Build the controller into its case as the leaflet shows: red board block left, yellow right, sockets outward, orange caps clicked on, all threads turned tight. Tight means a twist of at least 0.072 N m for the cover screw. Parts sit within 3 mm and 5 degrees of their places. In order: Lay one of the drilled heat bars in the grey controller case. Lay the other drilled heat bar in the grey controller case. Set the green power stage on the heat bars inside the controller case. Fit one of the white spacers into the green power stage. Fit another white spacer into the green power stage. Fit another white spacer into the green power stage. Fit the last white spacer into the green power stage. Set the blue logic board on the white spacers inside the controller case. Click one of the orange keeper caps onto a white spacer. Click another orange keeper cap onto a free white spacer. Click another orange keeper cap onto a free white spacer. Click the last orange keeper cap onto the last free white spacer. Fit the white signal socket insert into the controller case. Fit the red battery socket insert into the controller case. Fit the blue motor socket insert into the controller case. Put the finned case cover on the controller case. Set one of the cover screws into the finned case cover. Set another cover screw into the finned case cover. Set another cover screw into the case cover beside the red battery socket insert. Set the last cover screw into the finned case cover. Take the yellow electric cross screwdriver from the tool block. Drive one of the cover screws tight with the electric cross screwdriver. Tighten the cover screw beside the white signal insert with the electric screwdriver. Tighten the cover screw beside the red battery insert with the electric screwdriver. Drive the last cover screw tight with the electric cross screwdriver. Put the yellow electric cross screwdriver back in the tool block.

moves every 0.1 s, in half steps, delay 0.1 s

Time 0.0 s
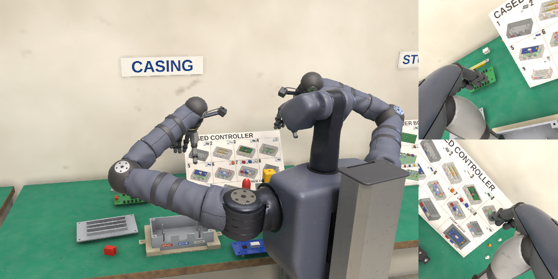C519 R572615603500600500459500591096t515488623i521606624m504606625r487607622l472604602e657597585 L483629577500600500541500409096t515512623i521394624m504394625r487393622l472396602e444614500

hold
R500496500 L500496500
R500488500e500488500 L500488500e500488500
R500474500e500474500 L500474500e500474500
R501462498e500464500 L501462498e500464500
R501454498e498458499 L501454498e502458501
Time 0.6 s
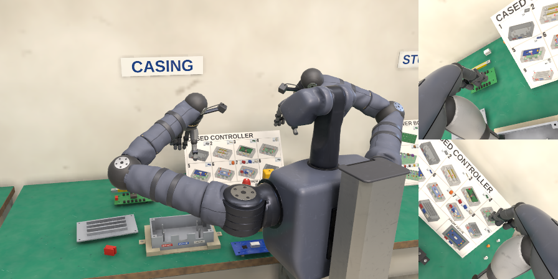C519 R572609603500600500459500591096t515488623i521606624m504606625r487607622l472604602e657592585 L483624577500600500541500409096t515512623i521394624m504394625r487393622l472396602e444609500

R500452500e498458499 L500452500e501456503
R500458500e500460500 L500458500e502460501
R500464500e500462500 L500464500e500464500
R500464500e500462500 L500464500e500464500
R500460500e500462500 L500460500e500460500
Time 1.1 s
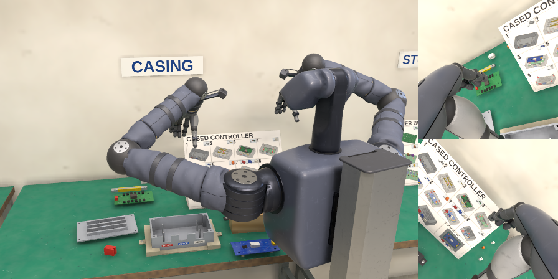C519 R572598603500600500459500591096t515488623i521606624m504606625r487607622l472604602e656581585 L483612577500600500541500409096t515512623i521394624m504394625r487393622l472396602e444598500

R500462500e500462500 L500462500e500462500
R500464500e500464500 L500464500e500464500
R500466500e500466500 L500466500e500464500
R500466500e500466500 L500466500e498466499
R500464500e500464500 L501464498e500464500
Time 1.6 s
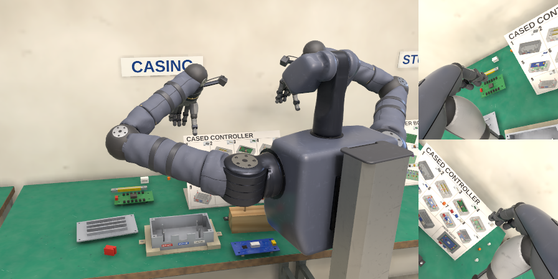C519 R571589603500600500459500591096t515488623i521606624m504606625r487607622l472604602e656573585 L483603577500600500541500409096t515512623i521394624m504394625r487393622l472396602e444590500

R501464498e500464500 L501464498e500464500
R501464498e500464500 L500464500e500464500
R500464500e500464500 L500464500e500464500
R500464500e500464500 L500464500e500464500
R500466500e500464500 L500466500e500464500
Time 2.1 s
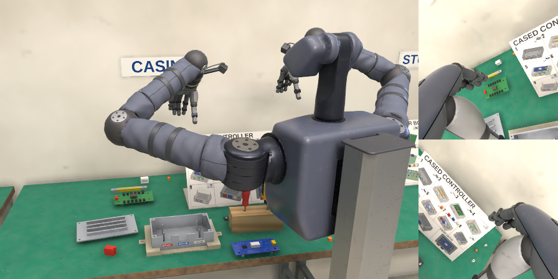C519 R572579603500600500459500591096t515488623i521606624m504606625r487607622l472604602e656563585 L483593577500600500541500409096t515512623i521394624m504394625r487393622l472396602e444580500

R500472500e502466501 L500470500e499466497
R500482500e504474502 L500482500e497476497
hold
hold
L500498500
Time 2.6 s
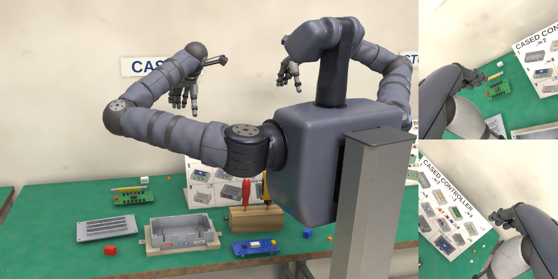C519 R572574603500600500459500591096t515488623i521606624m504606625r487607622l472604602e657556585 L483588577500600500541500409096t515512623i521394624m504394625r487393622l472396602e444572500

hold
hold
B500500501
B500500505
B500500512
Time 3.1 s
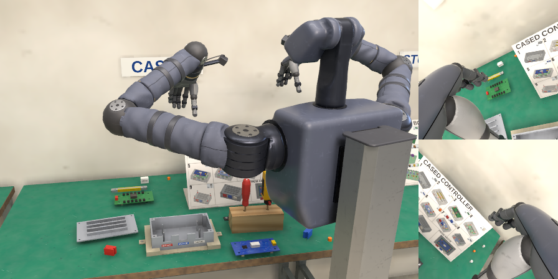C519 R571573603500600500458500591096t515488623i521606624m504606625r487607622l472604602e656556586 L483588577500600500542500409096t515512623i521394624m504394625r487393622l472396602e444573499

L498500499 B500500520
B500500527
R496498498 B499500534
L497500496 B499500541
B500500547
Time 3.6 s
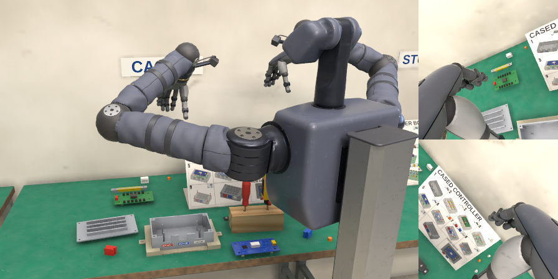C519 R559573602500600500450500587096t515488623i521606624m504606625r487607622l472604602e647556591 L473588567500600500550500413096t515512623i521394624m504394625r487393622l472396602e442573488

B500500553
B499500559
R498500499 B499500564
L500498497 B499500568
B499500572
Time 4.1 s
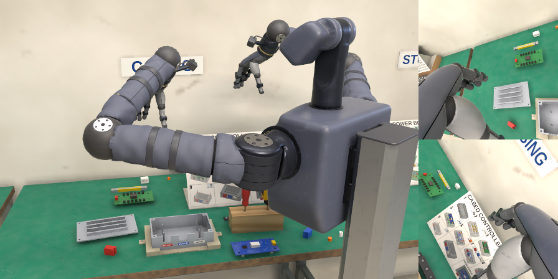C519 R529573593500600500430500572096t515488623i521606624m504606625r487607622l472604602e615556605 L454588538500600500570500428096t515512623i521394624m504394625r487393622l472396602e444573451

B499500575
B500500578
B500500580
L499500498 B499500582
R499498498 B499500583
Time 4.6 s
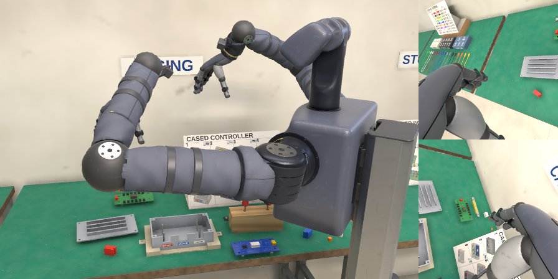C519 R499573575500600500414500550096t515488623i521606624m504606625r487607622l472604602e583556610 L442588502500600500586500450096t515512623i521394624m504394625r487393622l472396602e454573420

B499500583
B499500582
B499500581
B499500579
B499500576
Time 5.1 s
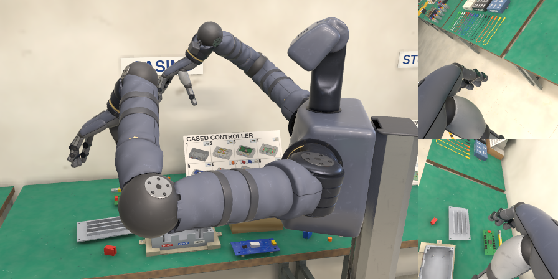C519 R473573545500600500402500521096t515488623i521606624m504606625r487607622l472604602e542556604 L441588458500600500598500479096t515512623i521394624m504394625r487393622l472396602e478573384

R502500500 B499500573
B500500570
R502500502 B500500565
L500500502 B499500560
B499500554
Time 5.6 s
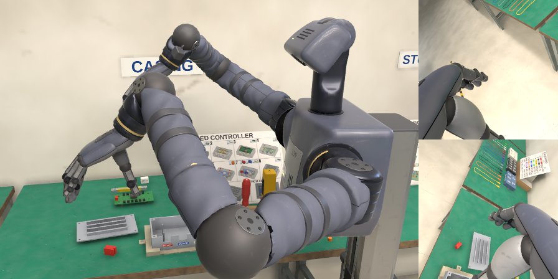C519 R458573511500600500400500492096t515488623i521606624m504606625r487607622l472604602e504556586 L452588419500600500600500508096t515512623i521394624m504394625r487393622l472396602e513573356

B499500548
L502498502 B500500542
B500500536
R500500502 B500500528
L498500502 B499500521
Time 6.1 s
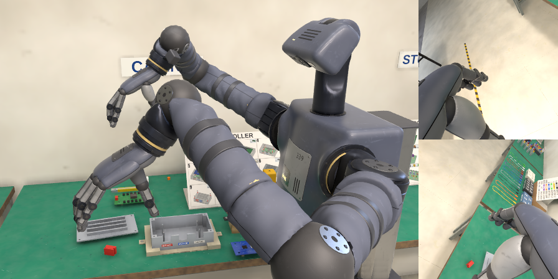C519 R454573494500600500402500478096t515488623i521606624m504606625r487607622l472604602e490556575 L462588401500600500598500522096t515512623i521394624m504394625r487393622l472396602e529573349

B500500514
R501498504 L501498504 B500500507
B501500499
B502500492
B505500484
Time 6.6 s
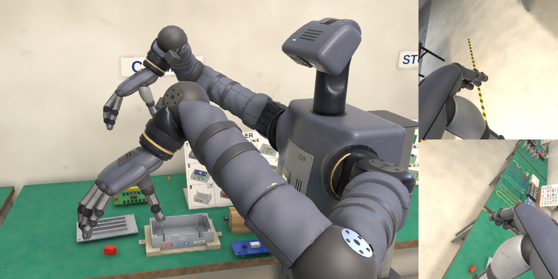C519 R453573490500600500403500475096t515488623i521606624m504606625r487607622l472604602e486556571 L464588399500600500597500525096t515512623i521394624m504394625r487393622l472396602e533573347

B508500476
R500502502 L498502501 B511500469
L495502503 B512500463
B514499457
R499500504 B517499451
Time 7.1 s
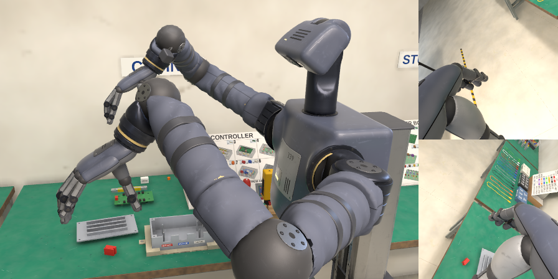C519 R450573505500600500401500488096t515488623i521606624m504606625r487607622l472604602e493556581 L449588413500600500599500513096t515512623i521394624m504394625r487393622l472396602e512573353

B519499447
B520499442
B522499436
L500500502 B524498431
B525498427
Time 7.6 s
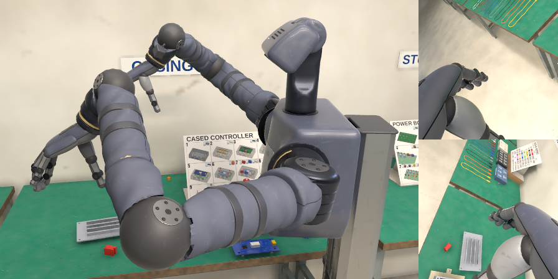C519 R449573533500600500401500511096t515488623i521606624m504606625r487607622l472604602e508556597 L426588443500600500599500489096t515512623i521394624m504394625r487393622l472396602e474573370

B526498425
B527498423
L502498502 B528498420
R502500501 B528498419
B528498418
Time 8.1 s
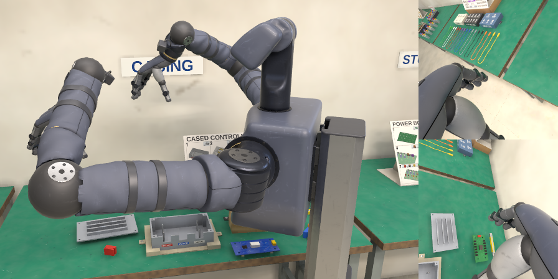C519 R457573568500600500408500540096t515488623i521606624m504606625r487607622l472604602e533556611 L409588489500600500592500460096t515512623i521394624m504394625r487393622l472396602e432572405

B529497417
B529497417
L501500502 B528498420
B527498423
B527498423
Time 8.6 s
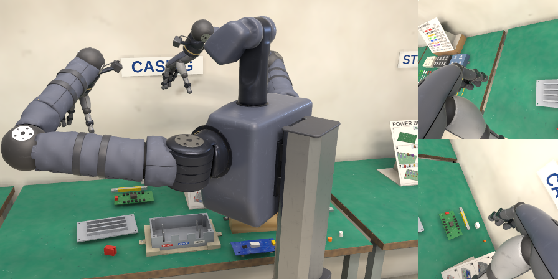C519 R477574600500600500425500566096t515488623i521606624m504606625r487607622l472604602e562556618 L406588540500600500575500434096t515512623i521394624m504394625r487393622l472396602e402572453

B526498425
B524498429
B523498433
R501498498 B522498438
R500498497 B520498443
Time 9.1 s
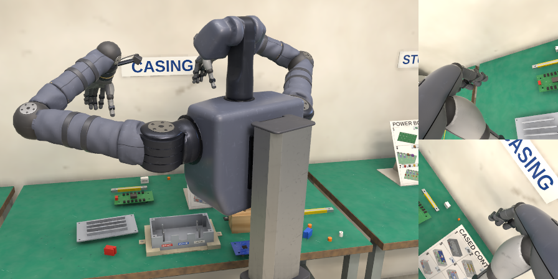C519 R499574620500600500444500583096t515488623i521606624m504606625r487607622l472604602e583556616 L415588580500600500556500417096t515512623i521394624m504394625r487393622l472396602e391573492

B518498448
L499498497 B516498454
L499498497 B514499461
B512499467
B509499472
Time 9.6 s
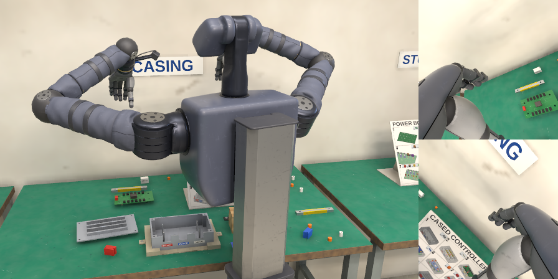C519 R518573632500600500461500592096t515488623i521606624m504606625r487607622l472604602e603556611 L429588608500600500539500408096t515512623i521394624m504394625r487393622l472396602e388572531

R497498497 L498500495 B507499479
B504499486
B502499493
R499500497
hold
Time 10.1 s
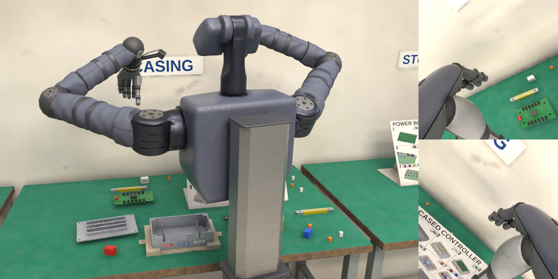C519 R523573633500600500465500594096t515488623i521606624m504606625r487607622l472604602e606556610 L432588613500600500535500406096t515512623i521394624m504394625r487393622l472396602e388573538

hold
R500500500
hold
hold
hold
B500500500
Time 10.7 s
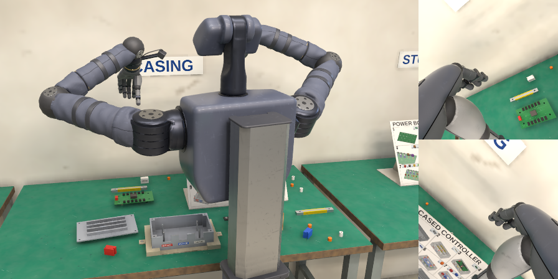C519 R523573633500600500465500594096t515488623i521606624m504606625r487607622l472604602e606556609 L432588613500600500535500406096t515512623i521394624m504394625r487393622l472396602e388573538

Lm500503500
Li498500500m500520498r500513502l500503502
Li496500500m500547483r500546492l502524507
Li495500500m502555459r502561468l506556494
Lm502538455r503548450l507560465
Li498500500m502514468r502520455l504536454
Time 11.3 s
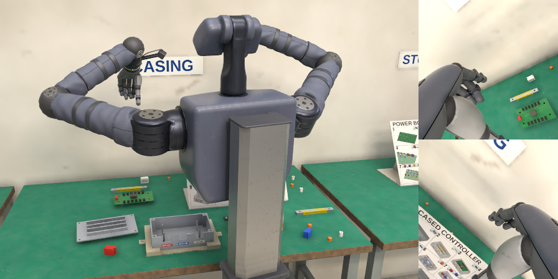C519 R523573633500600500465500594096t515488623i521606624m504606625r487607622l472604602e606556609 L432588613500600500535500406075t515512623i517395624m505450596r488451601l476440604e388573538

Ll501508468
Lr500500492l500499486
hold
Rm500497500 Lr500499499l501500498
Ri498500500m500480498r500487501l500497502 Ll501500499
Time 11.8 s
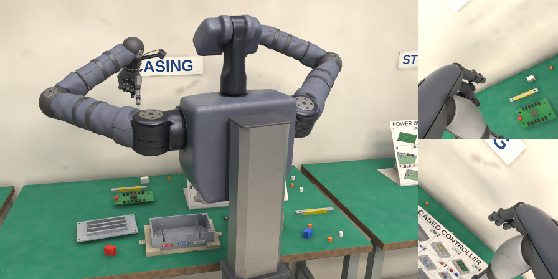C519 R523573633500600500465500594096t515488623i521606624m504606625r487607622l472604602e606556609 L432588613500600500535500406072t515512623i515394624m506456574r490460567l478461561e388573538

Ri496500500m501453483r500460494l502476507
Ri495500500m502445459r502440468l506444494 Ll500500499
Rm502462455r503450451l507440465
Ri498500500m501486468r503477455l504464454
Rl501492468
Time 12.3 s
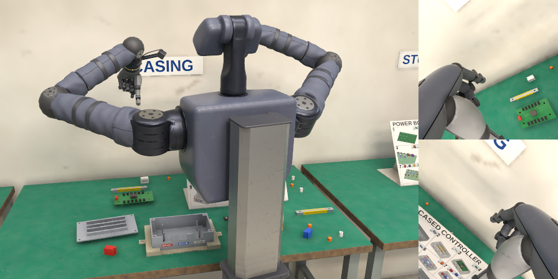C519 R523573633500600500465500594073t515488623i516605624m506546588r489544591l477547595e606556609 L432588613500600500535500406072t515512623i515394624m506456574r490460566l479461560e388573538

Rl500501486
Rr500500497l501501494 Lt500498500i500501500
L490514520t500490502i500509502
L477532549502502501500t500487501i500512501
L469558565502504501500t500486501i500515501
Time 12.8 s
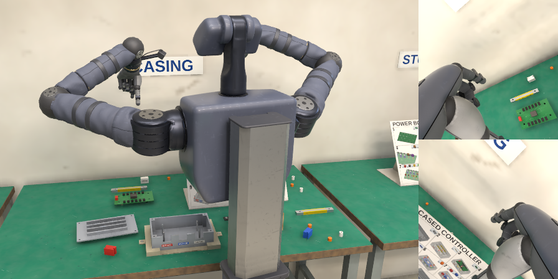C519 R523573633500600500465500594072t515488623i515606624m506544574r490540567l479539560e606556609 L432589615500600500535500406067t515509624i515398625m506456574r490460566l478461560e388573539

L467580569502504501500t500489500i500512500
L470596563502504501500t500489500i500512500
L472600556504506501500t500488500i500512500
L475604548506506502500t500489500i500512500e500542500
L479606545506506500500t500490500i500511500
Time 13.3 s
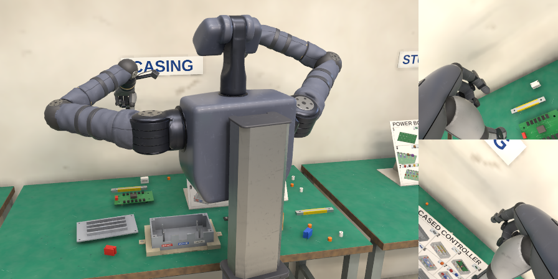C519 R523573633500600500465500594072t515488623i515606624m506544574r490540566l479539559e606556609 L423613634499600501530502405033t515487625i515421625m506456574r490460566l478461560e389586542

L480608542504506500500t500491500i500505500
L481610538504506501500t500501500
L483614534504506501500t501491498i501513497m500500498r500500499l500500499
L485614533504506500500t500497500i500502500m500501500r500501500l501500500e514546508
L487614529504506500500t501487497i501511497m500500499r500500499l501500499e517546506
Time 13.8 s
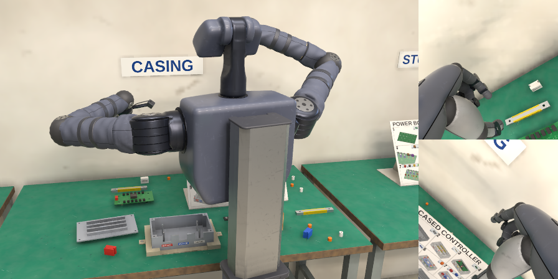C519 R523573633500600500465500594072t515488623i515606624m506544574r490540566l479539559e606556609 L418640643499600504525504403020t515479624i516431625m506456574r490460566l478461560e391597544

L488614525506506502500t499501500i499495501e520548510
L490618522504506501500m500500501r500500501l500500501e522550508
L493616519504506500500m500500501r500500501l500500501e527552512
L494610515t500502501e530550511
L496604511504502501500e531546514
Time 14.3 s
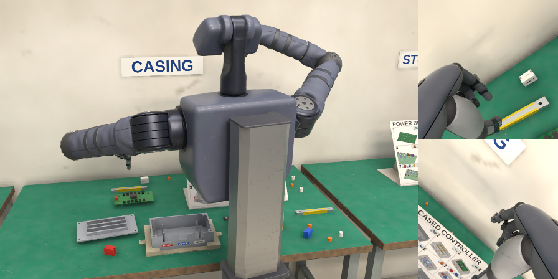C519 R523573633500600500465500594072t515488623i515606624m506544574r490540566l479539559e606556609 L414675651499600507520507402016t515475624i515431625m506457574r490460566l479461560e399613548

L498582506
L499554502502502501500
L499528502
hold
hold
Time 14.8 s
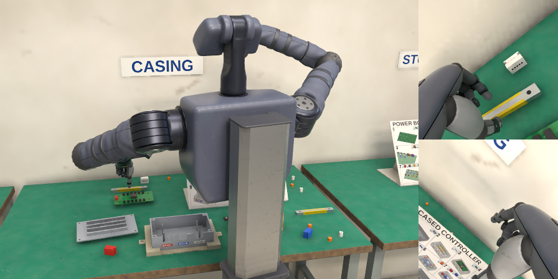C519 R523573633500600500465500594072t515488623i515606624m506544574r490540566l479539559e606556609 L414691652498600508518509402017t515476624i515431625m506457574r490460566l479461560e404619550

hold
hold
L497506503
L494514504
L497522503
L499524502
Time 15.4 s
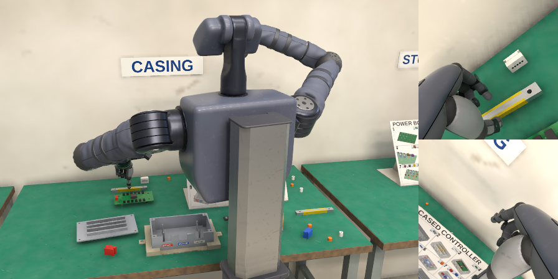C519 R523573633500600500465500594072t515488623i515606624m506544574r490540566l479539559e606556609 L413693653498600509518509402017t515476624i515431625m506457574r490460566l479461560e405620550

L498524499500498500500
L500518500
L502508501
hold
hold
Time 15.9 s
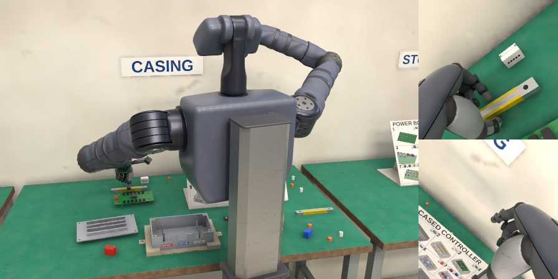C519 R523573633500600500465500594072t515488623i515606624m506544574r490540566l479539559e606556609 L413697653498600509519509402017t514476624i515431625m506457574r490460566l479461560e407622551

hold
L500502500t501494500i500504500
L500500500
Lt501494500i500504500
Lt500495500i500504500
Lt500495500i500504500
L498500499t500494500i500505500
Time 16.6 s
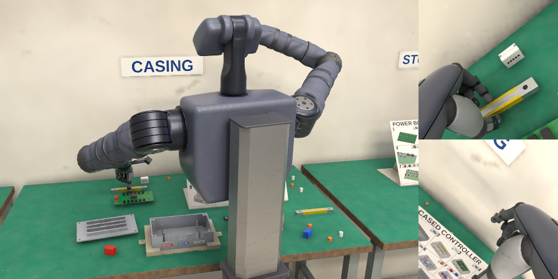C519 R523573633500600500465500594072t515488623i515606624m506544574r490540566l479539559e606556609 L413697653498600508519509402010t515471625i515435625m506457574r490460566l479461560e407622551

Lt500494500i500505500
Lt500496499i500504499
L500500500t501490496i502510496m500500498r500500498l500500498
Lt502484494i503516494m500500497r500500497l501500497
Lt502483494i503516494m500500497r500500497
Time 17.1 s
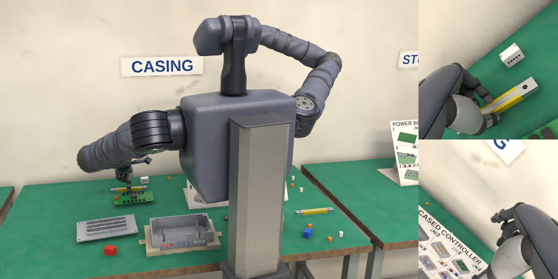C519 R523573633500600500465500594072t515488623i515606624m506544574r490540566l479539559e606556609 L413697653498600509519509402004t515467625i516439625m506456573r490460565l479461559e407622551

Lt502482494m500500497r500500497l501499497
Li502516494m500500497r500500497
Lm500500497r500500497l500500498
Lm500500497r500500497l500500498
hold
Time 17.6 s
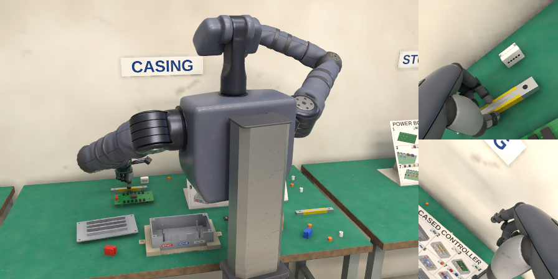C519 R523573633500600500465500594072t515488623i515606624m506544574r490540566l479539559e606556609 L413697653498600509519509402004t515467624i515439625m507456568r490460561l479460555e407622551

L500492500m500500497r500499497l500499498
L500462500
L500428500m500500497l500499498
L501418498e469460491
L501430498m500499498r500499499l500499499
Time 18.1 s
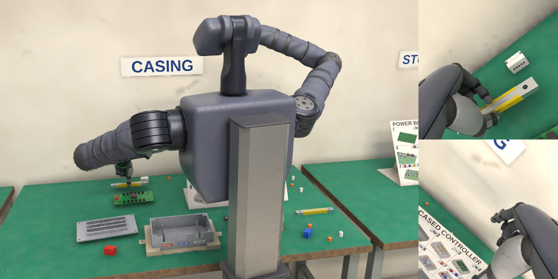C519 R523573633500600500465500594072t515488623i515606624m506544574r490540566l479539559e606556609 L413687653498600509519509402004t515467624i515439625m507456564r490459557l478459552e402616549

L500458500
L500486500
Lr499499499
hold
B499500501
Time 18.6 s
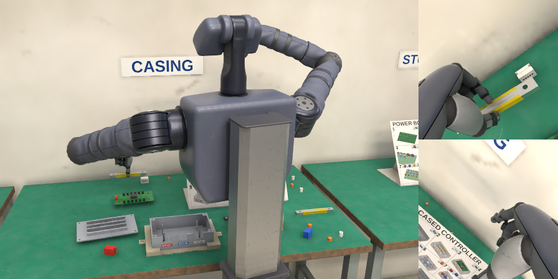C519 R523573633500600500465500594072t515488623i515606624m506544574r490540566l479539559e606556609 L413679653498600509519509402004t515467624i515439625m507455563r490458556l478458551e400614549

B490500511
B475499528
R499496491 L497496492 B462499544
R498492480 B456498549
B458498546
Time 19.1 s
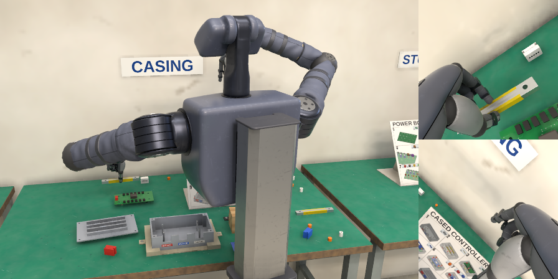C519 R514574623500600499456501590072t515488623i515606624m506544574r490540566l479539559e599556606 L403680632498600508528508404004t515467624i515439625m507455563r490458556l478458551e402614521

B468499534
B485500514
R502510524 L503508518
hold
hold
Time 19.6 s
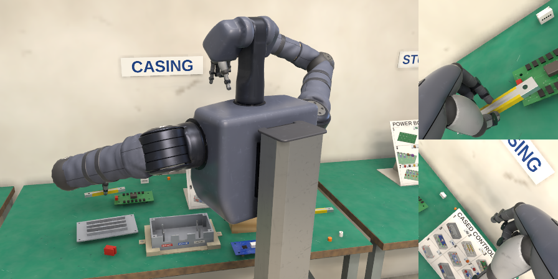C519 R510574611500600500449500586072t515488623i515606624m506544574r490540566l479539559e597556602 L399680611497600508536509407004t515467624i515439625m507455563r490458556l478458551e405614506

hold
hold
hold
hold
hold
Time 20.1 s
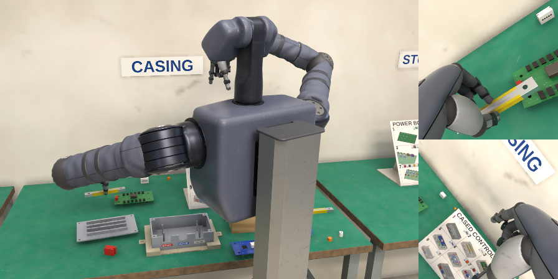C519 R510573610500600500449500586072t515488623i515606624m506544574r490540566l479539559e596556602 L398679610497600508536509407004t515467624i515439625m507455563r490458556l478458551e405614506

hold
L532490477
L565484458502502501500
L586484447502506501500
L596486441500506500500
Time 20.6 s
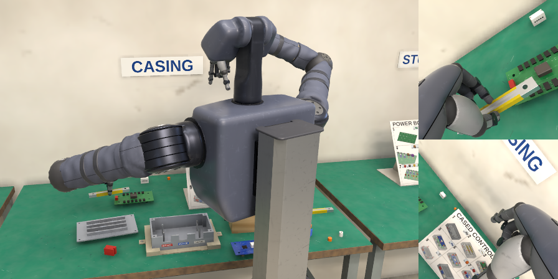C519 R510573611500600500449500586072t515488623i515606624m506544574r490540566l479539559e596556602 L407678605496600509535510407004t515467624i515439625m507455563r490458556l478458551e402615499

L603488438500506500500e491508464
L605490437500508500500e494508471
L605494437500508500500e500514477
L605496437500508500500e505520484
L604500436500510500500e509524489
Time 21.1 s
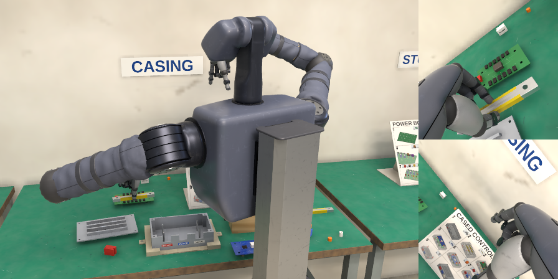C519 R510573611500600500449500586072t515488623i515606624m506544574r490540566l479539559e596556602 L433675590496599510529511405004t515467624i515439625m507455563r490458556l478458551e401618492

L604502436501508503500e514528497
L604506436502508501500e520534502
L603510438500508500500e525540508
L595514443500506500500e531544511
L584518450500504500500e535544512
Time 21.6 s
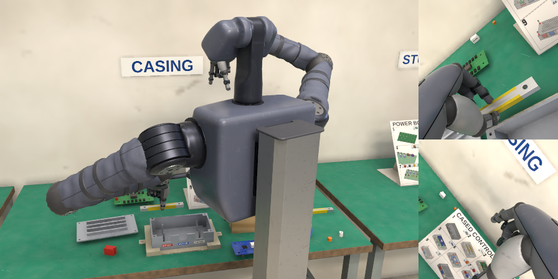C519 R510573611500600500449500586072t515488623i515606624m506544574r490540566l479539559e596556602 L461676572496599512522512403004t515467624i515439625m507455563r490458556l478458551e405627491

L558526465e529534506
L533526480
L512516491
L501506498
hold
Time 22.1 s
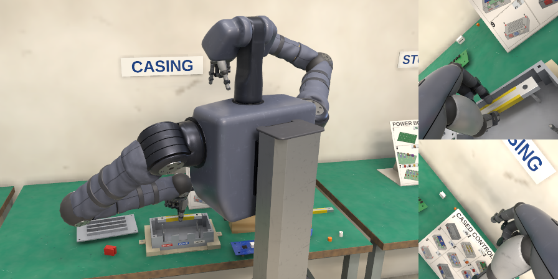C519 R510573611500600500449500586072t515488623i515606624m506544574r490540566l479539559e596556602 L475681564496599512520513403004t515467624i515439625m507455563r490458556l478458551e412635492

hold
hold
L501502498500502500500
L501506498
L499508497
L498508499499500497500
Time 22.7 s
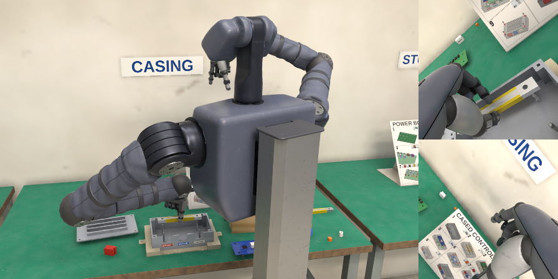C519 R510573611500600500449500586072t515488623i515606624m506544574r490540566l479539559e596556602 L475682564496599512519512403004t515467624i515439625m507455563r490458556l478458551e412635492

L500508500
L500508500
L501508498
L500508500
L500508500
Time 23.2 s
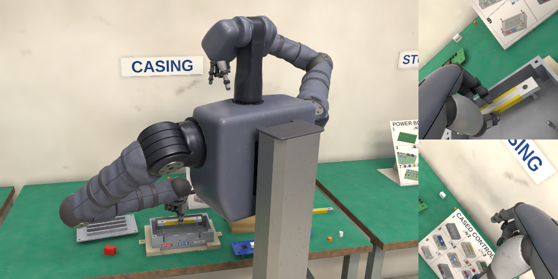C519 R510573611500600500449500586072t515488623i515606624m506544574r490540566l479539559e596556602 L475685564497599511519512403004t515467624i516439625m507455563r490458556l478458551e412635491

L500508500
hold
L498502499
hold
hold
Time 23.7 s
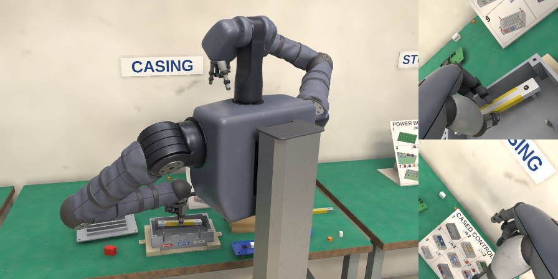C519 R510573611500600500449500586072t515488623i515606624m506544574r490540566l479539559e596556602 L475686564497599512519512403004t515467624i516439625m507455563r490458556l478458551e412636490

L498518499
L498536499
L498544499500500500500
L499546497t500487496i502512496r500499500e507510497
L501530498t500498499i501503499r500499500
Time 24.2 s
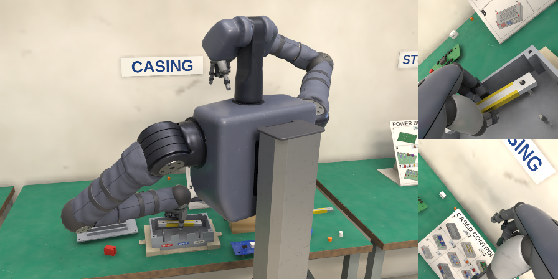C519 R510573611500600500449500586072t515488623i515606624m506544574r490540566l479539559e596556602 L475694564497599512519512403000t516458622i517447622m507455562r490458556l478458551e414638489

L502508497t500509502i499492502r500501500
Lt500510502i499491502r500501500
Lt500509502i499492502
Lt500506501i499495501
Lt500504500
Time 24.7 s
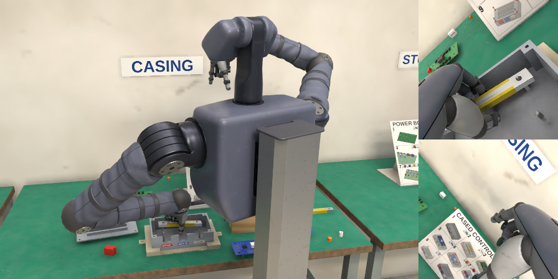C519 R510573611500600500449500586072t515488623i515606624m506544574r490540566l479539559e596556602 L475694564497599513519513403008t516469624i516437625m507455562r490458556l478458551e414638489

Li500499500
hold
L502504497m500501501
L502494497
L501482498m500501501
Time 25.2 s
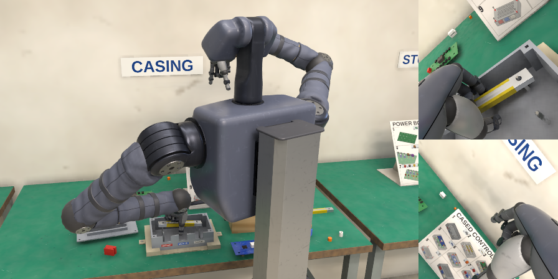C519 R510573611500600500449500586072t515488623i515606624m506544574r490540566l479539559e596556602 L475694563497599512519512403012t516472624i516435625m507455563r490458556l478458551e414638489

L500472500499500506500t500501500m500501502r500500501l500501501
L502472501498500511500i500499500m500501506r500502503l500500503
L503476502497500512500r500501506l500501504
L502480501498500511500m500500507r500501504l501503504
L501488498499500506500i499499500r500500503l501502504
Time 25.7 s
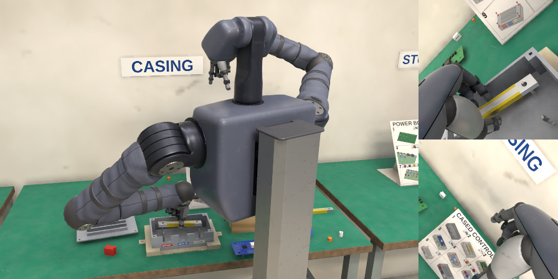C519 R510573611500600500449500586072t515488623i515606624m506544574r490540566l479539559e596556602 L475687563489599510518512402012t515473624i516434625m507457570r490460561l478460555e414637493

Lm499500504r500500502l501501504
L500500500r500500502
Lm500500502r500500502
Lr500500502
Lr500500502
L500500500501496503500
L501500498501490503500
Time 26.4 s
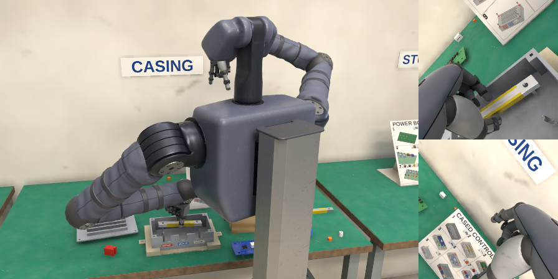C519 R510573611500600500449500586072t515488623i515606624m506544574r490540566l479539559e596556602 L475687563488599510518512402012t515473624i515433625m507457574r490460565l479461559e415638494

L501500498499490502500t499496500i500504500
hold
Lt500496500i501505500
Lt500497500i500505500
Lt500499500i500505500
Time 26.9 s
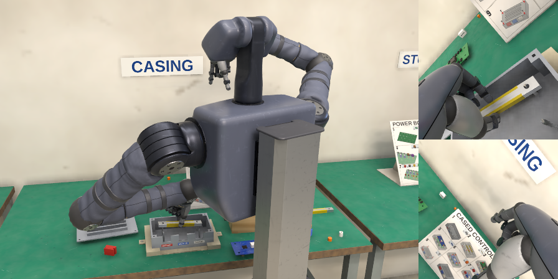C519 R510573611500600500449500586072t515488623i515606624m506544574r490540566l479539559e596556602 L475687563486599509523512404007t515469624i515437625m507457574r490460566l479461559e417639494

Lt500498499i500503499
Lt501492498i501508497m500500498r500500498l500500499
Lt502485495i503514495m500500497r500500497l501500497
Lt502483495i503515495m500500497
L501500498m500500497r500500497l501499497
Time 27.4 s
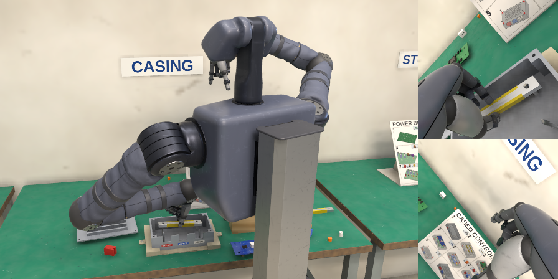C519 R510573611500600500449500586072t515488623i515606624m506544574r490540566l479539559e596556602 L475687563486599509523512404004t515468624i516440625m507457572r490460563l479461557e417639494

Li502515494m500500497r500500497
Li502516494m500500497l500500498
Lm500500497r500500497l500500498
L500498500498498499500
L497494501496498495500m500500497r500499497l500499498
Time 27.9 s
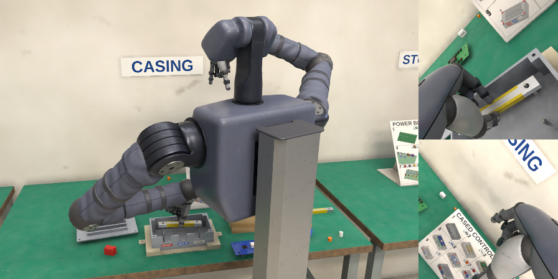C519 R510573611500600500449500586072t515488623i515606624m506544574r490540566l479539559e596556602 L475687563486599509523512404004t515467624i516440625m507457568r490460560l479461554e417639494

L496490502495498492500
L495486504497502489500m500500497l500499498
L494482506500506488500e478478494
L495482504501512491500m500499498r500499499l500499499
L498488503500512496500t501491497
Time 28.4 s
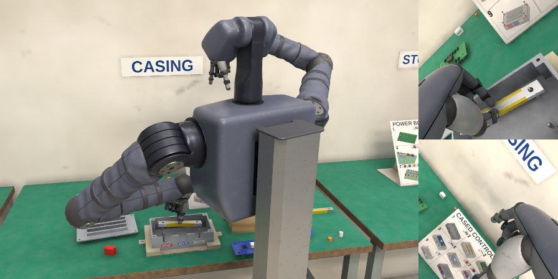C519 R510573611500600500449500586072t515488623i515606624m506544574r490540566l479539559e596556602 L474684564494600506523508403000t516460622i518449622m507456564r490459557l478459551e414636493

L499496502499506497500m500499499r500498499
Lt499503502i499495503m499501511r500501510l501502509
Lt499502502r500502510
Lt499501502i499497502
Lt500498501i500502501
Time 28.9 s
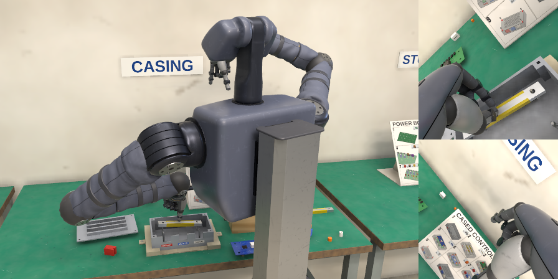C519 R510573611500600500449500586072t515488623i515606624m506544574r490540566l479539559e596556602 L474683564497600506518507402000t515461624i517444625m506457573r490460565l479461559e412634493

Lt500496500
L503500499501498503500t500508500i499493500
L509500493505496510500t500515500i499486499
L512504491508494514500
L509514493505494510500i499492500
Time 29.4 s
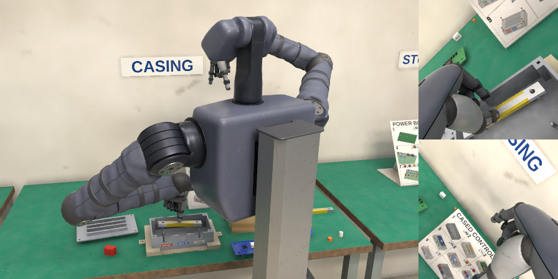C519 R510573611500600500449500586072t515488623i515606624m506544574r490540566l479539559e596556602 L475683564493599508519509402003t515466624i516439625m506457574r490460566l479461560e413636493

L502520497
L498518499
L500512500t500501500
hold
hold
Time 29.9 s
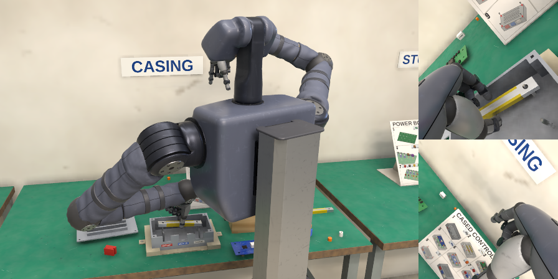C519 R510573611500600500449500586072t515488623i515606624m506544574r490540566l479539559e596556602 L475687563488599510521513403015t515474624i515431625m506457574r490460566l479461560e416639493

Lt500498500i500501500
Lt500495500i500505500
hold
Lt500496500i500505500
Lt500496500i500505500
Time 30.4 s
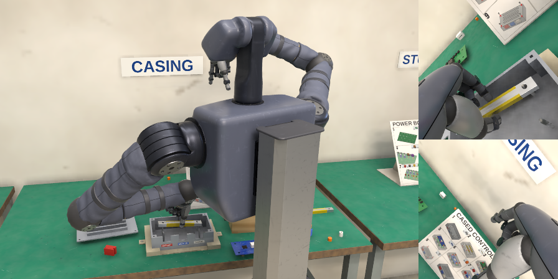C519 R510573611500600500449500586072t515488623i515606624m506544574r490540566l479539559e596556602 L475687563488599510521513403009t515470624i515435625m506457574r490460566l479461560e416639493

Li500505500
Lt500496500i500500499
Lt500496499i501506498l500500499
Lt501490496i502512496m500500497r500500497l500500497
Lt501484494i503518494
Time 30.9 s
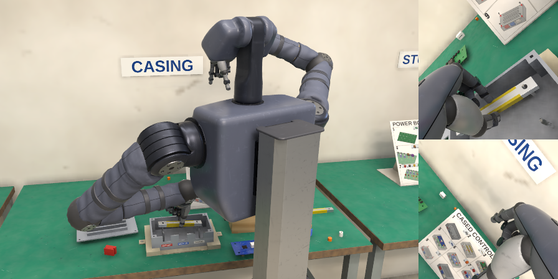C519 R510573611500600500449500586072t515488623i515606624m506544574r490540566l479539559e596556602 L475687563488599510521513403005t516468624i516439625m506457573r490460566l479461559e416639493

Lm500500497r500500497l501500497
Lm500500497r500500497l501499498
Lm500500497r500500497l501500498
Lm500500497r500500497l500500498
hold
Lm500500497r500500497l500500498
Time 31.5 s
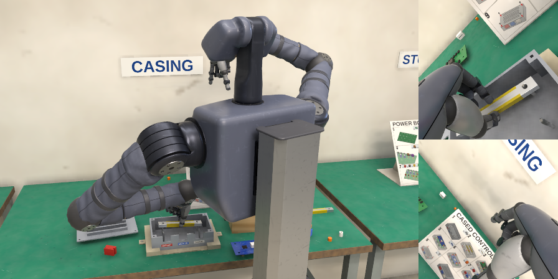C519 R510573611500600500449500586072t515488623i515606624m506544574r490540566l479539559e596556602 L475687563488599510521513403004t516467624i516440625m506456568r491460560l479460555e416639493

L499500502496504500500
L499500506492506498500t501484495m500500497r500499498l500499498
L498500508490506497500
L498502508490508497500m500499498r499499499l500499499
L498502508493506496500
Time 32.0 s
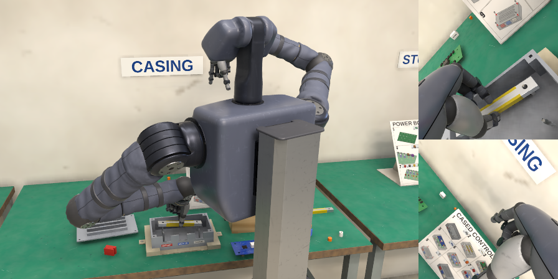C519 R510573611500600500449500586072t515488623i515606624m506544574r490540566l479539559e596556602 L475687564490599505518507402004t516468624i516440625m506456564r491459557l479459552e415637494

L497502505496504495500
Li502515495r500499499l500499499
hold
hold
L500500500m500500499r500498499
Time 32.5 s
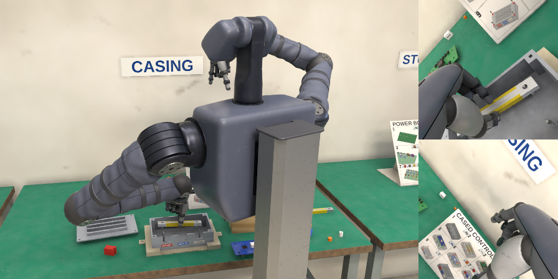C519 R510573611500600500449500586072t515488623i515606624m506544574r490540566l479539559e596556602 L475687565493600503515504401005t516467624i516440625m506455563r490459556l478458551e414636495

hold
L498502499502498497500
L498506499503498495500
L498510499503498495500
L498510499503500495500
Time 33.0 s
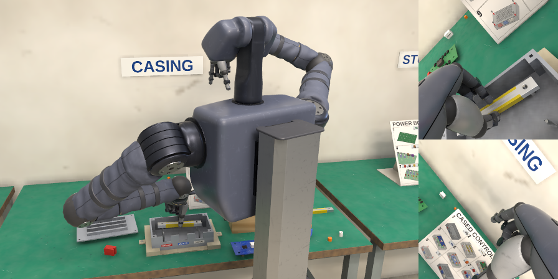C519 R510573611500600500449500586072t515488623i515606624m506544574r490540566l479539559e596556602 L475689565496600504516505401005t515467624i516440625m506455562r490457556l478458551e413636493

L498510499504500498500
L499510497505500499500
L501508498504500500500e499500497
hold
hold
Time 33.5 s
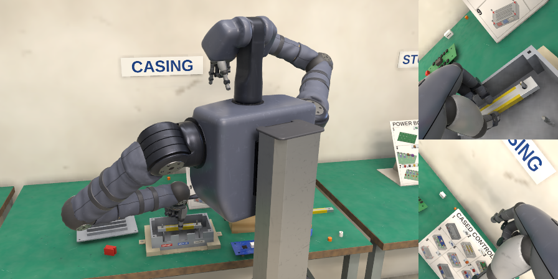C519 R510573611500600500449500586072t515488623i515606624m506544574r490540566l479539559e596556602 L475691565497600507516508402005t515467624i516440625m506455562r490457556l478458551e413637491

hold
L500506500502500501500
L501514498504500500500
L501518498
L498518499
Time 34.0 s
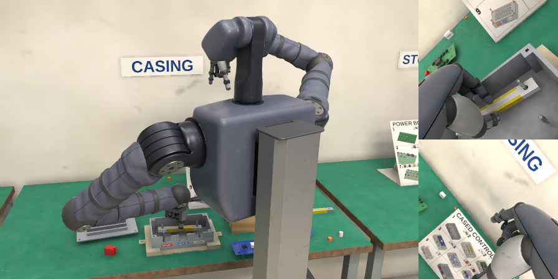C519 R510573611500600500449500586072t515488623i515606624m506544574r490540566l479539559e596556602 L475693564497600509516510402005t515467624i516440625m506455562r490457556l478458551e414637490

L500514500
L500510500t502488496i502512496
L499506497t501496499i501504499
L500504496t500501500i500499500
Lt500503500i500499500
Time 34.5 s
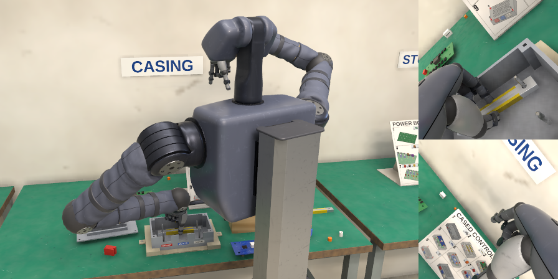C519 R510573611500600500449500586072t515488623i515606624m506544574r490540566l479539559e596556602 L475695564497599510516510402006t515467624i516438626m506455562r490457556l478458551e414638489

Lt500504500i500498499
L499504497t500505500i500497499
Lt500505501
Lt500506501i499497500
Lt500506501i499497500
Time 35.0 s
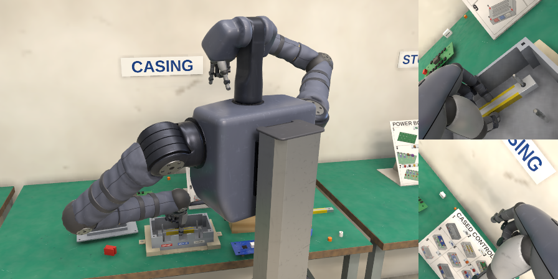C519 R510573610500600500449500586072t515488623i515606624m506544574r490540566l479539559e596556602 L475695564497599510516510402009t515469623i516436625m506455562r490457556l478458551e414638489

Rt500504501i500496501 L499496502t500507501
Rt500512501i500489501 L499460502
Ri500488501 L499420502t500502501i500498501e481474519
Rt500513500i500487500 L500408500t500498500m500500501e481468524
Rt500512500i500487500 L499418497i500501500m500501505r500501502l500501501e486474520
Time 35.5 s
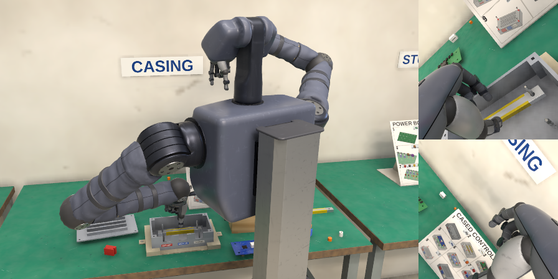C519 R510573611500600500449500586055t515499624i515593625m506544574r490540566l479539559e596556602 L475684564497599510516510402016t515475624i515432625m506455562r490457556l478458551e412636490

Rt500513500i500487500 L501452498m500502507r500502506l501502505
Rt500513500i500487500 L500484500m500501508r500502505l500502504
Rt500512500i500488500 Lr500502504l501502506
Rt500510500i500494500 Lm500499504r500502503
Rt500507500i500496500 Lm500500502r500501503l501500504
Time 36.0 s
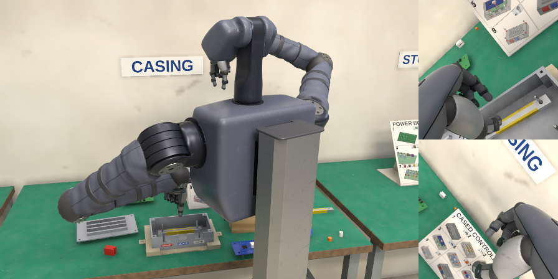C519 R510573611500600500449500586023t515520624i516573625m506544574r490540566l479539559e596556602 L475675564497600509516510402013t515473624i515433625m506457572r490460562l479461558e410632493

Rt500502500i500497500 Lm500500502l500500502 B499500498
Rt500499500i499499500 Lr500500502 B496500487
Rt501509498i501490498m500500499r500501498l500500499 Lr500500502 B490500470
R505498499t500501500i500499500m501500500r500501500l500500501 B484501455
Rt501512498i501489498m500500499r500500499l500500499 L506498497r500499501 B482501451
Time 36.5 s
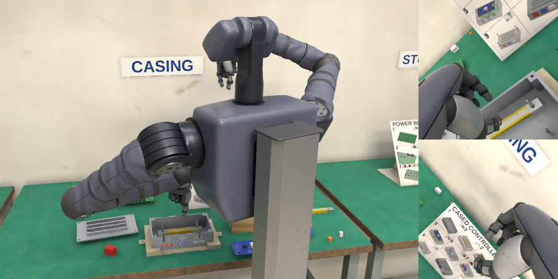C519 R522574609500600500456500590013t516527624i516566624m506544574r490540565l479539559e608556593 L483676565498600509508509401013t515473624i515433625m506457574r490461566l479461560e413632500

R510498494t499498501i499502501m500500501r500500501l500500501 L506498496 B485501458
R499500497t499497501i499503501 B490500473
Ri499506501 B496500489
R486502508
R492502505t500499500 L495502502
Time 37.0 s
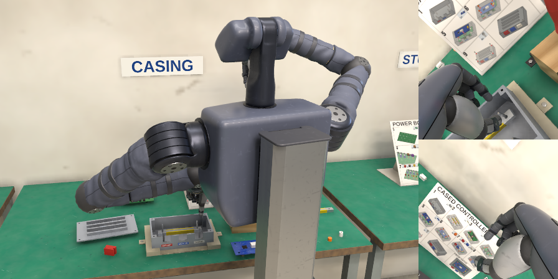C519 R536573604500600500465500594016t515525625i515569625m506544575r490540566l479539560e620556581 L493675564498599510499510400013t515473624i515433625m506457574r490460566l479461560e418632506

hold
hold
hold
hold
hold
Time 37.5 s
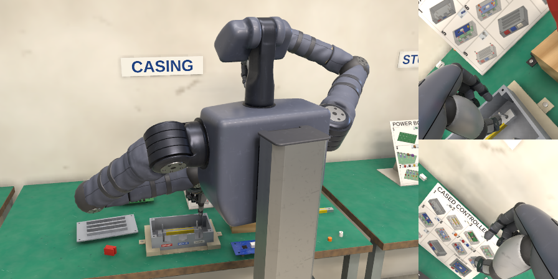C519 R536573605500600500465500594017t515525624i515569625m506544575r490540566l479539560e619556582 L493675564498600510499510400013t515473624i515433625m506457574r490460566l479461560e417632506

hold
R501500498497500501500
R498502495494502504500
R493504491489504511500
R487506489485504516500
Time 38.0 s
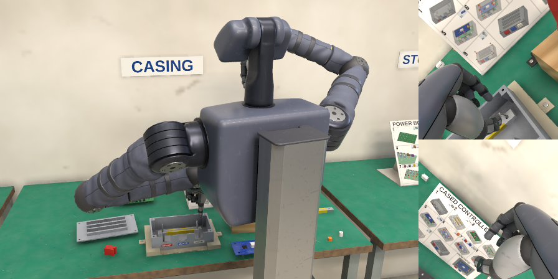C519 R535574604498600497466502594017t515525624i515569625m506544575r490540566l479539560e619556582 L493675565498600510499510400013t515473624i515433625m506457574r490460566l479461560e417632506

R484508485480504518500
R482506480474508522500
R480504475466510528500
R477500472460512532500
R475494471455516534500
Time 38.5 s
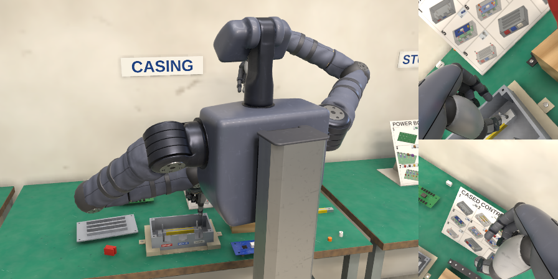C519 R528575597472591470471522593017t515525624i515569625m506544575r490540566l479539560e622562582 L493675565498600510499510400013t515473624i515433625m506457574r490460566l479461560e417632506

R474486468450518536500
R476478467443520538500
R477468470436522540500
R473460470428522543500
R462460470428516543500
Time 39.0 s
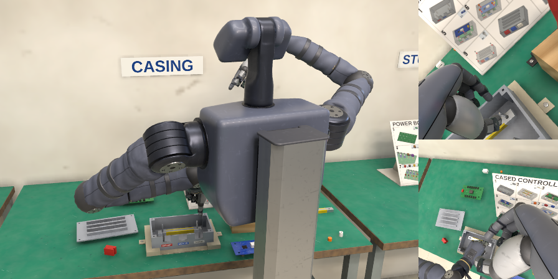C519 R520566587436546439472561574017t515525624i515569625m506544575r490540566l479539560e626570582 L493675565498600510499510400013t515473624i515433625m506457574r490460566l479461560e417632506

R454470469437508540500e496546509
R451476472445504537500e488556515
R454476476447502538500e489560513
R462472481443504538500e488564508 Le502500501
R473468492438506538500e490568505
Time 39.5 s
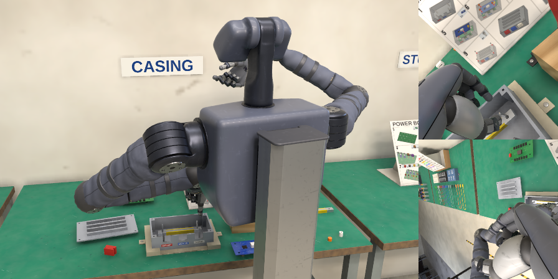C519 R507555580427483434449579535017t515525624i515569625m506544575r490540566l479539560e623584585 L493675565498600510499510400013t515473624i515433625m506457574r490460566l479461560e417632506

R483468504434506537500e494572500
R493468519431508536500e493574495
R502472533426510536500e494576489
R510480547422510535500e496576483
R520490559419512533500e496580477
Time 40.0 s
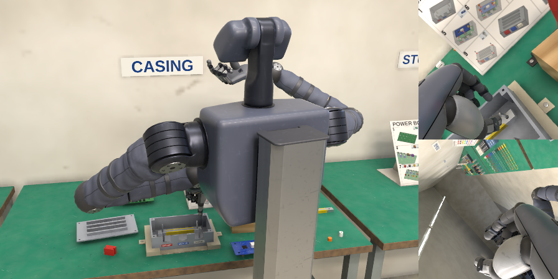C519 R506545588439425473425565490017t515524624i515569625m506544575r490540566l479539560e621604583 L493675565498600510499510400013t515473624i515433625m506457574r490460566l479461560e417632506

R530504572417514532500
R539520582417514532500
R546538586418514530500
R552556588416516530500
R560572589416518530500
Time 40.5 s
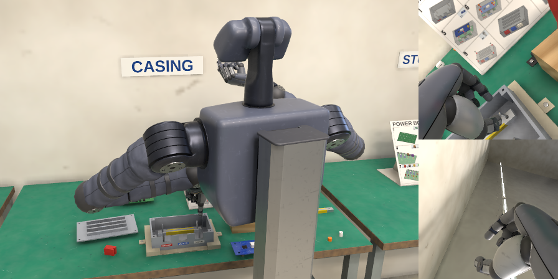C519 R519552614465419547408520465017t515524624i515569625m506544575r490540566l479539560e623624573 L493675565498600510499510400013t515473624i515433625m506457574r490460566l479461560e417632506

R571584587418518530500
R582598583418520530500
R587610574418520530500
R590622560420522529500
R590630545425524527500e512542430
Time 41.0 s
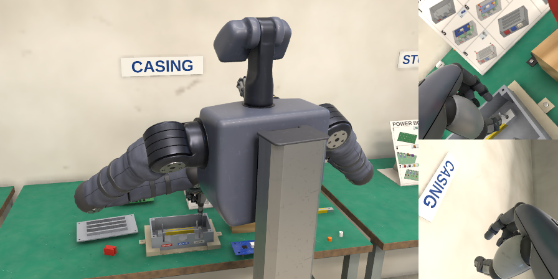C519 R540579636492466594405475483017t515524624i515569625m506544575r490540566l479539560e626636559 L493675565499600510499510400013t515473624i515433625m506457574r490460566l479461560e417632506

R588632527428524526500e510538429
R586634510431524523500e512530430
R585632496434524522500e514522430
R590632488432526525500
R598632480428532532500
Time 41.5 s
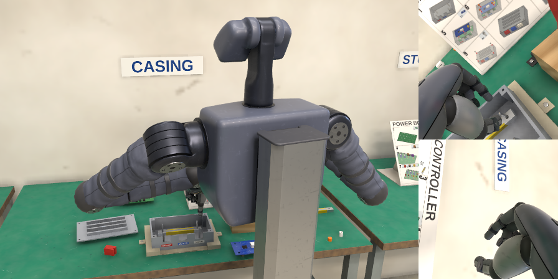C519 R565619640513533594414457527017t515524624i515569625m506544575r490540566l479539560e630645539 L493675565499600510499510400013t515473624i515433625m506457574r490460566l479461560e417632506

R601628470426536536500
R597618460430538537500e520496448
R589602453435538535500e520492454
R578586447443536532500e518490460
R566570444449534527500e517490462
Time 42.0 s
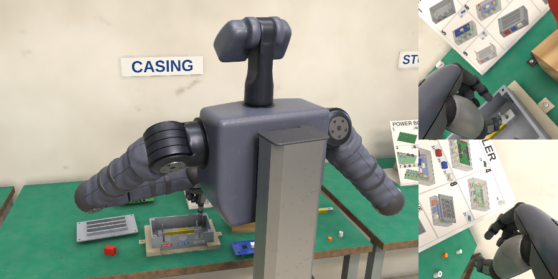C519 R591653627516587547446467578017t515524624i515569625m506544575r490540566l479539560e636644523 L493675565498600510499510400013t515473624i515433625m506457574r490460566l479461560e417632506

R558556445455532523500e515490467
R548544448462528520500e513488471
R539534453468524516500e512490475
R532526461474520512500e509490482
R524518471479516509500e508492486
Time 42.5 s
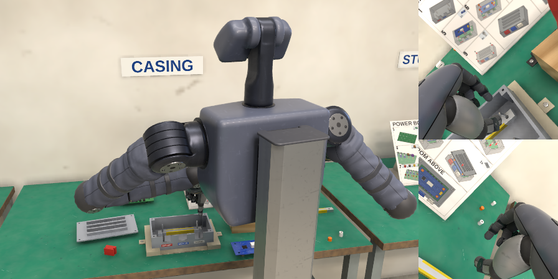C519 R604667611504599509474492596017t515524624i515569625m506544575r490540566l479539560e640642514 L493675565498600510499510400013t515473624i515433625m506457574r490460566l479461560e417632506

R517512479486510508500e505494491
R509506488492506503500e504496495
R502502494
hold
hold
R500500500
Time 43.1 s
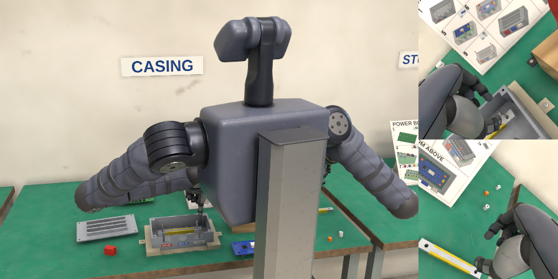C519 R607669607500600500482500598017t515524624i515569625m506544575r490540566l479539560e641640511 L493675565498600510499510400013t515473624i515433625m506457574r490460566l479461560e417632506

hold
R499512497 L490500509t500503500i500497500
R494542487 L464500531500498500500
R490568481 L441500554498496499500i500498500
R491580484500500500500 L425502568496494499500
R495576490 L416504575496492499500e474462501
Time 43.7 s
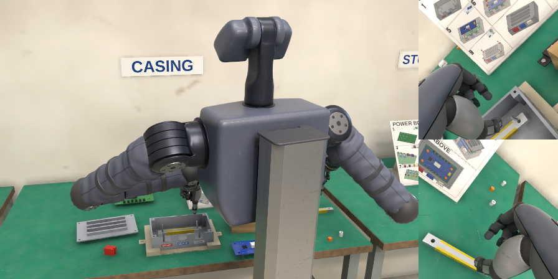C519 R606680604500600500482500598017t515524624i515569625m506544575r490540566l479539560e637643506 L484676573498600509501509400017t515476624i515431625m506457574r490460566l479461560e413627505

R498560495 L415504577498492499500e479464505
R499538497 L417504575498492499500e486472508
R500516500 L417506575496490499500e493478512
L417508575496490499500e499480519
L417510575498490499500e504484523
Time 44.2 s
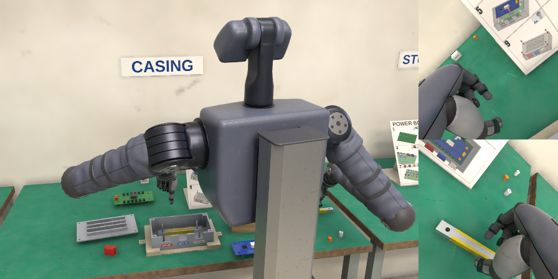C519 R606691603500600500482500598017t515524624i515569625m506544575r490540566l479539560e635646503 L463677592499600505509505401017t515476624i515431625m506457574r490460566l479461560e409621507

L417510577498490499500
L417510575496490499500
L418512574497492501500
L417516575497492501500
L421520572498492499500
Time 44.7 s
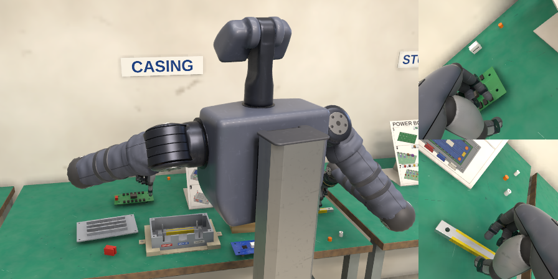C519 R606691603500600500482500598017t515524624i515569625m506544575r490540566l479539560e635646503 L440680613499600501517502402017t515476624i515431625m506457574r490460566l479461560e412617515

L427522566500494500500
L441524552500494500500
L462524532
L481522516
hold
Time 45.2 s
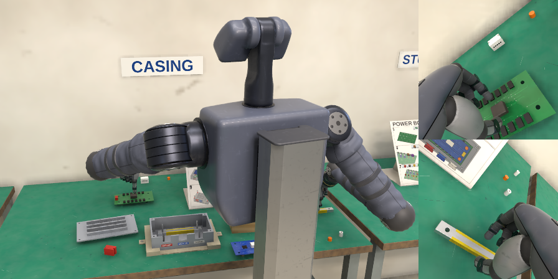C519 R606691603500600500482500598017t515524624i515569625m506544575r490540566l479539560e635646503 L423686628501600500523500403017t515476624i515431625m506457574r490460566l479461560e422617527

L499502502
hold
hold
R499516502
R499530504
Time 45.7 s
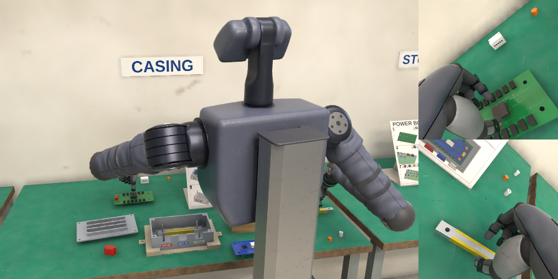C519 R606692603500600500482500598017t515524624i515569625m506544575r490540566l479539560e635646503 L422687629500600500523500403017t515476624i515431625m506457574r490460566l479461560e423618528

R499530502
R500524500
hold
hold
R500504500
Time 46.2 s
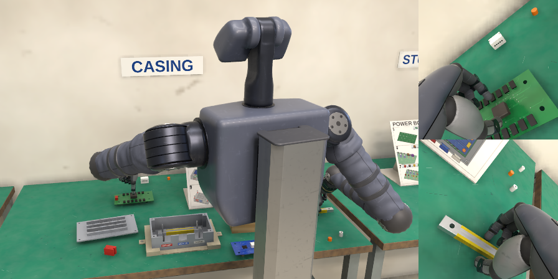C519 R605697604500600500482500598017t515524624i515569625m506544575r490540566l479539560e633647504 L422687629500600500523500403017t515476624i515431625m506457574r490460566l479461560e423618528

hold
Rt500505500i499497500
R500502500i500496500
R502500501t500506500i500495500
Rt500507500i500495500
Rt500507499i500495500
Rt500507499i500495500 L500500500
Rt501507499i501494500
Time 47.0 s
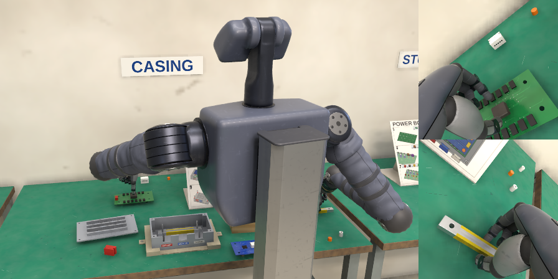C519 R606697604500600500482500598009t515529625i515563626m506544575r490540566l479539560e633647504 L422687629500600500523500403017t515476624i515431625m506457574r490460566l479461560e423618528

Rt500501499i500498499
Rt501507498i501492497m500500498r500500498l500500499
Rt501514496i502486495m500500497r500500497l500500497
Rt502518494i503483494m500500497l501500497
Rm500500497r500500497
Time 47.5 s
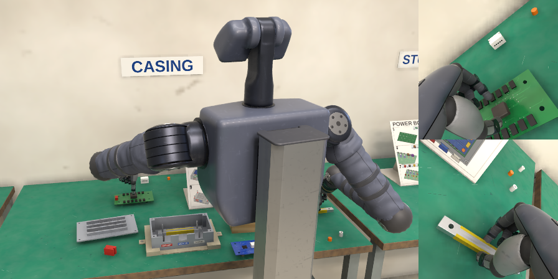C519 R606697604500600500482500598005t515532624i516560625m506544572r490540564l479539558e633647504 L422688629500600500523500403017t515476624i515431625m506457574r490460566l479461560e423618528

Rm500500497r500500497l501501497
Rm500500497
Rm500500497r500500497l500500498
R497494501m500500497r500500497l500500498
R491466507
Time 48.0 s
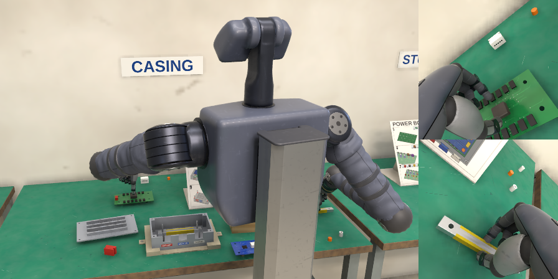C519 R605697604500600500482500598004t515533624i516560625m506544568r491540560l479540554e633647504 L422688629500600500523500403017t515476624i515431625m506457574r490460566l479461560e423618528

R480432518m500500497r499501497l500501498
R457416535
R433416545m500500497l500501498
R414424540
R403430525m500501498r500502499l500501499
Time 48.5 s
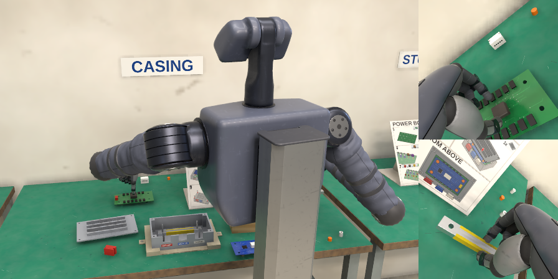C519 R591677613500600500482500598004t515533624i516561625m506544564r490541557l478541551e632649520 L422688629500600500523500403017t515476624i515431625m506457574r490460566l479461560e423618528

R395438507
R391446493
R388456479
R385464471
R385470464
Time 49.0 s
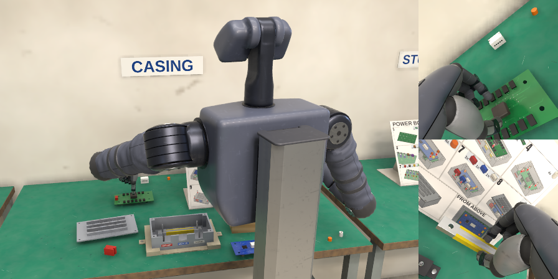C519 R564664611500600500482500598005t515533624i516561625m506545563r490543556l478542551e620653535 L422688629500600500523500403017t515476624i515431625m506457574r490460566l479461560e423618528

R387476459
R388482453
R389488449
R390494445
R392498441
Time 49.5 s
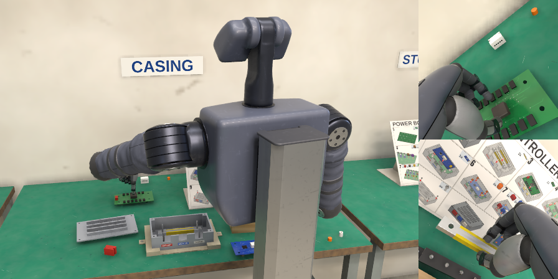C519 R533659598500600500482500598005t515533624i516561625m506545563r490543556l478542551e597659544 L422688629500600500523500403017t515476624i515431625m506457574r490460566l479461560e423618528

R393502439
R396508436
R400514432
R402518430e428500476
R406524427e438496483 Le497492503
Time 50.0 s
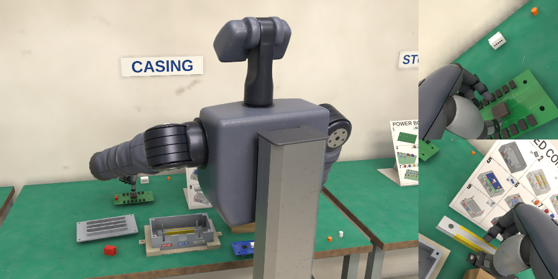C519 R502662579500600500482500598005t515533624i516561625m506545563r490543556l478542551e569661540 L422688629500600500523500403017t515476624i515431625m506457574r490460566l479461560e423618528

R410530423e453488505
R418540417497500501500e464482527
R431550418e468480533
R447560426e475484527
R460564436e481486521
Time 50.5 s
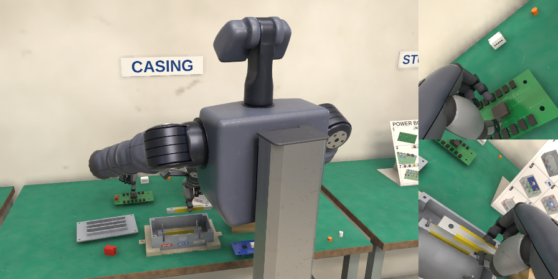C519 R482672559500600500482500598005t515533624i516561625m506545563r490543556l478542551e560658543 L422688629500600500523500403017t515476624i515431625m506457574r490460566l479461560e423617528

R477554459e488488519
R489540483e497490518
R498522495e502494511
hold
R502500501500500500500
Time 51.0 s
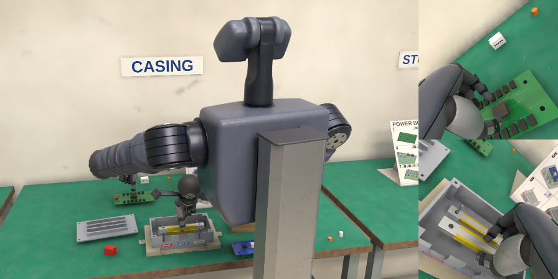C519 R477683551500600499482500598005t515533624i516561625m506545563r490543556l478542551e557655548 L422688629500600500523500403017t515476624i515431625m506457574r490460566l479461560e423617528

hold
hold
R499500502500502500500e495496507
R499504504501502498500e493492512
R499506504e495492513
R499508502e499492513
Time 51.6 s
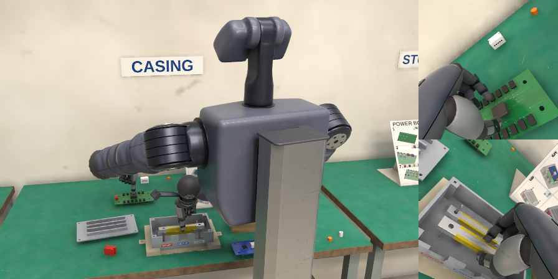C519 R477684552501600500483500599005t515533624i516561625m506545563r490543556l478542551e557654549 L422688629500600500523500403017t515476624i515431625m506457574r490460566l479461560e423617528

R500508500e499494513
R501508498e499494513
R502508501e499492513
R502508501e499492513
hold
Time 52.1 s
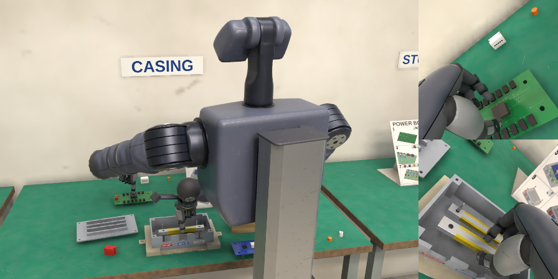C519 R477686552501600500483500599005t515533624i516561625m506545563r490543556l478542551e557652553 L422687629500600500523500403017t515476624i515431625m506457574r490460566l479461560e423617528

R500500500
hold
hold
R500516500e499494508
R500534500e501492515
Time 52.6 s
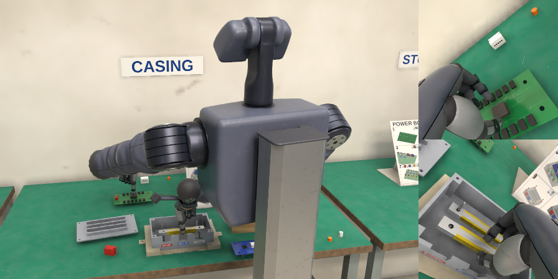C519 R477688552501600500483500599005t515533624i516561625m506545563r490543556l478542551e557651554 L422687629500600500523500403017t515476624i515431625m506457574r490460566l479461560e423617528

R500540500e503496508
R500534500t502512497i502487496e503502497
R500520500t501504499i501496499
Rt500499500i500501500
Rt500498500i500502500
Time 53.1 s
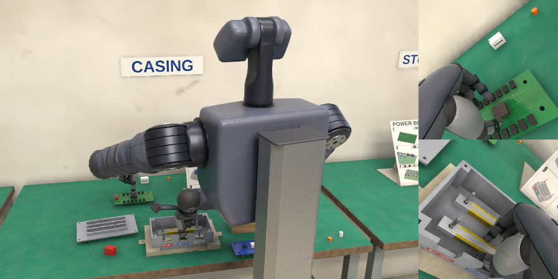C519 R477695552501600500483500599006t515532624i516561625m506545563r490543556l478542551e557651555 L422687629500600500523500403017t515476624i515431625m506457574r490460566l479461560e423617528

Rt500497500i500503500
Rt500497500i500504500
Ri499504500
Rt500497500i499504500
hold
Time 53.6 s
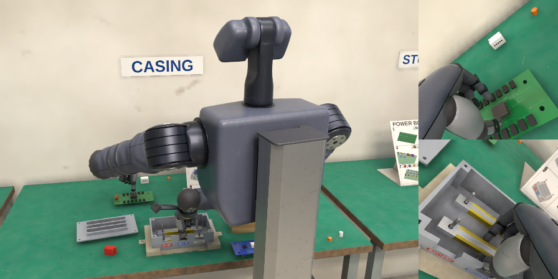C519 R477695552501600500483500599010t515530624i516565625m506545563r490543556l478542551e557651555 L422688629500600500523500403017t515476624i515431625m506457574r490460566l479461560e423617528

Rt500496500
hold
Rt500495500
hold
R501500496
Rt499495500
Rt499495501 L501502498
Ri500499500 L501514498500502500500
Rt499500500i500497499m500498511r500497510l501497508 L501528498
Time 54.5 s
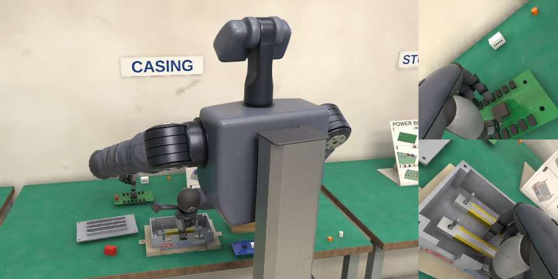C519 R477695553501600500483500599012t516529623i515567625m506545563r490543556l478542551e557651555 L422688629500600500523500403017t515476624i515431625m506457574r490460566l479461560e423617528

Rt500497501i500500501r500498509l501498506 L503528499
Ri500501500 L503518499
Rt499495501r500500502l500500502 L503508499
Rt499495501m500501502r500500502
Rt499494501l500500502 Lt500496500i500503500
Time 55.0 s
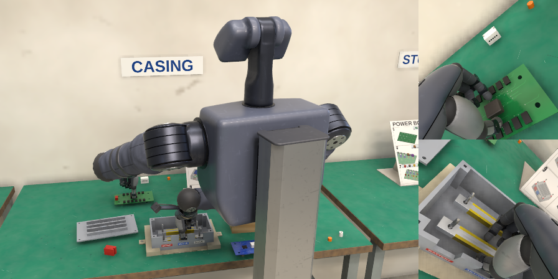C519 R477695552501600500483500599011t516529624i515567625m506543573r490541565l479540557e557651555 L422693629500600500522500402017t515476624i515431625m506457574r490460566l479461560e425619529

Rl500500501 Li500504500
Rt499494501 Li500504500
L498504499499500502500t501496500i500504500
Rt499493501 Lt501495500i500505500
Li499500500
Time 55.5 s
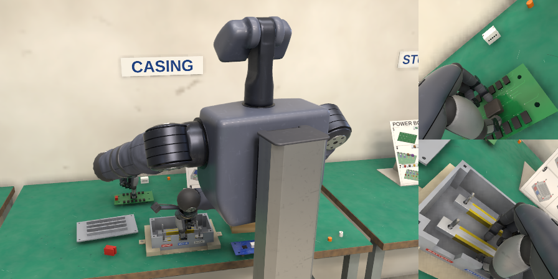C519 R477695552501600500483500599012t515528624i515567625m507544575r490541566l478539559e557651555 L422693629500600500522500402012t515473624i515435626m506457574r490460566l479461560e426619529

Rt499493501 Lt500496500
Lt500495499i501506499r500500499
Lt501490497i502514496m500500497r500500497l500500498
Lt501485495i503519494l501500497
Lm500500497r500500497
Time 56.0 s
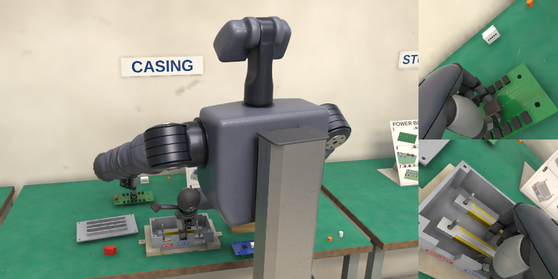C519 R477695553501600500483500599014t515527625i515567625m507544575r490541566l478539559e557651555 L422694629500600500522500402008t515470624i515438625m506457572r490460564l479461558e426619529

Rt499494500 Lt502483495m500500497r500500497l501499497
Lm500500497
Lm500500497r500500497l500500498
Lm500500497r500500497l500500498
hold
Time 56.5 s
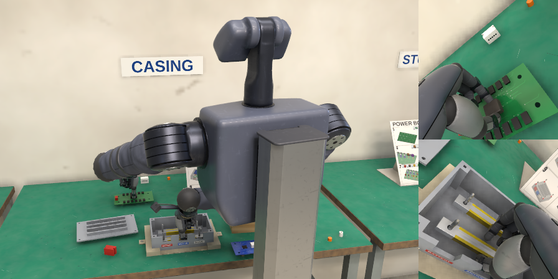C519 R477695553501600500483500599013t515527624i515567625m507544575r490541566l478539559e557651555 L422694629500600500522500402007t515470624i515438625m507457567r491460559l479461554e426619529

Lm500500497r499499498l500499498
L501498498
Rt499493500
Lm500499498r500499499l500499499
Rt499492501
hold
Lr500499499l500499499
R502498494 L501494498
R502486494e500486500 L501482498e498484499
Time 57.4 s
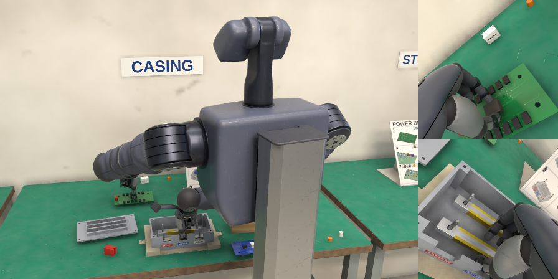C519 R477695553501600500483500599014t515527624i515567625m507544575r490541566l478539559e557651555 L422694629500600500522500402008t515470624i515438625m507455563r490458556l478458551e425619529

R502470494e500468500 L501466498e500468500
R501456496e498458499 L501452498e498458499
R501446498t500499500e497458501 L501446498e494454498
R500450500t501505499e497460501 L500450500e496456499
R499460502t501506499e498460499 L502460501e500460500
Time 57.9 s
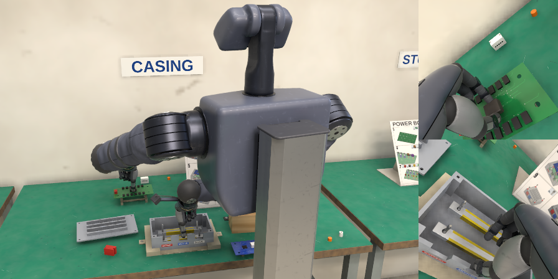C519 R477686552501600500483500599021t514520625i515567625m507544575r490541566l478539559e557643555 L422684628500600500522500402008t515470624i515438625m507455563r490458556l478458551e425611529

R499462502e500460500 L500462500e502460501
R500460500t500503500e500460500 L500458500e502460501
R501458498e500460500 L502456501e500460500
R501462498e500460500 L503460499e500460500
R500470500e501460498 L500468500e504462501
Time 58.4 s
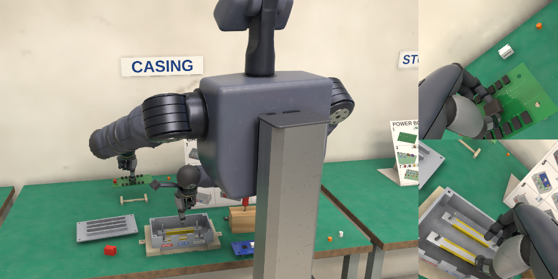C519 R477673552501600500483500599014t515527624i515567625m507544575r490541566l478539559e557630555 L422671629500600500522500402008t515470624i515438625m507455563r490458556l478458551e424597529

R500484500e501472496 L500482500e507474503
hold
R502500501
hold
hold
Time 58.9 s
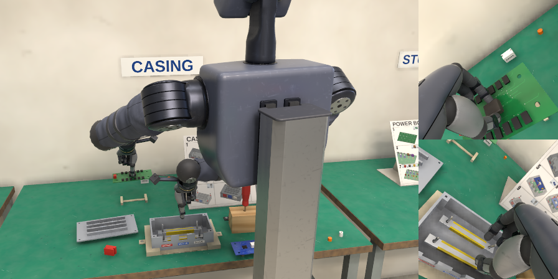C519 R477671552501600500483500599014t515527624i515567625m507544575r490541566l478539559e557626555 L422668629500600500522500402008t515470624i515438625m507455563r490458556l478458551e426594529

R500496506
R499490536 L500498500
R499484570
R494480599e511474545
R491480612e507468548
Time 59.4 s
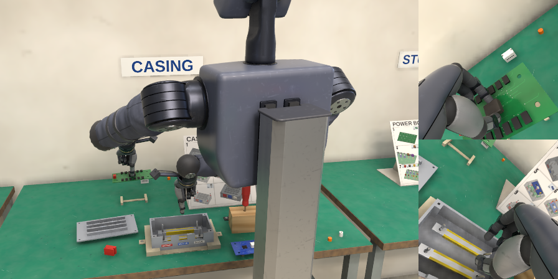C519 R477668563501600500483500599014t515527624i515567625m507544575r490541566l478539559e559623561 L422668629500600500522500402008t515470624i515438625m507455563r490458556l478458551e425594529

R499480615e514468546
R513480612e524470543
R535480605e542474542
R554480598501500503500e558476539 L505498493
R571484587e574480535 L524500471
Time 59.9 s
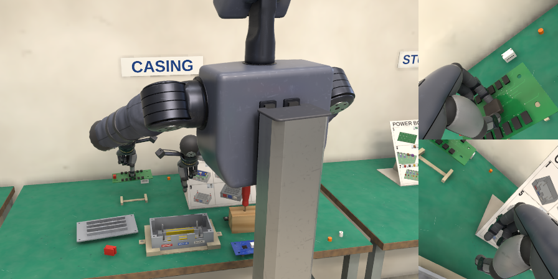C519 R481663593501600500483500598014t515527624i515567625m507544575r490541566l478539559e568615573 L422668629500600500522500402008t515470624i515438625m507455563r490458556l478458551e425594529

R587486574e584482528 L545500444
R597488561e593482519 L559502420500502500500
R604490548e599482510 L568500406
R610494538e604480502 L574504402500502500500
R612498532e605478495 L575506405
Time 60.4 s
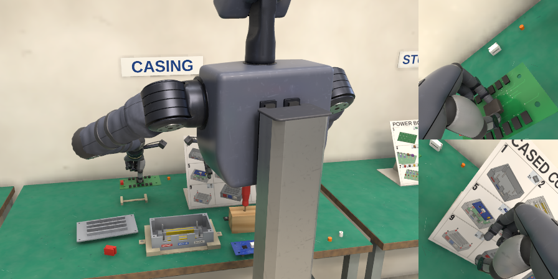C519 R506660611500600500483500599014t515527624i515567625m507544575r490541566l478539559e595610577 L436669610499600500521500402008t515470624i515438625m507455563r490458556l478458551e413597512

R614500527e606474487 L574510406498502499500
R615504518e604470480 L574512406498504499500
R615504514e603464473 L573512406
R614508510e596460468 L573514404498502499500
R606512509e586460466 L573516406497502501500
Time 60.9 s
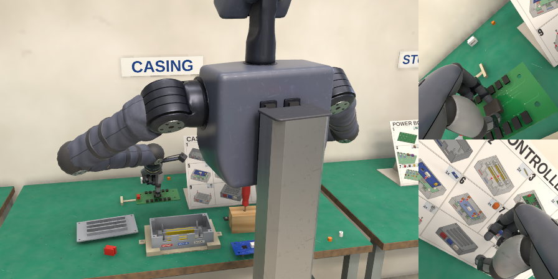C519 R538660617500600500483500599014t515527624i515567625m507544575r490541566l478539559e623601571 L456672584499600500519500402008t515470624i515438625m507456563r490458556l478458551e411603498

R593516508e570464469 L569520409499502502500
R564520507 L565526416500502500500
R534520507 L557528425498502499500
R514512503 L539528449
L522528472
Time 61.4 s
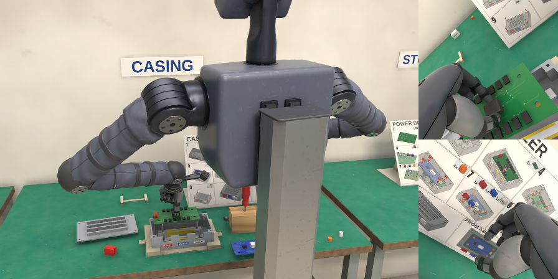C519 R556665619500600500483500598014t515527624i515567625m507544575r490541566l478539559e633596566 L473678563498600500518500402008t516470624i515438625m507455563r490458556l478458551e414610491

L509518488
hold
R500500500
hold
hold
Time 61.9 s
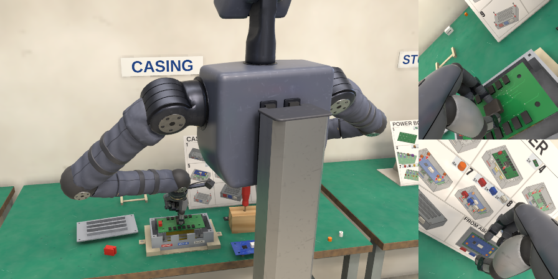C519 R556665619500600500483500599014t515527624i515567625m507544575r490541566l478539559e633595566 L476681559498600499517500402008t516470624i515438625m507456563r490458556l478458551e416613490

hold
L499500502
hold
L499500502
hold
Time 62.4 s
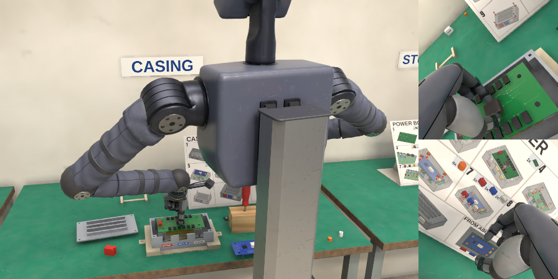C519 R556665619500600500483500599014t515527624i515567625m507544575r490541566l478539559e633595566 L475682559498600499517500401008t516470624i515438625m507456563r490458556l478458551e416613490

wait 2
L501500498
R500500500 L501504496
L501506496
L501506496499502502500
L503506497
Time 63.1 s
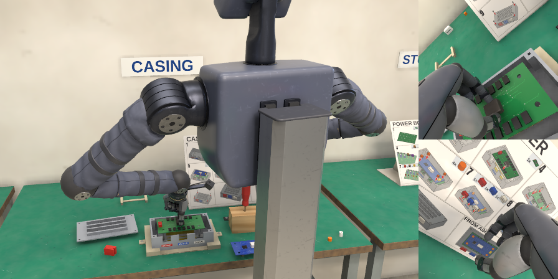C519 R556665619500600500483500599014t515527624i515567625m507544575r490541566l478539559e633595566 L475683559498600499517500402008t516470624i515438625m507456563r490458556l478458551e416613489

L503506499
L500508500
L498508499
L500508500
L500508500t503483494m500499500r500499500
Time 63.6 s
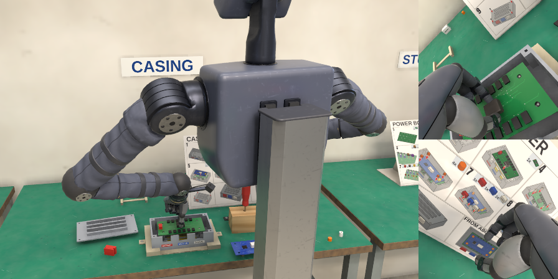C519 R556665619500600500483500599014t515527624i515567625m507544575r490541566l478539559e633595566 L476685558498600499516499401008t516470624i515438625m507456563r490458556l478458551e417614489

L500506500
hold
hold
hold
L500510500e502500505
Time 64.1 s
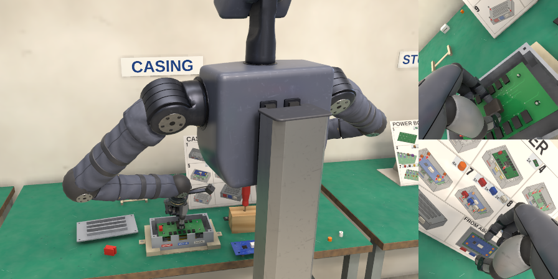C519 R556665619500600500483500599014t515527624i515567625m507544575r490541566l478539559e633595566 L476686558498600499516499401008t516469624i515438625m507455563r490457556l478458551e417615489

L500522500e505504504
L500526500e508508501
L501522498t501487496i502512496e507508498
L501512498t500496499i500504499
L500504500t500501500i500499500
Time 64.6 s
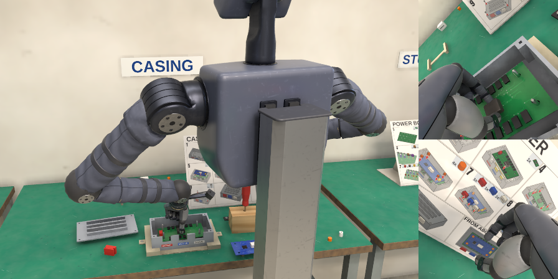C519 R556665619500600500483500599014t515527624i515567625m507544575r490541566l478539559e633596566 L476692558498600499516499401008t516470624i515438625m507455563r490457556l478458551e418616490

Lt500502500i500498500
Lt500503500i500497500
hold
hold
Li500498500m500501505r500502503l501502502
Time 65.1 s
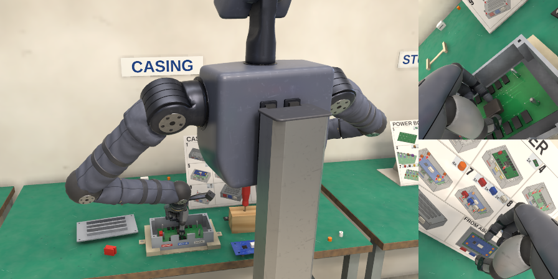C519 R556665619500600500483500599014t515527624i515567625m507544575r490541566l478539559e633596566 L476692558498600499516499401014t516473624i515434625m507455563r490457556l478458551e418616490

Lm500502507r500503504l500501503
Lt499501500m500501507r500502507l501502505
Lm499499504l500501503
Lm500500502r500500504
Lm500500502l500500502
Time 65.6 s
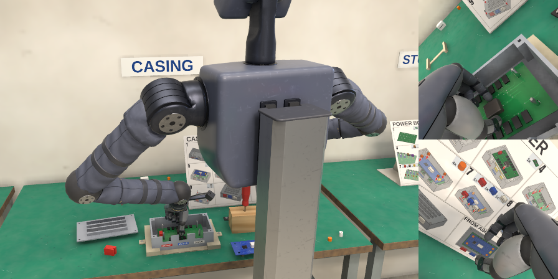C519 R556665619500600500483500599014t515527624i515567625m507544575r490541566l478539559e633596566 L476692558498600499516499401015t515474624i515433625m506456571r490460564l478460556e418616490

R506500502i500501500 L500492500
R536504512t500505499i500496499m500500499r500500499 L500460500m500500502
R571508521t500501500i500499500 L496422499r500500501l500500502
R598514518t501505499i501496499 L483400489m500500502e462458494
R609520512t500498501i500501501 L466396478500500500500e450442481
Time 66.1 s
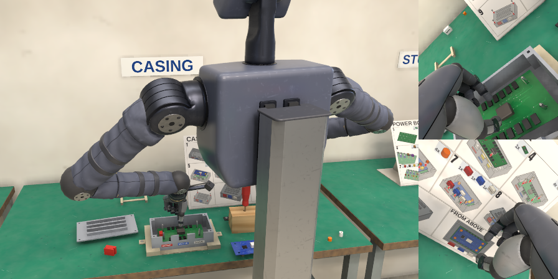C519 R566667622500600500483500599011t515529624i515566625m507544574r490541566l478539559e638592564 L475680558498600499516500401015t515474624i515432625m507456573r490460565l478460558e416614489

R612526509m500500501 L440412466501500498500r500500501e441428454
R610530510 L417434455l501501501e437416429
R607538517t500499500 L402458448501500498500e443406414
R598544529 L397476444
R576550553 L403494446501500498500
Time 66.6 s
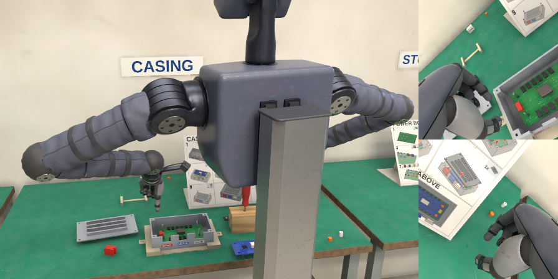C519 R599677627500600500483500598013t515528625i516567626m507544575r490540566l478539559e648582556 L452661545499600500517500401015t515474624i515432625m507456574r490460566l479461560e398587469

R548554576 L413510454
R515548589500502500500 L438522467
R489538586 L464528482
R482530564e444528545 L483520494
R488526536e461516530
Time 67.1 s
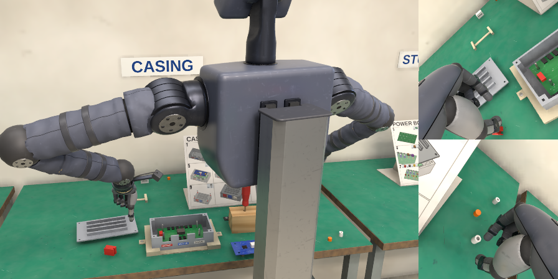C519 R603689648500600499483501599013t515528625i516567626m507544575r490540566l478539559e635592567 L437665537500600500516500401015t515474624i515432625m507456574r490460566l479461560e397577458

R494514515
hold
hold
hold
R500500500
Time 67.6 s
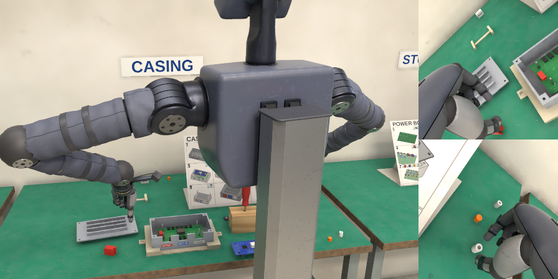C519 R603691650500600500484500599013t515528625i516567626m507544575r490540566l478539559e633593569 L437665537499600500517500401015t515474624i515432625m507456574r490460566l479461560e397577458

hold
R499502502
R500508504
R500514506502498501500
R499522504
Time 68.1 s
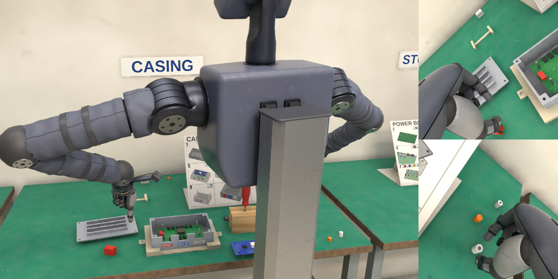C519 R603692651500600500483500599013t515528625i516567626m507544575r490540566l478539559e631594569 L437665537499600500517500401015t515474624i515432625m507456574r490460566l479461560e397577458

R497524501500500500500
R500520500
R500512500 L501500498
hold
hold
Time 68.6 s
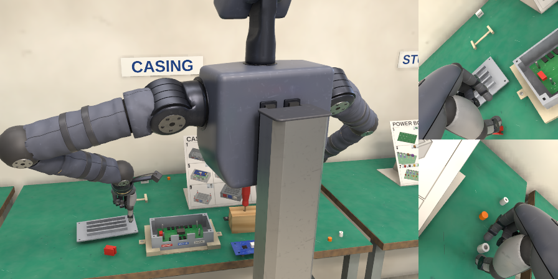C519 R603697651500600500483500599013t515528625i516567626m507544575r490540566l478539559e628597570 L437665537499600500516501401015t515474624i515432625m507456574r490460566l479461560e397577458

Rt500505500i500495500
Rt500506500
Ri500494500
Rt500505500i500494500
Rt500505500i500494500
Rt500501500i500497500
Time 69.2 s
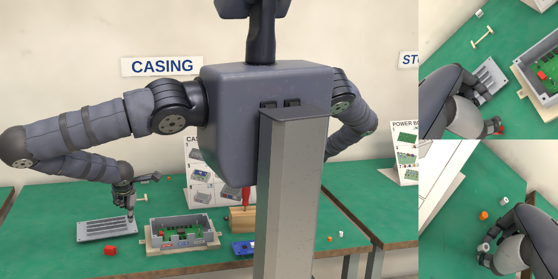C519 R603697651500600500483500599004t515534625i515560626m507544575r490540566l478539559e628597570 L437665537499600500517500401015t515474624i515432625m507456574r490460566l479461560e397577458

Rt501505498i501494498m500500499
Rt501508497i501492497m500500497r500500497l501500498
hold
Rt501509498i501492498m500500497r500500497l501500497
Rm500500497r500500497
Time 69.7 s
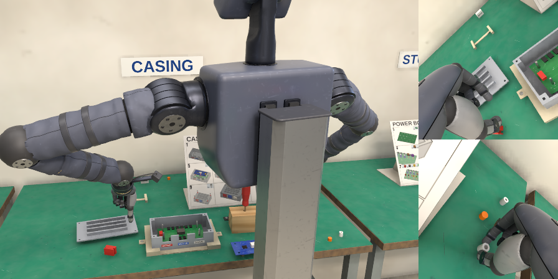C519 R603697651500600500483500599001t515535624i516558626m507544572r490540563l479540557e628597570 L437665537499600500517500401015t515474624i515432625m507456574r490460566l479461560e397577458

Rm500500497l500500498
Rm500500497r500500497l500500498
R500498496
R498478484m500500497r500501498l500501498
R496452466
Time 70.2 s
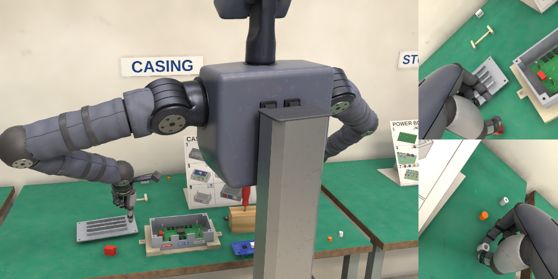C519 R602696650500600500483500599001t515535625i516558626m507544568r490540559l479540554e631596569 L437665537499600500517500401015t515474624i515432625m507456574r490460566l479461560e397577458

R491434441
R480426417m500500498r500501499l500501499
R468426411
R456432413
R436442422497498501500
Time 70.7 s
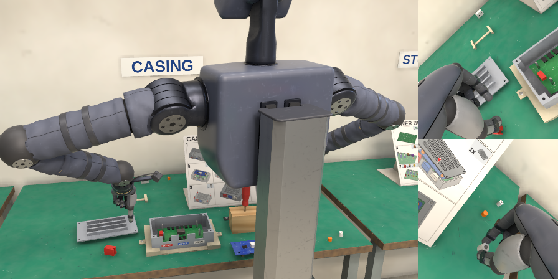C519 R598679634500600501483499599001t515535625i516558626m507544565r490542558l478541552e645586558 L437665537499600500516500401015t515474624i515432625m507456574r490460566l479461560e397577458

R418452434497496501500
R401466451497484501500e489506513
R389474466498472499500e475520527
R385480477498464499500e466530532
R382486483499460502500e459534535
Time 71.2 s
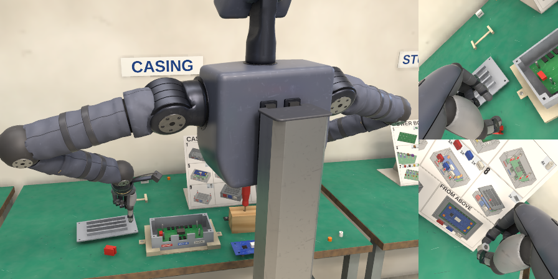C519 R572666617500600500469500595001t515535625i516558626m507544564r490542558l478541552e644586560 L437665537499600500517500401015t515474624i515432625m507456574r490460566l479461560e397577458

R382488483500460500500
R383490481500462500500
R383492475499472502500
R386494469500482500500
R387496459500490500500e424544531
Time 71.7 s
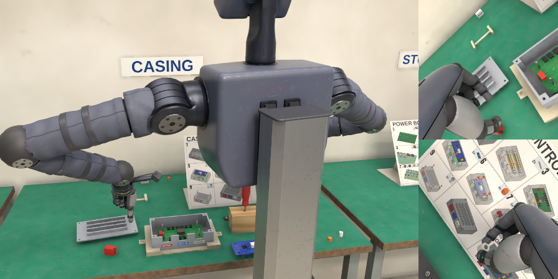C519 R543664612500600500441500581001t515535625i516558626m507544564r490542558l478541552e632595568 L437665537499600500517500401015t515474624i515432625m507456574r490460566l479461560e397577458

R392500452e420546525
R398508442e418552513
R404514433e418554503
R412522423e419554493
R421530416e424554481
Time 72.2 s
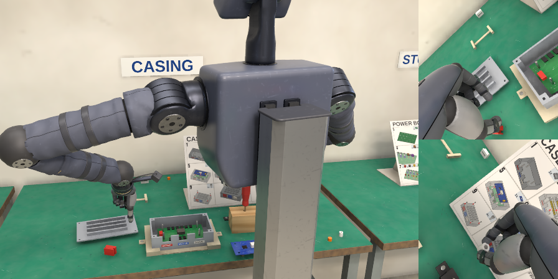C519 R511666596500600500438500578001t515535625i516558626m507544564r490542558l478541552e605611573 L437665537499600500517500401015t515474624i515432625m507456574r490460566l479461560e397577458

R431538411e429552473
R439546412e436550467
R446548417e442546463
R454546429e450538462
R469538454e464526471
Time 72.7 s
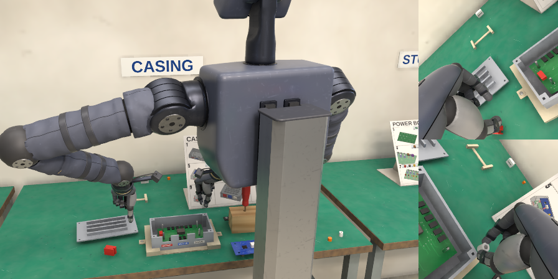C519 R493677572500600500438500578001t515535625i516558626m507544564r490542558l478541552e588624564 L437665537499600500517500401015t515474624i515432625m507456574r490460566l479461560e397577458

R481530476
R493516491
hold
hold
hold
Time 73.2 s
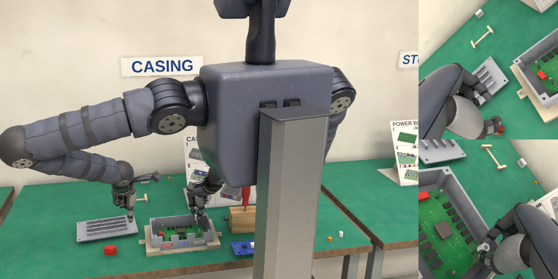C519 R490682567500600500438500578001t515535625i516558626m507544564r490542558l478541552e585626561 L437665537499600500517500401015t515474624i515432625m507456574r490460566l479461560e397577458

hold
R499502502
R501504503
R501506503
R502510501
R500510500
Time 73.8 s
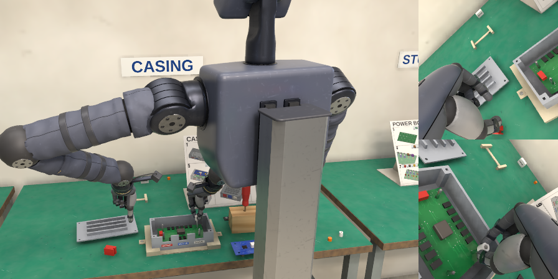C519 R490684568500600500438500578001t515535625i516558626m507544564r490542558l478541552e585626561 L437665537499600500517500401015t515474624i515432625m507456574r490460566l479461560e397577458

R500508500
R500508500
R500508500
hold
R501502498
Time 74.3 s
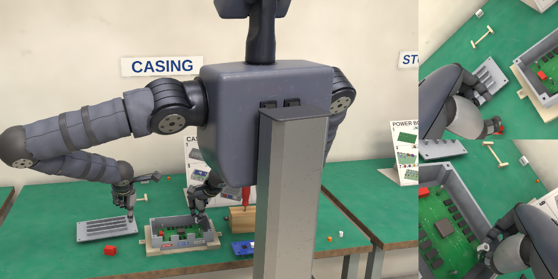C519 R490686568500600500438500578001t515535625i516558626m507544564r490542558l478541552e585627560 L437665537499600500517500401015t515474624i515432625m507456574r490460566l479461560e397577458

hold
R500500500
R500502500
R500518500
R500534500t502506499i501493498
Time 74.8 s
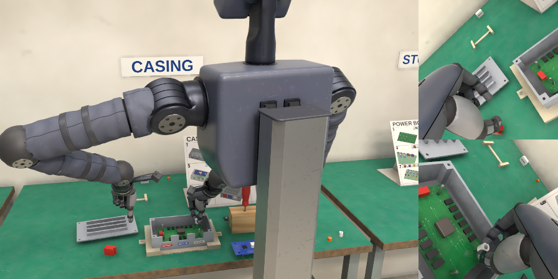C519 R490688568500600500438500578001t515535625i516558626m507544564r490542558l478541552e585627560 L437665537499600500517500401015t515474624i515432625m507456574r490460566l479461560e397577458

R500526500t500502499i500498499
Rt500499500i500501500
R502500501t500498500i500502500
Rt500497500i500503500
Rt500496500i499504500
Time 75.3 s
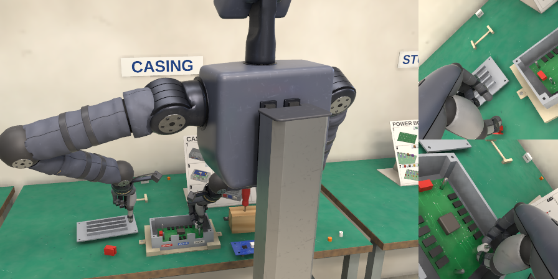C519 R490691568500600500438500578005t515532625i516560626m507544564r490542558l478541552e585628559 L437665537499600500517500401015t515474624i515432625m507456574r490460566l479461560e397577458

Ri499505500m500499504r500500502l500499502
Rt500499500i499503500m500500504l501497503
Ri500501499m500500504r500499506l501498504
Rl501498503
Rm499500502r500499505l500500502
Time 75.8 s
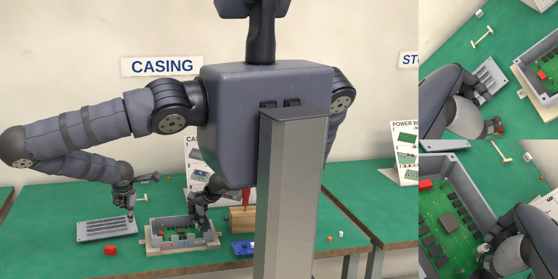C519 R490691568500600500438500578009t515530625i515564625m507544569r490541563l479539556e585628559 L437665537499600500517500401015t515474624i515432625m507456574r490460566l479461560e397577458

Rm499500502l500500502
Ri500499500m500500502
Rm500500502l500500502
Rm500500502
R500494500m500500502
R501462503m500500502e502488516
R506430513t501497499i500503500m500500502e510480530
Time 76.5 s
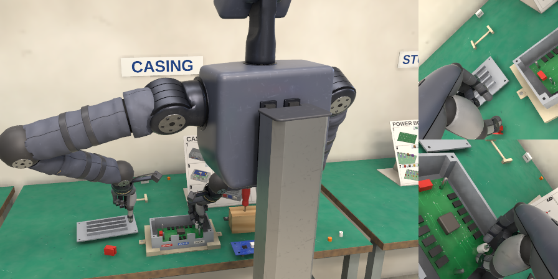C519 R490690568500600500438500578009t515530625i515563625m506543573r490540566l479539559e585627560 L437665537499600500517500401015t515474624i515432625m507456574r490460566l479461560e397577458

R523430545500502500500t500497499e526470538
R543446579t500498500
R559458591500504500500
R574468586498504499500
R587474574498504499500e582454521
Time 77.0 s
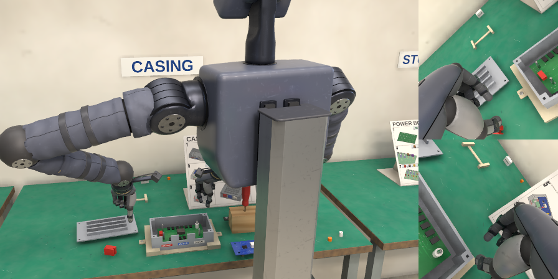C519 R498675582500600500439499580013t515527624i515566625m506544574r490540566l479539559e595619568 L437665537499600500517500401015t515474624i515432625m507456574r490460566l479461560e397577458

R595476564500504500500e587450512
R603480555502506501500e592450501
R609486546500506500500e593448491
R611490540500506500500e590446483
R612492532500506500500
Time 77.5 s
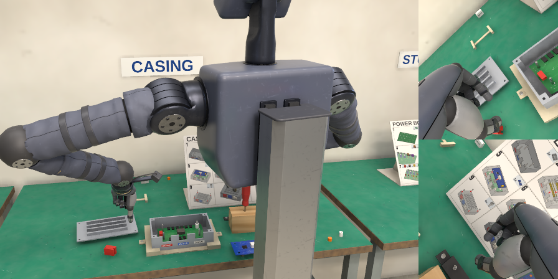C519 R528668601500600500444500583013t515527625i515566625m506544574r490540566l479539559e624603569 L437665537500600500516500401015t515474624i515432625m507456574r490460566l479461560e397577458

R615498525500504500500
R617500519500504500500
R618502511500506500500
R619506503500506500500
R617510496500506500500
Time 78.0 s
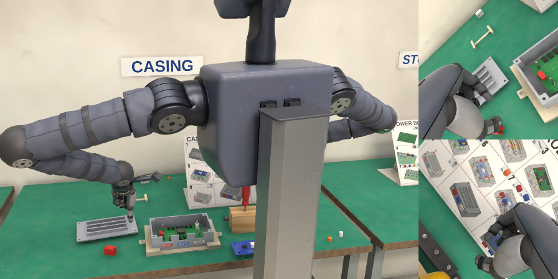C519 R560668606500600500448499585013t515527625i515566625m506544574r490540566l479539559e645586558 L437665537499600500517500401015t515474624i515432625m507456574r490460566l479461560e397577458

R616512487498506499500
R614516475498506499500
R612520466500506500500
R604524452500506500500
R596526440500506500500
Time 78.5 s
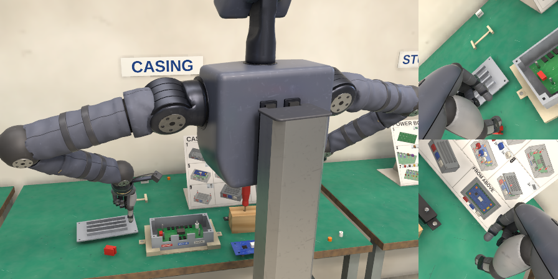C519 R592673600500600500453500588013t515527625i515566625m506544574r490540566l479539559e656569547 L437665537499600500516500401015t515474624i515432625m507456574r490460566l479461560e397577458

R582530426
R570532418500504500500
R560534410500506500500
R552534404
R540536408500502500500
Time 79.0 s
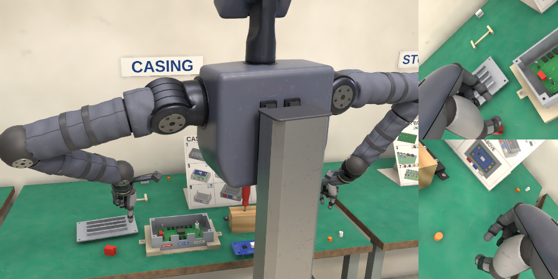C519 R611680580500600500456500590013t515527625i515566625m506544574r490540566l479539559e658562544 L437665537499600500517500401015t515474624i515432625m507456574r490460566l479461560e397577458

R531540420500502500500
R520538443500502500500
R511530470
R504518489
hold
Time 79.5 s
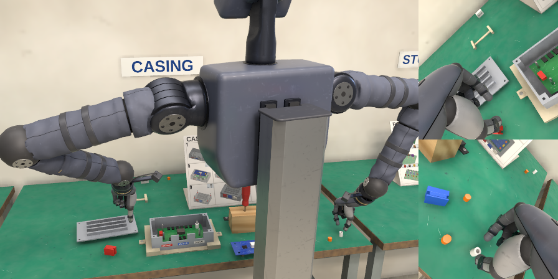C519 R619690562499600500458500591013t515527625i515566625m506544574r490540566l479539559e658568543 L437665537499600500517500401015t515474624i515432625m507456574r490460566l479461560e397577458

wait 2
L500500500
hold
R500504504
R502510507
R500518506
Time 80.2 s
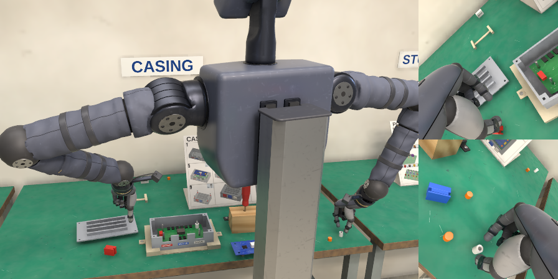C519 R619691562500600500458500591013t515527625i515566625m506544574r490540566l479539559e658569543 L437665537499600500517500401015t515474624i515432625m507456574r490460566l479461560e397577458

R499524502
R500522500
R500516500
R500508500
hold
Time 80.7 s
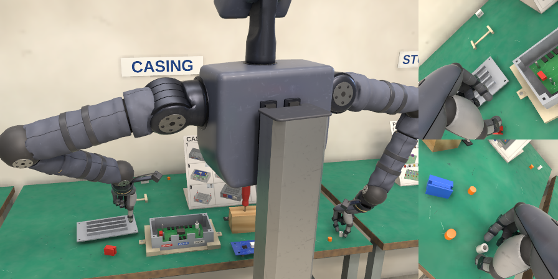C519 R619697563500600500458500591013t515527625i515566625m506544574r490540566l479539559e657574542 L437665537499600500517500401015t515474624i515432625m507456574r490460566l479461560e397577458

hold
Rt500505500i500498500
Rt500506500i500496500
Rt500506500i500496500
Rt500506500i500496500
Rt500505500i500496500
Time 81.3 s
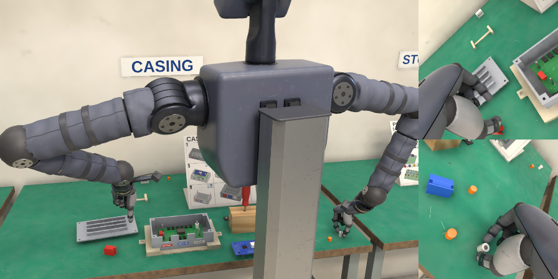C519 R619697563500600500458500591005t515533625i516562625m506544574r490540566l479539559e657574542 L437665537499600500517500401015t515474624i515432625m507456574r490460566l479461560e397577458

Rt500505500i500496500
Rt500503499i500498499
Rt501507497i501494498m500500498r500500498l500501499
Rt501507497i501493498m500500497r500500497l501500497
Rt501508498i501493498m500500497l501501497
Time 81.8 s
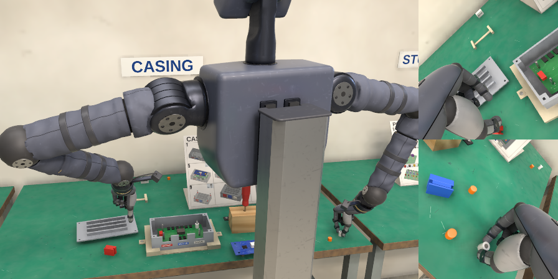C519 R619697563500600500458500591001t515536625i515561625m506544574r490540565l479539559e657574542 L437665537499600500517500401015t515474624i515432625m507456574r490460566l479461560e397577458

Rm500500497r500500497
Ri501493498m500500497r500500497l500500498
Rm500500497l500500498
R500498500m500500497r499500497l500500498
R495478492
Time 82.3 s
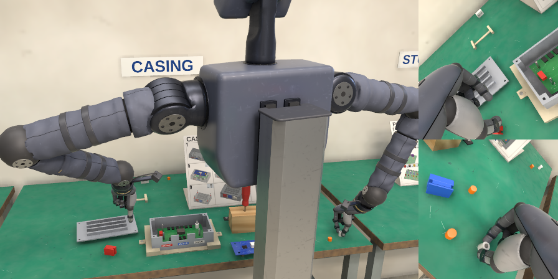C519 R619697563500600500458500591000t515537625i516560625m507544569r491540560l479540555e657574542 L437665537499600500517500401015t515474624i515432625m507456574r490460566l479461560e397577458

R484452481500498500500m500500497r500501498l500501498
R455444466500492500500
R425448456500488500500
R404458461500486500500m500500499r499501499l500501499
R394468474500484500500
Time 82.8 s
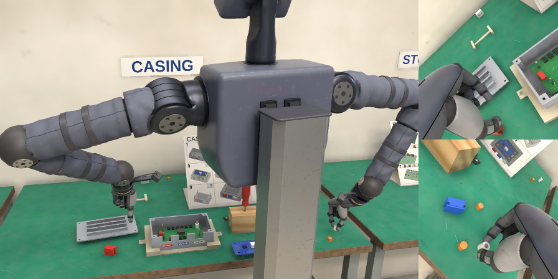C519 R609686556500600500453500588000t515537625i516560625m507544566r490541558l479541553e658567543 L437665537499600500517500401015t515474624i515432625m507456574r490460566l479461560e397577458

R388476485500484500500e491542507
R386480490500482500500
R384484496500480500500
R384488496499480502500
R383490498499480502500
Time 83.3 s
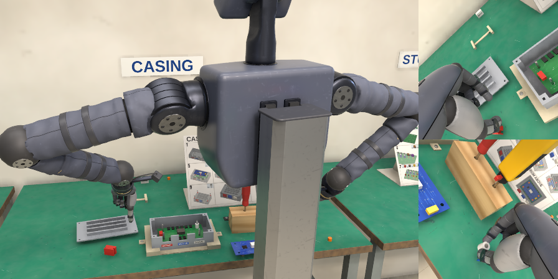C519 R575679551500600500438500579000t515537625i516560625m507544565r490542557l478541552e653584545 L437665537499600500517500401015t515474624i515432625m507456574r490460566l479461560e397577458

R384490501500480500500
R385492503500480500500e439584530
R385496505500480500500e428580537
R385498505500480500500e417576537
R383498504500480500500e410570538
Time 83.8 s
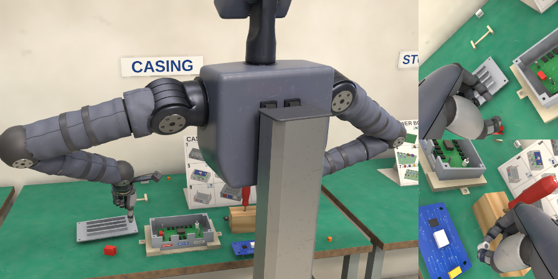C519 R543677552500600500425500566000t515537625i516560625m507544565r490542557l478541552e636607553 L437665537499600500517500401015t515474624i515432625m507456574r490460566l479461560e397577458

R384500507500480500500e404560538
R384502507500482500500e399550534
R384504507502484501500e396542531
R386506508502486501500e395536528
R395510507500488500500e402528520
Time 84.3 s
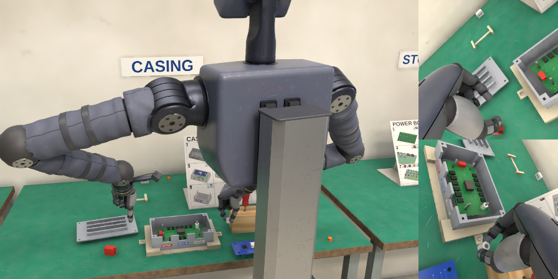C519 R511678553500600500414500552000t515537625i516560625m507544565r490542557l478541552e607620562 L437665537499600500517500401015t515474624i515432625m507456574r490460566l479461560e397577458

R405514507499490502500e414518512
R434518505e439512502
R467520502
R489514500
hold
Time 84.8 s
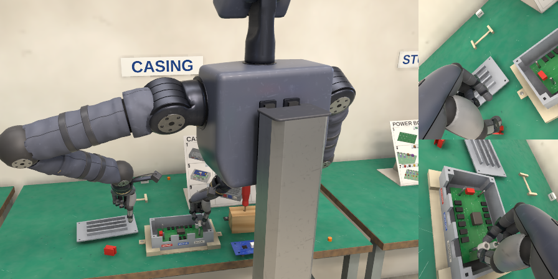C519 R493682555500600500411500547000t515537625i516560625m507544565r490542557l478541552e593623564 L437665537499600500517500401015t515474624i515432625m507456574r490460566l479461560e397577458

hold
hold
hold
R501502498
R501506498
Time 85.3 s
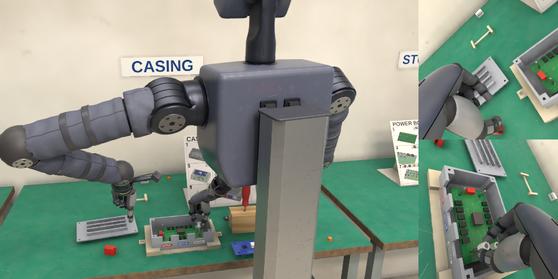C519 R493682555500600500412500547000t515537625i516560625m507544565r490542557l478541552e593624563 L437665537499600500517500401015t515474624i515432625m507456574r490460566l479461560e397577458

R501508498
R500508500
R500508500
R500508500
R500508500
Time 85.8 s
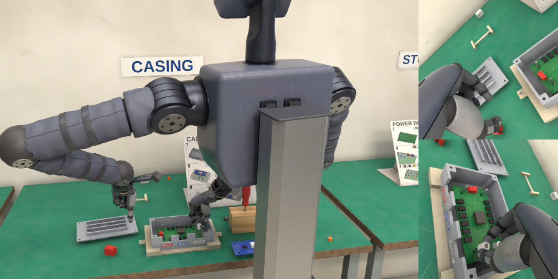C519 R493684554500600500412500547000t515537625i516560625m507544565r490542557l478541552e593624562 L437665537499600500517500401015t515474624i515432625m507456574r490460566l479461560e397577458

R500508500
R500506500
hold
hold
R500518500
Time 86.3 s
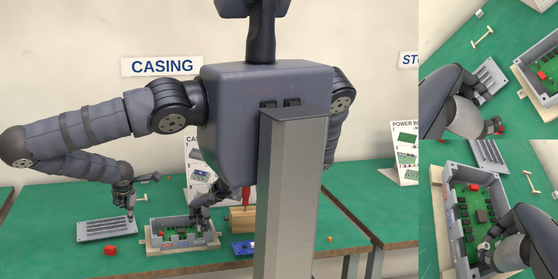C519 R493686554500600500412500547000t515537625i516560625m507544565r490542557l478541552e592625562 L437665537499600500517500401015t515474624i515432625m507456574r490460566l479461560e397577458

R502534501t501505498i501495498
R503526499t500502499i500498499
R500510500t500499500i500501500
Rt500498500i500502500
Rt500497500i499503500
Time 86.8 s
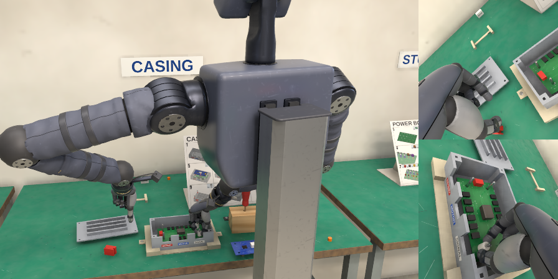C519 R493691554500600500412500547002t515536625i515561625m507544565r490542557l478541552e592626560 L437665537499600500517500401015t515474624i515432625m507456574r490460566l479461560e397577458

Rt500497500i499503500
Rt500497500
Rt500496500i500499500
R503500499
Rt500496501
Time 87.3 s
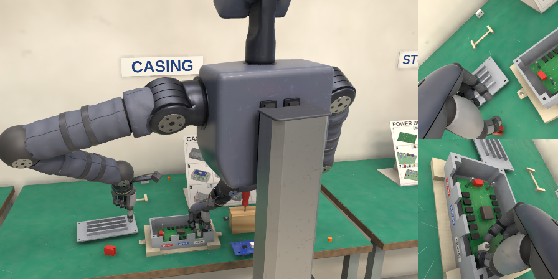C519 R492691555500600500412500547005t515534624i515564625m507544565r490542557l478541552e592626560 L437665537499600500517500401015t515474624i515432625m507456574r490460566l479461560e397577458

Rt500495501
Rt500495501
Rt500494501
R503494499
R503462499
R503428499t500494501e504482527
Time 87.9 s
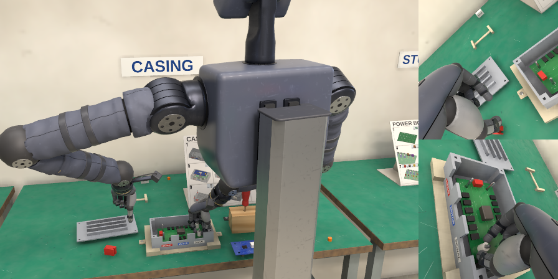C519 R492690555500600500412500547007t515532624i515563625m507544565r490542557l478541552e592625561 L437665537500600500517500401015t515474624i515432625m507456574r490460566l479461560e397577458

R503420499t500497500m500500502r500500502l500500502
R500432500t500501500m500500505r500500504l500500503
R500460500m500500504r500499503l501498505
R500488500r500500502l500499503
Rt500501499m499500502r500500502
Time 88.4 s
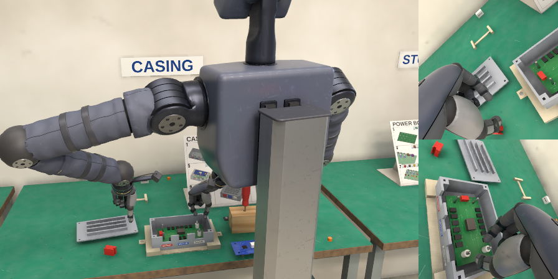C519 R493674554500600500412500547010t515529625i515563625m507544569r490541561l478540556e593622566 L437665537499600500517500401015t515474624i515432625m507456574r490460566l479461560e397577458

R500500500r500500502l500500502
Rm500500502r500500502 B501500500
Rm500500502r500500502 B509500498
Rm500500502r500500502l501500501 B524500493
Rm500500502 B539500488
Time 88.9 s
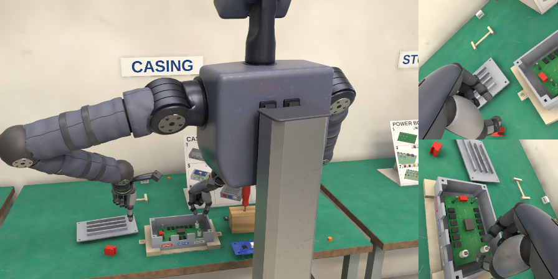C519 R492673558499600501412499548009t515530624i515563625m506543572r490541564l478540558e592622569 L437665541499600501516501401015t515474624i515432625m507456574r490460566l479461560e395577464

Rm500500502l501499501 B548499485
R498504512498498499500m500500502r500499501 B551499483
B548499486
R502498494 B538500490
B523500494
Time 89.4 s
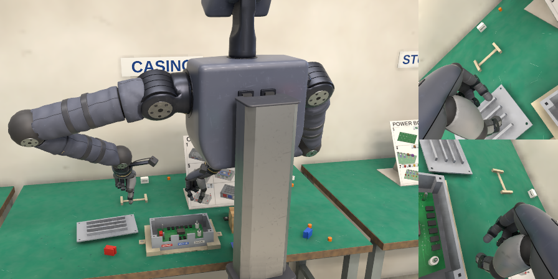C519 R488674586500600499414500552009t515530624i515563625m506543574r490540566l479539560e589622590 L431666573500600500510500401015t515474624i515432625m507456574r490460566l479461560e386577495

B508500499
B500500507
B498500519
B499500531
L497502501 B500500542
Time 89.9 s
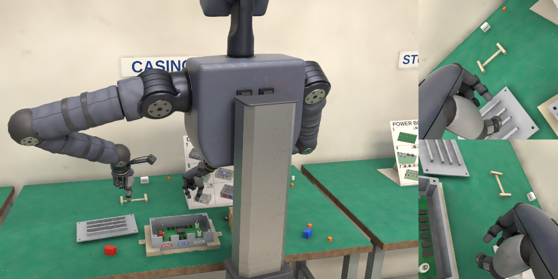C519 R485673585500600500413500549009t515530624i515563625m506543574r490540566l479539560e586622593 L429665570499600500514501401015t515474624i515432625m507456574r490460566l479461560e386577494

B501500552
R498500499 B500500560
L500498496501498498500 B500500567
B500500572
L501500498500500500500 B500500575
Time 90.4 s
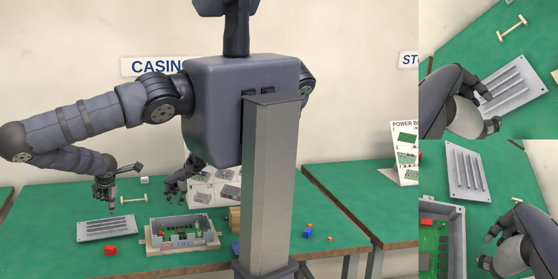C519 R468674575500600500404500528009t515530624i515563625m506543574r490540566l479539560e567622604 L417665547500600500536500407015t515474624i515432625m507456574r490460566l479461560e392577466

B500500576
B500500576
R500500500 B500500575
B500500572
B500500566
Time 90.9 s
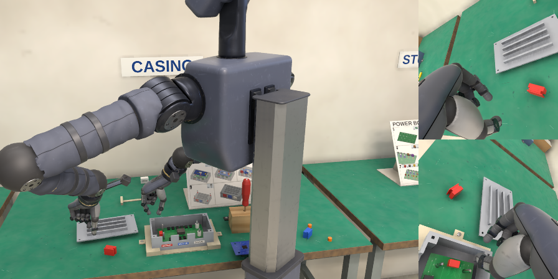C519 R451674556500600500400500500009t515530624i515563625m506543574r490540566l479539560e538622612 L410665515500600500561500421015t515474624i515432625m507456574r490460566l479461560e409577429

B500500559
B500500551
B500500541
B500500530
L501498502 B500500519
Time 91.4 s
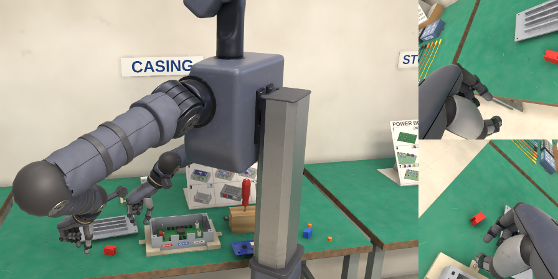C519 R443674541500600500402500480009t515530624i515563625m506543574r490540566l479539560e515622613 L411665492500600500575500434015t515474624i515432625m507456574r490460566l479461560e429577407

R501500502 B500500509
R502500504 L500500504
hold
L498500501
hold
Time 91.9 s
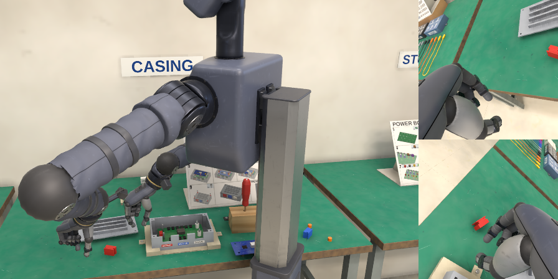C519 R443674539500600500403500477009t515530624i515563625m506543574r490540566l479539560e511622612 L412665490500600500577500436015t515474624i515432625m507456574r490460566l479461560e432577403

hold
hold
hold
R512470526t500497500i500503500
R522440549
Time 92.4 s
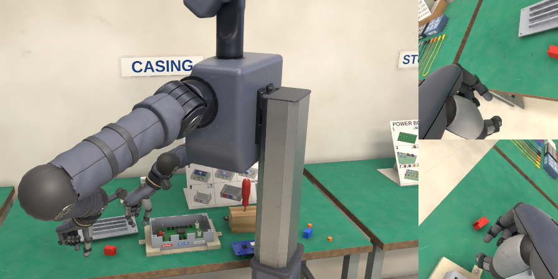C519 R444671541500600500403500477009t515529624i515563625m506543574r490540566l479539560e513621615 L411665490500600500577500436015t515474624i515432625m507456574r490460566l479461560e432577403

R530424568499500498500
R537422576501498497500
R539422584501498497500e544430572
R540428585e552420570
R541434587501498497500
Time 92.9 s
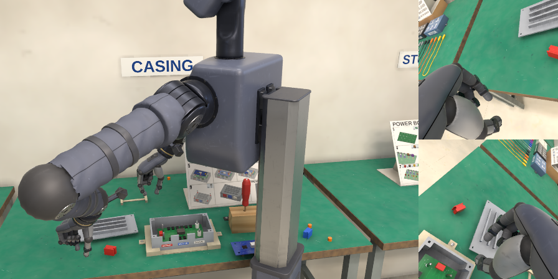C519 R452652560501600500403501477013t515527624i515566625m506543574r490540566l479539560e521609630 L412665490500600500577500436015t515474624i515432625m507456574r490460566l479461560e432577403

R543438591502498495500
R544442594
R545446596501498497500
R546450598501498497500
R545454599500500496500
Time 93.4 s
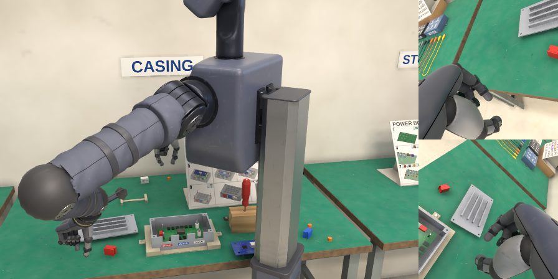C519 R464636585503600501403504475013t515527624i515566625m506543574r490540566l479539560e544584644 L412665490500600500577500436015t515474624i515432625m507456574r490460566l479461560e432577403

R546458600500498496500
R546464602
R547468604501500497500
R548470606502498495500
R548472606
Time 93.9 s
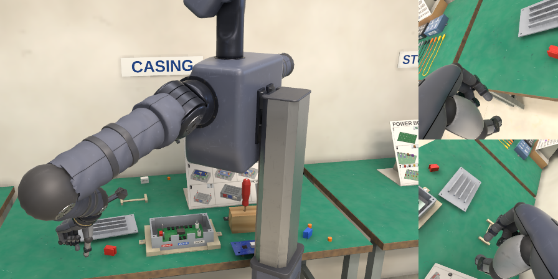C519 R479625617507600502404507474013t515527624i515566625m506543574r490540566l479539560e574558639 L412665490500600500577500436015t515474624i515432625m507456574r490460566l479461560e432577403

R547476604501498497500
R548480606501498497500
R548484606500498496500e529488482
R550488605
R549492607501498497500
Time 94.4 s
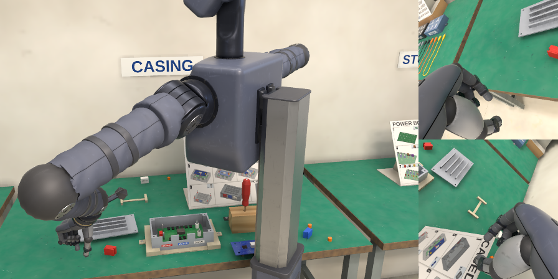C519 R491619643509600502404509473013t515527624i515566625m506543574r490540566l479539560e583551633 L412665490500600500577500436015t515474624i515432625m507456574r490460566l479461560e432577403

R552498608503498496500
R548500606503498496500
R546504602
R543508595
R536514574
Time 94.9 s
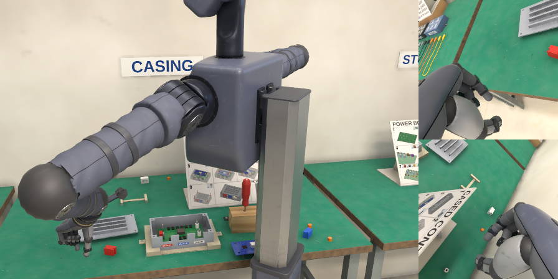C519 R504619672511599503405511472013t515527624i515566625m506543574r490540566l479539560e583552633 L412665490500600500577500436015t515474624i515432625m507456574r490460566l479461560e432577404

R525516550
R512510526
hold
hold
hold
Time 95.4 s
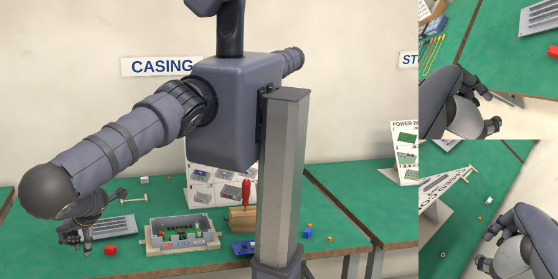C519 R509622681511599503405512472013t515527624i515566625m506543574r490540566l479539560e579554636 L412665490500600500577500436015t515474624i515432625m507456574r490460566l479461560e432577403

R501530502
R502562504
R502580504
R500584504
R501584502
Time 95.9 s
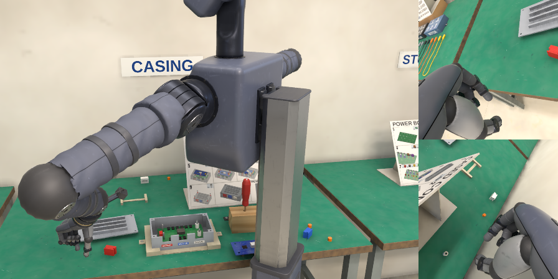C519 R509638682511599503405512472013t515527624i515566625m506543574r490540566l479539560e576557638 L412665490500600500577500436015t515474624i515432625m507456574r490460566l479461560e432577403

R500584500502500499500
R500584500
R500584500
R500584500
R502584499
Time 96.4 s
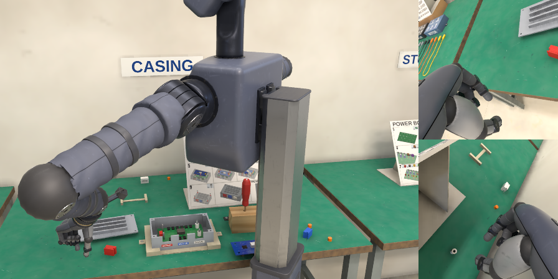C519 R509659682512599503405512472013t515527624i515566625m506543574r490540566l479539560e569564641 L412665490500600500577500436015t515474624i515432625m507456574r490460566l479461560e432577403

R501582497
R500580496
R500568496
R501550497
R502526499
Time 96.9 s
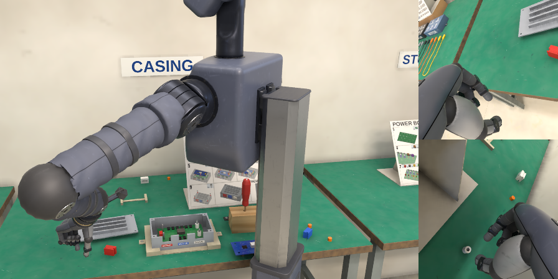C519 R509681682512599503405512472013t515527624i515566625m506543574r490540566l479539560e559578642 L412665490500600500577500436015t515474624i515432625m507456574r490460566l479461560e432577403

hold
R500498500
hold
hold
hold
R498516501499498498500
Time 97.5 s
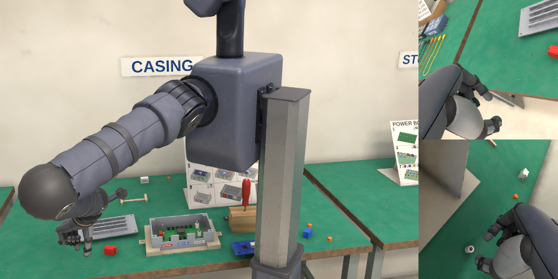C519 R509682681512599504405512472013t515527624i515566625m506543574r490540566l479539560e559578642 L412665490500600500577500436015t515474624i515432625m507456574r490460566l479461560e432577404

R497532499
R496540497
R497540499e486540492
R498538501e489544488
R502536499e487540489
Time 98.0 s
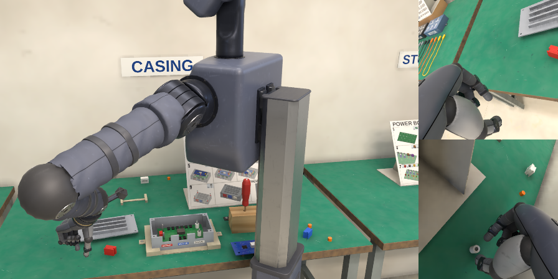C519 R508691681512599503405513471013t515527624i515566625m506543574r490540566l479539560e554588640 L412665490500600500577500436015t515474624i515432625m507456574r490460566l479461560e432577403

R502528499e487530489
R500522500
R500512500
hold
hold
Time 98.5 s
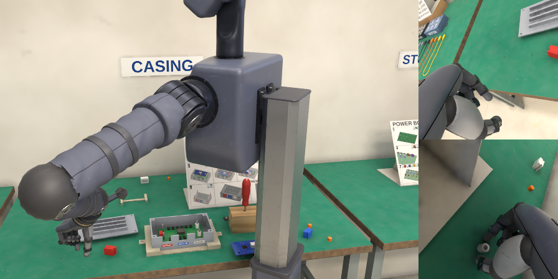C519 R509697681512599503405513471013t515527624i515566625m506543574r490540566l479539560e552593639 L412665490500600500577500436015t515474624i515432625m507456574r490460566l479461560e432577403

Rt500503500i500497500
Rt500504500i500496500
Ri500496500
Rt500503500i500495500
Rt500503500i500495500
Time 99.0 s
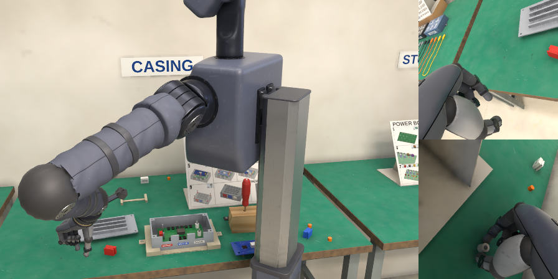C519 R509697681512599503405513471006t515531624i516561625m506543574r490540566l479539560e552593639 L412665490500600500577500436015t515474624i515432625m507456574r490460566l479461560e432577403

R500500500t500503500i501495500
Rt500503500i501495500
Ri501497499
Rt500506498i501493497m500500497r500500498l500500498
Ri501494497r500500497l501500497
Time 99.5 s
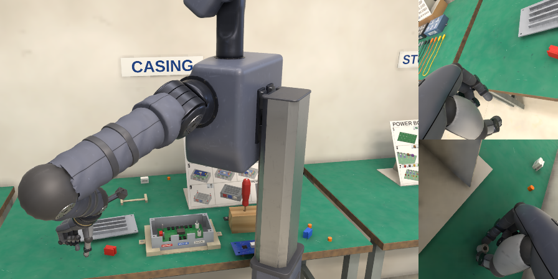C519 R509697681512599503405513471003t515532624i516557625m506543574r490540565l479539559e552593639 L412665490500600500577500436015t515474624i515432625m507456574r490460566l479461560e432577403

Rt501508498i501493498m500500497r500500497
Rm500500497r500500497l501501497
Rm500500497r500500497
Rt500507498m500500497l500500498
Rm500500497r500501497l500500498
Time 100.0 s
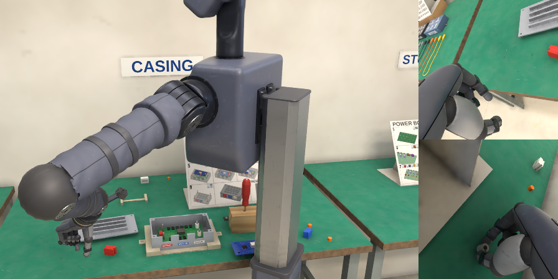C519 R509697681512599503405513471002t516533624i516557626m506544569r490540561l479540555e552593639 L412665490500600500577500436015t515474624i515432625m507456574r490460566l479461560e432577403

R500494500
R500468500m500500497l500501498
R499436503
R498406505m500501498r500501499l500501499
R499386507
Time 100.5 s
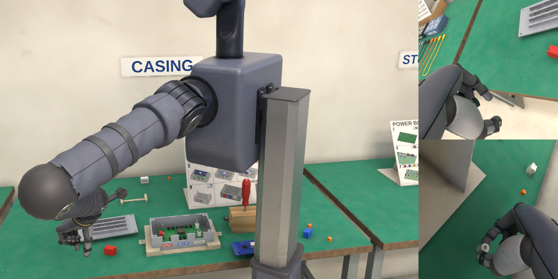C519 R508684682512599504405513471002t515534624i516557626m507544565r490541558l478541552e559583641 L412665490500600500577500436015t515474624i515432625m507456574r490460566l479461560e432577403

R500376504
R499376503
R499378503
R500378500
R500378500
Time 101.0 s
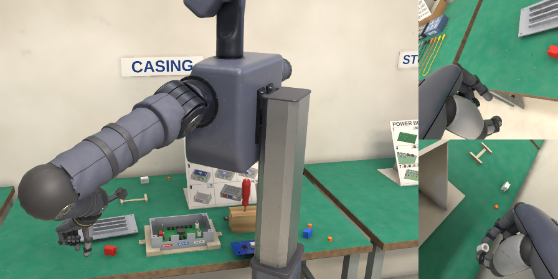C519 R508653683512599504405513471002t515534624i516557626m507545564r490542558l478541552e569566641 L412665490500600500577500436015t515474624i515432625m507456574r490460566l479461560e432577403

R500380500
R501382497
R499390489
R485418456498496501500e530472479
R472448420498492501500e528476480
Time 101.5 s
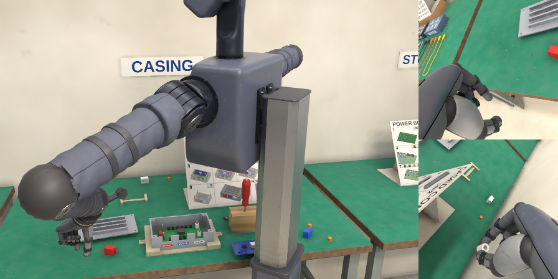C519 R507620679512599504405512470002t515534624i516557626m507545564r490542558l478541552e579551635 L412665490500600500577500436015t515474624i515432625m507456574r490460566l479461560e432577403

R466462400498490501500
R462468393498488501500
R461476391498486501500
R461480391498484501500t502506499i501492498r500501500
R461486391498484501500
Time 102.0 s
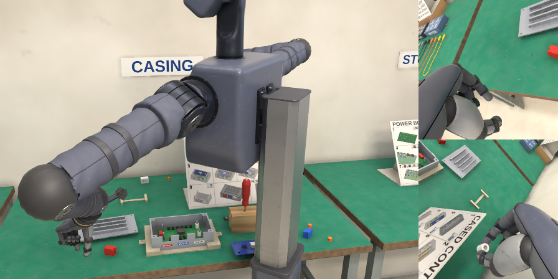C519 R497612650511599505410512459003t516534624i516557626m507545564r490542558l478541552e584546632 L412665490500600500577500436015t515474624i515432625m507456574r490460566l479461560e432577403

R463490390498484501500
R462496389498484501500t500507498
R460500390498482501500
R460508390496480502500
R463514390496482500500
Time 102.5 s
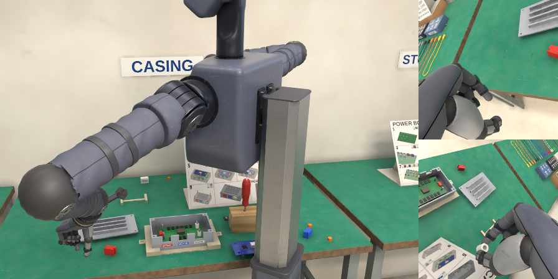C519 R488611622510599506417511446002t517534624i516557626m507545564r490543558l478541552e581549634 L412665490500600500577500436015t515474624i515432625m507456574r490460566l479461560e432577403

R462520393497482499500
R462524393498480501500
R463532395498480501500
R464540397498482501500
R465548398498482501500e399588507
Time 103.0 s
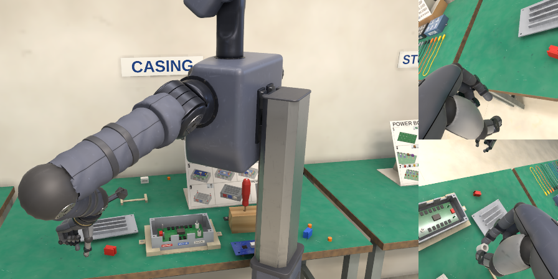C519 R476619590509599506429510430002t517534624i516557626m507545564r490543558l478541552e556574644 L412665490500600500577500436015t515474624i515432625m507456574r490460566l479461560e432577403

R467554402498482501500
R468564408498482501500
R471572413498482501500
R473580421498482501500
R475588429499484503500
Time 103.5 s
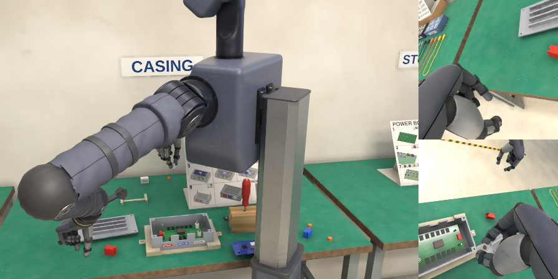C519 R468638565508600506442509419002t517534624i516557626m507545564r490543558l478541552e532598638 L412665490500600500577500436015t515474624i515432625m507456574r490460566l479461560e432577403

R480596438499484503500
R484600445498486501500
R487604455498486501500
R487606464498486501500
R490602473498490501500
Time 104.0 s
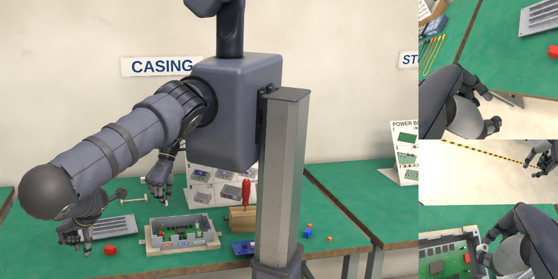C519 R463663551507600506453508412002t517534624i516557626m507545564r490543558l478541552e525611628 L412665490500600500577500436015t515474624i515432625m507456574r490460566l479461560e432577403

R495592482499492503500
R499568489
R500542496
R500520500
hold
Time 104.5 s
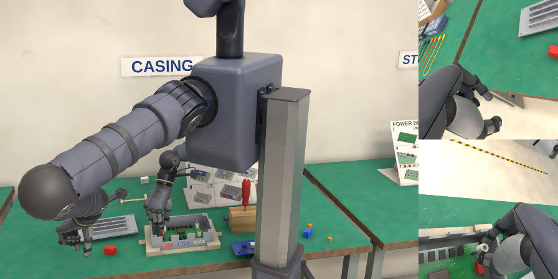C519 R462682548506600506458508410002t517534624i516557626m507545564r490543558l478541552e524618621 L412665490500600500577500436015t515474624i515432625m507456574r490460566l479461560e432577403

Rt499507498
hold
hold
R499500503498500501500
R498502505494500501500
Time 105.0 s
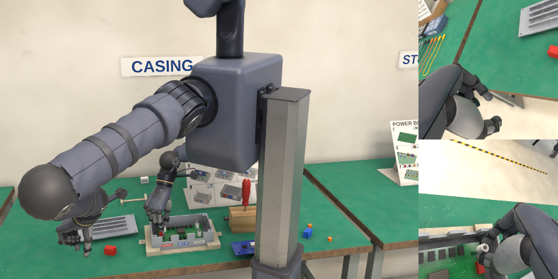C519 R462682548505600505458507410002t516534624i516557626m507545564r490543558l478541552e524618621 L412665490500600500577500436015t515474624i515432625m507456574r490460566l479461560e432577403

R497502506492500502500
R497504506495502503500
R499506503496502502500
R500508500
R500508500
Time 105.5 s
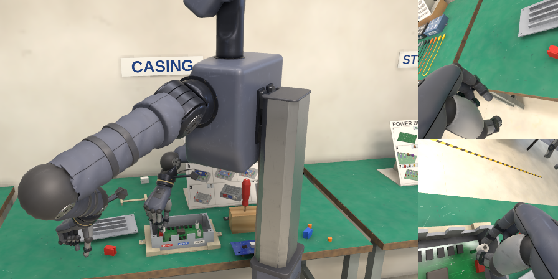C519 R461684549504600501457502410002t516534624i516557626m507545564r490543558l478541552e526618622 L412665490500600500577500436015t515474624i515432625m507456574r490460566l479461560e432577403

R500508500
R500508500
R500508500
R500506500
hold
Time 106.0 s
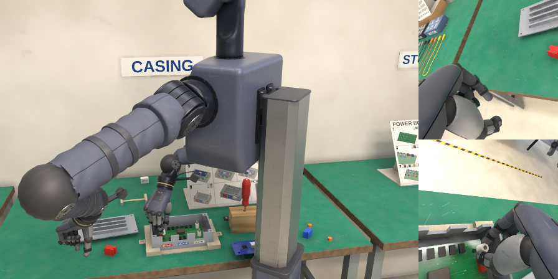C519 R461686549504600501457502410002t516534624i516557626m507545564r490543558l478541552e526619621 L412665490500600500577500436015t515474624i515432625m507456574r490460566l479461560e432577403

R500500500
hold
R500502500
R500518500
R500534500t500505499i501494498
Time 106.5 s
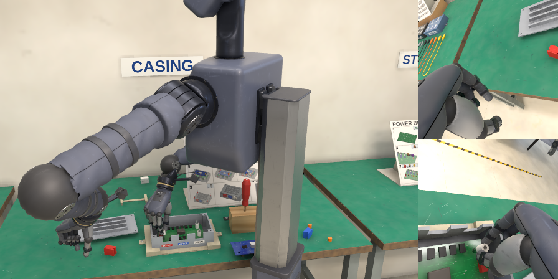C519 R461687549503600501457502410002t516534624i516557626m507545564r490543558l478541552e526619621 L412665490500600500577500436015t515474624i515432625m507456574r490460566l479461560e432577403

R500526500t500502499i500498499
Rt500499500i500501500
Rt500498500i500502500
Rt500497500i500503500
Rt500496500i500504500
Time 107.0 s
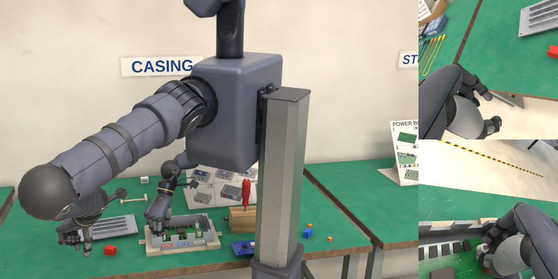C519 R461691549503600501457502410006t516531624i516559626m507545564r490543558l478541552e526620620 L412665490500600500577500436015t515474624i515432625m507456574r490460566l479461560e432577403

Rt500498500i499505500m500500502r500499502l500500501
Rt500501500r500498504l501498503
Rm500498505r500500504l501497503
Rt499501500m500499504r500500504l501498503
Rm500500502
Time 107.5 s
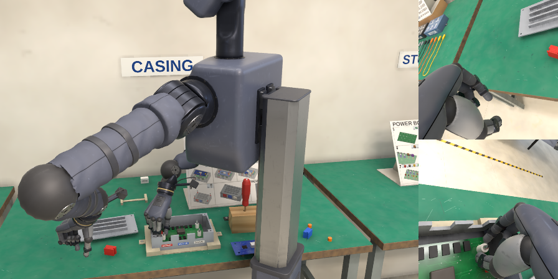C519 R461691549504600501457502410008t516530624i515564626m507543569r490542562l479538556e526620620 L412665490500600500577500436015t515474624i515432625m507456574r490460566l479461560e432577403

Ri500499500m500500502l500500502
Rm500500502r500500502
R500494500l500500502
R500462500m500500502
R500428500m500500502r500499501
R501420502m500500502l500501501
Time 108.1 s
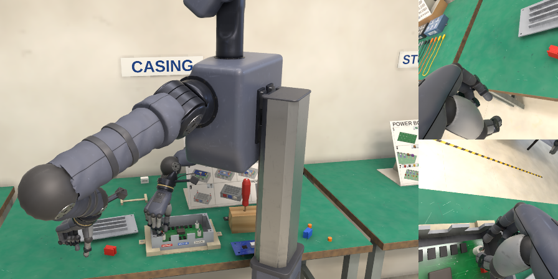C519 R461685549503600501457502410008t515530624i516563626m507543572r490541565l479538559e526619621 L412665490500600500577500436015t515474624i515432625m507456574r490460566l479461560e432577403

R500432500m499500502
R500460500
Rm500500501e490492507
hold
hold
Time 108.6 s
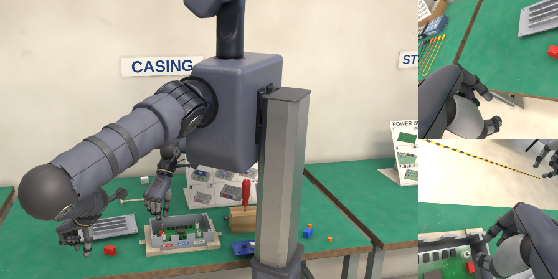C519 R461673549503600501457502410008t515530624i516563626m506543574r490540566l479539559e525615625 L412665490500600500577500436015t515474624i515432625m507456574r490460566l479461560e432577403

hold
B500500493
B500500480
R501500502 B500500465
L500500504 B500500452
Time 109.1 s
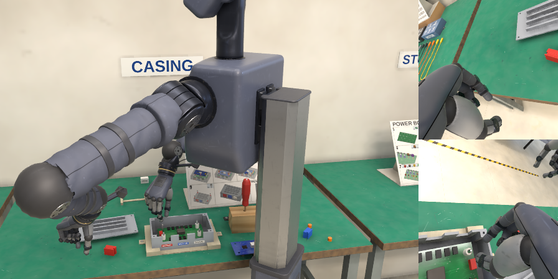C519 R463673551504600501453502412008t515530624i516563626m506543574r490540566l479539559e528615625 L411665494500600500574500433015t515474624i515432625m507456574r490460566l479461560e430577406

B500500442
B500500434
B500500430
B500500428
B500500429
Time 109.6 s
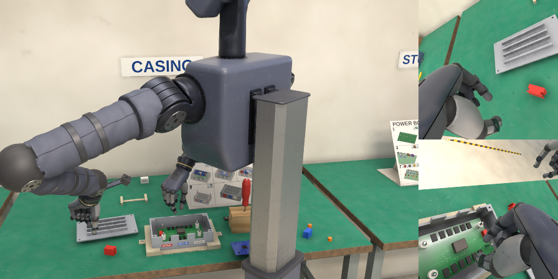C519 R475673565504600500434502425008t515530624i516563626m506543574r490540566l479539559e554615621 L411665522500600500556500417015t515474624i515432625m507456574r490460566l479461560e409578430

R501500501 B500500432
B500500439
B500500448
B500500460
B500500473
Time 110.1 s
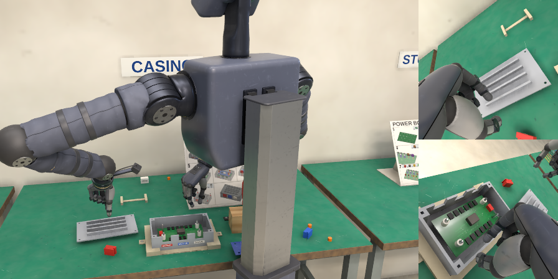C519 R491673575503600499417502444008t515530624i516563626m506543574r490540566l479539559e584615609 L418665549500600500535500406015t515474624i515432625m507456574r490460566l479461560e392578464

R497500498 B500500487
L498500496
hold
hold
hold
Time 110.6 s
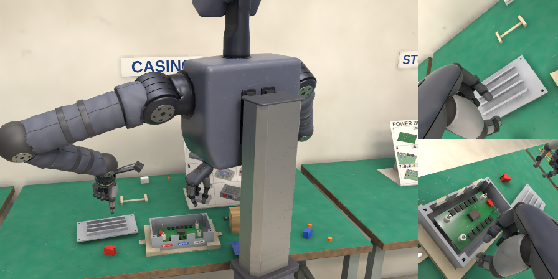C519 R492673576503600499416502446008t515530624i516563626m506543574r490540566l479539559e586615608 L419665551500600500532500405015t515474624i515432625m507456574r490460566l479461560e391577467

hold
R536496521t500497500i499503499
R572494544
R595490555500506500500
R606488557500516500500
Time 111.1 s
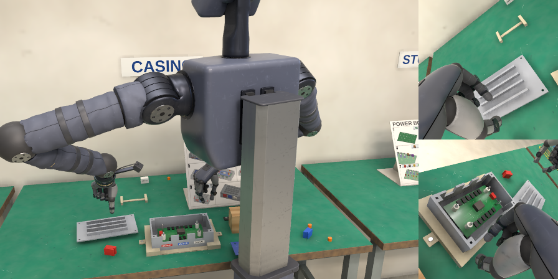C519 R502673582503600499416502446012t515528624i515565625m507543574r490540566l479539559e594610609 L419665551500600500532500405015t515474624i515432625m507456574r490460566l479461560e391577466

R610486557500528500500
R609486556500538500500
R610490554500546500500
R610494554502550501500
R611498553502554501500
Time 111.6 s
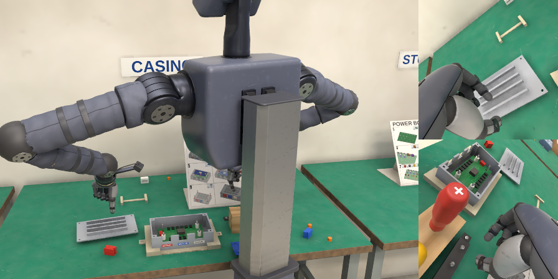C519 R532669597502600498403502477012t515527624i515566625m507543574r490540566l479539559e622588602 L419665551500600500532500405015t515474624i515432625m507456574r490460566l479461560e391577466

R608502549502554501500
R581502535500542500500
R551502523500528500500
R540504519500520500500
R538504518503520499500
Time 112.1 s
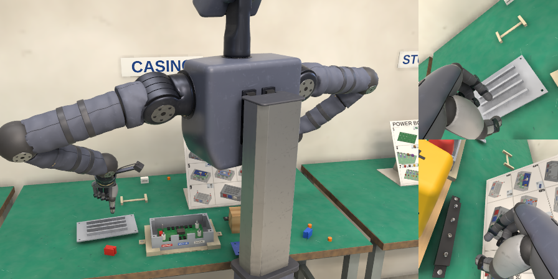C519 R554669607500600498401501516012t515527624i515566625m507543574r490540566l479539559e634567595 L419665551500600500532500405015t515474624i515432625m507456574r490460566l479461560e391577466

R539504516503520499500
R539502516500520500500
R538502515500520500500
R536502514500518500500
R534502513502518501500
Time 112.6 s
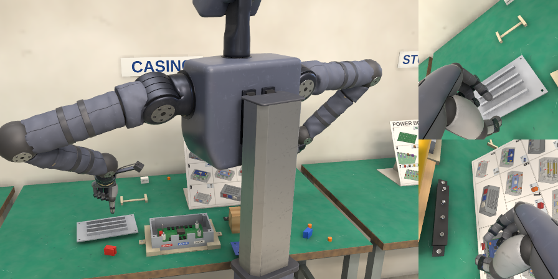C519 R565670612501600498406501533012t515527624i515566625m507543574r490540566l479539559e635560593 L419665551500600500532500405015t515474624i515432625m507456574r490460566l479461560e391577466

R534502513502518501500
R534502513502518501500
R537502512500518500500
R547502518500522500500
R563504527500528500500
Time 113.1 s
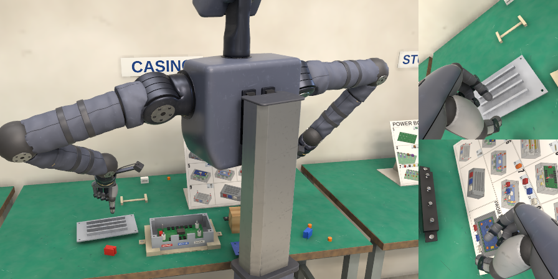C519 R577671617500600499414501551012t515527624i515566625m507543574r490540566l479539559e639558585 L419665551500600500532500405015t515474624i515432625m507456574r490460566l479461560e391577466

R569506533502532501500
R578508545502534501500
R587510562500536500500
R572512560501530498500
R538510543
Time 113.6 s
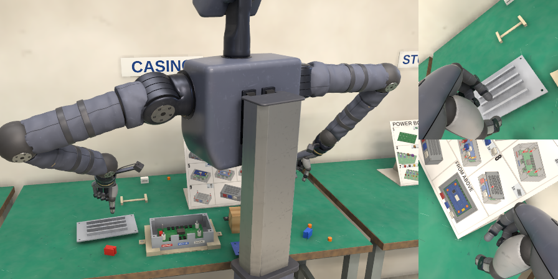C519 R597673630500600500434500575012t515527624i515566625m507543574r490540566l479539559e643562575 L419665551500600500532500405015t515474624i515432625m507456574r490460566l479461560e391577467

R517506531501504498500
R511506525
R511506525500502500500
R513506526e493504519
R513506526e491500523
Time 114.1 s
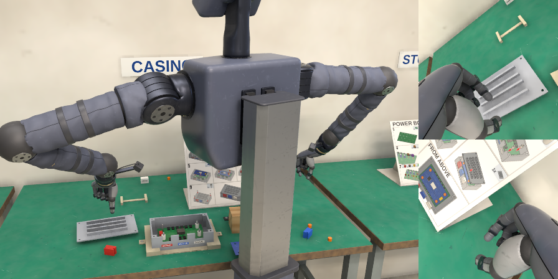C519 R601675637500600500436500577012t515527624i515566625m507543574r490540566l479539559e642564579 L419665551500600500532500405015t515474624i515432625m507456574r490460566l479461560e391577466

R513506526e490494529
R510508531500502500500e485494538
R506512538e478498550
R503514546e471500557
R504514549
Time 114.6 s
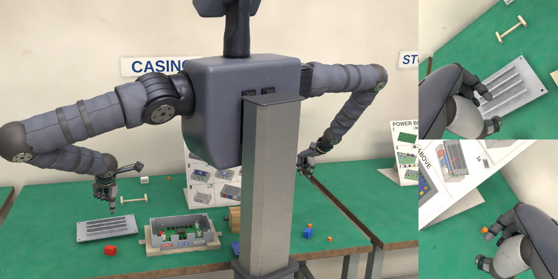C519 R603677646500600500436500577012t515527624i515566625m507543574r490540566l479539559e638563587 L419665551500600500532500405015t515474624i515432625m507456574r490460566l479461560e391577466

R504514549
R502520564e455516562
R494530591e437534572
R484538604e428556572
R479540601e426566559
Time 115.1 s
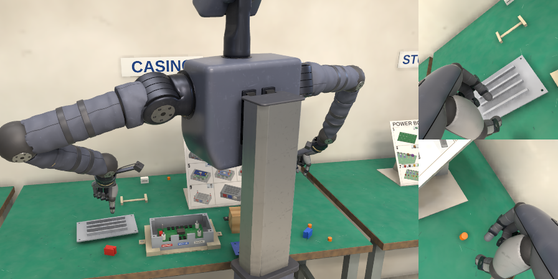C519 R603685668500600499436500577012t515527624i515566625m507543574r490540566l479539559e622570609 L419665551500600500532500405015t515474624i515432625m507456574r490460566l479461560e391577466

R481532581e437562540
R487524550503500499500e456546521
R496514523e477530508
R500504507e495514501
hold
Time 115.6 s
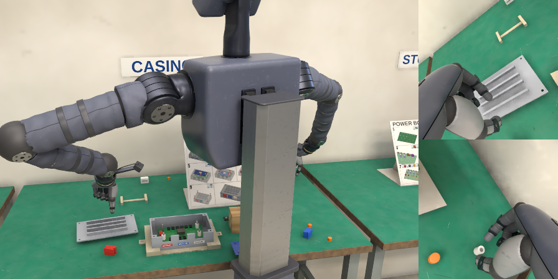C519 R600691680500600500436500577012t515527624i515566625m507543574r490540566l479539559e611581615 L419665551500600500532500405015t515474624i515432625m507456574r490460566l479461560e391577467

hold
hold
hold
R501504505
R503510511
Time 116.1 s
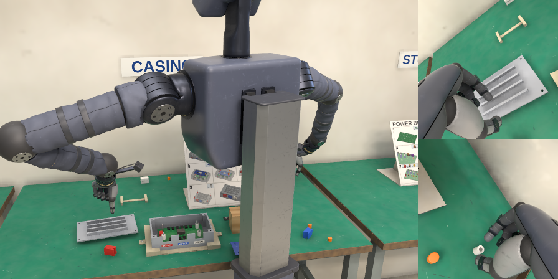C519 R600691681500600500436500577012t515527624i515566625m507543574r490540566l479539559e612581615 L419665551500600500532500405015t515474624i515432625m507456574r490460566l479461560e391577467

R502520508
R501526503
R500522500
R500514500
R498508499
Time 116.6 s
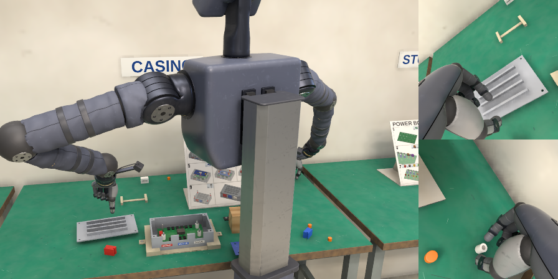C519 R600696682500600500436500577012t515527624i515566625m507543574r490540566l479539559e607588615 L419665551500600500532500405015t515474624i515432625m507456574r490460566l479461560e391577467

hold
hold
Rt500505500i500497500
Rt500506500
Rt500506500i500496500
Rt500505500i500496500
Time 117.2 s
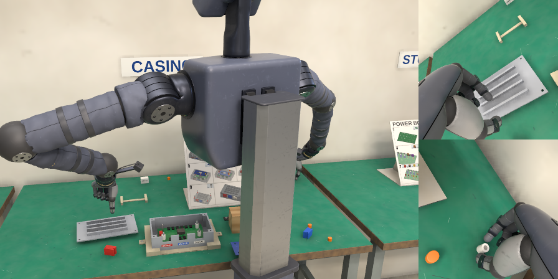C519 R600697682500600500436500577008t515531624i515564625m507543574r490540566l479539559e606589615 L419665551500600500532500405015t515474624i515432625m507456574r490460566l479461560e391577467

Rt500505500i500496500
Rt500505500i500496500
Rt500501499i500499499
Rt501505498i501495498m500500498r500500499l500500499
Rt501507498i501493498m500500497r500500497l501500497
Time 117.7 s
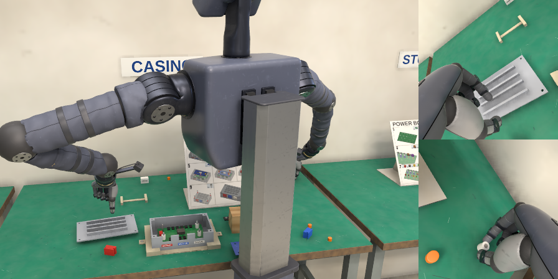C519 R600697682500600500436500577002t515535625i515561625m507543574r490540566l479539559e606589615 L419665551500600500532500405015t515474624i515432625m507456574r490460566l479461560e391577467

Ri501494499m500500497
Rt500506498m500500497r500500497l501501497
Ri501494498m500500497r500500497l500500498
Rm500500497l500500498
R500496500m500500497r499500497l500500498
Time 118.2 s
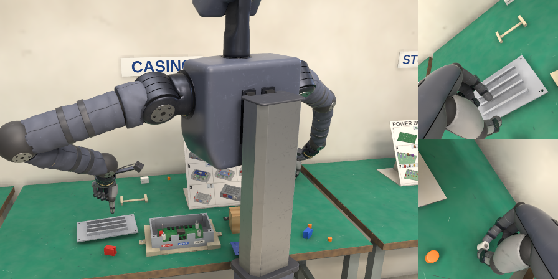C519 R600697682500600500436500577000t515536624i516560625m507544570r491540561l479540555e606589615 L419665551500600500532500405015t515474624i515432625m507456574r490460566l479461560e391577467

R502478501
R502458501m500500497r500501498l500501498
R500452500
R499460497
R499478497m500501499r499501499l500501499
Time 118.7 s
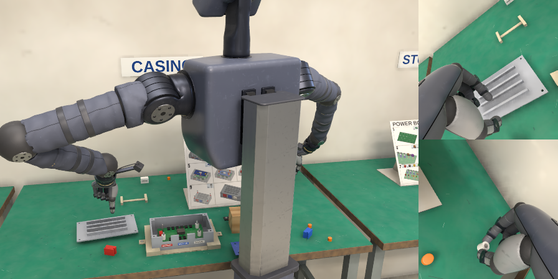C519 R600690682500600501436500577001t515536624i516560625m507544566r490541558l479540553e611581615 L419665551500600500532500405015t515474624i515432625m507456574r490460566l479461560e391577467

hold
hold
hold
R500500500 B499500500
B491500498
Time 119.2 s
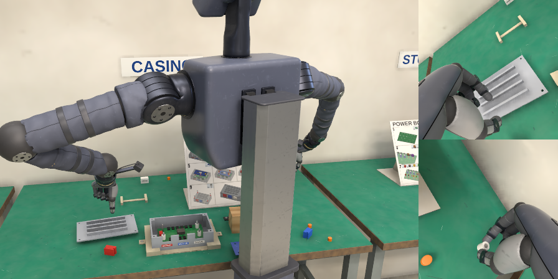C519 R600687682500600500436500577001t515536624i516560625m507545565r490542557l478541552e613579615 L419665551500600500532500405015t515474624i515432625m507456574r490460566l479461560e391577466

B477500495
B462500491
B452501489
B447501488
B449500490
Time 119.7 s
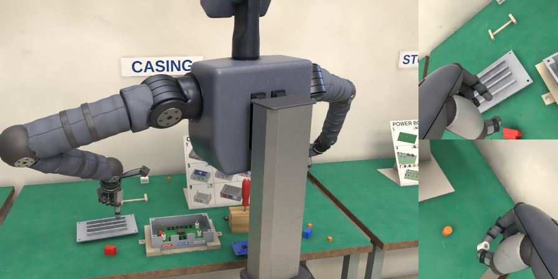C519 R611687668500600500438500578001t515536624i516560625m507545565r490542557l478541552e622579600 L427666541500600500530500405015t515474624i515432625m507456574r490460566l479461560e398577457

R496500503 B456500493
B469500493
B485500495
hold
hold
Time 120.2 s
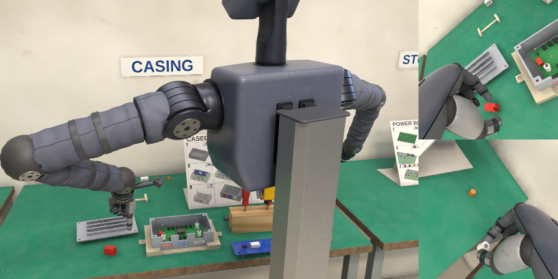C519 R626686646500600501440499580001t515536624i516560625m507545565r490542557l478541552e635578579 L438665525500600501527501404015t515474624i515432625m507456574r490460566l479461560e406577443

R498504504498500499500
hold
hold
hold
hold
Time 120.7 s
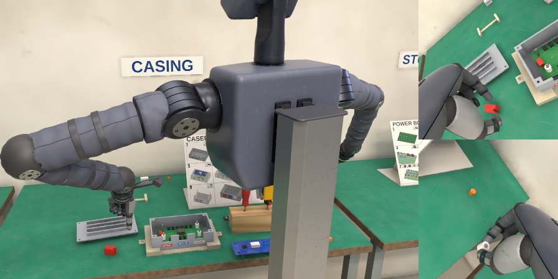C519 R626687647500600500440500580001t515536624i516560625m507545565r490542557l478541552e635578580 L438665526500600500527500404015t515474624i515432625m507456574r490460566l479461560e406577443

hold
R478492477
R456480450
R436468431
R422464424
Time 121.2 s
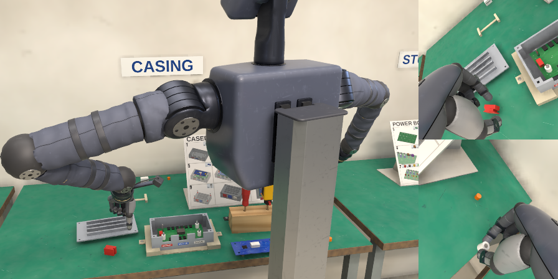C519 R619684640500600500440500580001t515536624i516560625m507545565r490542557l478541552e642571574 L438665526500600500527500404015t515474624i515432625m507456574r490460566l479461560e406577443

R409464427
R402466432499498502500
R399468439497494501500
R394470448498494499500
R389472459500494500500
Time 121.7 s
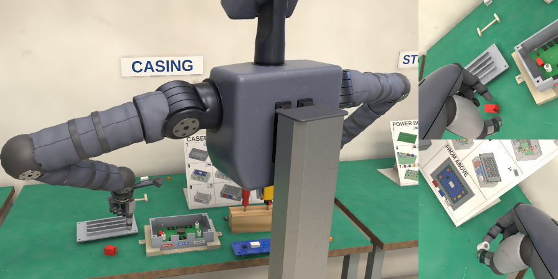C519 R594674622501600500439500579001t515536624i516560625m507545565r490542557l478541552e648567568 L438665526500600500527500404015t515474624i515432625m507456574r490460566l479461560e406577443

R385476466499492502500
R382478476499492502500e458508546
R381480482499492502500e448508554
R381484486500492500500e440514555
R381488482500492500500
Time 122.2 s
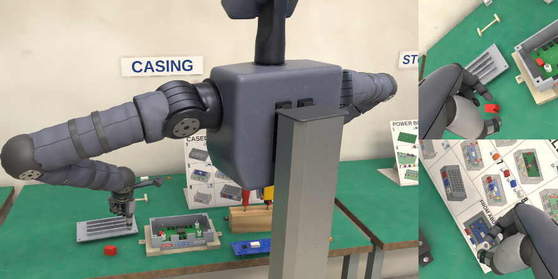C519 R562668614500600500433500574001t515536624i516560625m507545565r490542557l478541552e637570580 L438665526500600500527500404015t515474624i515432625m507456574r490460566l479461560e406577443

R382488476500492500500
R384492472500494500500
R385494466500494500500e415524544
R386496460500494500500e408526538
R387498453e405528532
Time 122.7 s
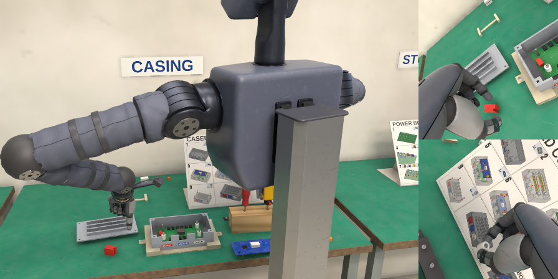C519 R533666608500600500429500570001t515536624i516560625m507545565r490542557l478541552e619576590 L438665526500600500527500404015t515474624i515432625m507456574r490460566l479461560e406577443

R392502447500498500500e402532524
R395504442e402534515
R398506436e398536506
R399510435e395538498
R400514431e395540489
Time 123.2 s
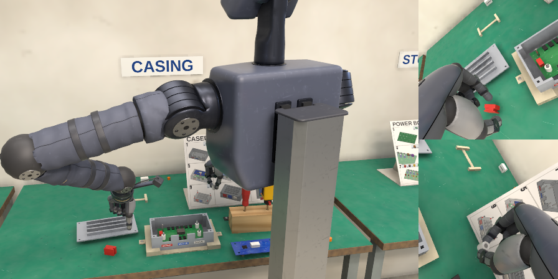C519 R500667591501600500427501569001t515536624i516560625m507545565r490542557l478541552e586587596 L438665526500600500527500404015t515474624i515432625m507456574r490460566l479461560e406577443

R403518430e398540479
R406522429e398540470
R409528428e401540461
R410534429e406540452
R417540437e416538446
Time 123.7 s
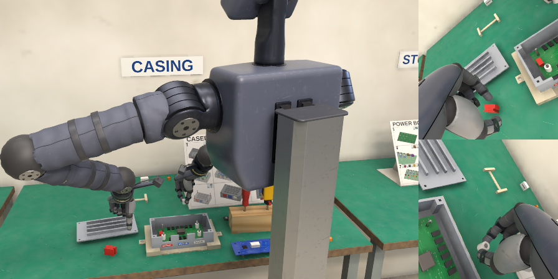C519 R476672574501600500427501569001t515536624i516560625m507545565r490542557l478541552e563596589 L438665526500600500527500404015t515474624i515432625m507456574r490460566l479461560e406577443

R431542447e431534447
R455536466e454526458
R477526484e477516475
R494514495
hold
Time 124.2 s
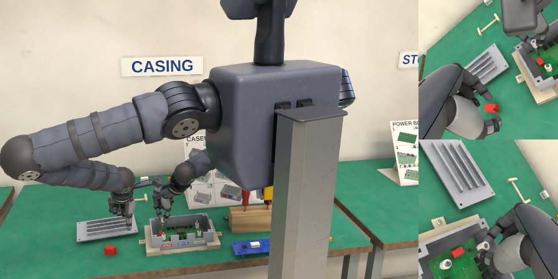C519 R460682561501600500427501569001t515536624i516560625m507545565r490542557l478541552e546604577 L437665526500600500527500404015t515474624i515432625m507456574r490460566l479461560e406577443

hold
R500500500
hold
R499502502
R498504504499500502500
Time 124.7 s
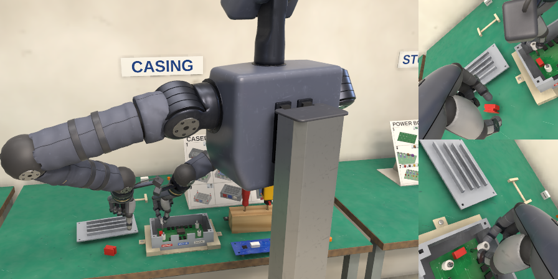C519 R460683561500600500427500569001t515536624i516560625m507545565r490542557l478541552e546604576 L438665526500600500527500404015t515474624i515432625m507456574r490460566l479461560e406577443

R499506502
R501508503
R502510501
R500508500
R500508500
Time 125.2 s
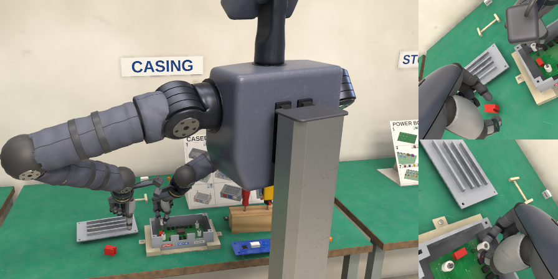C519 R460685562500600500427500569001t515536624i516560625m507545565r490542557l478541552e546605576 L438665526500600500527500404015t515474624i515432625m507456574r490460566l479461560e406577443

R500508500e504512493
Re505512494
hold
hold
R500520500t502506498r500501500e505518487
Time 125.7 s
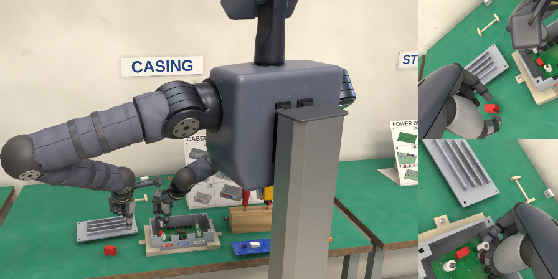C519 R460686562500600500427500569001t515536624i516560625m507545565r490542557l478541552e547607575 L438665526500600500527500404015t515474624i515432625m507456574r490460566l479461560e406577443

R500536500t501504499i500495499e508532475
R501526498t500502500i500499500r501500500e506524480
Rt499499500i500501500r500499500e504508493
R500500500t499498500i500502500
Rt500498500i500502500
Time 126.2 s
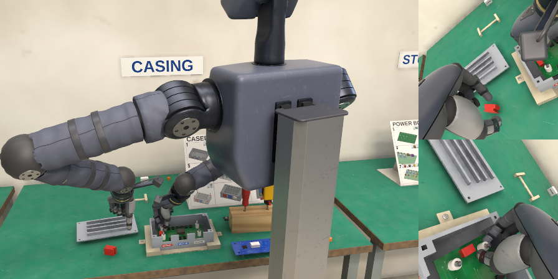C519 R460691562500600500427500569003t515535624i516561625m507545565r490542557l478541552e548611571 L438665526500600500527500404015t515474624i515432625m507456574r490460566l479461560e406577443

hold
Rt500497500m500500502r500500502l500499501
Rm500499505r500500504l500499504
Rm499500504r500499503l500499503
Rt500499500m499499506r500500502
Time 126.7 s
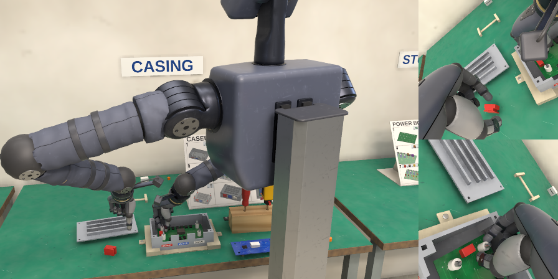C519 R460691562500600500427500569007t515531624i516563625m507544568r490541561l478540555e548612571 L438665526500600500527500404015t515474624i515432625m507456574r490460566l479461560e406577443

Rt500499500m500500505r500500502l501498503
Rm500499504r500500502
Rm500500502r500500502l501499503
R502494501r500500502
R504462502r500500502
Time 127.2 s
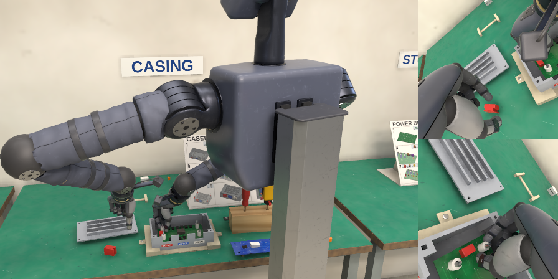C519 R460691562500600500427500569008t515530624i516563625m506543574r490541564l479538558e548611571 L438665526500600500527500404015t515474624i515432625m507456574r490460566l479461560e406577443

R509430509t500497500i499503500r500500502l500501501
R535424532e540462554
R564432551r500499501e566458565 L508500502500502500500t500505500i500495500
R583442563e584458563 L544500507500512500500i500494500
R588450565i500501500e592458554 L581502512500526500500
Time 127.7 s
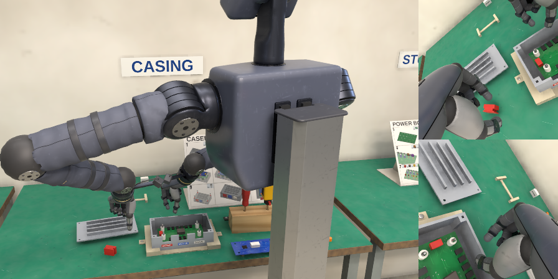C519 R472673571499600500427500569012t515528624i515565625m506543574r490540566l478539559e562602585 L441666526500600500524500403020t515478624i515429625m507456574r490460566l479461560e406579444

R590460566e596458545 L606506516500540500500
R592470565e599458535 L619508518500550500500
R594480566e603462523 L621510519500556500500
R596488567e601464513 L621512519500562500500
R598496564e601466505 L619516518500564500500
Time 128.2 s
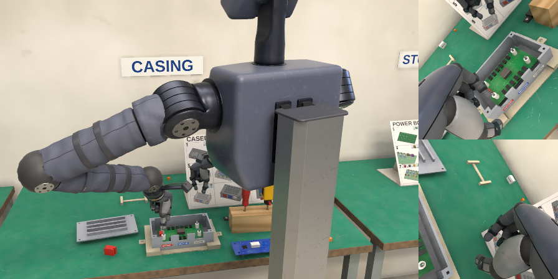C519 R497665590500600500427500569012t515528624i515566625m506543574r490540566l478539559e590591594 L473668531500600500476500403023t515479624i515427625m507456574r490460566l479461560e408593459

R599502562e598466496 L614516518500564500500
R602506559e596468488 L611518516500564500500
R604508556e592468482 L611520516500564500500
R605508549e589468476 L614522518500564500500
R609508542e585468470 L616524519498564499500
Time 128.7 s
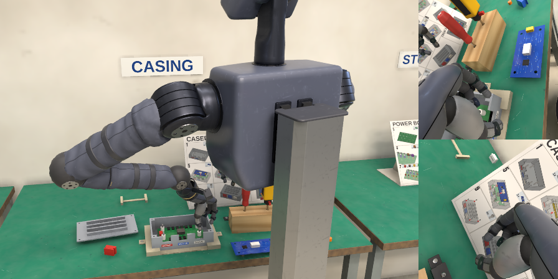C519 R526666605500600500427500569012t515528624i515566625m506543574r490540566l478539559e616582590 L504674536499600500424500435023t515479624i515427625m507456574r490460566l479461560e416602489

R612508531e584470462 L617528517498562499500
R615508516e583468457 L617530517500556500500
R615508496 L609536515501548498500
R612508479 L595538513501538498500
R607516458500502500500 L565536509501522498500
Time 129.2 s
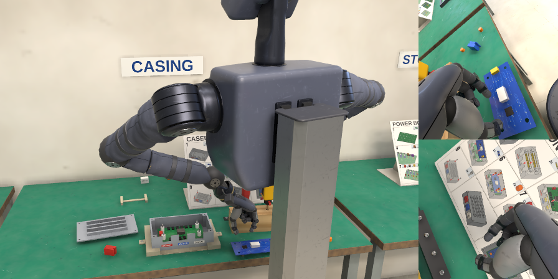C519 R557669608499600500427500569012t515528624i515566625m506543574r490540566l478539559e639574577 L534683541499600500402499479023t515479624i515427625m507456574r490460566l479461560e439603522

R599522443500508500500 L534530504
R590532434501520498500 L513518500
R581540429501532498500 L503506499500500500500
R575548428500538500500
R570554430500538500500
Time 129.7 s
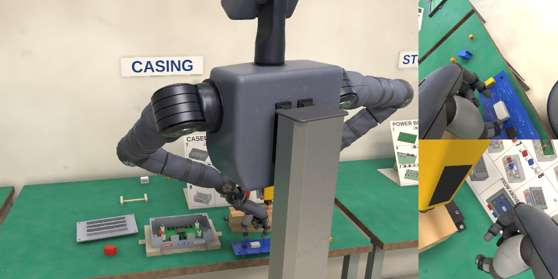C519 R580677592500600500441500581012t515528624i515566625m506543574r490540566l478539559e650572565 L539687541500600500402500482023t515479624i515426625m507456574r490460566l479461560e445605525

R562556435500530500500
R551554445500520500500e492524503
R535542462e491520504 L498500499
R519528481500502500500
R507516490
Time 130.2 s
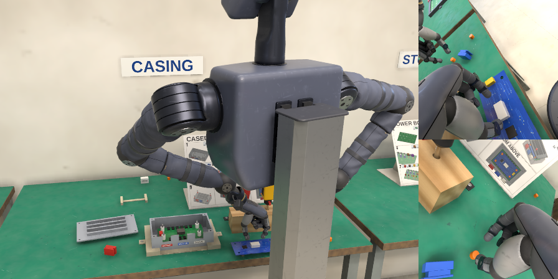C519 R594690577500600500458500591012t515528624i515566625m506543574r490540566l478539559e650576563 L539688542500600500402500482023t515479624i515426625m507456574r490460566l479461560e445604525

hold
hold
hold
L501514498e503514490
R500500500 L499528497e504528479
L499528497e504524484
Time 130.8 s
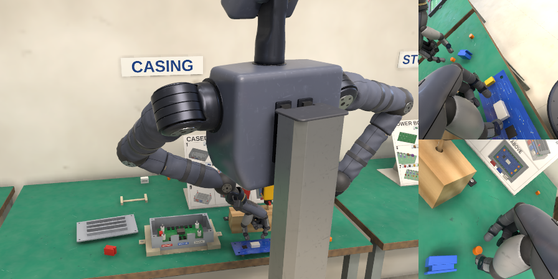C519 R594691577500600500458500591012t515528624i515566625m506543574r490540566l478539559e650578563 L539690541500600500402500482023t515479624i515426625m507456574r490460566l479461560e445607523

L501520498
hold
L500502500
hold
Lt500496500i500505500
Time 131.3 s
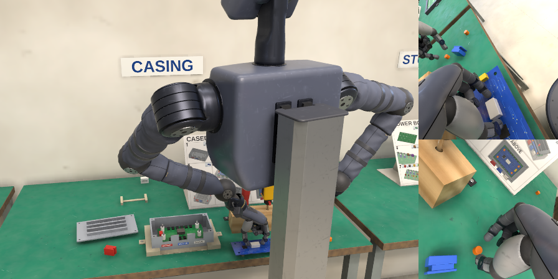C519 R594691577500600500458500591012t515528624i515566625m506543574r490540566l478539559e650578563 L539693541500600500402500482023t515479624i515426625m507456574r490460566l479461560e446609522

hold
Lt500496500i500505500
Lt500497500i500505500
Lt500497501i500505500
Lt500501500i500502499
Lt501494499i501507498m500500499r500500499l500500499
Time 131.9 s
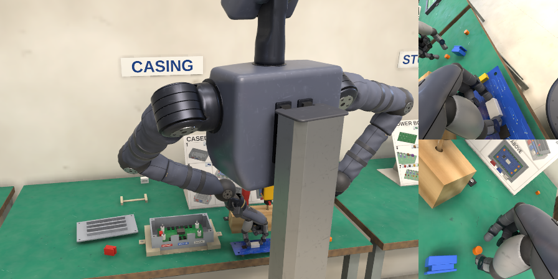C519 R594691577500600500458500591012t515528624i515566625m506543574r490540566l478539559e650578563 L539693541500600500402500482016t515476625i515433625m507456574r490460566l479461560e446609522

Lt501487496i502513496m500500497r500500497l500500497
Lt501483495i502515495l501500497
Lm500500497r500500497
Lt501484496i502516496m500500497r500500497l501499497
Lm500500497
Lm500500497r500500497l500500498
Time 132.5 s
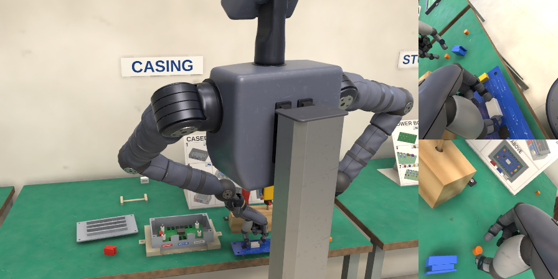C519 R594691577500600500458500591012t515528624i515566625m506543574r490540566l478539559e650578563 L539693541500600500402500482013t515474624i516434625m507456570r491460562l480461556e446609522

Li502516495m500500497r500500497l500500498
hold
L495482502m500500497r499499497l500499498
L485452503
L461436511
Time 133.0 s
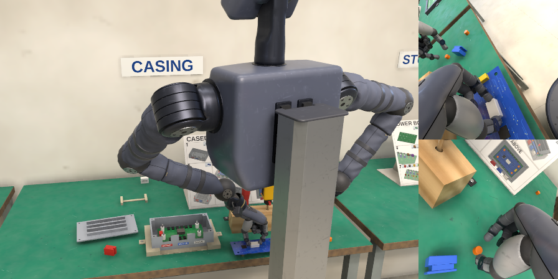C519 R594691577500600500458500591012t515528624i515566625m506543574r490540566l478539559e650578563 L539692541500600500402500482014t515474624i515435625m507456566r490460558l479460553e445608522

L427438519t502483495m500499498r500499499l500499499
L406450526
L393466529
L390478531r500498499
L390486531497498501500
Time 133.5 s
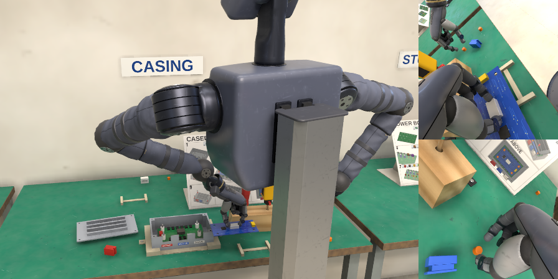C519 R594691577500600500458500591012t515528624i515566625m506543574r490540566l478539559e650578563 L518677547500600500402500482014t515474624i515435625m507455563r490459557l478459551e429590522

L389494533
L389500533
L393506529
L400514525500500500500
L422520521
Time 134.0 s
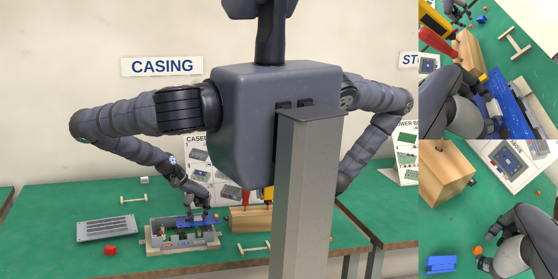C519 R594691577500600500458500591012t515528624i515566625m506543574r490540566l478539559e650578563 L488676555500600499402499481014t515474624i515435625m507455563r490457556l478459551e416583510

L455526513
L481522506
L495510502
hold
hold
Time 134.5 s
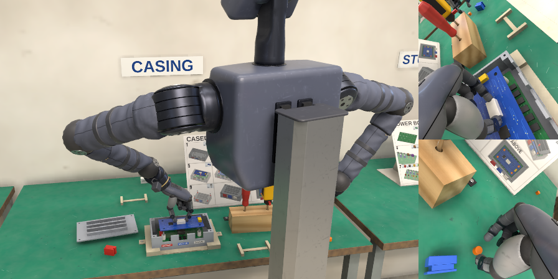C519 R594691577500600500458500591012t515528624i515566625m506543574r490540566l478539559e650578563 L476681559500600499402499481014t515474624i515435625m507455563r490457556l478459551e415588505

hold
L500500500
L500504500
L498506499
L499506497500502500500
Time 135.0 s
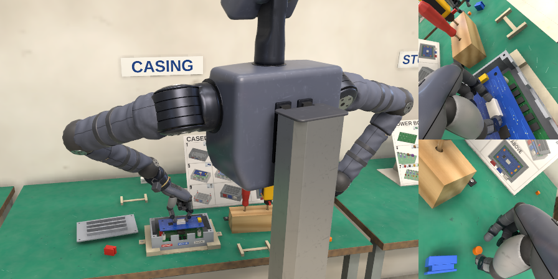C519 R594691577500600500458500591012t515528624i515566625m506543574r490540566l478539559e650578563 L476682558499600499402499481014t515474624i515435625m507455563r490457556l478459551e415588505

L499506497
L499508497
L500508500
L500508500
L500508500
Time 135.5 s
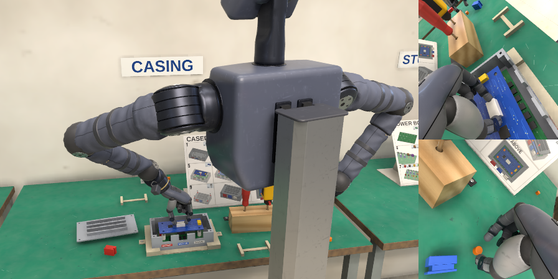C519 R594691577500600500458500591012t515528624i515566625m506543574r490540566l478539559e650578563 L476684558499600499402499482014t515474624i515435625m507455563r490457556l478459551e416590505

L500508500
L500508500
hold
hold
hold
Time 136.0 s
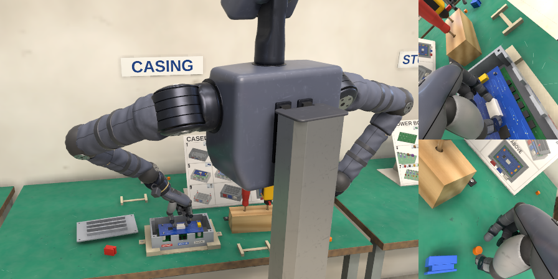C519 R594691577500600500458500591012t515528624i515566625m506543574r490540566l478539559e650578563 L476686558499600499402499482014t515474624i515435625m507455563r490457556l478459551e416591505

L500504500
L500506500t501487497i502512497
L500504500t500496499i500504499
Lt500501500i500499500
Lt500502500i500498500
Lt500503500i500497500
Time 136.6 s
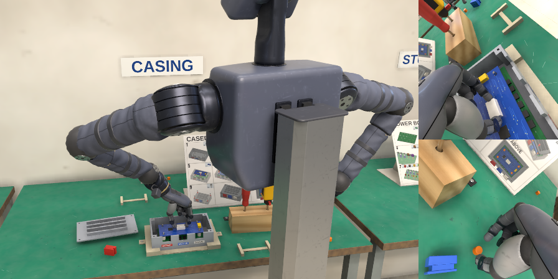C519 R594691577500600500458500591012t515528624i515566625m506543574r490540566l478539559e650578563 L476687558499600499402499482017t515476624i515433625m507455563r490457556l478459551e417592505

Lt500503500i500497500
Lt500502500i500497500m500500501
Lm500501505r500501502l501502503
Lm500502507r500502506l500502505
Li500499500m500501507r500501504
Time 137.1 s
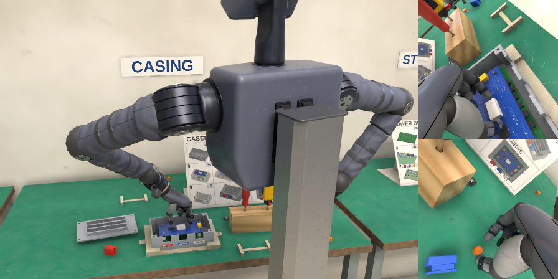C519 R594691577500600500458500591012t515528624i515566625m506543574r490540566l478539559e650578563 L476687558499600499402499482021t515478624i515429625m507456566r490458557l479460553e417592505

Lm499500506r500503504
Lr500502504l501500502
hold
L500494500m500500501l500500502e498490504
R502506501 L496462498500492500500m500500501r500499501l500500502e483464498
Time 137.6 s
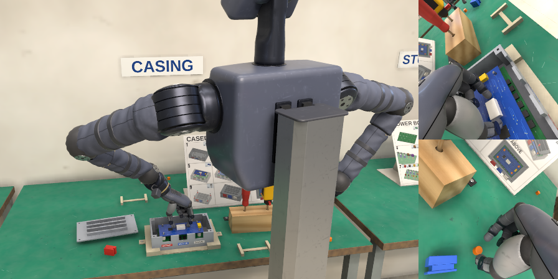C519 R594691577500600500458500591012t515528624i515566625m506543574r490540566l478539559e650578563 L476687558499600499402499482021t515478624i515428625m506457573r490461564l479461557e417592505

R503514504 L490428497500480500500r500499501e467440485
R503520504 L473418491500462500500r500499501e456426466
R500522500 L458426485500446500500
R499518497 L447442482500438500500e462434442
R501512498t500504500i500496500 L445456481499438497500e468468423
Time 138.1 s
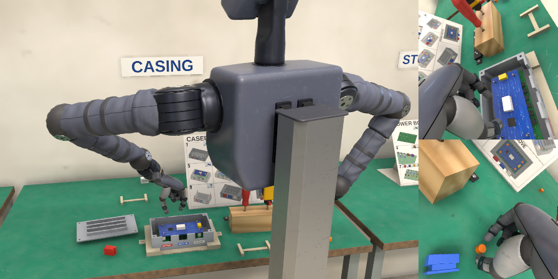C519 R595696577500600500458500591012t515528624i515566625m506543574r490540566l478539559e648581563 L467667555499600500416499446021t515478624i515428625m506457574r490460566l479461559e406572495

R500506500t500505500i500495500 L442468482499438497500e474496410
Rt500505500i500495500 L438476480500436500500
R500500500t500504500i501494500 L436482481500436500500
Rt500504500i501495500 L433488481500436500500
Rt500504500 L430492480500436500500
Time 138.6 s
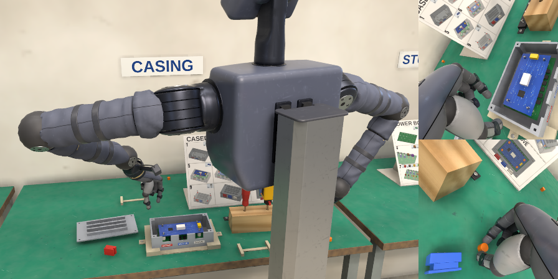C519 R595697577500600500458500591004t515533624i516560626m506543574r490540566l478539559e648582564 L452661551501600500456500410021t515478624i515428625m506457574r490460566l479461559e402574474

Rt500503499i500495498 L426496478500436500500
Rt501507498i501492497m500500497r500500497l501500498 L421506478501440503500
L421514478501446503500
Rt501509497i501492498m500500497r500500497l501500497 L441522483500466500500
Rm500500497r500500497 L464526491500486500500
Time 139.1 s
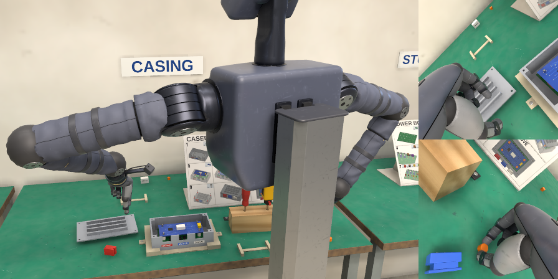C519 R595697577500600500458500591002t515534624i516558625m506544571r490540563l479539557e648582564 L431663544500600500510500401021t515478624i515428625m506457574r490460566l479461559e403577456

Rt501508498m500500497l500500498 L484518496
Rm500500497r500500497l500500498
hold
Rm500500497r500501498l500501498
hold
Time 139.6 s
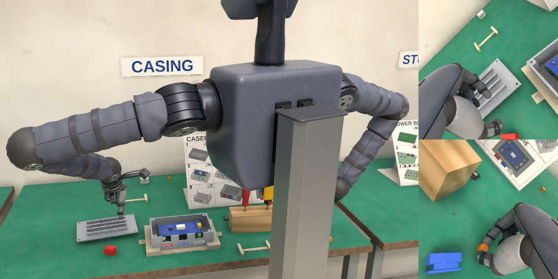C519 R595697577500600500458500591002t515534625i516558626m506544567r490540559l479540554e648582564 L429665544500600500512500401021t515478624i515428625m506457574r490460566l479461559e403577455

hold
Rm500501498r500501499l500501499
hold
L502500501
Rr500501499
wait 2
R491480513
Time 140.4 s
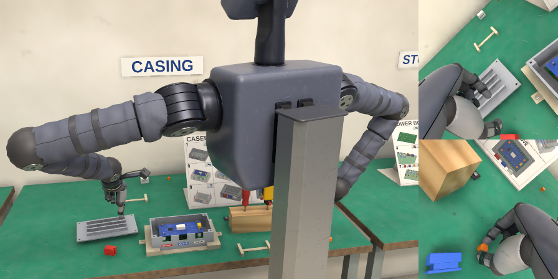C519 R595697577500600500458500591003t515534625i516558626m506545564r490542558l478541552e648582564 L429665544500600500512500401021t515478624i515428625m506457574r490460566l479461559e403577455

R480460530500494500500
R462452552498474499500
R447452569498454499500
R437452571500444500500 L500500500
R431454564500442500500
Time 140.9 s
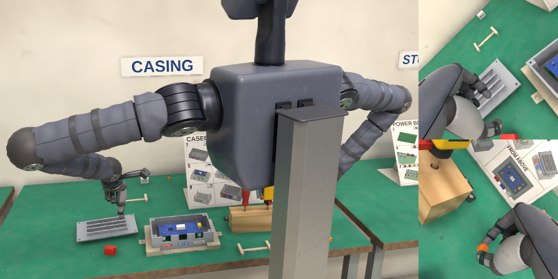C519 R585686590501600500438501578003t515534625i516558626m506545564r490542557l478541552e649574565 L429665544500600500512500401021t515478624i515428625m506457574r490460566l479461559e403577455

R427454555500448500500
R424454548502458501500
R416454542502472501500
R406452539
R400454529
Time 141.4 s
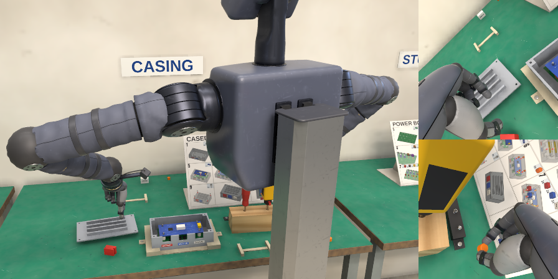C519 R566675602500600500413500550003t515534625i516558626m506545564r490542557l478541552e641570576 L429665544500600500512500401021t515478624i515428625m506457574r490460566l479461559e403577455

R396456519
R393460506
R392462496
R392468483
R392474469
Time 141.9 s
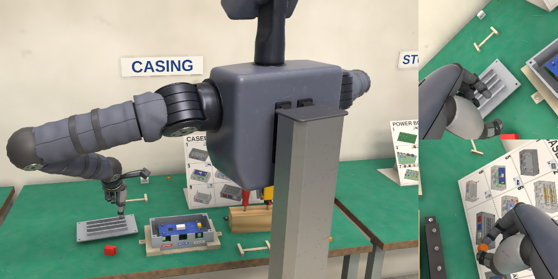C519 R534663606500600500413500549003t515534625i516558626m506545564r490542557l478541552e619569592 L429665544500600500512500401021t515478624i515428625m506457574r490460566l479461559e403577455

R398486454
R402496441e416528524
R412508430e415536517
R421520421e419546508
R431530415e422558498
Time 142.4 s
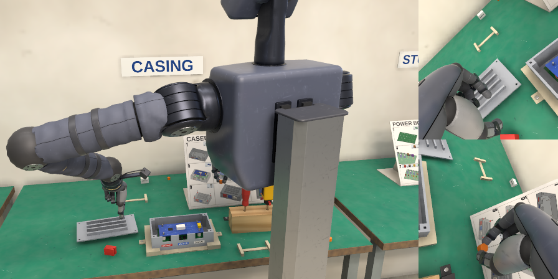C519 R508662591501600500413500550003t515534625i516558626m506545564r490542557l478541552e596578597 L429665544500600500512500401021t515478624i515428625m506457574r490460566l479461559e403577455

R442540412e427564489
R453548408e434570480
R462552407e440572472
R474552410e449568467
R484550418e459560466
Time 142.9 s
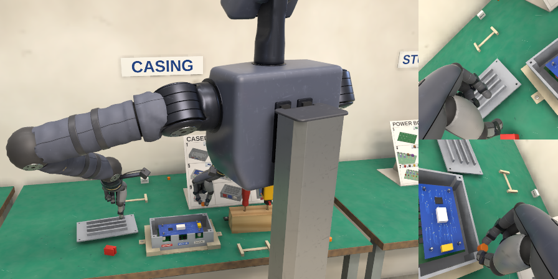C519 R494673569501600500413500550003t515534625i516558626m506545564r490542557l478541552e581593593 L429665544500600500512500401021t515478624i515428625m506457574r490460566l479461559e403577455

R490542441e472546472
R495532466
R500520487
hold
hold
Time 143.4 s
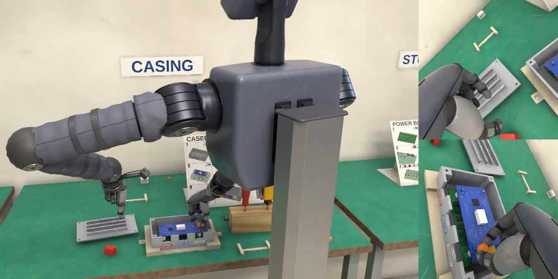C519 R492683555500600500413500550003t515534625i516558626m506545564r490542557l478541552e574604587 L429665544500600500512500401021t515478624i515428625m506457574r490460566l479461559e403577455

hold
R502502501
R504506502
R504508502
R501510503
R500510500
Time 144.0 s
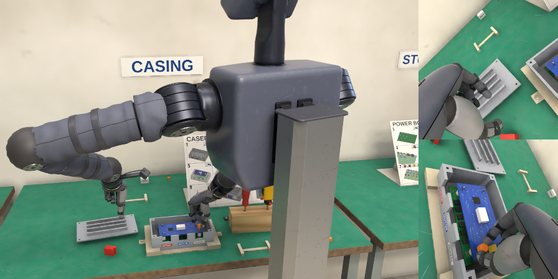C519 R492684555500600500413500550003t515534625i516558626m506545564r490542557l478541552e575605586 L429665544500600500512500401021t515478624i515428625m506457574r490460566l479461559e403577455

R500508500
R500508500
R500508500
R500506500
hold
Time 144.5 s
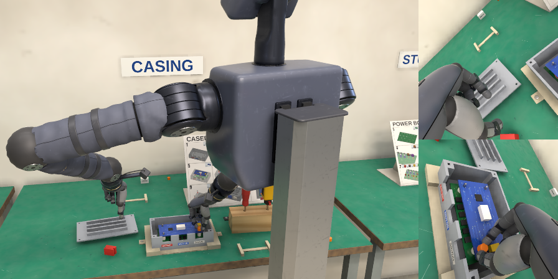C519 R492687555500600500413500549003t515534625i516558626m506545564r490542557l478541552e575606585 L429665544500600500512500401021t515478624i515428625m506457574r490460566l479461559e403577455

hold
Rt501505499i501495499
Rt500501500i500499500
Rt500499500i500501500
Rt500498500i500502500
Rt500497500i499504500
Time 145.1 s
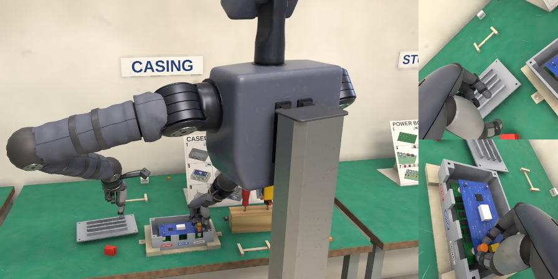C519 R492687555500600500413500549005t515532625i516559626m506545564r490542557l478541552e575606585 L429665544500600500512500401021t515478624i515428625m506457574r490460566l479461559e403577455

Rt500496500i499504500
Rt500498500i499504500m500500502r500499502l500499501
Ri500502499r500499504l501498503
Rm500498505l500499502
Rm500499504l500500502
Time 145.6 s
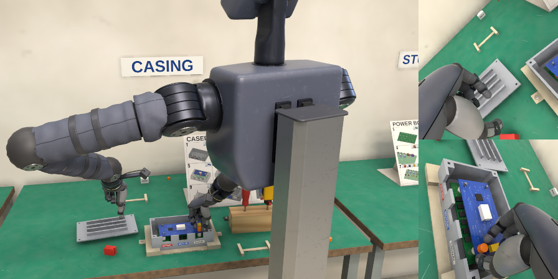C519 R492687555500600500413500550010t515529625i515564626m507545566r490541559l478540554e575606585 L429665544500600500512500401021t515478624i515428625m506457574r490460566l479461559e403577455

R501496498r500500502l500500502
R501488498m500500502
R500482500m500500502r500500502l500500502
R500486500m500500502r500500502
R503492499m500500502l500500502
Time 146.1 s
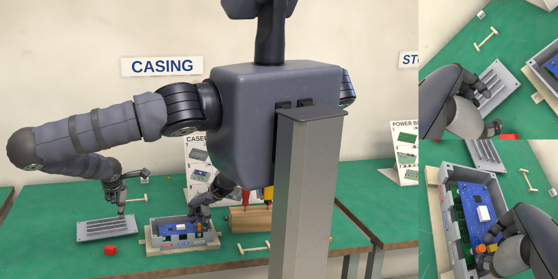C519 R492684555500600500413500550010t515529625i515564625m507543570r490541563l478540557e575605586 L429665544500600500512500401021t515478624i515428625m506457574r490460566l479461559e403577455

Rm500500502r500500502
Rm499500502
Rt500503499m499500502r500499502l501499501
Rt500507499i500496500
Rt500506500m500500501
Ri500496500
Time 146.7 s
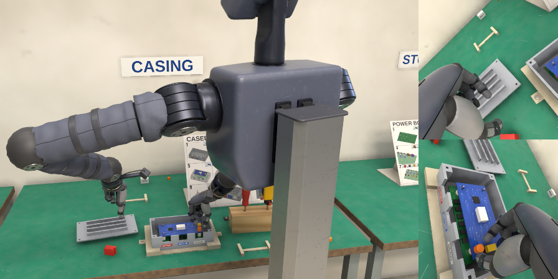C519 R492683555500600500413500550007t515532624i515564625m506543574r490540566l479539559e576605586 L429665544500600500512500401021t515478624i515428625m506457574r490460566l479461559e403577455

Rt500503500i500496500
Rt500505500i500496500
Rt500505500i501496500
Rt500505500i501495500
Rt500504500i501496500
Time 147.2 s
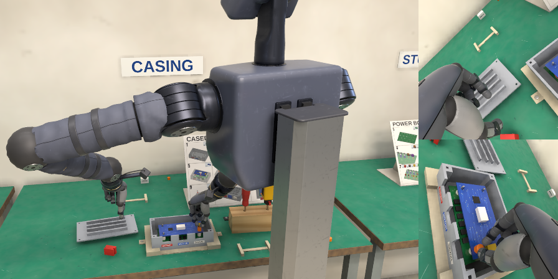C519 R493684555500600500413500550000t515539625i516557625m506543574r491540566l479539559e576605586 L429665544500600500512500401021t515478624i515428625m506457574r490460566l479461559e403577455

R500504500i500495500
R500508500t500503499i500498499r500500499e496498500
R500510500t501508497i501492497m500500498r500501498l500501499
R500512500t501512496i502489496m500500497r500500497l500500497
R501516498t501510497i501493497m500500497r500500497l501500497
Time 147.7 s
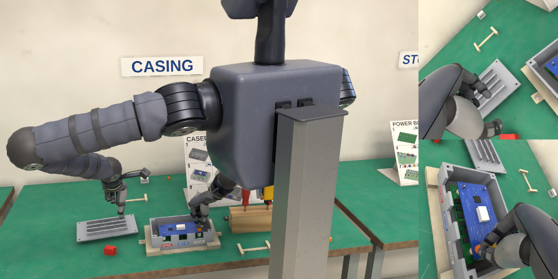C519 R492685555500600500413500549000t515541625i517551625m506543573r491540565l479539559e575605586 L429665544500600500512500401021t515478624i515428625m506457574r490460566l479461559e403577455

R502520501t500503499i500501500m500500497l500501498
R502518501498500499500i500501500m500501500r499500500l500500501
Rm500500502r499500502
R504518502m500500503l500500502
Rr500500502l500500502
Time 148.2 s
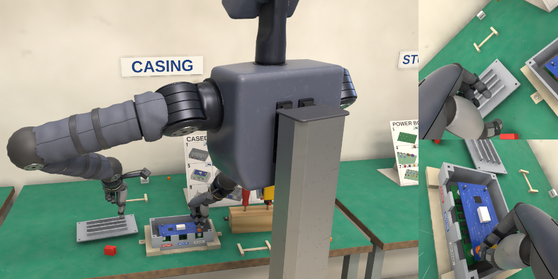C519 R492685555500600500413500549000t514540625i517550625m506544572r490540564l479539558e575605586 L429665544500600500512500401021t515478624i515428625m506457574r490460566l479461559e403577456

hold
R512496499t501501500i499503501m500500501
R526464498t501495500i499510502
R556452492500498500500t501489500i499513500e545472521
R590462486t500489499i498516500e571472519
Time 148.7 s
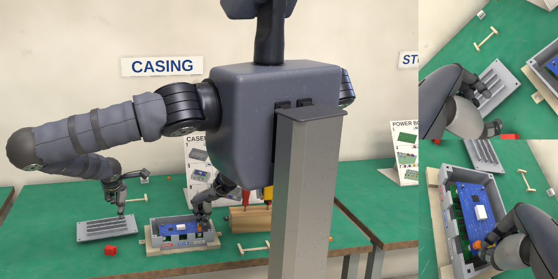C519 R496680554500600500413500549000t515537625i516555626m506543574r490540566l478539559e577604587 L429666544500600500512500401021t515478624i515428625m506457574r490460566l479461559e403577455

R610478482500496500500i499511499e593480507
R617488481500496500500t500496500i499504499e605482497
R616496483500496500500e607480489
R614500484500494500500e608476481
R613504486498494499500e624478464
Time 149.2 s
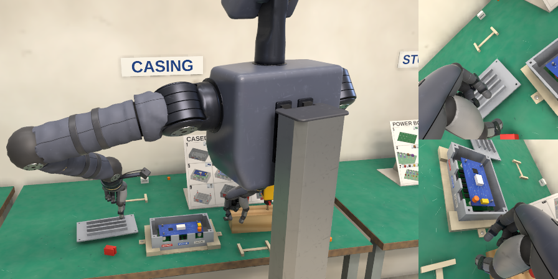C519 R529676549500600500411499545013t515527625i515566625m506544574r490540566l478539559e608596587 L429665544500600500512500401021t515478624i515428625m506457574r490460566l479461559e403577455

R616506485498494499500e633474447
R616508488500494500500e629462438
R615510489500494500500
R615512491e602440433
R615514496500496500500e588434433
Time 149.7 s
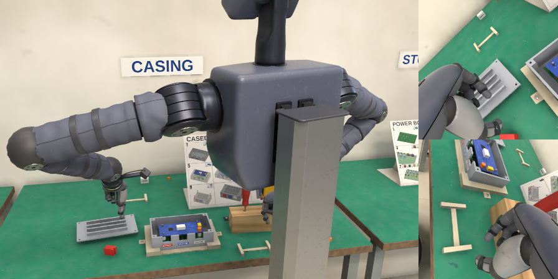C519 R558678546500600500409500541013t515527625i515566625m506544574r490540566l478539559e636588574 L429665544500600500512500401021t515478624i515428625m506457574r490460566l479461559e403577455

R614518500500494500500
R614520502500494500500
R613522508500496500500
R611526516500496500500
R598530528500496500500
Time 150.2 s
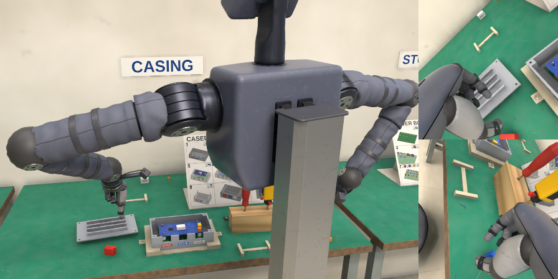C519 R592684548500600500407500536013t515527625i515566625m506544574r490540566l478539559e655569558 L429665544500600500512500401021t515478624i515428625m506457574r490460566l479461559e403577455

R584532538
R560530533498498499500
R532528521
R512518511
hold
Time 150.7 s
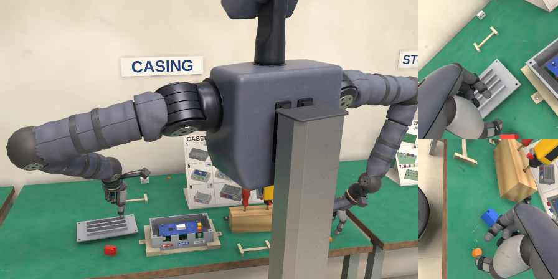C519 R607691555500600499406500535013t515527625i515566625m506544574r490540566l478539559e655569558 L429665544500600500512500401021t515478624i515428625m506457574r490460566l479461559e403577455

hold
R498500499
hold
R500506500
R501518503502500501500
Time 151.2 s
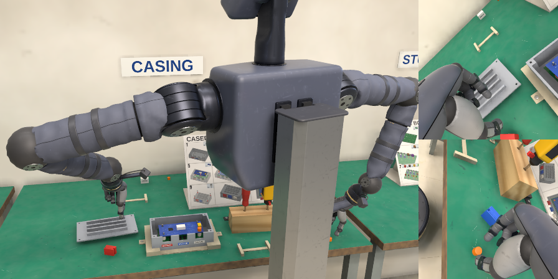C519 R607691555500600500406500535013t515527625i515566625m506544574r490540566l478539559e655569558 L429665544500600500512500401021t515478624i515428625m506457574r490460566l479461559e403577455

R501528503
R500526500
R500518500
R500510500
hold
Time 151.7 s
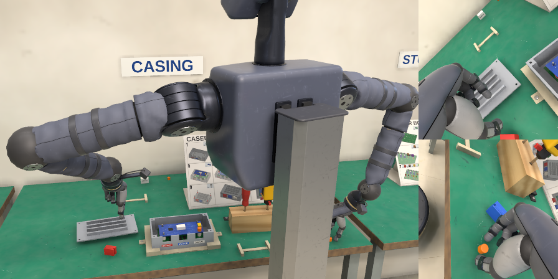C519 R607697555500600500406500535013t515527625i515566625m506544574r490540566l478539559e653574560 L429665544500600500512500401021t515478624i515428625m506457574r490460566l479461559e403577455

Rt500504500i500498500
Rt500507500i500495500
hold
Rt500507499i500495500
Rt501508499i501495500
Rt501508499i501495500
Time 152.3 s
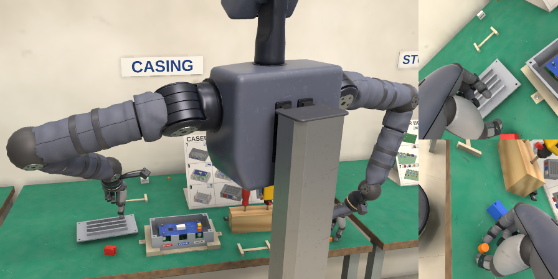C519 R607697555500600500406500535005t515532625i515560626m506543574r490540566l478539559e653574560 L429665544500600500512500401021t515478624i515428625m506457574r490460566l479461559e403577455

Rt500502499i500498499
Rt501506498i501495498m500500499r500500499l501500499
Rt501508497i501493497m500500497r500500497l501500497
hold
Ri501494498m500500497r500500497l501500497
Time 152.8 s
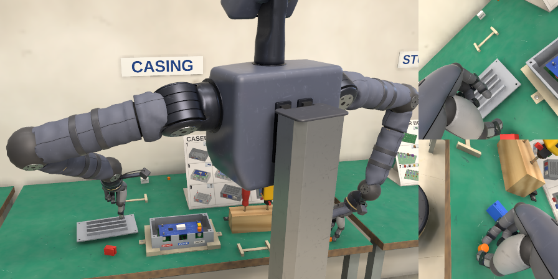C519 R607697555500600500406500535002t515534624i516558625m506544572r490540564l479539557e653574560 L429665544500600500512500401021t515478624i515428625m506457574r490460566l479461559e403577455

Rm500500497r500500497l500500498
Rm500500497l500500498
Rm500500497r500500497l500501498
R494480499
R480452499m500500497r500501498l500501498
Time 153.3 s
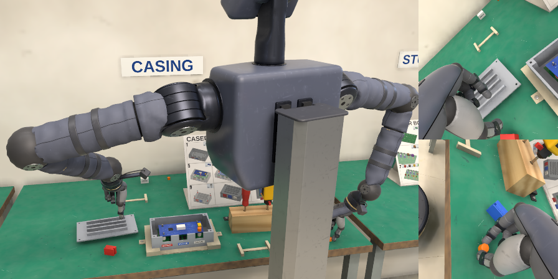C519 R607697555500600500406500535002t515534624i516558625m506544568r490540560l479540554e653574560 L429665544500600500512500401021t515478624i515428625m506457574r490460566l479461559e403577455

R451442500500498500500
R414448497500496500500
R394458495500494500500m500501499r500501499l500501499
R392470496500494500500
R392478496500494500500e469538538
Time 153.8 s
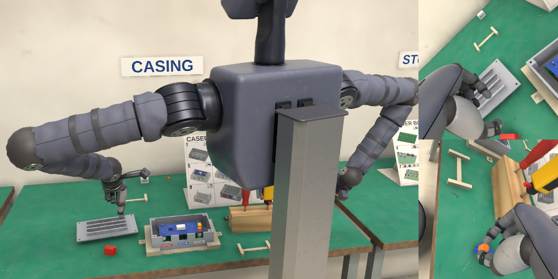C519 R584683554500600500405500532003t515534624i516559625m506545565r490541558l478541552e653571560 L429665544500600500512500401021t515478624i515428625m506457574r490460566l479461559e403577455

R388482494500494500500e455546553
R386484495500492500500e439550563
R384486494498492499500e424554565
R381488495500492500500e414554564
R382490494500492500500e403550563 L500500500
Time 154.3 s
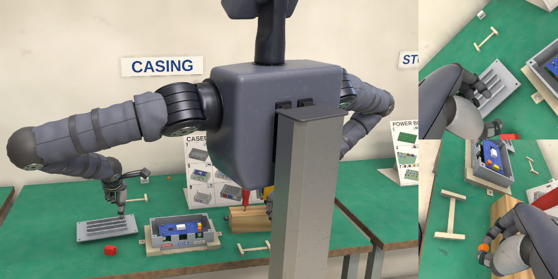C519 R552679553500600500403500525003t515534624i516559625m506545565r490541558l478541552e635585577 L429665544500600500512500401021t515478624i515428625m506457574r490460566l479461559e403577455

R384492494500494500500e392546557
R383494496500494500500e387540550
R381494495500492500500e382532543
R381496495500492500500e380526533
R381498495502492501500e380520524
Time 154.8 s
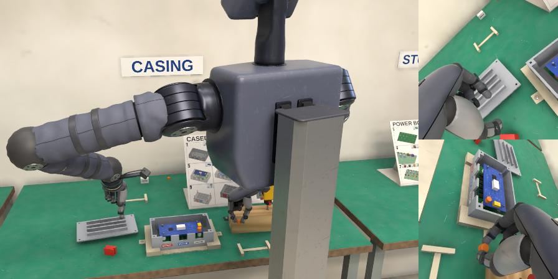C519 R523677552500600500402500518003t515534624i516559625m506545565r490541558l478541552e610593588 L429665544500600500512500401021t515478624i515428625m506457574r490460566l479461559e403577455

R381498495502494501500e380512515
R382500494500494500500e383508505
R381502495499494502500e386504498
R382504494499494502500
R383504496502494501500
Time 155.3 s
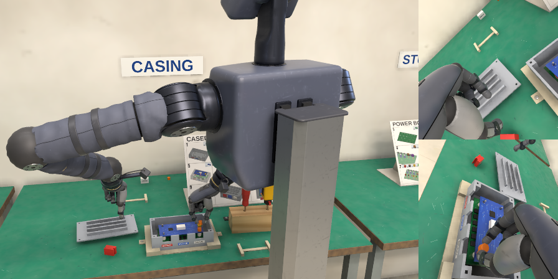C519 R490678550500600500401500512003t515534624i516559625m506545565r490541558l478541552e577597591 L429665544500600500512500401021t515478624i515428625m506457574r490460566l479461559e403577455

R388508494502494501500e398498475
R397512495500496500500e408498469
R420516497499498502500e431502469
R454520499
R482518500
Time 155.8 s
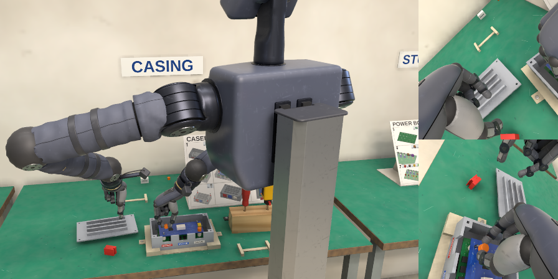C519 R463681549500600500400500508003t515534624i516559625m506545565r490541558l478541552e551596584 L429665544500600500512500401021t515478624i515428625m506457574r490460566l479461559e403577455

R496508500
hold
hold
hold
R502502501
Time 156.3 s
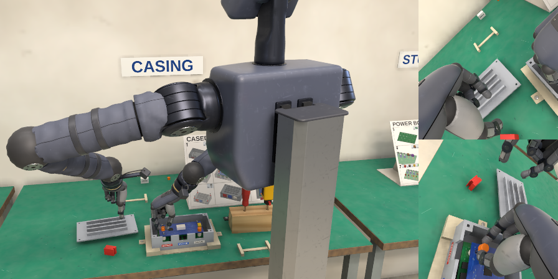C519 R461683549500600500400500508003t515534624i516559625m506545565r490541558l478541552e549598582 L429665544500600500512500401021t515478624i515428625m506457574r490460566l479461559e403577455

R502506501
R502508501
R503508499500498500500
R502508501
R500508500
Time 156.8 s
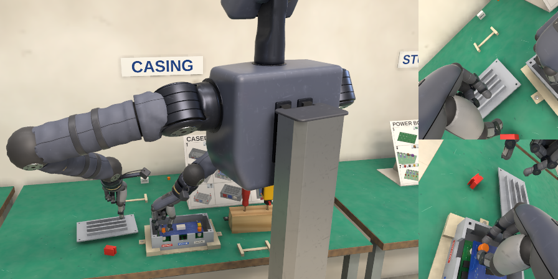C519 R462685549500600500400500507003t515534624i516559625m506545565r490541558l478541552e549599582 L429665544500600500512500401021t515478624i515428625m506457574r490460566l479461559e403577455

R500508500
R500510500
hold
R500502500
hold
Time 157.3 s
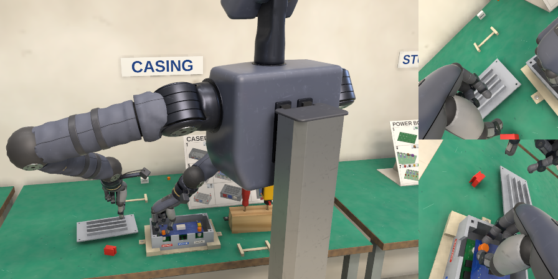C519 R462687549500600500400500507003t515534624i516559625m506545565r490541558l478541552e549600581 L429665544500600500512500401021t515478624i515428625m506457574r490460566l479461559e403577455

hold
Rt500504499i500497499
Rt500501500i500499500
Rt500498500i500501500
Rt500497500i500503500
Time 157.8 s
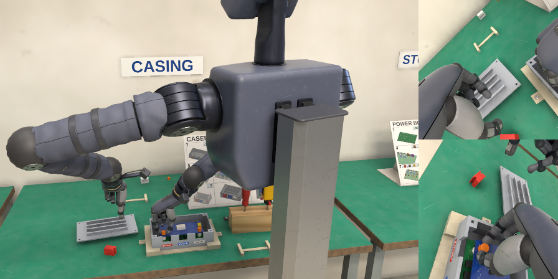C519 R462687549500600500400500507004t515533624i516560625m506545565r490541558l478541552e549600581 L429665544500600500512500401021t515478624i515428625m506457574r490460566l479461559e403577455

hold
hold
Rt500499500i499502500m500499503r500500502l501498502
Rm500499504l501498503
R501496498r500499506l501498504
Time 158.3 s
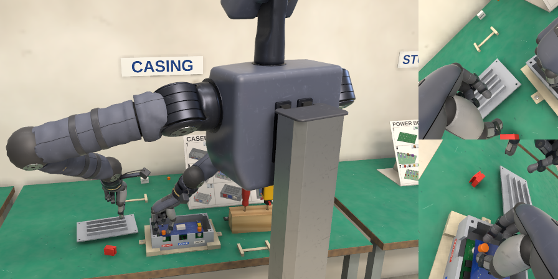C519 R462687549500600500400500507008t515531624i516563625m506544566r490541559l479540553e549600581 L429665544500600500512500401021t515478624i515428625m506457574r490460566l479461559e403577455

R501486498m500498504l500499505
R502482501m500498504r500500504
R501486503r500500502l500500503
R501492503m500500502r500500502
hold
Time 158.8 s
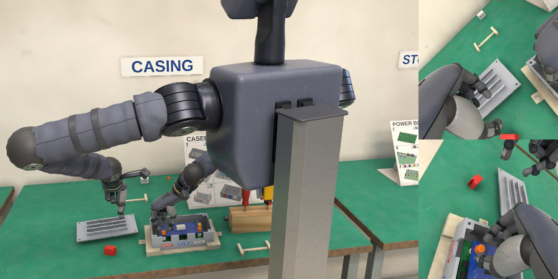C519 R462684549500600500400500507007t515530624i515564625m507542572r490540565l479539559e549598582 L429665544500600500512500401021t515478624i515428625m506457574r490460566l479461559e403577455

Rm500501501
Rt500504500i500496500m500502502
hold
Rt500504500i500495500
Rt500504500i501495500
Rt500504500i501495500
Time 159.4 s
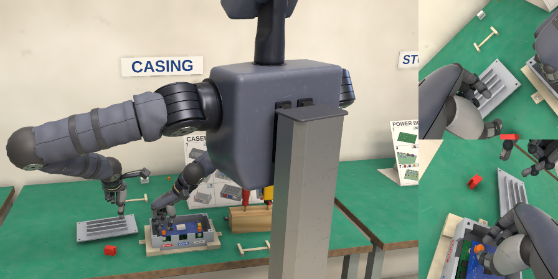C519 R462684549500600500400500507003t515534624i516560625m507544574r490540566l479539559e549598582 L429665544500600500512500401021t515478624i515428625m506457574r490460566l479461559e403577455

Rt500504500i501495500
Rt500504500i500495500
Rt500504500i500495500
Rt500504500
R500504500t500503499i501495499
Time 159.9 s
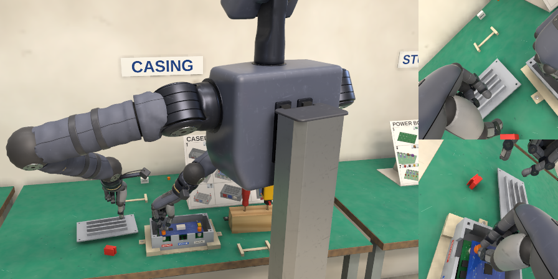C519 R462684549500600500400500507000t515540625i516553626m507544574r490540566l479539559e549598582 L429665544500600500512500401021t515478624i515428625m506457574r490460566l479461559e403577455

R500510500t500506498i501494498m500500498r500500498l500501498
R501512498m500500497r500500497
R501512498t500507498i501493498m500500497l501500497
R502518501t501510497i502490497m500500497r500500497l501500498
R502520501t501512496i502489496m500500497r500500497l501501498
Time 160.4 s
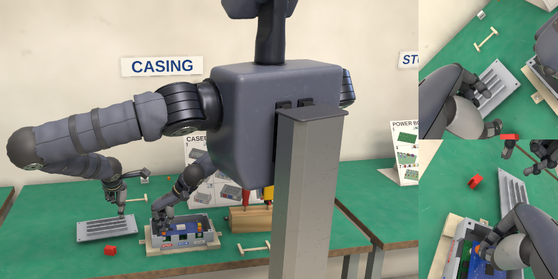C519 R462685549499600500400499507000t515540625i517551625m507544572r490540563l479539557e549599581 L429665544500600500512500401021t515478624i515428625m506457574r490460566l479461559e403577455

R502520501t502513496i502488496m500500497l500500498
Rm500500497r500500497l500500498
Rm500500497l500500498
Rm500500497r500501497l500501498
R505514503
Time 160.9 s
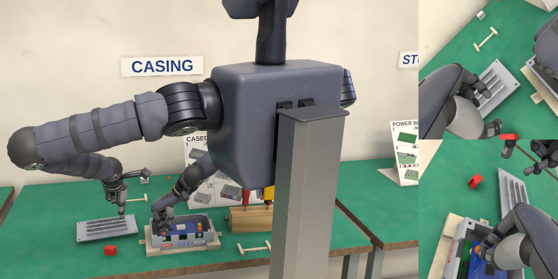C519 R462685549499600500400499507000t515540625i517549625m507544566r491540559l479540553e549599581 L429665544500600500512500401021t515478624i515428625m506457574r490460566l479461559e403577456

R513488514501500498500t501507497i500495498m500500501r500500501l500500501
R525458531t501496499i499508501m500500506r499500504l501499504e523460534
R543438556t500488500i498517502r499499504l500499503e545440552
R565440571t500489500i498513500m500500506r500500506e566436556
R579448579500506500500i499513499m500500504l500500502e583442549
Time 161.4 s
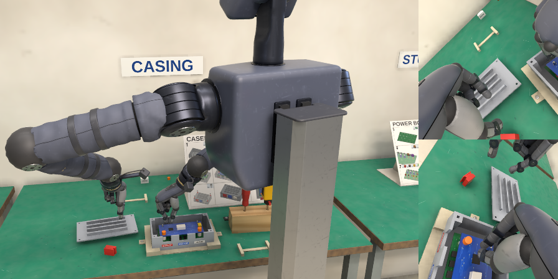C519 R467677556500600501400500507000t515536624i516554626m507544570r490541561l479540556e555592588 L428666544500600500512500401021t515478624i515428625m506457574r490460566l479461559e403577455

R583456579498510499500e590450539
R583466579498518499500r500500502e595462529
R586474578500526500500l500500502e599474517
R590478575500530500500
R592482574500534500500
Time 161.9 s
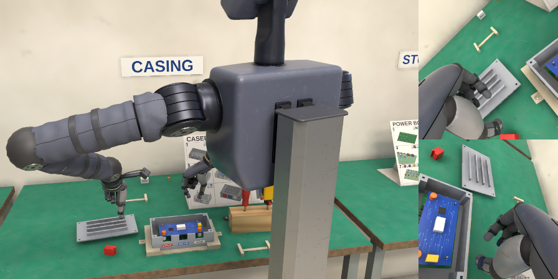C519 R492666580500600500403500524013t515527624i515566625m507544574r490540566l478539558e586579598 L429665544500600500512500401021t515478624i515428625m506457574r490460566l479461559e403577455

R595488573501536498500
R596490572501538498500e592484487
R597492570500538500500e588480482
R598494568498538499500
R601496565498540499500
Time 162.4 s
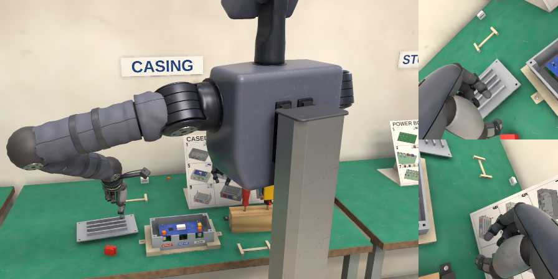C519 R518662600500600500417500556013t515527624i515566625m507544574r490540566l478539559e612576593 L429665544500600500512500401021t515478624i515428625m506457574r490460566l479461559e403577455

R604498560500540500500
R607500555501538498500
R609500551501536498500e566480464
R610500548500534500500
R611502543500530500500
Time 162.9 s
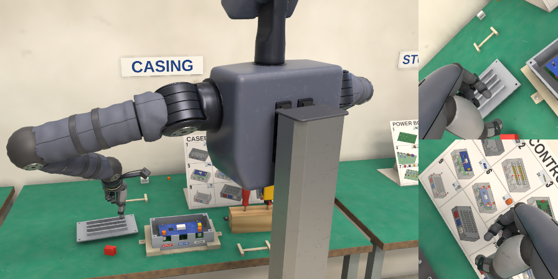C519 R548662615500600500443500582013t515527624i515566625m507544574r490540566l478539559e633572583 L429665544500600500512500401021t515478624i515428625m506457574r490460566l479461559e403577455

R614504536501524498500
R617506531501520498500
R616510528500512500500
R615518530
R609528538
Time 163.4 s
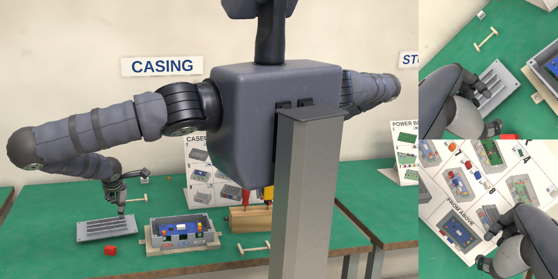C519 R580664625500600500458500591013t515527624i515566625m507544574r490540566l478539559e647567570 L429665544500600500512500401021t515478624i515428625m506457574r490460566l479461559e403577455

R596540549
R571552568e477508527
R544562585
R515564598
R497566597
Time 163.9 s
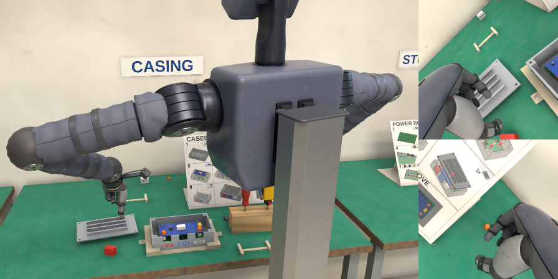C519 R599675640500600500458500591013t515527624i515566625m507544574r490540566l478539559e643569574 L429665544500600500512500401021t515478624i515428625m506457574r490460566l479461559e403577455

R484556593
R478546583
R481532560
R487524534e449542508
R496514512e483526498
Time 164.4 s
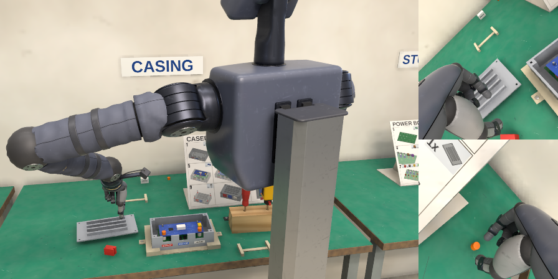C519 R596690664500600500458500591013t515527624i515566625m507544574r490540566l478539559e611582592 L429665544500600500512500401021t515478624i515428625m506457574r490460566l479461559e403577455

R502506501
hold
hold
R497508496
R498516495
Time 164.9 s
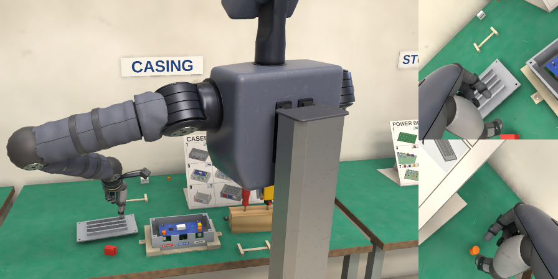C519 R596691664500600500458500591013t515527624i515566625m507544574r490540566l478539559e610583592 L429665544500600500512500401021t515478624i515428625m506457574r490460566l479461559e403577455

R499520497
R500522500
R500520500e497528489
R498514499e502522492
Re502510496
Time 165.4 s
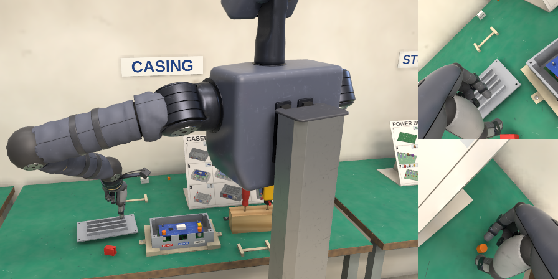C519 R595697664500600500458500591013t515527624i515566625m507544574r490540566l478539559e609590590 L429665544500600500512500401021t515478624i515428625m506457574r490460566l479461559e403577455

R500502500
hold
Rt500505500i499497500
Ri500497500
Rt500506500i500496500
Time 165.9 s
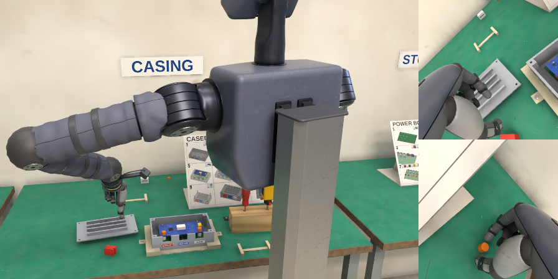C519 R595697664500600500458500591012t514528625i515565625m507544574r490540566l478539559e609591590 L429665544500600500512500401021t515478624i515428625m506457574r490460566l479461559e403577455

Rt501506499i501496500
Rt500505500i500496500
Rt500505500i500496500
Rt500504500i500496500
Rt501503499i501497499r500500499
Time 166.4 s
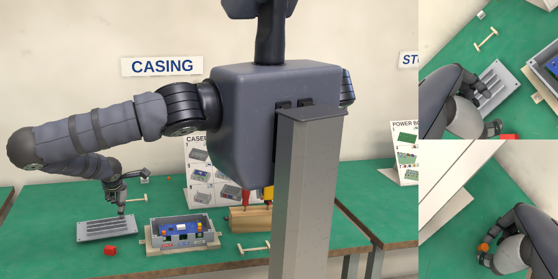C519 R595697664500600500458500591003t515534625i515561626m507544574r490540566l478539559e608591590 L429665544500600500512500401021t515478624i515428625m506457574r490460566l479461559e403577455

Rt501507497i501493497m500500497r500500497l501500498
hold
Rt501508497i501493498m500500497r500500497l501500497
Rt501508498m500500497r500500497
Rm500500497l500500498
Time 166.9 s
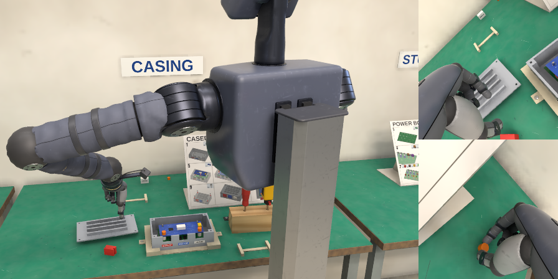C519 R595697664500600500458500591002t515535624i516559625m507544571r490540563l479540556e608591590 L429665544500600500512500401021t515478624i515428625m506457574r490460566l479461559e403577455

Rm500500497r500500497l500500498
hold
R502496496m500500497r500501497l500501498
R508480484
R516462465500498500500
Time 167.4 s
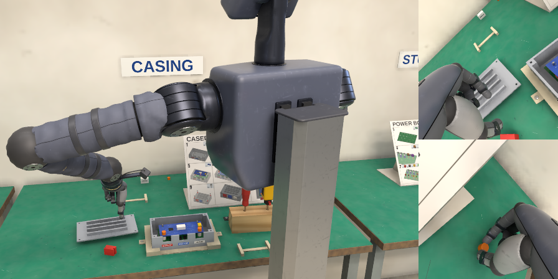C519 R595697663500600500458500591002t515535624i516559625m507544567r491540559l479540554e609590590 L429665544500600500512500401021t515478624i515428625m506457574r490460566l479461559e403577455

R525450434500494500500m500500498r499501499l500501499
R530446407500488500500
R522442396500484500500
R507444394499482502500
R483448397499480502500
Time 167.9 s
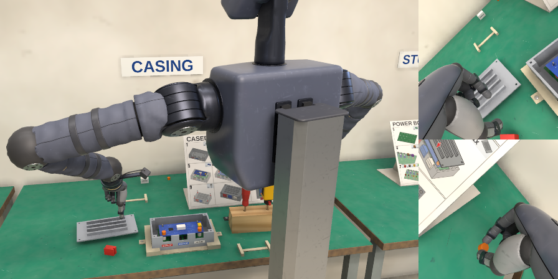C519 R601684645501600501452500587002t515535624i516559625m507544564r490542558l478541552e636574579 L429665544500600500512500401021t515478624i515428625m506457574r490460566l479461559e403577456

R460454403499478502500
R430462417497478501500
R410472434497478501500
R394480452498478499500
R386484468498476499500
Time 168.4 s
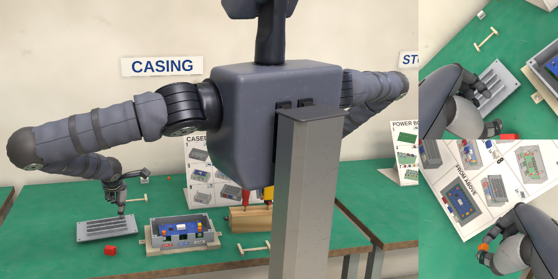C519 R588671621500600501435499576002t515535624i516559625m507544564r490542558l478541552e648566569 L429665544500600500512500401021t515478624i515428625m506457574r490460566l479461559e403577455

R381490477499476502500
R381492482499476502500
R383494483500476500500
R383496483500476500500e423506559
R382498480500476500500
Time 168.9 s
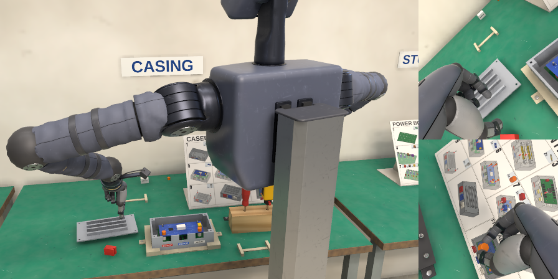C519 R556668614500600501420500560002t515535624i516559625m507544564r490542558l478541552e634569582 L429665544500600500512500401021t515478624i515428625m506457574r490460566l479461559e403577455

R383498478500476500500
R386502469500478500500
R389504459499478502500
R397508447499478502500e412518527
R402512436500478500500e416522520
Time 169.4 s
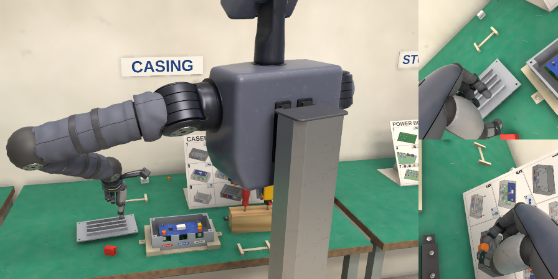C519 R524669606500600500409500541002t515535624i516559625m507544564r490542558l478541552e610572595 L429665544500600500512500401021t515478624i515428625m506457574r490460566l479461559e403577455

R412516426500480500500e423534510
R421522417500482500500e429542502
R429528410502484501500e433548495
R438532406501486503500
R447534410499488502500
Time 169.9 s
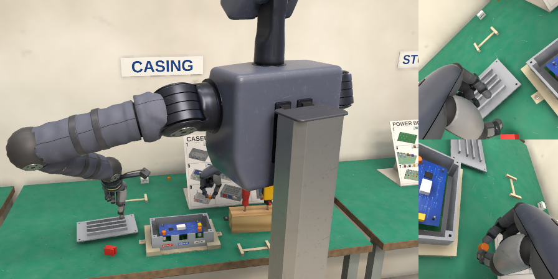C519 R498675583500600500402500522002t515535624i516559625m507544564r490542558l478541552e585585596 L429665544500600500512500401021t515478624i515428625m506457574r490460566l479461559e403577455

R457534422500492500500
R471528447
R485522472
R497512489
hold
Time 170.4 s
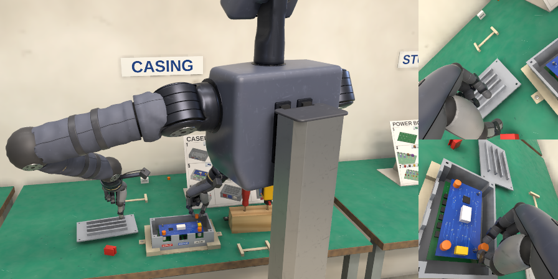C519 R490683567500600500401500517002t515535624i516559625m507544564r490542558l478541552e578595592 L429665544500600500512500401021t515478624i515428625m506457574r490460566l479461559e403577455

R502500501
hold
hold
R501504503
R503508504
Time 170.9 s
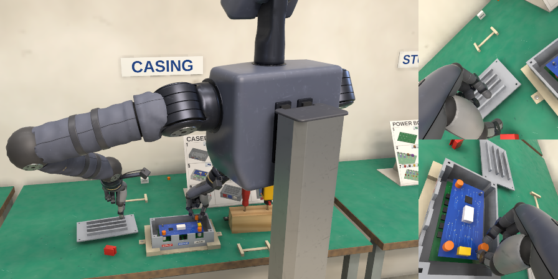C519 R490683568500600500401500517002t515535624i516559625m507544564r490542558l478541552e578595592 L429665544500600500512500401021t515478624i515428625m506457574r490460566l479461559e403577455

R504510502
R502508501
R500508500
R499508497
R501510498e494500499
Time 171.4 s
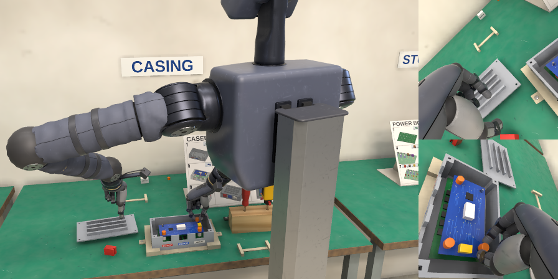C519 R490685568500600500401500517002t515535624i516559625m507544564r490542558l478541552e578596592 L429665544500600500512500401021t515478624i515428625m506457574r490460566l479461559e403577455

R500500500e500500500
hold
hold
hold
hold
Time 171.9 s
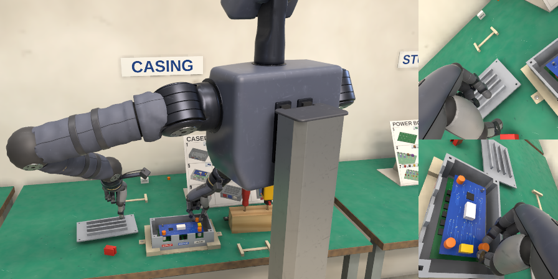C519 R490686568500600500401500517002t515535624i516559625m507544564r490542558l478541552e578596591 L429665544500600500512500401021t515478624i515428625m506457574r490460566l479461559e403577455

hold
R500490500t500506499
R500482500t500504499i501496499m499500501r500500501l500499501
Rm499500502
R501496498i500496499m500500503r500500502l501499502
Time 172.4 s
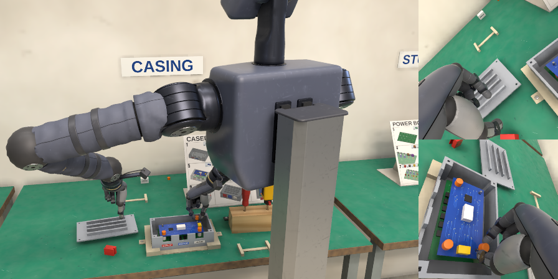C519 R490683568500600500401500517002t515535624i516560625m506544565r490542558l478541553e578595592 L429665544500600500512500401021t515478624i515428625m506457574r490460566l479461559e403577455

hold
hold
hold
R501504498
R501506498497498501500
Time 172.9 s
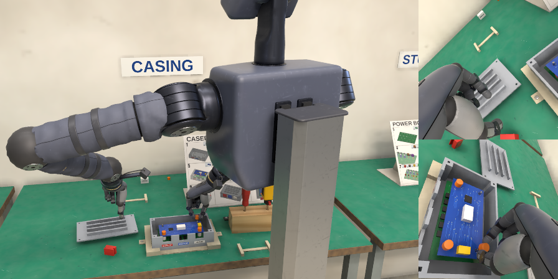C519 R490683568500600500401500517002t515535624i516560625m507544567r490542560l479540554e579595592 L429665544500600500512500401021t515478624i515428625m506457574r490460566l479461559e403577455

R501508498
R502508501500500500500
R501510498
R500510500
R500508500
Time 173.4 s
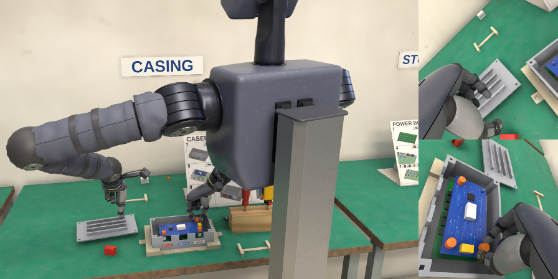C519 R490686567500600499401500516002t515535624i516560625m507544567r490542560l479540554e579596591 L429665544500600500512500401021t515478624i515428625m506457574r490460566l479461559e403577455

R500506500
R500504500
R500502500
hold
hold
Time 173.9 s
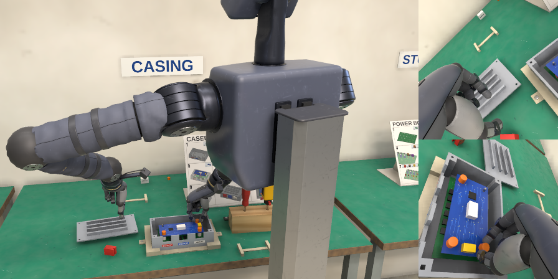C519 R490687567500600500401500516002t515535624i516560625m507544567r490542560l479540554e578597591 L429665544500600500512500401021t515478624i515428625m506457574r490460566l479461559e403577455

Rt500502499i501498499
Rt499500500i500499500
Rt500499500i500502500
Rt500497500i499503500
Rt500497500i499503500
Rt500497500
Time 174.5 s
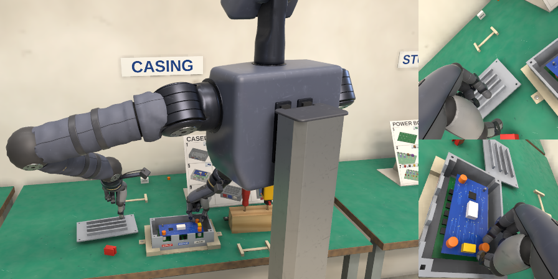C519 R490687567500600500401500516005t515533624i516562625m507544567r490542560l479540554e578597591 L429665544500600500512500401021t515478624i515428625m506457574r490460566l479461559e403577455

Ri500501500m500499503r500500502l500500502
Rm500499505l500499504
R500494500m499500505r500500502l500499504
R500486500m499500502r500500502
R500482500m500500502r500500502
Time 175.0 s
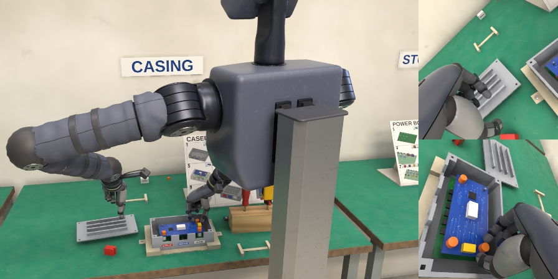C519 R490686567500600500401500516008t515530624i515564625m506543572r490542562l478539558e579597591 L429665544500600500512500401021t515478624i515428625m506457574r490460566l479461559e403577455

R499486502m500500502r500500502
R499492502l501500501
Rr500499501
Rr500499501
Rt500504500i500496500r500499501
Rt500505500i500495500
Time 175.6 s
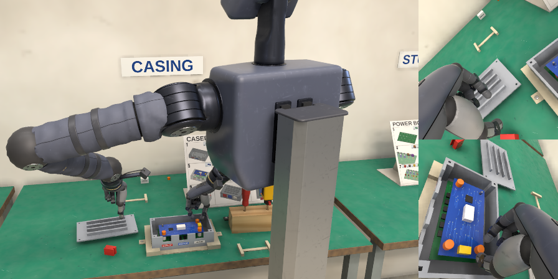C519 R490684568500600500401500516008t515530624i515564625m506543574r490541565l479539560e579595592 L429665544500600500512500401021t515478624i515428625m506457574r490460566l479461559e403577455

Ri500495500
Rt500504500i501495500
Rt500504500i501495500
Rt500504500i501495500
Rt500504500i500495500
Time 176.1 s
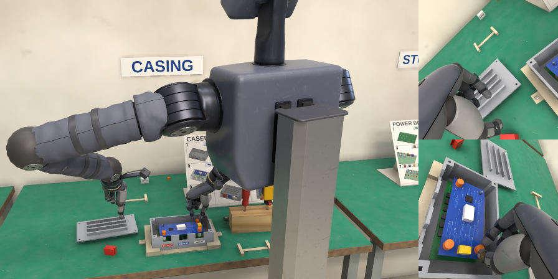C519 R490684568500600500401500516000t515537624i516556626m506543574r490540566l479539560e579595592 L429665544500600500512500401021t515478624i515428625m506457574r490460566l479461559e403577455

Rt500504500i500496500
Rt500502500
R500504500t500506498i501493498m500500499l500500499
R500510500t501510496i502488496m500500497r500500497l500500497
R500512500t501509497i502490497l501500497
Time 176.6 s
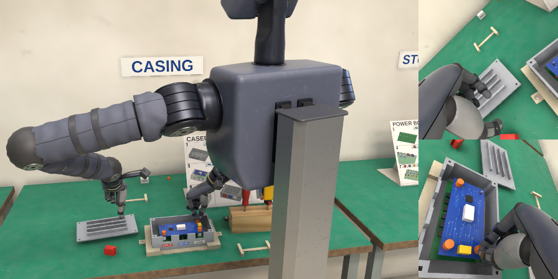C519 R490684568500600500401500516000t515541624i517552626m506543574r490540565l479539559e579596592 L429665544500600500512500401021t515478624i515428625m506457574r490460566l479461559e403577455

R503512499t501507498i501493498m500500497r500500497
R503516499t501511496i501490496m500500497r500500497l500500498
R502520501t502513496i502488496m500500497l500500498
R502522501t502513496m500500497r500500497l500500498
Rm500500497r500501497l501501498
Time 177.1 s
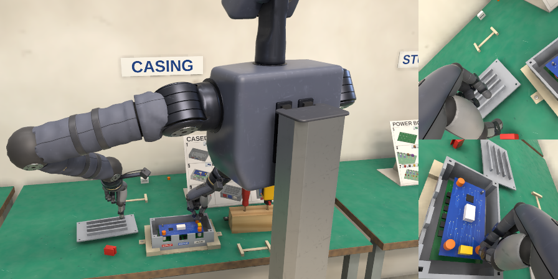C519 R490685568499600500401499516000t514540624i517550625m506544569r490540561l479539555e579597591 L429665543500600500512500401021t515478624i515428625m506457574r490460566l479461559e403577456

Rt501506499i500497499m500500497
Rt502514496i502488495m500501498l500501498
R504514500t501505499i500498499r500501499l500501499 L493502501t500497500i500504500
R509486491t501500500i499504501m500500502r500500501l500500501e506490505 L468502488500496500500t500496500i500505500
R516456477500504500500t501490500i498512501m500500506r500498503l501498503e517478511 L439502475500490500500t500496500i500505500
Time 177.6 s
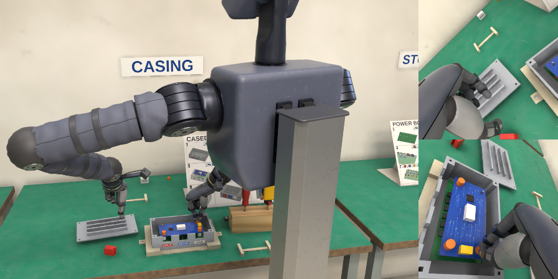C519 R490685567500600500401500516000t514541624i518552626m506544565r490541558l479541553e579596592 L428665543500600500512500401019t515477624i515430626m506457574r490460566l479461559e403576454

R540442457500508500500t500483500i497520501m500500506r500499506l500499505e539486507 L418500463500484500500t500497500
R569446441500510500500t500484500i498516499m500500506l500499504e562502498 L408502455500478500500t500497500i500505499
R589458445500512500500m500499504l500500503e579508491 L407504454500476500500t500499501i500501500
R602470458500514500500m500500502r500500502l500500502e590506486 L406506456500474500500t500498500i500503500
R609480471500514500500m500500501r500500502e599500479 L405512458500474500500t500499500i500499500
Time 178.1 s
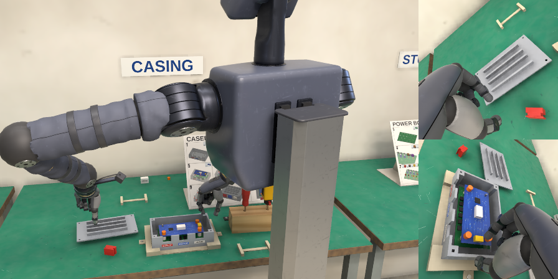C519 R507672555499600500403499525018t515524625i515570625m506543574r490540564l479539558e597595591 L404666532500600500530500405012t515473625i516434625m506457574r490460566l479461559e404570444

R611486476498516499500 L405516458500474500500t500500499
R613490481498518499500 L408518460500478500500t500501500
R616494485501518498500 L415520461499482502500i499499500
R615498491501516498500e608466452 L433524468499488502500
R615502496500516500500e605450448 L455526479499494502500
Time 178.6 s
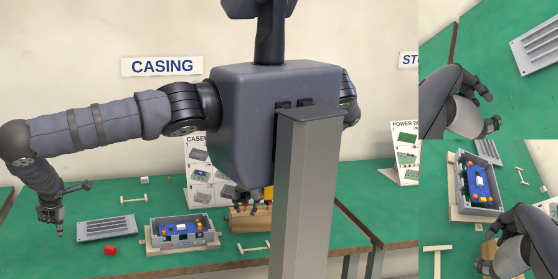C519 R538668550500600500408500540020t515523625i515571625m506544574r490540566l479539559e628590580 L380671521500600500549500413013t515473624i515434625m506456574r490460566l479461559e405570443

R614504502498516499500 L477516493
R614508506498516499500 L494506499500498500500
R613512513500516500500
R611516521500514500500
R604520533500512500500
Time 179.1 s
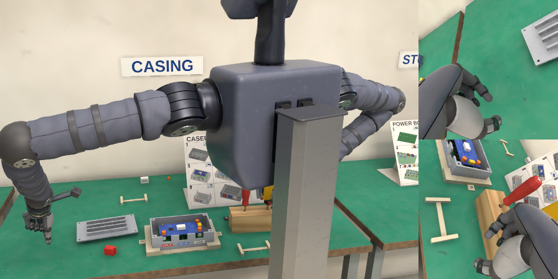C519 R566670551499600500415500553020t515523625i515571625m506544574r490540566l479539559e648576566 L375674519500600500551500414013t515473624i515434625m506456574r490460566l479461559e404571444

R593524543500512500500
R568528542
R545528534501504498500
R524518519
hold
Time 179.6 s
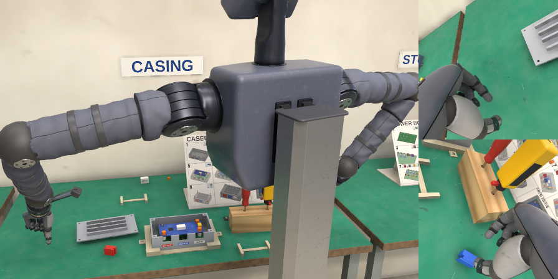C519 R588677561500600500420500560020t515523625i515571625m506544574r490540566l479539559e656565557 L375674520500600500551500414013t515473624i515434625m506456574r490460566l479461559e404571444

hold
hold
hold
hold
B502500494
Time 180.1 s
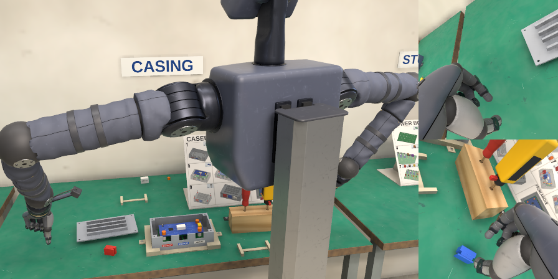C519 R589677561500600500420500560020t515523625i515571625m506544574r490540566l479539559e656565557 L375674520500600500551500414013t515473624i515434625m506456574r490460566l479461559e404571444

B506500483
B511500469
B515499458
L501502507 B519499448
R503502503 L501500507500502500500 B521499441
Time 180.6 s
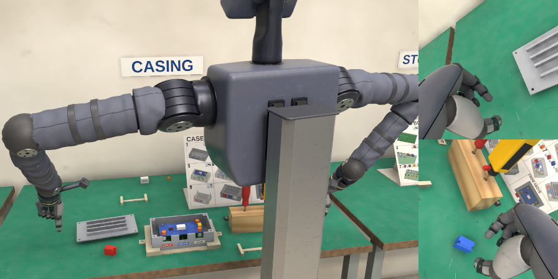C519 R595677561500600500427500568020t515523625i515571625m506544574r490540566l479539559e660565551 L379674542500600500541500409013t515473624i515434625m506456574r490460566l479461559e400571459

B524499435
B526498429
R500500498 L502500500 B527498425
B526498425
B526498428
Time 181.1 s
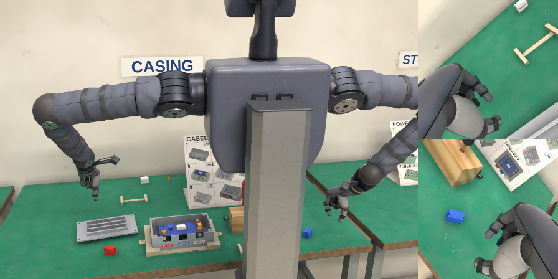C519 R613677556500600500450500587020t515523625i515571625m506544574r490540566l479539559e673565525 L400674602500600500512500401013t515473624i515434625m506456574r490460566l479461559e397571520

B525498430
B523498436
B520499443
B517499452
L497498496 B514499461
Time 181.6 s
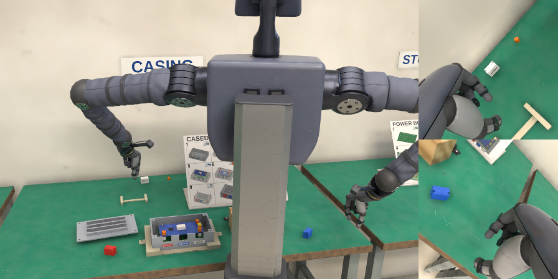C519 R624677549500600500470500595020t515523625i515571625m506544574r490540566l479539559e676565507 L427674640500600500490500400013t515473624i515434625m506456574r490460566l479461559e405571558

B510499472
R500500500 L497500496 B505499485
R498498500 L495500495
R498498500500500500500
hold
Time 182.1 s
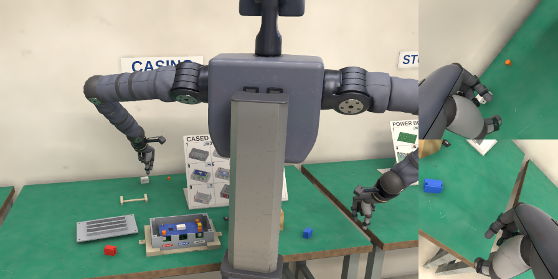C519 R627677546500600500476500597020t515523625i515571625m506544574r490540566l479539559e676565500 L436674650500600500483500401013t515473624i515434625m506456574r490460566l479461559e410571573

hold
hold
hold
hold
hold
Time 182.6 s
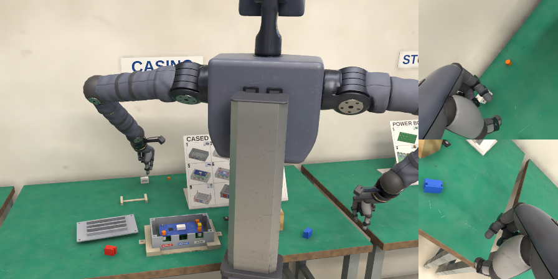C519 R628677546500600500477500597020t515523625i515571625m506544574r490540566l479539559e676565499 L436674650500600500483500401013t515473624i515434625m506456574r490460566l479461559e410571573

L489502531500494500500 B500500500
L484506567500488500500
L502514590500480500500
L525524595500474500500
L551532583500472500500
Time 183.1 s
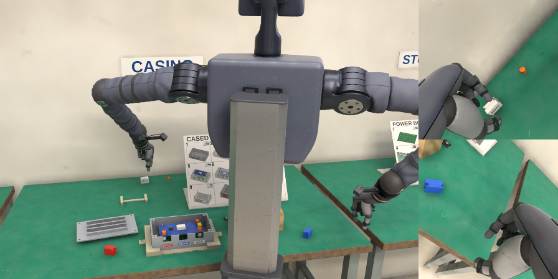C519 R627677546500600500477500597020t515523625i515571625m506544574r490540566l479539559e676565499 L437677667501600500497500400013t515473624i515434625m506456574r490460566l479461559e418577585

L568538567500472502500
L571542552500474502500e565556551
L562546539500480502500
L541542526500488500500
L521534512500496500500
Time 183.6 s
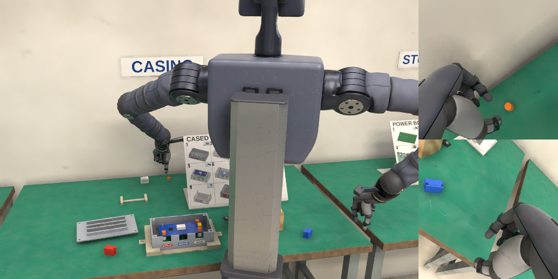C519 R628677546500600500477500597020t515523625i515571625m506544574r490540566l479539559e676565499 L453689680500600499517499401013t515473624i515434625m506456574r490460566l479461559e434591597

L507518505
hold
hold
hold
L500516500
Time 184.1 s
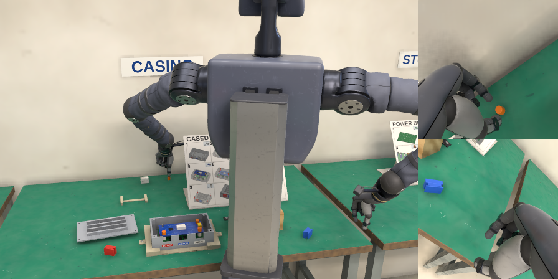C519 R627677546500600500477500597020t515523625i515571625m506544574r490540566l479539559e676565499 L454691681500600500517500401013t515473624i515434625m506456574r490460566l479461559e436593598

L498530500
L500530502
L498520500
L500510500
L500502500
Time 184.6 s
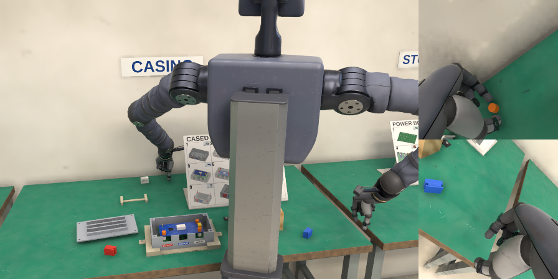C519 R627677546500600500477500597020t515523625i515571625m506544574r490540566l479539559e676565499 L454697681500600500517500401013t515473624i515434625m506456574r490460566l479461559e440597598

hold
Lt500496500i500503500
Lt500495500i500504500
Lt500495500i500504500
Lt500496500i501505500
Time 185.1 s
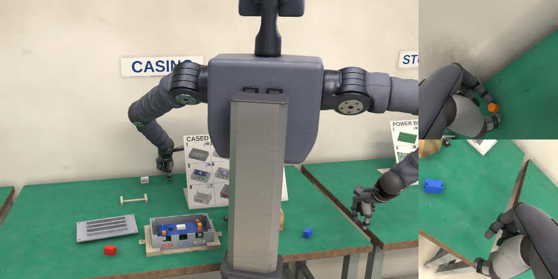C519 R627677546500600500477500597020t515523625i515571625m506544574r490540566l479539559e676565499 L454697681500600500517500401008t515469624i515437625m506457574r490460566l479461559e440597598

Lt500496500i501504500
Lt500496500i501505500
Lt500499500i500501500
Lt500495498i500505498m500500499r500500499l500500499
Lt500493497i500507497m500500497r500500497l501500497
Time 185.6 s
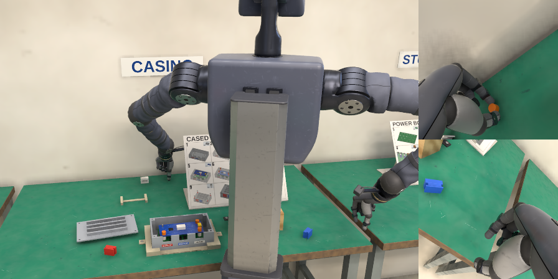C519 R627677546500600500477500597020t515523625i515571625m506544574r490540566l479539559e676565499 L454697681500600500517500401003t515466625i516440626m506457574r490460565l479461559e440597598

Lt501492498i501508498
Lm500500497r500500497
Li501507498m500500497r500500497l500500498
Lm500500497l500500498
L498496498m500500497r500500497l500500498
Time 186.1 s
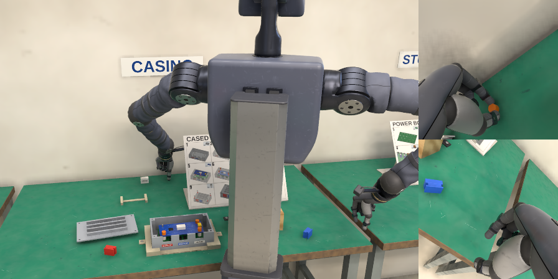C519 R627677546500600500477500597020t515523625i515571625m506544574r490540566l479539559e676565499 L454697681500600500517500401002t515466624i516441625m506456569r491460561l479461555e440597598

L490474492500504500500
L482452482500510500500m500500497r499499498l500499498
L465444455502522500500
L454450424500534500500
L458460403500542500500m500499499r500498499l500499499e421430440
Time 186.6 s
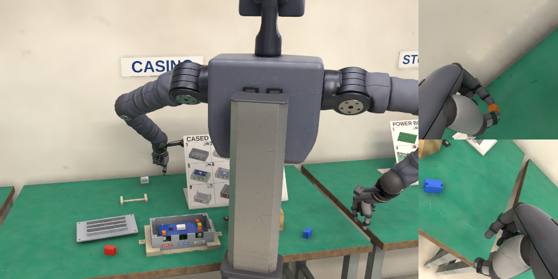C519 R628677546500600500477500597020t515523625i515571625m506544574r490540566l479539559e676565499 L448687674500600501505501400002t515466624i516441625m506456566r490459558l479460553e430590593

L470468394500546500500
L482476391498550498500
L489482394498550498500
L494488411500544498500
L498494427500536500500
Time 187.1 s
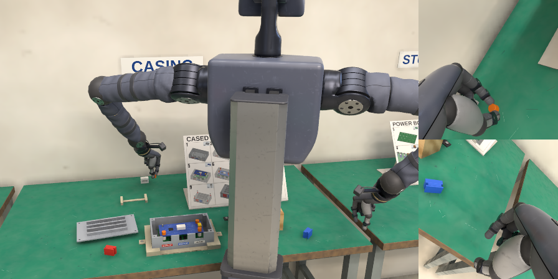C519 R627677546500600500477500597020t515523625i515571625m506544574r490540566l479539559e676565499 L442679647500600501462500407003t515466624i516441625m506455565r490458557l478459552e413572578

L500496436500532500500
L501498438498532500500
L501496430498536498500
L502496418498542498500
L503498405498548500500
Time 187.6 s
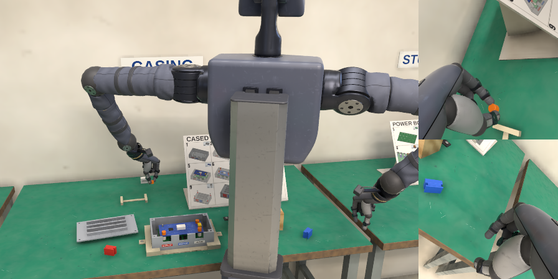C519 R628677546500600500477500597020t515523625i515571625m506544574r490540566l479539559e676565499 L442678626500600500431501428003t515466624i516441625m506455565r490458557l478459552e408563570

L505496396500554500500
L508498388500558500500e483496442
L512500387498560500500e488490456
Re500500502 L516500388498558500500e494482475
L520502389500554500500
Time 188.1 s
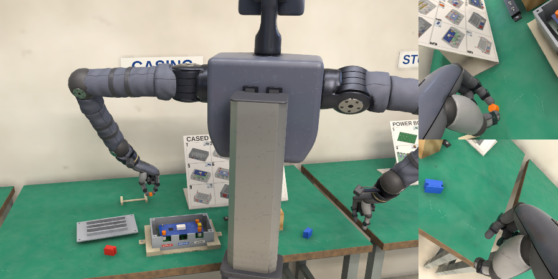C519 R627677546500600500477500597020t515523625i515571625m506544574r490540566l479539559e676565500 L445677596500600500404500472003t515466624i516441625m506455565r490458557l478459552e404561556

L528506387500552500500
L536506394500548500500
Re500500498 L543510400500542500500e503496514
L549514415500534500500
L549516434498526500500
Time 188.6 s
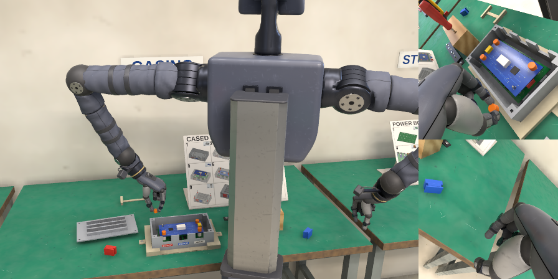C519 R627677546500600500477500597020t515523625i515571625m506544574r490540566l479539559e676565500 L454679569500600501401500512003t515466624i516441625m506455565r490458557l478459552e404559555

L532518460
L514518478
L504510491
hold
hold
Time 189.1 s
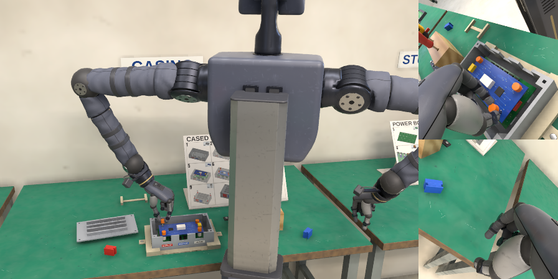C519 R627677546500600500477500597020t515523625i515571625m506544574r490540566l479539559e676565500 L460683561500600500402500520003t515466624i516441625m506455565r490458557l478459552e406563561

L500500502
hold
L498504502
L497508503
L498510502
L500510500
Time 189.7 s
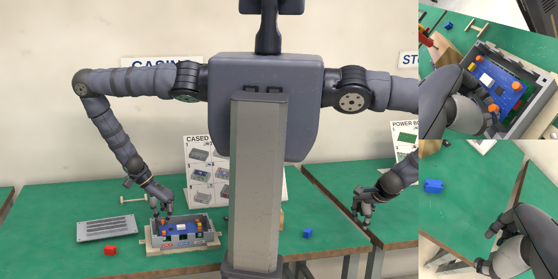C519 R627677546500600500477500597020t515523625i515571625m506544574r490540566l479539559e676565500 L460684562500600500402500520003t515466624i516441625m506455565r490458557l478459552e406564562

L500508500
L500508500
L500508500
L500508500
hold
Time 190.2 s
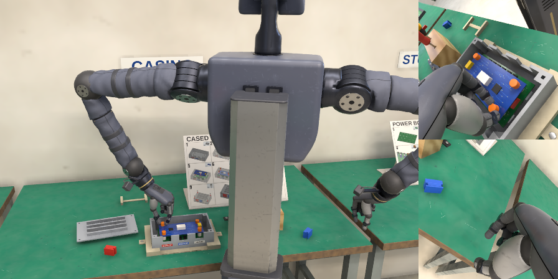C519 R627677546500600500477500597020t515523625i515571625m506544574r490540566l479539559e676565500 L460686562500600500402500520003t515466624i516441625m506455565r490458557l478459552e407566565

hold
hold
Lt500495499i501504499
Lt500499500i500501500
Lt500501500i500499500
Lt500502500i499498500
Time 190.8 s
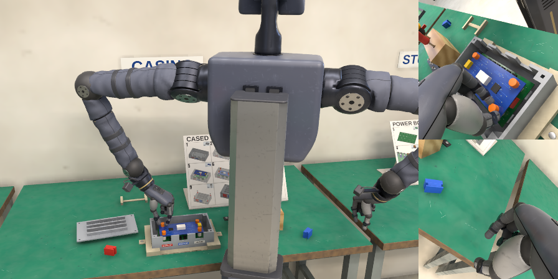C519 R627677546500600500477500597020t515523625i515571625m506544574r490540566l479539559e676565500 L460687562500600500402500520004t515467625i516441626m506455565r490458557l478459552e407566565

Lt500504500i499496500
hold
Lm500500502r500500502l500500502
Lm500501505r500500503l501502503
Lm500500504r500500504l501502505
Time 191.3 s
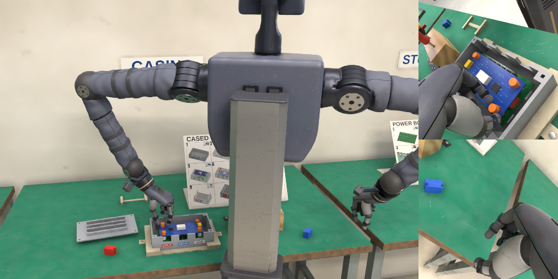C519 R627677546500600500477500597020t515523625i515571625m506544574r490540566l479539559e676565500 L460687562500600500402500520010t515471625i515437626m506455566r490458558l478459553e407566565

Lm500501506r500502505
L500496500m500501504l500500504
L500488500m500501504r500502503l500500502
L500482500m500500502r500500502l500500502
L498486500t500499500r500500502
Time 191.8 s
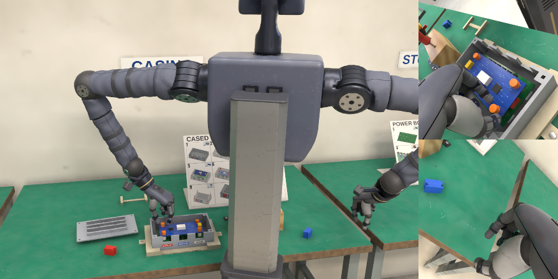C519 R627677546500600500477500597020t515523625i515571625m506544574r490540566l479539559e676565500 L460685562500600500402500520009t515471625i515436626m506457573r490460565l479461559e406564563

L498492498
L500496500
hold
hold
Lt500494500i501506500
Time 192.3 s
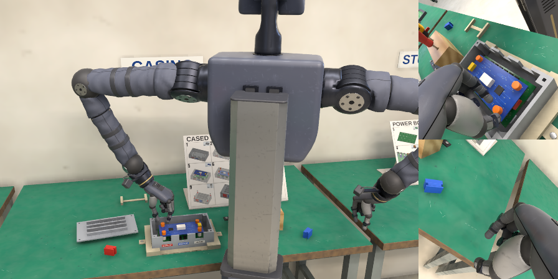C519 R627677546500600500477500597020t515523625i515571625m506544574r490540566l479539559e676565500 L460683562500600500402500520008t515470625i515436626m506457574r490460566l479461560e406563561

hold
Lt500494500i501506500
Lt500494500i501506500
Lt500494500i501506500
Lt500494499i501506499
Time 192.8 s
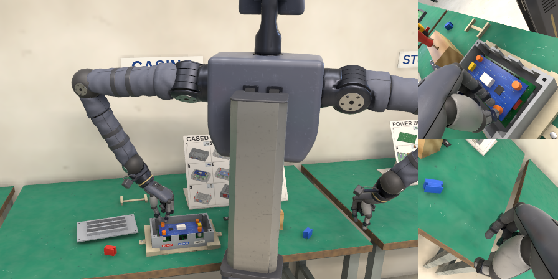C519 R627677546500600500477500597020t515523625i515571625m506544574r490540566l479539559e676565500 L460683562500600500402500520000t515461625i517445626m506457574r490460566l479461560e406563562

L500502500t500494498i500507498r500500499
L500506500t500491497i501510497m500500498r500500497l500500498
L498510500t500495498i501506498m500500497l501500497
L500512500m500500497r500500497
L500512500t501494498i501506498m500500497r500500497l501499498
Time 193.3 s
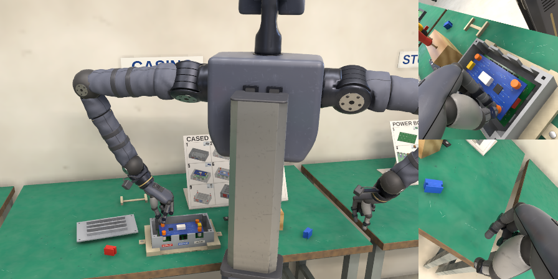C519 R627677546500600500477500597020t515523625i515571625m506544574r490540566l479539559e676565500 L459685562500600500402500520000t515459625i517449625m506457572r490460563l479461557e406564563

L498514500t501495499i500501500m500500499r500499499l500499499
L498516500t502483496i502511496m500500498r500499498l500499499
L497516503m500500497r500499498l500500498
Lr500500497l500500498
Lt502484495m500500497r500500497l500499498
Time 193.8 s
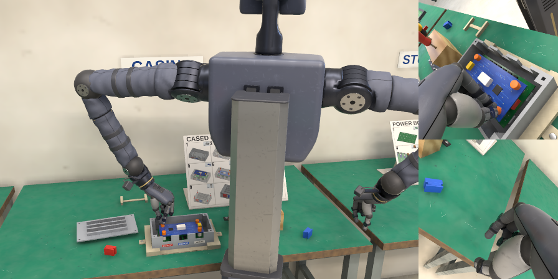C519 R628677546500600500477500597020t515523625i515571625m506544574r490540566l479539559e676565500 L460685562500600500402500519000t514459626i517451625m506456567r490459560l479460554e406565563

Lm500500497l500499498
L497506503m500500497r499499498l500499498
L497480503m500499498l500499498
L498462500m500499498r500499499
L500472498t501498499i499500500m500500502r500500501l501501501
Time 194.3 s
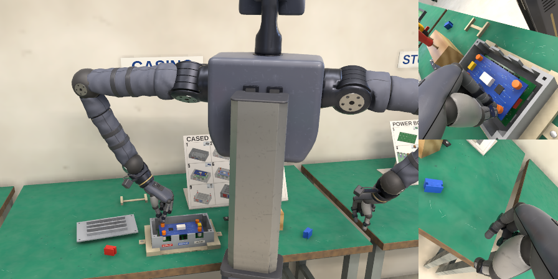C519 R627677546500600500477500597020t515523625i515571625m506544574r490540566l479539559e676565499 L459681562500600500402500520000t514459625i518450625m506456563r490458557l478458551e405561559

Lm500501506r500501505l501502504
Lt501494498i500504499m500501507r500501506l501502505
L500498502t502489497i502510497m500500504r500500503l500501503
Lt502489496m500499499r500499499l500499500
Ll500499498
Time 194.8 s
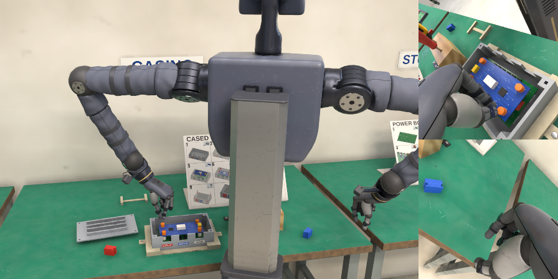C519 R628677546500600500477500597020t515523625i515571625m506544574r490540566l479539559e676565499 L459680562500600500402500520000t514458625i517448626m506457570r490459562l479460556e405561558

Lt501493498i500507498m500500497r500500498
Lt501495498i500504498
Lt501505501i500492502m500501507
Lt500525503i501470504m499495533r500500501
Lt499535502i502453501m498471552r500501503l500500502
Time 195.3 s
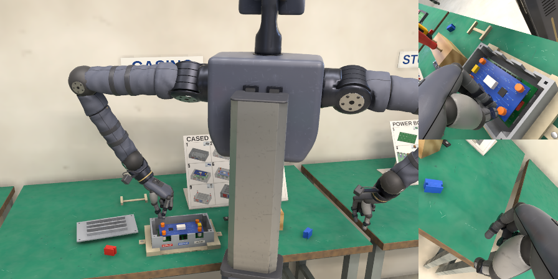C519 R628677546500600500477500597020t515523625i515571625m506544574r490540566l479539559e676565499 L459680562500600500402500520003t514466626i517439628m507458579r490459560l478459554e405561558

Lt501540498i505455496m498446546r500501505l501501504
Lt502528496i506473495m501449524r500501505l500501504
Lt501520496i505488497r500500502l501501503
Li502497499m502484500r500500502l500500502
Ll500500501
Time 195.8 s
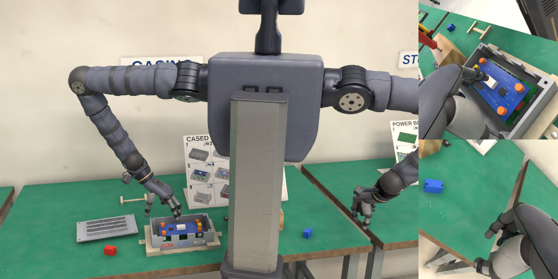C519 R627677546500600500477500597020t515523625i515571625m506544574r490540566l479539559e676565499 L459680562500600500402500520096t515511623i524394624m506399626r490460565l479461559e405561558

hold
Lm500498500
hold
Lt500496501i501500500m500501500
L494500526500492498500t500485502i500509500m500510500
L483500561500480498500t500484501i500510500m500512500
L475502590500468500500t500487500i500509499m500511500
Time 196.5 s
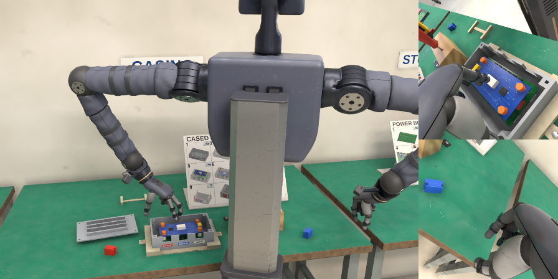C519 R627677546500600500477500597020t515523625i515571625m506544574r490540566l479539559e676565500 L458680566501600500401501515086t515503625i523404626m506400626r490460566l478461559e405561558

L470502603500456500500t500490500i500509500m500512500
L469500607500448500500t500486500i500512500m500512500
L471500607502444502500t500485500i500512500m500512500
L472502603502442502500t500488500i500511500m500512500
L471502599500440500500t500493500i500511500m500512500
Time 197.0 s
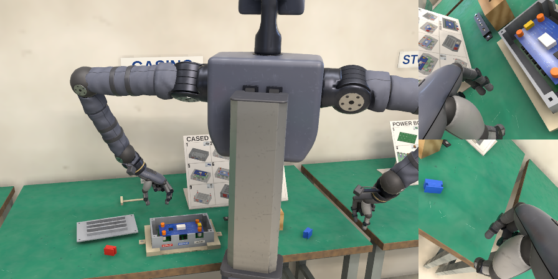C519 R627677546500600500477500597020t515523625i515571625m506544574r490540566l479539559e676565500 L451680591500600500403500475051t515484625i523419626m506417626r490460566l478461559e405562560

L470502597500440500500t500498500i500505500m500506500
L472502594500442502500t500502500
L474502586500446502500t500496499i500503499m500502499r500500499
L479500579502450500500t500500499i500501500m500501500
L482500567502456500500t500496499i500503499m500503499
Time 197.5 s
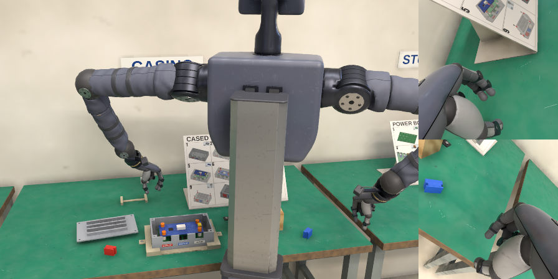C519 R627677546500600500477500597020t515523625i515571625m506544574r490540566l479539559e676565500 L443681620500600500434500425033t515477624i523429625m506428625r490460566l478461559e408565567

Re500500502 L486500548500470502500t501493499i500504500m500504499r500500497l501500497e502520498
L490500529500482502500t501490498i500505499m500505498e502518491
Re500500502 L491500523500486500500i500504499m500504499r500500497e500518490
Re500500502 L494500526502486500500t499506501i500497500m500498501r500500502l500500502e499522488
Re500500502 L493500524502486500500t499509502r500500502l500500502e499524486
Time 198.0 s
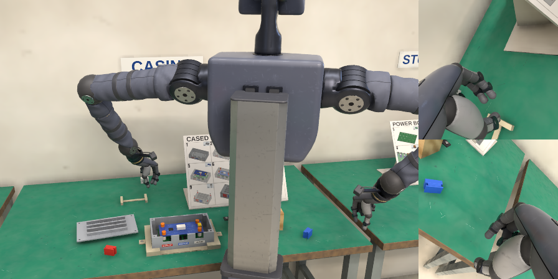C519 R627677546500600500477500597020t515523625i515571625m506544574r490540566l479539559e676565500 L440681630500600500453500411019t516468622i523434624m506433624r490460563l479461557e408571566

L491500523500486500500i500496501e503522485
L491500525500486500500r500500502l500500501e502522489
L493500524500486500500e503520493
L490502537500480500500e505526497
L479504570502462502500e515554501
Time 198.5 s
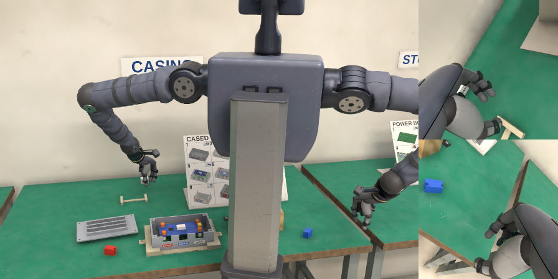C519 R627677546500600500477500597020t515523625i515571625m506544574r490540566l479539559e676565500 L438682636500600500466500406032t515477624i524430625m506430625r490460566l479461559e408577564

L470508597502448502500e527576510
L467510608500444500500e542588523
L471512609500448500500e554586539
L473516598500458502500
L477518581502470502500
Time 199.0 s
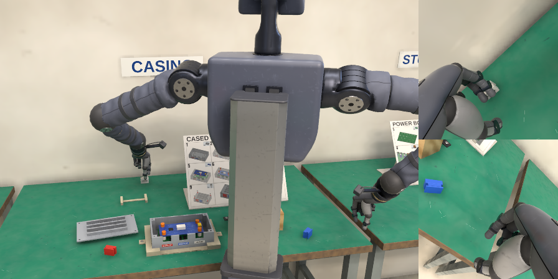C519 R627677546500600500477500597020t515523625i515571625m506544574r490540566l479539559e676565500 L431684660500600500508500400032t515477624i524430625m506430625r490460566l479461559e417594569

L487520552
L494518528500496502500
L497508513
hold
hold
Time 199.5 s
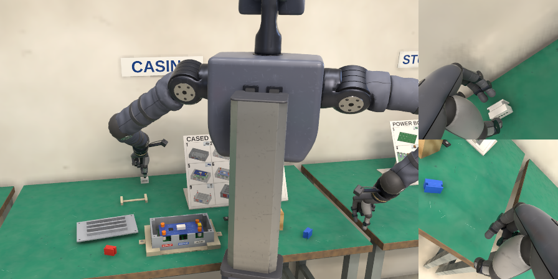C519 R627677546500600500477500597020t515523625i515571625m506544574r490540566l479539559e676565500 L427689673500600500522500402032t515477624i524430625m506430625r490460566l479461559e427603578

hold
L498504502500504500500
L497510503500508500500
L498518502
L500526500
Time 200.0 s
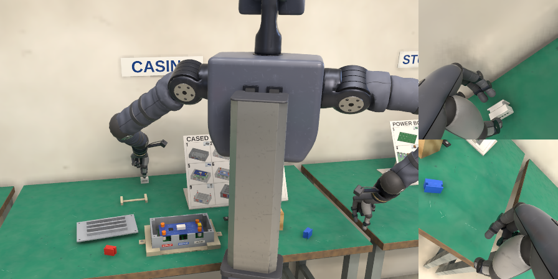C519 R627677546500600500477500597020t515523625i515571625m506544574r490540566l479539559e676565500 L427689673500600500519500402032t515477624i524430625m506430625r490460566l479461559e428603579

L500524500
L498516500
hold
L500502500
Lt500496500i500503500m500504500
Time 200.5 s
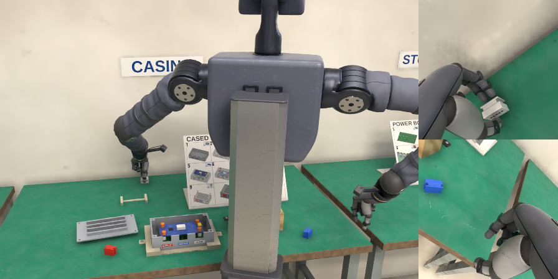C519 R627677546500600500477500597020t515523625i515571625m506544574r490540566l479539559e676565500 L427694673500600500518500402032t515477624i524430625m506430625r490460566l479461559e431606580

Lt500495500i500504500
Li500504500m500504500
Lt500496500i500504500m500504500
Lt500497500i500504500m500504500
Lt500497500i500504500m500504500
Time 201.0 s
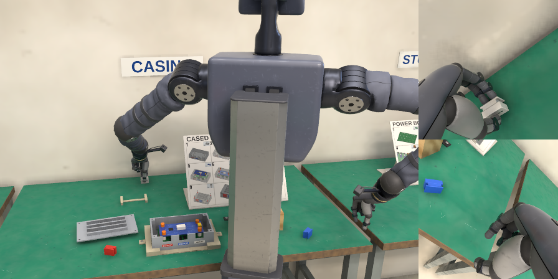C519 R627677546500600500477500597020t515523625i515571625m506544574r490540566l479539559e676565500 L427695673500600500518500402021t515471624i524435625m506436625r490460566l479461559e431606580

Lt500497500i500504500m500505500
Lt500501500i500505500m500499500
Lt500495499i500502499m500502499r500500499
Lt501485495i499505498m500506497r500500497l500500498
Lt503475491i498509496m499511495
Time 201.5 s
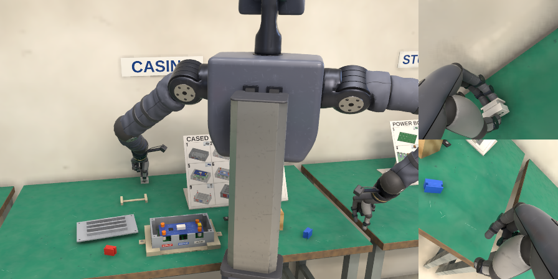C519 R627677546500600500477500597020t515523625i515571625m506544574r490540566l479539559e676565500 L427694673500600500518500402017t515470624i524439625m506438625r490460566l479461559e431606580

Lt503475491i498511496m499511495r500500497l501500497
Li498512496m499512495r500500497
Lt503477492r500500497l501499498
Lr500500497l500500498
Lr500500497l500500498
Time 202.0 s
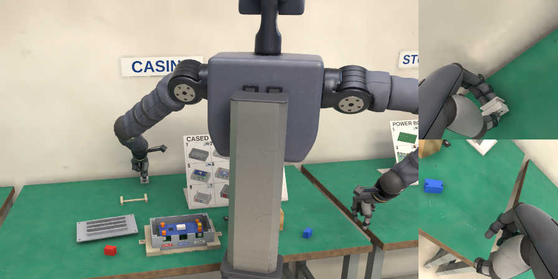C519 R627677546500600500477500597020t515523625i515571625m506544574r490540566l479539559e676565500 L427695673500600500518500402014t515468624i523438625m506439625r491460561l479460555e431606580

hold
L500494500r499499498l500499498
L500474500
L499450496
L502434481t502477491r500499498l500499498
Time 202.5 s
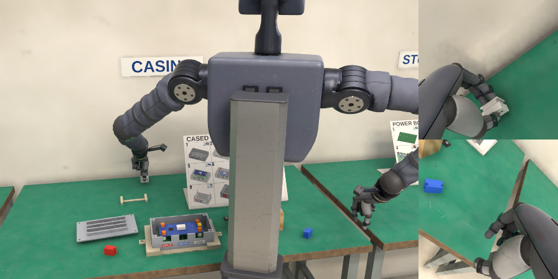C519 R627677546500600500477500597020t515523625i515571625m506544574r490540566l479539559e676565500 L427691673499600500518500402014t515468624i523438625m506439625r490460558l479459553e427603578

L507430468
L508442461
L506460464r500498499
L505480478
L503494493
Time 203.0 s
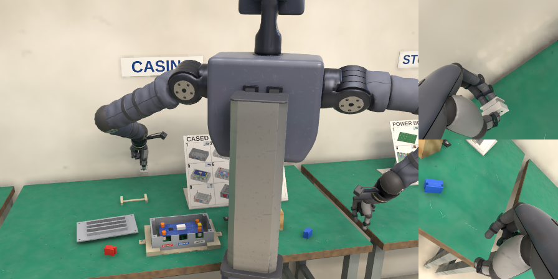C519 R627677546500600500477500597020t515523625i515571625m506544574r490540566l479539559e676565500 L428676665499600501518501402014t515468624i523438625m506439625r490458556l478458551e417594570

hold
hold
hold
hold
B499500503
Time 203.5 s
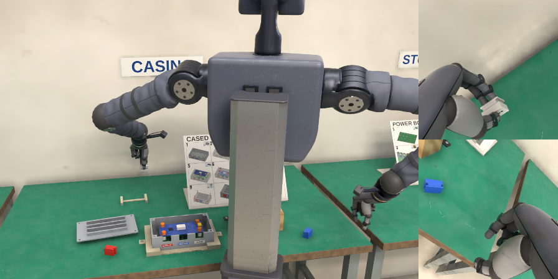C519 R627677546500600500477500597020t515523625i515571625m506544574r490540566l479539559e676565500 L428676665499600500518500402014t515468624i523438625m506439625r490457556l478458551e416593570

B496500511
B491500523
L497498497 B486500535
R498498498 L495498495 B482499545
L495498495 B479499555
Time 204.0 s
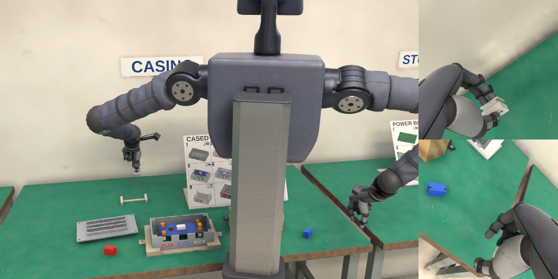C519 R624677549500600500469500595020t515523625i515571625m506544574r490540566l479539559e675565508 L416676651499600500526500403014t515468624i523438625m506439625r490457556l478458551e410592552

B475499562
R500500500 B473498568
L500498498 B471498573
B470498575
B469498575
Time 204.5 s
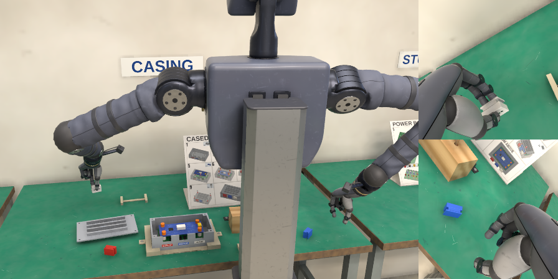C519 R611677555500600500448500586020t515523625i515571625m506544574r490540566l479539559e672565525 L385676607500600500547500412014t515468624i523438625m506439625r490457556l478458551e403592513

B470498576
B471498573
L502500501 B473498568
B475498562
B478499554
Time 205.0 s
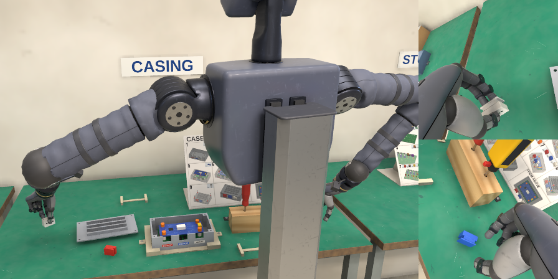C519 R593677558500600500425500566020t515523625i515571625m506544574r490540566l479539559e659565550 L362676539500600500572500430014t515468624i523438625m506439625r490457556l478458551e408592451

B482499544
B486499534
L502500505t501478492 B491499524
B496499512
R502502501 L500500507
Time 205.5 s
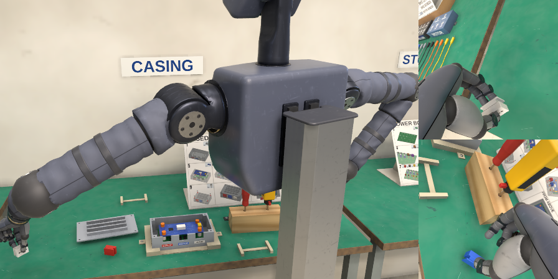C519 R585677557500600500416500555020t515523625i515571625m506544574r490540566l479539559e652565557 L359676507500600500580500441014t515468624i523438625m506439625r490457556l478458551e415592430

hold
hold
hold
L507498500 B500500500
L534496509500504500500
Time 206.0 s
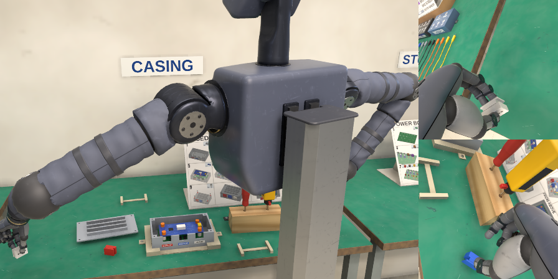C519 R585677557500600500416500555020t515523625i515571625m506544574r490540566l479539559e652565557 L359676507500600500581500441014t514468624i523438625m506439625r490457556l478458551e415593430

L566492518500508500500
L594490525500512500500
L608488529500514500500
L614490530500516500500
L614492530500520500500
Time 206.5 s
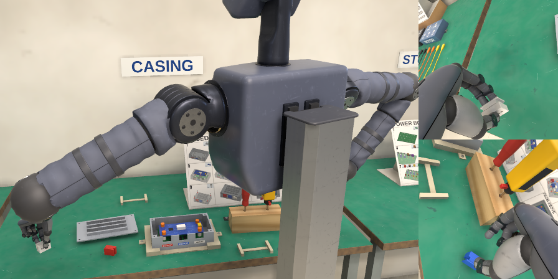C519 R585677557500600500416500555020t515523625i515571625m506544574r490540566l479539559e652565557 L378674513499600500575500434014t514468624i523438625m506439625r490457556l478458551e417592426

L612494531501522498500
L612496531501522498500
L614496530500522500500
L614498530500522500500e513532513
L613498529500522500500
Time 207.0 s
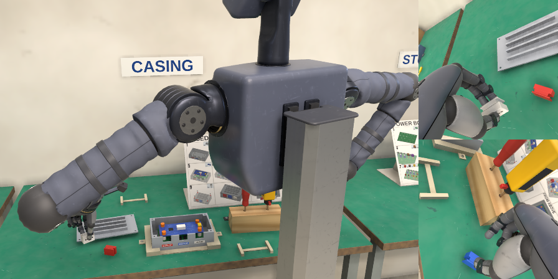C519 R585677557500600500416500555020t515523625i515571625m506544574r490540566l479539559e652565557 L410672521499600500561501421014t514468624i523438625m506439625r490457556l478458551e420598425

L612498531501524498500
L613500532501524498500
L613500529500522500500
L613502529500522500500
L614502531501522498500e533550538
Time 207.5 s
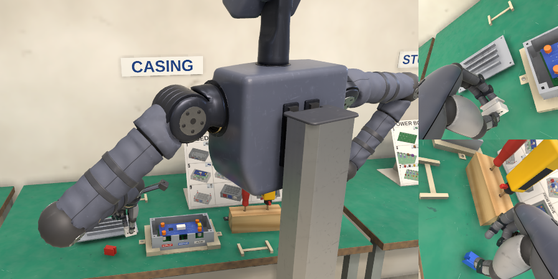C519 R585677557500600500416500555020t515523625i515571625m506544574r490540566l479539559e652565557 L441672530499600501543501409014t514468624i523438625m506439625r490457556l478458551e427610431

L614504531501522498500e537550543
L612506531501520498500e545552545
L612508531501518498500e551552547
L610510530500516500500e555548549
L603514526500514500500e556542547
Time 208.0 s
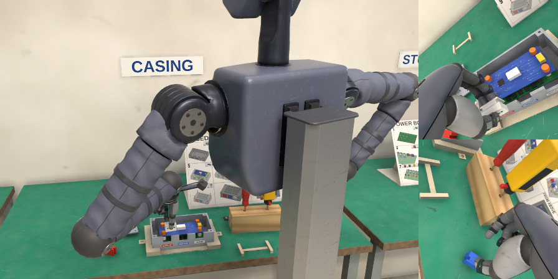C519 R585677557500600500416500555020t515523625i515571625m506544574r490540566l479539559e652565557 L472673538500600502524502403014t514468624i523438625m506439625r490457556l478458551e438624443

L591516523500512500500e554534539
L561520515e540524523
L531522507e523512512
L511514502501500498500
L502504501
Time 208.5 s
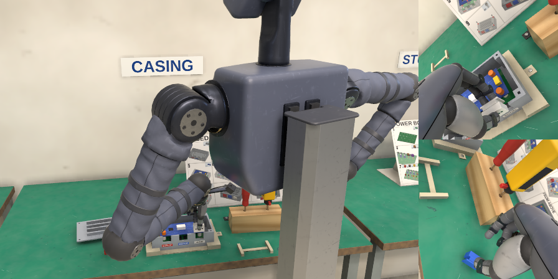C519 R585677558500600500416500555020t515523625i515571625m506544574r490540566l479539559e652565557 L493678544500600501516501401014t514468624i523438625m506439625r490457556l478458551e451633452

hold
hold
L500500500
L499504502499498502500
L499508502499496502500
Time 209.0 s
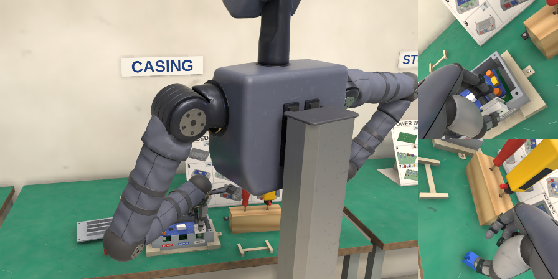C519 R585677557500600500416500555020t515523625i515571625m506544574r490540566l479539559e652565557 L493679544500600502516502401014t514468624i523438625m506439625r490457556l478458551e451633452

L501510503
L501510503500498500500
L500510500
L501512498
L498512499
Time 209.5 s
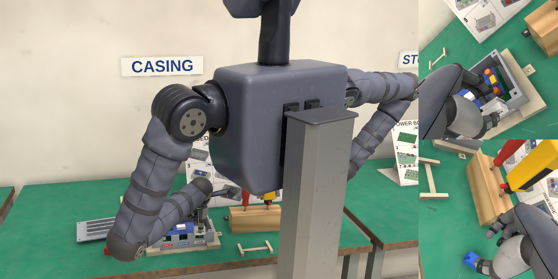C519 R585677557500600500416500555020t515523625i515571625m506544574r490540566l479539559e652565557 L493681544499600501518502402014t514468624i523438625m506439625r490457556l478458551e452633452

L500510500
hold
hold
hold
L498516499
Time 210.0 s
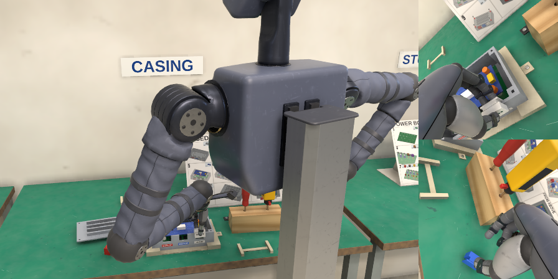C519 R585677557500600500416500555020t515523625i515571625m506544574r490540566l479539559e652565557 L493683544499600501518501402014t514468624i523438625m506439625r490457556l478458551e453634452

L498528499t502483495i499509497m500510496
L500520500t501494499i500503499m500503499
Lt500501500i500499500m500499500
Lt500502500i500498500m500498500
L501500498t500502499i500497500m500497500
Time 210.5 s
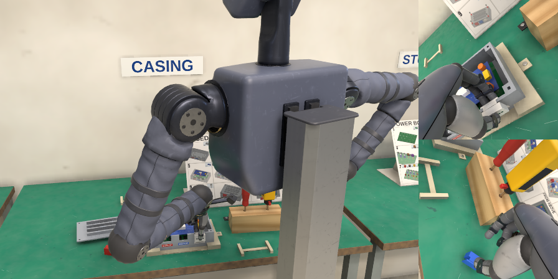C519 R585677557500600500416500555020t515523625i515571625m506544574r490540566l479539559e652565557 L493687544499600501518501402018t514470624i523437625m506437625r490457556l478458551e454634451

Lt500503500i500496500m500496500
Lt500503500
Lr500501502l500501501
Li500499500m500499500r500502506l501502505
Lm500499500r500501504l500501504
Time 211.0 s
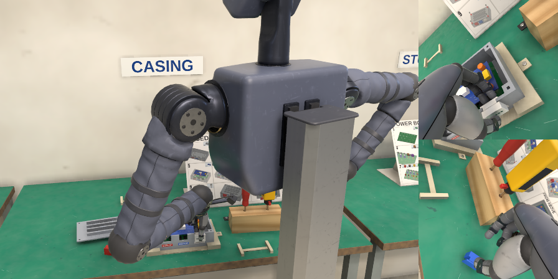C519 R585677557500600500416500555020t515523625i515571625m506544574r490540566l479539559e652565557 L493687544499600501518501402025t514473624i523433625m506433625r490458557l478459551e454634451

Lr500502504l500501503
Lt501501500r500501505l500500502
hold
L497494501t500503500i500497500m500497500l501500502
L491468499r500500502
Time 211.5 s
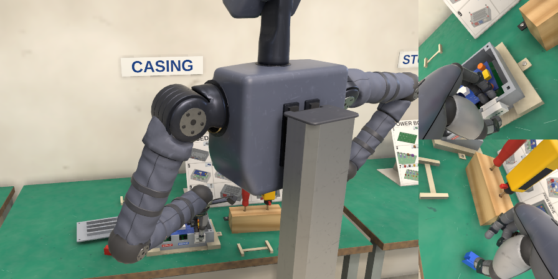C519 R585677557500600500416500555020t515523625i515571625m506544574r490540566l479539559e652565557 L493687544499600501518501402027t515474624i523433625m506432625r490460565l478460556e454634451

L476440497500504500500t500502500m500498500l500500502
L441444493500510500500
L407464489500514500500l500500502e411448482
L391480489500518500500
L386492488498520499500
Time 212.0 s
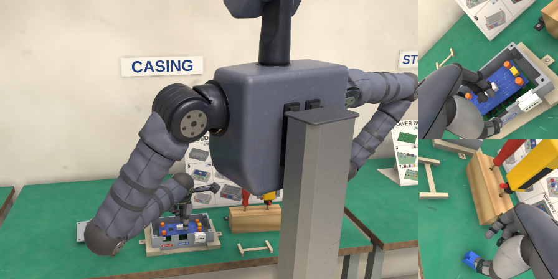C519 R585677557500600500416500555020t515523625i515571625m506544574r490540566l479539559e652565557 L478676543499600502510502401032t515477624i524430625m506430625r490460566l479460559e441627449

L389500488498520499500
L389504488500520500500
L389510488500522500500
L389516488498522499500
L389522488498520499500
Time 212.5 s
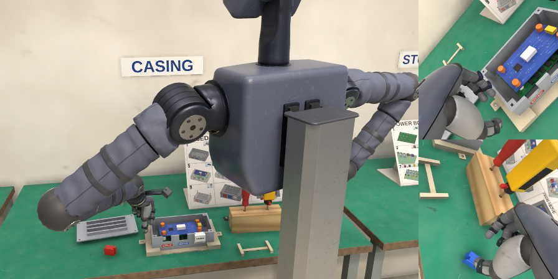C519 R585677557500600500416500555020t515523625i515571625m506544574r490540566l479539559e652565557 L447677539499600501489501401032t515477624i523430625m506430625r490460566l479461560e420607442

L393526488500518500500
L405532488500516500500
L419538492500512500500
L447536494
L474532496
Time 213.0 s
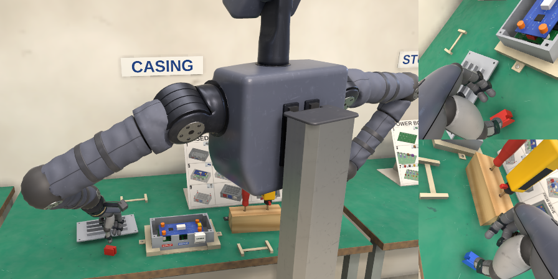C519 R585677557500600500416500555020t515523625i515571625m506544574r490540566l479539559e652565557 L420685536500600500476500403032t515477624i523430625m506430625r490460566l479461560e412595445

L492518498
L498506499
hold
hold
L503504499500502500500
L502508497498504499500
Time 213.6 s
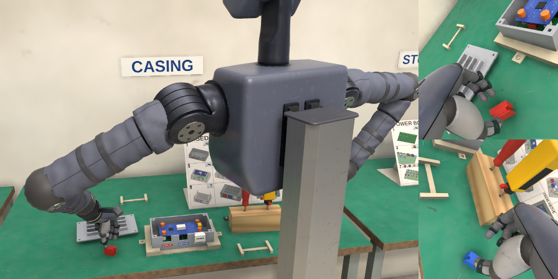C519 R585677557500600500416500555020t515523625i515571625m506544574r490540566l479539559e652565557 L419689536500600500475500403032t515477624i523430625m506430625r490460566l479461560e413597447

L502518497
L501524498
L501522498
L500516500
L500510500
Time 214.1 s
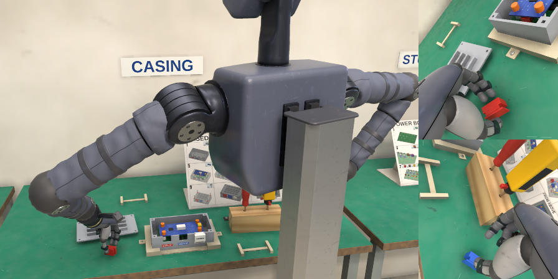C519 R585677557500600500416500555020t515523625i515571625m506544574r490540566l479539559e652565557 L419694535500600500474500403032t515477624i523430625m506430625r490460566l479461560e415600448

hold
hold
Lt500497500i500504500m500504500
Lt500496500m500505500
Lt500496500i500505500m500505500
Lt500496500i500505500m500505500
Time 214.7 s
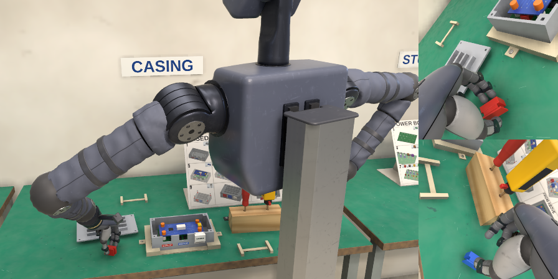C519 R585677557500600500416500555020t515523625i515571625m506544574r490540566l479539559e652565557 L419694535500600500474500403027t515474624i524433625m506433625r490460566l479461560e415601448

Lt500497500i500505500m500505500
Lt500497500i500505500m500505500
Lt500496500i500505500m500505500
Lt500499500i500501500m500501500
Lt501490497i499504498m500504497r500499498l500500499
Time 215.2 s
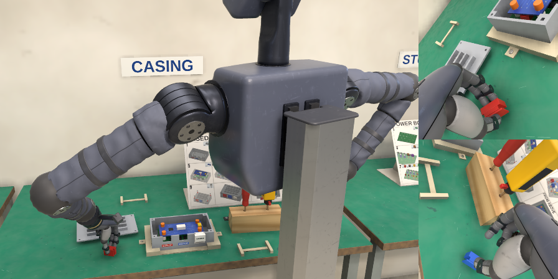C519 R585677557500600500416500555020t515523625i515571625m506544574r490540566l479539559e652565557 L419694535500600500474500403017t515472625i524439626m506439626r490460566l479461560e415601448

Lt502480493i498508496m499508495r500500497l500500497
Lt503475490i498512495m499512494l501500497
Lt502477491r500500497
Lt502477492r500500497l501499498
Lr500500497l500500498
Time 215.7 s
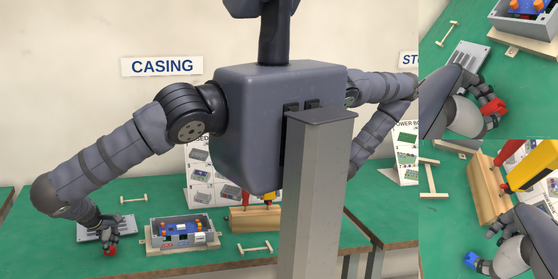C519 R585677557500600500416500555020t515523625i515571625m506544574r490540566l479539559e652565557 L419694535500600500474500403014t516469623i523439625m506440625r490460563l479460557e415601448

Lr500500497l500500498
L500494500500502500500r500500497l500500498
L503472499500512500500
L506448501500524500500r500499498l500499498
L515444502500542500500
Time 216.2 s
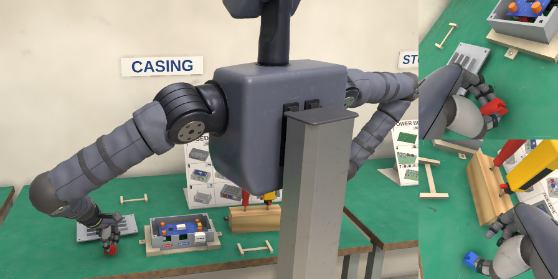C519 R585677557500600500416500555020t515523625i515571625m506544574r490540566l479539559e652565557 L419692535500600500470500405014t515469624i523439625m506440625r491460559l479460553e414599448

L522454502500556500500
L527464502501562498500r499499499l500499499e495494525
L528470503501562498500
L530474504500562500500
L533478503500562500500t501477491r500499499l500500499
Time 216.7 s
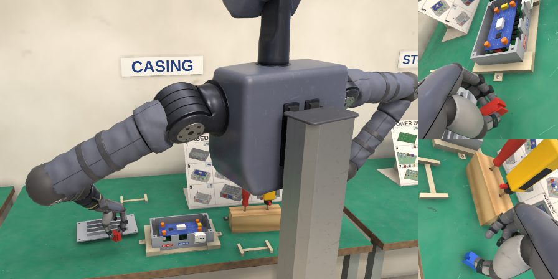C519 R585677557500600500416500555020t515523625i515571625m506544574r490540566l479539559e652565557 L426679536500600500424500435014t515469624i523439625m506440625r490459557l478458552e412597453

L533482503498562499500
L533486503498562499500
L533488503500562500500
L534490502500562500500e505500554
L534492502497562501500
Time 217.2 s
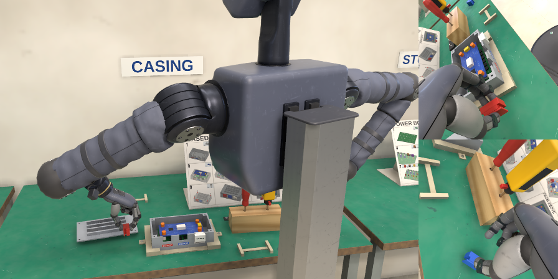C519 R585677557500600500416500555020t515523625i515571625m506544574r490540566l479539559e652565557 L435675537501600500401501489014t515469624i523439625m506439625r490458556l478458551e414598467

L533492503497562501500
L536494503498560499500
L536494503500560500500
L536496503500562500500
L536496503500562500500
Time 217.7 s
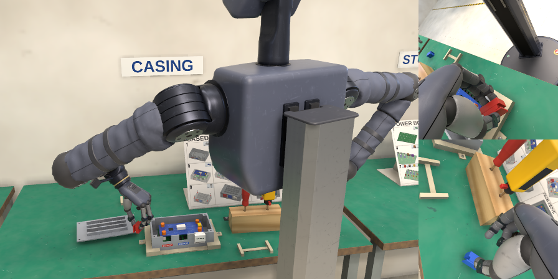C519 R585677557500600500416500555020t515523625i515571625m506544574r490540566l479539559e652565557 L445673537500600499411500547014t515469624i523439625m506439625r490458556l478458551e418599481

L537498504499560502500e520496553
L540500503497562501500
L542500504498562499500
L545502503500560500500
L550508502500560500500
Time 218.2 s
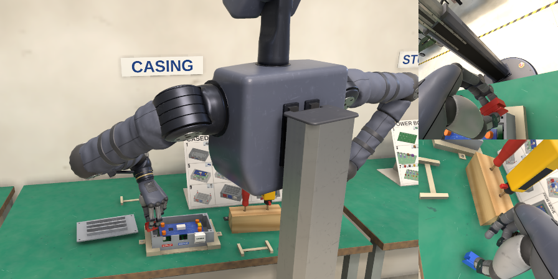C519 R585677557500600500416500555020t515523625i515571625m506544574r490540566l479539559e652565557 L454673538500600499448501585014t515469624i523439625m506439625r490458556l478458551e423599493

L550514502499558502500
L540522503499536502500
L527526502500512500500
L512518500
L503506499
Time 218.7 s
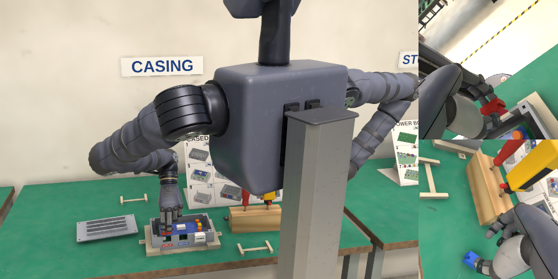C519 R585677558500600500416500555020t515523625i515571625m506544574r490540566l479539559e652565557 L465677539499600499485501599014t515469624i523439625m506439625r490458556l478458551e432602502

hold
hold
L500500500
L497504501502500501500
L495508501502502504500
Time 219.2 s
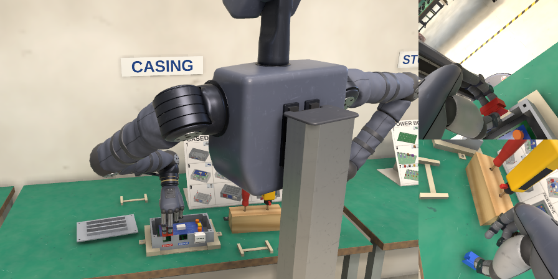C519 R585677557500600500416500555020t515523625i515571625m506544574r490540566l479539559e652565557 L466678539499600499485501599014t515469624i523439625m506439625r490458556l478458551e432602502

L497510501
L500510500500500500500
L500510500
L500510500
L498512499
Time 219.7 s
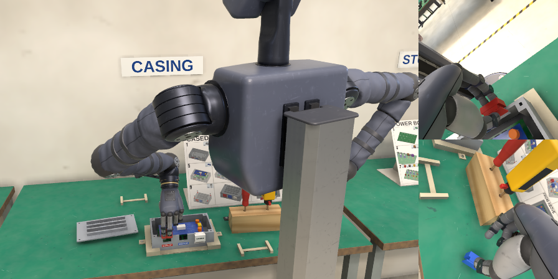C519 R585677557500600500416500555020t515523625i515571625m506544574r490540566l479539559e652565557 L465681539498600500485500599014t515469623i523439625m506439625r490458556l478458551e433603502

L498498499
hold
hold
hold
hold
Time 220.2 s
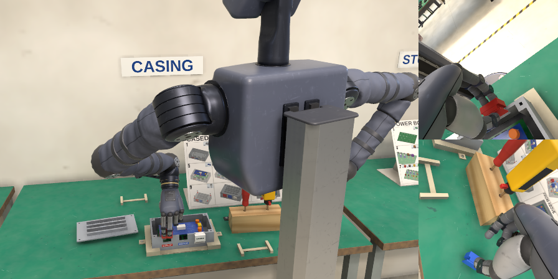C519 R585677557500600500416500555020t515523625i515571625m506544574r490540566l479539559e652565557 L465681539498600500485500599014t514469623i523439625m506439625r490458556l478458551e433603502

hold
L498498499
L498496499
L500496500
hold
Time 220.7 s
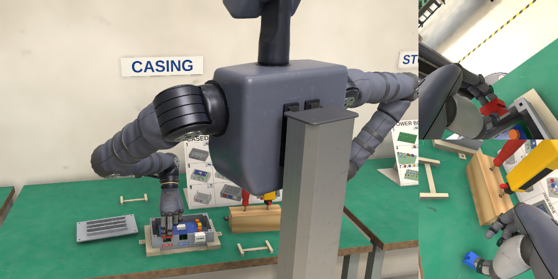C519 R585677557500600500416500555020t515523625i515571625m506544574r490540566l479539559e652565557 L465680539497600500485500599014t514469623i523439625m506439625r490458556l478458551e433603502

hold
hold
L498500499501498498500
L498500499501496498500
L498504499501496498500
L500506500
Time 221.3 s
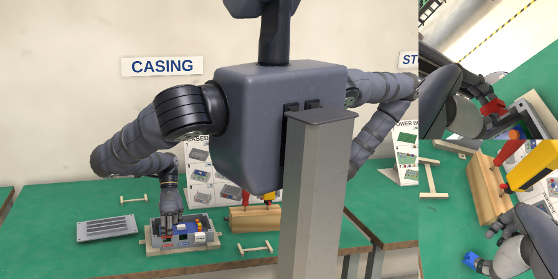C519 R585677557500600500416500555020t515523625i515571625m506544574r490540566l479539559e652565557 L465680539498600500484500599014t514469623i523439625m506439625r490458556l478458551e432603501

L500508500
L502508501
L501510498
L501508498
L500504500
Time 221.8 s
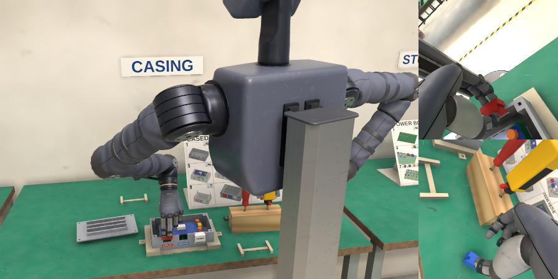C519 R585677557500600500416500555020t515523625i515571625m506544574r490540566l479539559e652565557 L465682539499600500483500599014t514469623i523439625m506439625r490458556l478458551e433604501

L500502500
hold
hold
L500514500
L498528499t502483494i499509497m500509496r500499500
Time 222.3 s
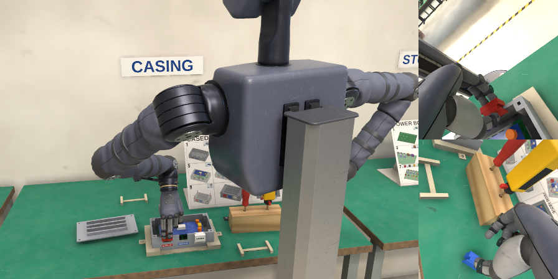C519 R585677557500600500416500555020t515523625i515571625m506544574r490540566l479539559e652565557 L465684539499600500483499599014t514469623i523439625m506439625r490458556l478458551e434605501

L498522499t501494499i500503499m500503499
L500506500t500501500i500499500m500499500r500501500
Lt500502500i500498500m500498500r500501500
Lt500502500i500497500m500497500
Lt500503500i500496500m500497500
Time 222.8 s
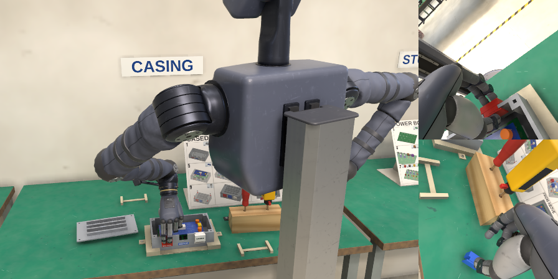C519 R585677557500600500416500555020t515523625i515571625m506544574r490540566l479539559e652565557 L465687539499600500483500599020t514472624i524437625m506437625r490458556l478458551e435606501

hold
Lt500501500m500497500r500500503l500501503
Li500499500m500497500r500501503
Lt501500500i500499500r500501507l501502506
Ll500500504
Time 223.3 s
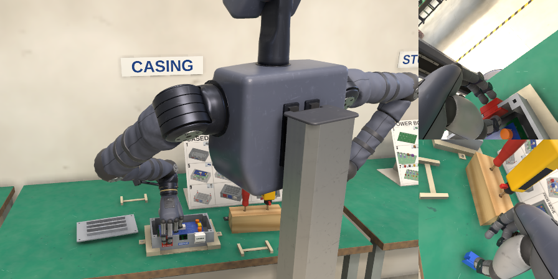C519 R585677557500600500416500555020t515523625i515571625m506544574r490540566l479539559e652565557 L465687539499600500483499599025t514474624i524434625m506433625r490459560l478460554e435606501

Li500499500l500500503
Lr500500502l500500502
Lt500501501r500500502
Rt500497500i500505501m500500504
Rt500486502i500517502m499504521 Ll501500501
Rt500474500i504524501m498525542 Lr500500501
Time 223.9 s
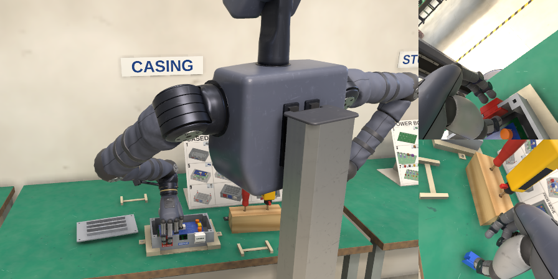C519 R585677557500600500416500555023t515521625i515574626m506543577r490540566l479539559e652565557 L465687539499600500483499599027t515474625i524433625m506432625r490459565l478460558e435606501

Rt501471498i506525498m497548544
Rt501479497i506517498m501556527 Ll500501501
Ri505510498m502534508
Rt500496499m502518500
Rm501507499
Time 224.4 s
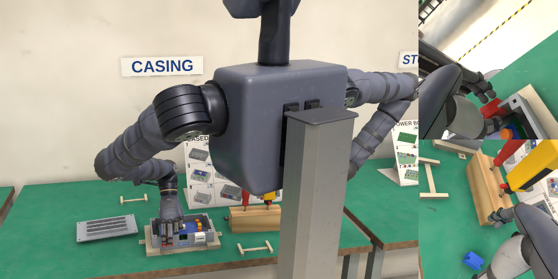C519 R585677557500600500416500555096t515488623i523605624m506602626r490540566l479539559e652565557 L465687539499600500483499599027t515475625i524433625m506432625r490459566l479461560e435606501

Rt500503501i501494501m501496500 L500494500500498500500t500504500i500496501m500496500
R502502504t500511501i500488501m500489500 L494468503500492500500t500507500i500492501m500492500
R506506506t500511501i500487500m500488500 L486444508500482500500i500493500
R508508507500502500500t500512500i500489500m500489500 L472448516500462500500
R508512507500504500500t499511500i500489500m500488500 L460466520498444499500m500499500
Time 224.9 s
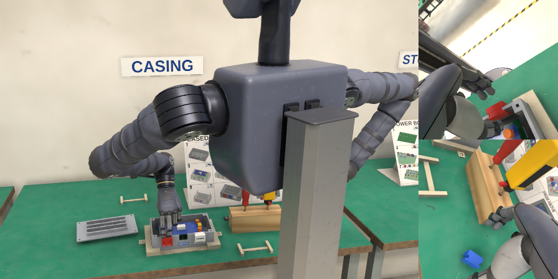C519 R586678558500600500417500555079t516499625i524592625m506593625r490540566l479539559e652565557 L463679540499600500473499596040t515481625i524425625m506425625r490459566l479461560e432604500

R508514507500504500500t499512500i500488500m500488500 L455480525498436499500
R506516506500504500500t500512500i500489500m500488500 L456490523501436498500e478492478
R506516506500506500500t500511500i500488500m500488500 L460494520501438498500
R506518506t500510500i500495500m500494500 L462494522500438500500
R502516504501504498500t500508500i500495500m500495500 L463496520500436500500
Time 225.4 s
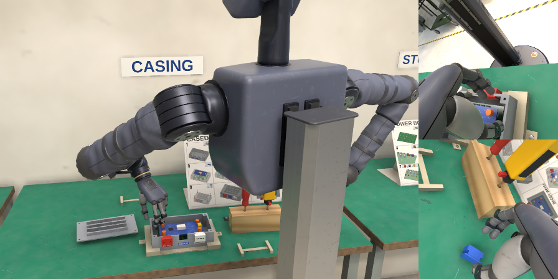C519 R588682560500600500419500559043t515516625i524574626m506574626r490540566l479539559e651567558 L452675547500600499423500564042t515481625i524425625m506424625r490459566l479461560e426601494

R502514504t500502499m500497499 L463498520502436501500
R502514501t500501500m500498500 L464500518502438501500
R502512501t500502500i500498500m500498500 L466500517500438500500
R502510501t501507499i500497499m500497499r500500499l500500499 L467500520500438500500e483496466
R502510501t500501500i500499500m500499500r499500500l501500500 L465502519502436501500
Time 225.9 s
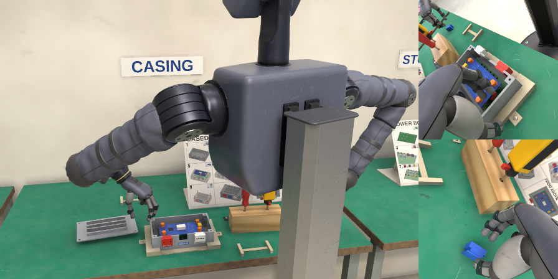C519 R589686561500600500420500560031t515524624i524569625m506570625r490540566l478539559e650571560 L441674553500600499400500503042t515481625i524425625m506424625r490459566l479461560e421602484

R502508501t500499500i500501500m500501500r500500501 L466500517503436499500
R500506500r500500501l500500501 L466502517501438498500
R500506500t500499500 L466504517500438500500
R500506500 L468504518502438501500
L468504518502436501500
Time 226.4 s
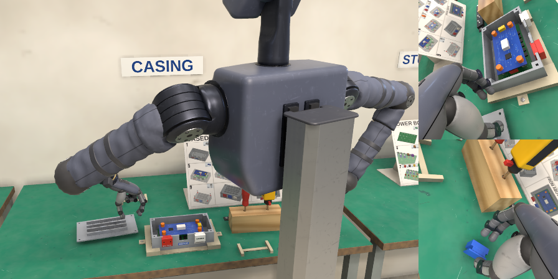C519 R589689561500600500420500560033t515523624i524570625m506570625r490540566l478539560e649573560 L432675558500600499416500445042t515481625i524425625m506424625r490459566l479461560e418603474

L467504520500436500500e491494472
L465506519500438500500e490492478
L465508519502438501500
L465510519502436501500
L464510521500436500500
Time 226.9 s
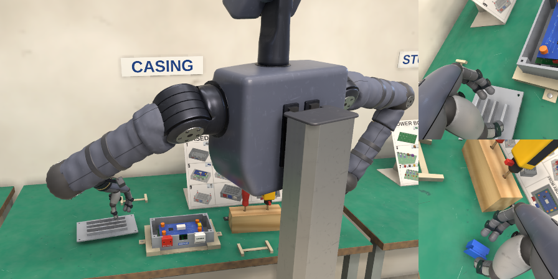C519 R589689561500600500420500560033t515523624i524570625m506570625r490540566l478539560e649573560 L422677563500600500463500407042t515481625i524425625m506424625r490459566l479461560e416602468

L462512522500436500500
L459516522500436500500
L458522524500436500500
L457528526500440500500
L465534519500460500500
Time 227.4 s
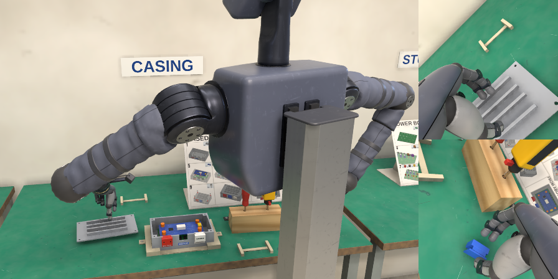C519 R589689561500600500420500560033t515523624i524570625m506570625r490540566l478539560e649573560 L411682570501600500521500402042t515481625i524425625m506424625r490459566l479461560e420606471

L478536510499482502500
L488522505499494502500
hold
hold
hold
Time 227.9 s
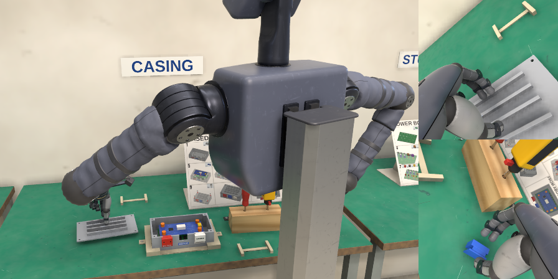C519 R589689561500600500420500560033t515523624i524570625m506570625r490540566l478539560e649573560 L408687571500600500529500404042t515481625i524425625m506424625r490459566l479461560e422609474

R501504503
R501510505499502502500
R500518504
R499524502
R498522499
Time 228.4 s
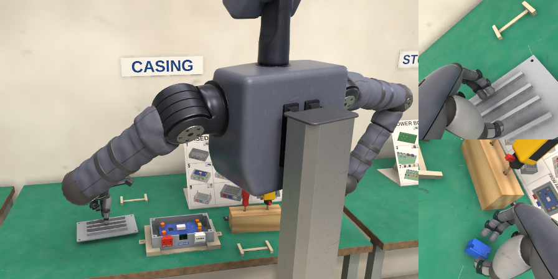C519 R589692562500600500420500561033t515523624i524570625m506570625r490540566l478539560e648576561 L408687571500600500529500404042t515481625i524425625m506424625r490459566l479461560e422609474

R501516498
R501510498 L500500500
hold
hold
Rt500504500i500496500m500496500
Ri500495500m500495500
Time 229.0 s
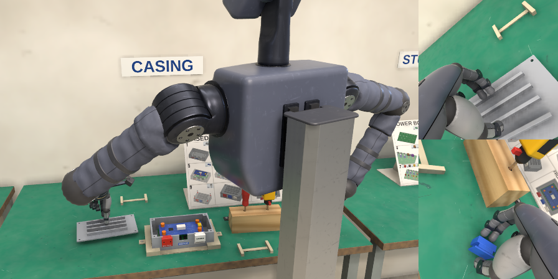C519 R589695562500600500420500561033t515523624i524570625m506570625r490540566l478539560e647578561 L408687571500600500529500404042t515481625i524425625m506424625r490459566l479461560e422609474

Rt500504500i500495500m500495500
Rt500504500i500495500m500495500
Ri500495500m500495500
Rt500503500i500495500m500495500
Rt500504500i500495500m500495500
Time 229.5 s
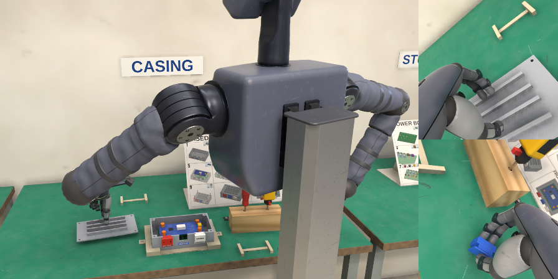C519 R589695562500600500420500561019t515529624i524563625m506563625r490540566l478539560e647578561 L408687571500600500529500404042t515481625i524425625m506424625r490459566l479461560e422609474

Rt500503499i500498499m500498499
Rt501513496i499494498m500495497r500500498l501500498
R500500500t502523492i498490496m499491495r500500497
Rt502525491i498489496m499489495r500500497l501500497
Ri498487495m499488495r500500497
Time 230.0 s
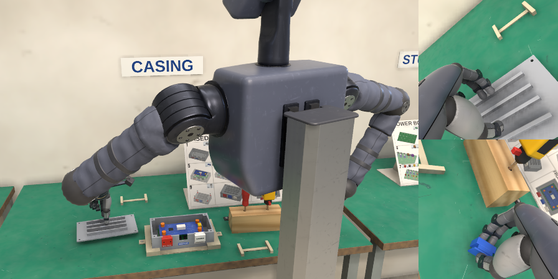C519 R589695562500600500420500561015t515530624i524560625m506560625r490540564l479539558e647578561 L408687571500600500529500404042t515481625i524425625m506424625r490459566l479461560e422609474

Rr500500497l501500497
Rr500500497
Rr500500497l500500498
R499494497500498500500r500500497l500500498
R494466487500490500500
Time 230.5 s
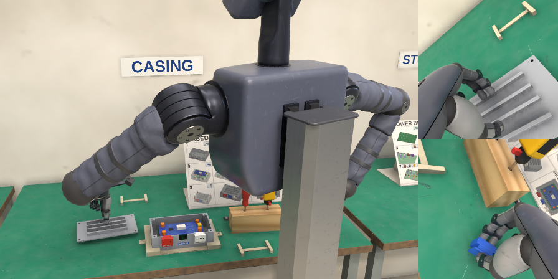C519 R589694562500600500420500560015t515531624i524560625m506560625r491540560l479539554e647577561 L408687571500600500529500404042t515481625i524425625m506424625r490459566l479461560e422609474

R484438476500482500500r500501498l500501498
R459428459500466500500
R433432449500450500500
R419446457500444500500r499501499l500501499
R413460470499442502500e479508527
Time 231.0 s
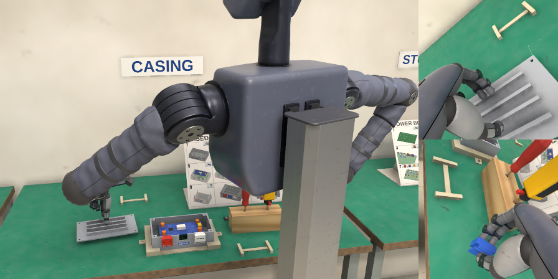C519 R580680553500600500408500539015t515531624i524560625m506560625r491541557l479540552e650569559 L408687571500600500529500404042t515481625i524425625m506424625r490459566l479461560e422609474

R411472478499442502500e458516552
R412476483499442502500r500502499l500501499e440516567
R412480483500440500500e416510583
R410484486500438500500e386498598
R408488490500436500500e352480605
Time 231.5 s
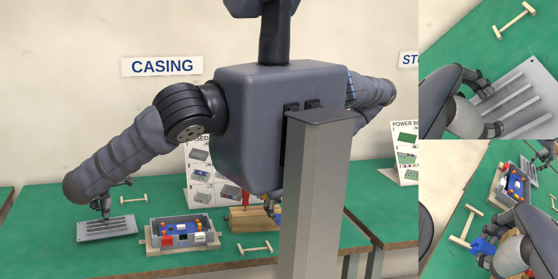C519 R556672547499600499401499484015t515531624i524560625m506560625r490543556l478542551e637572574 L408687571500600500529500404042t515481625i524425625m506424625r490459566l479461560e422609474

R408490490498436499500e319462598
R424492495498446499500e328456568
R448494497500464500500e385466534
R467496497500476500500e426480515
R475498495500480500500e439488508
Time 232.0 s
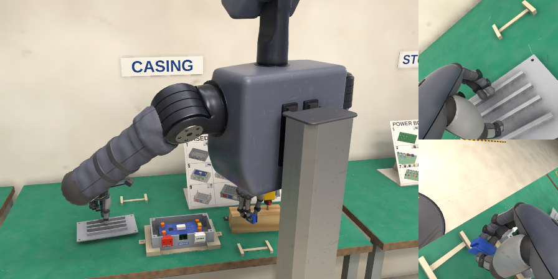C519 R535669545500600499422500438015t515531624i524560625m506560625r490543556l478542551e597564595 L407687571500600500529500404042t515481625i524425625m506424625r490459566l479461560e422609474

R474500496499480502500e441488505
R470500499500480500500e461500503
R455498497500474500500e478526498
R432500493500456500500e478562494
R414500493498442499500e453578489
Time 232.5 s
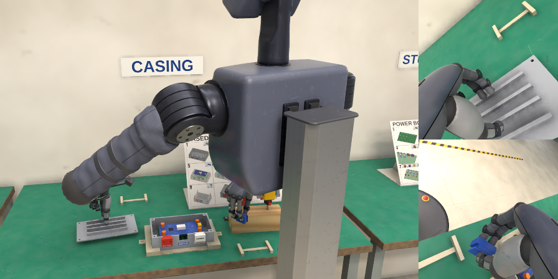C519 R524669544501600499440500420015t515531624i524560625m506560625r490543556l478542551e583568595 L408687571500600500529500404042t515481625i524425625m506424625r490459566l479461560e422609474

R403500496498436499500
R394506495499436502500
R385512495500438500500
R387518494500440500500e361540444
R395524496502448501500e367534431
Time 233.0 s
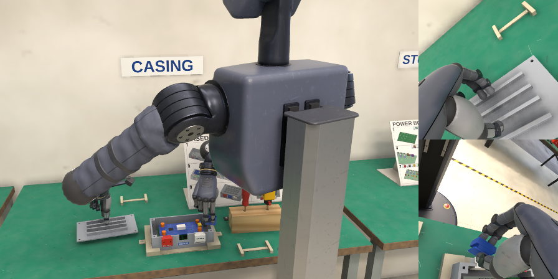C519 R499671543502600499490499401015t515531624i524560625m506560625r490543556l478542551e560582589 L408687571500600500529500404042t515481625i524425625m506424625r490459566l479461560e422609474

R414528496502462501500e396538429
R448530497502482501500e441540447
R477528500502496501500e482536468
hold
hold
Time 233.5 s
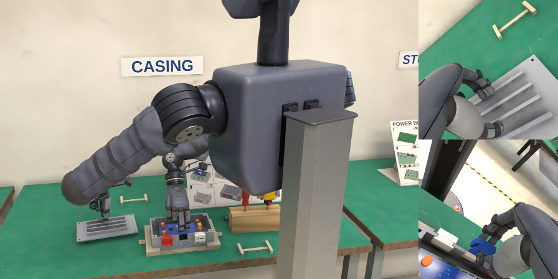C519 R479678541502600499518498402015t515531624i524560625m506560625r490543556l478542551e537592574 L407687571500600500529500404042t515481625i524425625m506424625r490459566l479461560e422609474

R501500503
hold
R499502502
R502504504500498500500
R504508505500496500500e501512494
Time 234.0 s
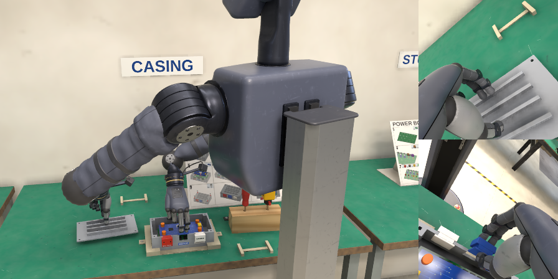C519 R479679541502600499518499402015t515531624i524560625m506560625r490543556l478542551e537593573 L408687571500600500529500404042t515481625i524425625m506424625r490459566l479461560e422609474

R502510504e502518492
R500510500e502518492
R498510499e501516491
R500512500e501514491
R502514501e501518491
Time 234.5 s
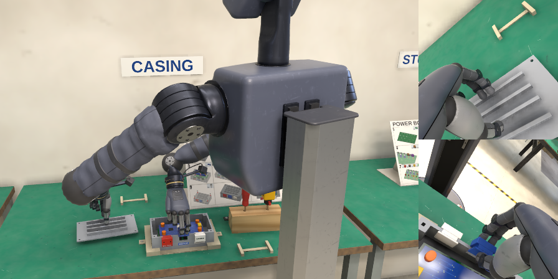C519 R479681542502600499520499402014t515531624i524560625m506560625r490543556l478542551e538596571 L408687571500600500529500404042t515481625i524425625m506424625r490459566l479461560e422609474

R500498500e499498502
hold
R499502502
hold
hold
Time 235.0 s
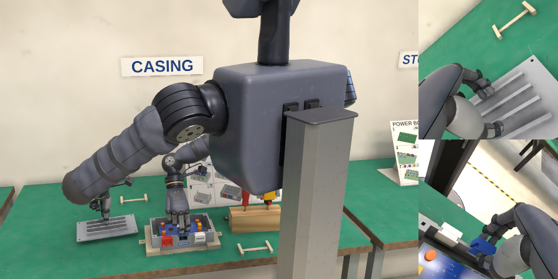C519 R479681542502600499520499402014t515531624i524560625m506560625r490543556l478542551e538596571 L408687571500600500529500404042t515481625i524425625m506424625r490459566l479461560e423609474

hold
R500498500
R500496500
Re504504500
hold
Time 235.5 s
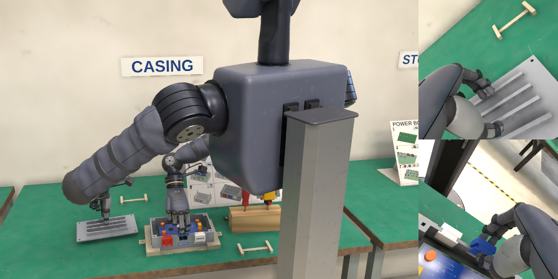C519 R479680542502600499520499402014t515531624i524560625m506560625r490543556l478542551e539597572 L408687571500600500529500404042t515481625i524425625m506424625r490459566l479461560e423609474

R503498499
hold
hold
hold
R498500499
R499500497498498499500e501510494
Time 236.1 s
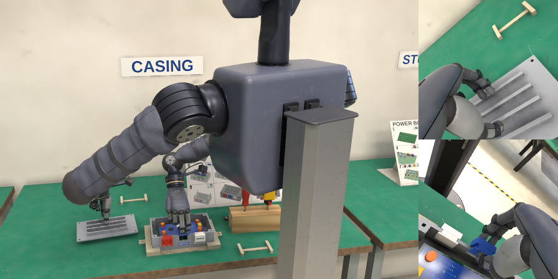C519 R480680542502600499520499402014t515531624i524560625m506560625r490543556l478542551e539597572 L408687571500600500529500404042t515481625i524425625m506424625r490459566l479461560e423609474

R501504498e502516492
R500508500e503516490
R500508500e505512491
R501510498e504512493
R500500500 L500500500
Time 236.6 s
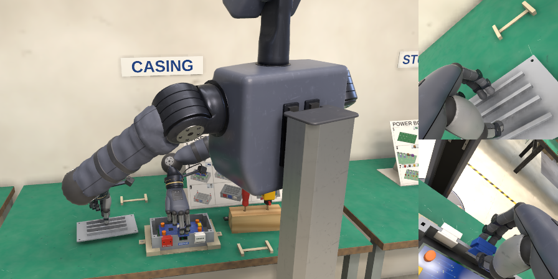C519 R479681542502600499521498402014t515531624i524560625m506560625r490543556l478542551e539601570 L408687571500600500529500404042t515481625i524425625m506424625r490459566l479461560e422609474

hold
hold
hold
hold
hold
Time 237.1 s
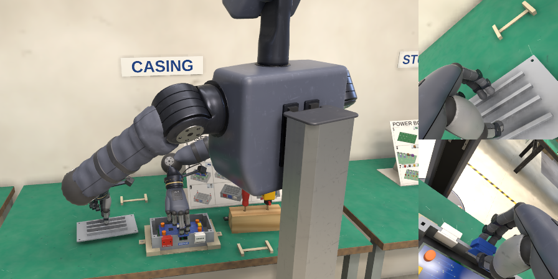C519 R479681542502600499521498402014t515531624i524560625m506560625r490543556l478542551e540601570 L408687571500600500529500404042t515481625i524425625m506424625r490459566l479461560e422609474

R501496498
R501494498
hold
hold
hold
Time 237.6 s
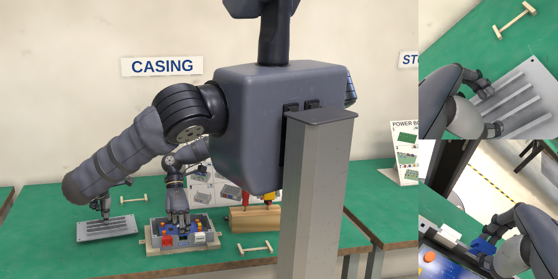C519 R479680542502600499521498402014t515531624i524560625m506560625r490543556l478542551e540600570 L408687571500600500529500404042t515481625i524425625m506424625r490459566l479461560e422609474

R500500500501502503500t504524491
R503500499501504503500
R503502499501504503500
R501506498
R500508500
R500508500
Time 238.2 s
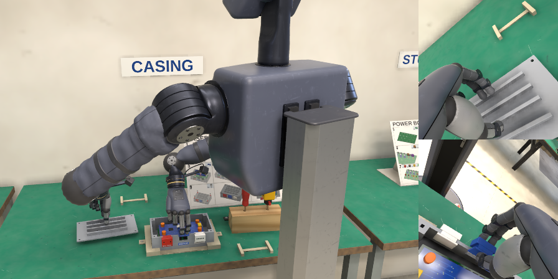C519 R480681542500600499519499402014t515531624i524560625m506560625r490543556l478542551e541601571 L408687571500600500529500404042t515481625i524425625m506424625r490459566l479461560e422609474

R500508500
R500510500
hold
hold
R500500500
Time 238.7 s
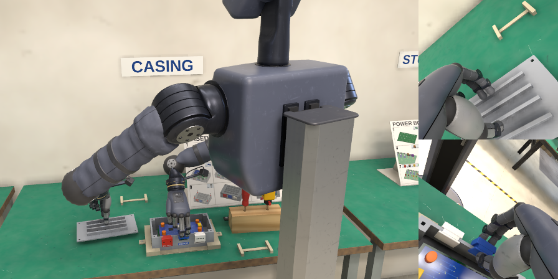C519 R479683542500600499519499402014t515531624i524560625m506560625r490543556l478542551e541602570 L408687571500600500529500404042t515481625i524425625m506424625r490459566l479461560e422609474

hold
hold
R500516500e499516486
R500528500t502519494i498490497m500491496e498526476
R503522499t501506499i499497499m500497499e499518483
Rt500499500i500501500m500501500e500506496
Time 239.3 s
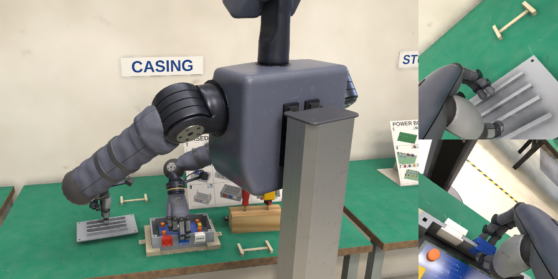C519 R479687542501600499519499402015t515530624i524560625m506560625r490543556l478542551e541605567 L408687571500600500529500404042t515481625i524425625m506424625r490459566l479461560e422609474

Rt500498500i500502500m500502500
Rt500497500i500503500m500503500
Rt500496500i500504500m500504500
Rt500497500i500504500m500504500
Rt500499500i500503500m500504500r500499502l500499501
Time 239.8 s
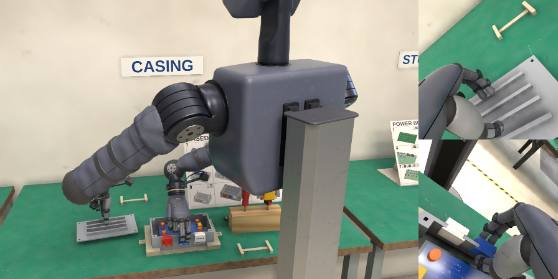C519 R480687542501600499519499402025t515525624i524565625m506565625r490543556l478542551e541606567 L408687571500600500529500404042t515481625i524425625m506424625r490459566l479461560e422609474

Ri500502500r500498506l501498505
Rr500499505l501497505
Ri500501500r500497504l501499506
Rr500498504l500499504
Rl500500503
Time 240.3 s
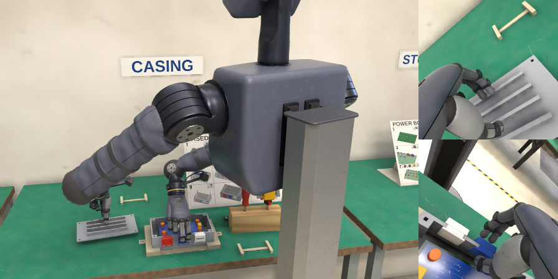C519 R480687542501600499519499402027t515525624i524567625m506568625r490539563l479539558e541606567 L408687571500600500529500404042t515481625i524425625m506424625r490459566l479461560e422608474

R500494500l500500502 L500502500
R502462504500502500500r500501501 L501516498
R511432513500508500500r500501501 L502528497
R531426537500518500500r500501501 L501528498
R552434561500530500500 L500520500t500495500i500504500m500504500
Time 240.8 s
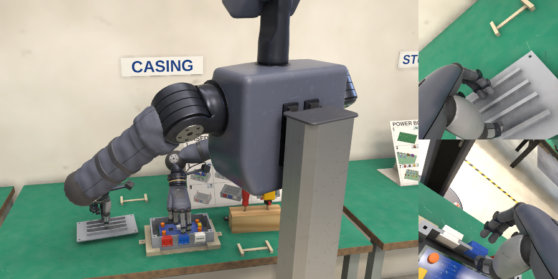C519 R481677544500600500514500401027t515525624i524568625m506568625r490540565l479539560e545603572 L408691571500600500529500404042t515481625i524425625m506424625r490459566l479461560e424610475

R566450576500538500500e605470562 Lt500494500m500505500
R571464584500540500500e609472551 L503502499t500494500i500504500m500505500
R573478585500542500500e611478536 Lt500495500i500504500m500505500
R572486587500544500500e608482522 Lt500495500i500504500m500505500
R574492588500544500500e602484512 Lt500495500i500504500m500505500
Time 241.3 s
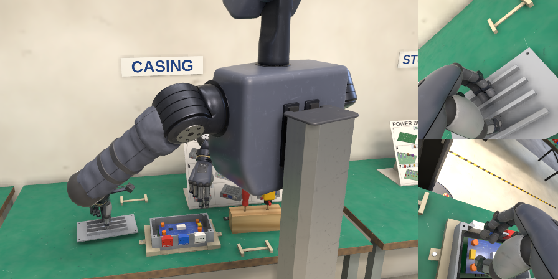C519 R501666568500600500473500404027t515525624i524568625m506568625r490540566l479539560e579594588 L408693571500600500529500404028t515474625i524431625m506431626r490459566l479461560e425611476

R575498586500542500500e596484503 L500500500t500498499i499500500m500501499
R573506585500538500500e583486498 Lt501489497i499504499m500505498r500500499l500500499
R566512581500532500500 Lt502480493i499509497m500509496r500500497l501500497
R553518564500522500500 Lt502474491i499512497m499513495
R538520546500512500500 Lr500500497l501499497
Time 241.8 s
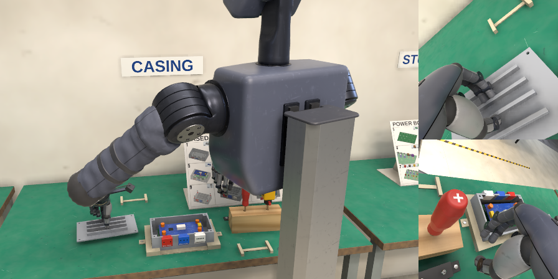C519 R520668590499600500443500418027t515525624i524568625m506568625r490540566l479539560e599592587 L408693571500600500529500404025t515472624i523432625m506432625r490459564l479461557e425611476

R521514524 Lr500500497l501500497
R508506507 Ll500500498
Lr500500497l500500498
hold
Lr500500497l500499498
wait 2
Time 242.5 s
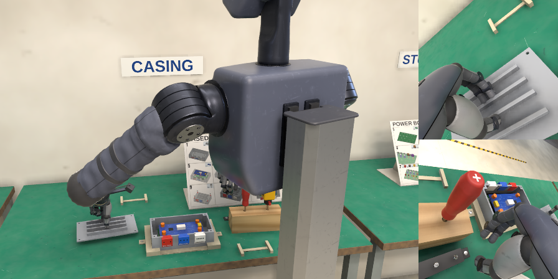C519 R523670593499600500442500419027t515525624i524568625m506568625r490540566l479539560e600592586 L408693571500600500529500404024t515472624i523432625m506432625r491460558l479460553e425611476

Rt500496501i500506501m500497498 Li499512497r499499498l500499499
Rt499485502i497518502m499484486
Rt500472501i497530501m499479470
Rt501470499i494528498m501482459 Lr500498499l500499499
Rt501477497i494519496m501492466
Rm501497484
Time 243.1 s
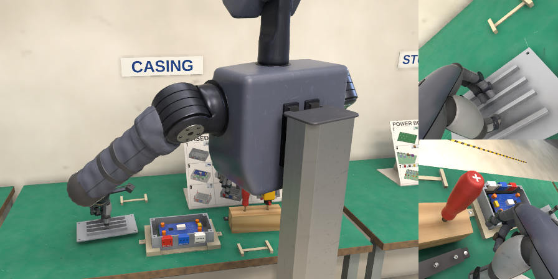C519 R523670593499600500442500419062t515495625i519600626m505544587r490540566l479539560e600592586 L408693571500600500529500404024t515472624i524432625m506432625r490458556l478458551e425611476

Rm500499494
Rm500500497
Rt499508501i499496501 L503494499
Rt499516501i499489501 L511464497
Rt500515498i500488501 L525432496500502500500
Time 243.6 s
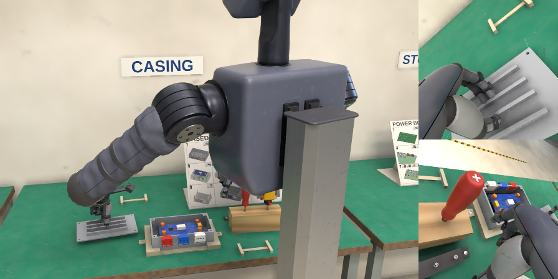C519 R523670593500600500442500419065t515493624i515602625m506543575r490540566l479539560e600592586 L408692570500600499529499404024t515472624i524432625m506432625r490457556l478458551e424610474

Rt500512493i500487495 L557418490500504500500
Rt501512486i500487488 L592428482500504500500
Rt501510485i501487483 L612448480500506500500
Rt501511490i501490488 L619464480500506500500
Rt501512495i501490494 L622478479499506497500e513518489
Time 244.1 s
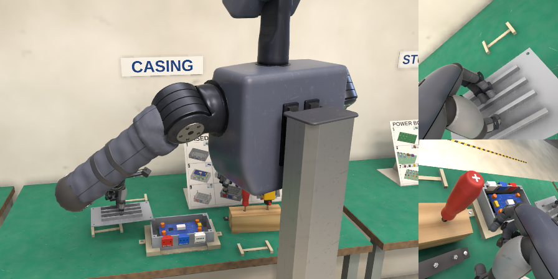C519 R523670593500600500442500419033t516514612i516580613m506543575r490540566l479539560e600592586 L426676567500600500525500403024t515472624i524432625m506432625r490457556l478458551e421609466

Ri501490499 L622486479499508497500
Rt501509499i501488500 L623492477498508499500
Ri501495500 L623498477498506499500
Rt501504500i501495500 L615506478500506500500
Rt500499500i500499499 L602514481
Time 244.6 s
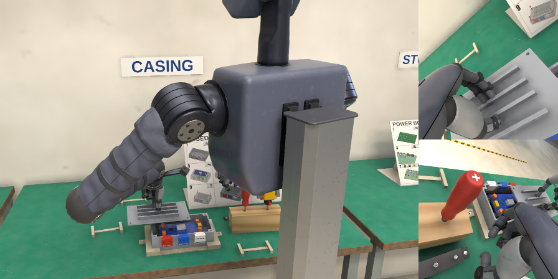C519 R523670593500600500442500419011t517528606i517565608m506543574r490540566l479539560e600592586 L459673561500600499520499402024t515472624i524432625m506432625r490457556l478458551e428617465

Rt500498499i501494498m500500499r500500499l500500499 L570522488
Rt500499500i500499500m500501500r500500501l501500500 L539524493499502497500
Rt500502499i500498499r499500500 L514516496
Rt501508497i501494497m500500498r500500498l500500498 L503504499
Rt500501500i500499500m500500501r500500501l499500500
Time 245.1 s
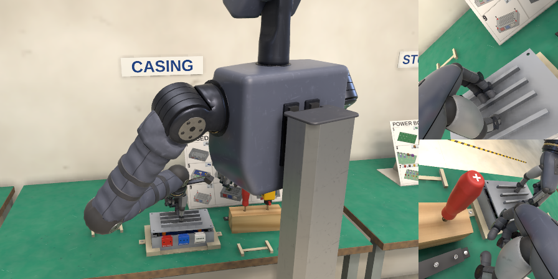C519 R523670593500600500442500419008t518529606i518562607m506544574r490540566l479539559e600592586 L476678558501600499517499401024t515472624i524432625m506432625r490457556l478458551e437624466

Rt500504499i500496499m500500499r500500499l500500499
Rt500499502i499504502m500500501r500500501l500500501
Rt500499501
Rm500500501r500500501
L501500498
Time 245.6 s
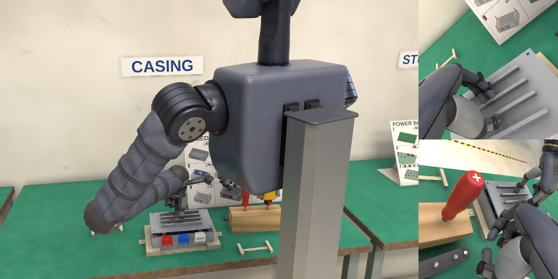C519 R523670593500600500442500419006t518532606i518562607m506543574r490540566l478539559e600592586 L476678558501600499517499401024t515472624i524432625m506432625r490457556l478458551e437624466

L501504498e497498501
L501506498500498500500e497498501
L499504497
L501504498
L501506498
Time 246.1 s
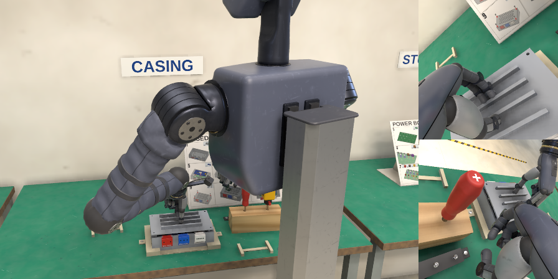C519 R523670593500600500442500419007t518531606i518562607m506543574r490540566l478539559e600592586 L476680558501600499518499402024t515472624i524432625m506432625r490457556l478458551e437624466

L501506498
L500506500
hold
hold
hold
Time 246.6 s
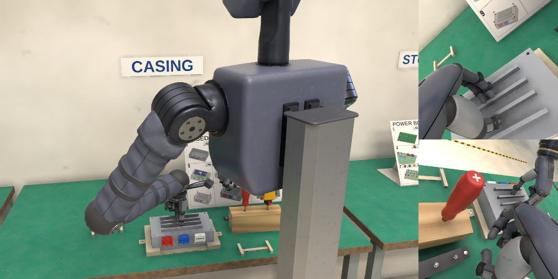C519 R523670593500600500442500419007t518531606i518562607m506543574r490540566l478539559e600592586 L476682558501600499518499402025t515472624i523432625m506432625r490457556l478458551e437624466

L501500498t501488497i499506498m500506498
Lt499500500i500501500m500501500
Lt500501500i500498500m500499500
Lt500502500i500497500m500497500
Lt500503500i500496500m500496500
Lt500506500i500496500m500496500r500501502l500501501
Lt500505500i500498500m500498500r500503503l501503503
Lt500503500r500502506l500501504
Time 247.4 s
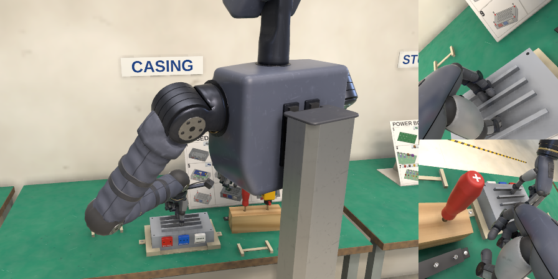C519 R523670593499600500442500419007t518531606i518562607m506543574r490540566l478539559e600592586 L476682558501600499518499402036t515478625i524427625m506428625r490458557l478459552e437624466

Lr500501504l500501503
Ll500499504
Lr500500502l501501504
Lr500500502l501501504
Lm501499500r500500502
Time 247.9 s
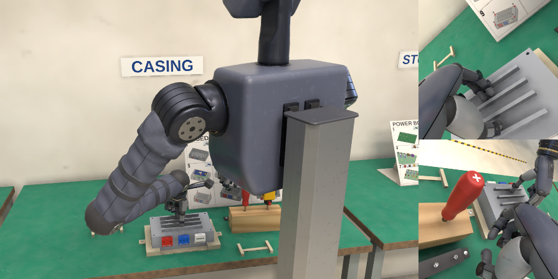C519 R523670593499600500442500419007t518531606i518562607m506543574r490540566l478539559e600592586 L476682558501600499518499402037t514480624i524427625m506427625r490460562l478460557e437624465

R502518501500504500500 L497482498r500500502
R508550502501508498500 L493450496r500500502
R513576501501512498500 L477428488r500500502
R511586502500516500500e490534482 L453426474
R504576500500514500500e486532485 L431438459500500500500
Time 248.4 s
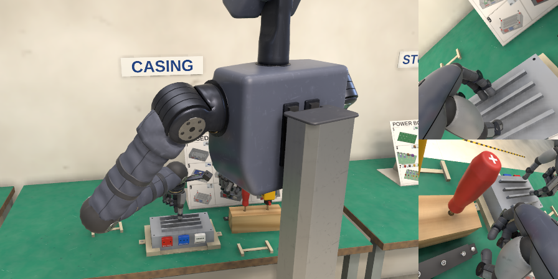C519 R525682594500600500436500423007t518531606i518562607m506543574r490540566l478539559e599599583 L472670556501600500518499402038t515480624i524427625m507427625r490460566l479461560e430619462

R503554499e487524487 L418454454m499501500
R499532497 L411468450500500500500
R500512500 L408478448
L408488448e457426431
L408496448501500503500e464424435
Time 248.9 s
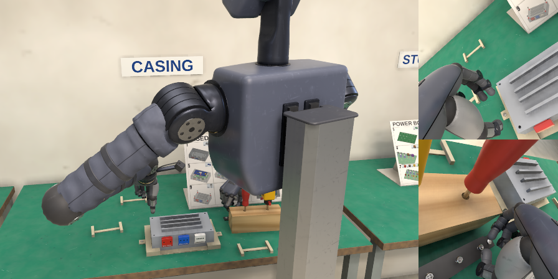C519 R525693594500600500433500426007t518531606i518562607m506543574r490540566l478539559e596603582 L451661544501600500518500402037t515480624i524427625m506427625r490460566l479461560e419606448

L411506450
L421514453
L439518466
L463522480
L485520491
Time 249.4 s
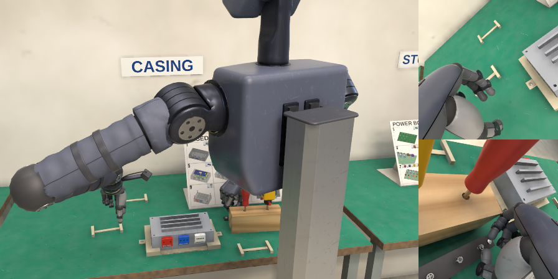C519 R525693594501600500433501426007t518531606i518562608m506543574r490540566l478539559e596602582 L428663531500600500518500402037t515480624i524427625m506427625r490460566l479461560e413589433

hold
Ri500501501
hold
hold
R500516500 L500500500
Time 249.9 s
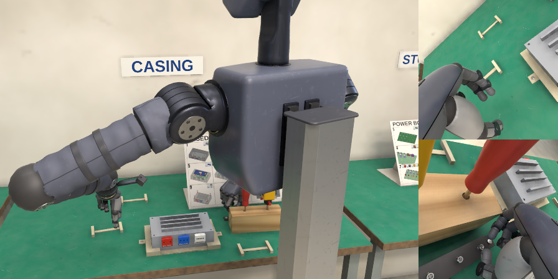C519 R525693594501600500433501426007t518531606i518563608m506543574r490540566l478539559e596602582 L427665530500600500518500402037t515480624i524427625m506427625r490460566l479461560e413589433

R500530500i500499500
R501534498
R502528497501500503500
R502516497i500500499
hold
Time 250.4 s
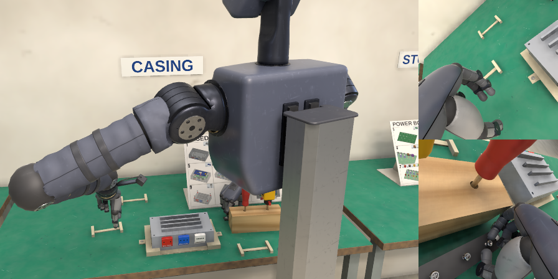C519 R525699594499600500432499426007t518531606i518562608m506543574r490540566l478539559e593606580 L427665530500600500518500402037t515480624i524427625m506427625r490460566l479461560e413589433

R502506497501500498500
hold
R502504497i500500501
hold
R501500498t500500501
R501498498t500504501i500497501
R501498498t500502500i500499500
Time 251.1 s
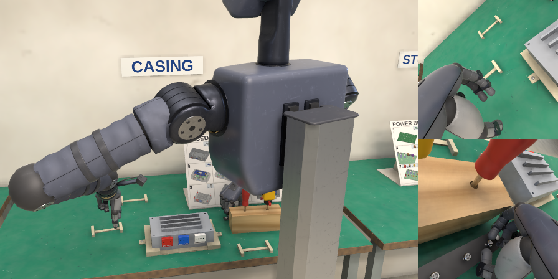C519 R525699594500600500432500427007t518531606i518562608m506543574r490540566l478539559e593606580 L427665530500600500518500402037t515480624i524427625m506427625r490460566l479461560e413589433

Rt500503499i500497499m500500497r500500497l501500498
Rt500502498
R501498498t500502499i500498499m500500497r500500497l501500497
R503494499m500500497r500500497
Rt500501500i500499500m500500497l500500498
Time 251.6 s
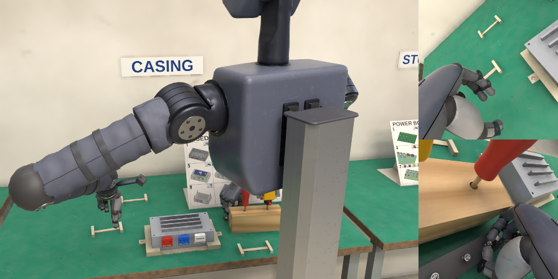C519 R525699594500600500432500427000t518536605i518559607m506543571r490540563l479539557e593606580 L427665530500600500518500402037t515480624i524427625m506427625r490460566l479461560e413589433

Ri500499500m500500497r500501498l500501498
R500500500500500500500t500502500r500501498
R500500500500508500500i500498500m500501498l500501499
R500498500500520500500r500501499
R502498501502518501500
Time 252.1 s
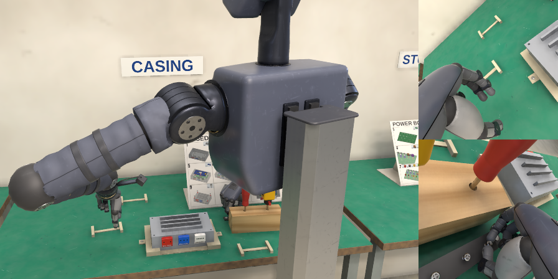C519 R525698594500600500429500430000t518537606i518558607m506544567r490541560l479541554e595606579 L427665530500600500518500402037t515480624i524427625m506427625r490460566l479461560e413589433

Rm500500501
Rr500500501
hold
Rm500500501l500500501
hold
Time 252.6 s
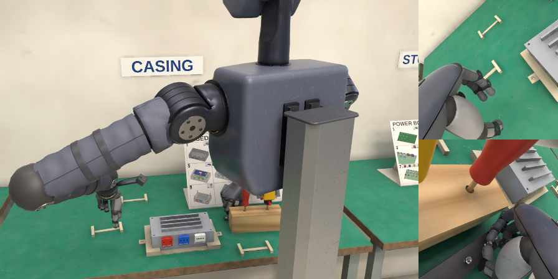C519 R525698594500600500425500434000t518536606i518558607m506544567r490541560l478541554e597606579 L427665530500600500518500402037t515480624i524427625m506427625r490460566l479461560e413589433

hold
Rt500501500i500499500
Rt500499500i500501500l500500499
Rt500498500i500502500
Rt500497500i500503500
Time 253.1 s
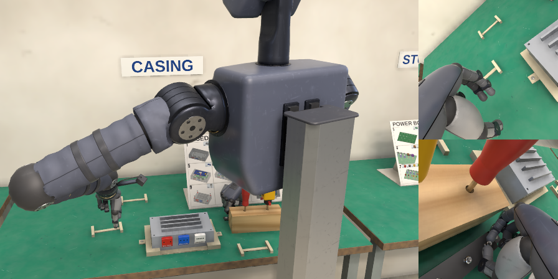C519 R525698594500600500425500434001t518536606i518558608m506544568r490541560l478541554e597606579 L427665530500600500518500402037t515480624i524427625m506427625r490460566l479461560e413589433

Rm500500499
Rm500500502r500500502l500500502
Rt500499500m500499504l501498503
Rm500499505r500500503
R499502497t500499500m500500504l501499503
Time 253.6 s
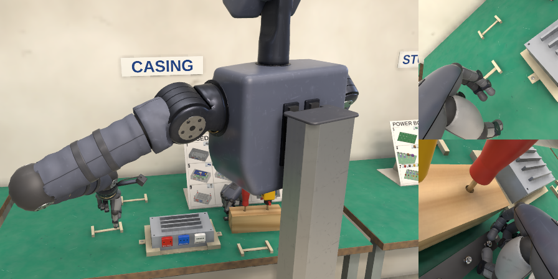C519 R525698594500600500425500434004t517533606i518561608m506543571r490541562l479539556e597606579 L427665530500600500518500402037t515480624i524427625m506427625r490460566l479461560e413589433

R499504497r499500502
Rm500500502r499500502
R500502500l500500501
Rr500499501
hold
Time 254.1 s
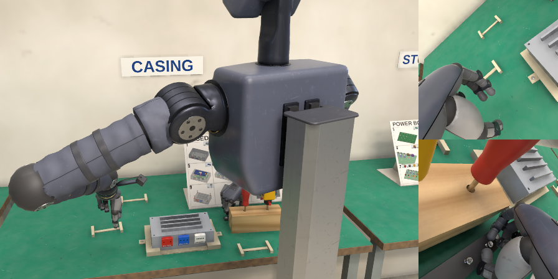C519 R525699594500600500425500434005t517533606i518561608m506543574r490541565l479539559e596606579 L427665530500600500518500402037t515480624i524427625m506427625r490460566l479461560e413589433

hold
Rt500501500
Rt500503499i500497499m500500499r500500499l500500499
Rt500502500i500499500m500501500r500500501l500500501
Rt500502499i500498499m500500499r500500499l500501500
Rt500499501i500500501r500500501l501500500
Rt500499500i500499500m500500501
Rt500501499i500497499m500500498r500500498l500500498
Rt500499500i500499500m500500501r500500501l500500501
Rt500502499i500498499m500500499r500500499l500501500
Ri500498499m500500498r500501498l500501498
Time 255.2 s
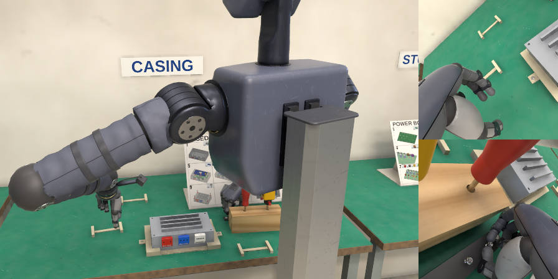C519 R525699594500600500425500434001t517535605i518558607m507543573r490540565l478539558e596606579 L427665530500600500518500402037t515480624i524427625m506427625r490460566l479461560e413589433

R500496500t500503499m500500497r500500497l501500497
R500488500m500500497r500500497l501500498
R500484500m500500497r500500497l501501498
Ri500498500m500500497l500500498
Rr500501498l500500498
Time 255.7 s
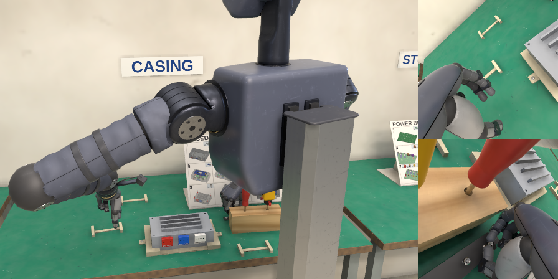C519 R525696594500600500425500434000t517536605i519557607m507543569r490541561l479540555e598605580 L427665530500600500518500402037t515480624i524427625m506427625r490460566l479461560e413589433

Rm500501498r500501498l500500498
Rt500502500l500501499
R499492502t500501501m500501500r500501500
R494466503i500499500m500500502r500500502l501500502
R482442503500494500500m500499503
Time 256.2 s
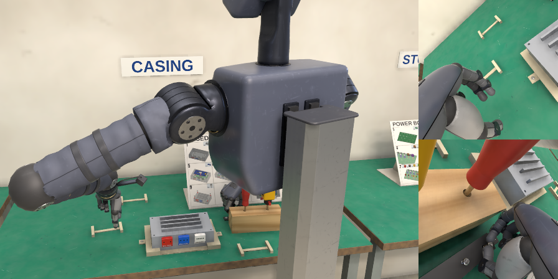C519 R525696594500600500425500434000t517536606i519557608m507544567r490542559l478541554e598605580 L427665530500600500518500402037t515480624i524427625m506427625r490460566l479461560e413589433

R465432493500478500500m500499503r500499503l500499503
R448434481498460499500t500500499i500500499m500500503l500499502e452472525
R443448471498448499500r500499502
R444462465500442500500m500500502l500500501
R445476460500440500500r500500501
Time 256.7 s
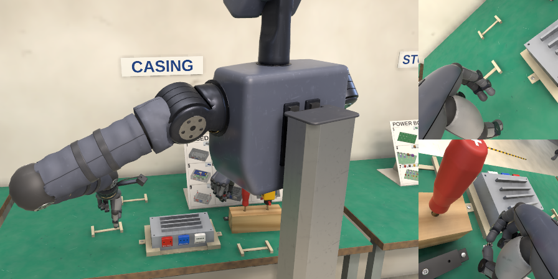C519 R515680590500600500445500416000t517536606i518557608m507544571r490541563l479539557e590598585 L427665530500600500518500402037t515480624i524427625m506427625r490460566l479461560e413589433

R444488457500444500500t501502500i500498500
R442506452500452500500m500500499r500500499l501500499
R447520452500464500500m500500498r500501498e418508482
R463528464501482498500l500500498
R481526482l500500499
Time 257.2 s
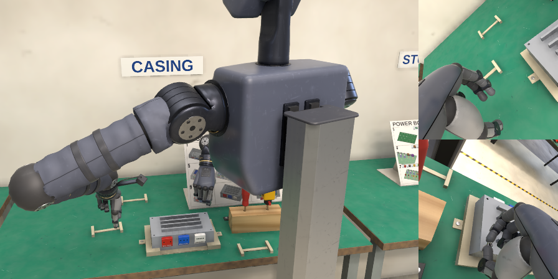C519 R499679578500600500490500400000t518536606i518557608m507543571r490541563l479540557e566599583 L427665530500600500518500402037t515480624i524427625m506427625r490460566l479461560e413589433

R494516494t500501499i500499499
R500504500499500502500m500500501r500499501l500500501
hold
R501500498t500500501
R498502499m499500501r500500501l501500501
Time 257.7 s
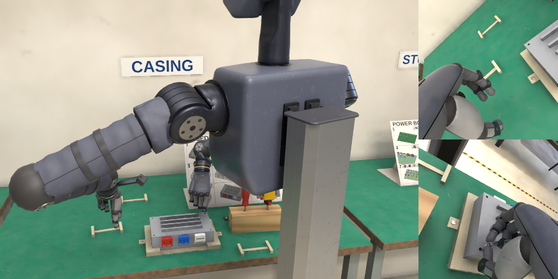C519 R497682576500600500493500400000t518536606i518557608m507543571r490540563l478540557e562601581 L427665530500600500518500402037t515480624i524427625m506427625r490460566l479461560e413589433

R499508502
R501512503t500501499m500500502r500500501l500500501
R501512503l500500501
R499508502i500500501r500500501
R500506500
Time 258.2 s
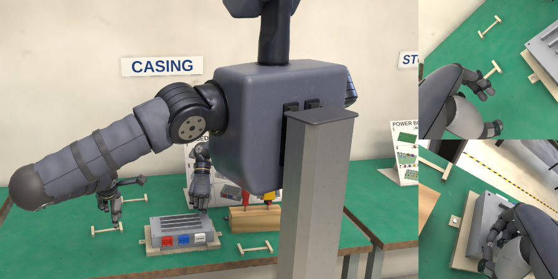C519 R497684576500600500492500400000t518536606i518557608m507543572r490540564l479539558e561602580 L427665530500600500518500402037t515480624i524427625m506427625r490460566l479461560e413589433

R500506500
R500504500i500499499
hold
hold
hold
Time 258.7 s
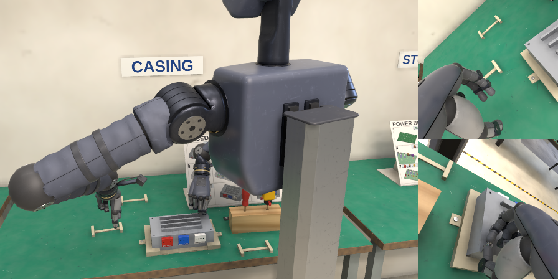C519 R497686576500600500492500400000t518536606i518557608m507543573r490540565l479539558e561603579 L427665530500600500518500402037t515480624i524427625m506427625r490460566l479461560e413589433

R500502500
hold
Rt500499500i500501500
Rt500497500i500502500
Rt500496500i500504500
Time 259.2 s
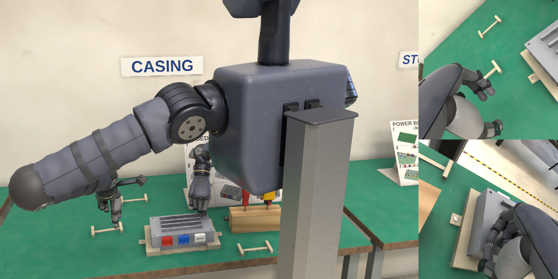C519 R496686576500600500492500400000t518536606i518558608m507543573r490540565l479539558e560603579 L427665530500600500518500402037t515480624i524427625m506427625r490460566l479461560e413589433

Ri499505500
Ri499503500m500500501r500500501l500500501
hold
hold
hold
R513470513498502499500
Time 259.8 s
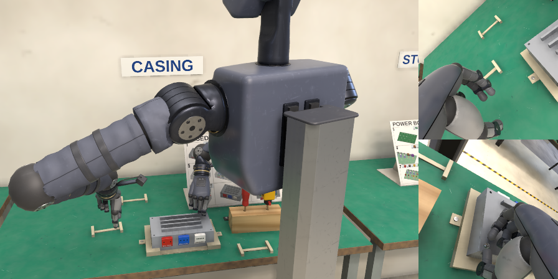C519 R496686576500600500492500400006t518532606i518563608m507543574r490540565l478539559e560603579 L427665530500600500518500402037t515480624i524427625m506427625r490460566l479461560e413589433

R529442526498508499500
R552452549500530500500e581472536
R571480565500550500500e601480525
R578498565500560500500e608490513
R578508553500562500500
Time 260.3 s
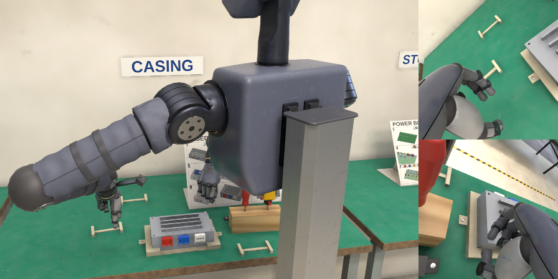C519 R509677588500600500466500406006t518532606i518563608m507543574r490540565l478539559e583597586 L427665530500600500518500402037t515480624i524427625m506427625r490460566l479461560e413589433

R584516543500562500500
R588524536500558500500
R582544518500542500500
R567560500500524500500
R540556491500510500500e519516483
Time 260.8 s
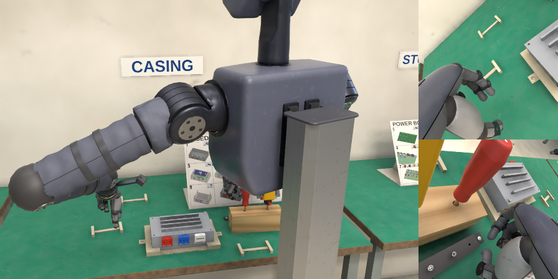C519 R529683597500600500427500432006t518532606i518563608m507543574r490540565l478539559e604598582 L427665530500600500518500402037t515480624i524427625m506427625r490460566l479461560e413589433

R517544491e501512491
R504524493
hold
R500500500
hold
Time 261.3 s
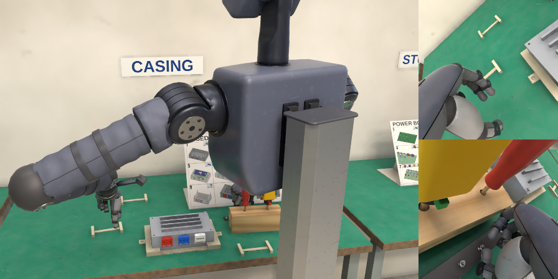C519 R535693595500600500424500435006t518532606i518563608m507543574r490540565l478539559e606601580 L427665530500600500518500402037t515480624i524427625m506427625r490460566l479461560e413589433

R500502500
R499514502
R499528502502500501500
R500528500
R500520500
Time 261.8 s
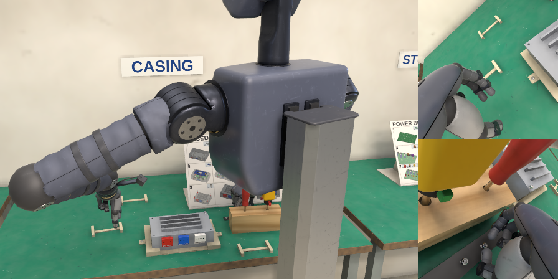C519 R535696596500600500424500435006t518532606i518563608m507543574r490540565l478539559e605603579 L427665530500600500518500402037t515480624i524427625m506427625r490460566l479461560e413589433

R502510501
hold
hold
Rt500504501i501496500
Rt500502500i500497499
Rt500503499i500497499m500500497r500500497l500500498
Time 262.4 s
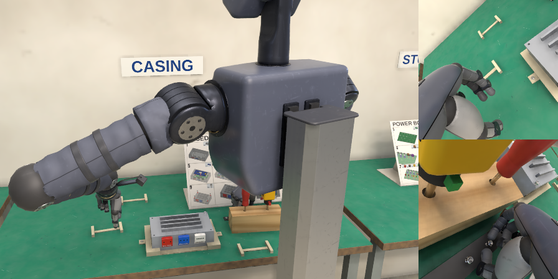C519 R535699596500600500424500435004t518533607i518561608m507543574r490540565l478539559e604604578 L427665530500600500518500402037t515480624i524427625m506427625r490460566l479461560e413589433

Rt500502498i500498498
Rt500502499m500500497r500500497l501500497
Rt500498501i500500501m499500503r500500503l501500502
Rt500499500i500498500m500500502r500500502l500500501
Rt500501500m500501499r499501499l500500499
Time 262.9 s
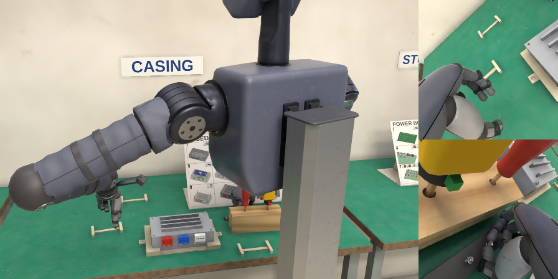C519 R535699596500600500424500435000t518535605i518559607m506543571r491540563l479539557e604604578 L427665530500600500518500402037t515480624i524427625m506427625r490460566l479461560e413589433

Rt500502499i500497499m500500497r500500497
Rm500500497r500500497l501500498
R500498500m500500497r500500497l500501498
R500490500t500501500i500499500
R500484500
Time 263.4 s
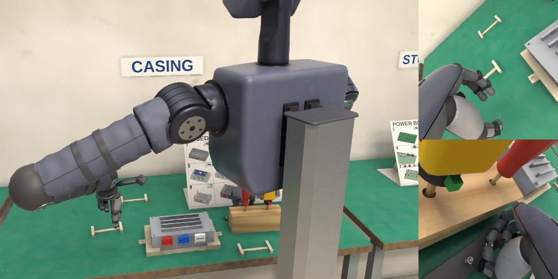C519 R535698596500600500424500435000t518536605i519557607m506543568r490541561l479540555e604604578 L427665530500600500518500402037t515480624i524427625m506427625r490460566l479461560e413589433

R500488500r500501500
Rt500502500i500498500
hold
hold
R496468507t500501500m500500501r500500501l501500501
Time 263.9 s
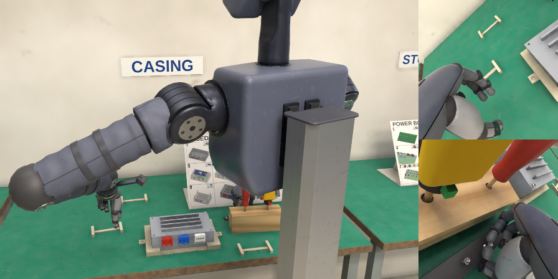C519 R535696596500600500424500435000t518536606i518557608m507544568r490541560l478540555e605603579 L427665530500600500518500402037t515480624i524427625m506427625r490460566l479461560e413589433

R486436512i500499499m500500502l501499501
R458422508r500499502l500499502e497464524
R429424495t500500499m500500502e476468525
R406436479m500500502r500500502l500500502e456482523
R393454465m500500502e440494518
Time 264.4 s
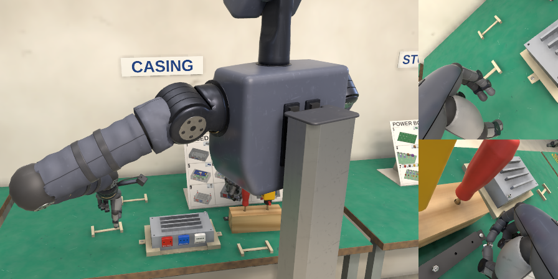C519 R526681597500600501424500435000t517536606i518557608m507543570r490541562l478540556e604596583 L427665530500600500518500402037t515480624i524427625m506427625r490460566l479461560e413589433

R387468459e426502515
R386474458500502500500t500500501m500500501r500500501e418504509
R387486456500508500500m500500501e417508502
R387496456500516500500e414510496
R386504453500520500500l500500501e414510489
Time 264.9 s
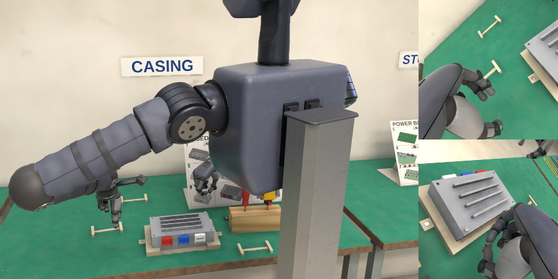C519 R493672585500600500421500438000t517535607i519557608m507543572r490541564l479540558e579597586 L427665530500600500518500402037t515480624i524427625m506427625r490460566l479461560e413589433

R386506453501522503500e411510485
R386506453501522503500m500500501e409508477
R388508454502520501500r500499501e403508468
R395520461502514501500i500500501e401512455
R410532468500508500500
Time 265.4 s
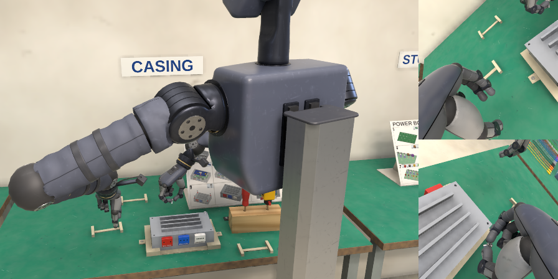C519 R464674573500600500412500453000t517535607i519557607m507543573r490541565l478540559e558599581 L427665530500600500518500402037t515480624i524427625m506427625r490460566l479461560e413589433

R441538479500504500500
R471536490t500501499i500499499
R493522500
R501506503
hold
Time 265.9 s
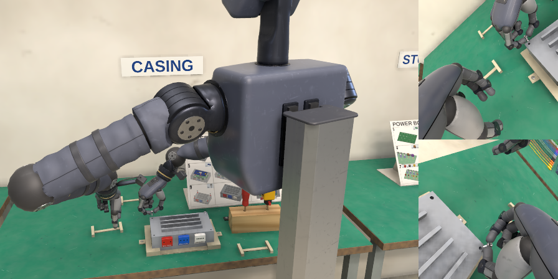C519 R450682568501600500410501457000t517535606i518557608m507543573r490540565l478540559e542603569 L427665530500600500518500402037t515480624i524427625m506427625r490460566l479461560e413589433

hold
R499506497
R499512497
R499512497
R501510498
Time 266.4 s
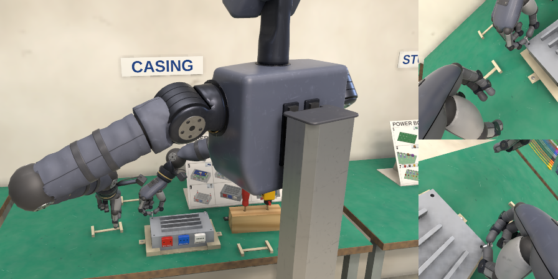C519 R450684568500600500410500457000t517535606i518557608m507543573r490540565l478540559e541604568 L427665530500600500518500402037t515480624i524427625m506427625r490460566l479461560e413589433

R500508500
R500506500
R500504500
hold
hold
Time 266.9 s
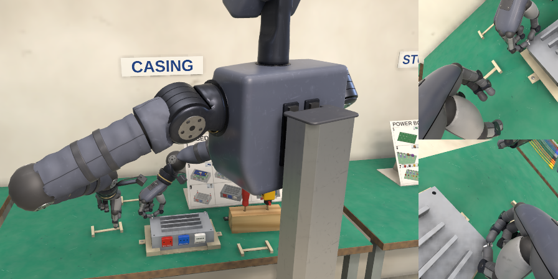C519 R450686568500600500410500457000t517535606i518557608m507543573r490540565l478540559e540605567 L427665530500600500518500402037t515480624i524427625m506427625r490460566l479461560e413589433

hold
R500500500
R500502500
hold
Rt500499500i500501500
Rt500497500i500502500
Rt500496500i500504500
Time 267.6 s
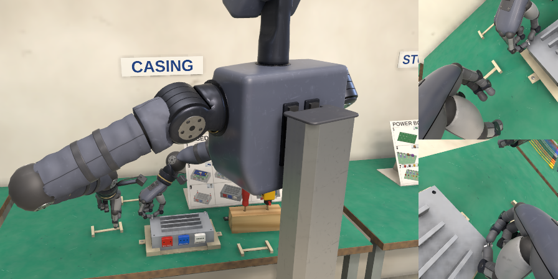C519 R450686568500600500410500457000t517535606i518557608m507543573r490540565l478540559e540605566 L427665530500600500518500402037t515480624i524427625m506427625r490460566l479461560e413589433

Ri499505500
Rt500499500m500500501
Rr500500501l500500501
hold
hold
R510464503
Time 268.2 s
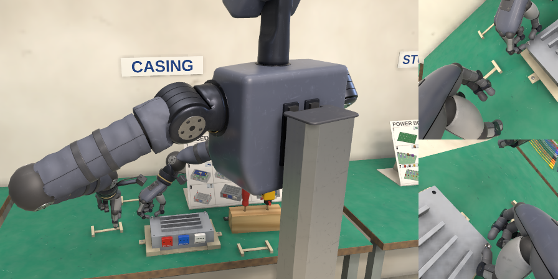C519 R450686568500600500410500457006t517532606i518563608m507543574r490540566l478540560e540605566 L427665530500600500518500402037t515480624i524427625m506427625r490460566l479461560e413589433

R524432510l501499500
R559442526499492502500e572470566
R595470535499484502500
R610486542500478500500
R612496543498476499500
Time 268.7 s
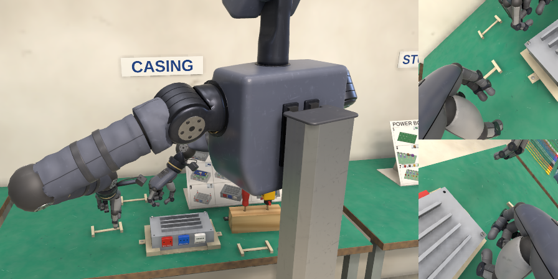C519 R465675574499600501414500450006t517532606i518563608m507543574r491540566l479539560e561600581 L427665530500600500518500402037t515480624i524427625m506427625r490460566l479461560e413589433

R612500543498474499500e586494523
R612500543498476499500e584490519
R612500543498480499500e583490512
R613502541498486499500e584490508
R611506540500492500500e585490502
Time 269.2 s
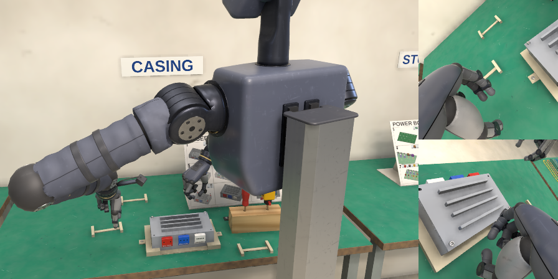C519 R495674586499600500426500433006t517532606i518563608m507543574r491540566l479539560e585597586 L427665530500600500518500402037t515480624i524427625m506427625r490460566l479461560e413589433

R612512538e581492497
R611518536e578492490
R610522535e573494487
R610524535e565494485
R607530531e557496482
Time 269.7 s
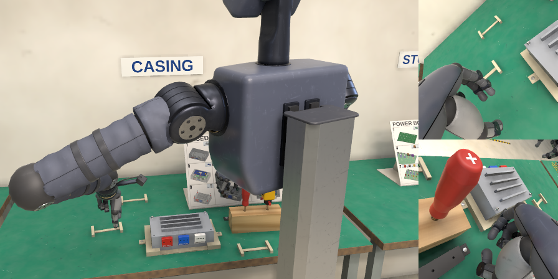C519 R523678595499600500427499431006t517532606i518563608m507543574r491540566l479539560e602596584 L427665530500600500518500402037t515480624i524427625m506427625r490460566l479461560e413589433

R590544516e541506482
R568558499e526516480
R538554490
R516540493
R503522495
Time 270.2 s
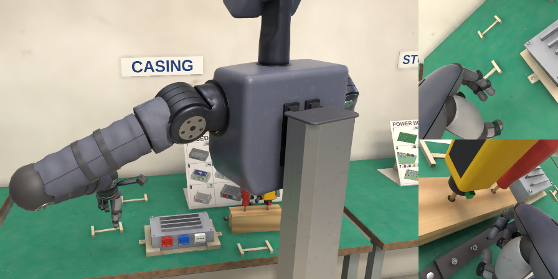C519 R545691598499600500427499431006t517532606i518563608m507543574r491540566l479539560e612599579 L427665530500600500518500402037t515480624i524427625m506427625r490460566l479461560e413589433

hold
hold
hold
R501514503
R499530502499500497500
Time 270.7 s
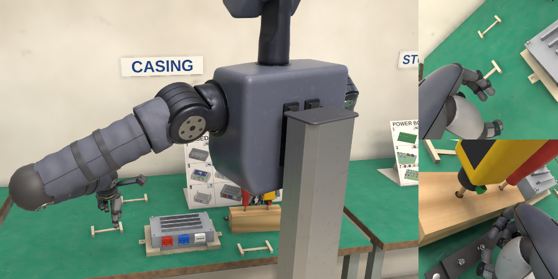C519 R545694598499600500427500431006t517532606i518563608m507543574r491540566l479539560e611600578 L427665530500600500518500402037t515480624i524427625m506427625r490460566l479461560e413589433

R498530499
R498520499
R500508500
hold
hold
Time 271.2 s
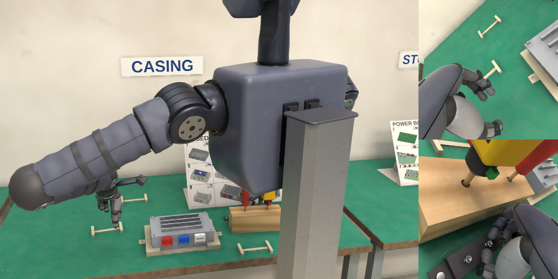C519 R545699597500600500427500431006t517532606i518563608m507543574r491540566l479539560e608603578 L427665530500600500518500402037t515480624i524427625m506427625r490460566l479461560e413589433

Rt500501500i500499499
Rt501503499i501497498m500500499r500501498l500501499
Rt500503500i500497500m499500500r499500500l500501500
R500500500t500501500i500499500
Rt500501500i500498500m500500498r500500498l500500498
Rt500498500i500499500m500501501r500500501l500499500
Rt500501499i500497499m500501500r500500499l500500499
Rt500502501i500499501m500500502r500500501l500500501
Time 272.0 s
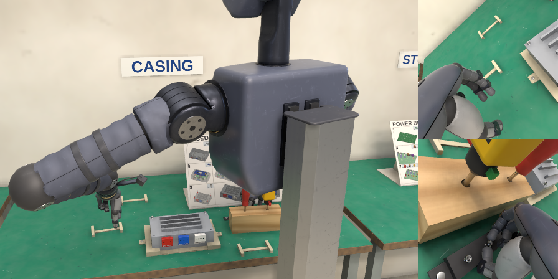C519 R545699598500600500427500431002t518534606i518560607m506543573r490540565l479539558e608603578 L427665530500600500518500402037t515480624i524427625m506427625r490460566l479461560e413589433

Rt500501500i500499500m500500501
Rt500501501i500500501r500500501
Rt500500499i500498499
Rt500501500i500499500
R500496500t500501499i500498499m500500499r500500499
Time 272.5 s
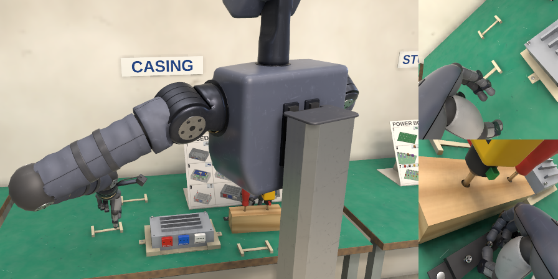C519 R545699597500600500427500431001t518535606i518559608m506543574r490540566l478539559e608603578 L427665530500600500518500402037t515480624i524427625m506427625r490460566l479461560e413589433

R500486500t500502499i500497499m500500497r500500497l501500498
R502484501
Rm500500497r500500497l501500497
Rt500502499m500500497r500500497
Rm500500497l500500498
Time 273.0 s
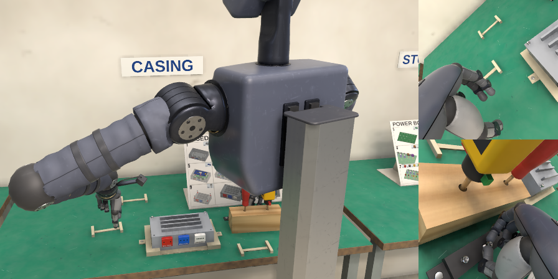C519 R545696598500600500427500431000t517536605i519557607m506543570r490540562l479539556e609602578 L427665530500600500518500402037t515480624i524427625m506427625r490460566l479461560e413589433

Rt500502500m500500497r500501498l500501498
R496484502t500501500i500499500
R493456508m500501500r500501500
R476434509m500500502l500500501e510464518
R447424503t501500500i500500499m500500503r500500502l500499502
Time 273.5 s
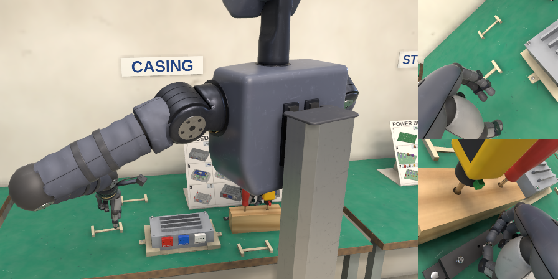C519 R544690599500600500427500431000t517536606i518557608m506544567r490541560l479540554e611597580 L427665530500600500518500402037t515480624i524427625m506427625r490460566l479461560e413589433

R421432493
R402452477m500500502r500500502l500499502
R393466469t500501500i500498500
R390470465t500502499l501500500e432500518
R392474459t500503499i501497499m500500498r500501498l501501498e428498516
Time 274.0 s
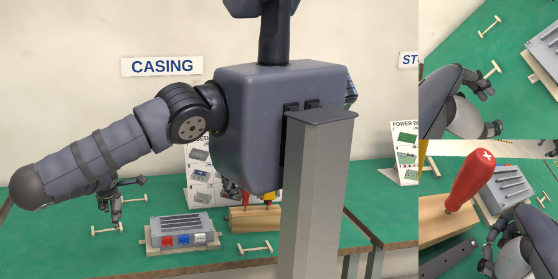C519 R522676595501600500427500431000t518536606i518558607m506543571r490541563l478539557e602596584 L427665530500600500518500402037t515480624i524427625m506427625r490460566l479461560e413589433

R397480451t500502499e429504509
R404488439502508501500i500498499e438508503
R408494427502520501500t500501500i500499500e450508498
R417500421500534500500m500500501r500499501l500500501e458508496
R422504419500548500500t499500500m500500502e464516490
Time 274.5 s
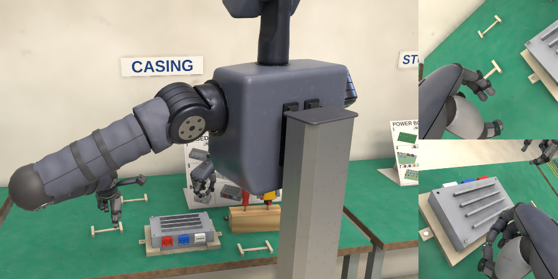C519 R494672580501600501423501436000t518536606i519557608m507543569r490541561l479540555e584597586 L427665530500600500518500402037t515480624i524427625m506427625r490460566l479461560e413589433

R422504419499554502500r500499502l500499502e468544472
R422504419499558502500i500500499m500500502e466568455
R423504422502560501500r499500502e456572444
R419506422502558501500t501500500m500500502l500500501
R419514424501550503500t501501500i500499500e429554432
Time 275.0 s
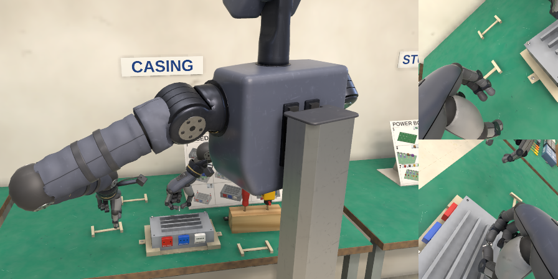C519 R473673558501600500402501481000t517536606i519558608m507543571r490540563l479539557e572609578 L427665530500600500518500402037t515480624i524427625m506427625r490460566l479461560e413589433

R429528432500534500500t501502499i500498499m500501500e429540435
R445538447500518500500t500503499m500500498r500501498l500500499e441530442
R467538469t500502499m500500497l501501498
R487530487502502501500i500498500r500501498
R498516496r500500498
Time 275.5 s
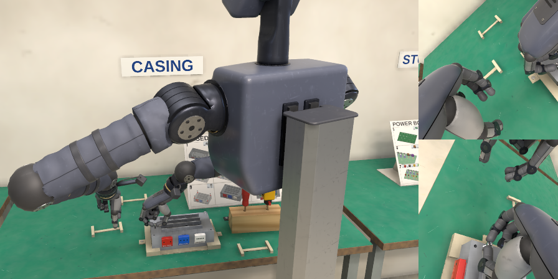C519 R455681541500600500400500508000t518536606i518557607m507543570r490541562l479540557e556620561 L427665530500600500518500402037t515480624i524427625m506427625r490460566l479461560e413589433

Rm500500499l500500499
Ri500499499
Rt500501500r500500501
R500502500t501500500m500500501l500500501
R500508500m500500502r500500502
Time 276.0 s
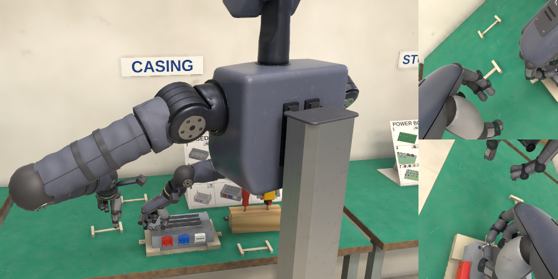C519 R455682541500600500400500508000t518536606i518557608m507543569r490541562l478540555e556620560 L427665530500600500518500402037t515480624i524427625m506427625r490460566l479461560e413589433

R500512500t500500499l501499502
R500512500t499500500i500499500m500500502
R500508500i500500501r500500501
R501508498l500500501
R501506498m500500501
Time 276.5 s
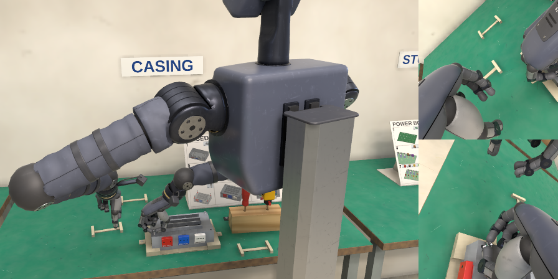C519 R455685541500600500400500508000t517535606i518558608m507543571r490541564l479539558e555621559 L427665530500600500518500402037t515480624i524427625m506427625r490460566l479461560e413589433

Ri500499499r500500501
hold
hold
R500502500
hold
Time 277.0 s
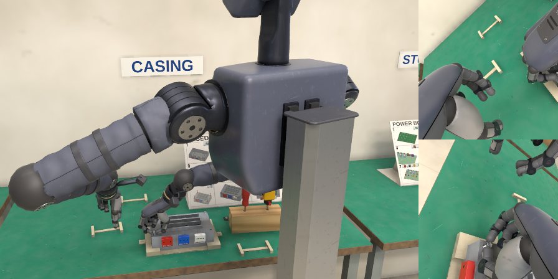C519 R455686541500600500400500508000t517535606i518557608m507543572r490541565l479539558e555621559 L427665530500600500518500402037t515480624i524427625m506427625r490460566l479461560e413589433

R500502500
Rt500499500i500501500
Rt500497500i500502500
Rt500496501i500504500
Rt500497500i499504500
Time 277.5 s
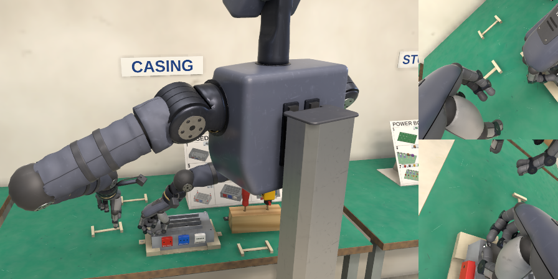C519 R455686541500600500400500508004t517533607i518560608m507543572r490541565l479539558e555621559 L427665530500600500518500402037t515480624i524427625m506427625r490460566l479461560e413589433

Rm500500501r500500501l500500501
Rm500500502
hold
hold
R508464507
R519432516500498500500
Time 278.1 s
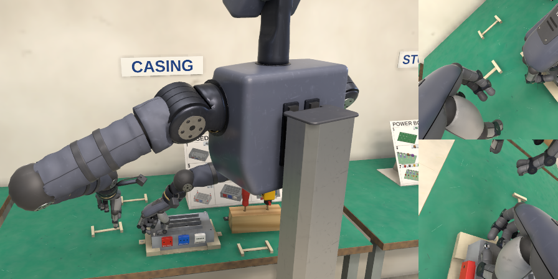C519 R455683541500600500400500508007t517531606i518563608m507543574r490541565l478539559e556620560 L427665530500600500518500402037t515480624i524427625m506427625r490460566l479461560e413589433

R542438539500482500500
R568464561498462499500
R581484576498448499500r500499501
R583492579498444499500
R580496577498442499500
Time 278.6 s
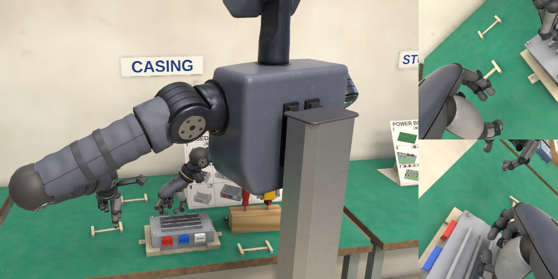C519 R473674557500600500404501473007t517531606i518563608m507543574r490540566l478539559e571606579 L427665530500600500518500402037t515480624i524427625m506427625r490460566l479461560e413589433

R575498577500444500500
R574498579500446500500
R580498580498452499500
R583500579497468501500
R584502578500484500500e551486507
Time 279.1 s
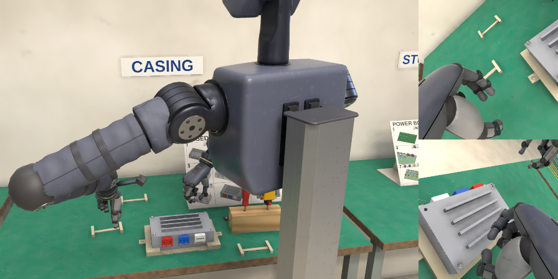C519 R494673578500600500425500434007t517531606i518563608m507543574r490540566l478539559e584599585 L427665530500600500518500402037t515480624i524427625m506427625r490460566l479461560e413589433

R591506570e560484505
R598510558e567488500
R602516544e571492493
R605516534500500500500e572492489
R607520531e569490485
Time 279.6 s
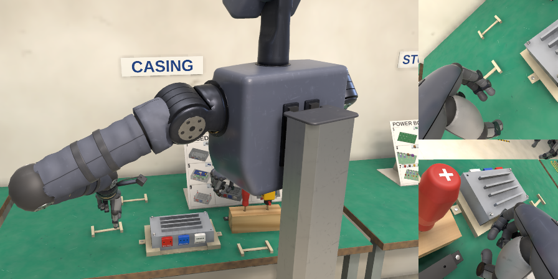C519 R518675592500600500426500432007t517531606i518563608m507543574r490540566l478539559e598596585 L427665530500600500518500402037t515480624i524427625m506427625r490460566l479461560e413589433

R607520531e564490482
R608522529e558492481
R606528525e551494481
R587542514e535504481
R563556503e514516485
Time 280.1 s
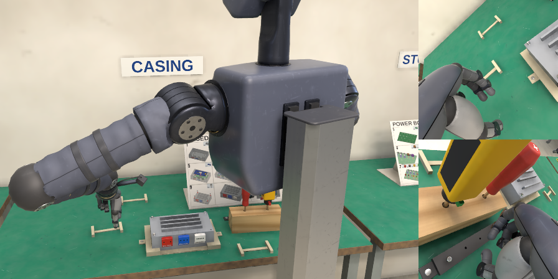C519 R547682600500600500426500432007t517531606i518563608m507543574r490540566l478539559e616594580 L427665530500600500518500402037t515480624i524427625m506427625r490460566l479461560e413589433

R537554496
R517540494
R505522496
hold
hold
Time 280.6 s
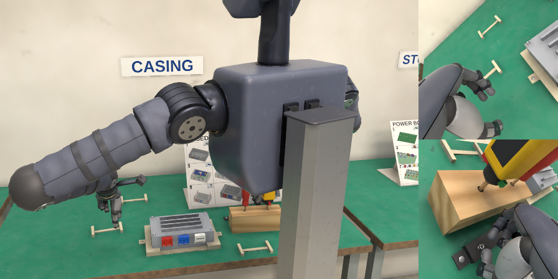C519 R555693599500600500426500432007t517531606i518563608m507543574r490540566l478539559e617598577 L427665530500600500518500402037t515480624i524427625m506427625r490460566l479461560e413589433

hold
R500514500
R500528500
R498528499
R500520500
R500510500
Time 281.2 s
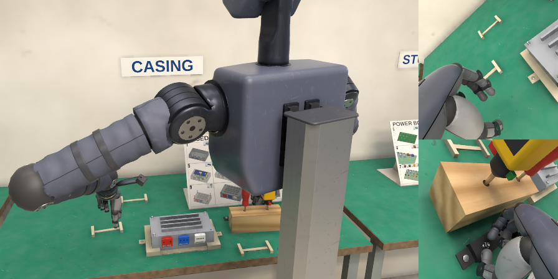C519 R555697599500600500426500432007t517531606i518563608m507543574r490540566l478539559e614601576 L427665530500600500518500402037t515480624i524427625m506427625r490460566l479461560e413589433

hold
R500500500
Rt500504500i500496500
Rt500502499i500497499m499500500r500500499
Rt500503500i500497500
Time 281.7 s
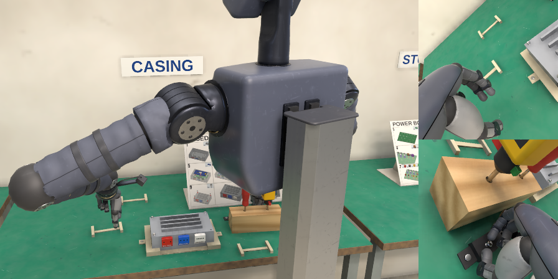C519 R555699599500600500426500432004t517533606i518561608m507543574r490540566l478539559e614601576 L427665530500600500518500402037t515480624i524427625m506427625r490460566l479461560e413589433

Rt500500499i500498499
Rt501502499i501497499m500500497r500501498l501500498
Rt500498500i500499500m500501500r500500501l501500500
Rt500501500i500497499m500501500r500500499l500500499
Rm500500498r500500497l500500498
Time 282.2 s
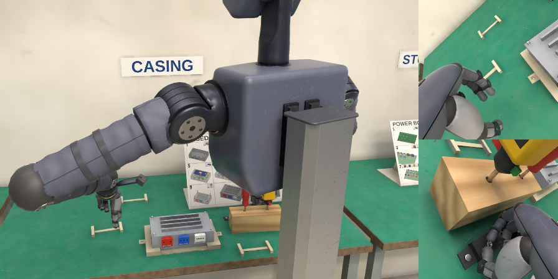C519 R555699599500600500426500432002t518534606i519558608m506543573r490540565l479539559e614601576 L427665530500600500518500402037t515480624i524427625m506427625r490460566l479461560e413589433

Rt500502499m500500497r500500497
Rt500502499i500498499m500500497r500500497l501501498
R500498500m500500497r500501497l501501498
R500490500m500500497l500501498
R500484500t500502500i500498500
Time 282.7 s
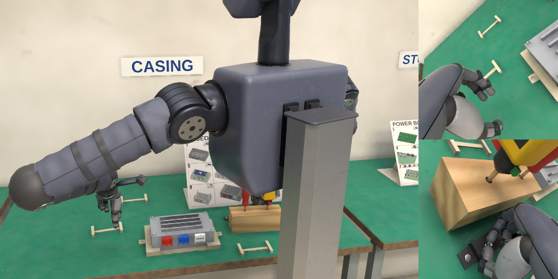C519 R555698599500600500426500432000t517535605i519557607m506544569r490541561l479540555e614601576 L427665530500600500518500402037t515480624i524427625m506427625r490460566l479461560e413589433

R500488500r500501499l500500499
hold
Rt500501500
Rm500500501r500500501l500500501
R499496502i500499499m500500502r500499502l500499502
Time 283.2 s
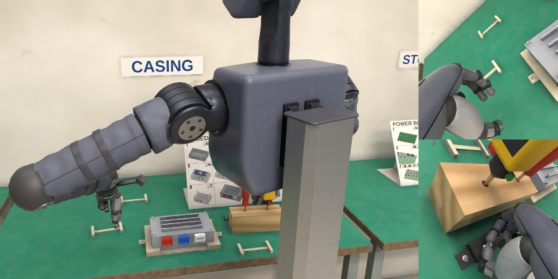C519 R555696599500600500426500432000t517536606i519556608m506544567r490542560l479540554e615600576 L427665530500600500518500402037t515480624i524427625m506427625r490460566l479461560e413589433

R496470507t501500500m500500503r500499503l500499503
R487440511i500499500m500500503
R457426505m500500503r500500502e502466520
R428428497498498499500i500499500l501500501e480474526
R402446484498488499500t499500500r500500501e452492525
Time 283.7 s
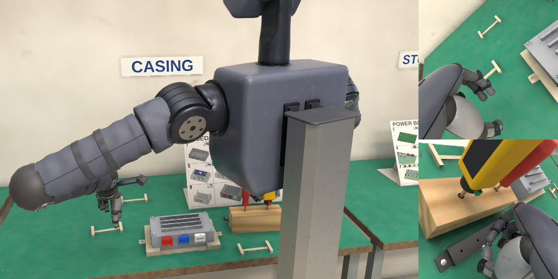C519 R546682600500600500427500432000t518535606i518557608m506543571r490541563l479539557e615594580 L427665530500600500518500402037t515480624i524427625m506427625r490460566l479461560e413589433

R391464473500476500500m500500501r500500501e428506527
R391474468500460500500l500500501e405510527
R398478465500444500500e389510523
R409482453499438502500e389508515
R424488436500438500500e401506506
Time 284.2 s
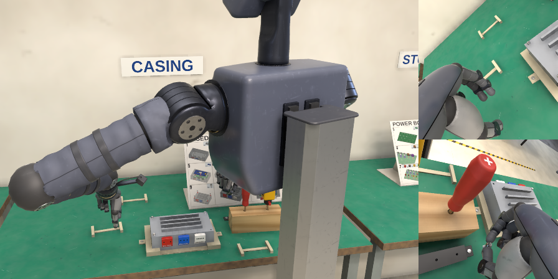C519 R520674592500600500455500411000t517535606i518557608m506543572r490541564l479539558e595595586 L427665530500600500518500402037t515480624i524427625m506427625r490460566l479461560e413589433

R439494415500438500500r500500501e415508498
R449500398500444500500m500500501e428510492
R457508391500466500500
R464512388500486500500
R478522392
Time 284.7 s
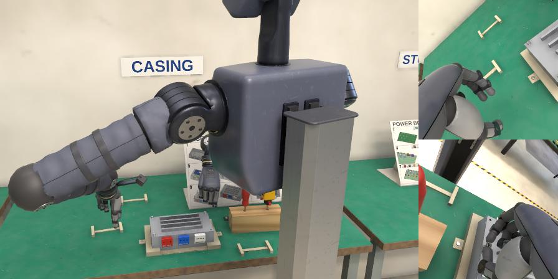C519 R503675564500600501500501400000t517535606i518557608m506543573r490541565l479539558e572600584 L427665530500600500518500402037t515480624i524427625m506427625r490460566l479461560e413589433

R487528404
R495532434
R498528464
R501518487
hold
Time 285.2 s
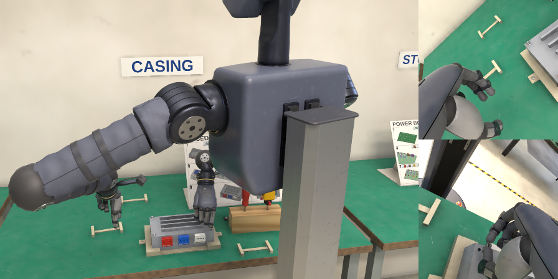C519 R502682548500600500500500400000t517535606i518557608m506543573r490541565l479539558e570605580 L427665530500600500518500402037t515480624i524427625m506427625r490460566l479461560e413589433

hold
hold
R499506502e496496502
R499510506
R499510506
R499508502
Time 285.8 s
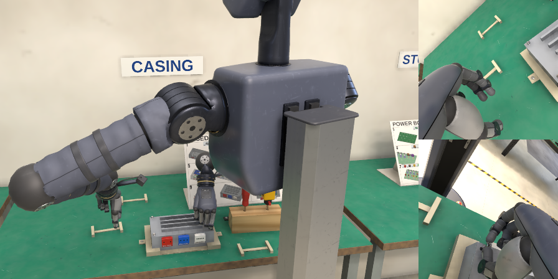C519 R502683549500600500500500400000t517535606i518557608m506543573r490541565l479539558e570605580 L427665530500600500518500402037t515480624i524427625m506427625r490460566l479461560e413589433

R500508500
R503508499
hold
R500502500
hold
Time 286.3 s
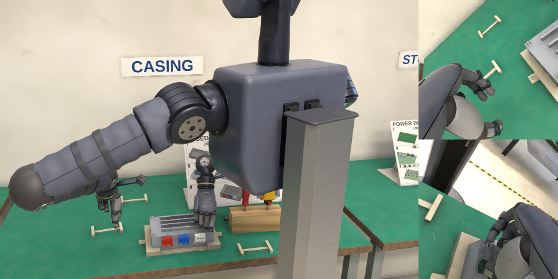C519 R502686549500600500500500400000t517535606i518557608m506543573r490541565l479539558e569606579 L427665530500600500518500402037t515480624i524427625m506427625r490460566l479461560e413589433

hold
hold
hold
R500502500i500499500
Rt500499500i500501500
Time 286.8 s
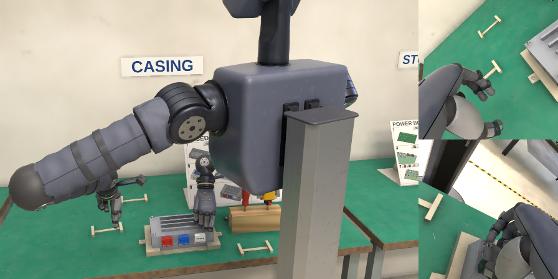C519 R501686549500600500500500400000t517535606i518557608m506543573r490541565l479539558e569606579 L427665530500600500518500402037t515480624i524427625m506427625r490460566l479461560e413589433

Rt500497500i500502500
Rt500496502i500504500
Rt500497500i499505500
Rt500499500m500500501l500500501
Rr500500501
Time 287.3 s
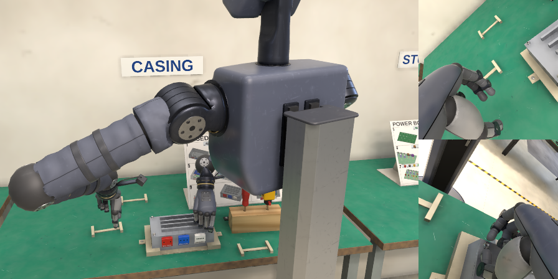C519 R501686549500600500500500400007t517531607i518562608m506543573r490541565l479539559e569607579 L427665530500600500518500402037t515480624i524427625m506427625r490460566l479461560e413589433

hold
hold
R503466499500502500500i500500499
R504432500500506500500
R508420502500524500500
R514422504500540500500
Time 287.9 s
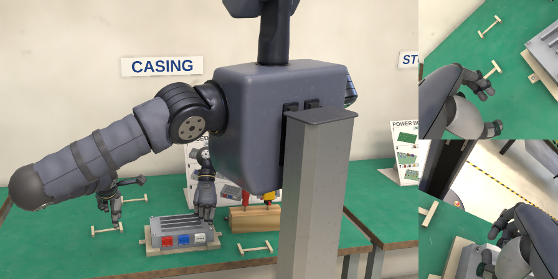C519 R502676549500600500495500400007t517531607i518563608m506543574r490541566l479539559e572604581 L427665530500600500518500402037t515480624i524427625m506427625r490460566l479461560e413589433

R520428505499542502500e567466524
R523440504497536501500
R515466502498522499500
hold
hold
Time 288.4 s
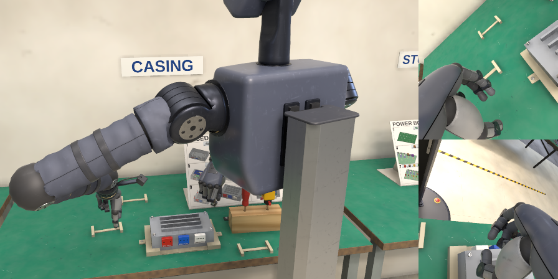C519 R506662550500600500466500406007t517531607i518563607m506543574r490541566l479539559e587596586 L427665530500600500518500402037t515480624i524427625m506427625r490460566l479461560e413589433

hold
Ri500500501
Rt501497504i499503505m500500504r500499501
Rt501486513i497517515m499504520r500497512l501498506
Rt500472517i499532516m497525542r497511540l501500525
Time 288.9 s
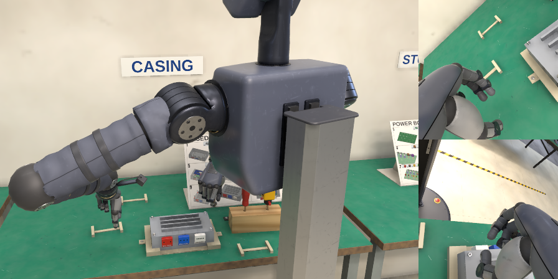C519 R506662550500600500466500406010t518529609i517565612m506543577r491540567l479539560e587596586 L427665530500600500518500402037t515480624i524427625m506427625r490460566l479461560e413589433

Rt500467512i502535509m496548544r496546553l497523545
Rt499473504i505523502m498557528r497561539l492558538
Rt498485499i505507500m501533510r498553514l492561516
Rt498493498i503503499m501519500r501524500l497537498
Rr501511498l500513495
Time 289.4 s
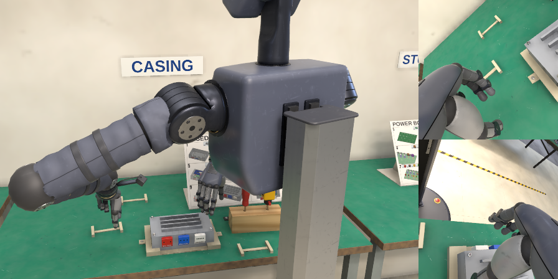C519 R506662550500600500466500406096t516490624i520603625m504600626r486600623l472595607e587596586 L427665530500600500518500402037t515480624i524427625m506427625r490460566l479461560e413589433

Rr501505499l500506497
Rt499499500
hold
R500498500t500504501i500501500m500498500r500498500l500499501
R512478507500508500500t500516501i500493500m500490500r500489500l501492504
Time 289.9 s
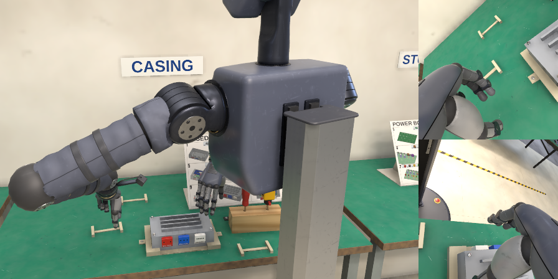C519 R506662550500600500466500406096t515488623i521601626m504606625r487607621l472604603e587596586 L427665530500600500518500402037t515480624i524427625m506427625r490460566l479461560e413589433

R528450516500520500500t500513501i500491500m500488500r500488500l501492504
R546432527500534500500t500512500i500490499m500488500r500488500l501493503
R560424533500548500500t500505500i500491499m500488500r500488500l500492503
R568430538500556500500t500506500i500496500m500495500r500495500l500493503
R571440537500556500500i500495500m500495500r500495500l500494502
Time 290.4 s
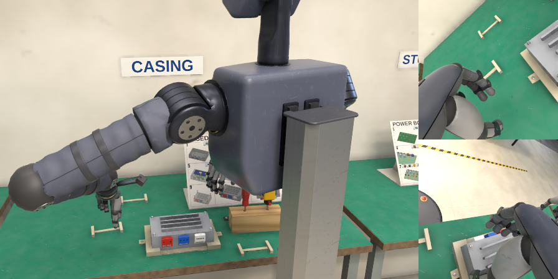C519 R517646556500600500439500420068t515505624i521588625m504589625r487588622l472592608e603589587 L427665530500600500518500402037t515480624i524427625m506427625r490460566l479461560e413589433

R572450540500556500500t500504500i500498500m501500500r500497500
R575460542498558499500t500501500i500499500m500499500r500499500l500499500
R580470545498558499500t500502500i500499500m500499500r500499500l500500499
R587480549500556500500t500501500m500499500
R587494549500548500500t500503500i500498500
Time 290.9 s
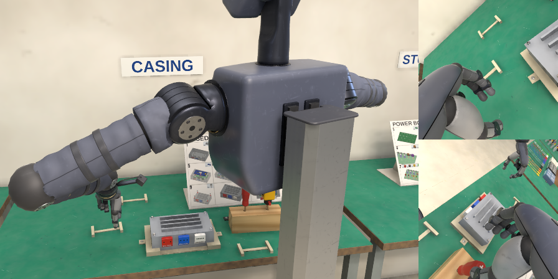C519 R541634570500600500405500469061t515510624i521585625m504586625r487586622l473587609e640570571 L427665530500600500518500402037t515480624i524427625m506427625r490460566l479461560e413589433

R580508545501540498500t500499500i501500500m500498500
R557518534501526498500t500499500
R533524519l500500501
R514520511
hold
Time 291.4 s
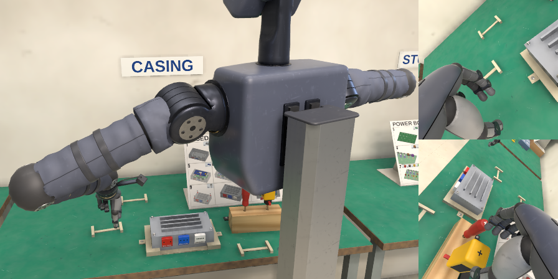C519 R554638577500600500401500489060t515509624i522584625m504585625r488585622l472588609e649563562 L427665530500600500518500402037t515480624i524427625m506427625r490460566l479461560e413589433

Rl500499500
R501500498i499500500
hold
hold
R499524502
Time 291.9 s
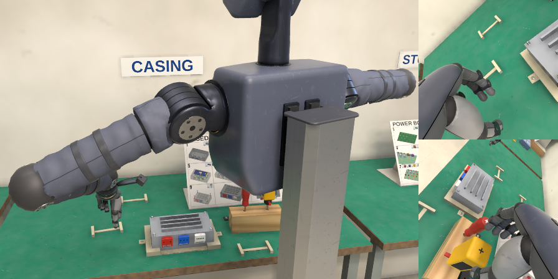C519 R554638577500600500401500488060t515509624i521585625m504585625r488585622l472587609e649563562 L427665530500600500518500402037t515480624i524427625m506427625r490460566l479461560e413589433

R499550502500502500500
R500564500
R502566501
R500562500
R501554498e485518514
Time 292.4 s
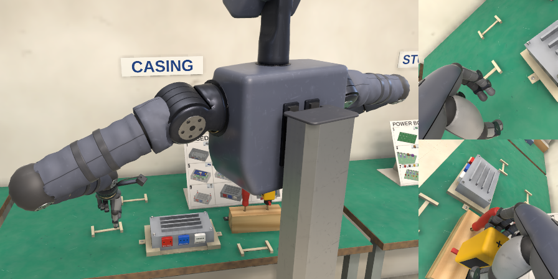C519 R554655578500600500401500489060t515509624i521585625m504585625r488585622l472587609e646569565 L427665530500600500518500402037t515480624i524427625m506427625r490460566l479461560e413589433

R501540498
R499526502
R500514500
hold
hold
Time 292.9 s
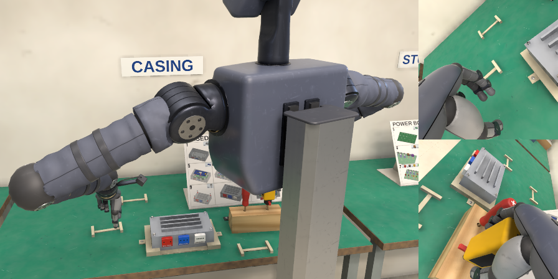C519 R554661578500600500401500489060t515509624i521585625m504585625r488585622l472587609e644572567 L427665530500600500518500402037t515480624i524427625m506427625r490460566l479461560e413589433

Rt500504500i500496500m500496500r500496500l500496500
Rt500505500i500495500m500495500r500495500
R500500500t500505500i500495500m500495500r500495500l500496500
Rt500504500i500495500m500495500r500495500l500496500
Rt500504500i500495500m500495500r500495500l500496500
Rt500504500i500495500m500495500r500495500l500496500
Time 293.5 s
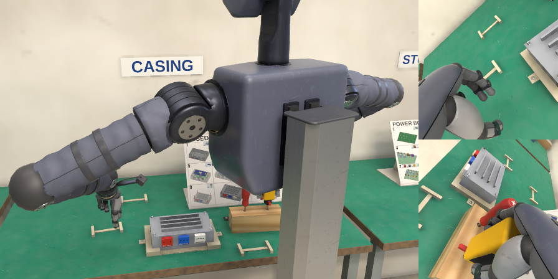C519 R554661578500600500401500489048t515515624i521578625m504578625r488578622l472580609e644572567 L427665530500600500518500402037t515480624i524427625m506427625r490460566l479461560e413589433

Rt500504500i500495500m500495500r500495500l500496500
Rt500504500i500495500m500495500r500495500l500496500
Rt500499500i501500500m500499500r500494500l500495500
Rt501513498i500494499m500497499l500495500
Rt502528493i500486497m500493498
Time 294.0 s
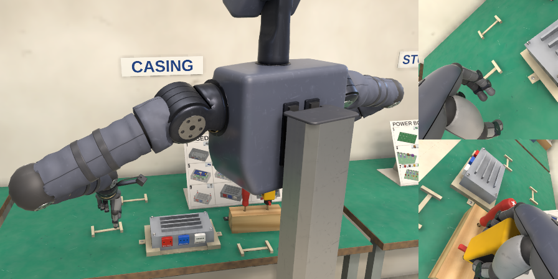C519 R554661578500600500401500489040t515518625i521573626m504573626r488571622l472574609e644572567 L427665530500600500518500402037t515480624i524427625m506427625r490460566l479461560e413589433

Rt503537487i499480495m500490497r500495499
Rm500489496r501494498
Rt503536487i499478494m501487496l500497500
Ri500477493
hold
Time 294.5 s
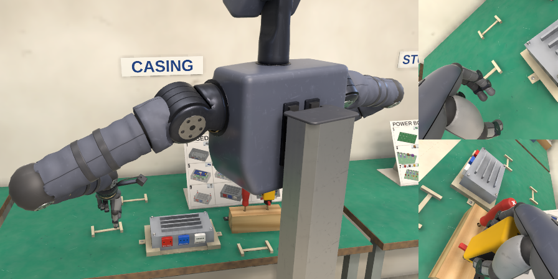C519 R554661578500600500401500489036t517522624i520573625m504573625r487570621l472570609e644572567 L427665530500600500518500402037t515480624i524427625m506427625r490460566l479461560e413589433

Rt501536486r500495499
R500496500
R500472500
R500444500
R500424500
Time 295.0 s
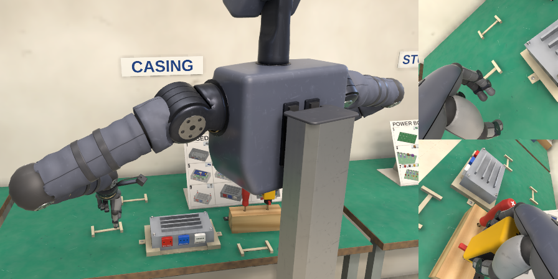C519 R555659578500600500401500489036t517522624i521573625m505573625r487569621l472568609e644571566 L427665530500600500518500402037t515480624i524427625m506427625r490460566l479461560e413589433

R498416499
R498432499
R499454495
R495468474
R488474446
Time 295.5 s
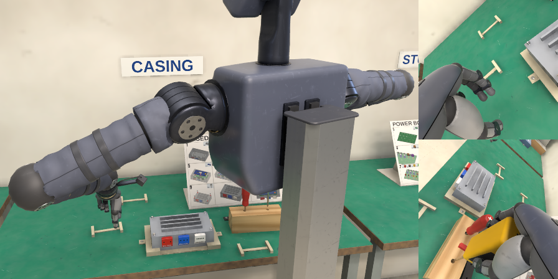C519 R554641577500600500401500489036t517522624i521573625m505573625r487569621l472568609e649563562 L427665530500600500518500402037t515480624i524427625m506427625r490460566l479461560e413589433

R466478424
R439480418497500501500
R410486447t500536487i499478494r501495499
R391492484e409570579
R383496517e392560580
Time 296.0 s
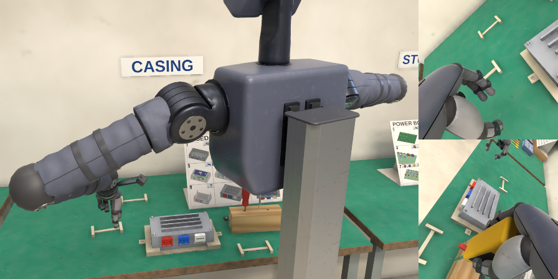C519 R539636560500600499401500489036t516522624i521573625m505573625r487569622l472568609e637574573 L427665530500600500518500402037t515480624i524427625m506427625r490460566l479461560e413589433

R385500534e389552567
R391504543497500501500e393542551
R396508546e399532540
R405514546
R416520543
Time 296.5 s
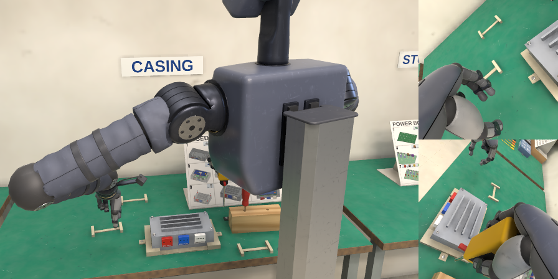C519 R511637569500600498401500489036t516522624i521573625m505573625r487570622l472568609e613583586 L427665530500600500518500402037t515480624i524427625m506427625r490460566l479461560e413589433

R444524532
R472526516
R491516504
hold
R503498499
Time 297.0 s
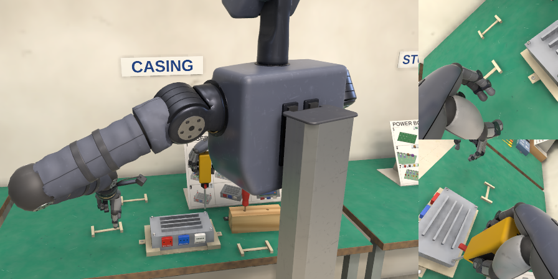C519 R497644576500600498401500489036t516522624i521573625m505573625r487570622l472568609e600588588 L427665530500600500518500402037t515480624i524427625m506427625r490460566l479461560e413589433

hold
hold
R501504498
R502508497501500498500
R501510498
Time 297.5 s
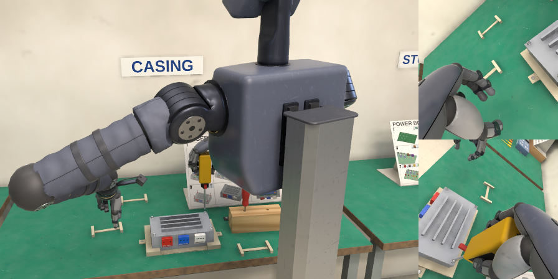C519 R497645576500600498401500489036t516522624i521573625m505573625r487570622l472568609e600589588 L427665530500600500518500402037t515480624i524427625m506427625r490460566l479461560e413589433

R500508500
R500508500
R501508498
R501510498
R503512499
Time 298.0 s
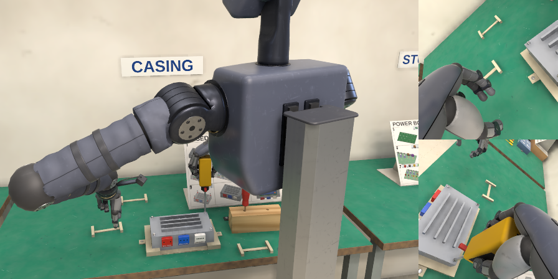C519 R497647576500600498401500489036t516522624i521573625m505573625r487570622l472568609e600590588 L427665530500600500518500402037t515480624i524427625m506427625r490460566l479461560e413589433

hold
hold
hold
hold
R503512499
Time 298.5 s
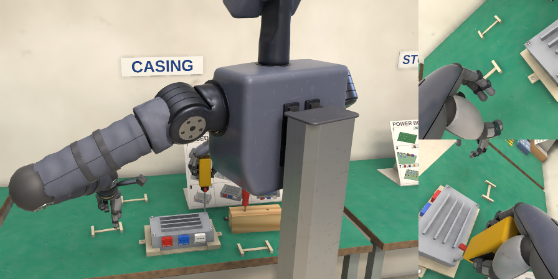C519 R497647576500600499401500489036t516522624i521572625m505573625r487570622l472568609e600590588 L427665530500600500518500402037t515480624i524427625m506427625r490460566l479461560e413589433

hold
hold
R503512502
hold
hold
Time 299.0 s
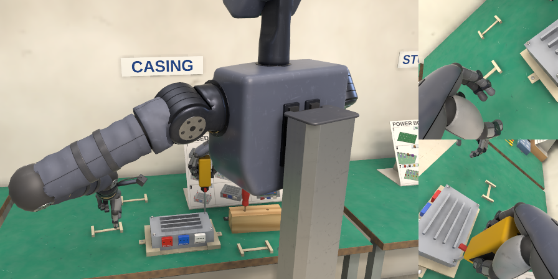C519 R497647575500600499401500489036t516522624i521572625m505573625r487570622l472568609e599590588 L427665530500600500518500402037t515480624i524427625m506427625r490460566l479461560e413589433

R504512500
hold
hold
hold
hold
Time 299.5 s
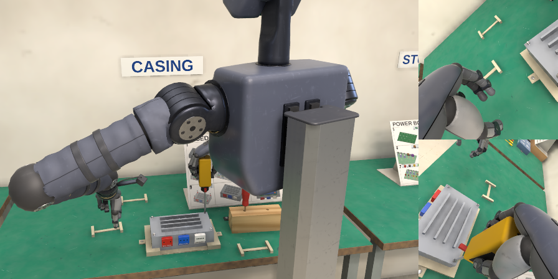C519 R497647575500600499401500489036t516522624i521572625m505573625r487570622l472568609e600590587 L427665530500600500518500402037t515480624i524427625m506427625r490460566l479461560e413589433

hold
R503512502
hold
R503512499
hold
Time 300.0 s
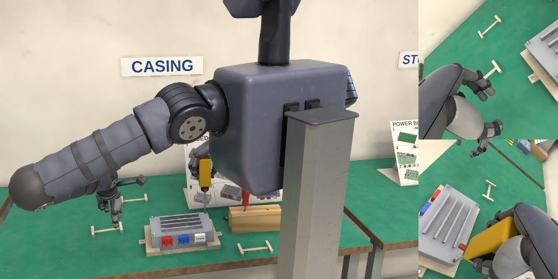C519 R497647576500600499401500489036t516522624i521572625m505573625r487570622l472568609e600590587 L427665530500600500518500402037t515480624i524427625m506427625r490460566l479461560e413589433

Rt500536487r501494498
hold
R504512500
hold
R503512502
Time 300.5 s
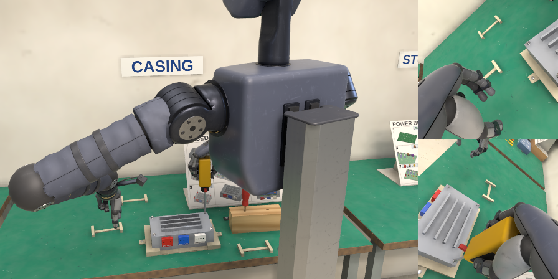C519 R497647575500600499401500489036t515522624i521572625m505573625r488570621l472568609e600590587 L427665530500600500518500402037t515480624i524427625m506427625r490460566l479461560e413589433

hold
hold
hold
hold
R504512500
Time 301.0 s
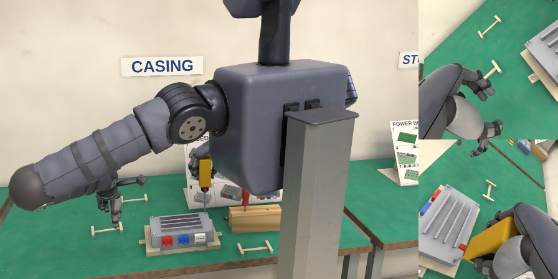C519 R497648575500600499401500489036t514522624i521572625m505573625r488570621l472568609e599590587 L427665530500600500518500402037t515480624i524427625m506427625r490460566l479461560e413589433

R503514502
hold
Rt506537487i499480494m499487496r501494499
hold
hold
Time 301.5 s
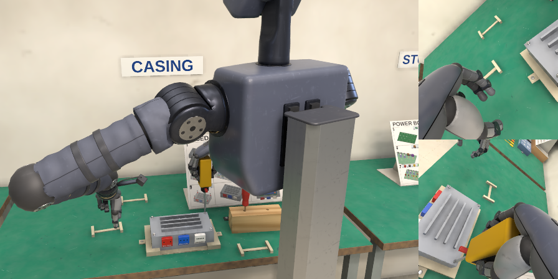C519 R497648575500600498401499488036t510521624i521571625m504573625r488572622l472568609e599590587 L427665530500600500518500402037t515480624i524427625m506427625r490460566l479461560e413589433

Rt510537487
hold
R502514504t514537487r500491498
hold
Rt516537487m499485496
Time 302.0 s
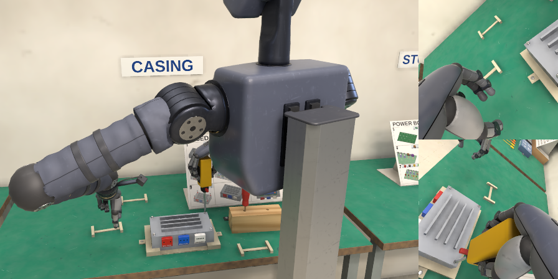C519 R497648575499600498401499487036t508522623i521570625m504574626r488574622l472568609e600590587 L427665530500600500518500402037t515480624i524427625m506427625r490460566l479461560e413589433

hold
Rt517537487
hold
Rt518537486
hold
Rt519538486r500492498
R504514505501504498500
R505506503499490497500
R505498503499476497500t520538485
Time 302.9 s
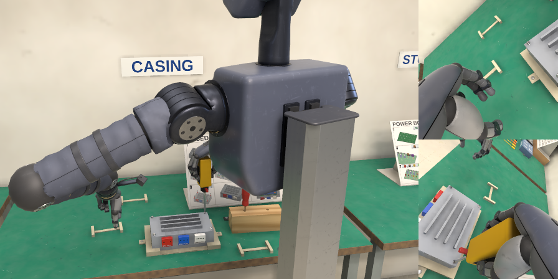C519 R497648575499600499401499484036t510522624i522571625m504574626r487573622l472568609e599590588 L427665530500600500518500402037t515480624i524427625m506427625r490460566l479461560e413589433

R505496503501470498500
R504494500500468500500
R504492500500472500500t512537486i498478494m500487496
R503492499500476500500
R501492498500478500500t506537486i499477493e485492505
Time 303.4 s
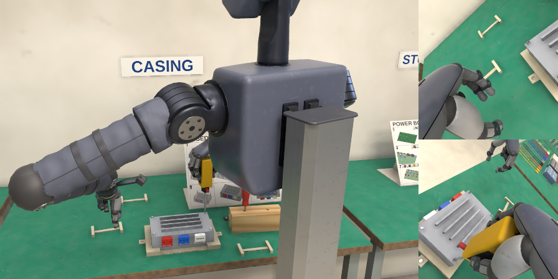C519 R498647576501600499411500453035t522522624i519573626m503571625r487567621l472568609e596588589 L427665530500600500518500402037t515480624i524427625m506427625r490460566l479461560e413589433

R501490498500478500500e485490505
R501490498500480500500t501536486r500498500
R501490498500484500500t499535487i501476493
R503494499501486498500t496535487m501491497
R502496501501488498500
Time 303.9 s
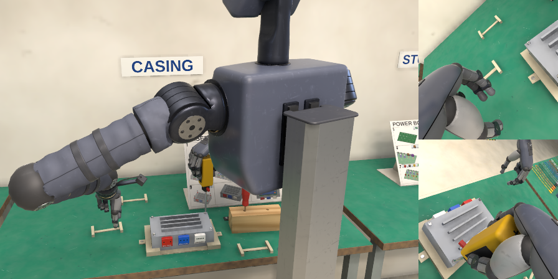C519 R498646576501600499421500438034t526523624i519573625m503570625r487565620l472568609e592587590 L427665530500600500518500402037t515480624i524427625m506427625r490460566l479461560e413589433

R500492500t494535487r501499500
R500488500500498500500
R500488500t494535487
R501494498
Rt495536487m501489496
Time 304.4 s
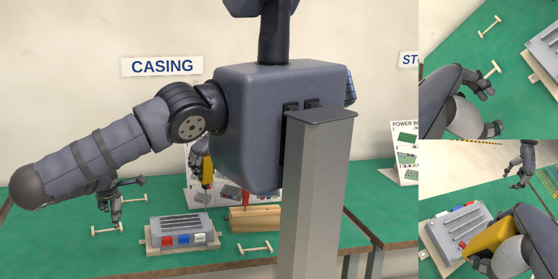C519 R498644576501600499423500436035t522522624i519573626m503571625r488567621l472568609e592587590 L427665530500600500518500402037t515480624i524427625m506427625r490460566l479461560e413589433

hold
R502494497t495536486
R504476481
R507458460
R514462429
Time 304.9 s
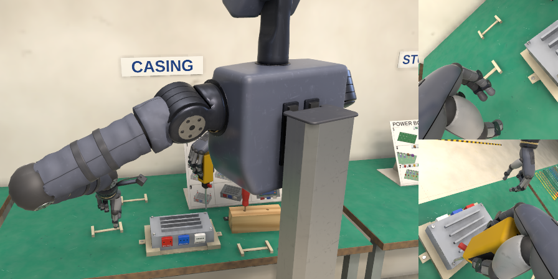C519 R498640572501600499424500436036t517521624i520572625m504572625r488569622l472568609e593585591 L427665530500600500518500402037t515480624i524427625m506427625r490460566l479461560e413589433

R519478405e511492502
R519500402
R515516416
R509526445
R505528473
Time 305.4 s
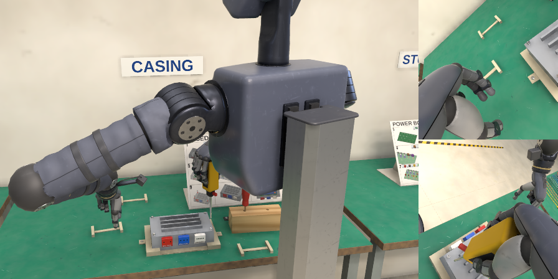C519 R503641549501600499423500436036t516521624i520572625m504572625r488569622l472568609e595587590 L427665530500600500518500402037t515480624i524427625m506427625r490460566l479461560e413589433

R501518491
R501506498
hold
hold
R500504500t498537487i501478494
R500508500
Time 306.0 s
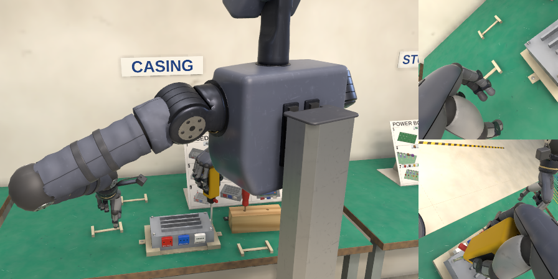C519 R503644548501600499423500436036t516521624i520572625m504572625r488569622l472568609e595589589 L427665530500600500518500402037t515480624i524427625m506427625r490460566l479461560e413589433

R500510500
R500508500
R501508498
R501508498
R501512498t501537486i499480494
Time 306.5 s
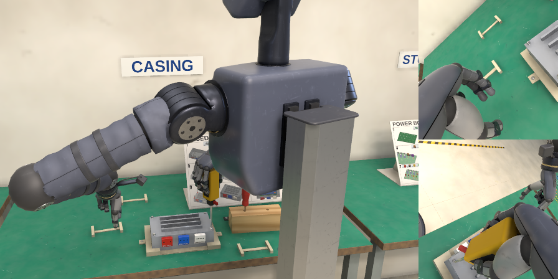C519 R503646548501600499423500436036t514521625i522571626m504572625r488570622l472568609e594590589 L427665530500600500518500402037t515480624i524427625m506427625r490460566l479461560e413589433

R500516500
R502516501
R503516502t503537487
hold
hold
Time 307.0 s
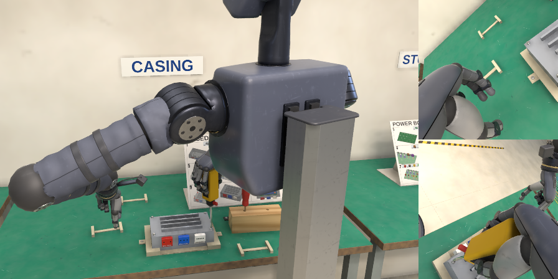C519 R502646548500600499424499435036t513521624i522571625m504572625r488570622l472568609e594590588 L427665530500600500518500402037t515480624i524427625m506427625r490460566l479461560e413589433

hold
R505516503
Rt504537487
hold
hold
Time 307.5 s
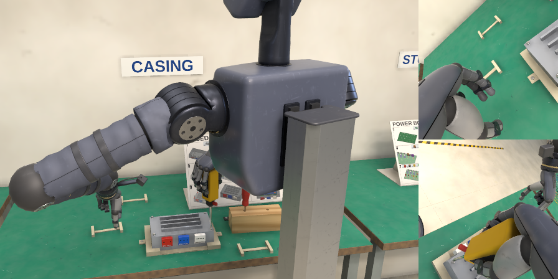C519 R502646548500600499424499435036t514521624i522571625m504572625r488570622l472568609e594590588 L427665530500600500518500402037t515480624i524427625m506427625r490460566l479461560e413589433

hold
hold
hold
hold
R505514503t505537487r500495499
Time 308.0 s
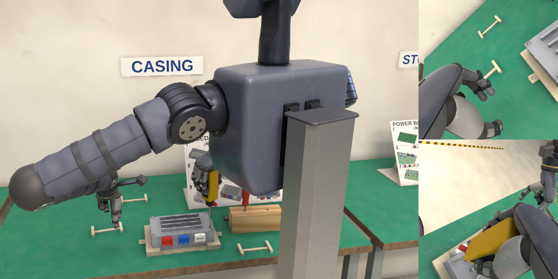C519 R502647548500600499424499436036t514521624i522571625m504572625r488570622l472568609e594591588 L427665530500600500518500402037t515480624i524427625m506427625r490460566l479461560e413589433

hold
R503514502
hold
hold
hold
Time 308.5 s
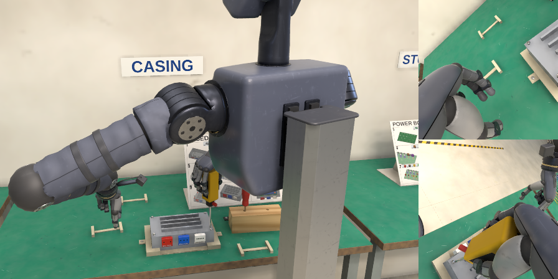C519 R502647548500600499424500436036t516521624i522571625m504572625r487569621l472568609e594591588 L427665530500600500518500402037t515480624i524427625m506427625r490460566l479461560e413589433

R503514502
hold
hold
hold
hold
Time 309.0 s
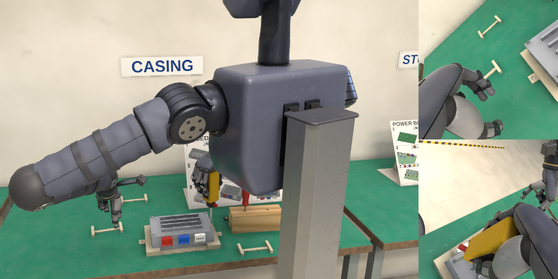C519 R502648548500600499424500435036t516521624i522571625m504572625r487569621l472568609e594591588 L427665530500600500518500402037t515480624i524427625m506427625r490460566l479461560e413589433

hold
Ri498479493
hold
R503510502
hold
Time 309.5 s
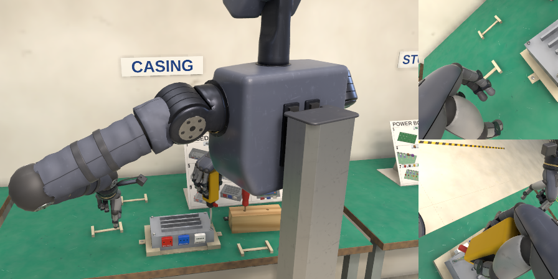C519 R503648548501600499424500435036t513521624i520571625m504572625r487570622l472568609e594591588 L427665530500600500518500402037t515480624i524427625m506427625r490460566l479461560e413589433

hold
R501510503
Rt510537487i500481494
Rt513537487m500485495
R500512504503504499500
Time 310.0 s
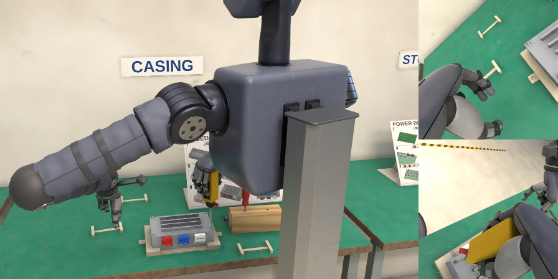C519 R503648548501600498425499434036t509521624i522570625m506574625r487571622l472568609e594591588 L427665530500600500518500402037t515480624i524427625m506427625r490460566l479461560e413589433

Rt515537487i498481494r501492498
hold
hold
Rt516537486i498480494
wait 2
R502504504500488500500t517538486r501494499
R502496504500474500500
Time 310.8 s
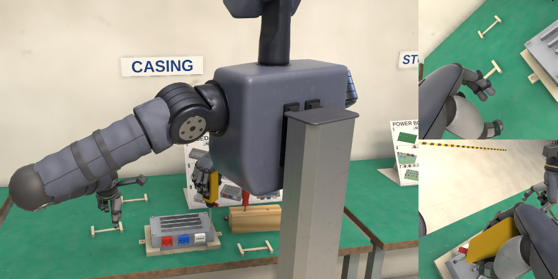C519 R503648548501600499428499430036t513521624i521571625m505574625r487569622l472568609e593591588 L427665530500600500518500402037t515480624i524427625m506427625r490460566l479461560e413589433

R502494504500468500500
R502492501500468500500
R502490501500470500500t508537486i499478493m499487496r501496499
R503490499502474501500e478490506
R503490499502476501500t502536487i500476493e481488505
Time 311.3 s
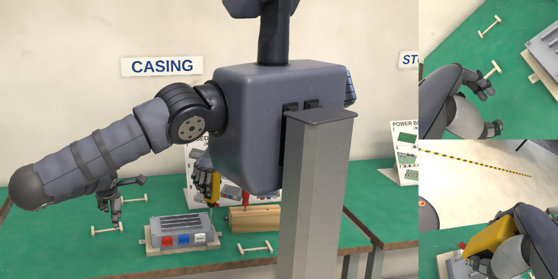C519 R503647548501600499450500413035t523522624i520573625m504571625r487565621l472568609e588590589 L427665530500600500518500402037t515480624i524427625m506427625r490460566l479461560e413589433

R500490500500478500500t499536487r501498500
R500496500500480500500
R502498501500482500500t495536487r500501501
R502496501500484500500t495536487r500503501
R500496500501488498500t494536487
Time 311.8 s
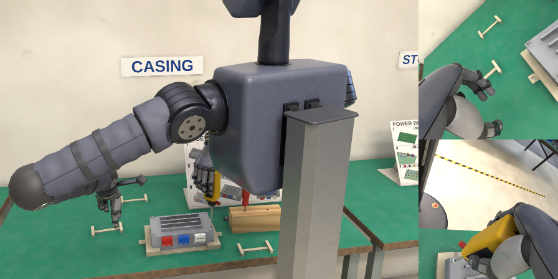C519 R503646548501600499469500405035t523522624i520573625m503571625r487564622l472568609e583589590 L427665530500600500518500402037t515480624i524427625m506427625r490460566l479461560e413589433

R500492500501494498500
R501486498t496536487r501498499
R501488498m501488496r501496498
hold
hold
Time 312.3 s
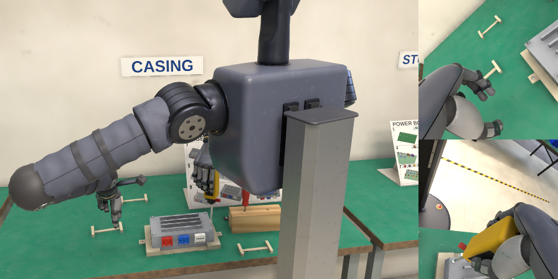C519 R503644548502600500473500404036t519522625i520573625m504572625r487567622l472568609e582588590 L427665530500600500518500402037t515480624i524427625m506427625r490460566l479461560e413589433

R473478495500502500500
R443458490500504500500t497536486i500477493
R411460482500508500500e419484499
R389476479500514500500e402490489
R379490477500516500500e396498476
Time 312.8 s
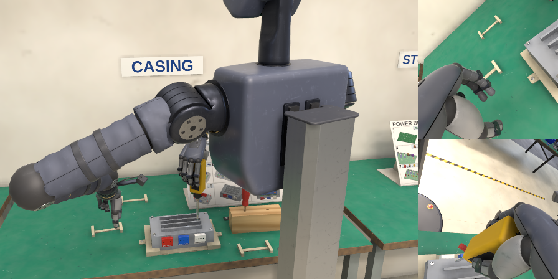C519 R485637545502600499467500406036t517521624i520572625m504572625r487567621l472568609e565586589 L427665530500600500518500402037t515480624i524427625m506427625r490460566l479461560e413589433

R380498478502516501500e397500467
R389508479501512503500e402500461
R402518481501510503500
R431526487
R463528492
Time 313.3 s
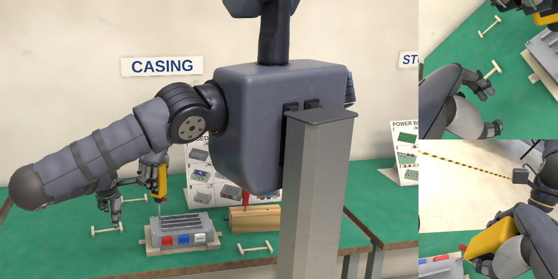C519 R459640540502600499457500410036t516521624i520572625m504572625r487568621l472568609e544586581 L427665530500600500518500402037t515480624i524427625m506427625r490460566l479461560e413589433

R487518499t498537486r502495499
hold
hold
R503498499
hold
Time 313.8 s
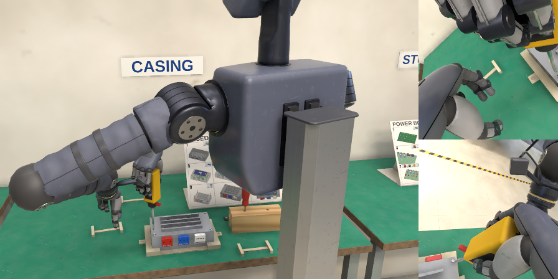C519 R456643540501600499457500410036t515521624i520572625m504572625r488568622l472568609e539588577 L427665530500600500518500402037t515480624i524427625m506427625r490460566l479461560e413589433

hold
R500504500498502499500
R501510498495502497500
R501510498
R500506500
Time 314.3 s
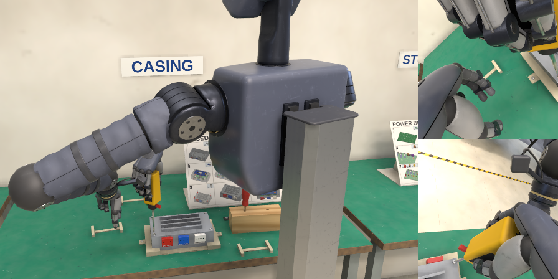C519 R456645539503600497456499410036t515521624i520572625m504572625r488568622l472568609e539590576 L427665530500600500518500402037t515480624i524427625m506427625r490460566l479461560e413589433

R500506500
R501508498
R503510499
R502510501
R502510501
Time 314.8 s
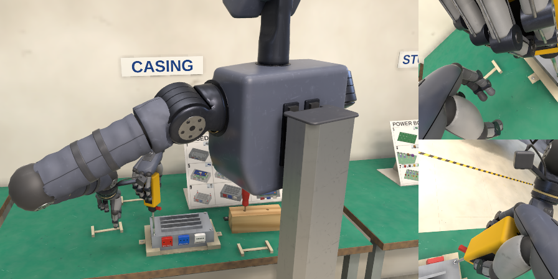C519 R456647539502600497456499410036t514521624i520571625m504572625r488569622l472568609e539590576 L427665530500600500518500402037t515480624i524427625m506427625r490460566l479461560e413589433

hold
hold
R501510503
hold
hold
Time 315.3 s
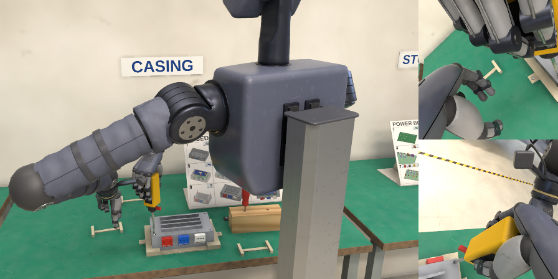C519 R455647539502600497456499410036t514521624i520571625m504572625r488569622l472568609e539590576 L427665530500600500518500402037t515480624i524427625m506427625r490460566l479461560e413589433

R502512501
Rt502537487i500479494
hold
hold
hold
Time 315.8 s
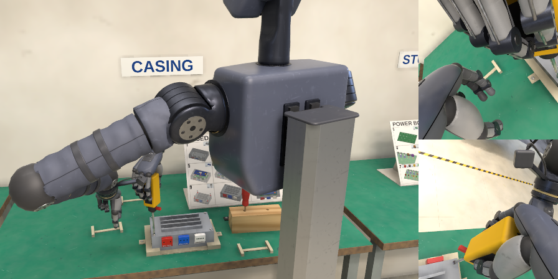C519 R455647539502600497456499410036t514521624i521571625m504572625r488569622l472568609e539590575 L427665530500600500518500402037t515480624i524427625m506427625r490460566l479461560e413589433

hold
hold
hold
hold
R503512502
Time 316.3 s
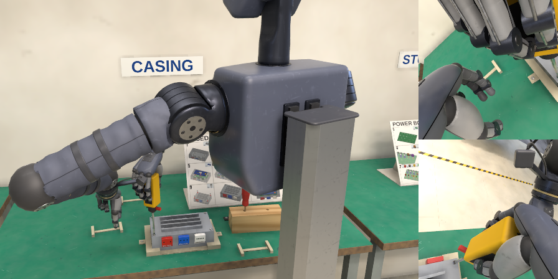C519 R455647539502600497456499410036t514521624i521571625m504572625r488569622l472568609e539591575 L427665530500600500518500402037t515480624i524427625m506427625r490460566l479461560e413589433

hold
hold
hold
hold
Rt503537487r501494498
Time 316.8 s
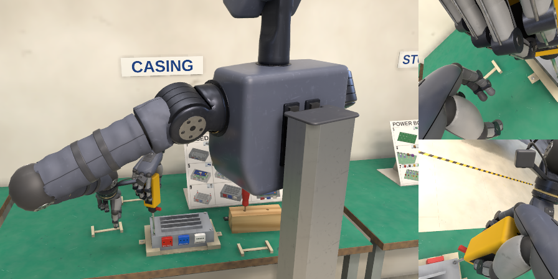C519 R456647539502600497456499410036t514521624i521571625m504572625r488569622l472568609e539591576 L427665530500600500518500402037t515480624i524427625m506427625r490460566l479461560e413589433

hold
hold
hold
hold
hold
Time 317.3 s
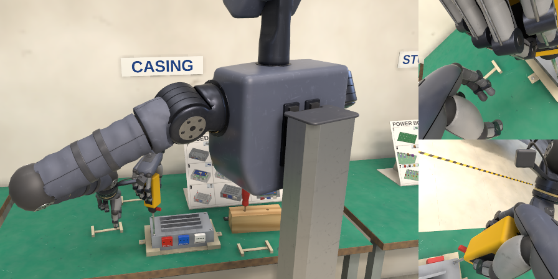C519 R456648539502600497456499410036t515521624i521571625m504572625r488568621l472568609e539591576 L427665530500600500518500402037t515480624i524427625m506427625r490460566l479461560e413589433

R502512501
hold
hold
hold
hold
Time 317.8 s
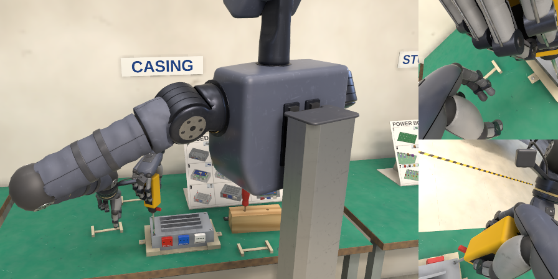C519 R456648539502600497456499410036t514521624i522571625m504572625r488569621l472568609e539591575 L427665530500600500518500402037t515480624i524427625m506427625r490460566l479461560e413589433

hold
Rt505538487i498480494r501495499
hold
R501512503
Rt510538487r501493498
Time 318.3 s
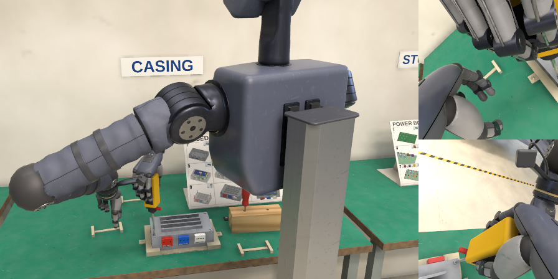C519 R456648539503600497457498410036t510521624i521570625m505574625r488571622l472568609e539591575 L427665530500600500518500402037t515480624i524427625m506427625r490460566l479461560e413589433

hold
Rt513537487
hold
Rt514538487r501493498
hold
Rt515538486
R499512502503502499500
R501504503502490501500t516538486
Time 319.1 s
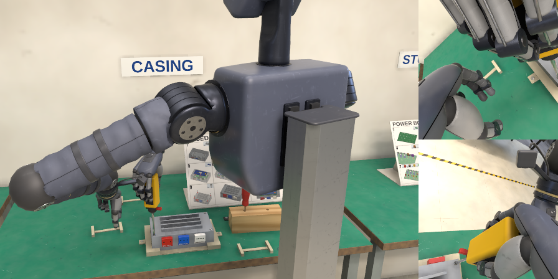C519 R456648539503600497459498409036t510521624i521570625m505574625r488571622l472568609e538591575 L427665530500600500518500402037t515480624i524427625m506427625r490460566l479461560e413589433

R501496503500476500500
R501494503500468500500
R501492503500468500500
R502492501500472500500
R503490499502474501500
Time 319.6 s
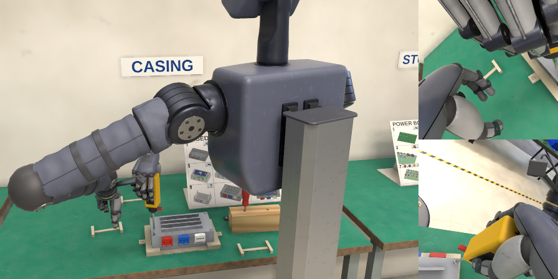C519 R456647540504600498484499401036t520521624i520572625m504572625r488567621l472568609e531589570 L427665530500600500518500402037t515480624i524427625m506427625r490460566l479461560e413589433

R503490499502476501500t504537486i500478493r500498500
R500490500500478500500t501536486i500477493e476482486
R500494500500480500500t497536487i500476493m500490497r500499500
R500498500500482500500
R502498501500484500500t496536487m501490497r501498500
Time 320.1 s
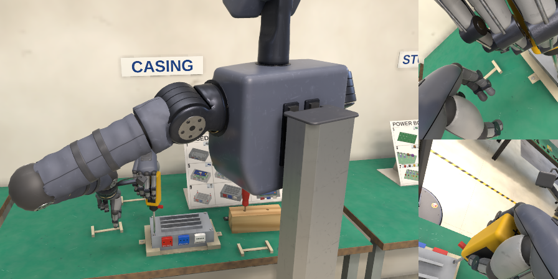C519 R456646540503600499506499400035t524522624i519573625m503571625r488565621l472568609e525586566 L427665530500600500518500402037t515480624i524427625m506427625r490460566l479461560e413589433

R502496501501486498500
R502490501t496536487
R500486500
Rt495536486
hold
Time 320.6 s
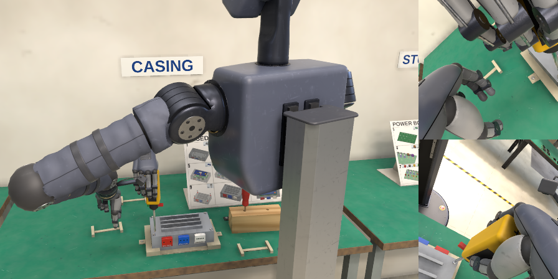C519 R456645540504600500514499401035t522522624i520573625m504571625r488566621l472568609e524585565 L427665530500600500518500402037t515480624i524427625m506427625r490460566l479461560e413589433

hold
R499476513500516500500
R495458527500534500500t497536486i500477493r501495499
R494464541499548502500
R494478545499554502500e543494544
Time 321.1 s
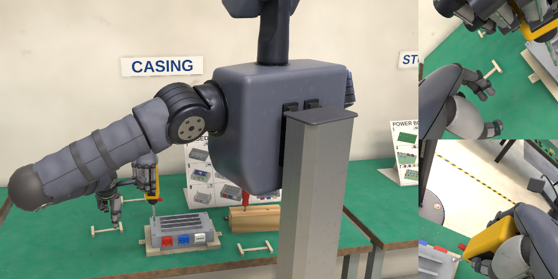C519 R455640543504600499501499400036t518521624i520572625m504572625r488567622l472568609e526584568 L427665530500600500518500402037t515480624i524427625m506427625r490460566l479461560e413589433

R493488547500558500500e546496541
R491492546500560500500t498537486i500478493r501494498e546500536
R491496543500560500500e546502532
R491500546502558501500e544502528
R491510550502558501500e540504523
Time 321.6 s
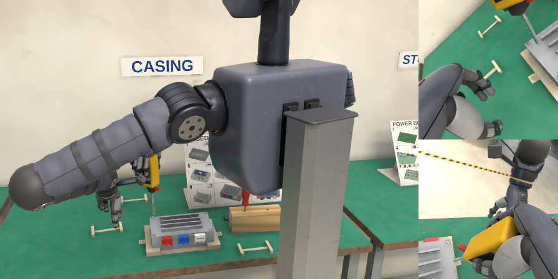C519 R452637557503600497444499417036t516521624i520572625m504572625r488568622l472568609e541583580 L427665530500600500518500402037t515480624i524427625m506427625r490460566l479461560e413589433

R492516553500554500500e532504517
R494524538500532500500e516508505
R497528521e500512496
R497518505t498537487r501494498e499508495
Re501502498
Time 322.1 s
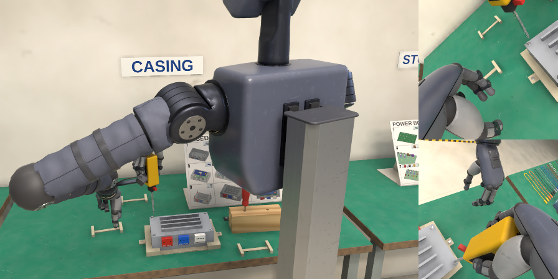C519 R451643567502600497421499438036t516521624i520572625m504572625r488568622l472568609e545585582 L427665530500600500518500402037t515480624i524427625m506427625r490460566l479461560e413589433

hold
hold
R502498501
hold
R500500500499500502500
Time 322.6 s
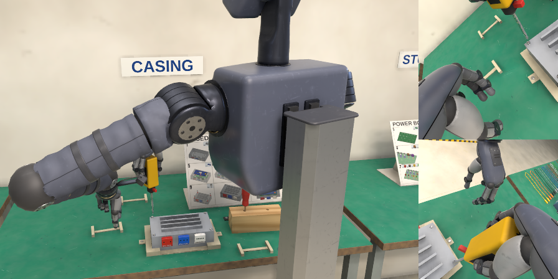C519 R451644567502600497422500438036t514521624i520571625m504572625r488569622l472568609e545586581 L427665530500600500518500402037t515480624i524427625m506427625r490460566l479461560e413589433

R502506501
R502510501501502503500
R502508501
R502508501
R500508500
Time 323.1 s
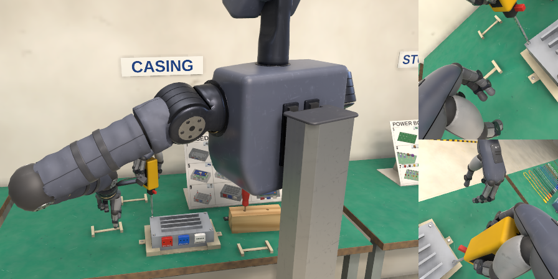C519 R451646567500600497421498439036t514521624i520571625m504572625r488569622l472568609e545588581 L427665530500600500518500402037t515480624i524427625m506427625r490460566l479461560e413589433

R501510498
R501514498
R502516501t501537487i500480494m500488496r501494498
hold
hold
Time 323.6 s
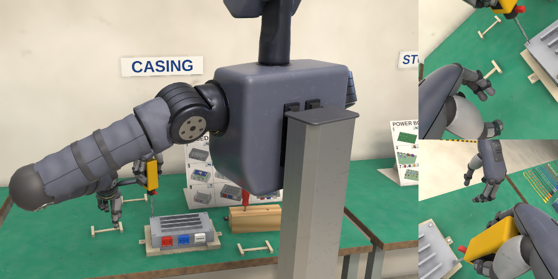C519 R450646567500600497421498439036t514521624i520571625m504572625r488569622l472568609e545588581 L427665530500600500518500402037t515480624i524427625m506427625r490460566l479461560e413589433

R502516501
hold
Rt502537487r501495499
hold
hold
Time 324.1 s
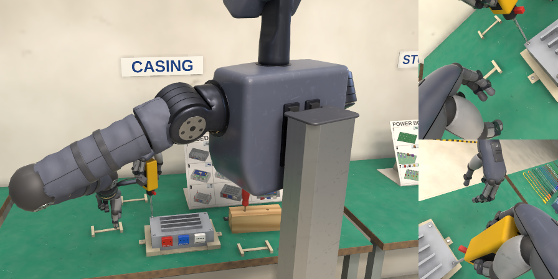C519 R450646567500600497421498439036t514521624i521571625m504572625r488569621l472568609e545588581 L427665530500600500518500402037t515480624i524427625m506427625r490460566l479461560e413589433

hold
hold
R505516503
R505516503
hold
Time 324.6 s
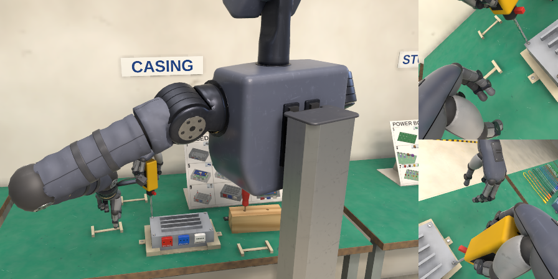C519 R450647567500600497421498439036t514521624i521571625m504572625r488569622l472568609e545588581 L427665530500600500518500402037t515480624i524427625m506427625r490460566l479461560e413589433

hold
hold
hold
hold
Rt503537487
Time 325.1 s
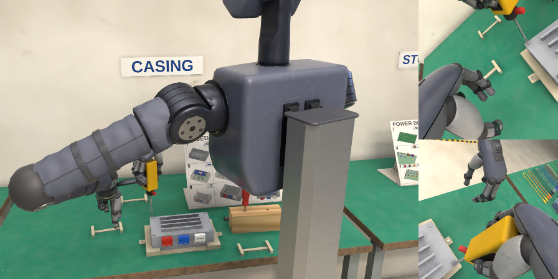C519 R450647567500600497421498439036t514521624i521571625m504572625r488569622l472568609e545588581 L427665530500600500518500402037t515480624i524427625m506427625r490460566l479461560e413589433

hold
hold
hold
R503514502
R503514502
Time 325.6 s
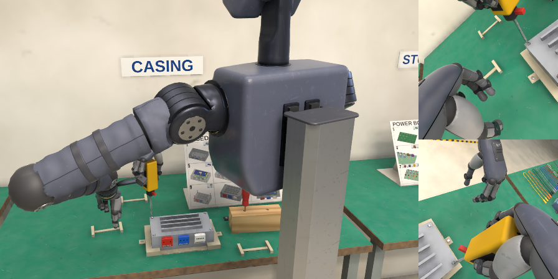C519 R450647567500600497421498439036t515521624i521571625m504572625r488569621l472568609e545588580 L427665530500600500518500402037t515480624i524427625m506427625r490460566l479461560e413589433

hold
hold
R502512501
hold
hold
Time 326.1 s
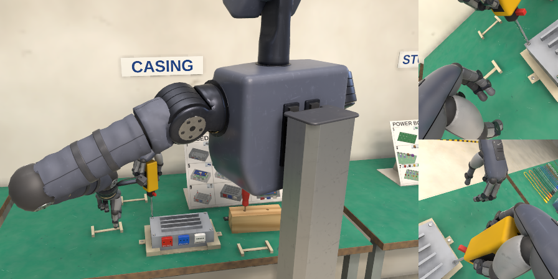C519 R450648567500600497421498439036t515521624i521571625m504572625r488569621l472568609e545589580 L427665530500600500518500402037t515480624i524427625m506427625r490460566l479461560e413589433

hold
hold
Rt504537487
hold
hold
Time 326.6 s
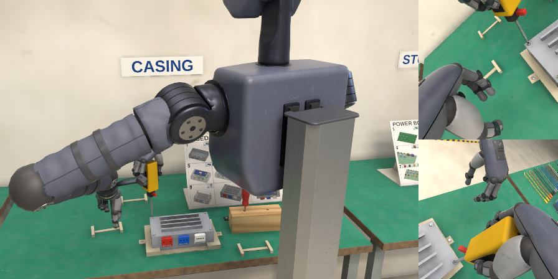C519 R450648567500600497421498438036t513521624i521571625m504573625r488570622l472568609e545589580 L427665530500600500518500402037t515480624i524427625m506427625r490460566l479461560e413589433

hold
R501512503t509537487m500486496
hold
Rt514537487m499484495
hold
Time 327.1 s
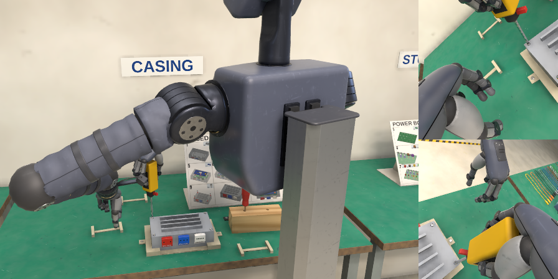C519 R451648567500600496422497437036t507522623i522570625m506575626r488571622l472568609e545589580 L427665530500600500518500402037t515480624i524427625m506427625r490460566l479461560e413589433

Rt516537487
hold
Rt517537487
hold
Rt518537486
R502508504501496498500
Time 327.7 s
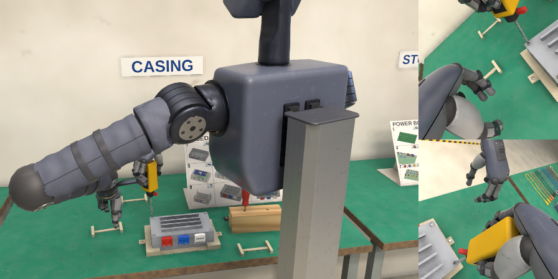C519 R450648567500600496422498437036t509521624i522570625m506575626r488570622l472568609e545589580 L427665530500600500518500402037t515480624i524427625m506427625r490460566l479461560e413589433

R502500504500480500500t519538486r500494498
R502494504500470500500
R503492502501468498500
R502492501500470500500
R503490499499472502500t509537486i498477493r501498500
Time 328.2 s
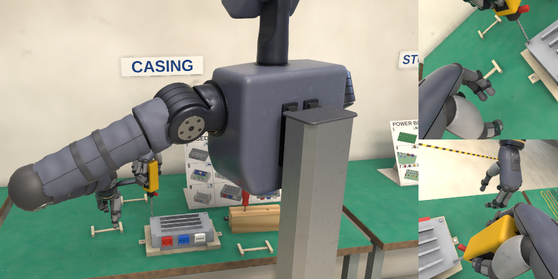C519 R451648567502600497440498420036t519522624i521572625m505573625r487566621l472568609e539588577 L427665530500600500518500402037t515480624i524427625m506427625r490460566l479461560e413589433

R503490499500476500500
R501490498500478500500t503536486m500487496r501499500
R500490500500480500500
R500490500500482500500t499536486m500489496
R503496499503484499500t496536487
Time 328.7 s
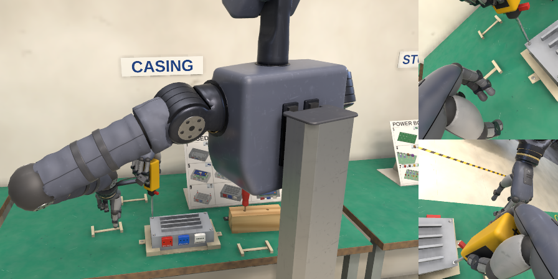C519 R451646567502600496460497408034t526522624i519573625m504570625r488563620l472568609e531586571 L427665530500600500518500402037t515480624i524427625m506427625r490460566l479461560e413589433

R502498501503486499500
R502494501500490500500t494536486
R500488500
R501486498500498500500t494536486
hold
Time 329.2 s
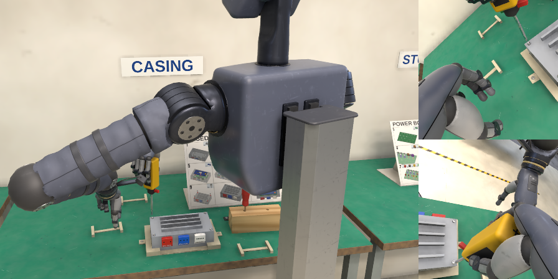C519 R451644567502600497469498405035t522522624i519573625m503571625r488565621l472568609e526583568 L427665530500600500518500402037t515480624i524427625m506427625r490460566l479461560e413589433

Rt494536486i501477493
hold
hold
R527478514500506500500e545492543
R558460527500514500500e592488580
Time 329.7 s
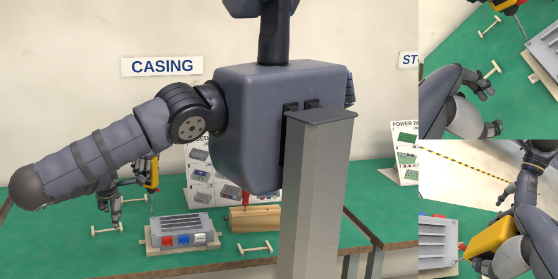C519 R453643568502600497468498405036t517522624i519572625m503572625r487568621l472568609e530583572 L427665530500600500518500402037t515480624i524427625m506427625r490460566l479461560e413589433

R591462542500524500500e625494590
R607472547498530499500t497536487i501478494e641500576
R613480548497534501500e645500561
R611484545499536502500e648498544
R610488542500538500500e644496527
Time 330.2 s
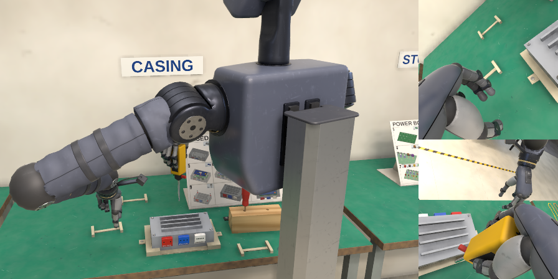C519 R477636580501600497445498416036t515521624i521572625m503572625r487568622l472568609e559582589 L427665530500600500518500402037t515480624i524427625m506427625r490460566l479461560e413589433

R611490540498540499500e641492513
R613494537498542499500e640490499
R615498533500542500500e638486486
R617498530500540500500e635478476
R617498523498540499500
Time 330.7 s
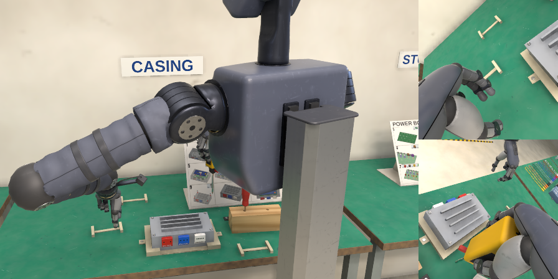C519 R511635591499600496415498447036t515521624i521571625m504572625r487569622l472568609e606578590 L427665530500600500518500402037t515480624i524427625m506427625r490460566l479461560e413589433

R617502511501540498500
R617504502501538498500
R615506482500536500500
R609508465500532500500
R593512446498526499500
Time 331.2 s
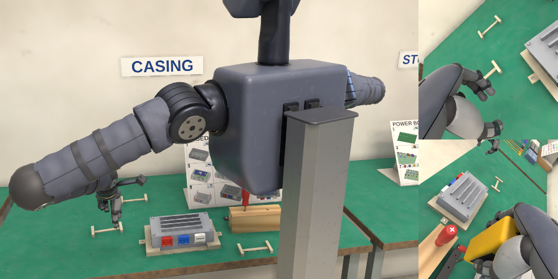C519 R540636590498600497403498477036t514521624i521571625m504572625r487569622l472568609e633572577 L427665530500600500518500402037t515480624i524427625m506427625r490460566l479461560e413589433

R570514437498520499500
R543516451500512500500t501537487m501487496
R522518474
R510512492
hold
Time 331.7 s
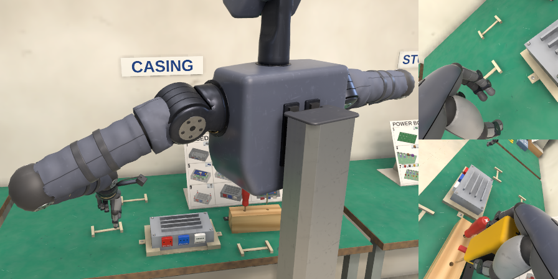C519 R554641578498600497401497490036t515521624i521571625m504572625r487569622l472568609e649563563 L427665530500600500518500402037t515480624i524427625m506427625r490460566l479461560e413589433

hold
hold
hold
hold
R501516498498500499500
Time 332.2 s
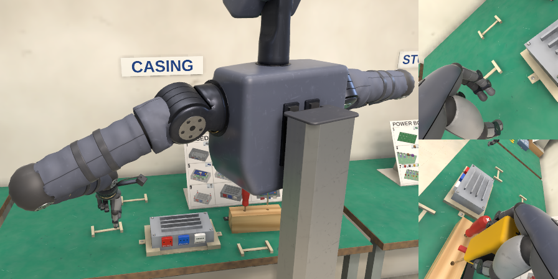C519 R554641578498600497401498489036t515521624i521571625m504572625r487569622l472568609e649563563 L427665530500600500518500402037t515480624i524427625m506427625r490460566l479461560e413589433

R501536498
R501546498498500499500
R500548500t502537487
R500550500
R499550497
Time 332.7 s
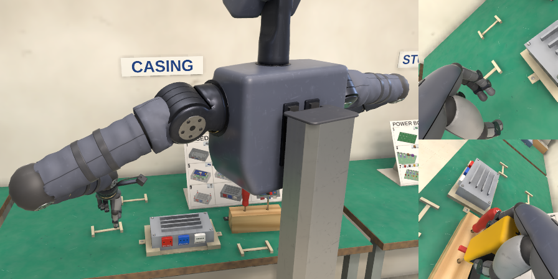C519 R554654578499600495401498489036t515521624i521571625m504572625r487569622l472568609e646569566 L427665530500600500518500402037t515480624i524427625m506427625r490460566l479461560e413589433

R500542500
R500530500
R501514498
R501504498
hold
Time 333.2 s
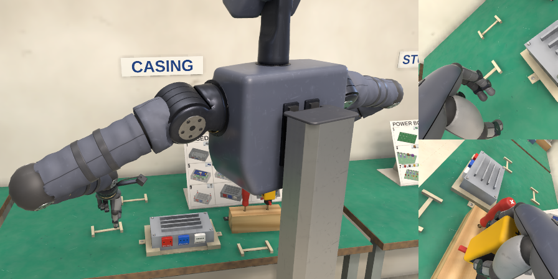C519 R554661578499600495401498489036t515521625i521571625m504572625r488569622l472568609e644572567 L427665530500600500518500402037t515480624i524427625m506427625r490460566l479461560e413589433

hold
Rt501520495i499489497m500493498r500497499
R500492500498500499500t500501500i500499500m500499500r500499500
R500462500t500499500i500502500m500502500r500502500l500502500
R500424500t500498500i500503500m500503500r500503500l500503500
R502396497t500497500i500504500m500504500r500504500l500505500
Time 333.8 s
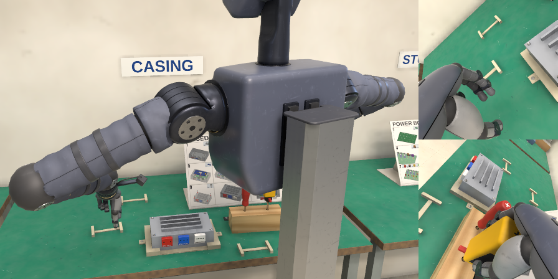C519 R554653578499600495401498489041t515518625i521574625m504575626r487570622l472570609e646568565 L427665530500600500518500402037t515480624i524427625m506427625r490460566l479461560e413589433

R512388488t500492499i500507500m500507500r500509500l500512500
R539414465t500488499i500512500m500512500r500513500l500517500
R566446444t500492500i500508500m500508500r500512500
R568470440e543442419
R554482453
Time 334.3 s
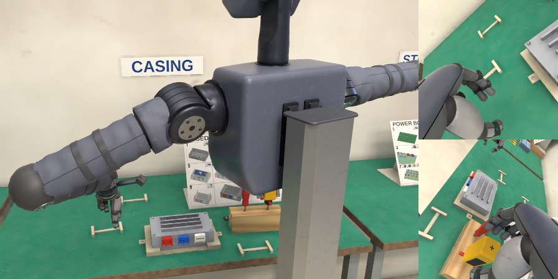C519 R566633568499600495401499489063t515507624i521585626m504586626r487585622l472588609e657552549 L427665530500600500518500402037t515480624i524427625m506427625r490460566l479461560e413589433

R527490474t500501500
hold
hold
hold
R502500501
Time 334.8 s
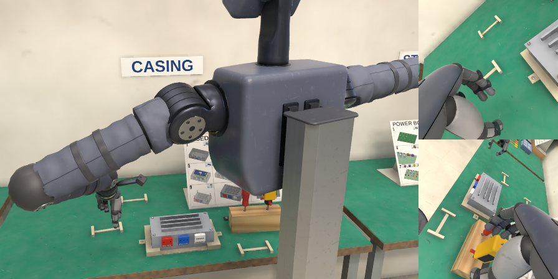C519 R569632565499600495401498489063t515508624i521585626m504586626r487586622l472588609e659549544 L427665530500600500518500402037t515480624i524427625m506427625r490460566l479461560e413589433

hold
hold
hold
hold
hold
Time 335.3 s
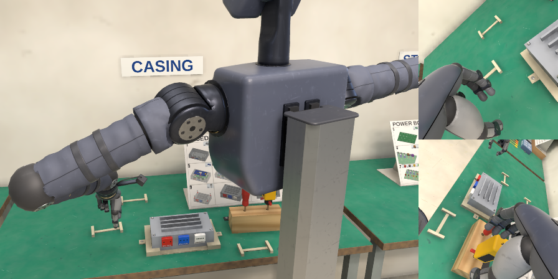C519 R569632565499600495401498489063t515508624i521585626m504586626r487586622l472588609e659549544 L427665530500600500518500402037t515480624i524427625m506427625r490460566l479461560e413589433

hold
hold
hold
hold
hold
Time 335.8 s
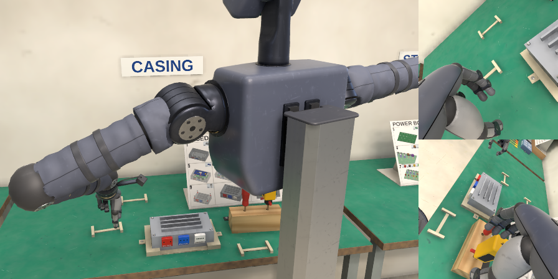C519 R570632565499600495401498489063t515508624i521585626m504586626r487586622l472588609e659549544 L427665530500600500518500402037t515480624i524427625m506427625r490460566l479461560e413589433

hold
hold
hold
hold
hold
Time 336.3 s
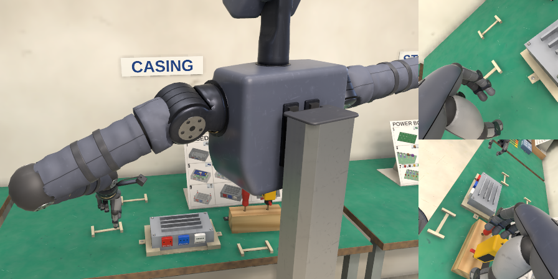C519 R569632565499600495401498489063t515508624i521585626m504586626r487586622l472588609e659549544 L427665530500600500518500402037t515480624i524427625m506427625r490460566l479461560e413589433

done
